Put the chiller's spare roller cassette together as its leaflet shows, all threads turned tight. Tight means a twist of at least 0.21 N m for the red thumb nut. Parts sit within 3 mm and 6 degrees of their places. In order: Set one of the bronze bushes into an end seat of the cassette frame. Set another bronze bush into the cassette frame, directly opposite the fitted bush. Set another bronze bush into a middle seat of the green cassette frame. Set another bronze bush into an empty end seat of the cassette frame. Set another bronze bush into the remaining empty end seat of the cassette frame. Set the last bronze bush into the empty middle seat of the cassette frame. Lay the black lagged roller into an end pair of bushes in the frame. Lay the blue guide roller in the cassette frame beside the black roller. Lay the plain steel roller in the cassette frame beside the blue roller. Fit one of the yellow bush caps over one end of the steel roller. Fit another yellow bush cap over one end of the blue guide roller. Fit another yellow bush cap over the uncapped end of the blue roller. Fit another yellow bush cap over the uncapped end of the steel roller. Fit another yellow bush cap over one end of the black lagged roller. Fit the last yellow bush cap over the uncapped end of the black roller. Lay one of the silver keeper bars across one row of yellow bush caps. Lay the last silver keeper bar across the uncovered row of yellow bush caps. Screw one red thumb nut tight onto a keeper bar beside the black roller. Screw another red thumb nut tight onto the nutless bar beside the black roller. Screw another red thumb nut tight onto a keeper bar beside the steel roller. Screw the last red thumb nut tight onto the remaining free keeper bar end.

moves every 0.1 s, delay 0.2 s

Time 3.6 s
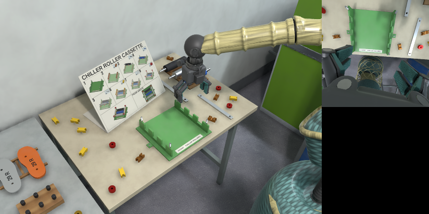C543 R530697485500600500589500545112e644612461

hold
B500500505
B500500517
B500500533
R498500499 B500500549
R498500498 B500500561
B500500568
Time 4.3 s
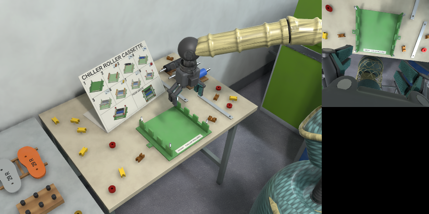C543 R524697480500600500587500550112e639612462

R499500499 B500500570
B500500567
B500500560
B500500550
B500500536
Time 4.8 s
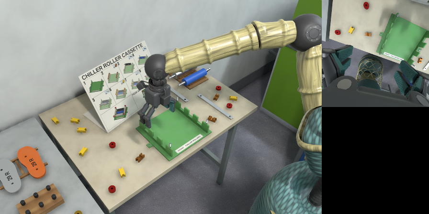C543 R496697453500600500572500569112e612612463

R501499501 B500500519
hold
R502500502
hold
hold
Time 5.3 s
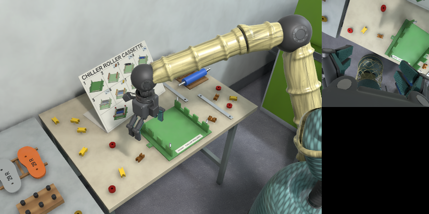C543 R486697439500600500564500577112e600612461

hold
R500503501500503500500
R499507502500507500500
R497513503500512500500
R495518504500518500500
R494526506500526500500
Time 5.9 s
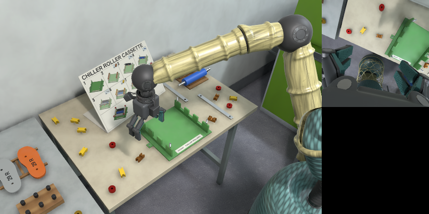C543 R486698440500600500567500575112e600612461

R492533508500532500500e485498482
R491538509500536500500e480500480
R491541511500539500500e477501476
R491541511501541500500e475502473
R491540510501540500460
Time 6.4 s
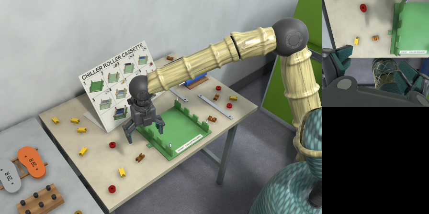C543 R482713444500600499595500531112e593611452

R491538510501538501460
R492535509500534501460
R494528507500528500460
R495522506500522500468e483507488
R497515504501515500500e489505493
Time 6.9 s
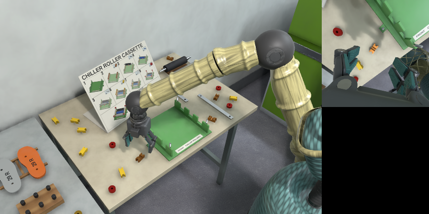C543 R478734449500600500592500461075e579613439

R498509502501509501500e494503495
R499503500500504501500e497501497
hold
R500500500
hold
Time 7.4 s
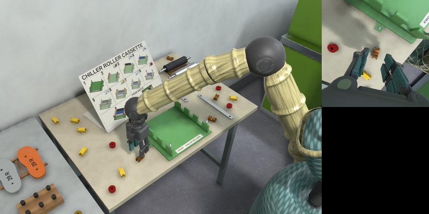C543 R476742451500600500579500438044e573616435

hold
hold
hold
R500499499
hold
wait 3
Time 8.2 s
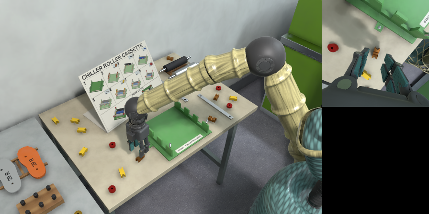C543 R476742451500600500579500439044e573616434

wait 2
R500504500
R501509500
R501517500
R501523500
R501525500
R501522500
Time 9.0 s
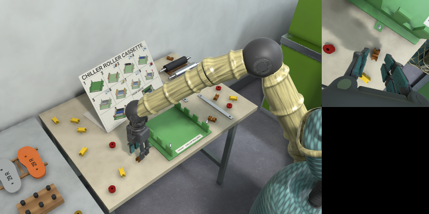C543 R476746451500600500579500439044e571617435

R501515500
R501508500
R500504500
hold
hold
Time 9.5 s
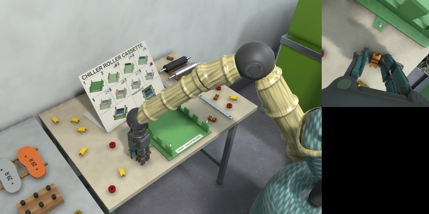C543 R477755451500600500579500439044e567620435

R500499500500500500460
R500499500500500499460
R500500500500500500460e500500502
R500500500500500500477e501500502
Re500500501
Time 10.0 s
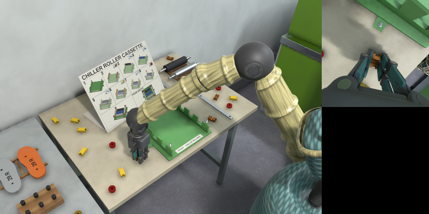C543 R476756451500600500579500439023e566621435

hold
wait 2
R500498499
R501496500
R503492501500496500500
R506488503500492500500
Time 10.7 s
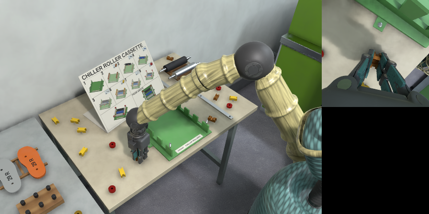C543 R476755451500600500579500439019e566620436

R510485505500486500500
R513483506500480500500e522492521
R517481508500473500500e527492528
R521481510500468500500e531493532
R524482512500465499500e533495536
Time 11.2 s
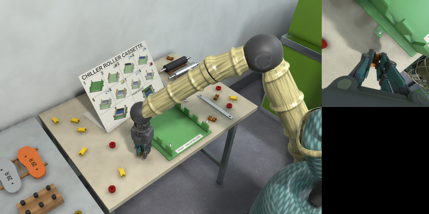C543 R481748453500600500592500460019e574617441

R524483512500464499500e534498537
R524484512500464499500e534500538
R524485511500465499500
R521490510500468499500
R518495508500473500500
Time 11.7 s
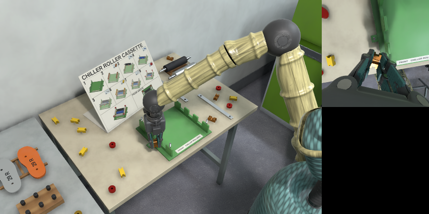C543 R494739459500600500597500525019e592615460

R513500506500479500500
R510502505500485499500e510507518
R505504502500491499500
R502505501
R501503500500499500500
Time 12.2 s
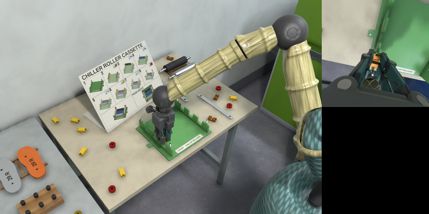C543 R502737463500600501580499560019e603617473

hold
hold
hold
hold
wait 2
R500501499
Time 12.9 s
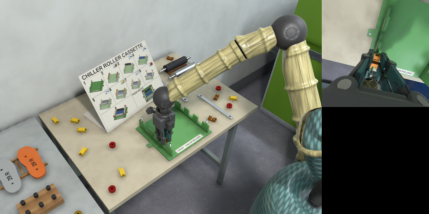C543 R502739463501600500578499563019e603618474

R501503499499500500500
R501504499
R501504500
R500504499
R500505499
R500505500
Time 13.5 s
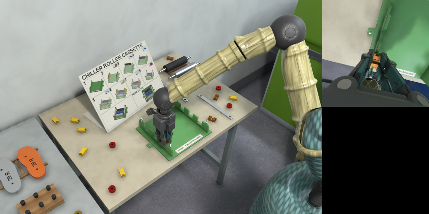C543 R503741463501600499578500563019e603619475

R500505500
R500505499
R500505499
R500505500
R500505500
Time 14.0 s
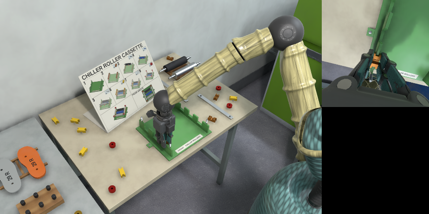C543 R502744463501600499578500563019e601619475

R500505500
R500504500
R500504500
R500505499
R500505499
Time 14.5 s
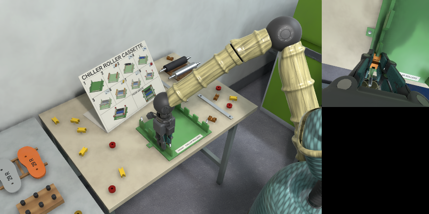C543 R502746463501600499578500563019e600620475

R500505500
R500503500
hold
hold
R500500500500500500510
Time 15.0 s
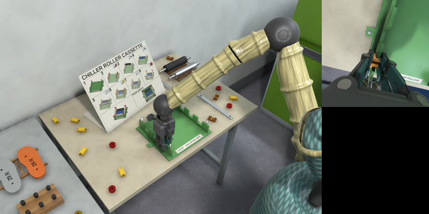C543 R503749463501600499578500563019e598620475

hold
hold
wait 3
R500497500
R500494500e504500502
R500487499e508498502
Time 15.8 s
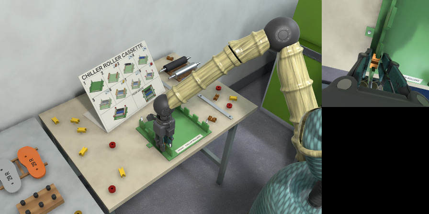C543 R503749463501600499578500563029e598620475

R501481500
R503475502500499500500
R507471505
R514471511500498500500
R522474517500496500515e535496511
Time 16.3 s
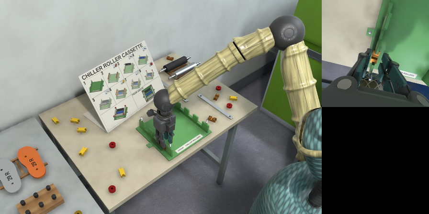C543 R503741463500600499577500563029e603619475

R530481524500495500500e541500517
R536488529500494500500e544503519
R542494533500493500500e548506520
R546498536501492499500e550509521
R547500537501492499500e551512521
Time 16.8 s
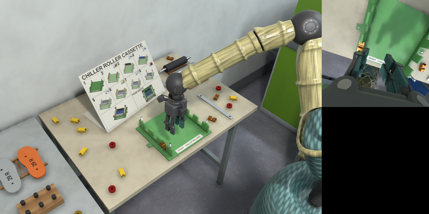C543 R516729474500600499572501569044e623617481

R547501537500492499500e552515519
R547500537500492499500e553517517
R547500537501492499500e553519516
R544504535501493499500
R540509532500494499500
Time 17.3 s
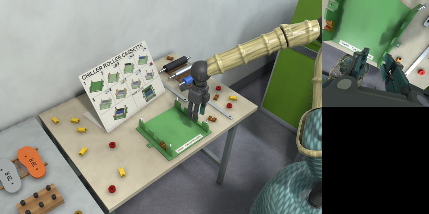C543 R541729493500600499561501579044e651625492

R533513526500494499500e533519511
R526517520501495499500e524518510
R518520514501497499500
R510519509
R504515504
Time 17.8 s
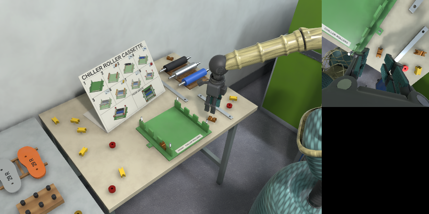C543 R560734508500600499551501586044e673635499

R501511500
R500505499
R500501500
hold
hold
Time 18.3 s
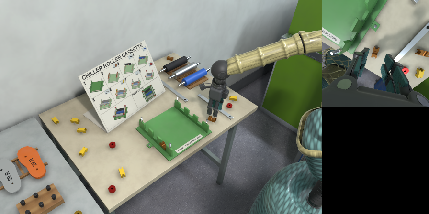C543 R563741511500600500551500586044e673638501

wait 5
R499504499500499500500
R499509499
R498517500e494505507
R498523500e492506509
R498525500e491506509
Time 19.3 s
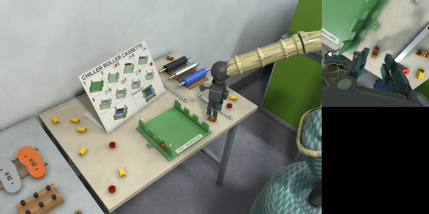C543 R563743511500600500550500587044e672638501

R498521499
R499515499
R500508500
R501504500
R500501499
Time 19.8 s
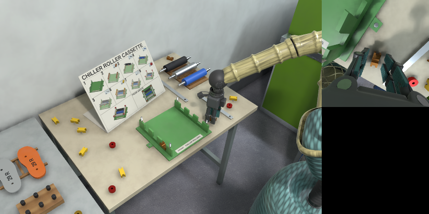C543 R562754511500600500550500587044e668640505

hold
R500499499500500500460
R500499500500500500460
R500500500500500500460
R500500500500500500472
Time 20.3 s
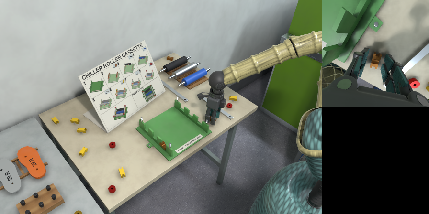C543 R562755511500600500550500587043e667641505

R500500499
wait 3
R500498500
R499495500
R499489499
R498482498501501500500e505496495
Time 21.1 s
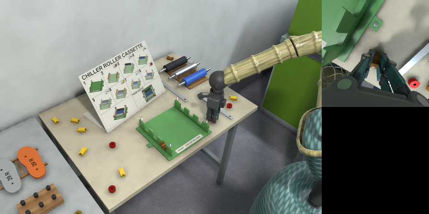C543 R562755511500600500550500587019e668641505

R494474495501503500500
R489468492500506500500
R483464487500510500500
R480463484500513500500e487479483
R477470482500515500500
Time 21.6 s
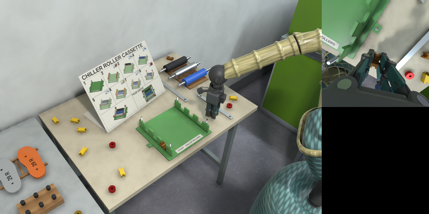C543 R560745509500600500554500584019e668636501

R477480483499515500500
R480493485499512500500
R485503488500509500500
R491511493500506501500e486497499
R495515496500504501500e490502503
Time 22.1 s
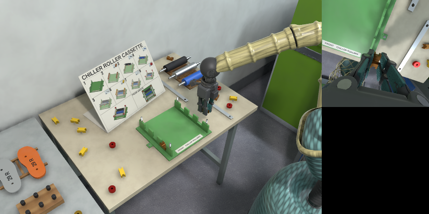C543 R549732500501600500573500568019e658625492

R498514498
R499510499
R500504499
hold
R500500500
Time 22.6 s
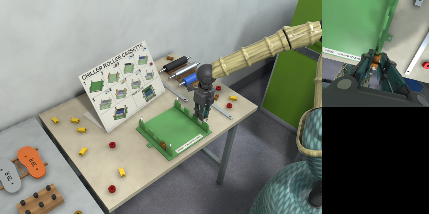C543 R546738498500600500578500563019e652625492

hold
hold
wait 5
R499501500
R499502500
R498503499499500499500
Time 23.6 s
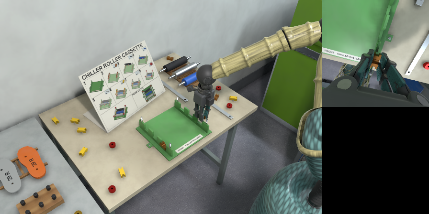C543 R546739498500600500577500563019e652625492

R499503499
R499504500
R500505500
R500505499
R500505499
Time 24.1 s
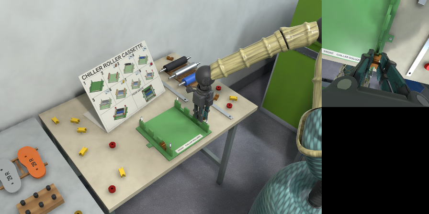C543 R545740498501600499577500563019e650625493

R500504500
R500504500
R500504499
R500505499
R500505499
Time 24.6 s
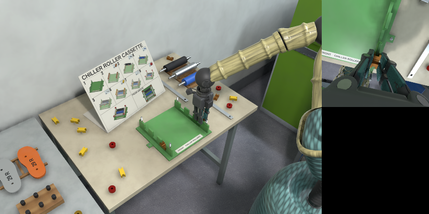C543 R545743498501600499578500563019e649626494

R500505500
R500504500e499503504
R500504499e499503504
R500505499e498502502
R500505499e498501501
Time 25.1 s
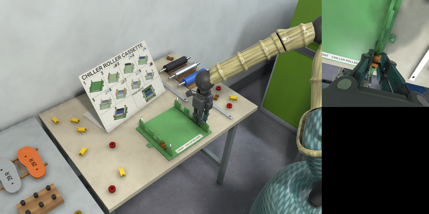C543 R545746498501600499577500563019e647626495

R500505499e498502502
R500504500
hold
hold
R500500499500500500510
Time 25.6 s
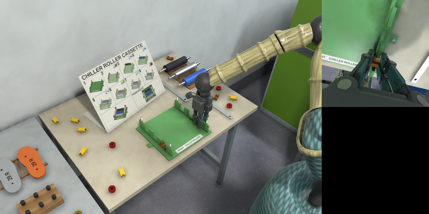C543 R545749498501600499577500563019e646627496

hold
hold
hold
hold
hold
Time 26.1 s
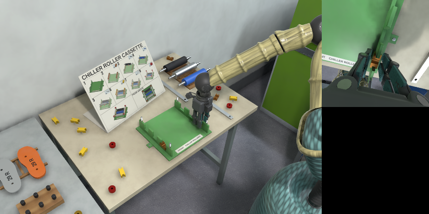C543 R545749498501600499578500563029e646627496

R500497500
R500494500
R500488500
R500482500
R501476502500502500500
R503472507500504500500e515495493
R507474514500509500500e517497494
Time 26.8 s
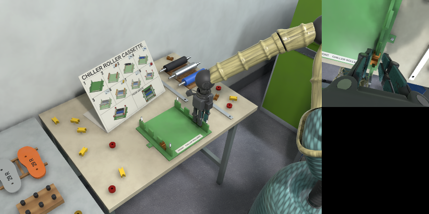C543 R546744498501600499578500563029e649626494

R512480522501514500515e517497494
R516488531501519500500e515497494
R519496538500524500500e512497495
R523504544500529499500e508499496
R525509548501531499500e505499498
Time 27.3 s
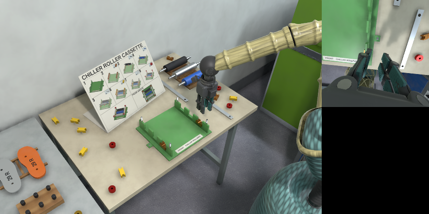C543 R549733506500600499587500550029e658624491

R526511550501532500500e503500499
R526512550501532500500e499499500
R525512547501530499500e496500501
R521510543502527499500e494501501
R517508535502522500500e494501501
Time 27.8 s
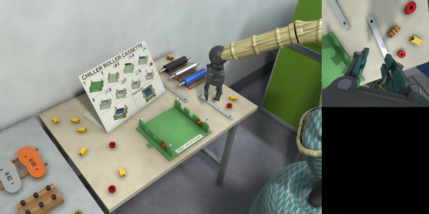C543 R564737533499600499600500491044e661624490

R514506527501517500500e495500502
R510504518501512499500e495500502
R505503511501507499500e496500501
R502501504501503500500e498500499
hold
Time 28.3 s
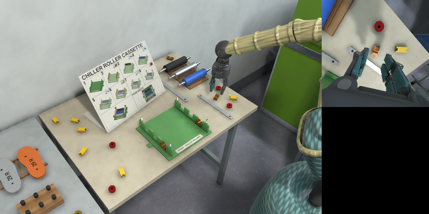C543 R572741550500600499590500456044e659625492

hold
hold
hold
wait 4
R499504500
R499509500
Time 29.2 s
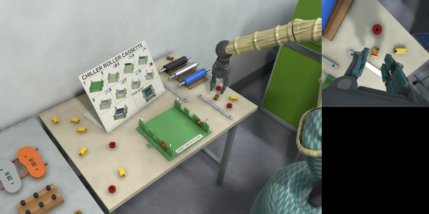C543 R573742552500600500588500453044e659625491

R500517500
R500523499
R500524500e494508510
R500521500e495508510
R500515500
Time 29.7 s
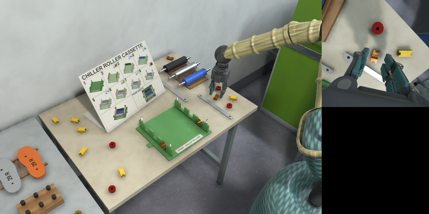C543 R573748552500600500588500453044e656627494

R499508499
R499503499
hold
hold
R500499499500500500460
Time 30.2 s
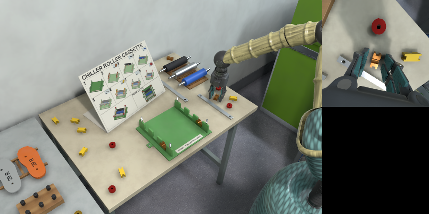C543 R573756552500600500588500453044e654629497

R500499499500500500460
R500499499500500500460
hold
hold
hold
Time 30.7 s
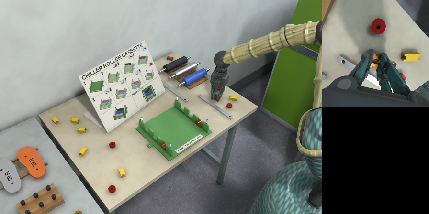C543 R573756552500600500588500453018e654629497

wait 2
R500498500
R499495500
R497489497500498500500
R494485493500495500500
R489481487500490500500e505497496
R484479481500485500500e505497496
R476479473500479500500e502497497
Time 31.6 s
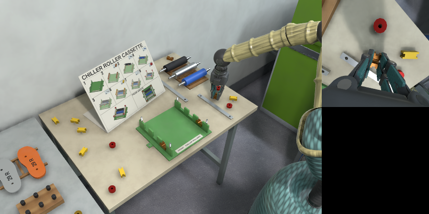C543 R572752551500600500590500456019e655628495

R470480466499473500500e499499498
R465482461499469500500e495500501
R463484458500467500500e492502503
R462486457500465500500e489502505
R463488458499466500500e486504505
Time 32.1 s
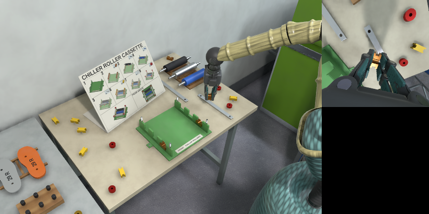C543 R558741536500600500600500496019e655626493

R467492463499470501500e485504506
R472498468499475501500e485505506
R478501476499481501500e486504506
R484504482499486500500e488504505
R491504490500492500500e493504504
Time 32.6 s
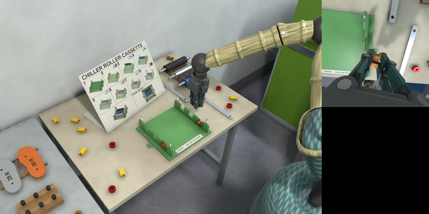C543 R540736515500600501586500551019e647627495

R495505495500496500500e496503503
Re498501502
hold
R501500500
R501500500
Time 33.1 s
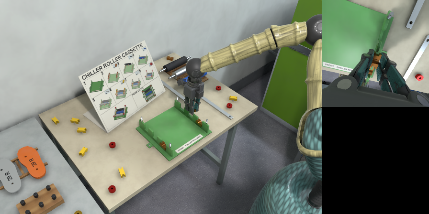C543 R536738510500600500577500563019e643629497

hold
hold
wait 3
R500501500
R499503499
R499505499
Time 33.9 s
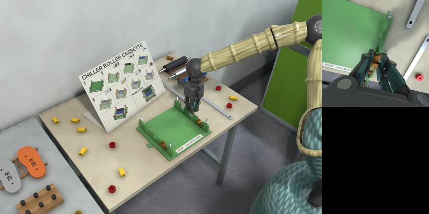C543 R536739510500600500577500563019e643629497

R499505500
R500504500
R500504500
R500505499
R500505499
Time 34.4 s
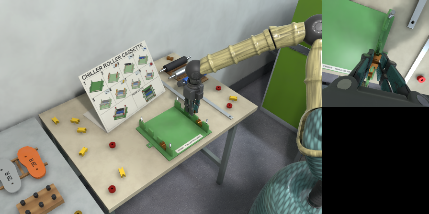C543 R535741510500600500577500563019e642629498

R500505499
R500504500
R500504500
R500505500
R500505499
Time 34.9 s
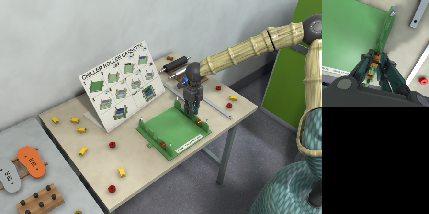C543 R535744510500600500577500563019e640629498

R500505499
R500504499
R500504500
R500505500
R500505500
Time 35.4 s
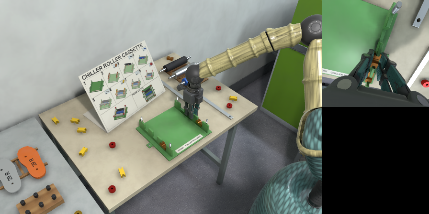C543 R535747510500600500577500563019e639630499

R500504499
hold
hold
R500501500
hold
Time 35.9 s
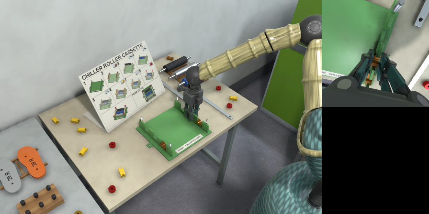C543 R535748510500600500577500563019e638630499

hold
R500499500e503503502
R500495500
R500491500
R499487499
R500485499
R500484500
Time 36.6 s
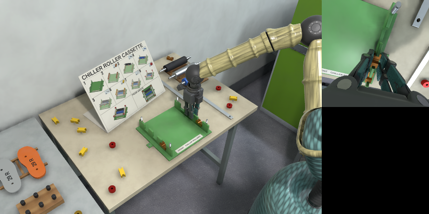C543 R536747510500600500577500563019e640631499

R500485499
R500489499
R500493500
R500496500
hold
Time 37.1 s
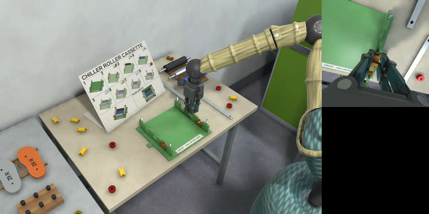C543 R536739510500600500577500563019e642628497

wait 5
R499500500
R499502500
R500503500500500501500e502503504
R500504500e502504505
R500505500
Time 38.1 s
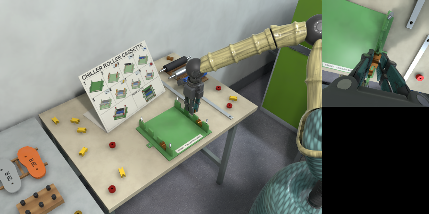C543 R535739510500600500577500563019e642628497

R500505499
R500505499
R500505500
R500505500
R500505499
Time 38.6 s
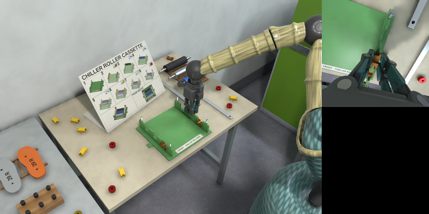C543 R535742510499600500577501563019e642629498

R500504499
R500504500
R500504500
R500505500
R500505499
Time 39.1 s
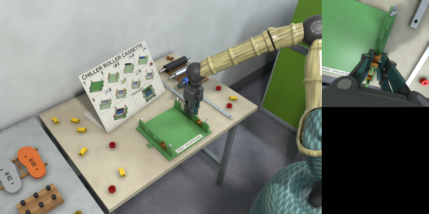C543 R536744510499600500577501563019e641630499

R499505499
R499504500
R500504500
R500504500
hold
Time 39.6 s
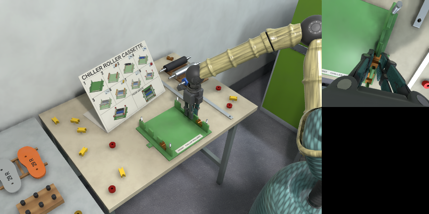C543 R535747510499600500577501563019e639630499

hold
R500500500500500500510
hold
hold
hold
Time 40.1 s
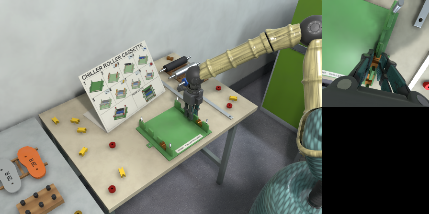C543 R535748510499600500577501563019e639630499

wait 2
R500497499
R500493499e504500500
R500484499e507498498
R500476500e509495495
R500467499e511493492
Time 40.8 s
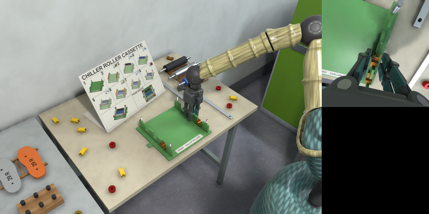C543 R535747510499600500577501563029e640630499

R500463499e512492491
R500464500e510493491
R499468500e508494493
R499476499
R500484500
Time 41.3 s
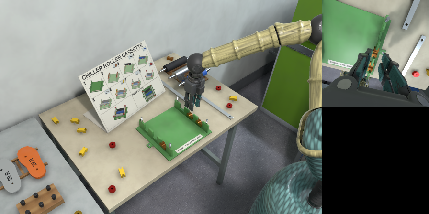C543 R536731510499600500577501563029e646627495

R500494500
hold
hold
R500499499
hold
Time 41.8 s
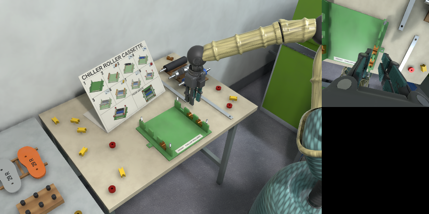C543 R535723510499600500577501563029e648625494

hold
hold
B504500498
B516500493
B532500485
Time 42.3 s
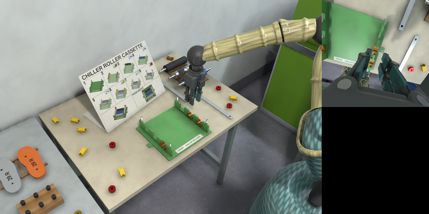C543 R535723510499600500577501563029e648625493

B545499478
B551499475
R501499500 B550499476
B543499480
B530499486
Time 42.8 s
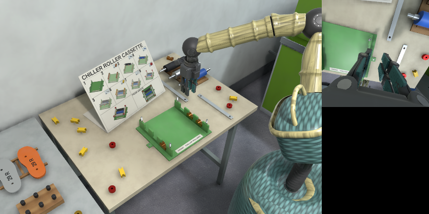C543 R531723527499600500581501559029e642625503

R500499498 B514500494
hold
hold
hold
hold
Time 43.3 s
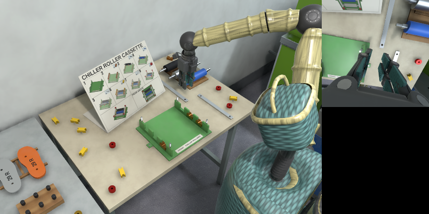C543 R529723538499600500583501555029e639625511

hold
hold
R499500499
R495501497
R489501493500499499500e491502504
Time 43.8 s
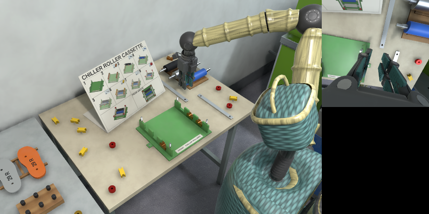C543 R529723539499600500583501555029e639625511

R481501488501497499500e485505507
R474502483501496499500e479506509
R468503478501496499500e474507510
R463504473501495499500e470509512
R461505470500495500500e467512513
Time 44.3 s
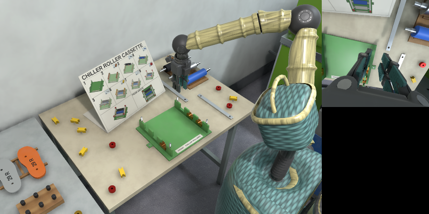C543 R520724533501600501581499559029e632627513

R461505468500495500500e467514513
R463504466499495500500e468515513
R465504466499495501500e470516512
R469504468499496501500e473515511
R475503472499496501500e477514509
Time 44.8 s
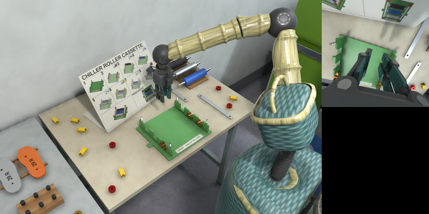C543 R500726516502600502575497566029e615633519

R480502477498497502500e483512508
R486501484e489509506
R493500491499499501500e494506504
R497500496
hold
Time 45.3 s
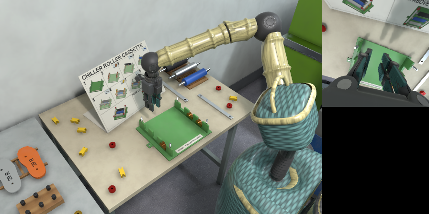C543 R489727504500600500572500570029e603639523

hold
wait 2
R500500501
hold
hold
R500500500
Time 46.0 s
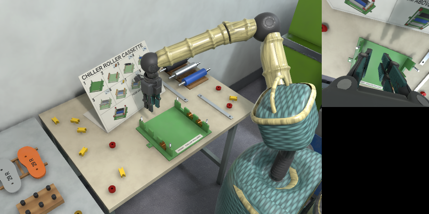C543 R488728504500600500571500570029e603640524

R500498502500501500500
R501496505500502500500
R504494512500505500500
R506494521500509500500
R509494532500513500500e513501504
R511494540500516500500e516503505
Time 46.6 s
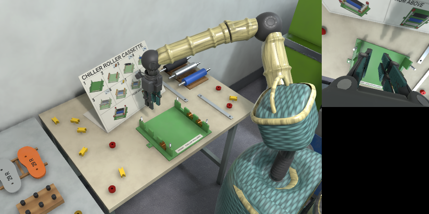C543 R489726508500600500575500566029e604639524

R514496549500520500500e517504505
R515498555501523500515e516504505
R516499558501524499500e514504506
R516500558501524499500e511505506
R516500558501524500500e510505505
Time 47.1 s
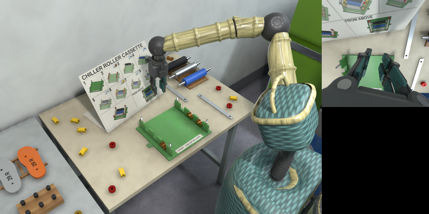C543 R495724530500600500592501540031e612641526

R516500558501524500500e507506505
R516500559501524500500e504506505
R515500559501524500500e501507505
R515500558501524500500e499507505
R515500557501523500500e495508506
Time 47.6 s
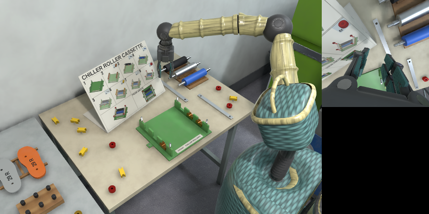C543 R505724564500600499600500492044e617644530

R510500556501522500500e489509506
R503500554501520500500e481512507
R492500549501516499500e470514506
R482500544501512500500e461517506
R469500538501508500500e450522505
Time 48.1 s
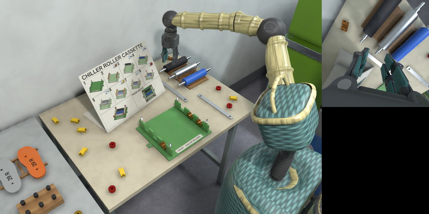C543 R510724595500600499589500453044e613650533

R461502534501505500500e442528503
R457509528e440533501
R460516522e444536500
R467522516e455534500
R475526511e467530500
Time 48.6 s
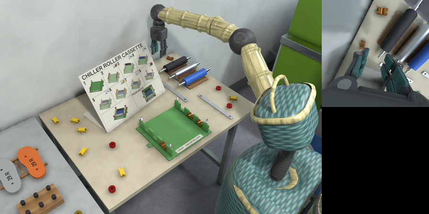C543 R493726614500600499583499444044e587663536

R484527507e481523501
R492526503
R497519501
R499512499
R499505499
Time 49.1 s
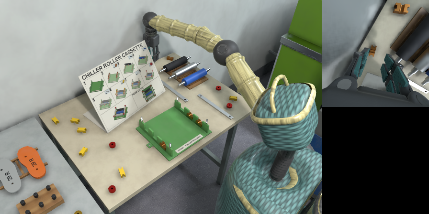C543 R484740619500600499583500444044e571678536

hold
hold
hold
hold
hold
R500499499
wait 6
R499503501
R498508502
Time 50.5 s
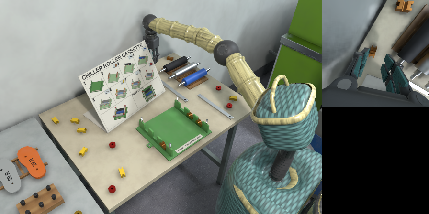C543 R484742619500600500583500444044e572678537

R497516503
R497522504501499500500
R497524504
R498521502
R499515500
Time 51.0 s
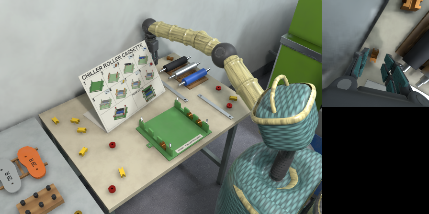C543 R483749620500600500583500445044e570682537

R500509499
R500503500500500500500
hold
hold
R500499499500500500460
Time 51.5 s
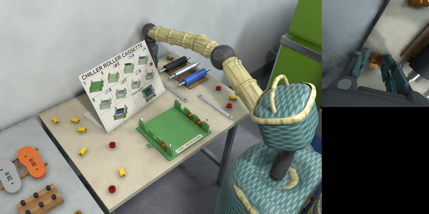C543 R483755621500600500583500445044e569685538

R500499499500500500460
R500499500500500500460
R500499500500500500468
hold
hold
hold
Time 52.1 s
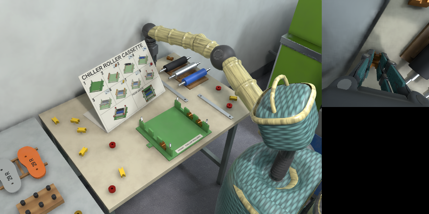C543 R483755621500600500583500445019e569686538

hold
R500497499
R501495499500499500500
R505489499500496500500
R509484497500492500500
R515479492500489500500e525479503
R520477485500486500500e535473505
R525476476500483500500
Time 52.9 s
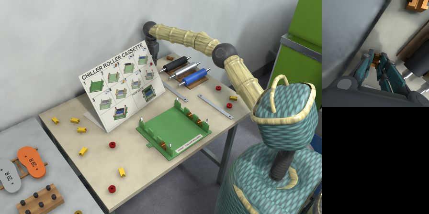C543 R485751620500600500587500450019e572682538

R527478468499482499500
R527480458499483499500
R526484452499485499500e550468496
R525487447499486499500e549473495
R523488445499487499500e544476493
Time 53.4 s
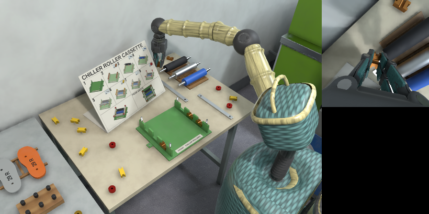C543 R496741609500600501597500475019e595664538

R519490443499488499500e538479491
R515490442498488499500e531482491
R509493442498487499500e523485491
R503494442499487499500e516486491
R497496441499487499500e507488491
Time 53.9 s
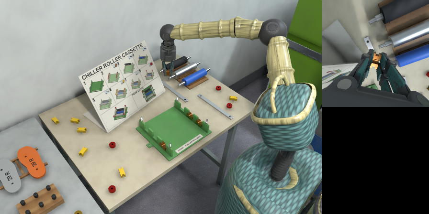C543 R508735577500600501600500502019e617651534

R491497440499487500500e500488492
R487499440499487500500e494489492
R486499440499487500500e489490492
R485499439499487500500e486491491
R485499439499487500500e483490491
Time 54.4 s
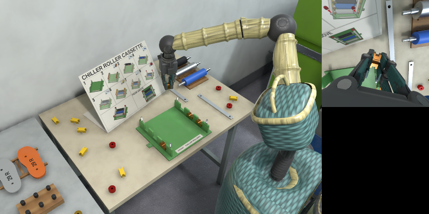C543 R507733548501600501597499524019e621644529

R485500439499487499500e481490490
R484500440499487500500e478491490
R481502442499488500500e474493490
R479504446499489500500e470494490
R476508453499491500500e467497490
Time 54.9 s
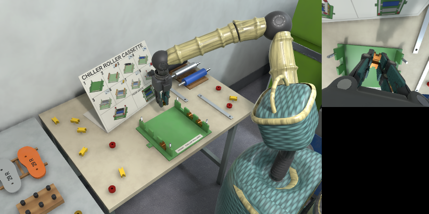C543 R499733513501600501587499549019e612638524

R474510460499492501500e466499491
R475510470499495501500e468502492
R478509479499497500500e473503494
R483508488e480504496
R489505493500499501500e488502498
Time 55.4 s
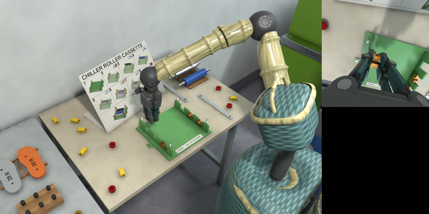C543 R487736490500600501578499562019e595636518

R495502497
hold
R500500500
hold
hold
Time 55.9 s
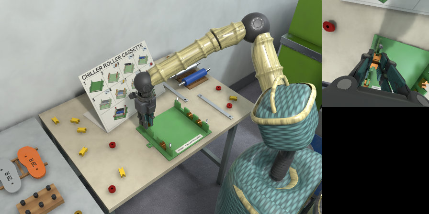C543 R482739487500600500577500563019e589637517

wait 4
R500500500
R501502500
R501504500499500500500
R501505500
R500505500
R500504499
R500504499
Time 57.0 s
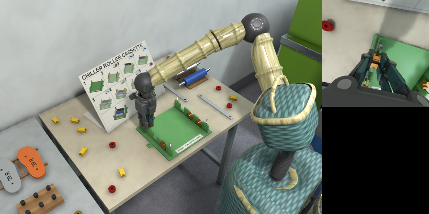C543 R483741487500600500577500563019e589638518

R500505500
R500505500
R500505500
R500504499
R500505499
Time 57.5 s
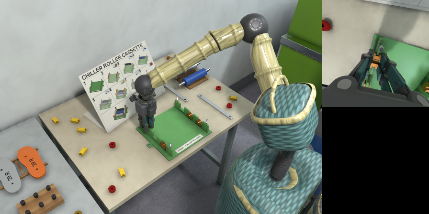C543 R483743487500600499577500563019e588638518

R500505500
R500505500
R500505500
R500505499e498503502
R500505499e498504502
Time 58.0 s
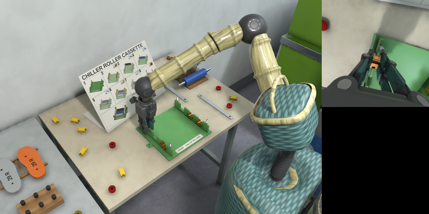C543 R483746487500600500577500563019e587639518

R500505500e498503501
R500504500e498501501
Re499500501
hold
hold
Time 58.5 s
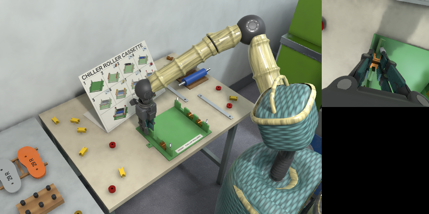C543 R483749487500600500577500563019e586640519

R500500499500500500510
hold
hold
R500500500
hold
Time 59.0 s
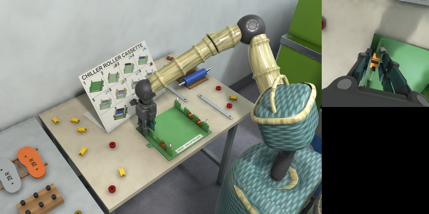C543 R483749487500600500577500563029e586640519

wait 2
R500497500
R500494500
R499487502500498500500
R499480505500495500500e508499502
R499471509500491500500e512501504
R499464515500487500500e515501506
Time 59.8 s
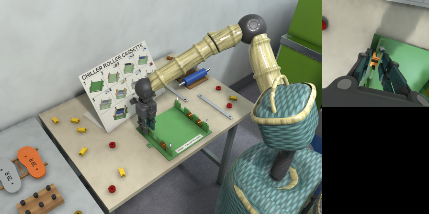C543 R483746487500600500577500564029e587639518

R500462523500484500500e517503508
R502464531500483499515e519505511
R506471540500485499500e520509513
R509478547500488500500e522511515
R513487554500492500500e524513516
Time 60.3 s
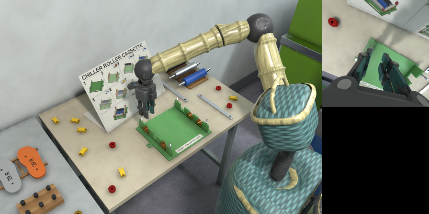C543 R483728497500600500559500581029e596640522

R516494558501495500500e524514516
R518499559e523515515
R519500560501498500500e521514514
R519501561e519514513
R518501561500499500500e516515512
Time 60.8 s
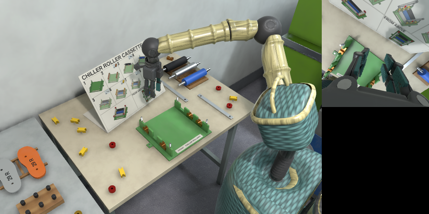C543 R490721526500600500547500588044e608647531

R518501561500499499500e514515511
R519501561501499499500e512514510
R518500560501499500500e510513509
R518500560501499500500e507514508
R518500560501498500500e503514508
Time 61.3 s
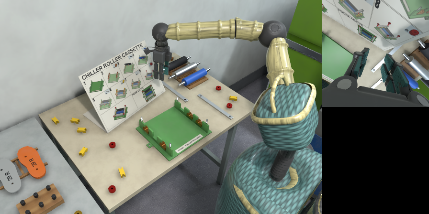C543 R500722559500600499544501590044e617656537

R518501560e501514507
R517502560501499500500e496513507
R515504560e491514507
R513508559e486515507
R510513558502499500500e481519508
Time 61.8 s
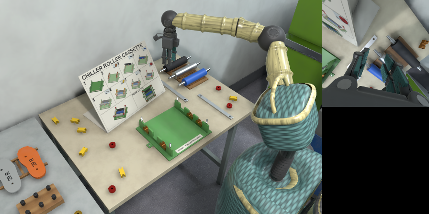C543 R510722591500600499542501591044e619664542

R506519556e475523509
R503523555e469525507
R501526551e464528507
R500526546
R499522537501501500500
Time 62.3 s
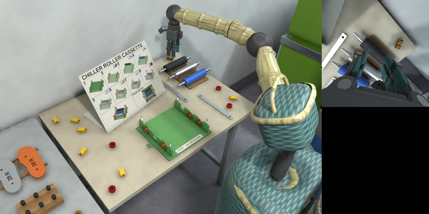C543 R515730623500600499541501591044e607675546

R498517529
R497511519
R497507511
hold
hold
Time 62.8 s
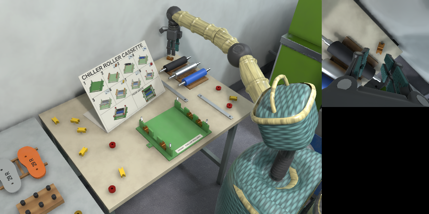C543 R516741642500600499541501591044e589689547

hold
R500499500
hold
hold
hold
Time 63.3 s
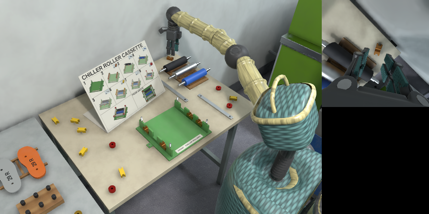C543 R516741643500600500541500591044e588690547

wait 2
R498503501
R495508502
R493516503
R493521504
R494523504501499500500
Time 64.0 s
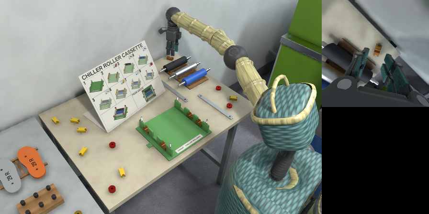C543 R515743644500600500541500591044e586692547

R496521503
R498515501
R499508500
hold
R500500499
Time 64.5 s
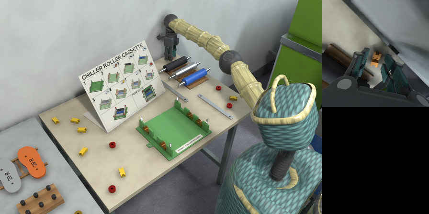C543 R512754645500600500541500591044e582698547

hold
R500500499500500500460
R500499499500500500460
R500499500500500500460
R500499500500500500477
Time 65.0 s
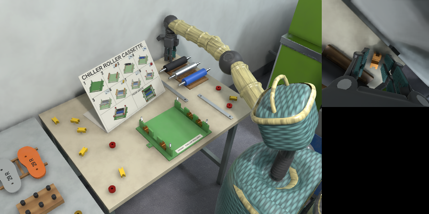C543 R512755645500600500541500591044e582699547

hold
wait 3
R500497499
R500493499
R500487497
R500481493500501500500
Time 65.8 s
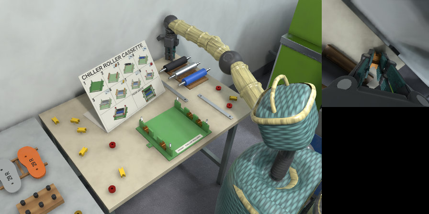C543 R512755645500600500541500591019e582699547

R501476485500502500500e521478502
R503474477500503500500e533472503
R504474466500503500500e543466502
R505475456500504500500e548463500
R506478447499506500500e550466498
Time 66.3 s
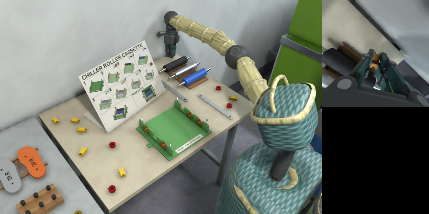C543 R513745640500600501543499590019e590689547

R507482440499507500500e549470496
R507486437499507500500e545474494
R507486437499507500500e539477492
R506486437498507500500e534480492
R507486436498507500500e531481491
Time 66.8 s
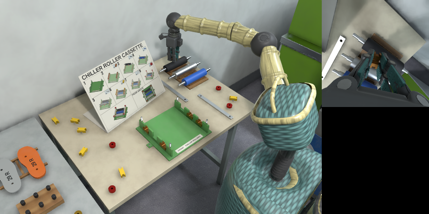C543 R516735611500600502552498585019e617672546

R507486436499506500500e528482490
R507486437499506499500e524484490
R506486437499507499500e521484490
R506486437499507500500e518484489
R507486437499507500500e516484488
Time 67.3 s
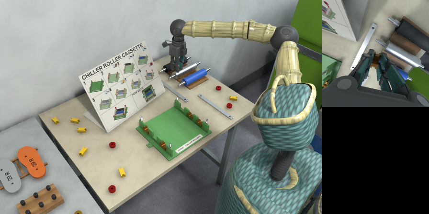C543 R520728578500600502562499578019e634661540

R507486437498507500500e514484488
R506488438498507500500e511484488
R506491441499507499500e508485489
R505501448499506499500e504489492
R504511457499505500500e502494495
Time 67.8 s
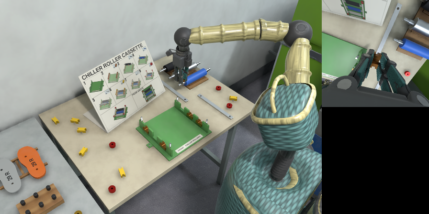C543 R524722544499600501572500570019e643652534

R503521469499503500500e499499499
R502527478499502500500e496503503
R500530488e495506505
R500529495e495507506
R500521499e496506505
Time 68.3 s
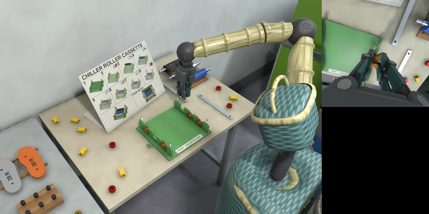C543 R526727524500600501577499564019e644650532

R500513499e497504503
R500506500
hold
hold
hold
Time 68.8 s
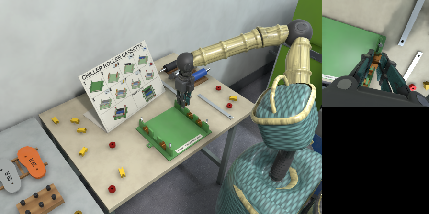C543 R526739522500600500577500564019e642652534

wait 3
R499501499
R498502499
R498504500
R499504500
R500505499
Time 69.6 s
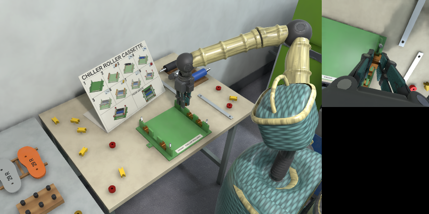C543 R526740522500600500577500564019e641652534

R500505499
R499505500
R499504500
R500504499
R500505499500500500500
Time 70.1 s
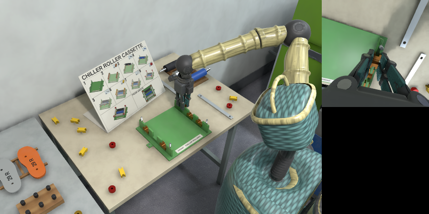C543 R525742522500600500577500564019e640653534

R500505500
R500505500
R500505499
R500505499
R500504500e499504503
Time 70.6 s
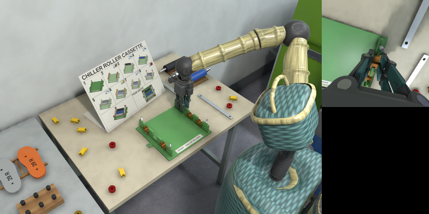C543 R525745522500600500577500564019e640653535

R500504500e499505503
R500505500
R500505499
R500503499
hold
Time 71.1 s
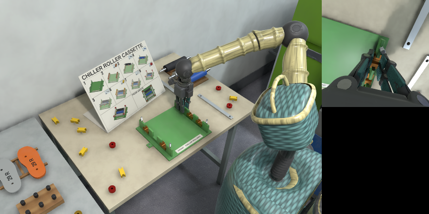C543 R526748522500600500577500564019e639655536

hold
hold
hold
R499501500
hold
hold
hold
R500500500
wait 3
R500500499500500500510
hold
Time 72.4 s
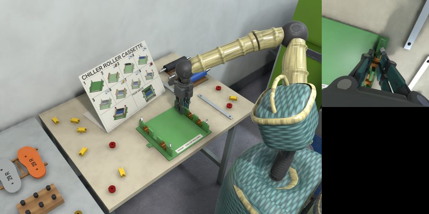C543 R525749522500600500577500564019e639655536

hold
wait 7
R500497500
R500494500
R499487501
R498480502500498499505
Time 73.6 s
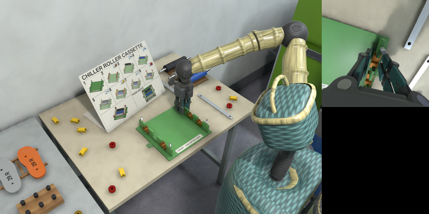C543 R526748522500600500577500564029e639655536

R496472507500493499500e503497498
R493466513500487500500
R490463521499480500500
R486461527500474500500e495502502
R482462533500468500500e489505505
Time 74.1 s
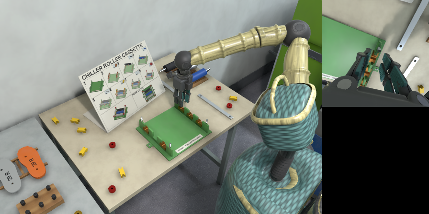C543 R524738524500600500572500569034e640653535

R480464539500463500500e484506506
R479465543500460500500e480507506
R479466543500459500500e477507506
R478466543500459500500e474506505
R478466543501459500500e471504504
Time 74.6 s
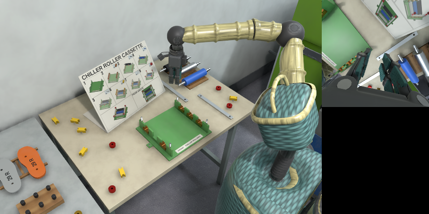C543 R515716544500600499517501599034e634655537

R478466543501458501500e469503502
R478466542501459501500e466504501
R480469540501462500500e465504500
R482472537501465500500e465502498
R485476530501471500500e469501497
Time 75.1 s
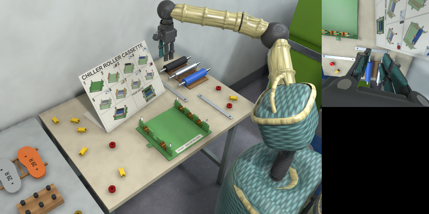C543 R504697567500600499444501583034e618658539

R488481523501478500500
R491488516501485500500
R494493509501491500500
R498497504501496500500
hold
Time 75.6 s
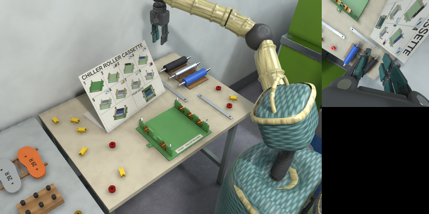C543 R496686582501600499412501548034e603659537

hold
hold
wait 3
R499499500
R499496499
R500493499e501495501
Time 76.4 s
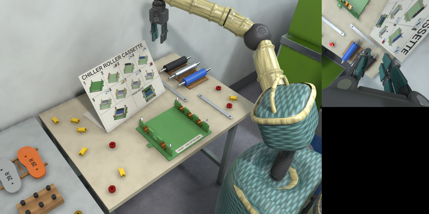C543 R496685583501600500410500544034e602658537

R500489499e502490502
R500487500e502486501
R500485499e501484500
R500481499e501481500
R500477499e500478500
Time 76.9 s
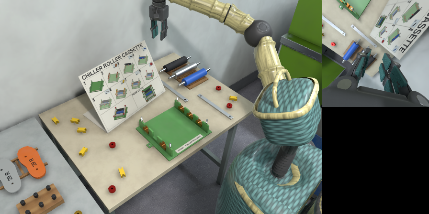C543 R496680583500600500410500544034e602655537

R499474499e500476499
R499472499e499476498
R500473500e499476498
R500475500e500477499
R500478500e501478500
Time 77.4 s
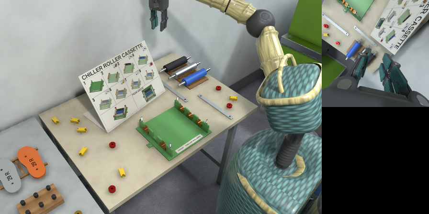C543 R496667583500600500410500544034e601643537

R500478499e501478500
R500478499e501478500
R500477499e500478500
R499477499e500478500
R500477500e500478500
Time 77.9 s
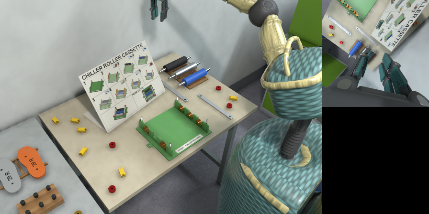C543 R496655583500600500410500544034e601631537

R500478500e501478500
R500478499e501478500
R500479499e501478500
R500478499e501478500
R500476500e500478500
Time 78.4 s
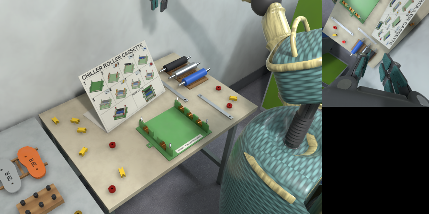C543 R496643583501600500410500544034e601619537

R499477500e500478500
R499477499e500477500
R500477499e501477500
R500476499e501477500
R500476499e500477500
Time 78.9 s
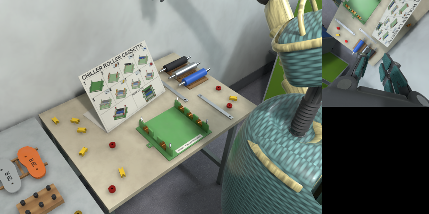C543 R496632583501600500410500544034e601607537

R499478499e501478500
R499476499e500477499
R500478500e501478500
R500476499e501477500
R500477499e501477500
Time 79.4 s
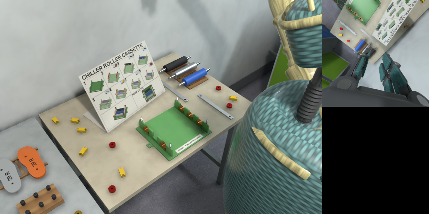C543 R496618583500600500410500544034e601594537

R500476499e501477500
R500477500e501477500
R500477500e500477500
R499478499e501478500
R499476499e500477500
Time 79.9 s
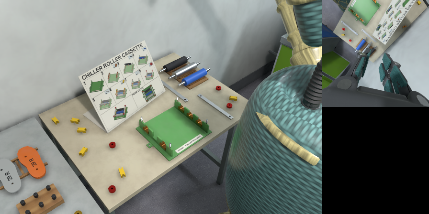C543 R496606583500600500410500544034e601582537

R500477499e501477500
R500477499e501477500
R500478499e501478500
R500479500e501479500
R500483499e502481501
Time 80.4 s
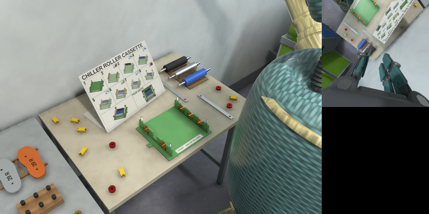C543 R496594583500600500410500544034e601569537

R499486499e502484501
R499489499e501488501
R500492500e500493500
hold
hold
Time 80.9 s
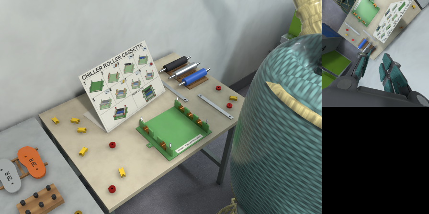C543 R496586583500600500410500544034e602560537

hold
hold
B505500504
B517500512
R496501500500499500500 B530501521
B538501525
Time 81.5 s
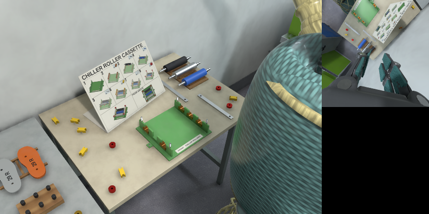C543 R494585583500600500410500543034e600560538

R493504502 B538501524
B530500519
B516500511
hold
hold
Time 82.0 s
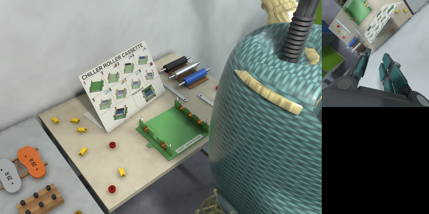C543 R461587587501600500406501535034e574559549

hold
hold
hold
hold
hold
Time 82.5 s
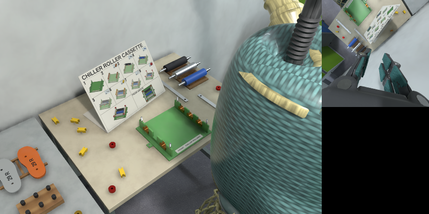C543 R462585585500600500406500535034e573559550

hold
hold
R496505499500501500500
R494512500500502500500
R494519497500503500500
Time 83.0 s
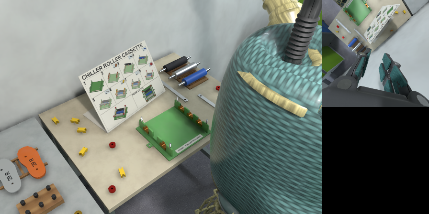C543 R462585585500600500406500535034e572559550

R491525493500504500500
R486536491501507500500e496513506
R482547490501509500500e494516507
R480556490500510500500e492518507
R479559490500510501500e490519506
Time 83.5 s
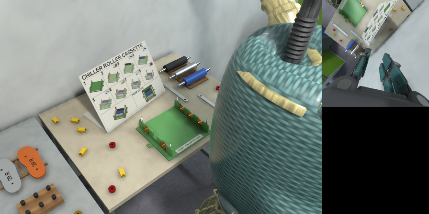C543 R458597583500600501409500542034e571563552

R479560488501510501500e487520506
R478559487501511501500e486520504
R478559487500511501500e484520503
R478560488500510501500e482522502
R479560489501510501500e480524502
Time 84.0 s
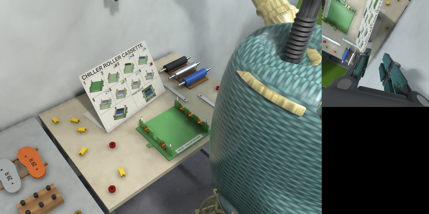C543 R445632577500600501420499560034e564573555

R479560489501511501500
R479560488500511501500
R478559487500510501500e476525497
R478560488501511501500e476529497
R478560488501511501500e475529495
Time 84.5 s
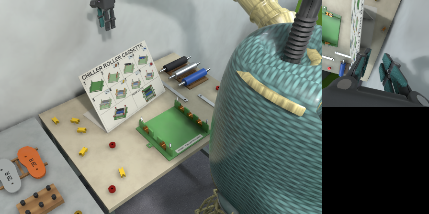C543 R435661572499600502432498573034e553585555

R479560489501510502500e474530494
R478560488501510502500e473530491
R478560488501511501500e472534489
R478559488501511501500e472534487
R479560489501511501500e473538486
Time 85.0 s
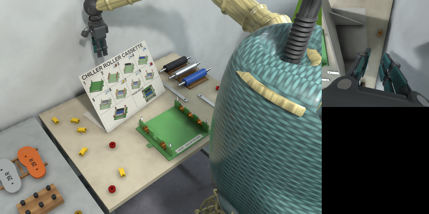C543 R422697565498600503449497586034e538601551

R479559489501510502500
R480556489500510502500
R481550490500509501500
R485541492501507501500
R488532494501506501500e486527486
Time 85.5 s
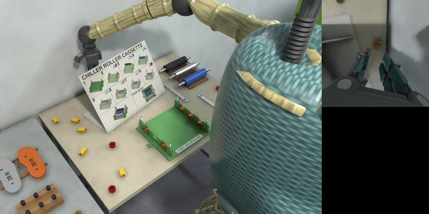C543 R412726560498600503466496594034e523621543

R492520497501504501500
R496513498
R498505499
hold
hold
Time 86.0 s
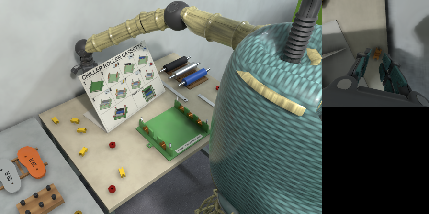C543 R406742557497600504474496597034e515634536

R500499500500501500500
hold
hold
R500499500
hold
hold
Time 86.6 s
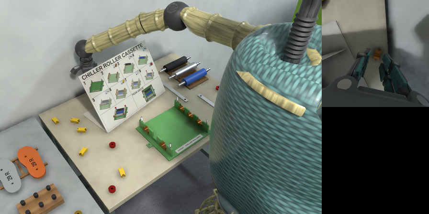C543 R406742557497600504475496597034e515634536

hold
R500504501501500501510
R499509502
R499515504502499502500
R499520504503499503500
R499522503
R499520501501500501500
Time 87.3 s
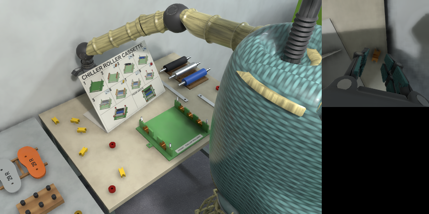C543 R406747558495600506475493596044e515636535

R499514501
R500508501
R501503500
hold
hold
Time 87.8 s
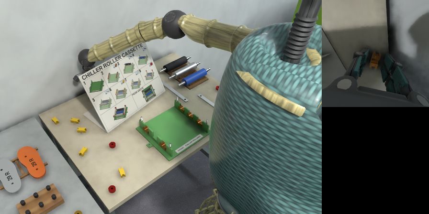C543 R405755559494600507475491596044e513642533

R500500500500500500460
R500500500500500500460
R500500499500500500460
R500499499
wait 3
R500500500500500500472
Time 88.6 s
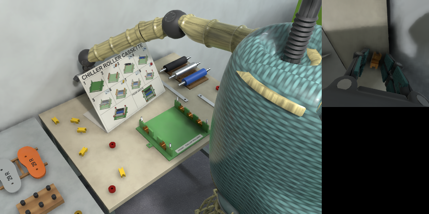C543 R405755559494600508475491596043e513642533

hold
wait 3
R500498500
R499496499e503500502
R496491495500502500500
R493489489500505500500
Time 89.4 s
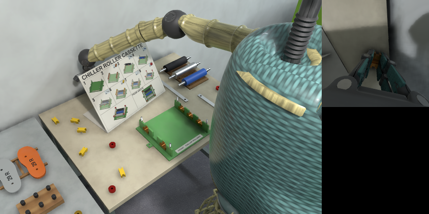C543 R405755559494600507475491596019e513642533

R487486481500508500500
R482487472500510500500
R476487463500514501500
R473489457500518501500e478497475
R470492451500520501500e474501468
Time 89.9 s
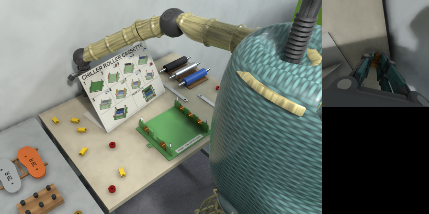C543 R400749551494600508485491599019e510638530

R469495447500521501500e473503463
R472496447500520501500e476502464
R479495448499519501500e480499470
R490495451499516502500e487491483
R501495454500513501500e495483493
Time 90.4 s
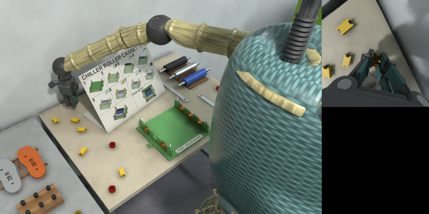C543 R386745528496599509518492598019e497638513

R515496456500509501500e501474505
R527495458500506500500e506469513
R538495461499503499500
R545496462
R549496464e510466514
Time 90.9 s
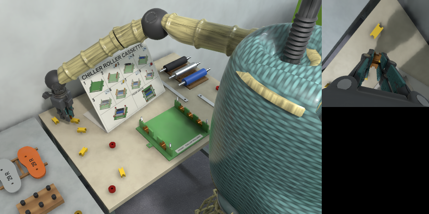C543 R388743501496599511542492590019e494628510

R550495465499501499500e510469512
R552495469499502498500e510471510
R554495475499504498500e510470508
R556495481500506499500e512470509
R557494487500507499500e514470510
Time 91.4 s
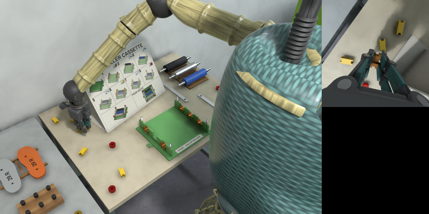C543 R414741481497599510544493589019e499609517

R559493493499509499500e516472512
R561493497499510499500e518473513
R562494499500510499500e518474512
R562494499500511499500e518476511
R561494499500511499500e517479510
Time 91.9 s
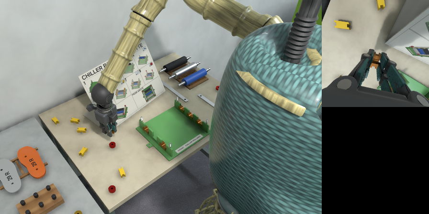C543 R445738475499600510557493582019e507593522

R560496499500511499500e517484511
R556499500500510499500
R550502500500508499500
R540504500500506498500
R531505500500505498500e508504510
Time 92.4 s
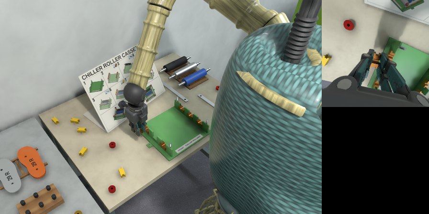C543 R477736474501600510572493569019e516582527

R520506501e506507509
R511505501500502499500e502505505
R505503500e500502502
Re500501501
hold
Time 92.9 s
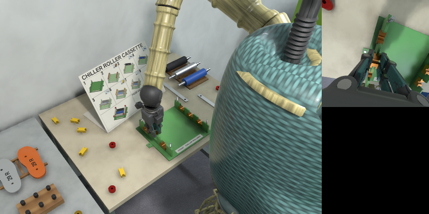C543 R492739475504599509577491563019e519583531

hold
hold
hold
hold
R501500500499500501500
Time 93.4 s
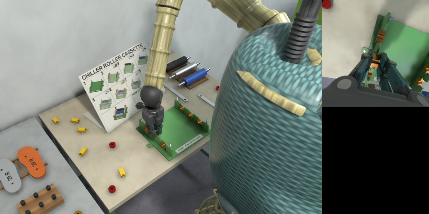C543 R492739475504599509577491563019e519584531

R501500500498500501500
R502500501497500502500
R502500501496500502500
R502501501
R500504501
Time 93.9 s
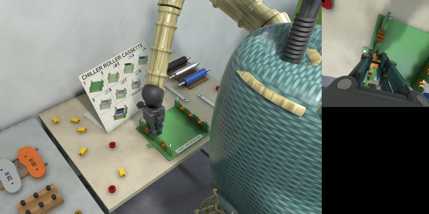C543 R493739475502600506577495563019e521584533

R499505500
R500505499
R500506500
R501506500
R500505500
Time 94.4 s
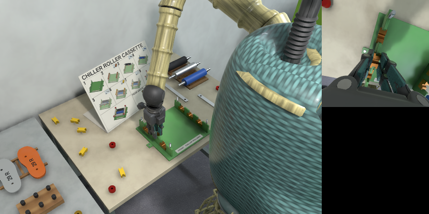C543 R493741475501600505577496563019e522586535

R500505500
R500506500
R500506500
R500505500
R500505500
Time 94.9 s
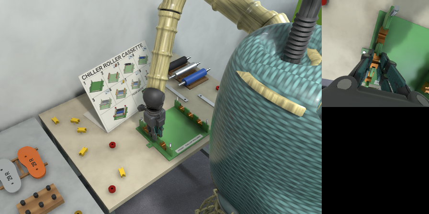C543 R493745475501600504577496563019e521589535

R500506500
R500506500
R500504500
hold
hold
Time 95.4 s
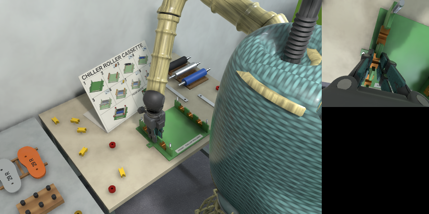C543 R493748475501600504577496563019e520592535

R500499500
hold
hold
hold
R500500500500500500510
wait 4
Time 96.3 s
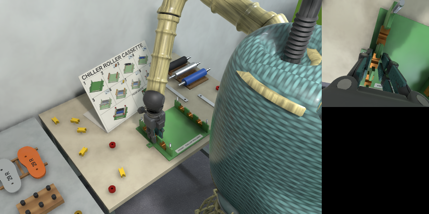C543 R493748475501600504577496563029e520592535

hold
R500498500
R500495500
R501490501500501500500
R501485504500502500500
R503482513499504501500
R505481522499507501500
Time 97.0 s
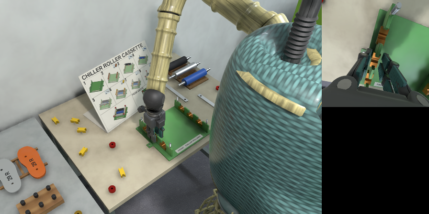C543 R493747475501600504577496563029e521590535

R508482532500511500500
R509484541500514500535
R511489550500516500500e544489525
R512494556500518501500e547494527
R513496560500520501500e548496525
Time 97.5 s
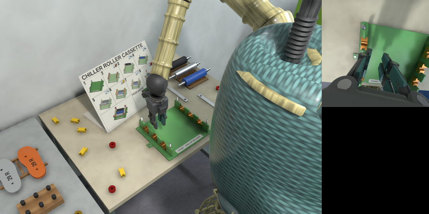C543 R496737489501600503587498550032e535580543

R513496560500520500500e546497522
R513496559500520500500e545498519
R513496559500520501500e544499517
R513496559500520501500e543501515
R513496560500520500500e540503513
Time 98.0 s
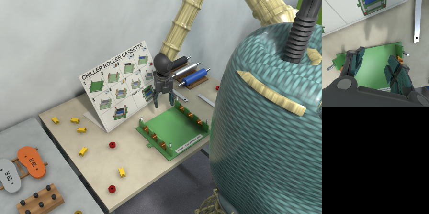C543 R502734520501600502599499516064e560578555

R513496560500519500500e538504511
R512496559501519500500e535506510
R512496559501519500500e533508509
R513497559501519500500e530509508
R513498559500518500500e526510507
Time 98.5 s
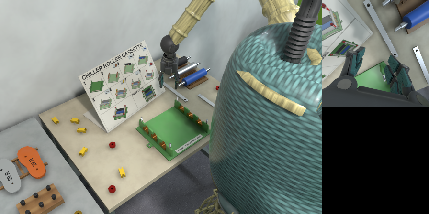C543 R509732552500600501598500480064e583580563

R512498559500517501500e523511506
R512498559501517500500e519512505
R512498558501517500500e515514505
R511499558501516500500e511515505
R511501557501515500500
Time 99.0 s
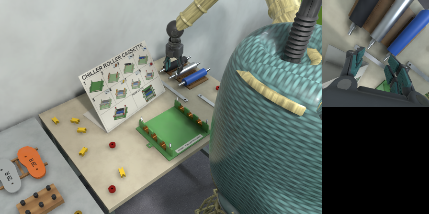C543 R516731584500600500586500448064e597587566

R509505551501514500500
R506507545501512501500
R504509535500509500500e497520504
R503509526500507500500
R501509516
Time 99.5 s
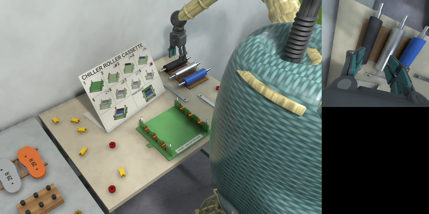C543 R521733613500600500569500427064e600595569

R499506509501502500500
R498503503
hold
hold
hold
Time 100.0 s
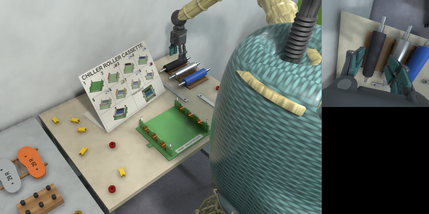C543 R522737622500600500563500422064e597602570

hold
hold
R499499498
hold
hold
hold
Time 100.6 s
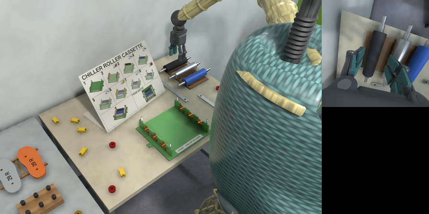C543 R522737622500600500563500422064e597602570

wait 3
R498503499
R497509499
R495516499
R494521499
R495523498
R497522498e494516501
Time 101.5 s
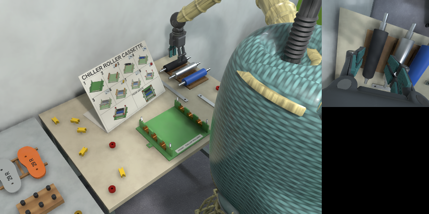C543 R521741622500600500563500422064e595604570

R498515499
R500509500
hold
hold
R500499499500500501460
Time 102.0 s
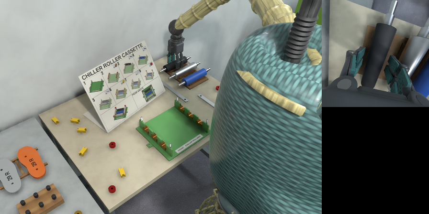C543 R519750621500600500563500422064e590611571

R500499499500500501460
R500499499500500500460
R499499499500500500460
R499499499500500500490
R500499499501500500490
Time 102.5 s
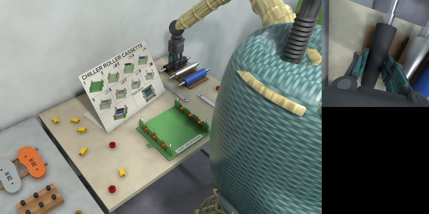C543 R519751621499600500563500422043e591611571

R500499499500500500490
hold
hold
hold
hold
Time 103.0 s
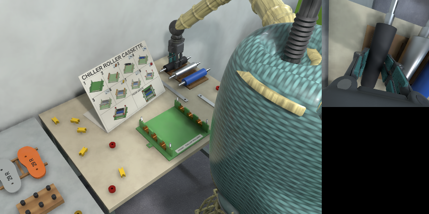C543 R519751621500600500563500422043e591611571

R499497499
R499494498500499500500
R499488494500496500500
R499482488500492500500
R499476480500486500500
R501471472499480500500e520477498
R504468463499474500500e526476498
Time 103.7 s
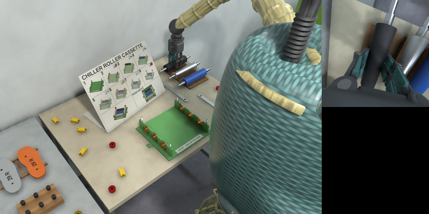C543 R519747619499600500568500426043e593608570

R507468455499470500500e529476497
R510471450499467500500e529477496
R510474446498465500500e528480495
R508478444498464500500e522483495
R504483443499464500500e515487496
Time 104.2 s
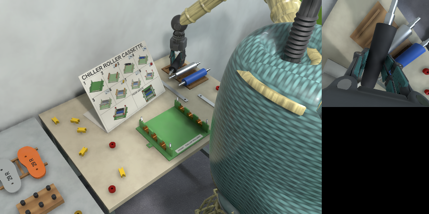C543 R522733599499600499595500467043e606595569

R498489442499463500500e505490497
R494494441499462500500e495492498
R490498440500462500500e485493498
R487499439500462500500e478494499
R486501439499462500500e472496499
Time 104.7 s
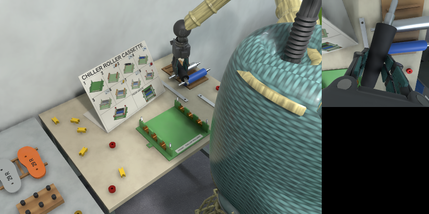C543 R523726572500600498596501528043e612587567

R486501439499462501500e467495497
R487502439499462501500e464496496
R486501440500463501500e461496495
R486501440500463501500e456497493
R486502440499462500500e452498491
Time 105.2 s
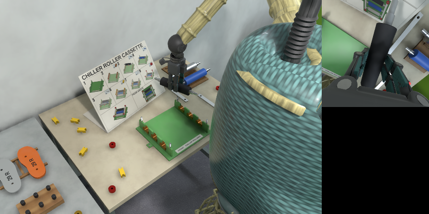C543 R516727537500600498548501588043e596584565

R487505447499462500500e451500489
R487509456500463501500e453502488
R488512468500465501500e458505488
R490515480500468500500e464507489
R492516492501474500500e474508493
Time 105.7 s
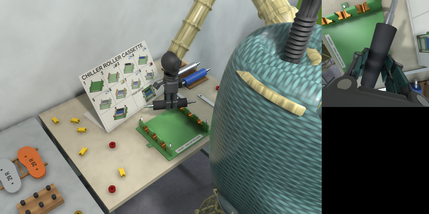C543 R510730510500600499487501599043e570584561

R494515501501480500500
R496511505500487500500
R498507506500492500500
R499503504
hold
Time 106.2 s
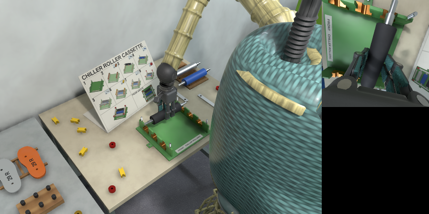C543 R505739504501600500439500580043e557587557

R500498499
hold
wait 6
R501499500
hold
hold
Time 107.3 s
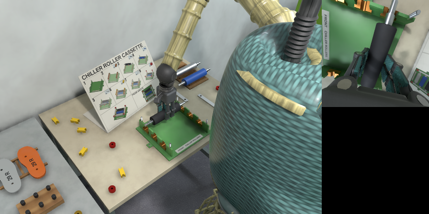C543 R505740505500600500437500578043e556588557

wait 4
R499499499500499500500
R498500498500499501500
R498501498
R499502499
R499503500
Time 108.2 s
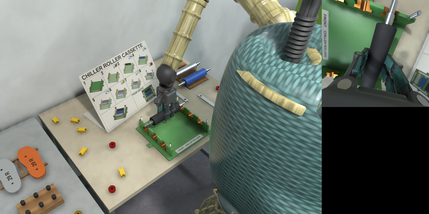C543 R504741505500600500437500577043e556588557

R500503500
R500503500
R500503499
R500504499
R500504500
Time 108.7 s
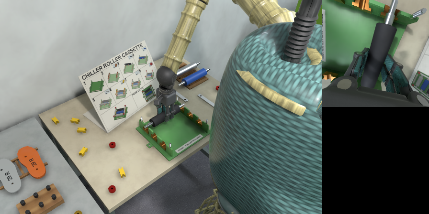C543 R504743504500600500437500577043e555590557

R500503500
R500503499
R500503499
R500503499
R500502499e502504502
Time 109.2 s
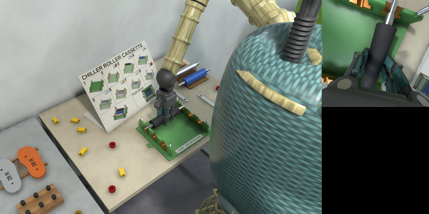C543 R504746504500600500437500577043e553593557

hold
hold
hold
R500501500500500499510
R500501500500500499506
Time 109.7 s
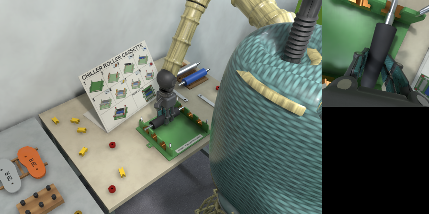C543 R504747504499600500437500577043e554594558

hold
hold
hold
R500499499
hold
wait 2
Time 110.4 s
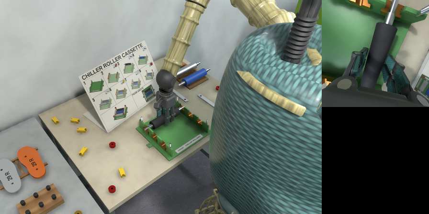C543 R504747504500600500437500577049e553594558

R500497500
R501494500
R503490503
R506486507
R511484515
R517484523e531484507
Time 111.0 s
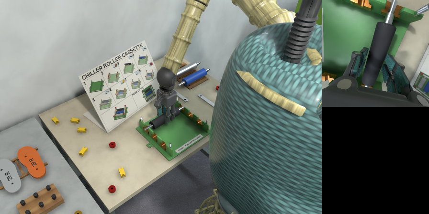C543 R505744505500600500437500577049e555592558

R522486534e540484509
R525489543500500500515e544485509
R527493550e547488509
R528496554e547492508
R528499557e546496507
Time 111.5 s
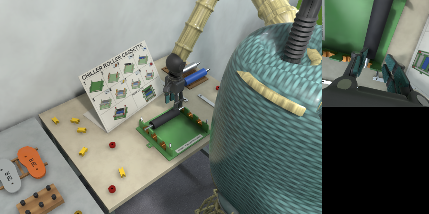C543 R515737522499600500437500577055e572584561

R527499558e545499506
R527499558e545503505
R527499558e541504503
R527499558e542507503
R526499557e539509502
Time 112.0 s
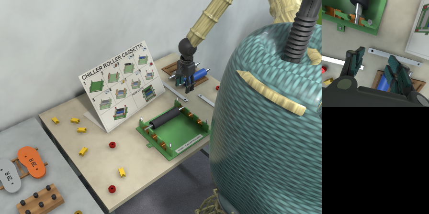C543 R530737553499600499437500577064e598582565

R525499553e534510501
R522499549501500499500e529510501
R518499540e522510501
R515500531
R509499520
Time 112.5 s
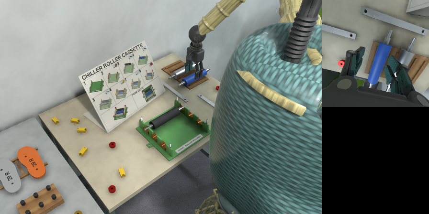C543 R543736582499600500437500577064e619587566

R505499512
R502499504
hold
hold
hold
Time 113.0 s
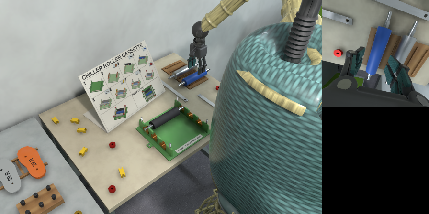C543 R547737590500600500437500577064e624590566

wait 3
R499504500
R498509500
R497517500
R496522501
R497523500e488515505
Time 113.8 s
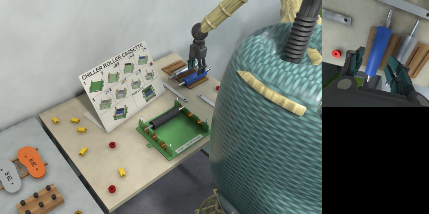C543 R547739590500600500437500577064e622590566

R498520500
R499515500
R499508499
R500503499
hold
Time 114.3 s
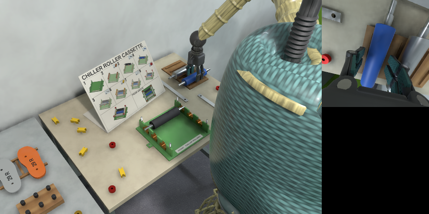C543 R546750590500600500437500577064e616597569

hold
R499499500500500500460
R499499500500500500460
R499499499500500500460
R500499499500500500460
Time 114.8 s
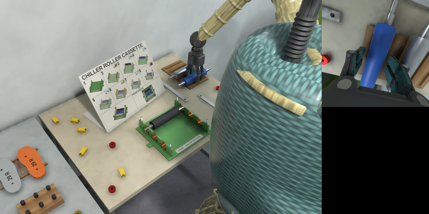C543 R546750590500600500437500577059e615597569

R500499499500500500490
R500499499500500500490
R500499499500500500490
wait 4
R500497499
R499494498500499500500
R497489494500495500500
R496485488500490500500
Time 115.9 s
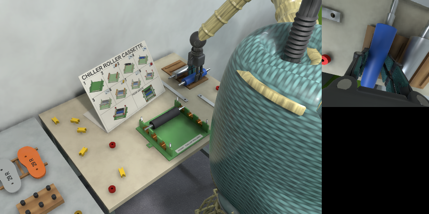C543 R546750590500600500437500577043e615597569

R495481479500484500500e506490497
R493479471500478500500e505488496
R491481462500471500500e500486496
R489483455499465499500e495487497
R488484449499462499500e490486497
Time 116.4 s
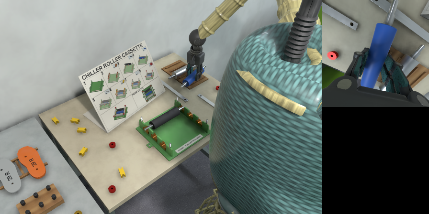C543 R543742580499600500417499556043e618592567

R487485446499460500500e485485496
R488486445499460500500e482486496
R488486445500460500500e478486496
R488486445500459500500e474485495
R488487445499459500500e470485494
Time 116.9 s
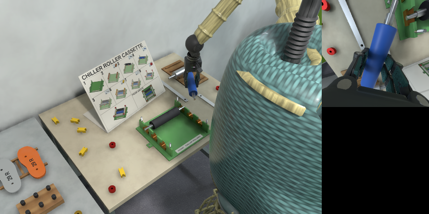C543 R537735553500600500401500487043e611584565

R487487445499460499500e465485493
R487486445499460499500e461485491
R487487445499460500500e458484489
R487488446499460500500e455485487
R487491449499459500500e451487484
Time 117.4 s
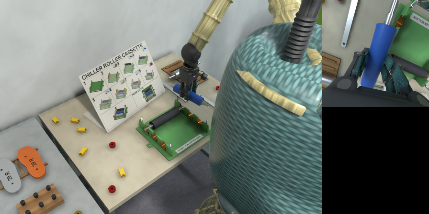C543 R531728524500600501438501422043e593575562

R486496454499459500500e447491481
R483504462499460500500e445496480
R481512468500461500500e443503480
R481519477500463500500e445508480
R482522484500466500500e451510481
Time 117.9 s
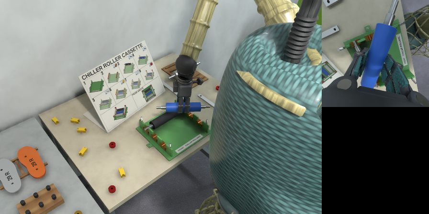C543 R524727501500600500502500400043e566570554

R484521489499472500500e459511482
R487517493500478500500e468510485
R492511497500485500500e480506490
R495506498500491500500e488504493
R498502499500496500500
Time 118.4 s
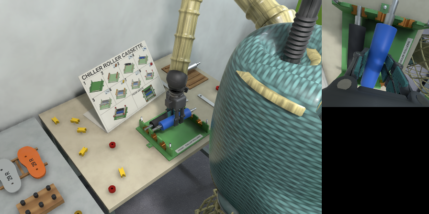C543 R515738493500600500557500418043e541575544

hold
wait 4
R500499500
R501501500499500500500
R502502500
R501503500499501500500
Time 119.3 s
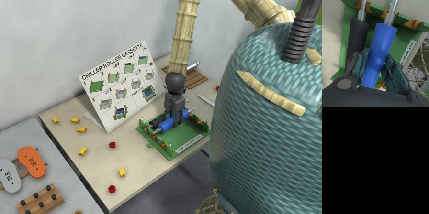C543 R514740492500600500563500423043e538576543

R500504499
R500504499500500500500
R500503499
R500503500
R500504500
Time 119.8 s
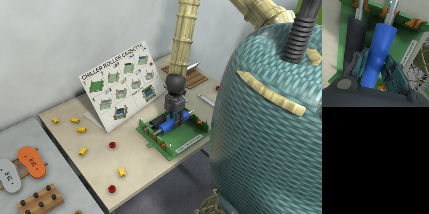C543 R514743492500600499563499422043e538579544

R500504499
R500503499
R500503499
R501504499
R500504500
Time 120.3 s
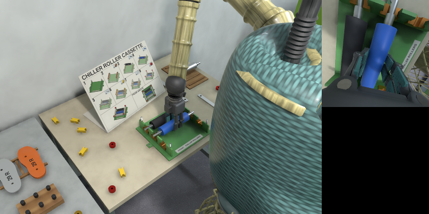C543 R514745492500600499563499422043e537582544

R500502500
hold
hold
hold
R500501499501500499510
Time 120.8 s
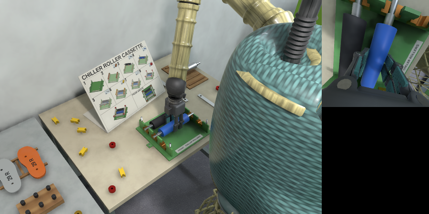C543 R514747492500600498563499422043e537584545

R500501499501500499506
hold
R500500500
R500500500500500500500
hold
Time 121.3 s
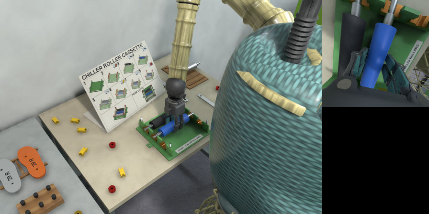C543 R514748492500600499563499422049e536584545

hold
R500497500
R500493500e504496500
R500487500
R501482502
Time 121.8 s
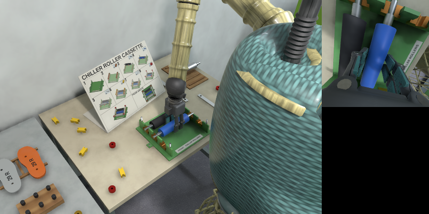C543 R514747492500600499563499422049e536584545

R502479508
R502477516
R504478526e514466492
R507481535500500500515e505463482
R509487545e484460464
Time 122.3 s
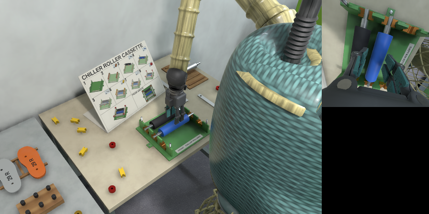C543 R515738496500600499563499422049e540572542

R508492550e472467457
R506495543501500499500e471480462
R505498534e465490461
R505499529e459496457
R504499528e466501465
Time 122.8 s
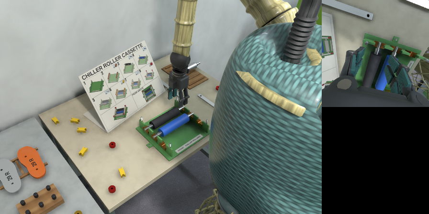C543 R519731520500600499563499422064e534555527

R506498536e481504482
R509498550501500500500e491507496
R512498559e492511501
R511498560
R510498558
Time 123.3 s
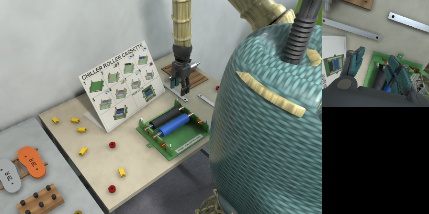C543 R523731541500600499563499422064e520556513

R510498558
R511498559
R511498560
R511499558
R510500556
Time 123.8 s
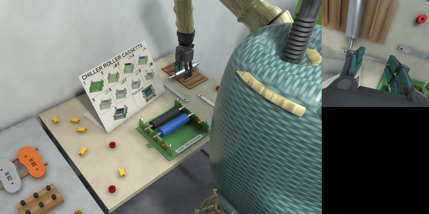C543 R529730573500600499563499422064e517565518

R509504550502499500500
R508508543
R505510533501500500500
R504511523
R502510512
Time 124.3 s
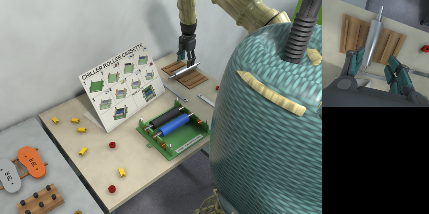C543 R534732600500600499563499423064e520577529

R501508505
R500505501
hold
hold
hold
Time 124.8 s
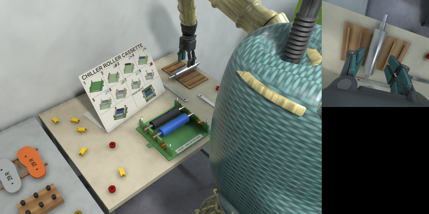C543 R535736605500600500563500422064e521584533

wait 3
R499504500
R499509500
R498517499
R497523499
R497525499
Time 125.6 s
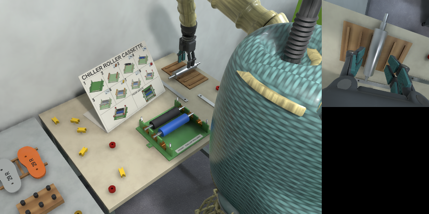C543 R535738605500600500563500422064e521585534

R498522500
R499515500
R500509500
R500503499
R500501499500501500500
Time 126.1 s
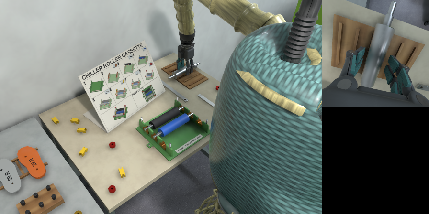C543 R534750605500600500563500422064e521594537

hold
R500499499500500500460
R500499499500500500460
R500499499500500500460
R500500500500500500460
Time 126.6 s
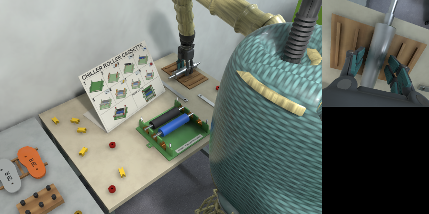C543 R534751605500600500563500422063e521595537

R500500499500500500490
R500500500500500500490
R500500500500500500490
hold
hold
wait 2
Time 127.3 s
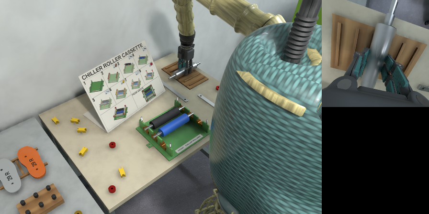C543 R534751605500600500562500422043e521595537

R500497500
R500494499
R500487497
R499479493
R498474485
R498472476
R497473465
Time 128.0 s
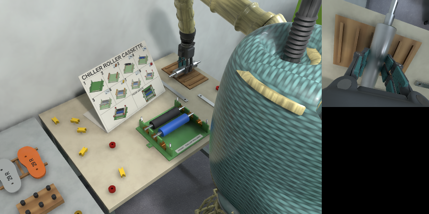C543 R534747604500600500562500422043e521591535

R497475455
R496480445e501463480
R495484439e503465481
R496487436e502468480
R496488436e504470482
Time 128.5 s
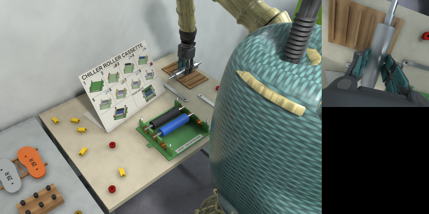C543 R532735584500600500562500422043e519573526

R495488436e507471484
R495488436e511472488
R496488435e519474496
R496488435e527476504
R495488435
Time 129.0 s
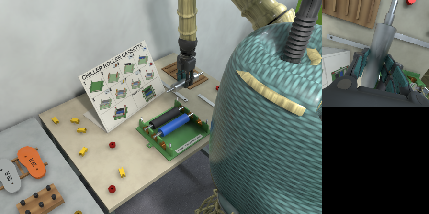C543 R529729547500600501563500422043e524556518

R495488435
R494488436
R494489436e516497509
R495490437e510502509
R496493440e503508508
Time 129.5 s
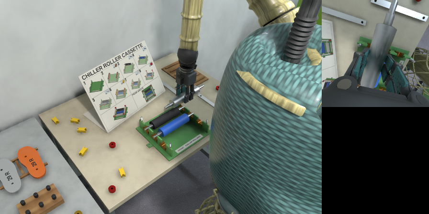C543 R526723512500600501563500422043e536547521

R496502447e496520513
R496512455e490532518
R497522467e487542521
R499528478e487546521
R500530487499500501500e490544521
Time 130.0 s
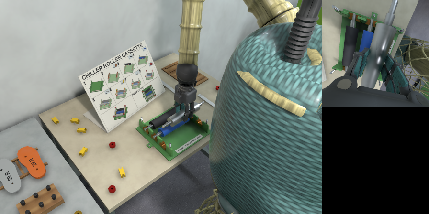C543 R524725485501600501563500422043e536554528

R500528494
R500520498
R500512499
R500504500
hold
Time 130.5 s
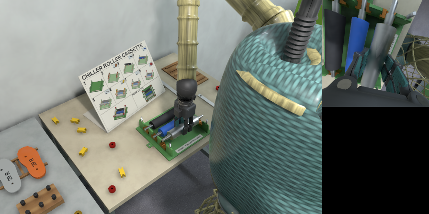C543 R524739480500600500563500422043e531576537

hold
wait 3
R500499500
R500500500
R500501500499500499500
R501500501
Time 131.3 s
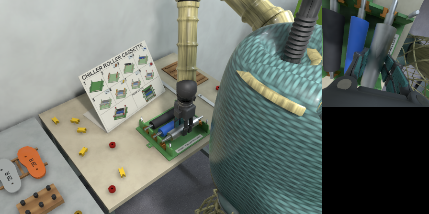C543 R524740480500600500563500422043e530578538

R501501501
R501502500
R500503499
R499503499
R500503499
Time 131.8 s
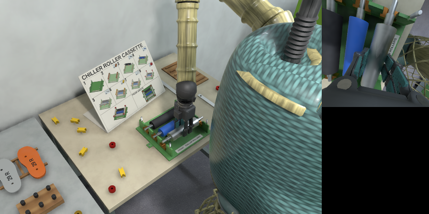C543 R524742481501600499563499422043e530579538

R500503500
R500503500
R500503500
R500503500
R500502499
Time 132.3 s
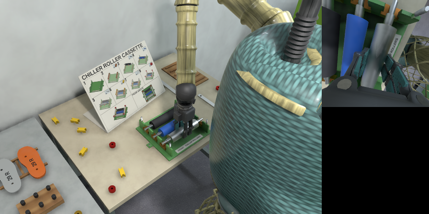C543 R524745481501600499563499422043e529582539

R500502499
R500503499
R500502500e503507503
R500500500e504503504
Re503503502
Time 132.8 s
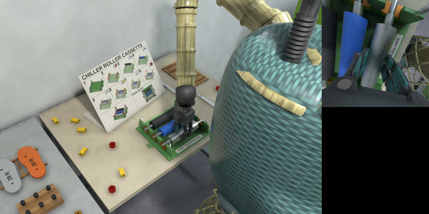C543 R524747480501600499563499422043e528585540

hold
hold
R500498500
hold
hold
hold
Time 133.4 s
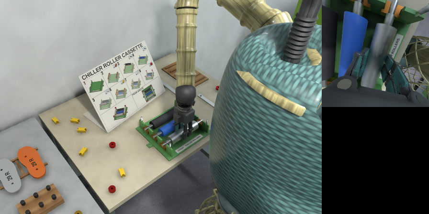C543 R524747481501600499563499422043e529586541

R500500499500500500510
R500500499500500500506
hold
hold
hold
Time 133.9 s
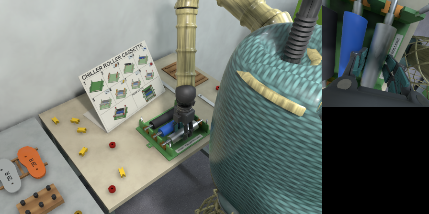C543 R524747480501600499563499422049e529586541

hold
R500498500
R500495500
R500487500
R499479499500501500500
R495474496500504500500
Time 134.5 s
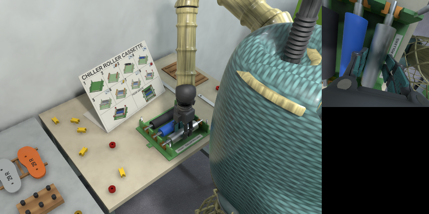C543 R524746481501600499563499422049e529585540

R490473491500508500500e502472488
R482475485500514500500e499478487
R474480481500521500495e494485487
R465489474500528500500e487500490
R458497469500533500500e482515493
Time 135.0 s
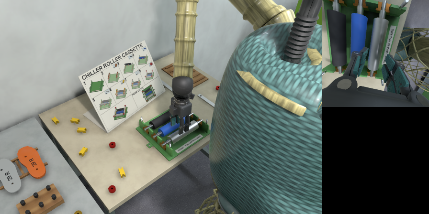C543 R519733476500600499550499413049e530571535

R454504465500537500500e477526493
R451508463500539500500e474531492
R450509462500540501500e472532489
R450509462500541501500e471531485
R450509462500540501500e471530482
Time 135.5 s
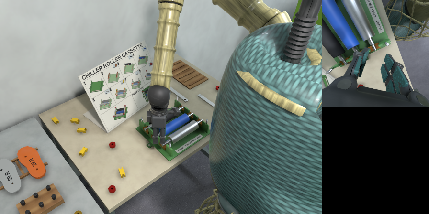C543 R495733459501600500486500401044e520579529

R451509463500539501500e472528479
R454509466500537501500e474525478
R458508469500534501500e476521476
R466506474500528501500e481517480
R473505480500522501500e486513484
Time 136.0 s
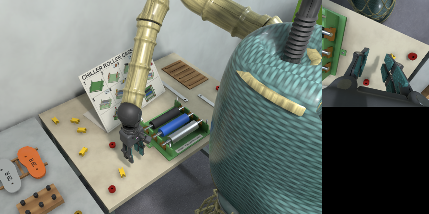C543 R471737441501600500428500430044e504594519

R482504487500515501500e491510490
R489502492500509501500
R495500496500504501500
hold
hold
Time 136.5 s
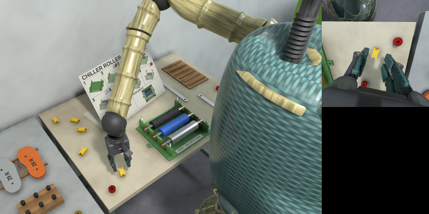C543 R458740431500600500408500462044e497601511

R501500501
hold
hold
hold
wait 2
R500504500
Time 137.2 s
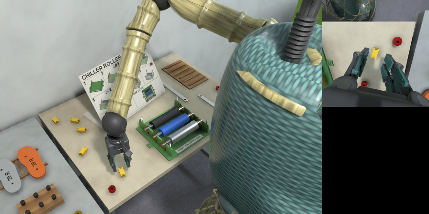C543 R458740431500600500408500462044e497601511

R500509500
R500517500
R500522500e495517497
R501524500e495519497
R501521500e496517497
R500515500
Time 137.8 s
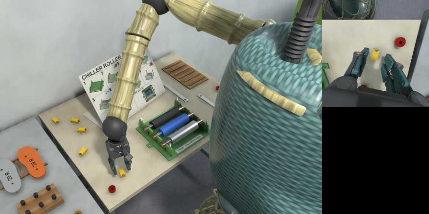C543 R458746432500600500408500462044e495605509

R500508500
R500503500
hold
hold
R500500500500500500460
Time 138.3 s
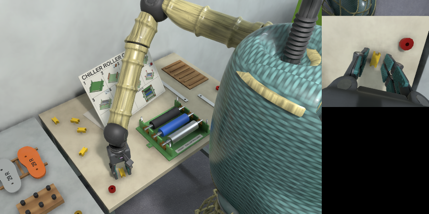C543 R458753432500600500408500462044e494611508

R500500500500500500460
R500500500500500500460
R501500500500500500470
hold
R500500500
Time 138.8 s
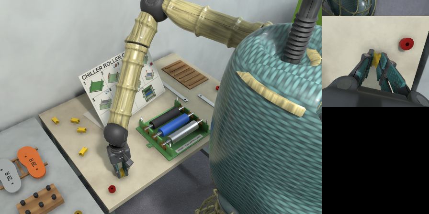C543 R458753432500600500408500462018e494611508

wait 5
R500497500
R502495501
R507491504500498500500
R513488509500497500500e508488510
R521484515500496500500e513482516
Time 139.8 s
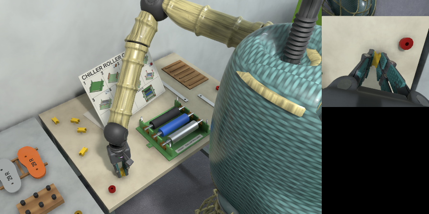C543 R458752432500600500408500462018e494610509

R529481521500495500500e518478521
R538479527500493500500e524474526
R545479532500492499500e529472530
R550481535500491499500e532472530
R550483536500491499500e534474529
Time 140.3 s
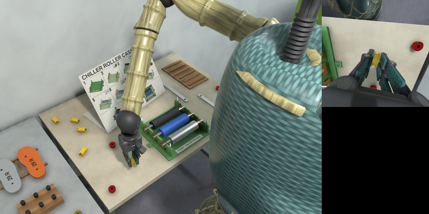C543 R471743441499600500411499454018e502599518

R545488532501491499500e531480526
R539492527501493499500e527486521
R530498521500494499500
R521501515500496499500
R512504509
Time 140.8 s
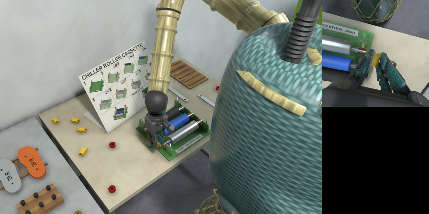C543 R496736458499600500420499440018e519587533

R506505504501499500500
hold
R501501500
hold
hold
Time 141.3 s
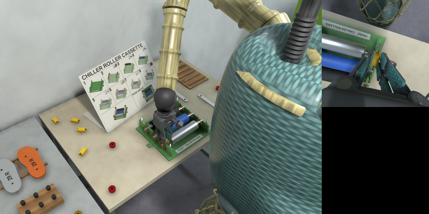C543 R503737463500600500422500437018e523587536

hold
hold
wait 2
R500502500499500500500
R500503500
R500504500
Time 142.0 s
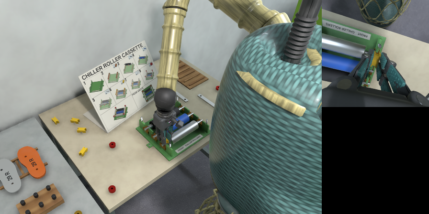C543 R503737463500600500422500437018e523587536

R500504500
R500505500
R500505500
R500504500
R500504500
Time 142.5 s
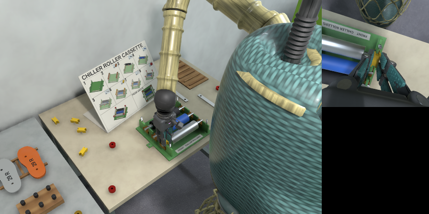C543 R503740463500600499422499437018e523589537

R500505500e500507503
R500505499
R500504500
R500503500
hold
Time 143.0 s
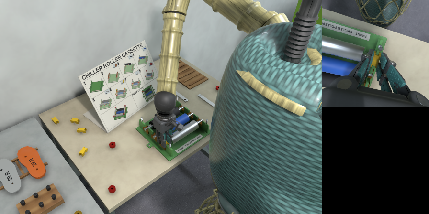C543 R503742463500600499422499437018e522592537

hold
R500500500500500500510
hold
hold
hold
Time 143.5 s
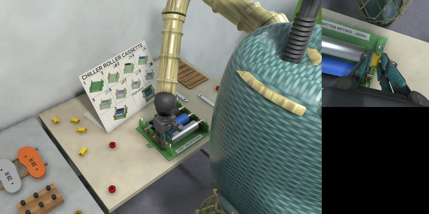C543 R503743463500600499422499437022e522593537

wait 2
R500498499
R500494499
R498489500
R494486500500502500500
R486485499500505500500
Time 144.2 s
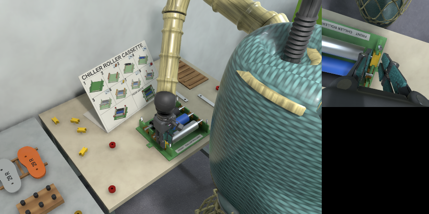C543 R503741463500600499422499437028e522592537

R476485498500508500500e500488496
R465488498500512500500e496493494
R457492498500515500516e492498492
R448497498500518500500e487505490
R442502497500520500500e483514489
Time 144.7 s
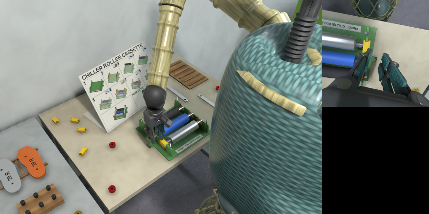C543 R490734462500600499414499449028e522585535

R438505497500521500500
R437506497500522500500
R438506497500522501500e479521485
R438505497500522501500e479523484
R438505498500522501500e478522481
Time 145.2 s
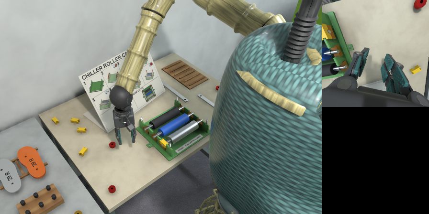C543 R459736461501600499401501485044e512592528

R439506498501521501500e477522478
R442506497501520501500e479521478
R448505497501518501500e481519478
R457503498501515501500e484518481
R466503499500512501500e488514485
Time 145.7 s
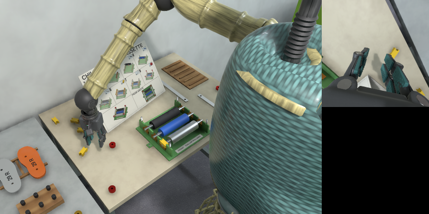C543 R426738460501600500403501524044e501604518

R477502500500508501500e492508489
R487502500501505501500e496505494
R494501500e498503497
Re500499499
hold
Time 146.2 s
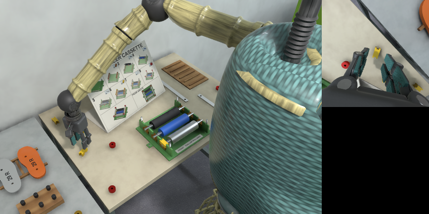C543 R413740459501600500408501540044e495611510

hold
hold
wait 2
R500504500
R500509500
R500517499
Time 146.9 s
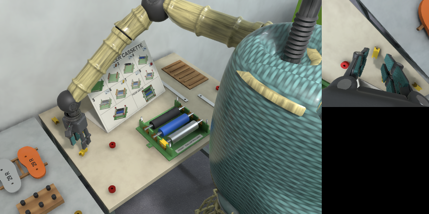C543 R412740459500600500408500540044e495611510

R499522499
R500524499
R500521500500499501500e498518499
R500515500e499514500
R500509500e498507500
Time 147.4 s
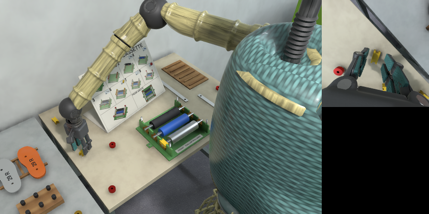C543 R412750459500600500408500540044e493617508

hold
hold
R500500500500500500460
R501500500500500500460
R500500500500500500460
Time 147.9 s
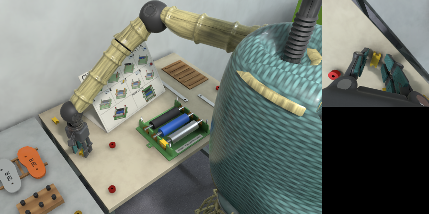C543 R412753459500600500408500539044e493621508

hold
R500500499
hold
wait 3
R501498500
R502495501
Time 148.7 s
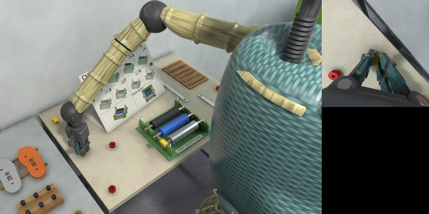C543 R412753459500600500408500539018e492621508

R508491502500497500500
R515489503500494500500
R525486505500490500500
R535485507500487499500e516479522
R546484509500482499500
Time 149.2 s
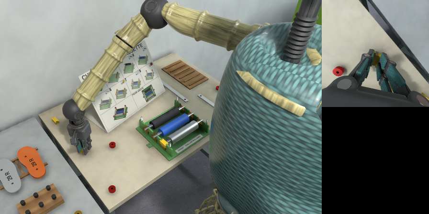C543 R415750460499600500406499535018e494617510

R555485511499479499500
R560485512499477499500e528470529
R563486512500475499500e530473529
R564487512500475499500e531476528
R564487513500475499500e531475525
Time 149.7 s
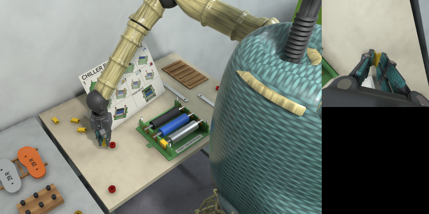C543 R437743464499600500400499507018e506602523

R564488513500476499500e530474521
R561489512500476499500e530477520
R555493511500478499500e526484517
R547498510500481499500e521489513
R536501507501486499500e514494509
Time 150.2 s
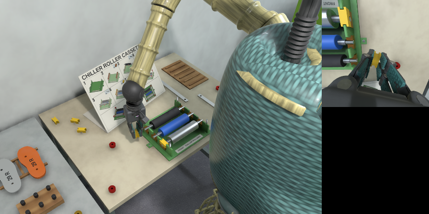C543 R475735471499600499409499458018e522588536

R526504504501490499500
R515505503500494499500
R507506502
R503503500500499500500
R501501500
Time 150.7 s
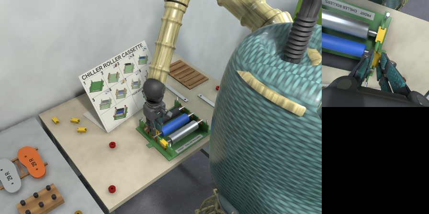C543 R492736475499600500422499437018e529586541

hold
hold
hold
hold
hold
R499501499
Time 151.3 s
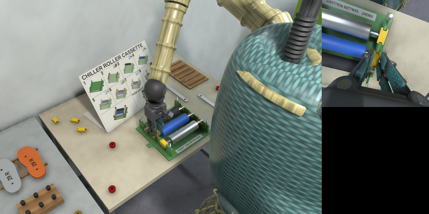C543 R493737475499600500423499437018e529586541

R499502500
R499504500
R500504500
R500504500
R500504500
R500505500
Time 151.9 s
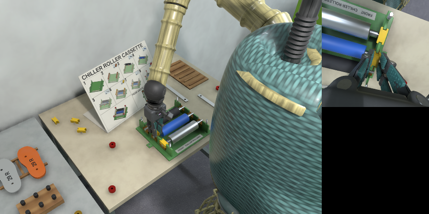C543 R493738475499600500423499437018e529587541

R500505500
R500505500
R500504500
R500504499
R500504499e501506503
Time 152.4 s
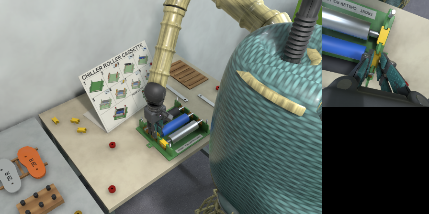C543 R493741475499600500423499437018e527589541

R500503500
hold
hold
R500500499
hold
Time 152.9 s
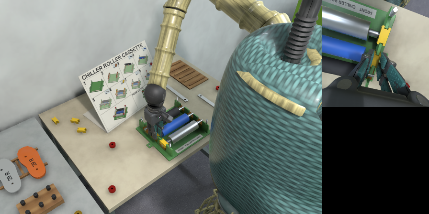C543 R493743475499600499423499437018e528591541

R500500499500500500510
hold
hold
R500500500
hold
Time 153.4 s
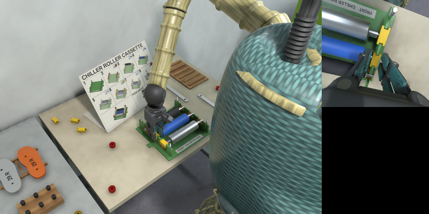C543 R493743475499600500423499437028e527592541

hold
R500497500
R500494500
R498489499
R494485499500499500500
R485483499500496500500
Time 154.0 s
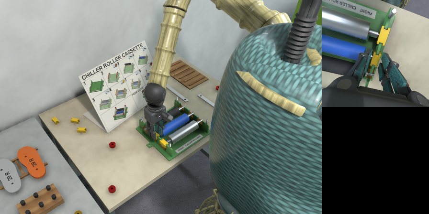C543 R493742475499600500422499437028e528590541

R477483499500494500500e496486491
R466485498500492500500e492491490
R457488498500490500516e487495487
R448494498500487499500e482503486
R441498497500485500500e480514488
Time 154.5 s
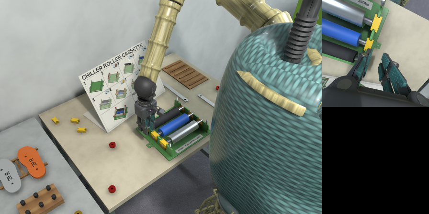C543 R483733474499600500428499431028e526583537

R438500496500485500500e479520489
R439500497500485500500e479522488
R439500498500485501500e480523488
R439500500500485501500e480524487
R441500506500484501500e482527489
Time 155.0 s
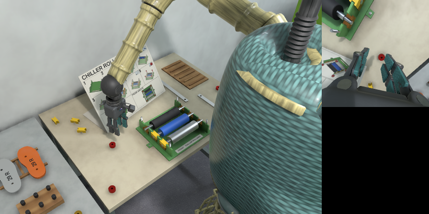C543 R449732473501600499451500413044e516590531

R444501512501484501500e485528491
R449502519501485501500e488527493
R453504524500486501500e490527494
R460507527500488501500e491528495
R468510527501490501500e494525496
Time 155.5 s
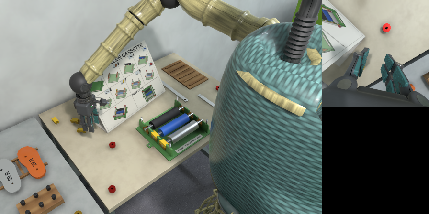C543 R419732479501600500478500403044e506605525

R478512523501492501500
R485512516501494501500
R491510509
R496509504
R499505502
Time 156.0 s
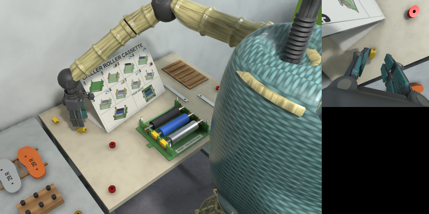C543 R405738490501600500493500400044e503618522

hold
hold
hold
hold
hold
R500504500500499500500
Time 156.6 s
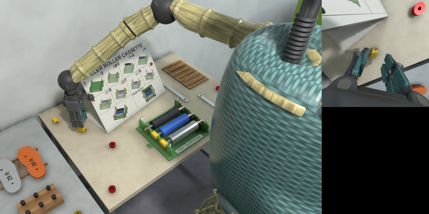C543 R405740491500600500493500400044e502620522

R499509501
R499517501
R498523501
R499524501
R499521501e498518497
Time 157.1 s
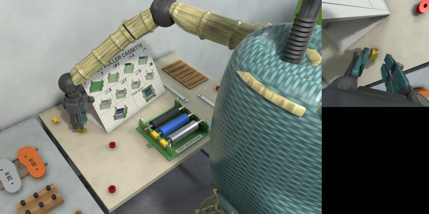C543 R404745491500600500494500400044e502622521

R499515500
R500508499
R500503500
R500501500
hold
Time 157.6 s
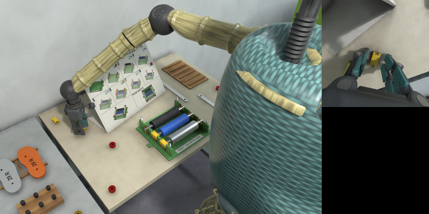C543 R404753491500600500494500400044e500630519

R500500500500500500460
R500499500500500500460
R500499500500500500460
R500499500500500500472
hold
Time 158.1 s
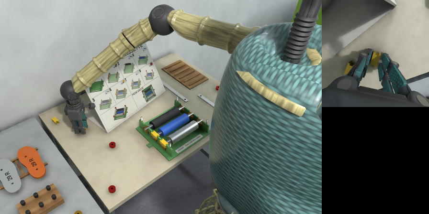C543 R404753491500600500494500400018e500630519

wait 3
R500498499
R500494499500501500500
R501488498500505500500
R503482496500509500500
R507476492500515500500
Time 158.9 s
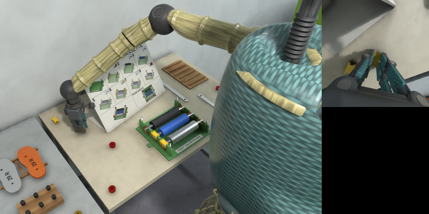C543 R404752491500600500493500400018e500629519

R511472489500522500500e505472506
R516470485499529500500
R522469484499534499500
R529472485500537499500
R535477487500539499500e511459504
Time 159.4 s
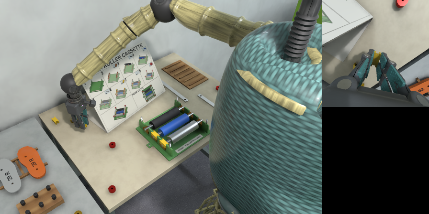C543 R408740487499600500460500408018e502615522

R541483492500540499500e514460505
R545487498500540499500e515462505
R548491505500541500500e517463506
R552496509500541500500e518464505
R555500512499540499500e518464503
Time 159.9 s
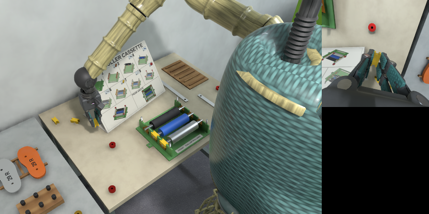C543 R428728481500600500410500457018e508593523

R556501515499540499500e516466500
R556502516500540499500e514467496
R556502516500540499500e511467491
R556502515500540499500e508468486
R556501515500540499500e504468481
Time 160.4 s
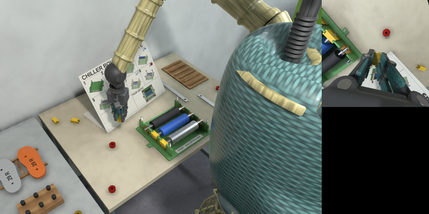C543 R457728488499600499405500530018e517573524

R557501515501540499500e498469473
R557501515501540499500e491472463
R556502515500540499500e482477453
R556502515500540499500e476485448
R556502515501540499500e477494455
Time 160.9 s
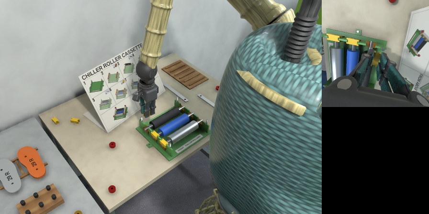C543 R484729495500600499444500583018e517556511

R555502516501540499500e483501471
R554503516500540500500e490506491
R551506515500539500500
R545509514500537499500
R537511512500533499500
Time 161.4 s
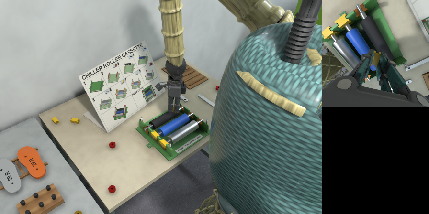C543 R514729503500600499516501599018e508553492

R527511509501528499500
R519510507501522500500
R511508504500514500500
R505506502500508500500
R501504501500504500500
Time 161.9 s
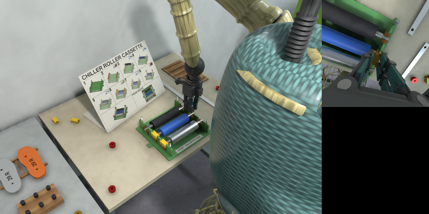C543 R535735509500600500572500569018e509560504

hold
hold
hold
hold
hold
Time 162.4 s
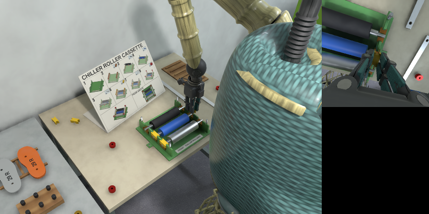C543 R536737510500600500578501563018e510562506

hold
R500500500
R499502501
R499503501
R499504501
R500504500
R500504500
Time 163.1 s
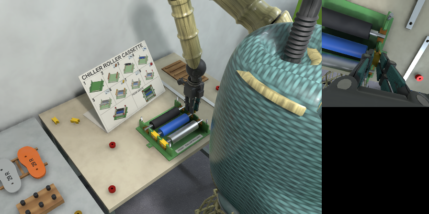C543 R536738510500600500577501563018e509563507

R500504500
R500505500
R500505500
R500505500e494506496
R500504500e495506496
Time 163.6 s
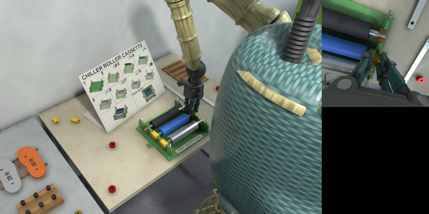C543 R536740511500600500577501563018e508566507

R499504499e496505498
R500503499
R500502500
hold
hold
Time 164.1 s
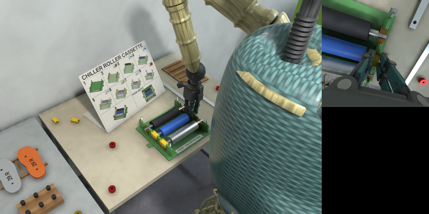C543 R536742510500600500577500563018e506569506

R500500500500501500510
hold
R500500500500500500500
R500500499
hold
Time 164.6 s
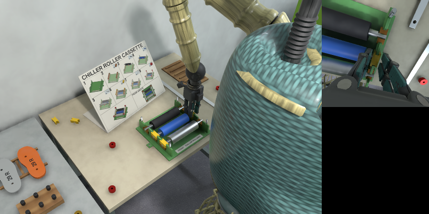C543 R536743511500600500578501563028e506569507

hold
R500500500
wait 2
R500497500
R500494500
R502490501
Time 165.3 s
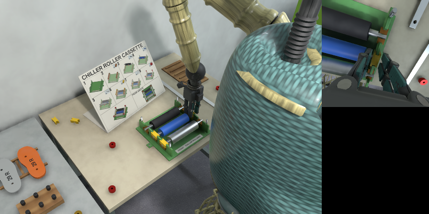C543 R536743511500600500578501563028e506569506

R504486502500499500500
R510484507500496500500
R518485511500494500500
R526488517500492500500
R534493522500489499516
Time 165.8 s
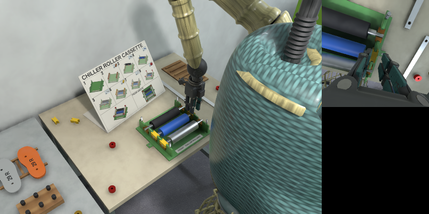C543 R537738511500600500577501564028e511563508

R541499528500487499500e511507520
R547503531500485500500e508515523
R549505532501484500500e509519526
R550506532501484499500e510521526
R550507532501484499500e511523526
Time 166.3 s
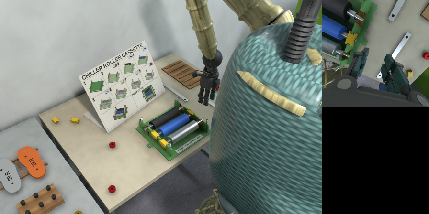C543 R557734524499600499561501579044e519563518

R549506532501484499500e513523526
R546506530501485499500e513523525
R542505527500487499500e512521522
R535504522500489499500e511518518
R527503517501491500500e509514514
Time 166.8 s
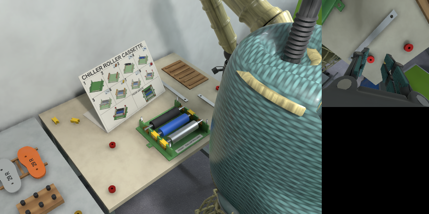C543 R583738541500600500535500594044e527574534

R518502512501494500500e506510509
R510501506500497499500
R505500503500499499500
hold
hold
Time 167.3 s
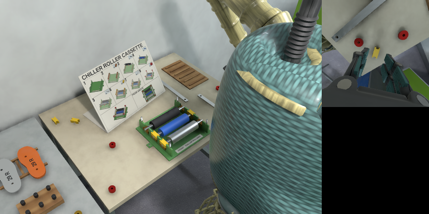C543 R596740549500600499521501598044e532580541

R499500499
hold
hold
hold
hold
R499504500
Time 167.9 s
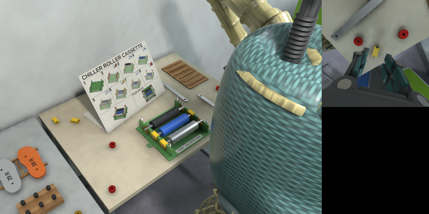C543 R596740550500600500521500598044e532581541

R498509500
R498517500
R498522500
R498524499
R498522499
R499515500
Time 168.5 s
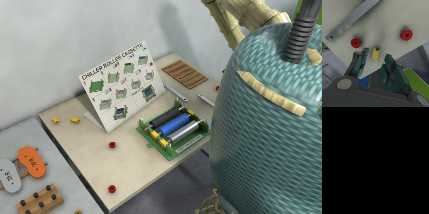C543 R596746550500600499521500598044e531587543

R500508499
R499503500
hold
hold
R500500499501500500460
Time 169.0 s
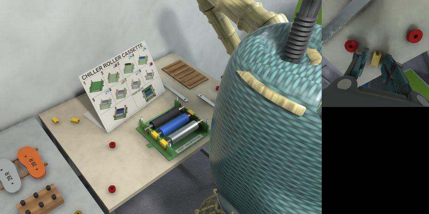C543 R595754550500600500521500598044e530595544

R500500499501500500460
R500499499500500500460
R500499500
hold
R500500500500500500465
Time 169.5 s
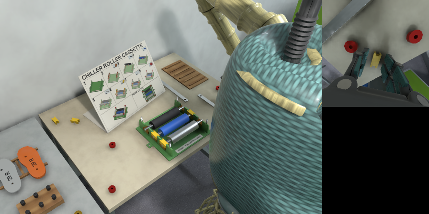C543 R595754550500600500521500598044e530595544

hold
hold
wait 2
R500498499
R499495498
R495492495500501500500
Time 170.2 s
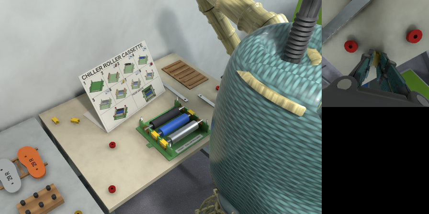C543 R595754550500600500521500598018e530595544

R491489491500503500500
R485486484500506500500
R479485478500509500500
R472484470500511500500e484478478
R466484464500513500500e481476473
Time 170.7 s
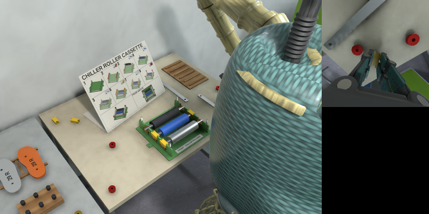C543 R591749546500600500526500597018e528589541

R462485461500515500500e480475470
R460486459499516500500e482475469
R460486458499516501500e483474468
R460486458499515501500e485474467
R460487458500515501500e487475468
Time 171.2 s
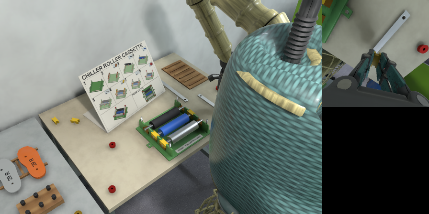C543 R573741527501600500549499587018e517577526

R461488460500515501500e488477468
R465493464499514501500e488484471
R471498470499512500500e490490477
R477501477499509500500e493496484
R484503484499506501500
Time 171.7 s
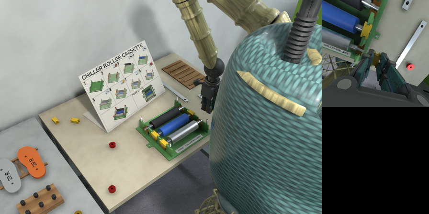C543 R555735508500600501569499572018e508566506

R490505491
R495506496500501501500
R498504499500501500500
hold
hold
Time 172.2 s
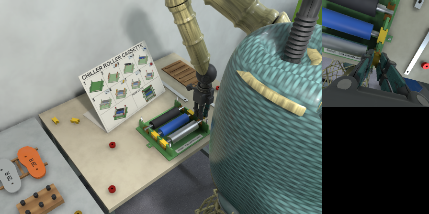C543 R545736499500600500578500563018e504566501

hold
hold
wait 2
R501501500
R501503500
R500504501
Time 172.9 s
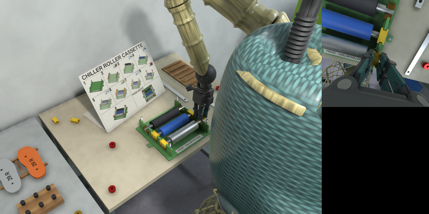C543 R545737499500600500578500563018e504566501

R500504501
R500504500
R500504499
R500504499
R500505499
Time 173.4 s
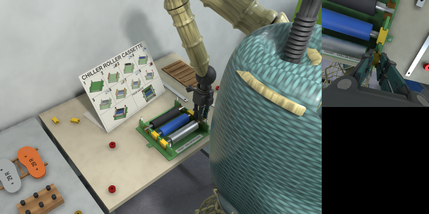C543 R545739499500600500578500563018e503569502

R501505500
R500504500
R500504500
R500504499
R500504500
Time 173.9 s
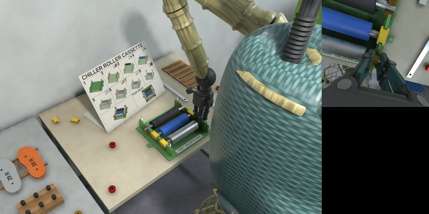C543 R546741499500600500578500563018e502572502

hold
hold
hold
hold
hold
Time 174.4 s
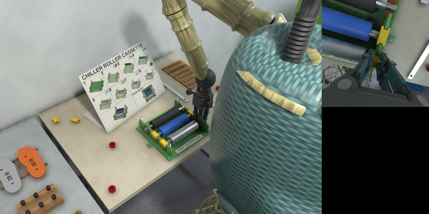C543 R545743499500600500578500563018e501574502

hold
hold
hold
R500500500500500500510
hold
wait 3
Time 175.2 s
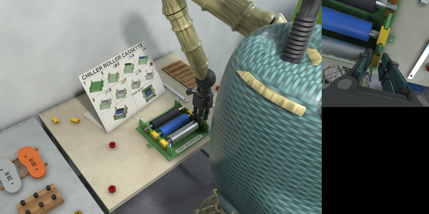C543 R546743499500600500578500563027e501574502

hold
R500497499
R499494499
R496489499500499500500
R491485498500497500500
R483483497500496499500
R474483495500495499500
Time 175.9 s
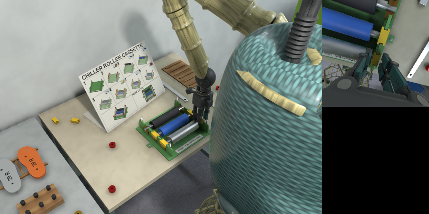C543 R545740499500600500578500563028e502571502

R462484493500493499500
R453487492499492498516
R446492490499492498500
R441496490499492499500
R439499489500492499500
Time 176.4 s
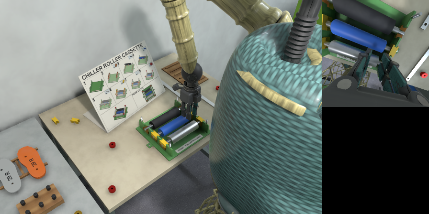C543 R529732496503600500570498571034e505557493

R438499488500492499500
R438499487499493498500
R439500488499493499500
R439500489499493499500e495510505
R440500489499492499500e494513506
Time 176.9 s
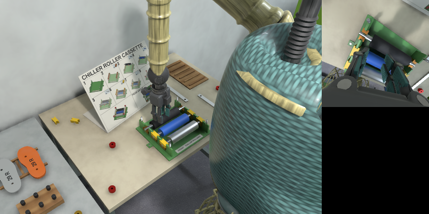C543 R500731491506600500560496580044e505554488

R439500489499492499500e492517505
R439500488500493499500e491518503
R439499488500493499500e489521503
R440499489499493499500e488522501
R440500489499493499500e486526500
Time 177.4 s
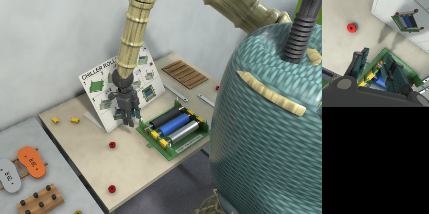C543 R467731485509600500548496588044e501562490

R440501490499493499500
R440502495499493500500
R441504500499494500500
R443506507500496500500
R444508512500497500500
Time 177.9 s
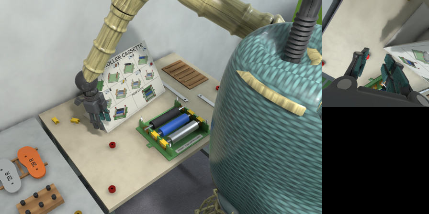C543 R431731480513599500535496594044e493577490

R445510519500498500500
R447511526501499500500
R454511531501499500500
R462510533500499500500e495557503
R474508535499499500500e499550506
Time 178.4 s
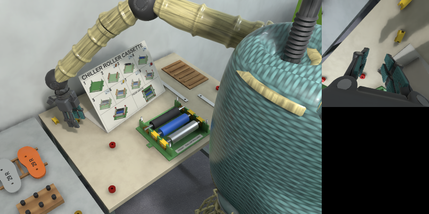C543 R401735488515599500530495595044e485603489

R485507535499499500500
R495505531500498500500
R503504525
R506501518500499500500
R506500511
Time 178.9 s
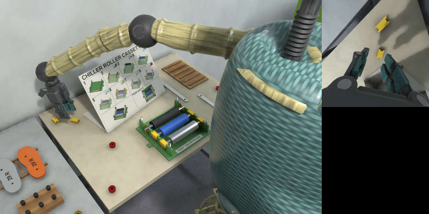C543 R388739505517599498527497596044e484627490

hold
R501499501
hold
hold
hold
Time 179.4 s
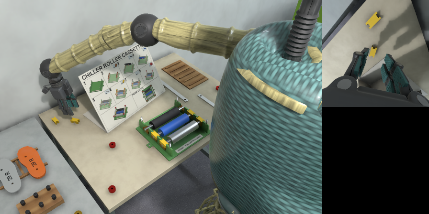C543 R390739510517599498526497596044e485627493

hold
hold
hold
R500500500
hold
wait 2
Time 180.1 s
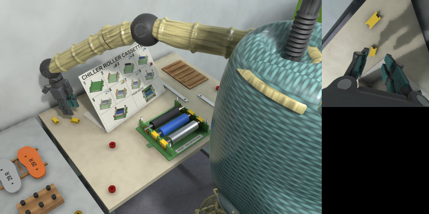C543 R390739511517599498526497596044e485627493

R501504498
R502510497
R503518495
R503523495
R503524495
R503523497
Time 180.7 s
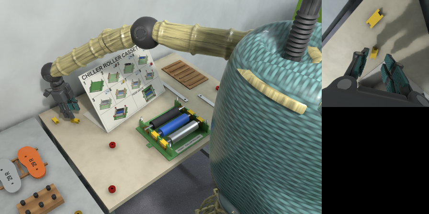C543 R391745509517599498526497596044e485629493

R501516499500499501500
R501510499
R500503500500500500500
hold
hold
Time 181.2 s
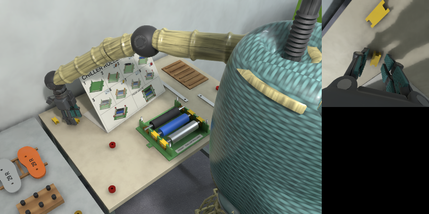C543 R392754508517599498526497597044e485637491

R500500499500500500460
R500500499500500500460
R500500500500500500460
R500499500500500500474
hold
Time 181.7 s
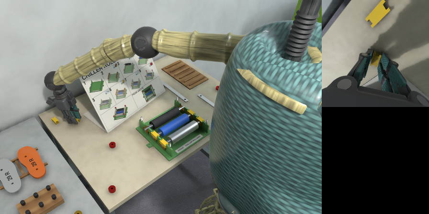C543 R392754508517599498526497597018e485638491

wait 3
R500498500
R499495500
R496489497
R494484493501501500500
R493477487501502500500
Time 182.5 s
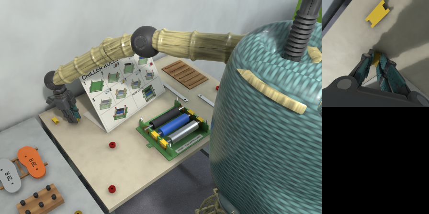C543 R392753508517599498526497597018e485637491

R494472480501503500500
R500470474501504500500
R507471469501506500500
R519473465501507500500e503446503
R530477465501508499500e509447510
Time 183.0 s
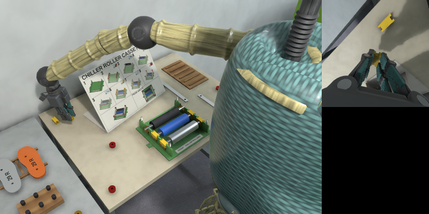C543 R389741500517599499530496595018e483624488

R541482471500509499500e513446512
R549486479500509500500e515447512
R554490488499509500500
R557494497499508499500
R559497507499507499500
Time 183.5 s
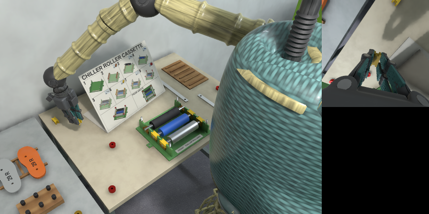C543 R406730484516599500544494590018e488594491

R560499515499506499500
R561500519498505499500
R561501521498505499500e525477526
R561501521498505499500
R561501521499505499500e522478517
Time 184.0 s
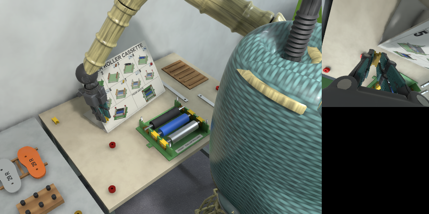C543 R438728487515599496554495584018e499574499

R561501521499505499500e521479515
R561501520499506499500e523483519
R561501521499506499500e525485521
R561502522499505499500e525487521
R560501521498505500500e525488520
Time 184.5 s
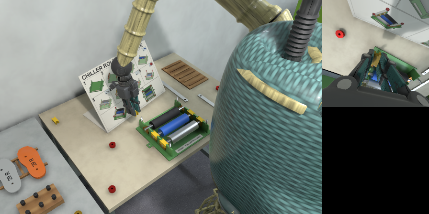C543 R470728498515599492563497578018e511563510

R559501520499505499500e525490521
R558503522500505499500e525494521
R555506524500505499500e523497521
R550509525500506499500e520502520
R543510525501506499500e516504518
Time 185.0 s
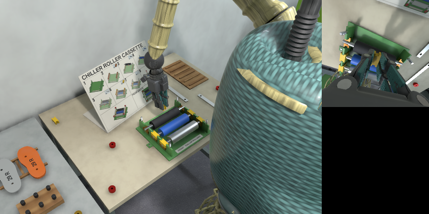C543 R503730509514598489570499571018e525557522

R533511522501505500500e511507514
R524511519501504500500e506507510
R515509514e502507506
R508505509501501500500e500504503
R503502504501501500500e499502501
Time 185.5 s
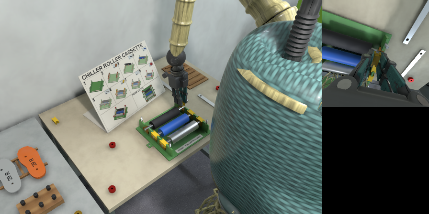C543 R524735521513598487577499564018e534560531

Re499501500
hold
hold
hold
hold
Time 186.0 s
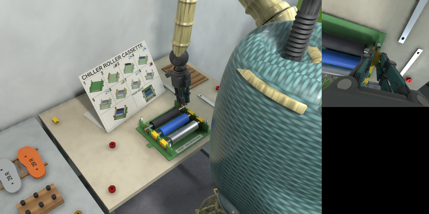C543 R526737523512599488578498563018e534561532

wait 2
R499502499
R499503499499500501500
R499503499
R499503499499500501500
R500504499
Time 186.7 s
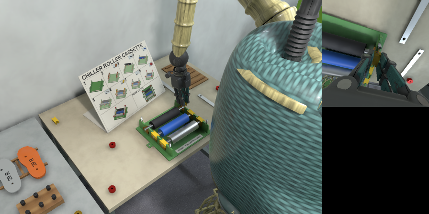C543 R525737523512598487578499563018e534562533

R500504500
R500504500
R500504500
R500504500
R500504499
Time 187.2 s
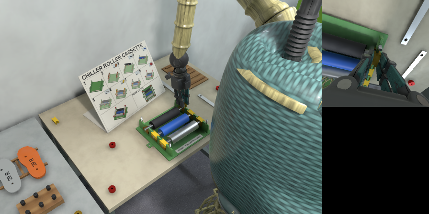C543 R525740523511598487578500563018e534564534

R500505499
R500505499
R500505500
R500503500
hold
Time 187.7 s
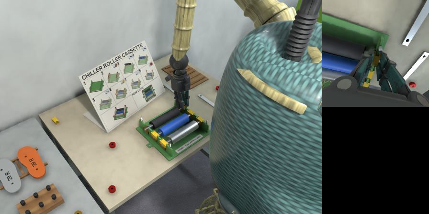C543 R525742523511598487578500563018e533566535

hold
R500500499500500500510
hold
hold
hold
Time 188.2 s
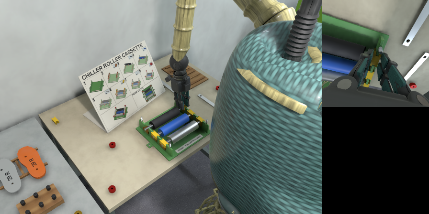C543 R525743523511598487578500563029e532567535

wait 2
R499497500
R499494500
R500489498
R499485494
R493483490501500501500
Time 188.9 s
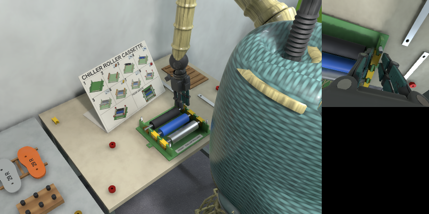C543 R525741523511598487578500563028e533566535

R485483486
R475484481501499501500e489486481
R466487478502499502516e483489476
R456492475502499502500
R449497473502499502500
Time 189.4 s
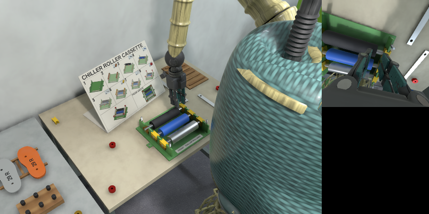C543 R519733517510599488577500563028e531558527

R445499473503499502500
R444500474503500503500
R444499474502500503500
R444499474502499503500
R444499474503499503500
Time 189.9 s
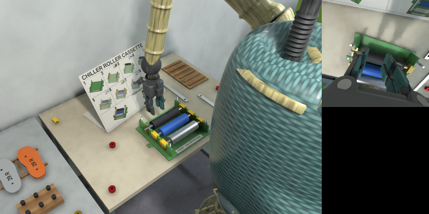C543 R492731504506600493576499564044e515557509

R443500473503499503500
R443499473503500503500e479509471
R444499474502500503500e481511473
R445500476502499503500e481512471
R445500476503499503500e481514471
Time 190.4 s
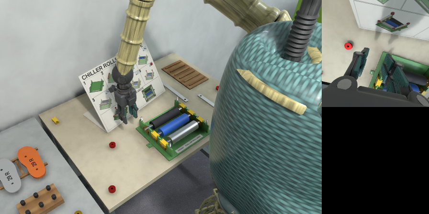C543 R459731488502600499576499565044e501561492

R443501480503499503500
R444502486503500503500e486522491
R445505495502500503500e490529509
R445507504502500503500e493535522
R445509514503500503500e494542528
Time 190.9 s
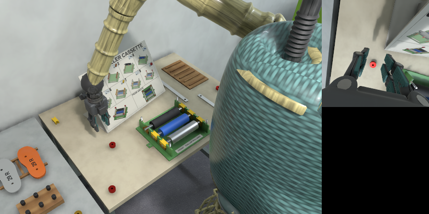C543 R432732479498600504575499566044e492570480

R445510521503500503500e493544520
R446512524502499503500e490545508
R446512525502499503500e489548503
R446511527503500503500e489551499
R448510528503500503500e490554496
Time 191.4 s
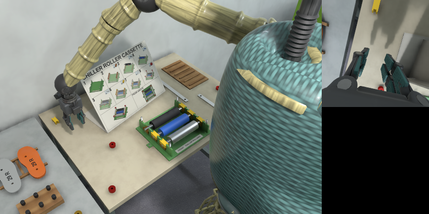C543 R399737487494600508574499567044e487592489

R453507529503500503500e494552496
R459504528503499503500
R468501525
R477501520502500502500
R486498516502500502500
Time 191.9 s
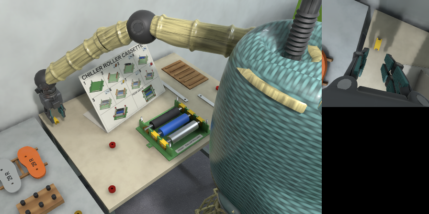C543 R374741501491599511574499567044e483621488

R493498511
R497498507
hold
hold
hold
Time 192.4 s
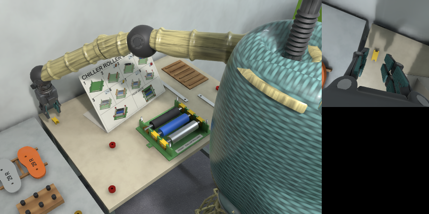C543 R368740507490599513574499567044e482633484

hold
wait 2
R501504501499500500500
R501509501497499500500
R501517501494499500500
R501522501492500500500e503534501
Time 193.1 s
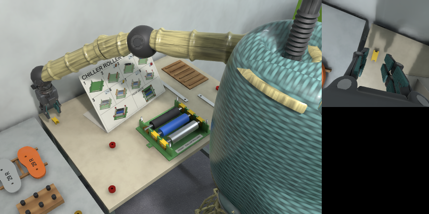C543 R368741507490599512574499567044e482634485

R502525501493500500500e503538498
R501522500496499500500
R500513500498499500500
R501509499
hold
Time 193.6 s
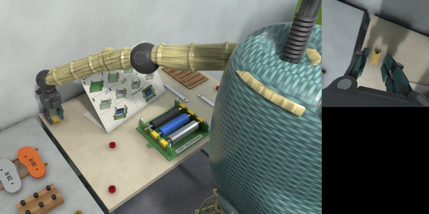C543 R369751508490599502573506568044e484650483

R500501500
hold
R500499499500500500460
R500499500500500500460
R500500500500500500460
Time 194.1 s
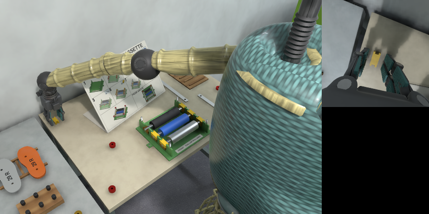C543 R369754508490600501573507568044e485655481

R500500500500500500474
hold
hold
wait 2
R500498500
R501496499
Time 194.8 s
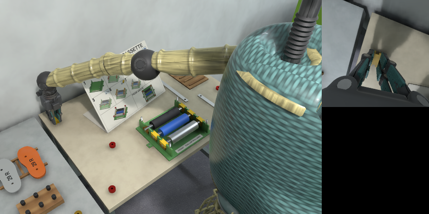C543 R369754508490600501573507568018e485656480

R503491497500501500500
R508486493
R515481488500501500500
R523479483499502500500
R530478479499502500500
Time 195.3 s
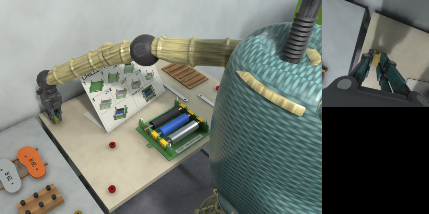C543 R371749506490599502574506567018e484644487

R537478476499502499500e509435516
R543479473
R548481472499501499500
R551482472
R551483473
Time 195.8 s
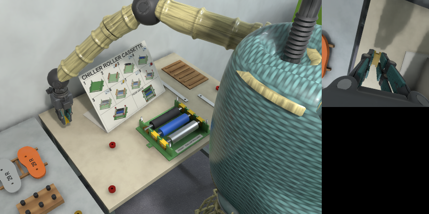C543 R387739495489599502576507565018e488607496

R552485474e512452493
R553486476
R553489481
R554492485
R555497490
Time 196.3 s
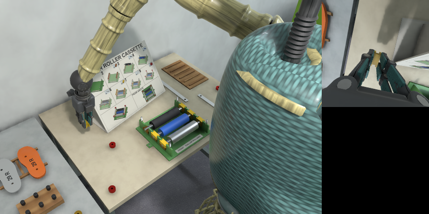C543 R418730480489599501576507564018e493578491

R557500496
R558504501
R558506505500501499500
R558507507
R557508508
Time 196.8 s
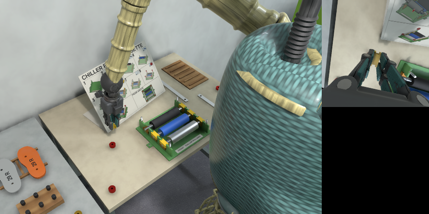C543 R449730477489599501576507564018e498562483

R552509511
R545510513
R535509514
R526508513
R516507511
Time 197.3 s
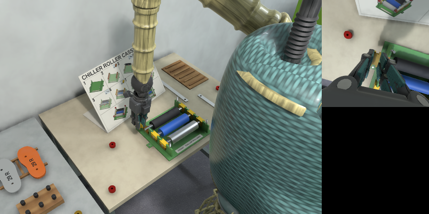C543 R476734483490599501577507563018e498558476

R508505508
R503502505
hold
R500500500
hold
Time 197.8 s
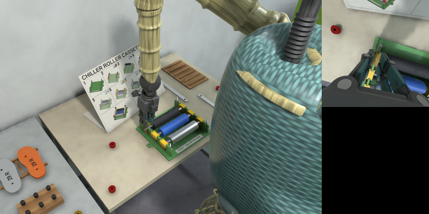C543 R483737487490600501577507563018e497560478

hold
hold
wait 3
Re501500503
Re503500506
Re503500508
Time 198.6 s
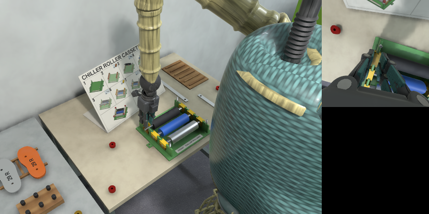C543 R483737487490600501577507563018e497560478

Re503500508
Re503500508
Re503500508
hold
Re502500506
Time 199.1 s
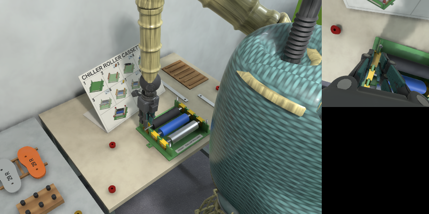C543 R482737487490600501577507563018e499560482

R500500499e503500508
Re503500508
hold
Re503500506
hold
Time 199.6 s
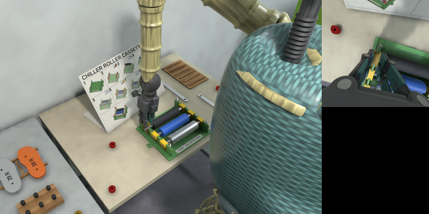C543 R482737487490600502577507563018e500560485

Re503500508
hold
R500500500e504501510
Re505501511
hold
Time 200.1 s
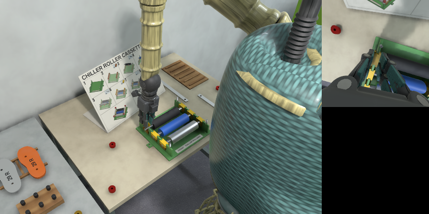C543 R483737487490600502577506563018e501560488

Re505501511
hold
Re507502517
Re509503522
Re512504526
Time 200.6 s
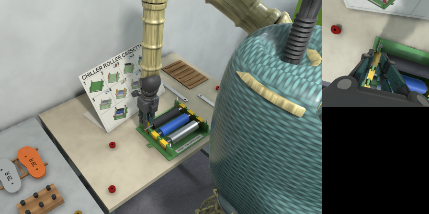C543 R483737487490600502577506563018e503561493

Re511505524
R501501499500501500500
R501502499501501499500
R502502499501500498500
R501502499501500498500
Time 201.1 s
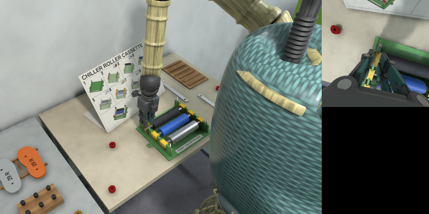C543 R483737487491600502577506563018e508563504

R501503499501500499500
R501504499
R501505500
R500505500
R499504500
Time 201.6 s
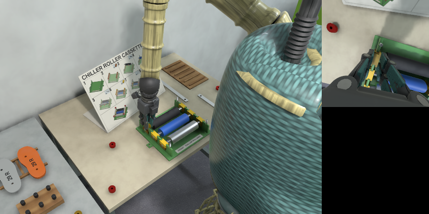C543 R484739487493600503578503563018e505563499

R500504499
R500504499
R500505500
R500505500
R500505500
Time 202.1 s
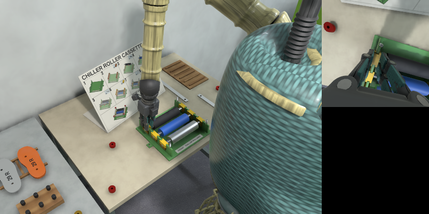C543 R484741487493600503578503563018e505566502

hold
R500500501500500500500
R499500500
hold
R500501499
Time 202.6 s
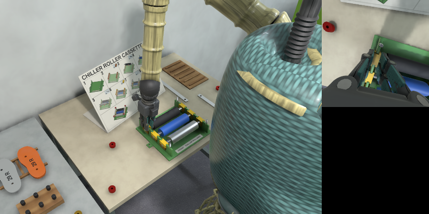C543 R484741487493600504578503563018e505566502

hold
hold
hold
R500501500
R500503500
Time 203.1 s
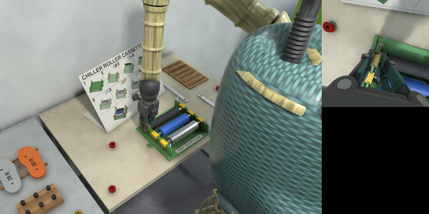C543 R483741487493600504578503563018e505566502

R500504500
R500506500
hold
R500500500
hold
hold
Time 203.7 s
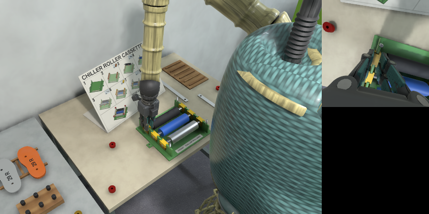C543 R484741487493600504578503563018e504567502

hold
hold
hold
hold
R500501500
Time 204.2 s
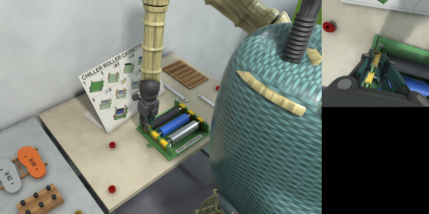C543 R484741487493600504578503563018e505566502

R500503500
R500504500
R500506500
hold
R500500500
hold
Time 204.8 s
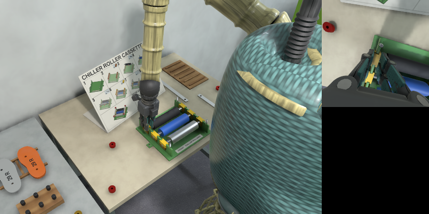C543 R484741487493600504578503563018e504567502

hold
hold
hold
hold
R500498499
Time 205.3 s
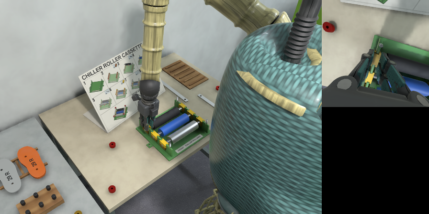C543 R484741487493600504578503563018e504566502

R500495499
R500492500
R500491500
R499492500
R499493500
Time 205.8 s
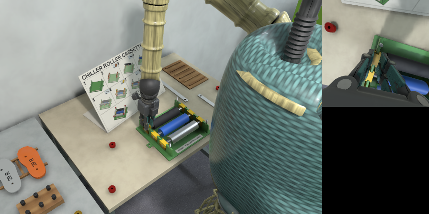C543 R484739487493600504578503563018e505564500

hold
hold
hold
hold
hold
hold
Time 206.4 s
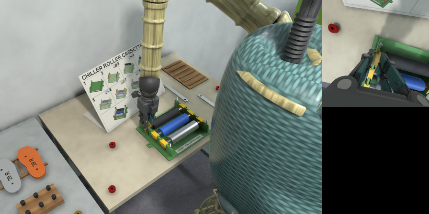C543 R483737487493600504578503563018e504561496

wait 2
R501501500
R501502500
R501503500
R500504500
R500505500
R500505500
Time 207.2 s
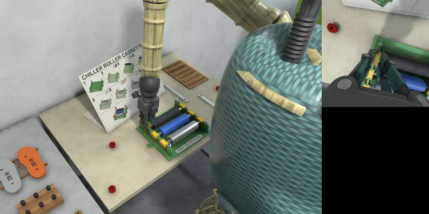C543 R484738487493600504578503563018e505562498

R500504500
R500504500
R500505499
R500505499
R500504500
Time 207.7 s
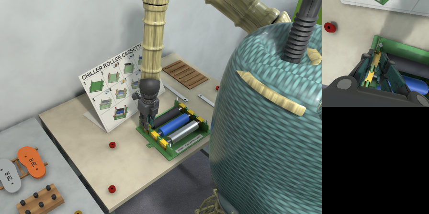C543 R484740487493600504578503563018e504565500

R501504500
R501505500
hold
R500500500500500500500
hold
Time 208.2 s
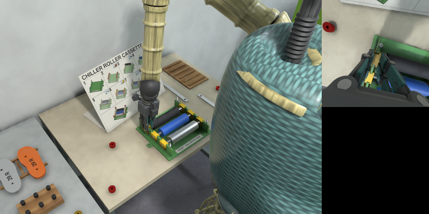C543 R484741487493600504578503563018e505567502

hold
hold
hold
hold
hold
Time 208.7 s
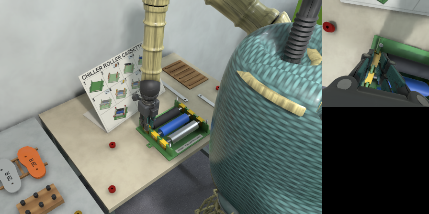C543 R484741487493600504578503563018e505567502

R500502500
R500504500
R500506500
hold
R500500500
hold
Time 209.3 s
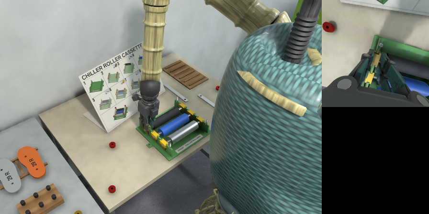C543 R484741487493600505578503563018e505567502

hold
hold
hold
hold
hold
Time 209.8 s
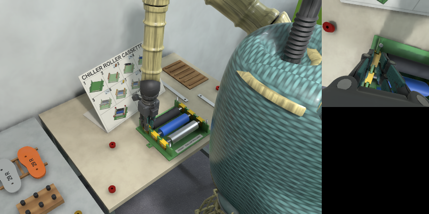C543 R484741487493600504578503563018e505567502

R500502500
R500504500
R500506500
hold
R500500500
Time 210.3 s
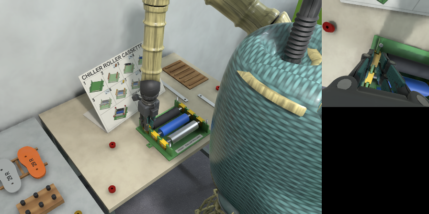C543 R484741487493600505578503563018e505567502

hold
hold
hold
hold
hold
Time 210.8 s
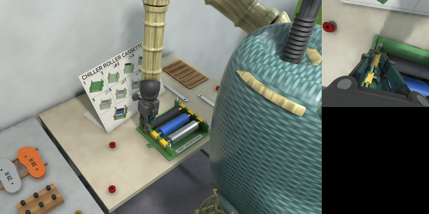C543 R484741487493600504578503563018e505566502

R500498500
R500496500
R500492499
R500490499
R500491500
R500494500
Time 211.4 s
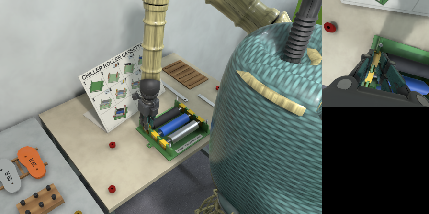C543 R484740487493600504578503563018e505565501

R500497500
hold
hold
hold
hold
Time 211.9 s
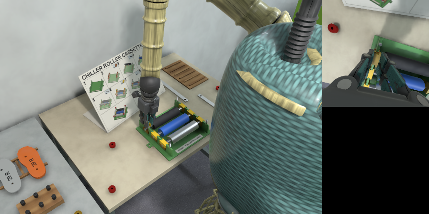C543 R484737487493600504578503563018e505561497

hold
R500501500
R501502501
R501504501
R500504500
R500505500
R500504500
R500505500
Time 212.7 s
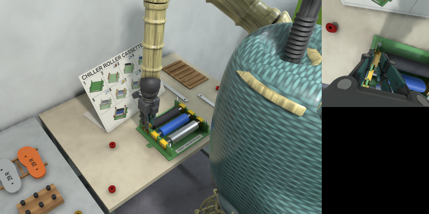C543 R484738487493600504578503563018e505563499

R500506500
R501506500500500500500
R501505500
R501504500
R501505500
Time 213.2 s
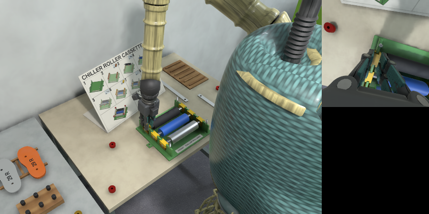C543 R484741487492600504578504563018e505566503

hold
R500500500
hold
hold
hold
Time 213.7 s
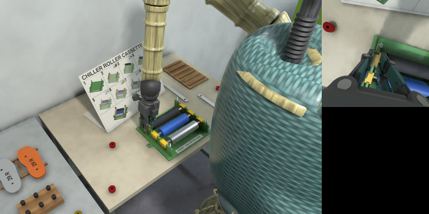C543 R484741487492600504577503563018e505567503

hold
hold
hold
R501502501
R501504501
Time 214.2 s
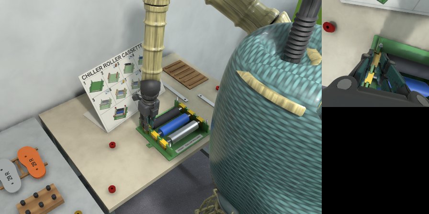C543 R484741487492600504578504563018e505567503

R501506501
hold
R500500500
hold
hold
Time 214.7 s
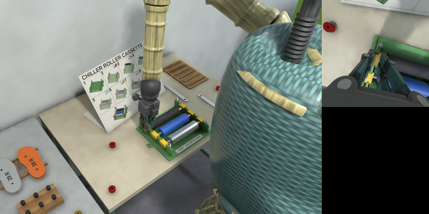C543 R484741487492600504577504563018e505567504

hold
hold
hold
hold
R501502501
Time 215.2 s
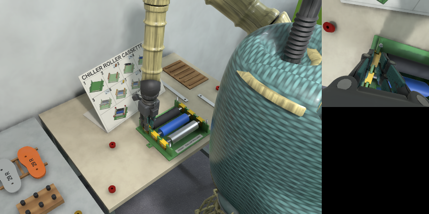C543 R484741487492600504578504563018e505567503

R501504501
R501506501
hold
R500500500
hold
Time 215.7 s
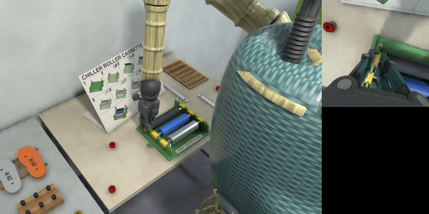C543 R484741487492600504577504563018e505567504

hold
hold
hold
hold
R501498501
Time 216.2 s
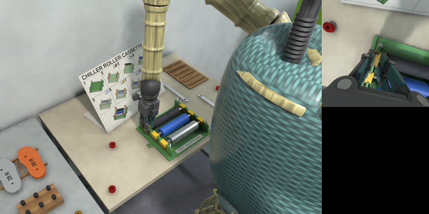C543 R484741487492600504578504563018e505567503

R501495501
R501492500
R501490500
R501491500
R500493500
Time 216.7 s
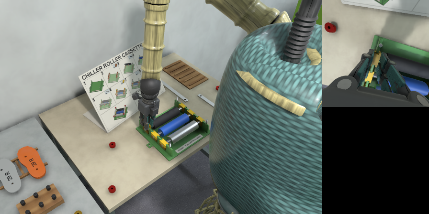C543 R484740487492600504577504563018e506565502

hold
hold
R500500500
hold
hold
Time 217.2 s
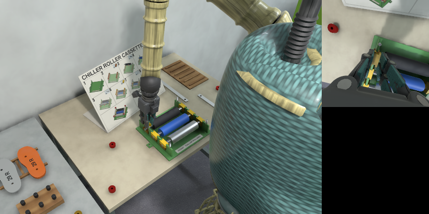C543 R484737487492600504578503563018e505562498

hold
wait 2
R499501500
R498502499501500499500
R498503498501500498500
R499504498
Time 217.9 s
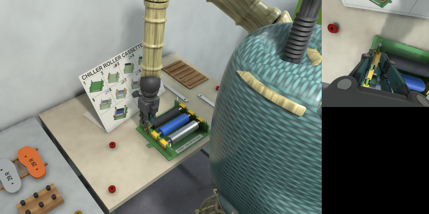C543 R484737487493600504578503563018e505562498

R500504499
R501505500
R501505501
R500505500
R499504499
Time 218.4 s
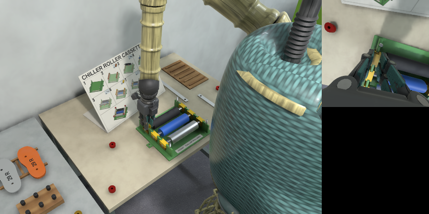C543 R484740487494600505578502563018e502563494

R500504499
R500504500
R500505500
R500505500
hold
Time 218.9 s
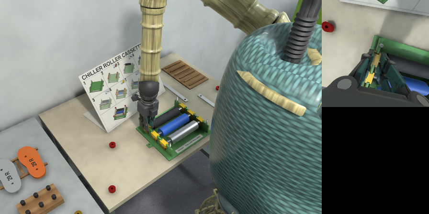C543 R483741487494600505578501563018e502566496

R499500500500500500500
R500500500
hold
hold
hold
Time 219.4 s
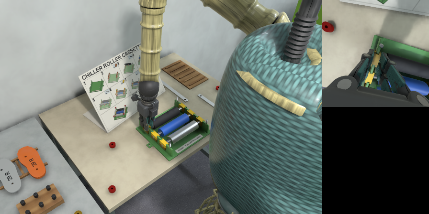C543 R483741487494600505578501563018e502565496

hold
hold
R500502500
R500504500
R500505500
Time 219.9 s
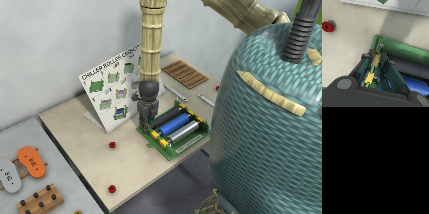C543 R483741487494600505578501563018e502566496

R500506500499500500500
hold
R500500500500500500500
hold
hold
hold
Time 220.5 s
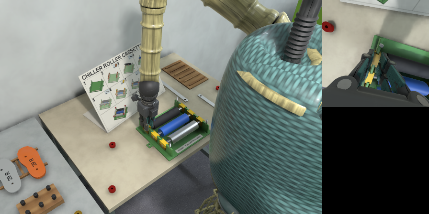C543 R483741487494600505578501563018e502566496

hold
hold
R500501500499500500500
R500504499
R500506499
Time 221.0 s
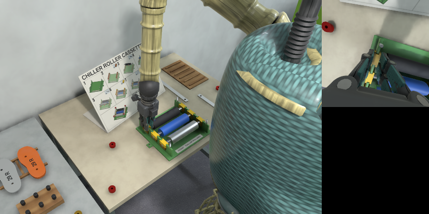C543 R483741487494600505578501563018e502566496

hold
R499500500500500500500
hold
R500500500499500500500
hold
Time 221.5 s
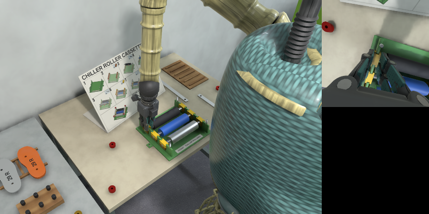C543 R483741487494600506578501563018e502566496

hold
hold
R500498499
R500495499
R500492499
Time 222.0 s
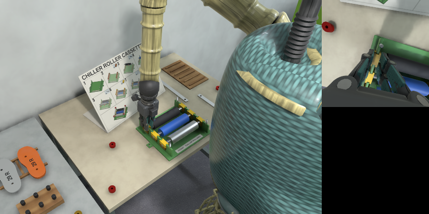C543 R483741487494600505578502563018e502566497

R500490500
R500491500
R500494500
R499497499
hold
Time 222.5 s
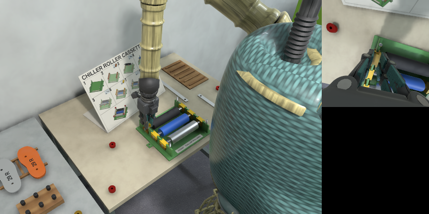C543 R484737487494600505578502563018e502561493

hold
hold
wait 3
R501501501
R501502502499500501500
R500503502
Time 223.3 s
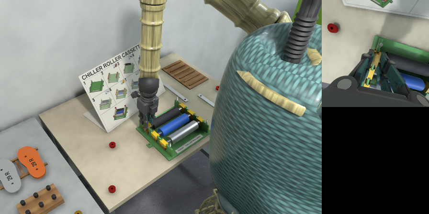C543 R483737487494600505578502563018e502561491

R500505501
R500505500
R500504499
R500504500
R500505501
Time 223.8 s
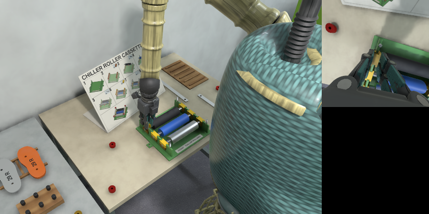C543 R483739487493600504577503563018e503563497

R500505501
R500505500
R500505500
R500505501
R500500500
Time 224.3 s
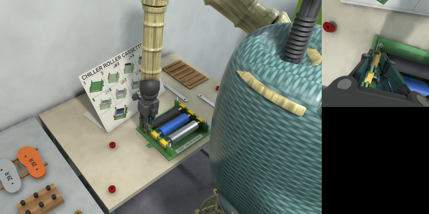C543 R484741487493600504578503563018e503566499

hold
hold
hold
hold
hold
hold
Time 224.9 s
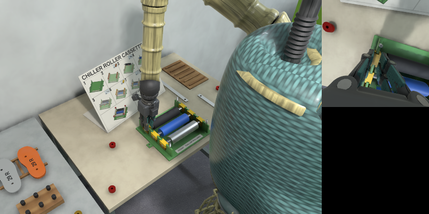C543 R484741487493600504578503563018e503566499

R500502501
R500503501
R500504501
R500506501
hold
R500500500
hold
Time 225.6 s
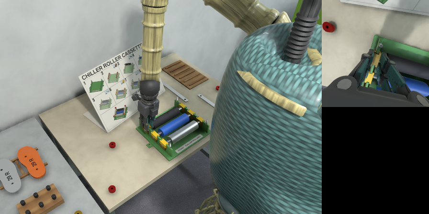C543 R484741487493600504577503563018e503566499

hold
hold
hold
hold
R500500501
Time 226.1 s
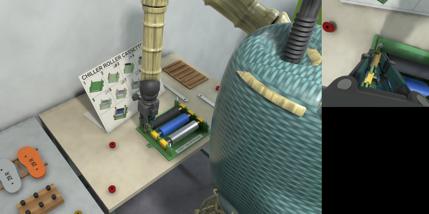C543 R484741487493600504577503563018e503566499

R500502501
R500503501
R500505501
R500506501
hold
R500500501
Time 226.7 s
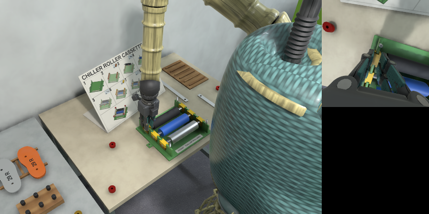C543 R484741487493600504577503563018e503566499

hold
hold
hold
hold
hold
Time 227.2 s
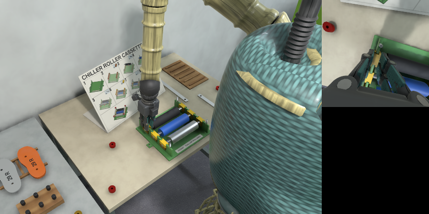C543 R484741487493600503577503563018e503566499

R500498501
R500495501
R500492501
R500490500
R500490500
R500492500
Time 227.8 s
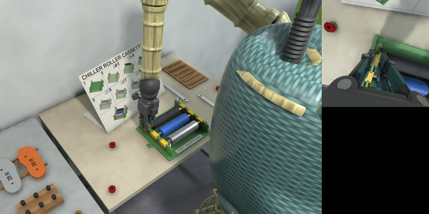C543 R484740487493600503577503563018e503564498

hold
hold
hold
hold
hold
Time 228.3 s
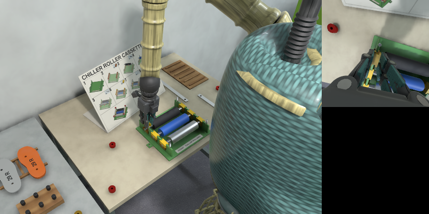C543 R484737487493600504578503563018e504561494

hold
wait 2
R501502498
R501503498
R501504499
R500505500
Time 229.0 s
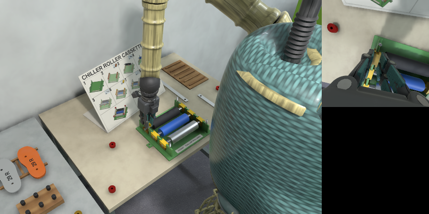C543 R484737487493600504578503563018e504561495

R500505500
R500504500
R501504499
R501505499
R501505499
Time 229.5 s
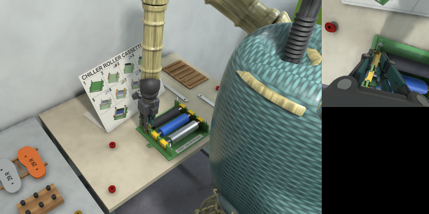C543 R484739487493600504578503563018e504564498

R501505499
R501505499
R501505499
hold
hold
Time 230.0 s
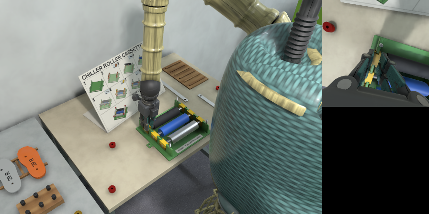C543 R484741487493600505577503563018e504566500

R501504499
R501502499
R501498499
R501493499
R500490499
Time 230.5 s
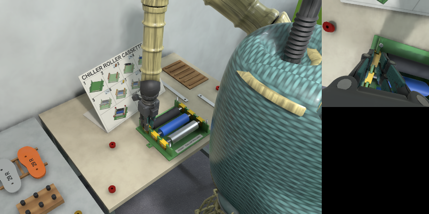C543 R484741487493600504577503563018e504566500

R500489499
R500491500
R500495500
hold
R500499500
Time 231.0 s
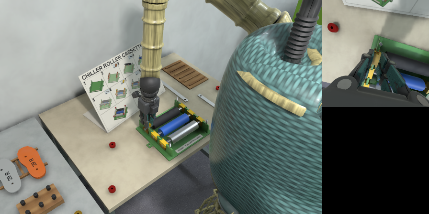C543 R484737487493600504578503563018e504561495

hold
hold
R498500498
R496500494
R492501489
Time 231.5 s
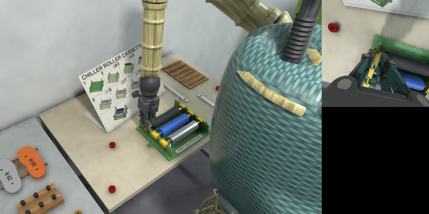C543 R484736487493600504578503563018e504561494

R489502485
R488505484e490506486
R490508485e492509494
R494513489e494514505
R496517493e495518512
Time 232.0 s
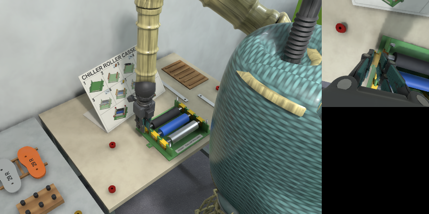C543 R479738480493600504578503563018e499562486

R498517497e498519518
R500514500e500516519
R501510500e500512514
R500506500e500507508
Re500503503
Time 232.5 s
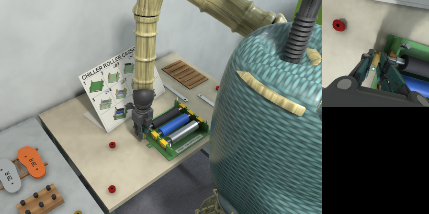C543 R478746478493600504578503563018e497570491

R500500500
R501500501
R502500501
R503500502
R503500502
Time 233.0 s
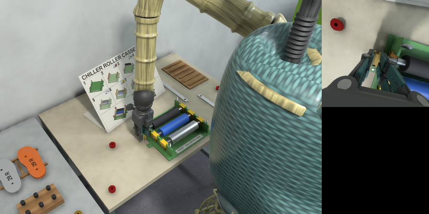C543 R478747478493600504578503563018e497572494

R502500502
R502499501
hold
R501500500
hold
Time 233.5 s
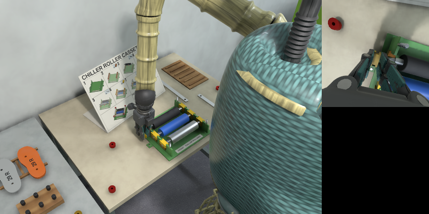C543 R479747479493600504577503563018e498572496

hold
R501500501
hold
R502500501
hold
R501500501
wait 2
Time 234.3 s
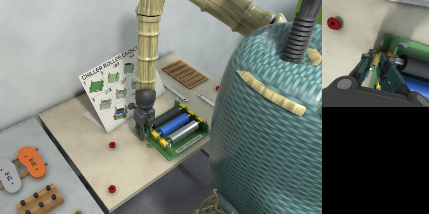C543 R479747479493600504577503563018e499572497

R500499500
R499498499
R498494498
R496490497
R496485498
R498482500
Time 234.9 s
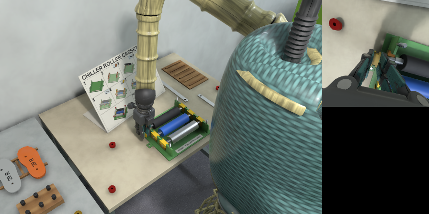C543 R479745479493600504578503563018e498571495

R501482504
R505484507
R507489510
R509495513
R510499514
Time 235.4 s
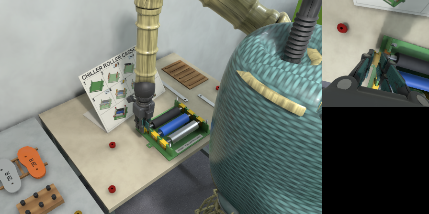C543 R479737481493600504578503563018e499562486

R510500512
R507500509
R504500505
hold
R500500500
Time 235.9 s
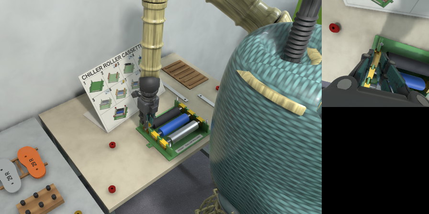C543 R483736486493600504578503563018e504560494

hold
hold
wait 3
R500500500
R500502500
R500503500501500499500
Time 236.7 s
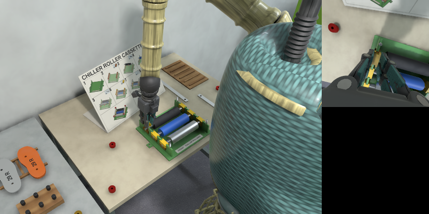C543 R484736487493600504578503563018e504561494

R499503500
R499503500501501499500
R500504500
R500504500500500500500
R500504500
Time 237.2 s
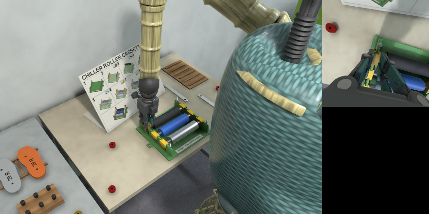C543 R484738487495600505578501563018e502562491

R500505500
R500505499
R500505500
R501504500
R501504500
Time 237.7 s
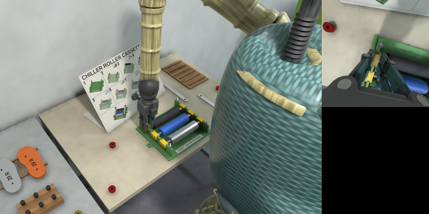C543 R483741487494600505578501563018e501564494

R500505500
R500504500
hold
hold
hold
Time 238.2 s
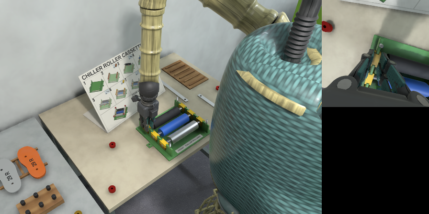C543 R484743487494600505578501563018e501567496

hold
hold
hold
R500500500500500500510
hold
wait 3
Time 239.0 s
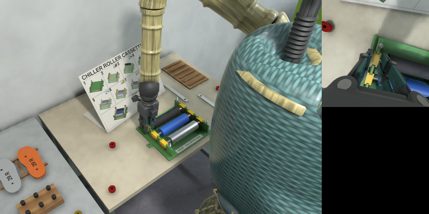C543 R484743487494600505578502563029e501567496

hold
R500497500
R500493500
R500486499
R501479500
R504474505
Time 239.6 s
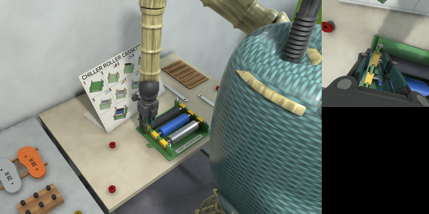C543 R483742487494600505578502563028e501565495

R508472512
R513475522500500499500
R518481530499500499516
R524490540499500499500
R529498549499500498500
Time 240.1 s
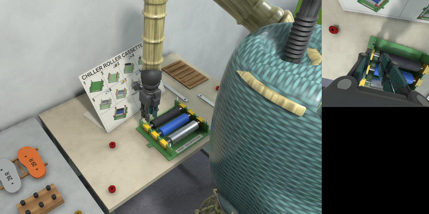C543 R487728492494600505578501563028e505552484

R533505555499500498500
R533508556
R534509556499500499500e518510540
R535509557499500498500e513512531
R534510556500500498500e513513530
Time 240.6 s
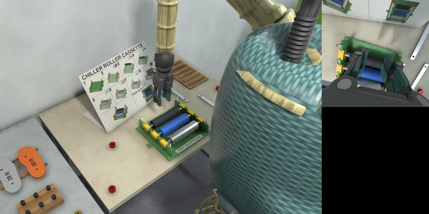C543 R502728518496600502578501563044e515551503

R532512553500500498500e513516530
R529514547e511518528
R524516539500500499500e509518525
R518516529e507518521
R512514520500500499500e506515517
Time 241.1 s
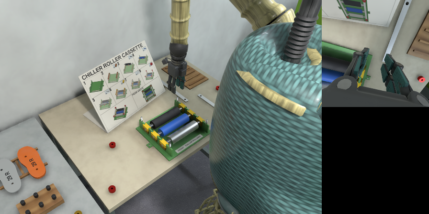C543 R520734546499600500578501563044e523559520

R506511511e503511511
R503509505e502509508
R501505501
hold
hold
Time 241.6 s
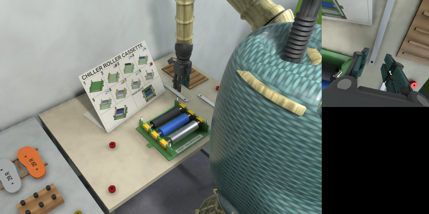C543 R526741556500600499578501563044e525567528

hold
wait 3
R499504499
R499509499
R498517500
R498523500
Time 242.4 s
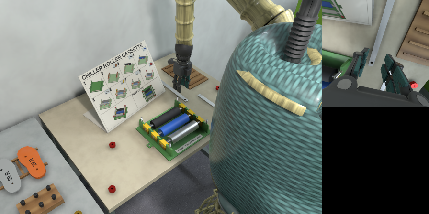C543 R526742556500600500578500563044e526568529

R498524500
R499521499
R499514500
R500508499
R500503499
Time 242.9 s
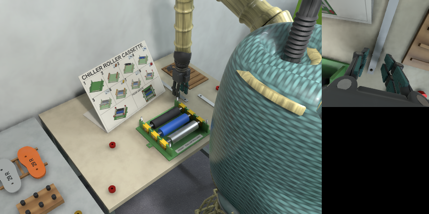C543 R525752556500600500578500563044e526577534

hold
hold
R500500500500500500460
R499500500500500500460
R500499500500500500460
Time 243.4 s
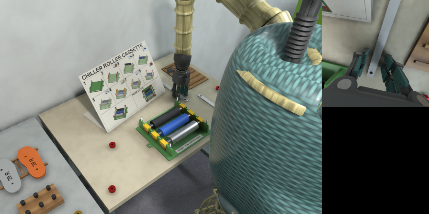C543 R525755556500600500578500563044e527579536

R500499500500500500474
hold
hold
hold
hold
R500497499
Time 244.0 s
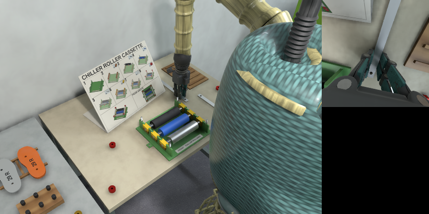C543 R525755556500600500578500563019e526579536

R500494498
R501487496501502500500
R502480492501503500500
R502471487500505500500
R503464481499507500500
R502460473500508500500
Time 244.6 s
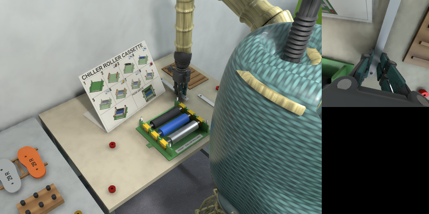C543 R525750554500600500579500561019e527574534

R500461466500508500500
R496466459499507500500
R491473454499505500500
R485482449
R481488445500499500500
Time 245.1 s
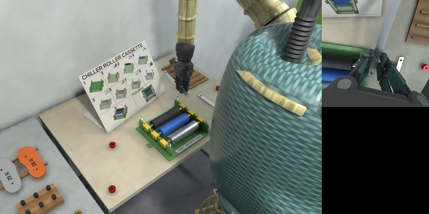C543 R525731539499600500587501550019e529555522

R479493442500497500500
R477495441499497500500e490495483
R477497441499497500500e489499485
R478499441499496501500e486502485
R480503441499495501500e485507488
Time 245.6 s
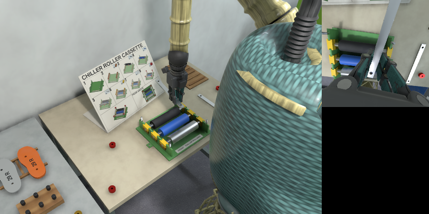C543 R515725510500600500586500551019e524547509

R482506441499495500500e485513493
R485510445499495500500e483517496
R488511451499495501500e482520497
R491512459500496501500e484521500
R494511468500496500500e487519500
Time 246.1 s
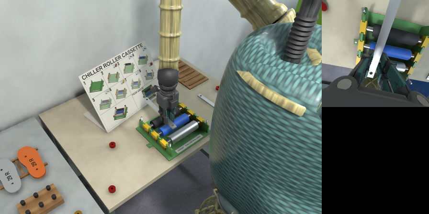C543 R505727479500600500582500558019e514552501

R497508479e492514502
R498505488e495508501
R499502494499499501500e498504501
Re500501501
R500499500
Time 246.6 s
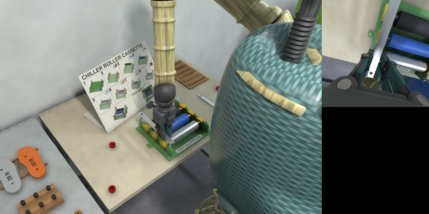C543 R503732465500600500578500562019e507560500

hold
hold
hold
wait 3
R500501500501500500500
R500502500
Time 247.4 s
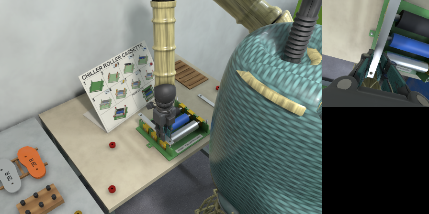C543 R502732464500600499578501563019e507560500

R500503500
R500504500
R501505500
R500505500
R500505500
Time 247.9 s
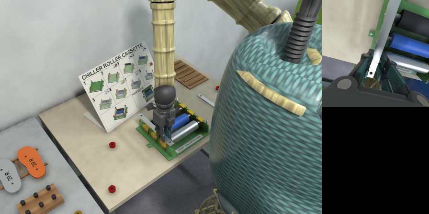C543 R502734464500600500578500563019e507562501

R500505500
R500505500
R500505500
R500505500
R500505499
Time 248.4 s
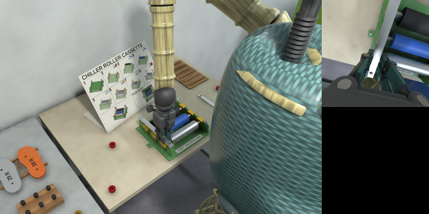C543 R502736464500600500578500563019e506565503

R500504499
R500504500e499506504
R500505500e499507505
R500507500501500500500e499511507
R500500500500500500500e500500500
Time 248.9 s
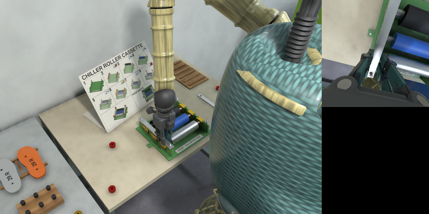C543 R502739464500600499578500563019e505568504

R500499500501500501500
hold
hold
hold
hold
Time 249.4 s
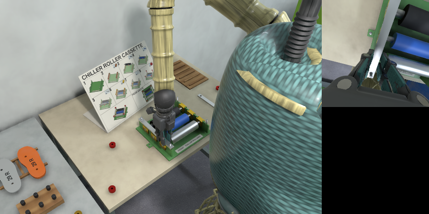C543 R502739464500600499578500563019e505568504

hold
R500500500501500500500
R501500501501501500500
R501500500
R501500500
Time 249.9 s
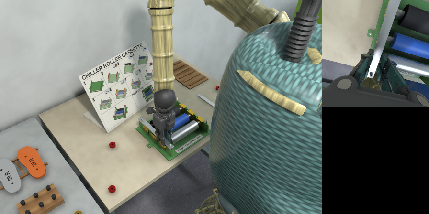C543 R502739464500600500578500563019e505568504

R501500499
R500500499500500500500
hold
R499499499
hold
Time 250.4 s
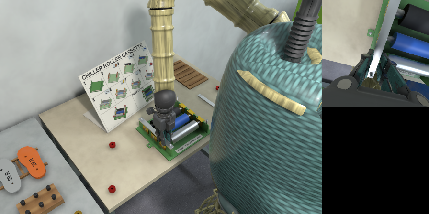C543 R503739464500600500578500563019e505569504

R499500500
hold
R499499501
R500499500
hold
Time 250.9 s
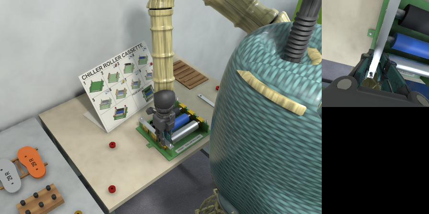C543 R502739464501600500578500563019e504568503

R501501499
R500503500
R500504500
R500504500
hold
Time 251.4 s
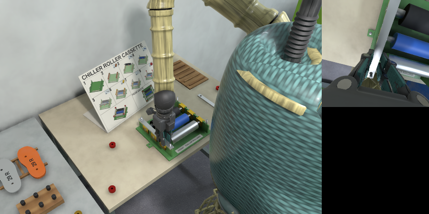C543 R502740464500600500578500563019e504569504

hold
hold
R501501500499500499510
hold
R500501500
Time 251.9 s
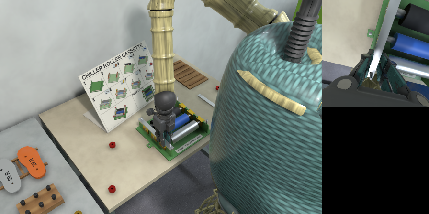C543 R502740464500600501578500563019e504571506

hold
hold
hold
R500497500
R500494500
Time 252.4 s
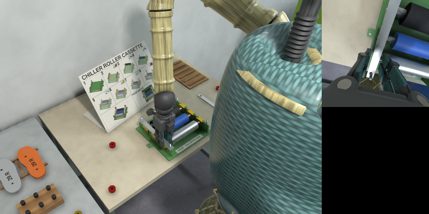C543 R502741464500600500578500563030e504571505

R502490500
R504486502
R510485507
R516486513
R525489520
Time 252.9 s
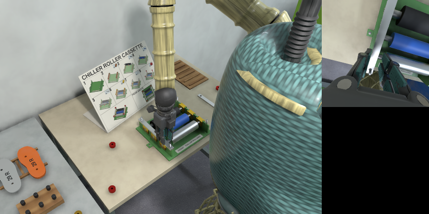C543 R504736465500600500578500563030e506566503

R532492526500500500514e530496537
R538498532e536505548
R543504535e539510551
R547507536e543513550
R547508537e545512546
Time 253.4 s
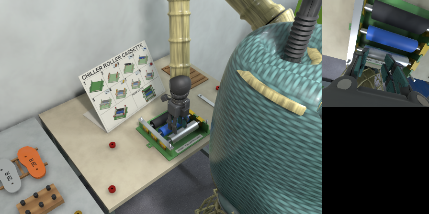C543 R520732478500600500578500563044e520562519

R547507537e547510541
R547507537501499499500e548507536
R547507537
R546507537
R546506537
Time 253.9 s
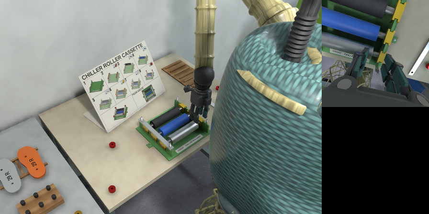C543 R545736497500600499577501564044e546568544

R546506537
R543506535e548500515
R540506532
R533504526
R525503520
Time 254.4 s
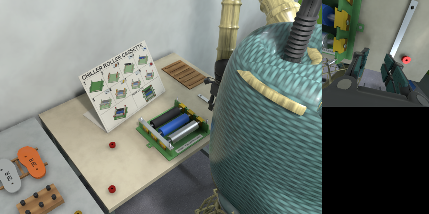C543 R569740516499600499577501563044e574569556

R515502514
R509501508
R504500503
R501500501
hold
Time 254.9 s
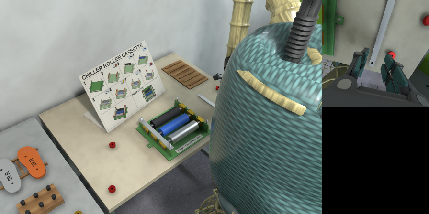C543 R579741524500600500577501563044e587569559

hold
hold
hold
hold
R500504499
R499509499
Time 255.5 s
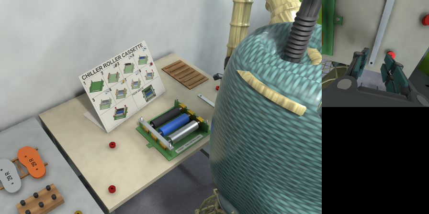C543 R579741524500600500577500563044e586569559

R499516499
R498521499
R499523499
R499521499
R499515499
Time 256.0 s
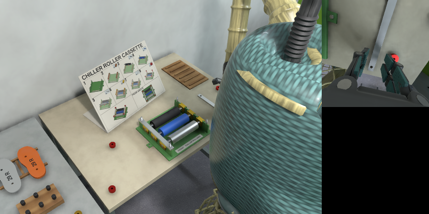C543 R578748524500600500577500563044e586576562

R500508499
hold
hold
R500500499500500500460
R499500500500500500460
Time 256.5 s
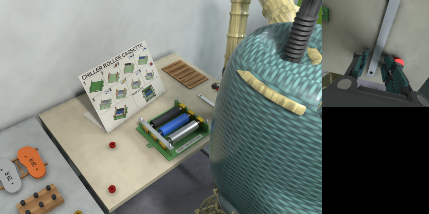C543 R578755524500600500577500563044e586584565

R499500500500500500460
R500499500500500500472
hold
R500500499
hold
hold
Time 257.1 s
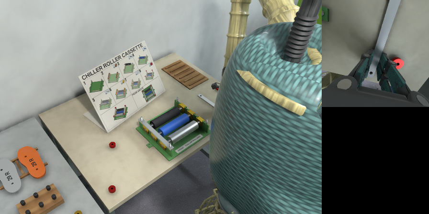C543 R578755524500600500577500563019e586584565

hold
R500497500
R499495500500501500500e504496499
R497492499500504500500
R494490499501509500500
R491487499501515500500
R488486499500521500500
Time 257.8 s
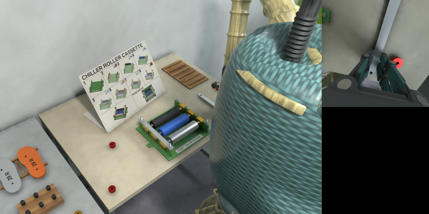C543 R578753524500600499579500561019e586583564

R484486499500527501500
R481487499500533501500
R479488499500537500500e516496500
R478490500500538500500
R477490500501538501500
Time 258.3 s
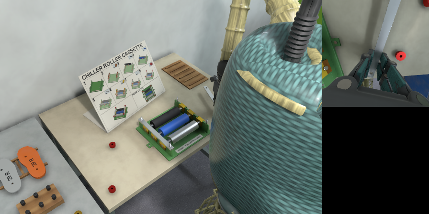C543 R571746524500600500597500523019e590577563

R478489499501538501500
R479489499500538501500
R478490499500539501500
R477490499500539500500e523514505
R478490499500538500500
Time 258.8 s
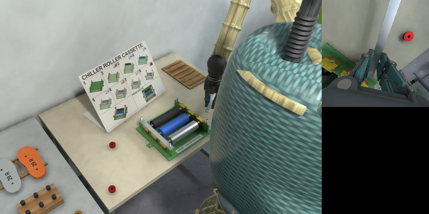C543 R559741523500600500588500453019e601578564

R478489499500538501500
R478489499500538501500
R478489499500539500500
R478490498500539500500
R477490498501538500500
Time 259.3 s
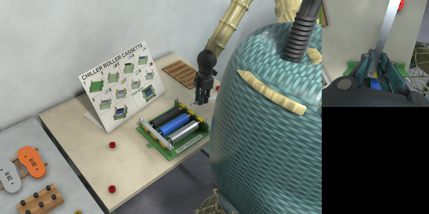C543 R547735523500600500535500406019e610585566

R478490499501538501500
R478490499500538501500
R479492499500537501500
R481496499500533500500
R484500499500528500500
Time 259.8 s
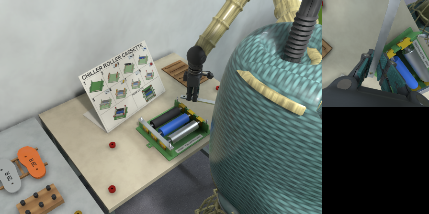C543 R536730523500600500464500407019e610590567

R487503499500522500500
R491504499500516500500e496510503
R495505499500509500500e497509502
R498505499500504500500e496505501
R500503499e497503500
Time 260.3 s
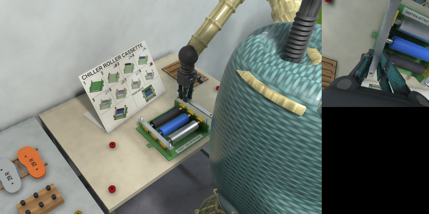C543 R528730523500600501425501434019e605594569

hold
R500500500
hold
hold
hold
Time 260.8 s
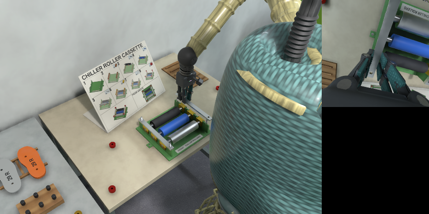C543 R527732523500600501423501437019e604595569

R500499499
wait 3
R499500499
R497500498
R497500497
R497500498499500501500
hold
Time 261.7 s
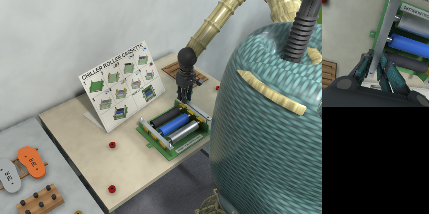C543 R527732522500600501423501437019e604595569

hold
hold
hold
hold
hold
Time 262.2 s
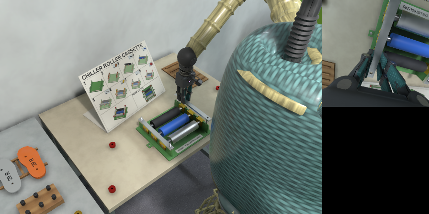C543 R526732522499600500423499437019e604596569

R500499499
hold
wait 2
R499501499
R499503500500500499500
R500504500
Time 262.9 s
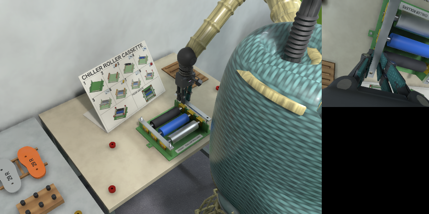C543 R526732522499600500423499437019e604596569

R500504500
R500504499
R500505499
R500505499
R500504500
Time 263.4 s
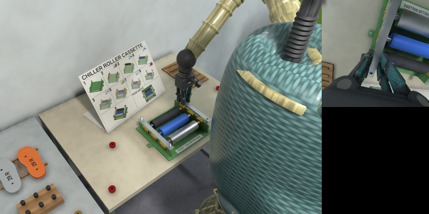C543 R526735522500600500423500437019e602597569

R500504500
R500505499
R500505499
R500504499
R500504500
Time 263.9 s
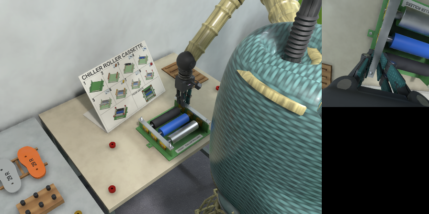C543 R526737522500600500423500437019e600598570

R500505500
R499505499
R499504499
R500502499
hold
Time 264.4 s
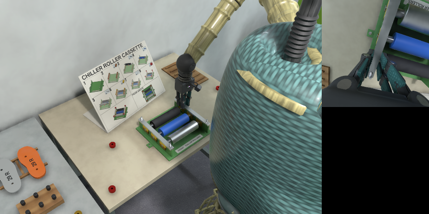C543 R526740522500600500423500437020e599600570

hold
R500500500
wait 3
R500500499500500500510
hold
hold
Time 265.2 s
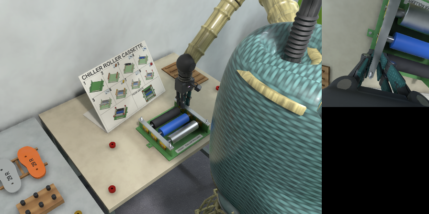C543 R526740522500600500423500437019e599600570

hold
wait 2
R500498500
R500496500
R501491501
R503487503500499500500
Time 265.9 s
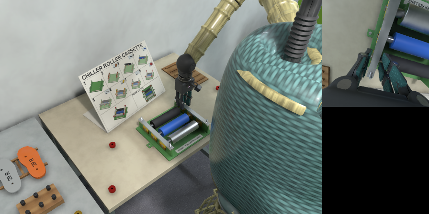C543 R526740522500600500423500436030e599600570

R509485508500497500500
R516486513500495500500
R524489520500493500500
R530493527500492500522
R536500533500490499500
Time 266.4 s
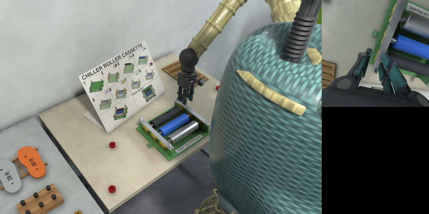C543 R530734525499600500425499433030e608596569

R540505537501488499500e555505493
R543508540501487499500
R544509540500487499500
R544508540500487499500
R544508539501487499500
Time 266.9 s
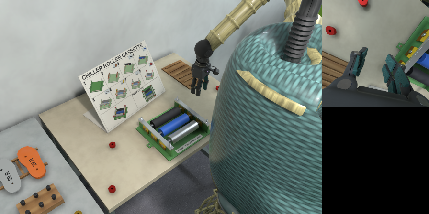C543 R549734543499600500440499420052e636597565

R541508537501488499500
R537507534501489499500e542518484
R531506528501491499500e536517485
R524505521501493499500e524510489
R516503515501495499500e512501494
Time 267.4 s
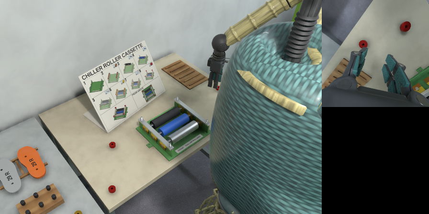C543 R571739563500600499460499408052e663604557

R509500509501497499500e505499497
R504499504e501499499
Re500499500
hold
R499500499500500500500
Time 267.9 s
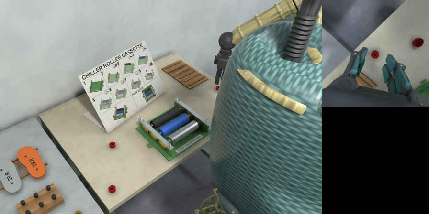C543 R579741570500600500468500405052e671607553

hold
R500500500
hold
hold
hold
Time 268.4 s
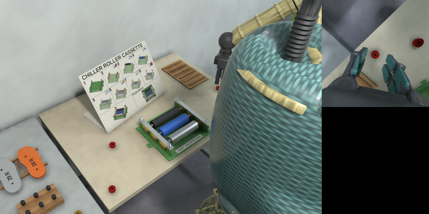C543 R579741570500600500468500405052e671607553

hold
R499504499500501500500
R499509500500502500500
R499516499500503500500e488501507
R497520499500503500500e477492512
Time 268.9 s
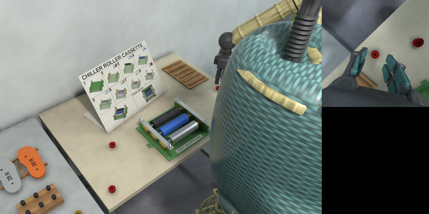C543 R578741570500600500467500406052e670608553

R496522499500503500500e474494513
R497521499e480501510
R499516499e486503507
R500510500
R500504500
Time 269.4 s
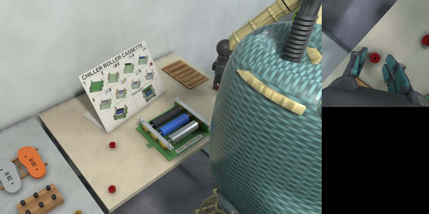C543 R577752570500600500462500407052e660607559

hold
hold
R500499499500500500460
R500500500500500500460
R499500500500500500460
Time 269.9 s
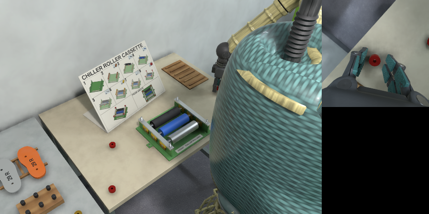C543 R578755570500600500462500407052e658608560

R499499500500500500464
R500499499
hold
hold
hold
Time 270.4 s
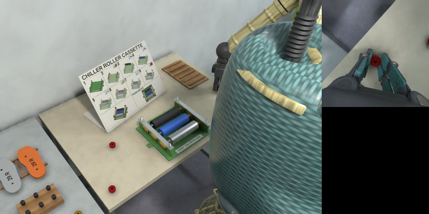C543 R578755570500600500462500407025e658608560

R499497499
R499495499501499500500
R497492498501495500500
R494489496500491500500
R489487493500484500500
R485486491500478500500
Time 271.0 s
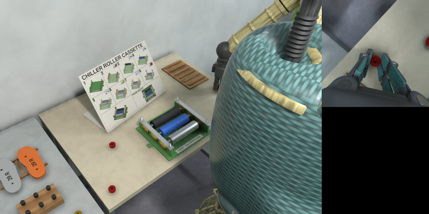C543 R577753570500600500465500406025e658607559

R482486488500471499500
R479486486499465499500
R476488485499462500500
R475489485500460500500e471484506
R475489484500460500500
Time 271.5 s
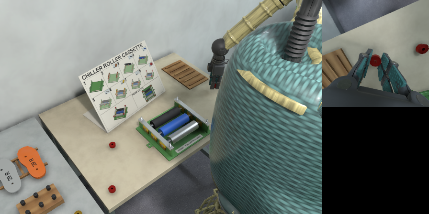C543 R569746565500600500510500401026e649599562

R475488484500460500500
R475488484499459500500
R475489483499459500500
R475489484500459500500
R475489485500460500500e469485501
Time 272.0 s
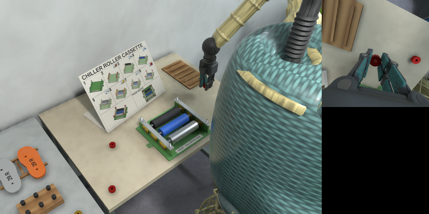C543 R556740557500600500575500434025e632589565

R475488484500460500500e469486499
R475488484500459500500e468485498
R475489484500459500500e468486497
R475489484500460500500e469487496
R475489484500460500500e471488495
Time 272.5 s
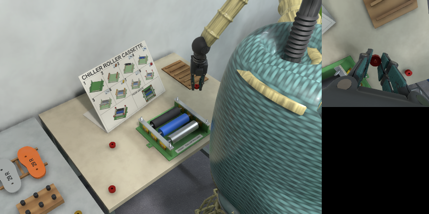C543 R543734549500600500600500504025e613581565

R475489484500459500500e472488495
R476490483499459500500e470490494
R476493482500460500500e471492495
R478497482500462500500e471496495
R480501482500465500500e472499496
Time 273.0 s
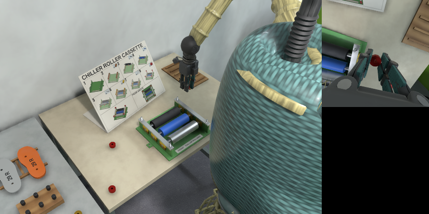C543 R530729540500600500570500572025e597574562

R484504484500472500500e476502497
R487506487500478500500
R492506490500485500500
R495505493500491500500
R498503496
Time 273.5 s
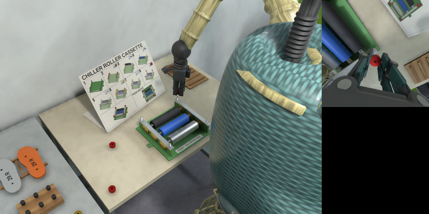C543 R520730532500600500518499598025e582573560

hold
R500500499
hold
R500500500500499500500
R500499500
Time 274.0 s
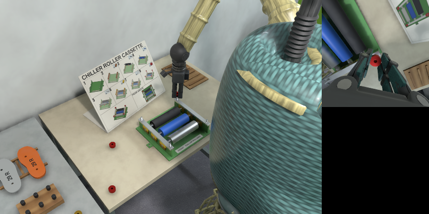C543 R519731530500600500511500599025e579574560

hold
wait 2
R500501500
R500502500500500501500
R500503500
R501503500500500501500
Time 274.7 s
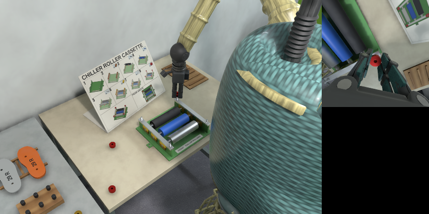C543 R519731530500600500510500600025e579574560

R501503500
R500504499
R500505499
R500505500
R500505500
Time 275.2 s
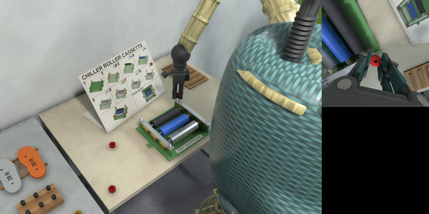C543 R519733530499600500510500600025e579576560

R500505500
R500505499
R499504499
R499504500
R500505500
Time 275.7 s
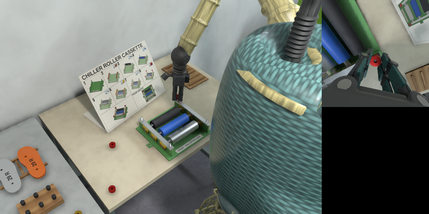C543 R519736530499600500510500600025e578578561

R500504499
hold
hold
R500504499499522500500
R500504499499544501500e516516509
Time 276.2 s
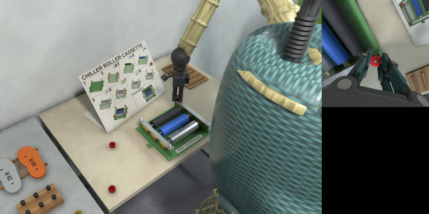C543 R519737530499600500510500600025e577579561

R500504499499552501500e519518510
R500504499498553501500e518518509
R500504499498554501500e519517509
R500503499498554501500e518518508
R500503499498553501500
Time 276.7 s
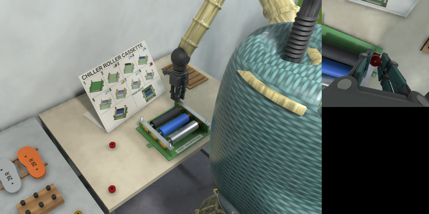C543 R519737530499600501571500570025e584584564

R500503499498553501500
R500503499498553501500e518518507
R500503499499554501500
R500503499499554501500
R500503499499553501500
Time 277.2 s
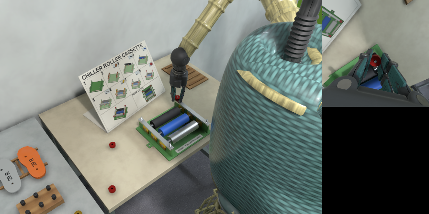C543 R519737530499600500596501471025e592591567

R500503499499553501500e516516505
R500503499499553501500
R500502499499553501500
R500502499499554501500
R500502499499554501500e514518503
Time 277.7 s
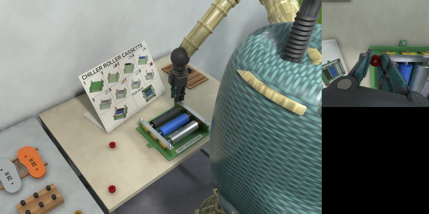C543 R519737530499600501530501405025e598598569

R500502499499553501500
R500502499498553501500
R500502499498553501500
R500502499499553501500
R500502499499553501500
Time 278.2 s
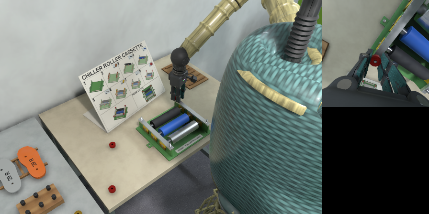C543 R519737530499600501446500416025e604605571

R500502499499554501500e513515502
R501501499499554501500
R501501499498553501500
R501501499499553501500
R500501499499553501512
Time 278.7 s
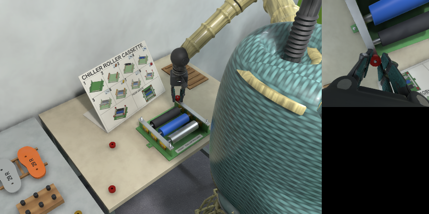C543 R519737530499600501400499508025e609611571

R500501499499538501500
R500501499500517501500
R501500499500504500500
hold
hold
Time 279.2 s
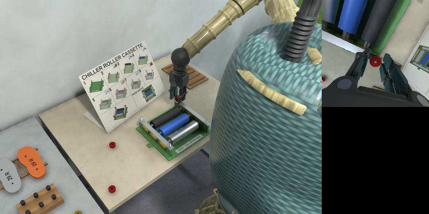C543 R519738530498600500425499566037e612615572

R500500499500478500500e500500500
R500500500501457500500
R499500500501449500500
R499499499501449500500
R499499499501448500500
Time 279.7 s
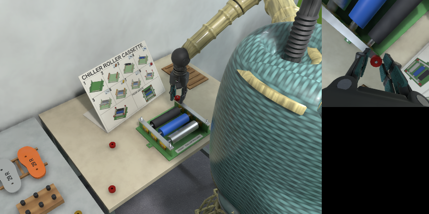C543 R520738530499600500405499531037e612614572

R500499500501448500500
R500499500501449500500e494492499
R500500500501449500500
R500500500500448500500
R499499499501448500500
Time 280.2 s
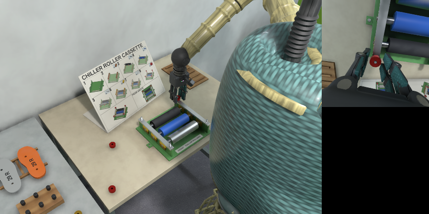C543 R520738530498600500420499440037e607608571

R499499499501448500500
R500499499501448499500e489488498
R500500500501448499500
R499500500501447500500
R500499500501447500500e490488497
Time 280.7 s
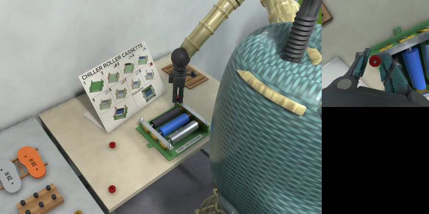C543 R519737530499600500494500400037e602602570

R500499499501446500500
R500499499501446500500
R500500500501446500500e487488496
R499500500501445499500
R500500500501446499500e487488496
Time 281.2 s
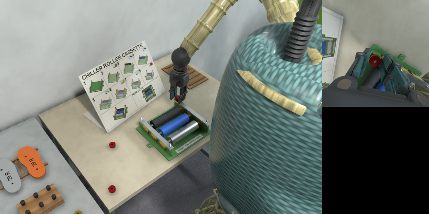C543 R519737530498600500580502440037e596595568

R499499499501446500500
R500499499501446500500
R500499500501445500500e483486493
R500500500501445499500
R499499500501446499500e484488493
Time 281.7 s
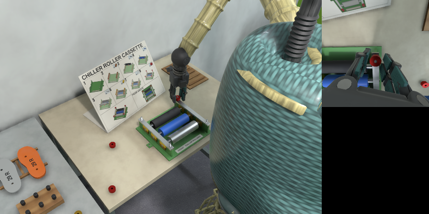C543 R519737530498600500589502545037e588588566

R499499499501446500500
R500500499501456500500
R500499500500477500500
hold
hold
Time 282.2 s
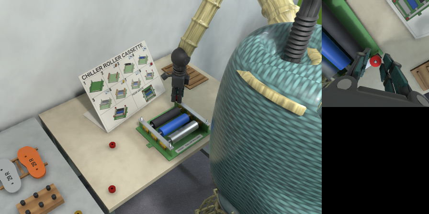C543 R519737530498600500524500597037e580581562

R500500499500500500463
R500500499
hold
hold
hold
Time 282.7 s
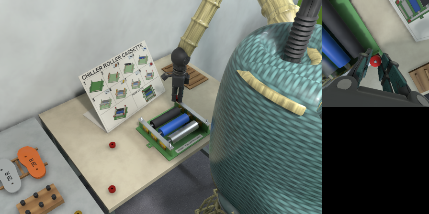C543 R519737530498600499518501598027e580580562

hold
R500500499500523500500
R500500499500545500500e514512507
R500500499499554500500
R500500499499555500500
R500500499499555500500e518515508
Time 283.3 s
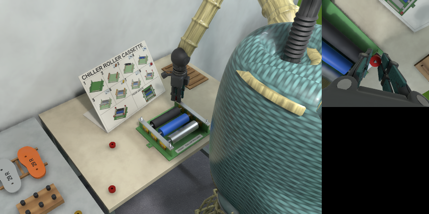C543 R519737530499600500548500587026e582583563

R500500499498555501500
R500500499498555501500
R500501499499554501500
R500501499499553500500
R500501499499552501500e516516505
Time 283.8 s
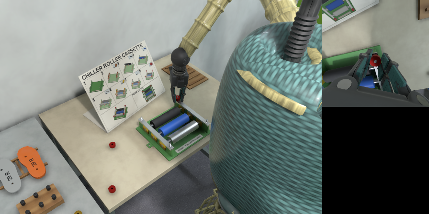C543 R519737530499600500599501515026e590590567

R500501499499552501500
R500501499499552501500
R500501499499552501500
R500501499499552501500
R500501499499552501500e516517504
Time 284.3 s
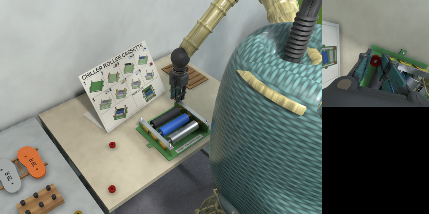C543 R519737530499600501560501420026e597597569

R500501499499552501500
R500501499498552501500
R500501499498552500500
R500501499499552500500
R500501499499552501500
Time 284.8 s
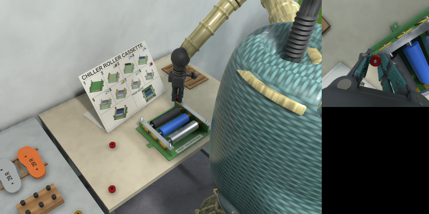C543 R519737530499600501469500405026e603604571

R500501499499552501500
R500501499498552501500e511514501
R500501499498552501500
R501501499499552501500
R501501499499551501500
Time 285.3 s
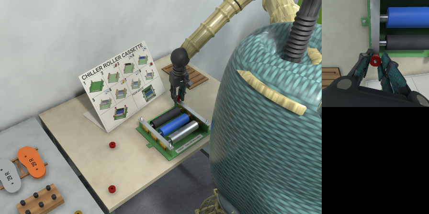C543 R519737530499600501404499471026e607609571

R501501499499551501500e510514500
R500501499499547501511
R501501499499529501500
hold
hold
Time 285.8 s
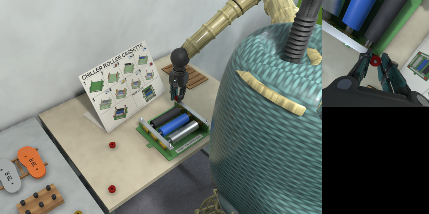C543 R519737530499600500420499560027e612615572

R499500499500500500500
hold
hold
R500499500500496500500
R500499500500478500500
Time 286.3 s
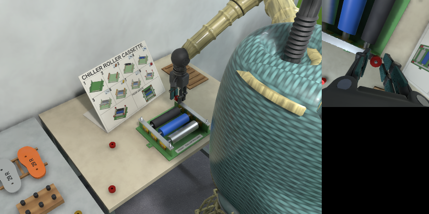C543 R519738530499600500426499567037e612616572

R499499499501460500500
R499500499501451500500e494493500
R499500499501448500500
R501500500501448500500
R500499500501448500500
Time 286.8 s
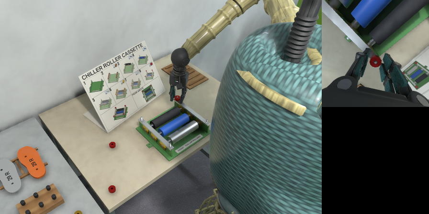C543 R519738530499600500403499524037e610613572

R500499500501448500500
R499499499501448500500e493491499
R500500499500449500500
R500500500500449500500
R500499500501449500500
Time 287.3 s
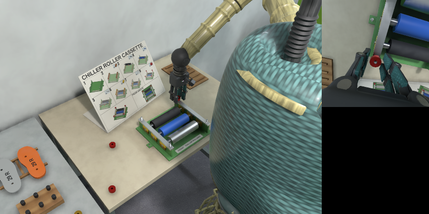C543 R519738530498600500426499433037e606607571

R499499499501448500500
R499499499501448500500e490488498
R500500500501447500500
R500500500501446500500
R500500500501446500500e489488497
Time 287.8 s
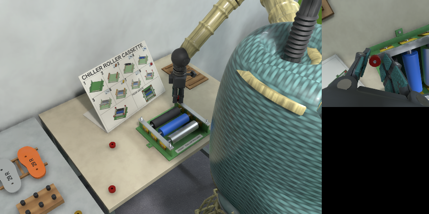C543 R519738530498600500502500400037e601601570

R500499500501446499500
R500499499501445499500
R499499499501445500500e487487496
R499499499501446500500
R500500500501446500500
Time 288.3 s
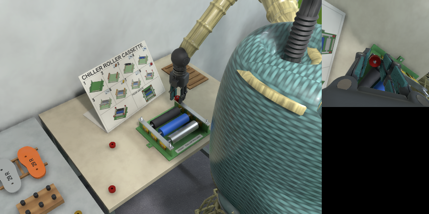C543 R520738530499600500590501457037e594594568

R500500500501446500500
R499499499501446500500e487487495
R500499499501446500500
R500499500501446500500
R500500500501446500500e482486492
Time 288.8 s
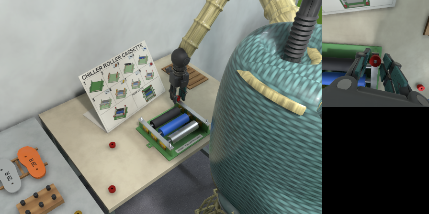C543 R519738530498600500585501553037e587587565

R499500500501456499500
R499499500501477500500
R500499500500493500500
R501500499500499500500
R500500500500500500463
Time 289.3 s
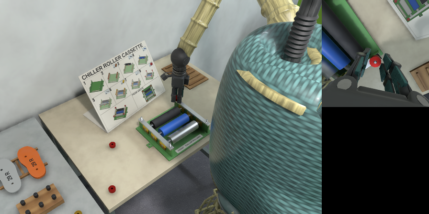C543 R519738530498600500521500598037e579581562

hold
hold
hold
hold
hold
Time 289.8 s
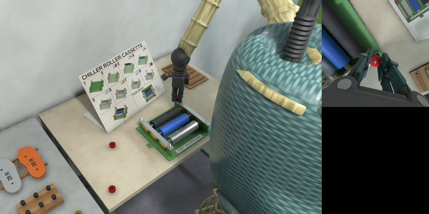C543 R519738530498600500520501598025e579581562

R500500499500523500500e508507504
R500500499500545500500
R500500499499553500500e518515508
R500500499499554500500
R500500499499555500500
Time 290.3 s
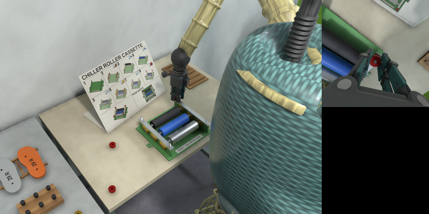C543 R519738530499600500558501581025e582583563

R500500499498555501500e518515507
R500500499498554501500
R500500499498554501500e520516507
R500500499499554501500
R500500499499554501500
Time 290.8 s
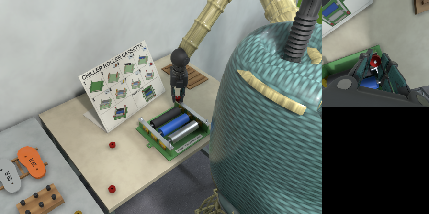C543 R519738530499600500600501494025e590590567

R500500499499555501500
R500500499499555501500e518515505
R500500499499554501500
R500500499499554501500
R500500499499554501500
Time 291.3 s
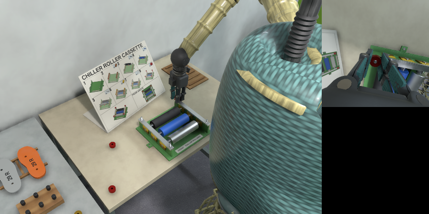C543 R519738530499600501548501412025e597598569

R500500499498554501500e516515503
R500500499498553501500
R500500499498552501500
R500500499498552501500
R500500499498552501500e515514502
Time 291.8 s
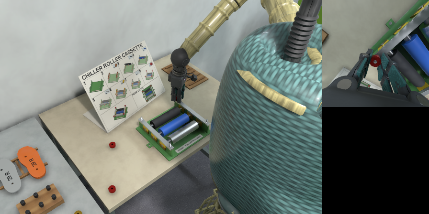C543 R519738530499600501462500407025e603604571

R500500499498552501500
R500500499498552501500
R500500499499552501500
R501501499499552501500
R501501499499551501500e513513501
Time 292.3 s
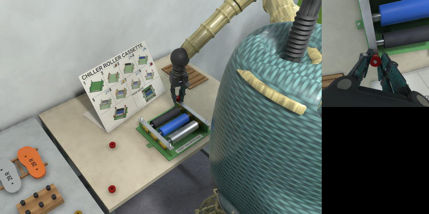C543 R519738530499600500401500488025e608610571

R501501499499551501500
R501501499499540501512
R501501499500520501500
hold
R499499499500501500500
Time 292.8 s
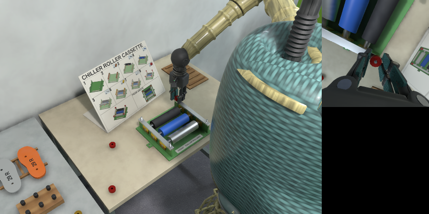C543 R519738530499600500424499565037e612616572

hold
hold
hold
R500499499500478500500
R500499499501456500500
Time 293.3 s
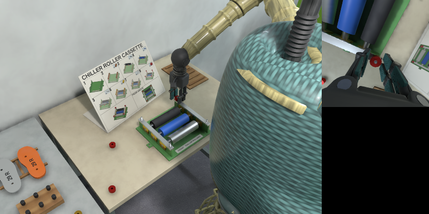C543 R519738530498600500425499567037e612616572

R499499500501447500500e495490500
R499500499501447500500
R500500500501447500500
R500499500501447500500
R500500500501447500500e493491499
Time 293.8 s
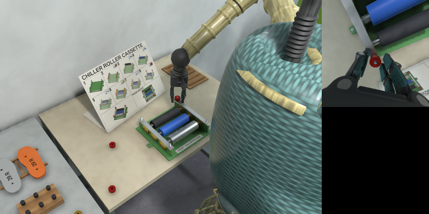C543 R519738530498600500400498492037e610612571

R500500499501447499500
R500500499501447499500
R499499500501448500500
R500499500500447500500e492490498
R500499500500447500500
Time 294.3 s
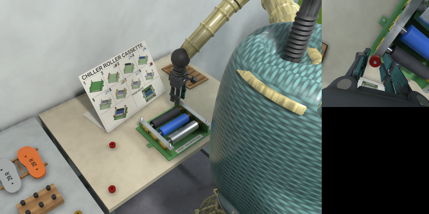C543 R519738530499600500451500413037e605606571

R500499500501447500500
R500500499501447500500
R499499499501447500500e489488497
R499499499501447500500
R500499500501447500500
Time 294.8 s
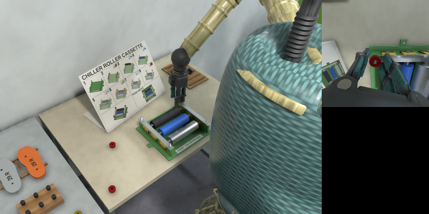C543 R519738530498600500545500411037e599599570

R500500500501448500500e487488496
R500500500501448499500
R500499499501447499500e487488496
R499499499501447500500
R500500500501447500500
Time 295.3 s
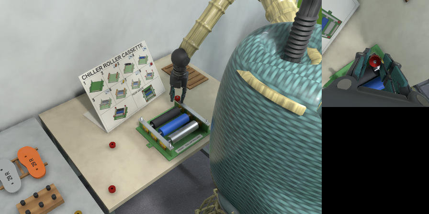C543 R519738530499600500599501488037e592592568

R500500500501447500500
R500500499501450500500e485487494
R499499499501469500500
R500499500500489500500
hold
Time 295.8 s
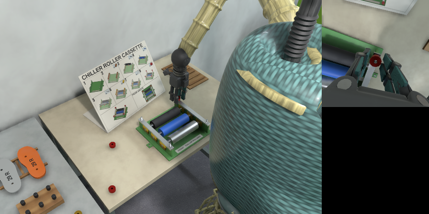C543 R519738530498600500569501572037e585585565

R500500500500500500463
hold
hold
hold
hold
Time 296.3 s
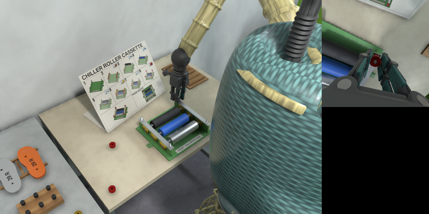C543 R519738530498600500566501575025e584585564

hold
R500499499500522500500
R500499499499544500500
R500500499499553500500e517515507
R500500499498553500500
R500500499498553500500
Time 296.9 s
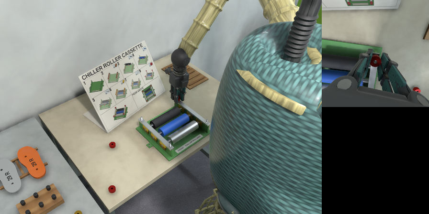C543 R519738530498600501591501542024e586587565

R500500499498554501500e516515505
R500500499499554501500
R500500499499553501500e517516505
R500500499498553501500
R500500499498553501500
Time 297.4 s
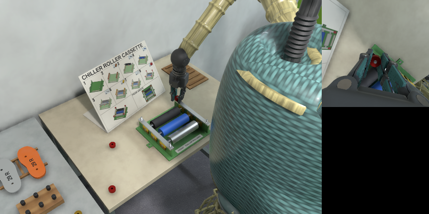C543 R519738530499600501585501447024e593594568

R500500499499553501500
R500500499499553501500e516514504
R500500499499548501500
R500500499499536501500
R500500499499527501500
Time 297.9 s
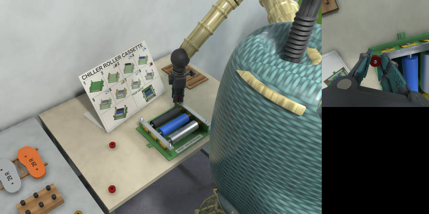C543 R519738530499600501513501401024e600601570

R500500499499523501500
R500500499499522501500
R500500499499523501500
R500500499498523501500
R500500499498522501500
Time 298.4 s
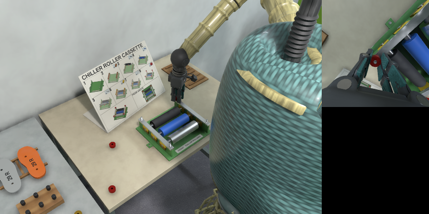C543 R519738530499600501456501410024e603605571

R500500499499522501500e509509501
R500500499499523501500
R500500499499523501500
R500500499499523501500
R500500499499523501500
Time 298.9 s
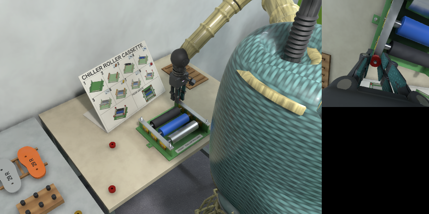C543 R519738530499600501423500436024e606608571

R500500499499523501500
R500500499500492500500
hold
hold
hold
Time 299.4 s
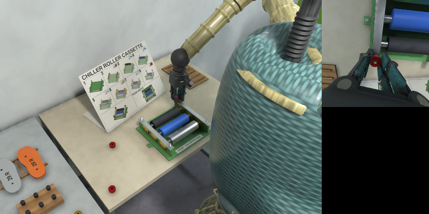C543 R519738530499600500414499449024e607609571

hold
R500499499500507500500
R500499499500515500500
R500499499500520500500
R500499499500520500500
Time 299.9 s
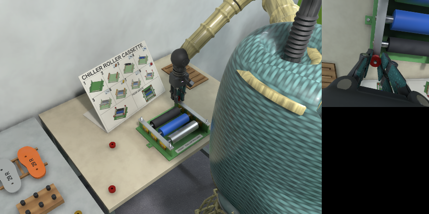C543 R519738530499600501412499453024e607609571

R500499499500514500500
hold
R500499499
hold
R500499499500502500516
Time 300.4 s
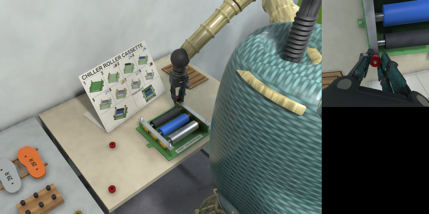C543 R519738530499600501404499472024e607610571

hold
hold
hold
hold
hold
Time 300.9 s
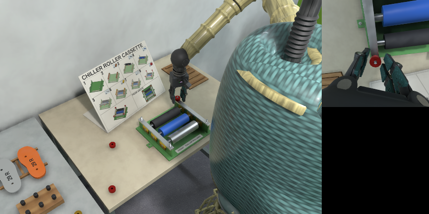C543 R519738530499600501404499474040e607610571

R500497500
R500493500
R499487499500499500500
R496482497500498500500e504494499
R490479492500494500500
R484479487500488500500
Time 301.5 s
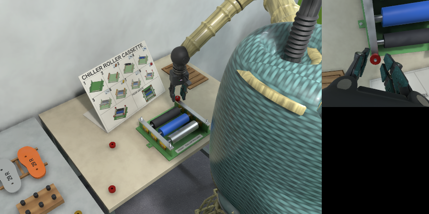C543 R519734530499600501404499473040e608608571

R475483479500481499500
R467487473500476499512
R459494466500469500500
R454500462500465500500e436497491
R451505459500462500500e429501486
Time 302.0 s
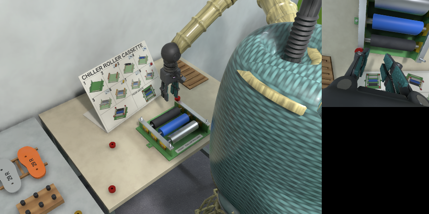C543 R507726520499600501417500444040e597602570

R449506458500461500500e430503483
R448506458500461500500
R450506458500462500500
R450506458499462500500
R450507459499461500500
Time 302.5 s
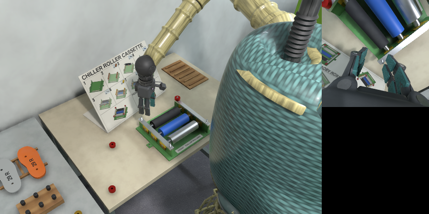C543 R480728499500600501474501403052e560602562

R450508460500462501500e449514472
R452509461500463501500
R459512465499468501500
R465514471500473501500
R474515479500480501500
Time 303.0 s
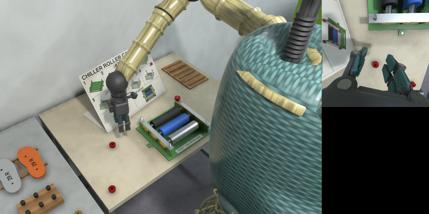C543 R454733477501600500542500409052e529608546

R482513486500486501500
R491512493500492501500
R496509497
R499505500
R500501501500500500500
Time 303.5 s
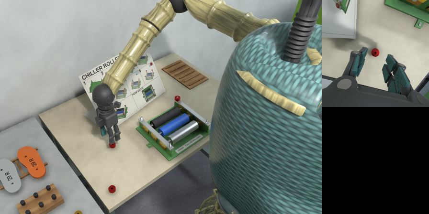C543 R444739468500600500566500425052e516615537

hold
R500500500
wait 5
R501504500500501500500
R501509500
R501517500500502500500
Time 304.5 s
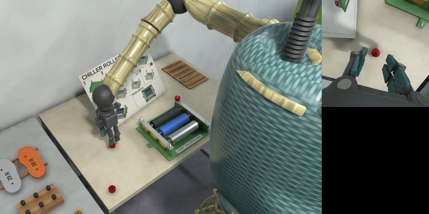C543 R443741468500600500566500425052e516616536

R501522501500503500500
R501524500500503500500
R501521500500503500500
R501515500
R501508500
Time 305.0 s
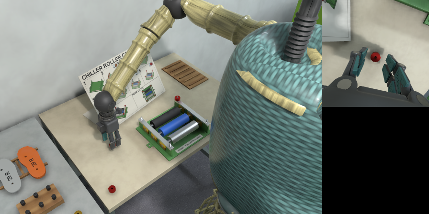C543 R444750469500600500563500422052e514622535

hold
R500501500
R499500500500500501460
R500500499500500500460
R500500499500500500460
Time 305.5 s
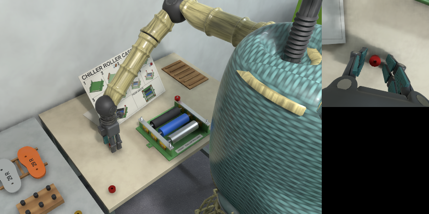C543 R444754469500600500562500422052e514625535

R500500500500500500471
hold
hold
hold
R500497499
R500495500500499500500
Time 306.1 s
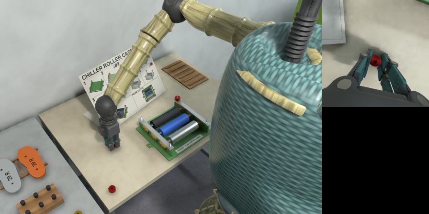C543 R444754469500600500562500422025e514625535

R502492501500495500500
R504490502500491500500
R506487505500485500500
R508486507500479500500
R511486509500472500500
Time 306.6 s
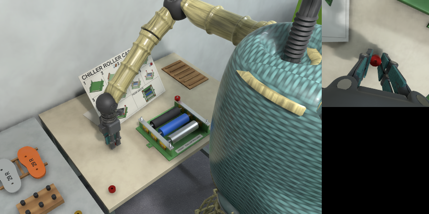C543 R445752469500600500567500426025e515623536

R513487510500466500500
R514487511500463500500
R515488512500462499500e515490512
R515489512500461499500
R515489513500460500500
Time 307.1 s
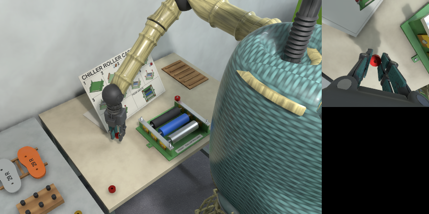C543 R452744475499600500598501478025e521615541

R515489512500460500500
R515489512500461500500
R515488512500461500500
R515489512500461500500
R515489512501460500500
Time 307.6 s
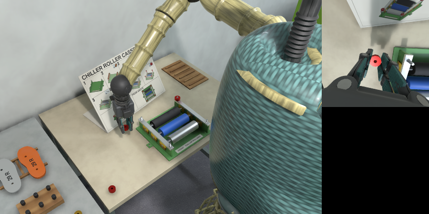C543 R460738481499600499587501549025e529609547

R515489512501460500500
R515489512500461499500e517490509
R515488512500461499500e519491510
R515489512500461500500
R514491512500462500500
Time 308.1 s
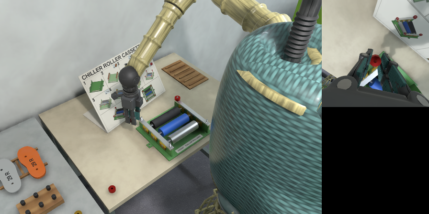C543 R468732488500600499532501595025e538602551

R513495510500466500500
R511500508501471500500
R509503506501478500500
R506504505500484500500
R503505503500490500500
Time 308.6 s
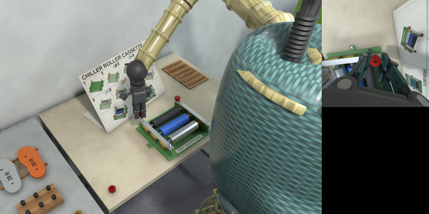C543 R475729493500600500470500596025e546598555

R501505501
R500503500500499500500
hold
hold
hold
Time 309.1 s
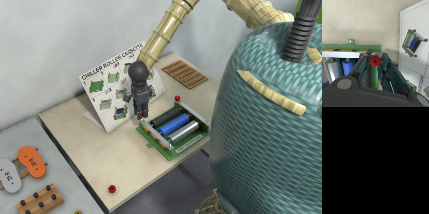C543 R476731495500600500459500591025e547599556

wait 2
R500501500
R500501501
R500501502
R500501502
R500502502
R500504501
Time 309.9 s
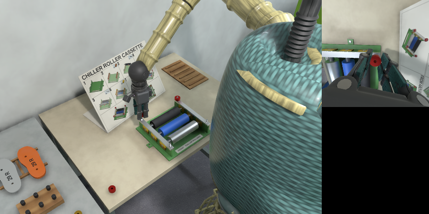C543 R476732495500600499459500591025e547599556

R500505500
R500505499
R500506500
R500508500
R499500500
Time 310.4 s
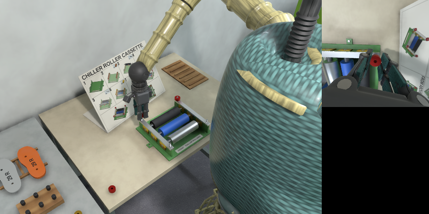C543 R476733496500600499459500591025e547600556

hold
hold
R501500499
hold
hold
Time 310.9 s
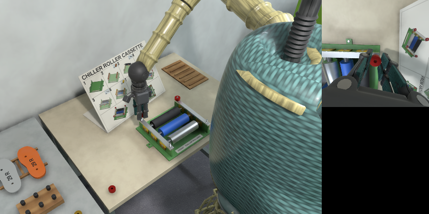C543 R476733496500600499459501591025e547600556

R500499500
R500498500
R500496499
R500496499
R500496500
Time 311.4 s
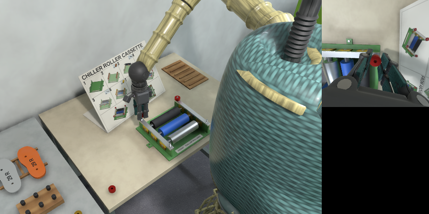C543 R476733496500600499459500591025e547599556

R500497500
hold
hold
hold
hold
hold
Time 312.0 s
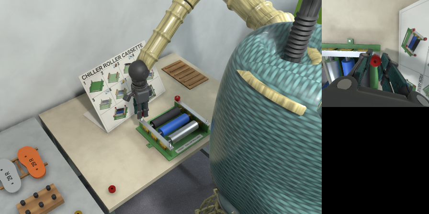C543 R476731496500600499459500591025e548598556

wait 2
R500502499
R500503498500500501500
R501503498
R501503498
R501504499
R500505500
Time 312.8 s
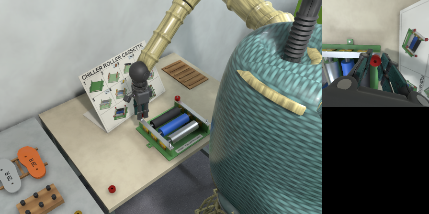C543 R476732495499600499459500591025e548599556

R500505500
R500505500
R500505499
R500505499
R500504500
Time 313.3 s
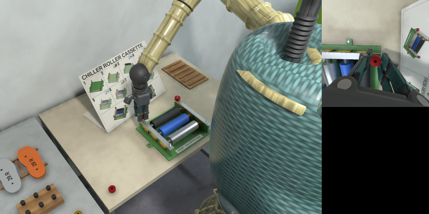C543 R477735495499600499459500591025e547601556

R500504500
R500505500
R500504500
hold
hold
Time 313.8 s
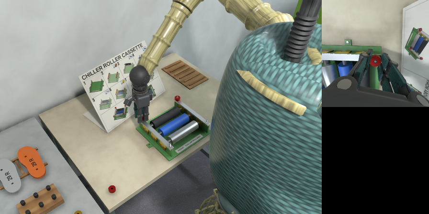C543 R476737495499600499459500591025e546602556

R500503500500521500500
R500503500499542500500e505509504
R500503500499552500500
R500503500499553499500
R500503500499553499500e507511506
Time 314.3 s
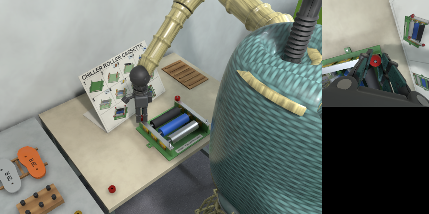C543 R476737495499600500497500600025e546603556

R500503500499552500500
R500503500499552500500
R500503500498553500500
R500502500498553500500e509512506
R501502500499553500500
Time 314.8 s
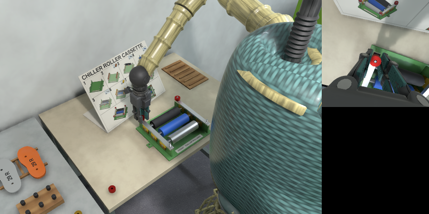C543 R476737495499600500580500560025e548607558

R501502500499553500500
R501502500499553500500e508512505
R500502500499553500500
R501502500499552500500
R501502500499552500500
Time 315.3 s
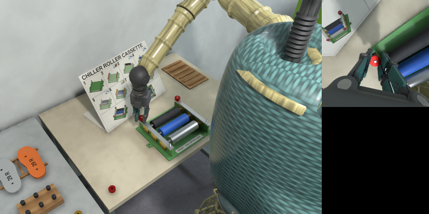C543 R476737495499600500595501468025e551612560

R501502500499553500500e509512505
R501502500499553500500
R501501500499553500500
R501501500499553500500e508513504
R501501500498553500500
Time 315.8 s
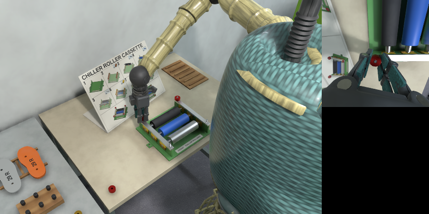C543 R476737495499600500528500404025e554617562

R501501500498553500500
R501501500498552500500e507513503
R501501500499552500500
R501501500499552500500
R501501500498552500500e509514503
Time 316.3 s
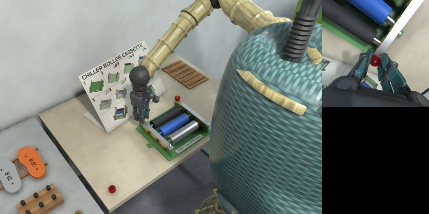C543 R476737495499600500437499423025e557623563

R501501500498552500500
R501500500499553500500
R501500500499553500500e508515502
R501500500499552500512
R501500500499539500500
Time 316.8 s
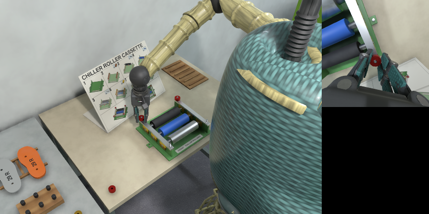C543 R476737495499600500400499498025e560628564

R501500500499518500500
hold
R499500499500500500500
hold
hold
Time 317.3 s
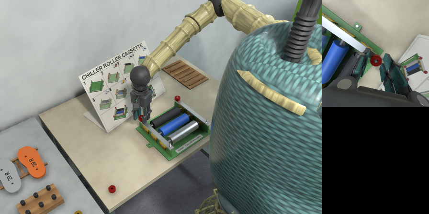C543 R477737495499600499414499551037e563632565

R500500500500496500500
R500500500500478500500
R500499500501459500500e496493499
R500499500501449500500
R500500499501447500500
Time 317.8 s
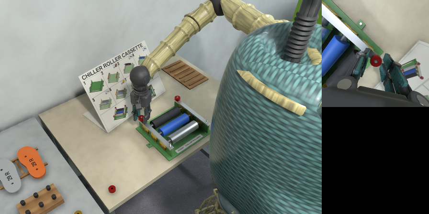C543 R477737495499600499405499531037e563632565

R499500499500447501500
R500500500500448500500
R500499500501448500500e496490499
R500499500501447501500
R500500499500447501500
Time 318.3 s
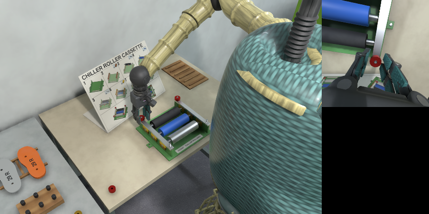C543 R477737495499600499421499439037e559625564

R500500500500447500500
R499499500501447500500e493489497
R500500500501447500500
R500500500501447501500
R500500500501448501500e495492497
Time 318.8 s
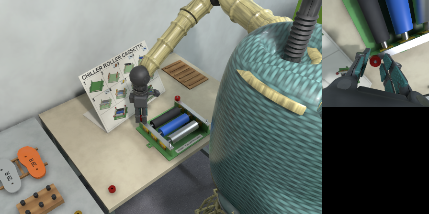C543 R476737495499600499507499400037e556619562

R500499499500447500500
R500499499500447500500
R499499500501447500500e494490497
R500500500501448500500
R500500500501448500500
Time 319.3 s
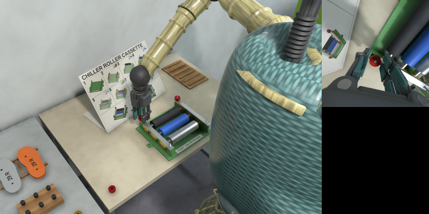C543 R476737495499600499582501442037e553614561

R500500500501447500500e495491497
R499499499500447501500
R500500499500447500500e486476490
R500500500501447500500
R499498500501447501500
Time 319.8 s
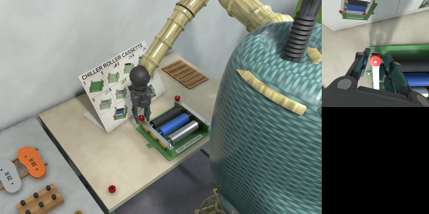C543 R477737495499600499590502544037e550609559

R500499500501447500500
R501500500501448500500
R500500500501448500500
R499500500501447500500
R499499499501447501500e498496498
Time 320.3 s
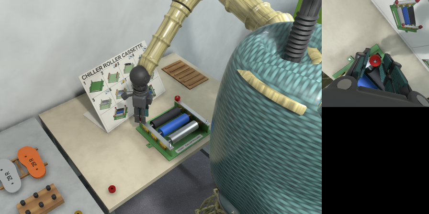C543 R477737495499600499513501599037e545601555

R500500499500461500500
R501500500500482500500
hold
R500500500500500500463
hold
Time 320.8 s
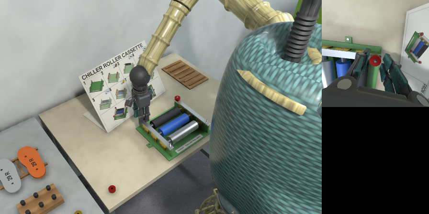C543 R477737495499600499450500587037e543598554

hold
hold
hold
hold
R500500500500522500500
R500500500500544500500
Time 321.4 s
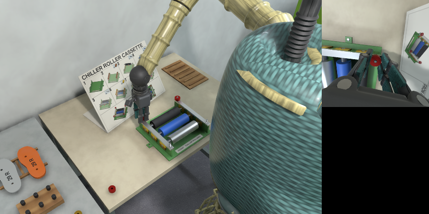C543 R477737495499600499451500587025e543599554

R500500500499552499500
R500500500499552499500e506507505
R500500500499553500500
R500500500499553500500
R500500500499553500500
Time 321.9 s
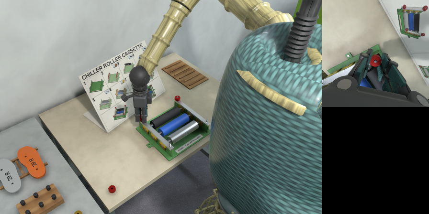C543 R477737495499600500518500598025e544600555

R500500500499553500500e506509505
R500500500498553500500
R500500500498553500500
R500500500499553500500
R500500500499553500500e506509504
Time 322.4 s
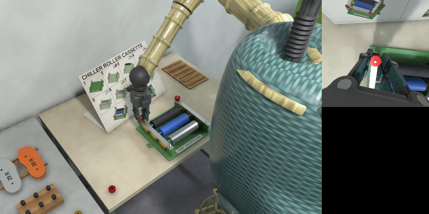C543 R476737495499600500592501539025e546604557

R500500500499553500500
R501500500499553500500
R501500500499553500500e508511505
R500500500499553500500
R500500500499553500500
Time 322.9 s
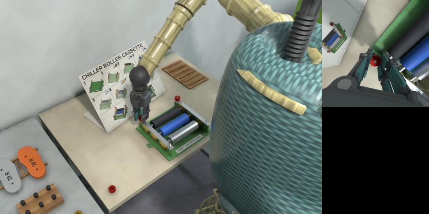C543 R476737495499600500584501446025e549608558

R500500500499553500500
R500500500498553500500
R501500500498553500500e509512505
R501500500498553500500
R501500500498553500500
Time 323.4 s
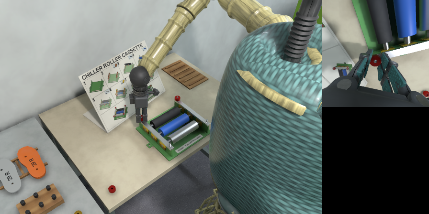C543 R476737495499600500501500400025e552612560

R501500500498553499500
R501500500499553500500e508512504
R501501500499553500500
R501501500499553500500
R501501500499553500500
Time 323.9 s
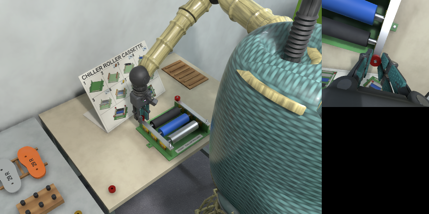C543 R476737495499600500418499443025e555618562

R501501500499553500500e508513504
R501501500499552500512
R501501500499539500500
R501501500499518500500
hold
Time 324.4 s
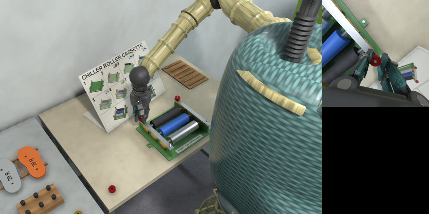C543 R476737495499600500407499536026e558624563

R499499499
R499499499500500500500
hold
hold
R500500500500478500500
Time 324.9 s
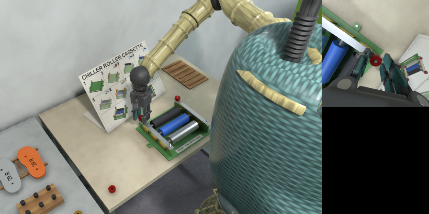C543 R476737495499600499414499551037e559625564

R500500500500457500500e496493498
R500500499501448500500
R500500499501447501500
R500499500500447501500e496490498
R500499500500447500500
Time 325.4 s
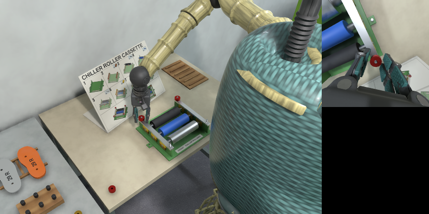C543 R477738495499600500400499493037e557622563

R500500500501447500500
R500500500501447501500e493491496
R500500499501447500500
R500499500501447500500
R500499500500448500500e497493498
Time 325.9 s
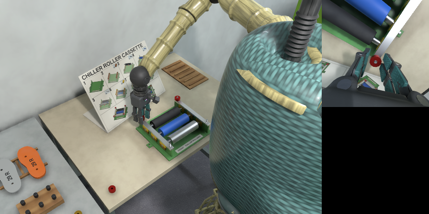C543 R477738495499600499442499419037e554616562

R500499500500448500500
R500500500501447501500
R499499500501447501500
R499500498500447500500e489482493
R500500499501447500500e484475489
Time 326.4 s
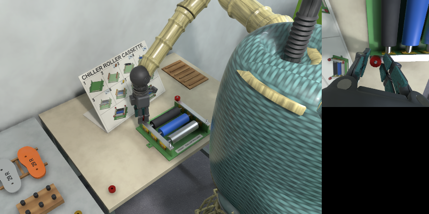C543 R477738495498600500544500410037e551611560

R499499500501447500500
R500499500501448500500
R500500500500448500500
R500500500500447500500
R500499500501447500500
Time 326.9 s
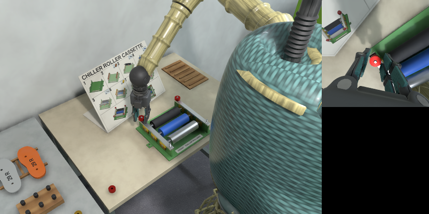C543 R476738495499600499599501486037e545602556

R500499500501447501500
R500499499501447501500e498496498
R500500500501448500500
R500500500501447500500
R500500500501447500500
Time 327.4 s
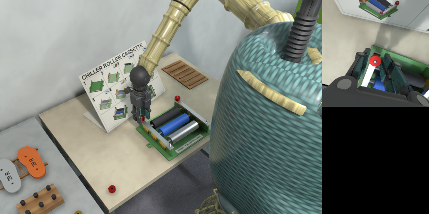C543 R476737495499600499573501568037e543599554

R500500499501447500500
R500499499500447500500e498497498
R500500500500448500500
R500500500501461500500
R500500500501482500500
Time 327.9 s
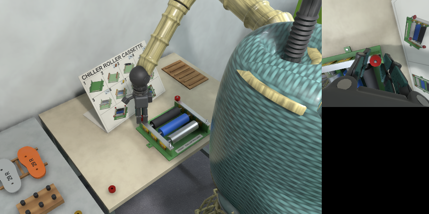C543 R477737495499600499484501599037e541596552

R500500499500496500500
R500500500500500500463
hold
hold
hold
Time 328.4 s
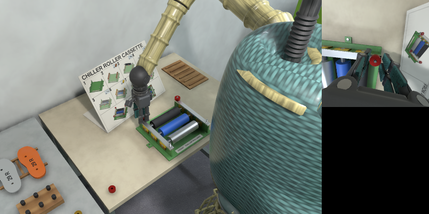C543 R477738495499600500451500587032e540595551

hold
hold
R500500500499522500500
R500500500499543500500
R500500500499552500500
R500500500499553500500e506507505
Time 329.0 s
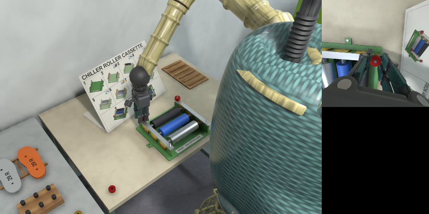C543 R477738495499600500454500589025e541595552

R500500500499553500500
R500500500498553500500
R500500500498553500500
R500500500498553500500
R500500500499552500500e507508506
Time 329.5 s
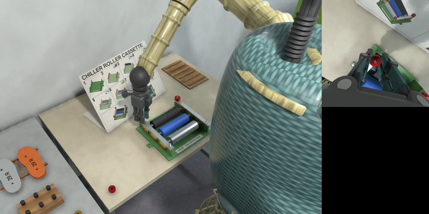C543 R477738495499600500555500584025e542598553

R500500500499552500500
R500500500499553500500
R500500500499553500500
R500500500499553500500
R500500500499553500500
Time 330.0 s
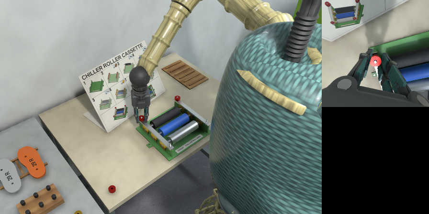C543 R476738495499600500600501502025e544601555

R500500500499553500500e508509506
R500500500499553500500
R500500500499552500500
R500500500498552500500
R500500500498553500500
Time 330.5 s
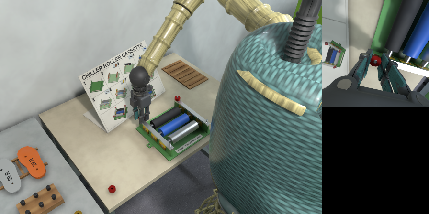C543 R476738495499600500557501418025e547605557

R500500500499553500500e507510505
R500500500499553500500
R500500500498553500500
R500500500498553500500
R501500500498553500500
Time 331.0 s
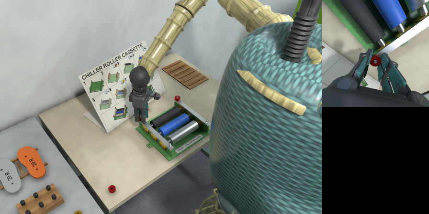C543 R476738495499600500473500404025e549609559

R501500500499553500500e510512506
R501500500499553500500
R501500500499552500500
R501500500499552500500
R501501500499553500512
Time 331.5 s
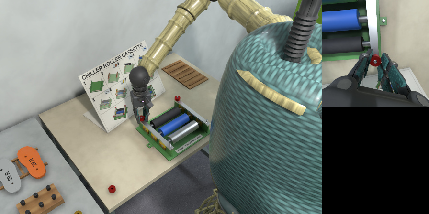C543 R476738495499600500402499478025e553614561

R501501500499540500500
R500500500499518500500
hold
R499500499500500500500
R500500499
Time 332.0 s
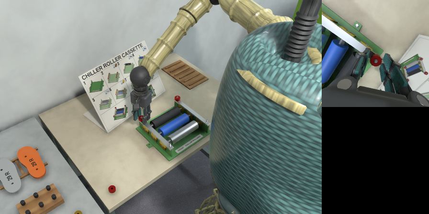C543 R477738495499600499413499549037e555618562

hold
hold
hold
R500500499500496500500
R500500499500478500500
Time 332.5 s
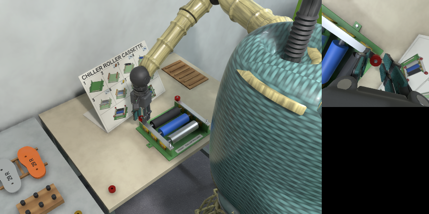C543 R477738495499600499413499550037e555618562

R500499500501459500500e496493498
R499499500501449500500
R500500499501447500500
R500500500501447501500
R500499500500447501500e496492497
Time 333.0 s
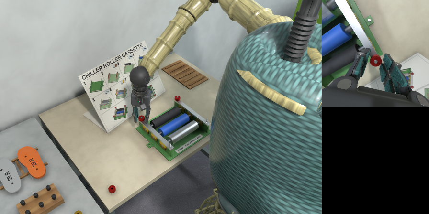C543 R477738495499600499401499512037e553615561

R500499500500447500500
R500499500501447500500
R499500499501447501500
R500500499501448500500e495494497
R500499500501448500500
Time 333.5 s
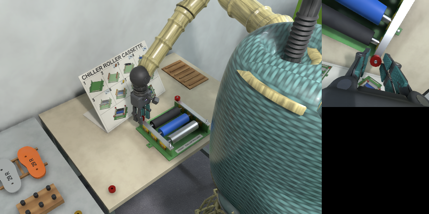C543 R477738495499600499443499418037e550610559

R500499500500447500500
R500500500500447500500
R500500500501447500500
R499500500501447501500e496494497
R500500500501451501500
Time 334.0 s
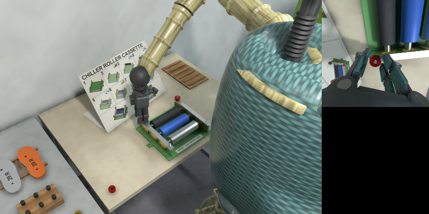C543 R477738495499600499537500407037e547606557

R500500500500469500500
R500499499500488500500
hold
R500500499500500500463
R500500500
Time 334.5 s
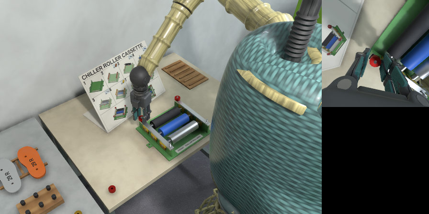C543 R477738495499600499587501450037e546603556

hold
hold
hold
hold
R500500500500521500500
R500500500499542499500
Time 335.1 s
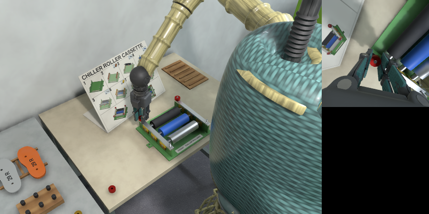C543 R476738495499600499587501451025e546603556

R500500500499550499500e505509504
R500500500499550499500
R500500500499550500500
R500500500499549500500
R500500500499539500500e506509504
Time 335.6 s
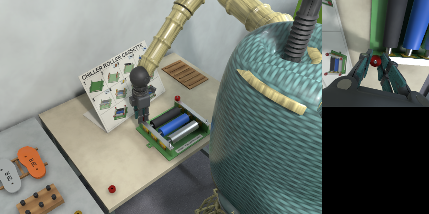C543 R476738495499600500537500407025e547606557

R500500500499529500500
R500500500499524500500
R500500500499523500500
R500500500498523500500
R500500500498523500500
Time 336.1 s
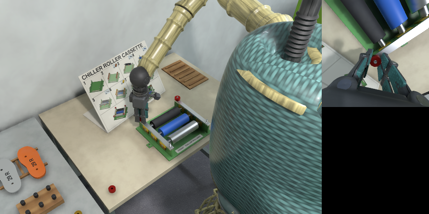C543 R476738495499600500475500403025e549609559

R500500500499522500500
R500500500499522500500
R500500500499523500500
R500500500499523500500
R500500500499523500500
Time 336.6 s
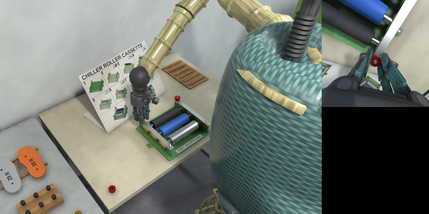C543 R476738495499600500434499425025e550611559

R500500500499522500500e505506503
R500500500499522500500
R500500500499523500500
R501500500499523500500
R501500500500523500500
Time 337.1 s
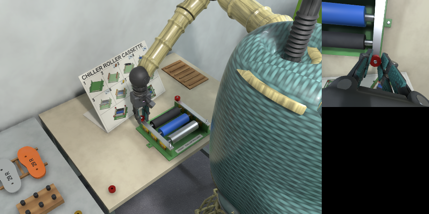C543 R476738495499600500411499454025e551613560

R501500500500523500500
R500500500500522500500
R500500500500497500500
hold
hold
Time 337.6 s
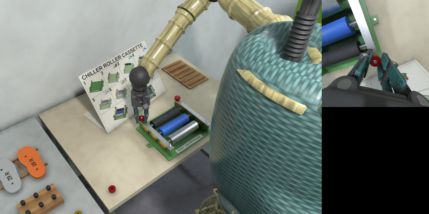C543 R476738495499600500400499498025e552615561

hold
hold
R500500500500507500500
R500500500500516500500
R500500500500521500500
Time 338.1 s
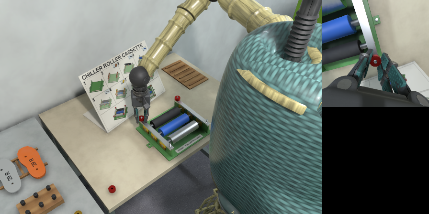C543 R476738495499600499401499489025e552614561

R500500500500520500500
R500500500500514500500
hold
hold
R500500500500502500515
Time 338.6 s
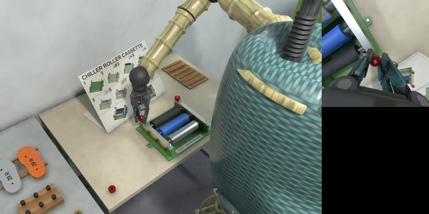C543 R476738495499600500401499515025e553615561

hold
R500500500500502500500
hold
hold
hold
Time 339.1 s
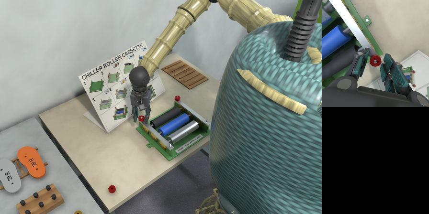C543 R476738495499600500401499517040e553615561

R500497499
R500494499
R500489498500499500500
R499486496500496500500
R497485490500491500500
R495486482500486500500
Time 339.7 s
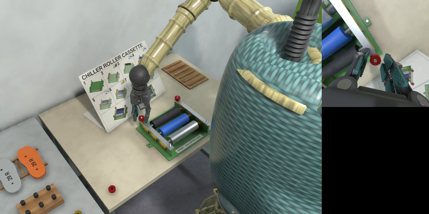C543 R476736495499600500401499517040e553614561

R491488474500479500500e482495491
R489492468500473500512
R488499462500467500500
R487504458501463500500
R486507455501462500500
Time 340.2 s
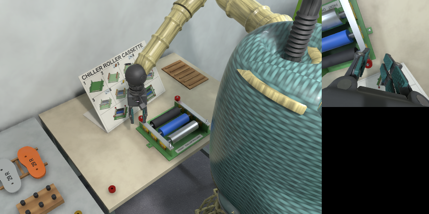C543 R474729486499600499400499491040e546610557

R486507455500462500500
R486507455500461500500
R486507456500461500500e464508472
R486507456500462500500
R486507455499462501500
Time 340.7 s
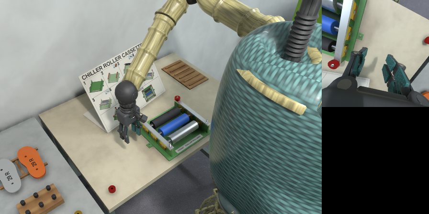C543 R466732461500600500434500425052e524610543

R486507455499461501500
R486507456500461500500
R486507456500461500500
R486507456500462501500
R488506459500464501500
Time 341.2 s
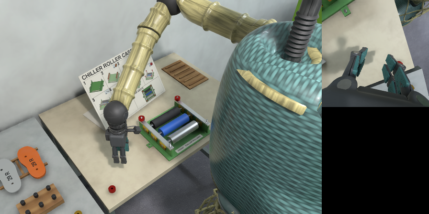C543 R458736438500600500500500400052e506614526

R489505462500467500500
R491504469500473500500
R493504476500479501500
R495502484500486501500
R497501491499492500500
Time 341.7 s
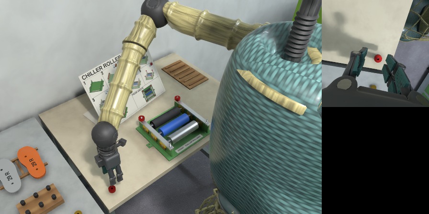C543 R452740417500600500559500420052e493617509

R498500496499496500500
hold
hold
hold
hold
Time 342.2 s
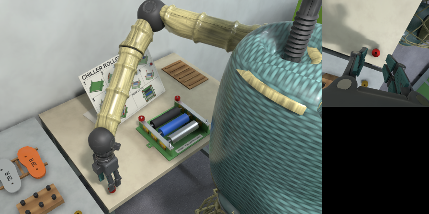C543 R450740412500600500571500429052e491618505

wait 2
R501502500500496500500
R501505500500491500500
R501509500501483500500
R501512500501477500500
R502517499500475500500
R502520500500477500500
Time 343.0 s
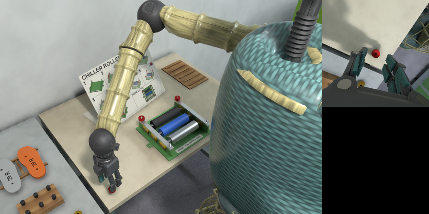C543 R450742412500600500580500440052e490619504

R501520500500483500500
R500518500500491500500
R500513500500496500500
R500508500500499501460
R500503500500500501460
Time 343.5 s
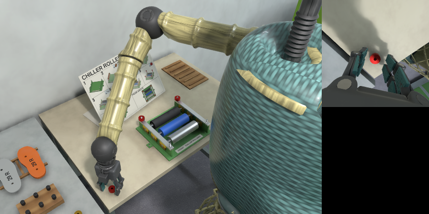C543 R451752412500600500596500471052e489625501

R501501500500500500460
R500500500500500500473
hold
hold
hold
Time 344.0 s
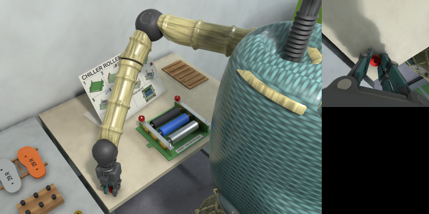C543 R451755412500600500596500472025e489626501

R500498501
R501495501
R503492502500496500500
R507490504500491500500
R511488507500485500500
R515486511500480499500
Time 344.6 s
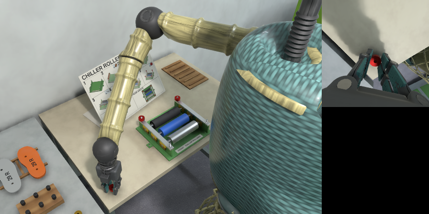C543 R452752413499600500597501476025e489625502

R519486515500473499500
R523487517500468500500
R526488519500464500500e512479518
R527488520501463499500e512479517
R527488520501462499500
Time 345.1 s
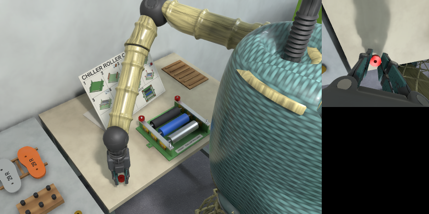C543 R461745420499600500597501523025e493615508

R528489520500462499500
R528489520500462500500
R527488521500462500500
R527488520501462499500
R527488520501462499500
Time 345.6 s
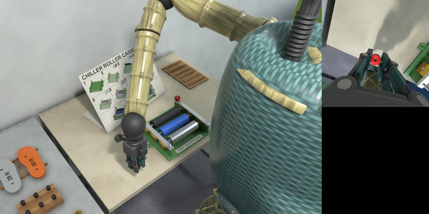C543 R476739431499600500559501581025e500603517

R527489520500462500500e515475510
R527489520500462500500e515475508
R528489521500462499500e514472504
R527488521501462499500e513470501
R526489520501462500500
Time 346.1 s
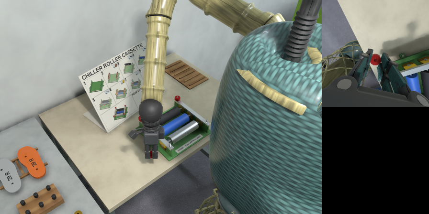C543 R490734441499600500499500600025e508589521

R526491519500463500500
R524495517500467499500
R520499515501472499500e504485496
R515503511501479500500e501493498
R511504508500485500500e500497498
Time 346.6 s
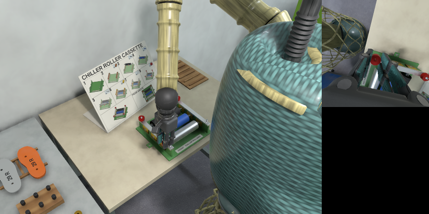C543 R504729451500600499437500577025e514574521

R506505505500491500500e498501498
R503505502500496500500e498504499
R501504500e498504500
Re499502500
hold
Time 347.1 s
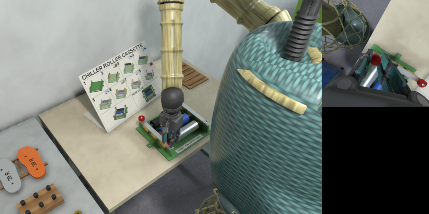C543 R509731455500600500419500559025e514573521

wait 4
R500499501
hold
R500499502
R500499502
R500500502500500499500
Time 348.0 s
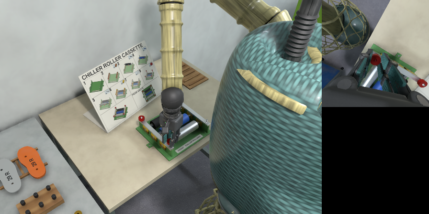C543 R509731455500600500419500559025e514573521

R500503500
R500504500
R500505500
R500505500
R500505500e500508504
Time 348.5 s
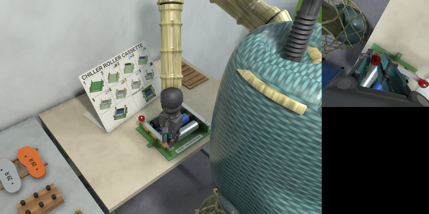C543 R509732456501600500419501559025e514573520

R500504500
R500504500
R500505500
R500505500
R500504500
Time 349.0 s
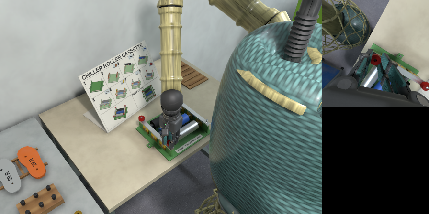C543 R509734456501600500419501559025e513576522

hold
hold
R500502500500523500500e511518522
R500503500500546500500
R500503501500555500500e527539544
R500502501500556500500
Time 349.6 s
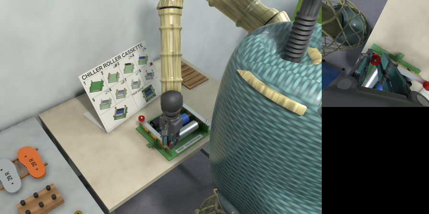C543 R509735456501600500427500569025e514580525

R500502500500557500500e527540536
R500502500500557500500
R500502500500557500500e524539526
R500502500500557500500
R501502500500557500500e524538521
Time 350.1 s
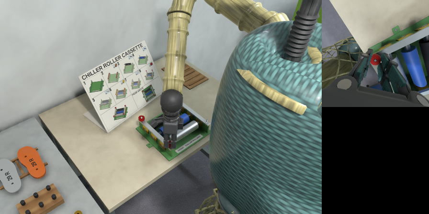C543 R509735456500600500520500598025e528599544

R501502500500557500500
R501502501500557500500e522536515
R501502500500556499500
R501502500500556499500e521535512
R501502500500557499500
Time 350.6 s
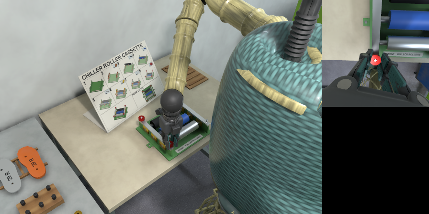C543 R509735456500600500595500532025e540617554

R501502500500557499500e520533509
R501502500500557499500
R501502500500556499500e520534506
R501502500500556499500
R501502500500557499500
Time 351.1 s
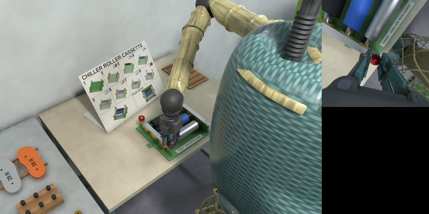C543 R509735456500600500582500443025e550633559

R501502500500557499500e518531502
R501502500500557499500
R502502500500557500500e518530500
R502502500500556500500
R502502500500556499500e517529498
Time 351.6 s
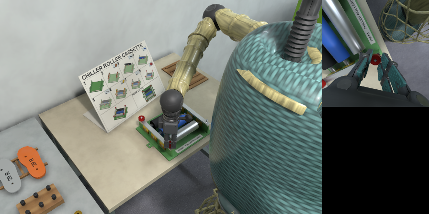C543 R509735456500600500482500402025e559649561

R502501500500557499500
R502501500500553499512e516528496
R502501500500534499500
hold
hold
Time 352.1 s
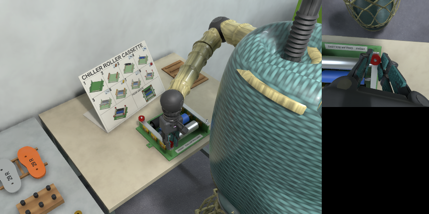C543 R509735456500600500407500463025e568664560

hold
hold
hold
R500500500500478500500
R499501499500456500500e487480503
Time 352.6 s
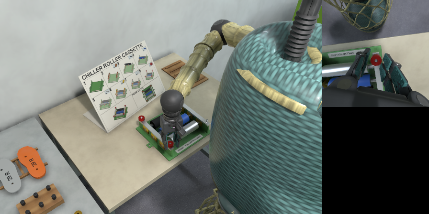C543 R509736456500600500404500473037e569665560

R499500499500447500500
R500500499499446500500e486474503
R500500501499445500500
R500500501500445500500e486475501
R499500500500446500500
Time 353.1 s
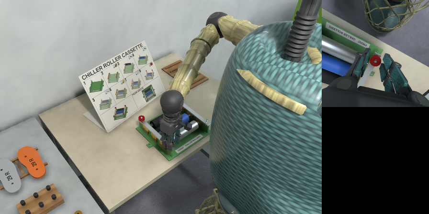C543 R509736456500600500445500417037e563655561

R500500499499446500500
R500500500499446500500e484471498
R500500500500446500500
R500500500500446500500e483473496
R499500500500446500500
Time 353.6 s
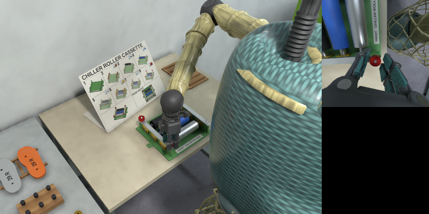C543 R509736456500600500541500409037e554641561

R500500499500446500500e482473493
R500499500500446500500
R500500500499446500500e482470490
R499500500499445500500
R499500499500446500500e479469487
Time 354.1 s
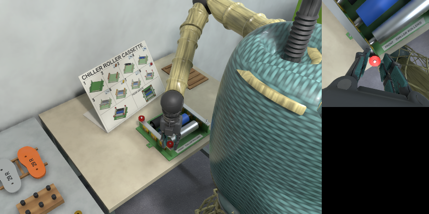C543 R509737456500600500599500486037e545625557

R499500499500446500500
R500500500500446500500e479469483
R500500500500446500500e479470481
R500500500500446500500
R500500500500446500500e476467474
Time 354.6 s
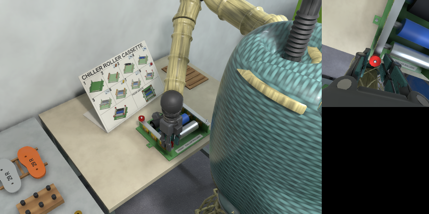C543 R509737456500600500565500576037e533608550

R499499499500446500500e476467472
R500500499500446500500
R500500500500446500500e474466464
R500500500500449500500e476469464
R499499500500468500500
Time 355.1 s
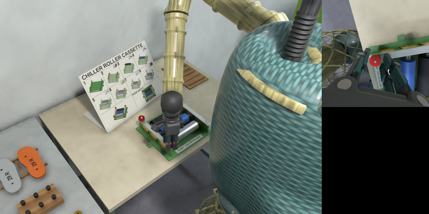C543 R509737456500600499470501596037e521591536

R500499500500489500500
hold
R500500501500500500463
hold
hold
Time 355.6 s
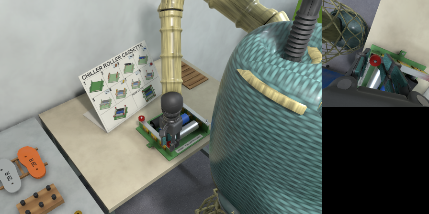C543 R509737456500600500429501571037e514582526

R499500499
hold
hold
R499500499500523500500e512516519
R499500499500545500500e523531535
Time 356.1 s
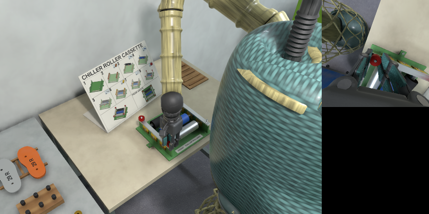C543 R509737456500600500429501570027e514582525

R499500500500554500500
R499501500500555500500e527539536
R499501500500556500500
R499501500500556501500e527539529
R499501500500555500500
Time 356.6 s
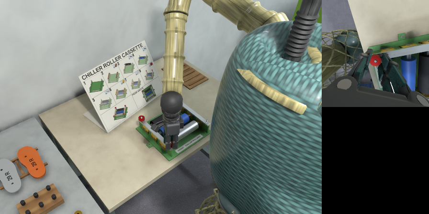C543 R509737456501600500492500600027e523595540

R499501501500555500500e525536522
R499501501501556500500
R500501501501556500500e523534518
R500501501501555500500
R500501502501555499500
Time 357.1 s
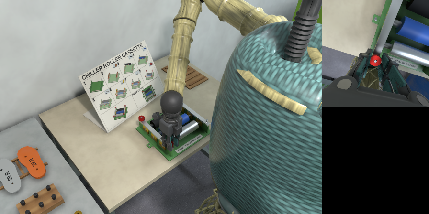C543 R509737456500600499581500559027e536613552

R500501502501555499500e522534512
R501501502501556499500
R501501502500556499500e521533507
R502501502500555499500
R502501502500555499500e520531504
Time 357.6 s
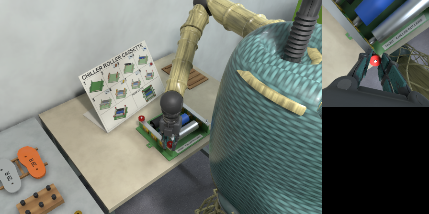C543 R509737456500600500596500473027e547631558

R502501501500555499500
R502501501500555499500e519531502
R503501501500555499500
R503502501500556499500e518529500
R503502500500556499500e518531499
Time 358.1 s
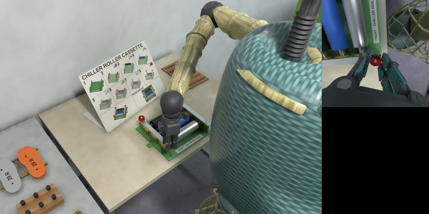C543 R508737456499600500518500402027e557646561

R503502500500555499500
R503502500500555499500e517529497
R503502499500555499500
R503502499500551499510e516528495
R503502499500533499500
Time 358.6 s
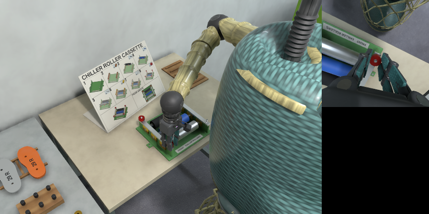C543 R508737456499600500426500433027e566661560

hold
hold
hold
hold
hold
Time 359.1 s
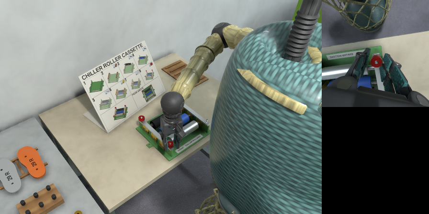C543 R509738456500600500403500476037e570669559

R500499500499478500500
R499499500499456500500e488478504
R499499500500447500500
R500500499500446500500e484474503
R500499499500445500500
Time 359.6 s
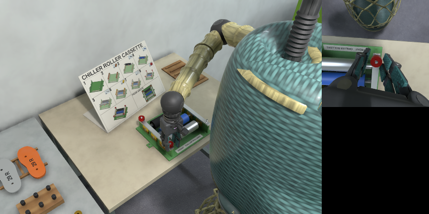C543 R509738456500600500415500447037e568664560

R500500500500446500500e484473502
R499500500499446500500
R500499500499446500500e485472500
R500499500500446500500
R500499500500446500500e483474496
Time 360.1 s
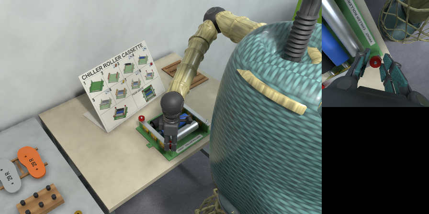C543 R509738456500600500500500400037e559649561

R499499500500445500500
R500500500499446500500e484471496
R500500500500446500500
R500499499500446500500e480469492
R499499499500446500500e480471490
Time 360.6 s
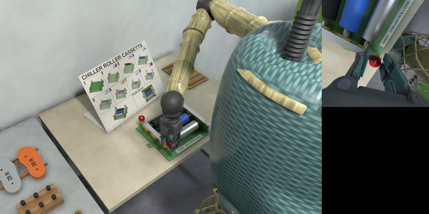C543 R509738456500600500579500439037e550634559

R499499500500446500500
R500499500500446500500e480468488
R500499500500445500500e480469486
R500500499500446499500
R499499500500446499500e477468480
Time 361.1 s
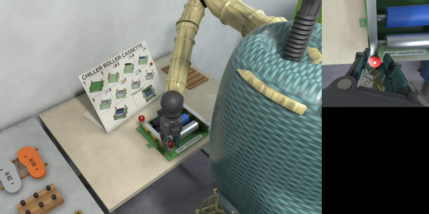C543 R509738456500600500594500533037e539617554

R499499500500446500500
R500499500500446500500
R500499500500446500500e476465473
R499500499500446500500
R500500499500446500500e475466467
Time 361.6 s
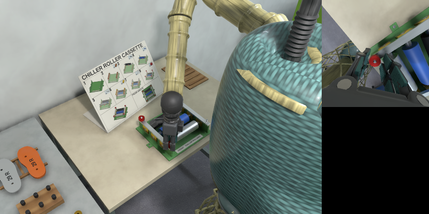C543 R509738456500600500512500599037e526599543

R500499500500449500500
R500499500500468500500e485480476
hold
R500500500500499500500
R500500501500500500463
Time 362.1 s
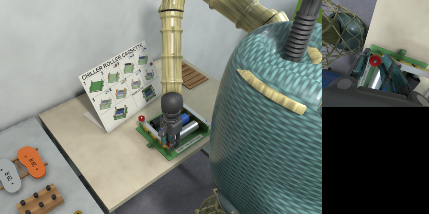C543 R509738456500600500433500574037e515583527

hold
hold
hold
hold
hold
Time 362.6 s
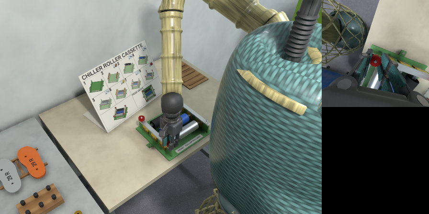C543 R509738456500600500430500572025e514583527

R500499500500522500500e512514518
R500500500500545500500
R500500500500554500500e527535539
R500500500500555500500
R500500500500555500500e527535532
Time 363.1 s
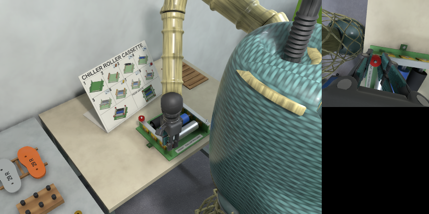C543 R509738456500600500456500590024e519589533

R500500500500555500500
R500500501500555500500e526535525
R500500501500554500500
R500500501500554500500e524533519
R500500501500555500500e524536516
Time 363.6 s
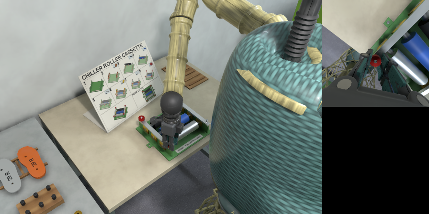C543 R509738456500600500553500585024e532608549

R501500501500555500500
R501500501500554500500e523532513
R501500501500554500500
R501500501500554499500e521531509
R501500501500555499500
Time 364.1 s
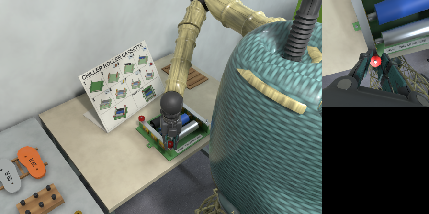C543 R509738456500600500600500501024e544625557

R501500501500554499500e519530505
R502501501500554499500
R502501501500554499500e519530503
R502501500500554499500
R502501500500554499500e516528500
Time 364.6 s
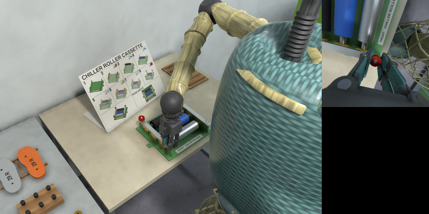C543 R509738456500600500554500416024e554641560

R502501500500555499500e517528500
R502501500500555499500e518530499
R502501500500554499500
R502501500500554499500e516528496
R502501500500554499500
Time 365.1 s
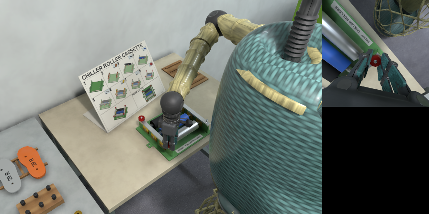C543 R509738456499600500457500410024e563657561

R502501500500551499513
R502501500500532499500e509517497
hold
hold
hold
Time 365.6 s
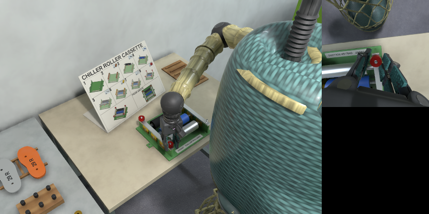C543 R509738456500600500403500475038e571669559

hold
hold
hold
R500500499500479500500
R500500499500458500500e488480504
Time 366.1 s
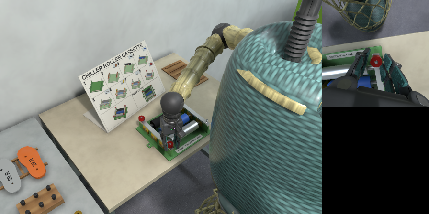C543 R509738456500600500403500476037e571669559

R499499500500450500500
R500499499499449500500e486475503
R500499499499448500500
R500499500500449500500e485475501
R499499501500449500500
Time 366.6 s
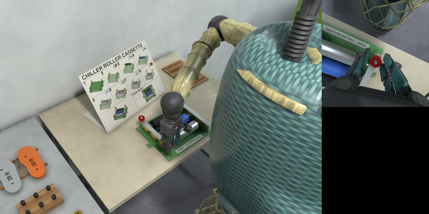C543 R509738456500600500440500420037e565660560

R499500500499449500500e485473500
R499499499499449500500e485475499
R500499500500449500500
R500499500500449500500e483473497
R500499500500449500500
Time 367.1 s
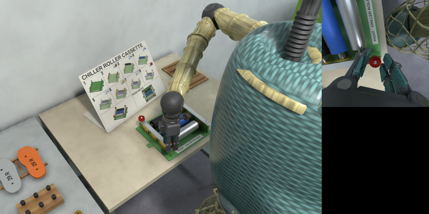C543 R509738456500600500521500402037e557646561

R500500500500449500500e483473495
R500500500500448500500
R500500499500448500500e481472492
R499499499500449500500
R499499500500449499500e481471490
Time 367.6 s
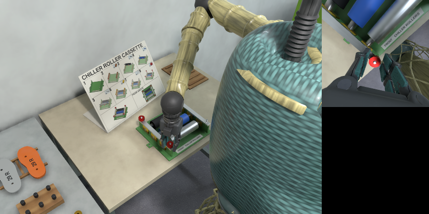C543 R509738456500600500595500470037e547631558

R499499500500449500500
R500499500500449500500e481471487
R500499500500449500500
R500500499500449500500e478469482
R500500499500452500500
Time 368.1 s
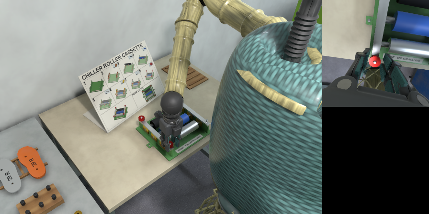C543 R509738456500600500585500552037e537615553

R500499500500470499500e488481489
R499499500500489499500
hold
R500500500500500500463
hold
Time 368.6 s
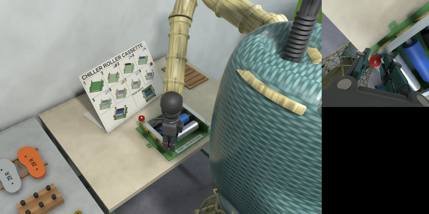C543 R509738456501600500527500596037e529603546

hold
hold
hold
hold
R501500501500522500500
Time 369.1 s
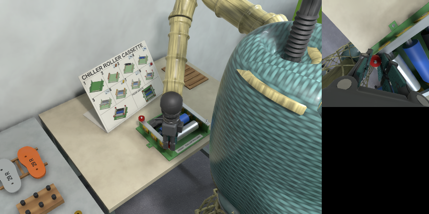C543 R509738456501600500527500596025e529604546

R501500501500545500500e520526518
R501500501500554500500e524534520
R501500501500555500500
R501500500500555500500e523535515
R501500500500555499500
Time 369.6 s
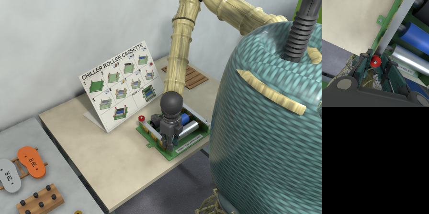C543 R509738456500600500571500570025e535612551

R501500500500555499500e521533511
R501500500500555499500
R501500500500555499500e521533508
R501500500500555499500
R501500500500555499500e520531506
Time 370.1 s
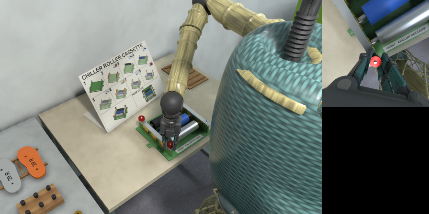C543 R509738456500600500597500477025e546629558

R501500500500553499500
R501500500500542499500
R501500500500530499500e511517502
R501500500500523499500
R502500500500522499500
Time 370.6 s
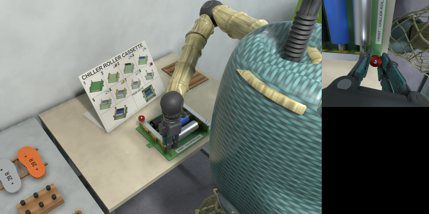C543 R509738456500600500545500411025e555644560

R502500500500522499500
R502500500500522499500
R502500500500522499500e508513500
R502500500500522499500
R502500500500522499500
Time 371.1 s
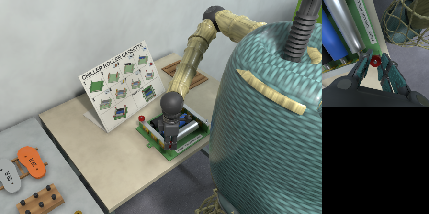C543 R509738456500600500500500400025e559650561

R502500500500522499500
R502500500500522499500
R502500500500522499500e509515499
R502500500500523499500
R502500500500522499500
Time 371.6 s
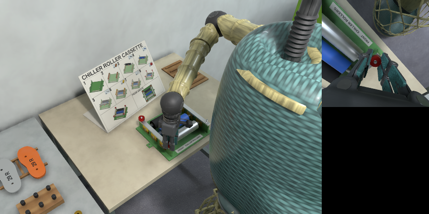C543 R509738456500600500461500408025e563656560

R502500500500517499500
R500500500500498500500
hold
hold
hold
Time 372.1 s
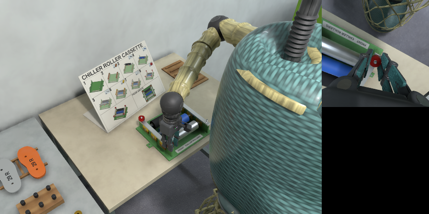C543 R509738456500600500436500423024e565660560

hold
R500499500500508500500
R500499500500516500500
R500499500500520500500e507512498
R500499500500520500500
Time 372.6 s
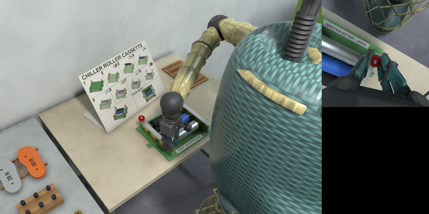C543 R509738456500600500436500423024e565660560

R500499500500514500500
hold
hold
R500499500500502500516
hold
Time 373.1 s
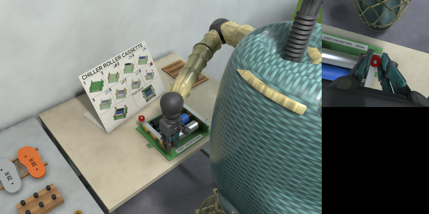C543 R509738456500600500421500439024e567664560

hold
hold
hold
hold
R500498499
R500496499
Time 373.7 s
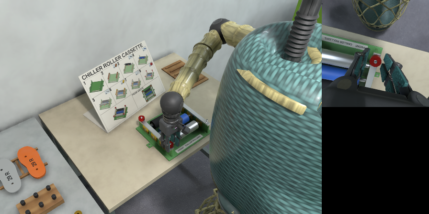C543 R509738456500600500420500440040e568664560

R500491500
R500486500
R500481499
R500478499
R499478500e498490502
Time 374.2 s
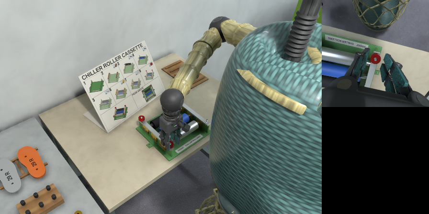C543 R509734456500600500420500440040e567662560

R500481500
R500486500
R500490500
hold
hold
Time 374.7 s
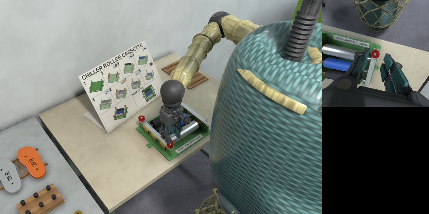C543 R509724456500600500420500440040e566657561

hold
hold
B499500499
B493500489
B482500472
B471501454
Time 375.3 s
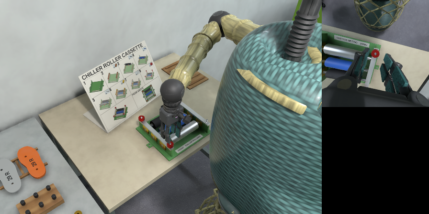C543 R509723456500600500420500440040e566656561

R504498498 B465502442
B465502444
B472501457
B484501475
hold
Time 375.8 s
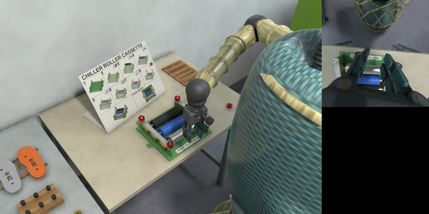C543 R534723456499600500411499454040e603656552

R497501501
hold
R500499499
hold
hold
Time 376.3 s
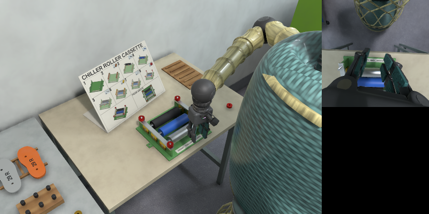C543 R537723456500600500410500457040e613656548

hold
hold
hold
R502501503500499500500
R505502509500498500500
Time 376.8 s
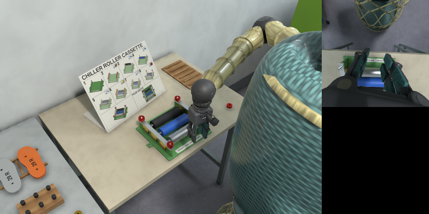C543 R536723456500600500410500457040e613656548

R511503517500496500500
R517505524500494500500
R523507533500491500500e548488504
R527508541500489500512e559487502
R531510548500488500500
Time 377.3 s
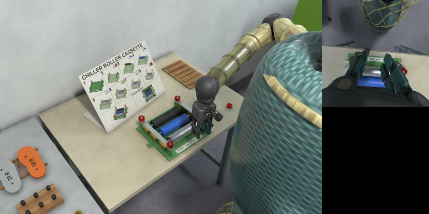C543 R541725463500600500412500452040e622653550

R534511551500487500500
R535511552501486500500e569481492
R535511553501486500500e567483488
R536511553500486500500e562484484
R535511553500486500500e555486482
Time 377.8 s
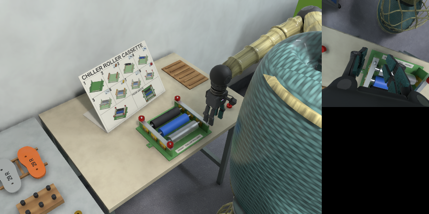C543 R559731490500600500428500431052e657644548

R535511552501486500500
R534511552501486500500
R532510549501487500500
R530510543501489499500
R524507536501491499500
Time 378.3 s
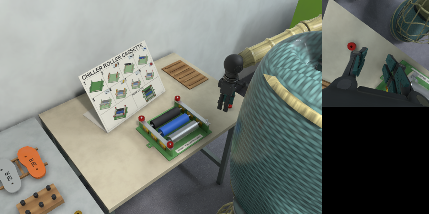C543 R578737519499600499448499415052e686636539

R518505528500492500500e517498490
R512504519500495500500e512500493
R508503511501497500500e506500496
R503500505e502501498
hold
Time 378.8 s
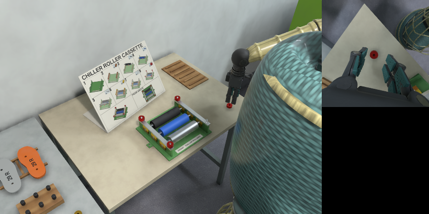C543 R589741534500600499460499408052e698633533

hold
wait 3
R498504499500499500500
R497509499
R496517499500498499500
R496522499500497499500
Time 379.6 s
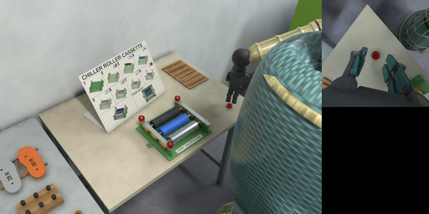C543 R589741535500600500461500408052e698634532

R497524498
R498521499500499500500
R499514500
R499508499
R500504499
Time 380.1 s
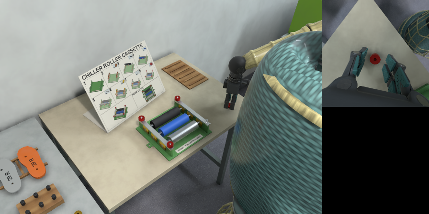C543 R587752535501600500464500407052e692637536

hold
hold
R500499500500500500460
R499499500500500500460
R499499500500500500460
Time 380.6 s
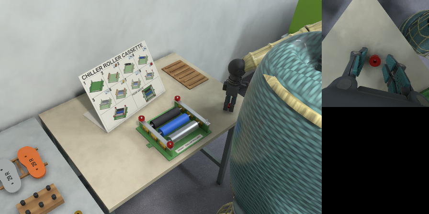C543 R587754535501600500465500406052e691638536

R500500499500500500468
R500500499
hold
hold
R500497500
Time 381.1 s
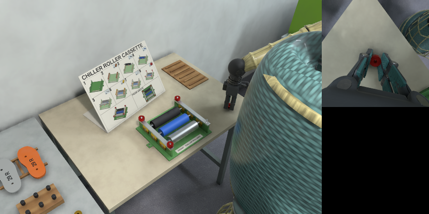C543 R587754535500600500465500406026e691638536

R499495499500499500500
R498492497500495500500
R496490495500490500500
R494488492500484500500
R491487489500478500500
R488487487500471500500e493498504
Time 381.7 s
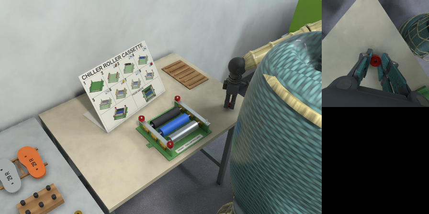C543 R586751534500600500472500404026e692637536

R486487484500466500500e491499505
R485488482500462500500e489499506
R484489481500460500500
R485490481499460500500
R485490481499460500500
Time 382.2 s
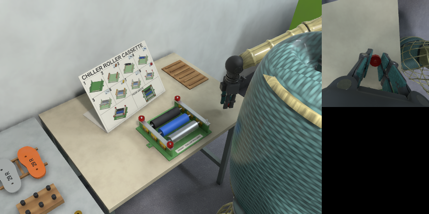C543 R581745528500600500519500402026e688635538

R485490481500460500500
R484490481500460500500e481495509
R484490481499460500500e481497508
R484490482500460500500e480496508
R485490482500460500500e477494508
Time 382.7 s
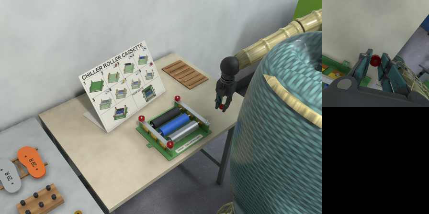C543 R573740517500600500585500448026e678632543

R485490481500459500500e476493508
R485490481500460500500e476492508
R484490481500460500500e474492508
R484490481499460500500e475490508
R485490481499460500500e472488507
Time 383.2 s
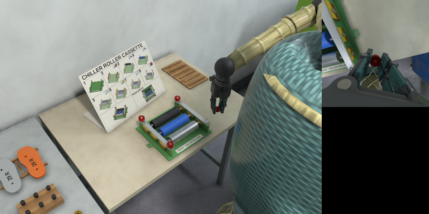C543 R564734507500600500598500520026e667629547

R485491481500460500500e473489507
R485491482500460500500e472490506
R487495483500462500500e475492505
R489499485500466500500e476494504
R492502488500472500500
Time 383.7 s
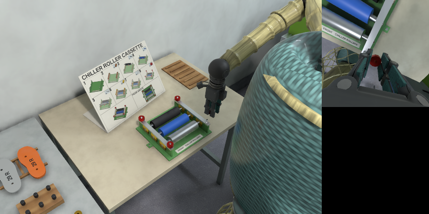C543 R557729497500600500558500581026e652623551

R494504492500478500500
R497505495500485500500
R499505497500491500500
hold
R500500499500499500500
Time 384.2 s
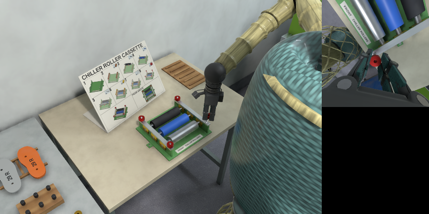C543 R553730492500600500516500599026e642621553

hold
hold
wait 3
R499500500
R498501500
R497502499
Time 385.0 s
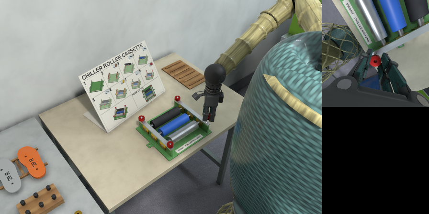C543 R553731491500600500510500599026e641621553

R497502499500500501500
R498502499
R500503500
R500505500
R500505500
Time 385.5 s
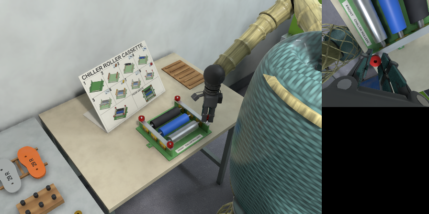C543 R552732491499600500510500599026e640622553

R500505499e501505501
R500505499e502506500
R500505499
R499504500
R500506500
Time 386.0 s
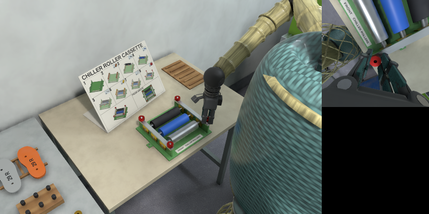C543 R552735491499600500510500599026e640624553

R500505500
R499503500
hold
hold
R499503499500522500500
R499503499499545500500e510519498
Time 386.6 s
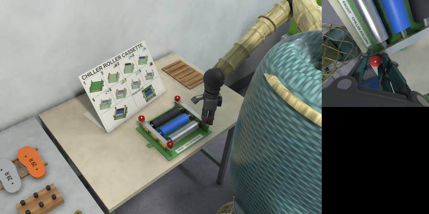C543 R552737491499600500510500599026e639625553

R499503499499554500500
R500503499499555500500e511521497
R499503499499556500500
R499503499499556500500e513521497
R499503499499555500500
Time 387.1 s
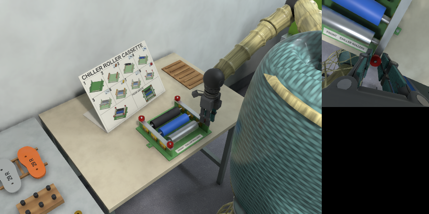C543 R552737491499600500573500568025e643632552

R499503499499555500500e510520496
R499503499499556500500
R499503499499556500500e510518496
R499503499499555500500
R499503499499555500500e509519495
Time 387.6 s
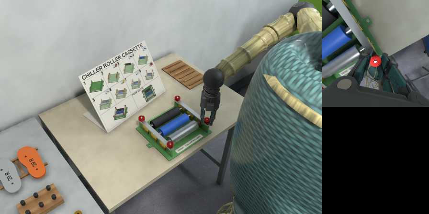C543 R552737491500600500597500474025e649641550

R499502499499556500500
R499502499499556500500
R499502499499555500500e508516495
R499502499499555500500
R499502499499556500500e508518494
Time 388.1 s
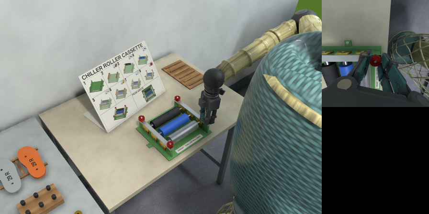C543 R552737491500600500538500408025e653649548

R499502499499556500500
R499502499499555500500
R499502499499555500500e507516494
R500502499499556501500
R500502499499556501500
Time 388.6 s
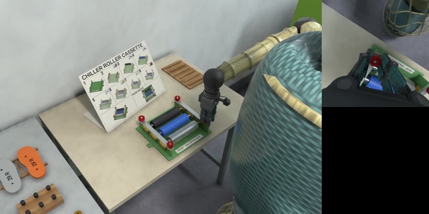C543 R552737491500600500434500425025e656656546

R500502499499555500500e506516493
R499502499499555500500
R499502499499556500500e506516493
R500502498499552500511
R500502498499533500500
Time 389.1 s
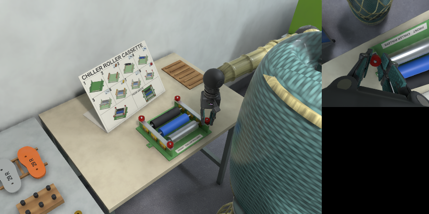C543 R552737491499600500401499516025e659664543

R499500500500513500500
hold
hold
hold
R500500499500477500500e500496502
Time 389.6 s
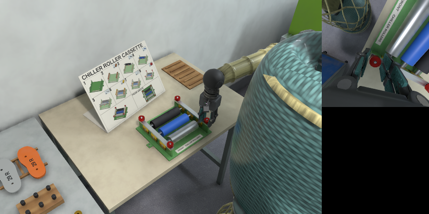C543 R551737491499600500421499562037e660668541

R500500500500455500500
R500500500500446500500e496487506
R500500500500446500500
R500500499500446500500e496487506
R499499500500446501500
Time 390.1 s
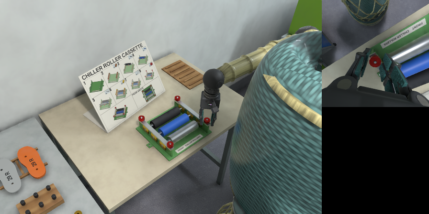C543 R552738491500600500400500504037e659664543

R500499500500446500500e495487505
R500499500500446500500
R500500499500446500500
R499500500500445501500e494487504
R499500500500445501500
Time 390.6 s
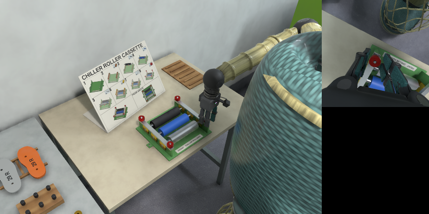C543 R552737491500600500443500418037e656657546

R500500500500446500500e493487504
R500499500501446500500
R500499500501446500500e494487504
R500499499500446500500
R500500499500446500500e493486504
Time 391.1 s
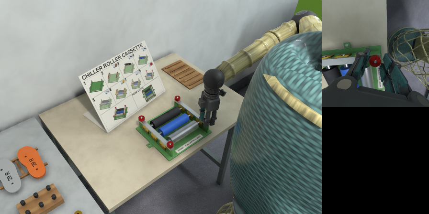C543 R552737491499600500539501408037e653649548

R499500500500446500500
R499500500500446500500e492485504
R499499500500445500500
R500499500500445500500e492485503
R500499500501446500500
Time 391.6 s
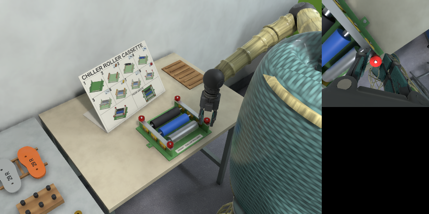C543 R551738491499600500599501484037e649641550

R500500499501446500500e490485503
R499499500500446500500
R500500500500446500500e490484502
R500499500500446500500
R500499499500449500500e490483502
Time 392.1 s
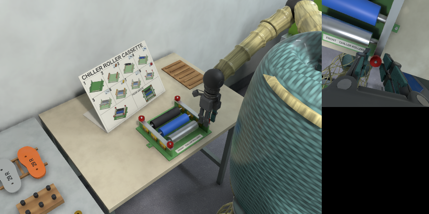C543 R551737491499600500574501568037e644632552

R499499500501468500500
R500501500501488500500
hold
R500499500500500500463
hold
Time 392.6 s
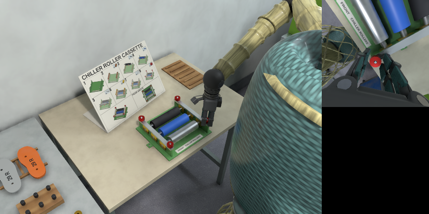C543 R552738491499600500513500599037e639626553

hold
hold
hold
hold
R499500500500523500500e505510499
R499500499499545500500
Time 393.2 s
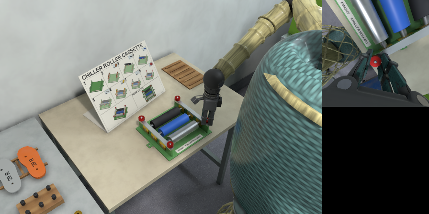C543 R552737491499600500513500599025e639626553

R499500499499554500500e514520498
R500500499499555500500
R500500499499555500500e512517497
R499500499499554500500
R499500499499554500500e512518497
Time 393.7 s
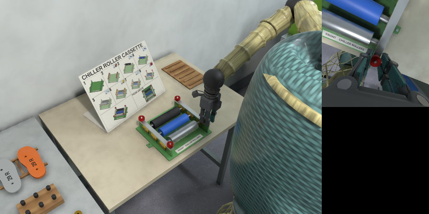C543 R552737491499600500576500565025e644633552

R499500499499555500500
R499500499499555501500e511516496
R499500499499554501500
R499500499499554500500e511517496
R499500499499555500500
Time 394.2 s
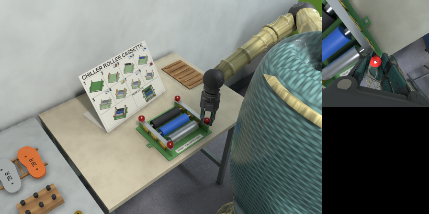C543 R552737491500600500596500470025e649641550

R499500499499555501500e510516495
R499500499499554501500
R499500499499554500500e509516495
R499500499500554500500
R499500499500555500500e507515495
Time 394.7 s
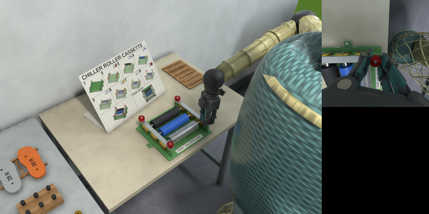C543 R552737491500600500536500407025e653649548

R499500499499555500500
R499500499499554500500e508516494
R499500499499554500500
R499500499500554500500
R499500499499555500500e507514494
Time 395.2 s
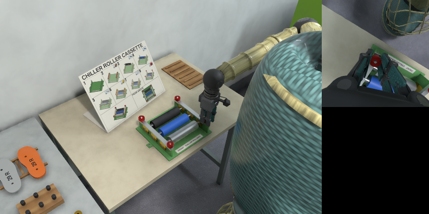C543 R552737491500600500440500420025e656657546

R499500499499555500500
R500500499500554500500e507516493
R500501499500554500500
R500501499499551500512
R500501499499532500500
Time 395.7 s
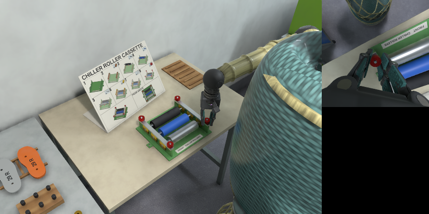C543 R552737491500600500402500518025e659665542

R499500499500512500500
hold
R500500499
hold
hold
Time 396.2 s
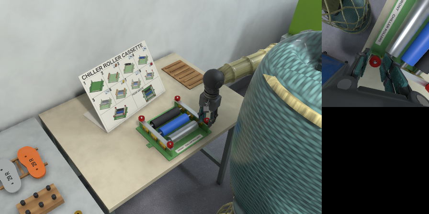C543 R551738491499600500422499562037e660668541

hold
R499500500500478500500e498498501
R499500500500455500500
R500499500500446500500e496487506
R500499500500446500500
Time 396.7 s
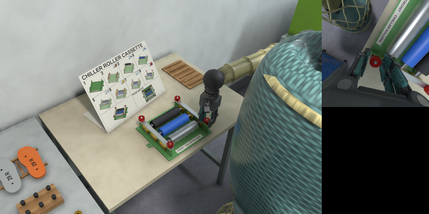C543 R552738491499600500415500552037e660667541

R500500499500446500500
R500499499500446501500e496487505
R500499500500446501500
R500499500500446500500e495487505
R500500500501446500500
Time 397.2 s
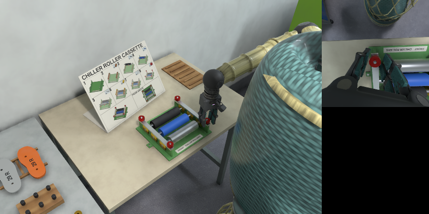C543 R552738491499600500410499456037e658660544

R499500500500446500500e494486505
R499499500500446500500
R500499500500446500500e495486505
R500500500500445500500
R500500500500445500500e494487504
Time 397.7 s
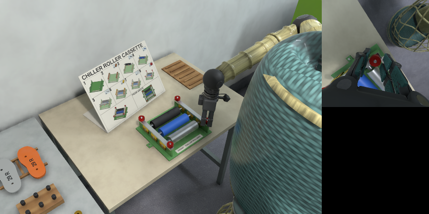C543 R552738491499600500489500401037e654652547

R499499499500446500500
R500499499500446500500e493486504
R499499500500446501500
R499500500500446501500e493484504
R500500500501446500500e492485504
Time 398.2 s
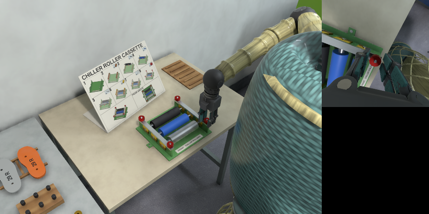C543 R552738491500600500578500438037e651645550

R500500500501445500500
R500499500500446500500e491483503
R499499500500446500500
R500500499501446500500e489484503
R500500500501446500500e490486502
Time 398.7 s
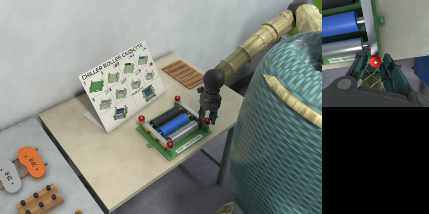C543 R552738491499600500594501533037e646636551

R500499500500446500500
R499499500500449500500e488482502
R500500499500468500500
hold
R500499500500498500500
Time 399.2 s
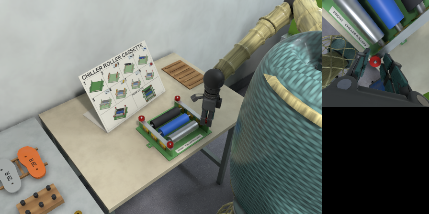C543 R551738491499600500525501597037e640627553

R499499500501500500463
hold
hold
R500500499
hold
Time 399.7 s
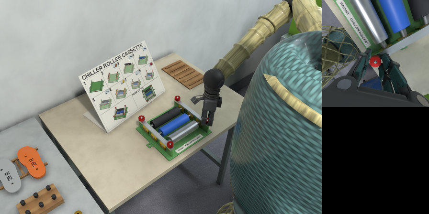C543 R552738491499600500514500599026e639626553

hold
R500500499499522500500e507509499
R500500499499545500500
R500500499499554500500e513518498
R500500499499554500500e512519497
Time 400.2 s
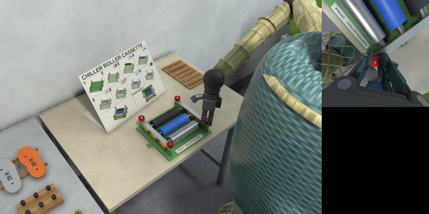C543 R552738491499600500535500594025e640627553

R500500499499555500500e512518497
R499500499499555500500e511518497
R499500499499555500500
R499500499499554500500e510518496
R499500499499554500500
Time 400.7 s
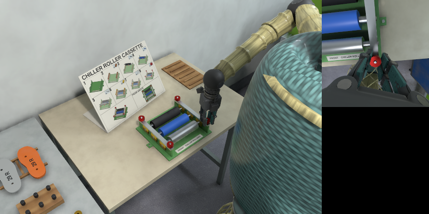C543 R552738491499600500595501530025e646636551

R499500499499554500500e509517496
R499500499499554500500
R499500499499554500500e510516496
R499500499499554500500
R499500499499555500500e508516495
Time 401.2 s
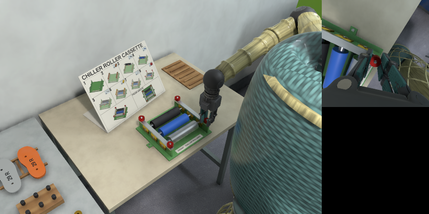C543 R552738491500600501576501436025e651645550

R499500499499555500500
R499500499499554500500e508515495
R499500499499554501500
R499500499499554501500e508515494
R499501499499554500500
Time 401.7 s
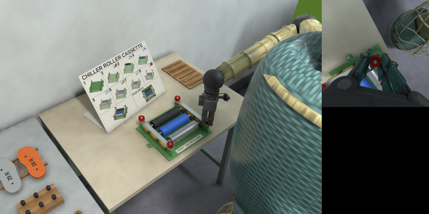C543 R552738491500600501477501403025e654653547

R499501499499554501500e508515494
R499501499499555501500
R499501499499555501500e508515493
R500501499499554501500
R500501499499554501500e508514493
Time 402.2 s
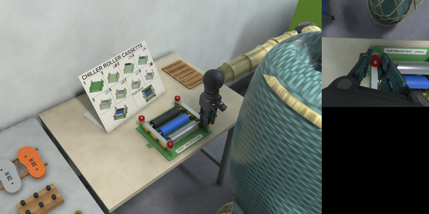C543 R552738491500600500405500468025e657660544

R500501499499554500500
R500501499499551500512e507515493
R500501499499532500500
R500500499500512500500
hold
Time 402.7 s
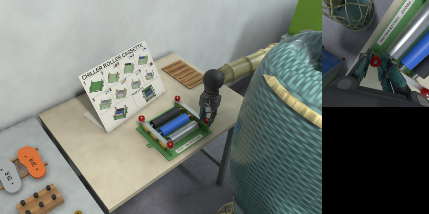C543 R552738491500600500415500553026e660668541

hold
hold
R500500499500478500500
R500500499500456501500e498488505
R499500500500448501500
R500500500500447500500e496488505
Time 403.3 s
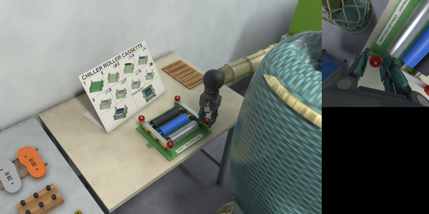C543 R552738491500600500414500552037e660667541

R500499500500447500500
R500499500500447500500e495486506
R499499500500447500500
R499500499500447500500e494489505
R500500500500447500500
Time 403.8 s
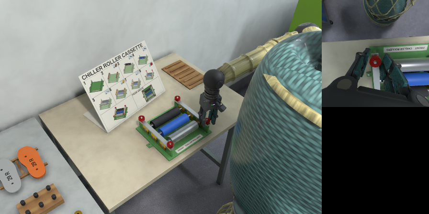C543 R552738491499600500406499467037e658660544

R500500500500447500500
R499499500500448501500e495485505
R500499500500447501500e496488503
R500499499500447500500
R500499500501447500500e493488504
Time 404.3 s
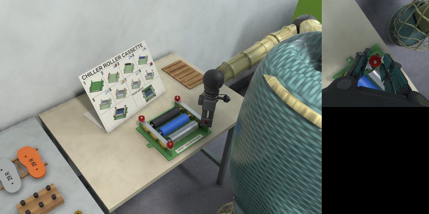C543 R551738491499600500485500401037e654653547

R499500500501447500500
R500500499500447500500
R500499500500448500500e494485504
R499499500500448500500
R500500500500447500500e491486503
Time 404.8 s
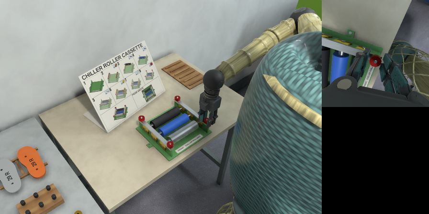C543 R552738491499600500574501433037e651645550

R499500500500447500500
R500500500500447500500e492485503
R499499500500447500500
R500499500501447500500e490484503
R500499500501451500500
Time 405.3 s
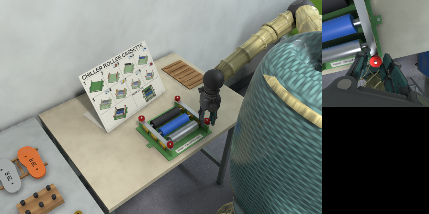C543 R551738491499600500597501523037e646637551

R500500499500469500500
hold
R500500500500498500500
R500499500500500500463
hold
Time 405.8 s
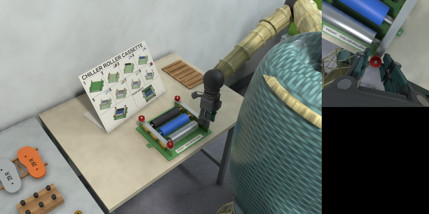C543 R551738491499600500562501579037e642631552

hold
hold
hold
hold
R499500499500520500500e505509499
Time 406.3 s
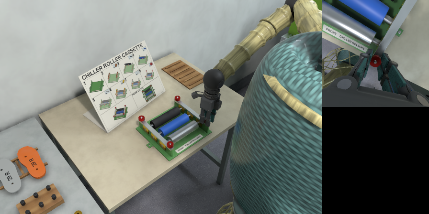C543 R552738491499600500562501579024e642630552

R499500499500540500500
R500500499500549500500e510518497
R500500499499550500500
R499500499499550500500e511516497
R499500499499550500500
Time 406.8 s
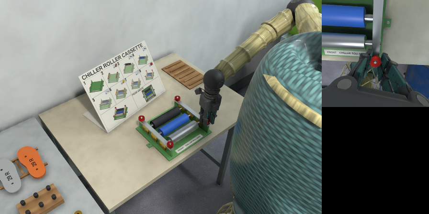C543 R552738491499600500594501535024e645635552

R499500499499550500500e507516496
R499500499499550500500
R499500499499549500500e509516496
R499500499499549500500
R499501499499550500500
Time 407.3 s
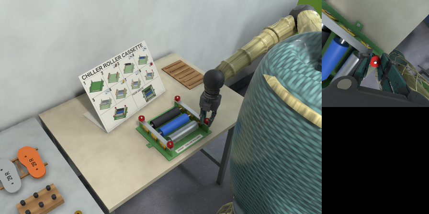C543 R552738491499600501585501447024e650643550

R499501499499550500500e508515496
R499501499499550500500
R499501499499548500500e508516495
R499501499499539501500
R499501499499529501500
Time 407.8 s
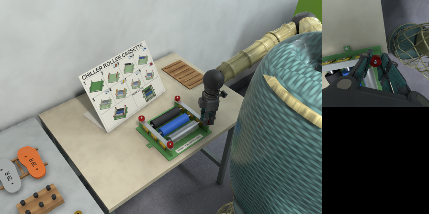C543 R552738491500600501510501401024e653650548

R499501499499524500500
R499501499499523500500
R499501499499523501500
R499501499499523501500e505507497
R499500499499523500500
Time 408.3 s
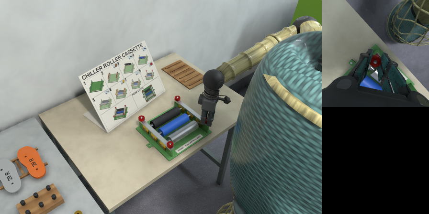C543 R552738491500600501460500409024e655655547

R499500499499523500500
R499500499499523501500e505508496
R499500499499523501500
R500500499499522501500
R499500499499523501500
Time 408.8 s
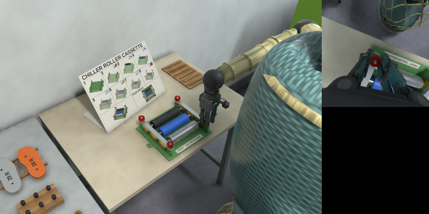C543 R552738491500600500426500433024e656658545

R499500499499523501500
R499500499499523501500e505508496
R499500499499523501500
R500500499499522500500
R500500499500495500500
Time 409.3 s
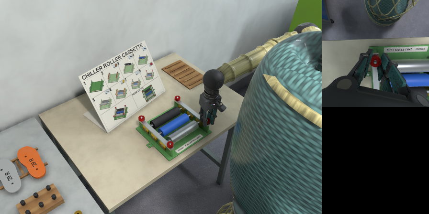C543 R552738491500600500405500469024e658661544

hold
hold
hold
hold
R500500499500508500500e502505498
R500500499500516500500
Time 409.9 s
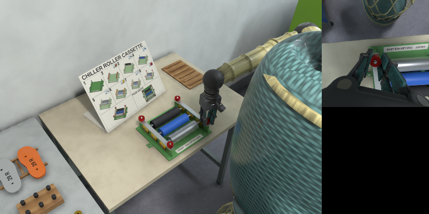C543 R552738491500600500405500469024e658661544

R500500499500520500500
R500500499500520500500
R500499499500514500500
hold
hold
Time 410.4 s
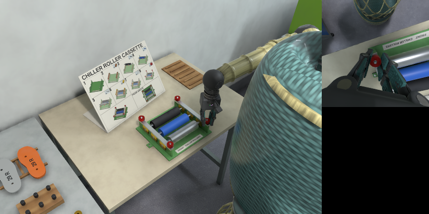C543 R552738491500600500400500492024e658663543

R500499499500502500516
hold
hold
hold
hold
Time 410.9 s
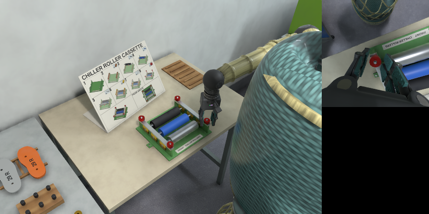C543 R552738491500600500400500497040e658663543

hold
R499497500
R499494500
R500490500500498500500
R501486500500495500540e502495501
R501481499500490500540e502492502
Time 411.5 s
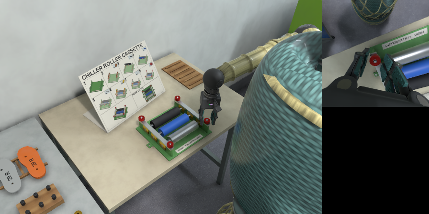C543 R552736491500600500400500497040e658662543

R502479499500484500540e501488503
R502478500500477500540e501484504
R503478500500472500532e501483504
R504479499500467500500e502483504
R504480499500463500500e503483504
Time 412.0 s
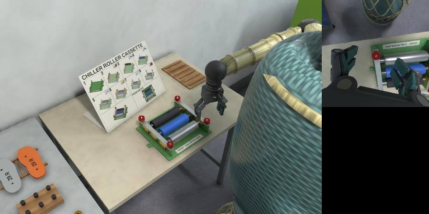C543 R553727491499600500403500474095e659657545

R505481500500461499500e503484503
R505481500500461499500
R504482499499461500500
R504481500499461500500e504483502
R505481500500461500500e505486501
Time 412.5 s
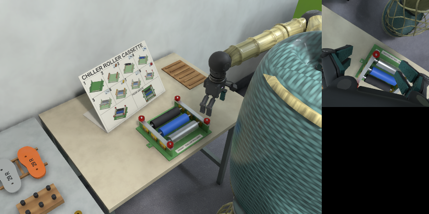C543 R555716491500600500447500415112e661648547

R505481499500462500500e505486501
R504482499500464500500e504486501
R504484500500467500500e504488500
R503488500500473500500e503490500
R502490500500479499500e501493501
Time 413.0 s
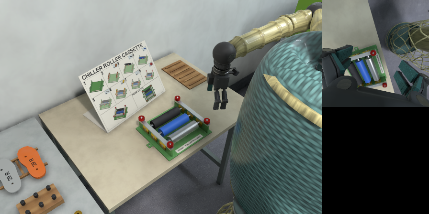C543 R558706491499600500515500401112e664639547

R502493500500486499500
R501496499500492500500
R500498499500496500500
R500499500500499500500
hold
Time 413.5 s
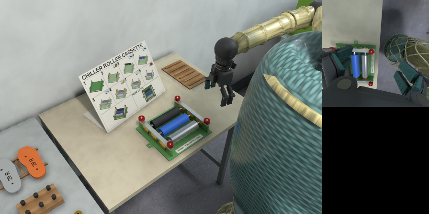C543 R559702491500600500543500410112e665636547

hold
hold
hold
hold
hold
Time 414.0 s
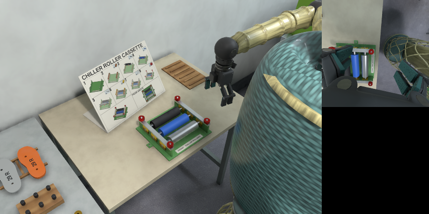C543 R559702491500600500543500410112e665636547

hold
hold
hold
hold
hold
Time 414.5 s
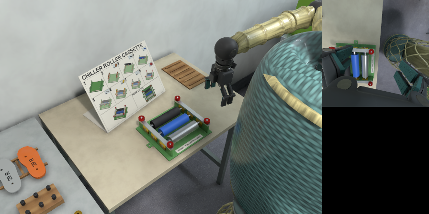C543 R559702491500600500543500410112e665636547

done
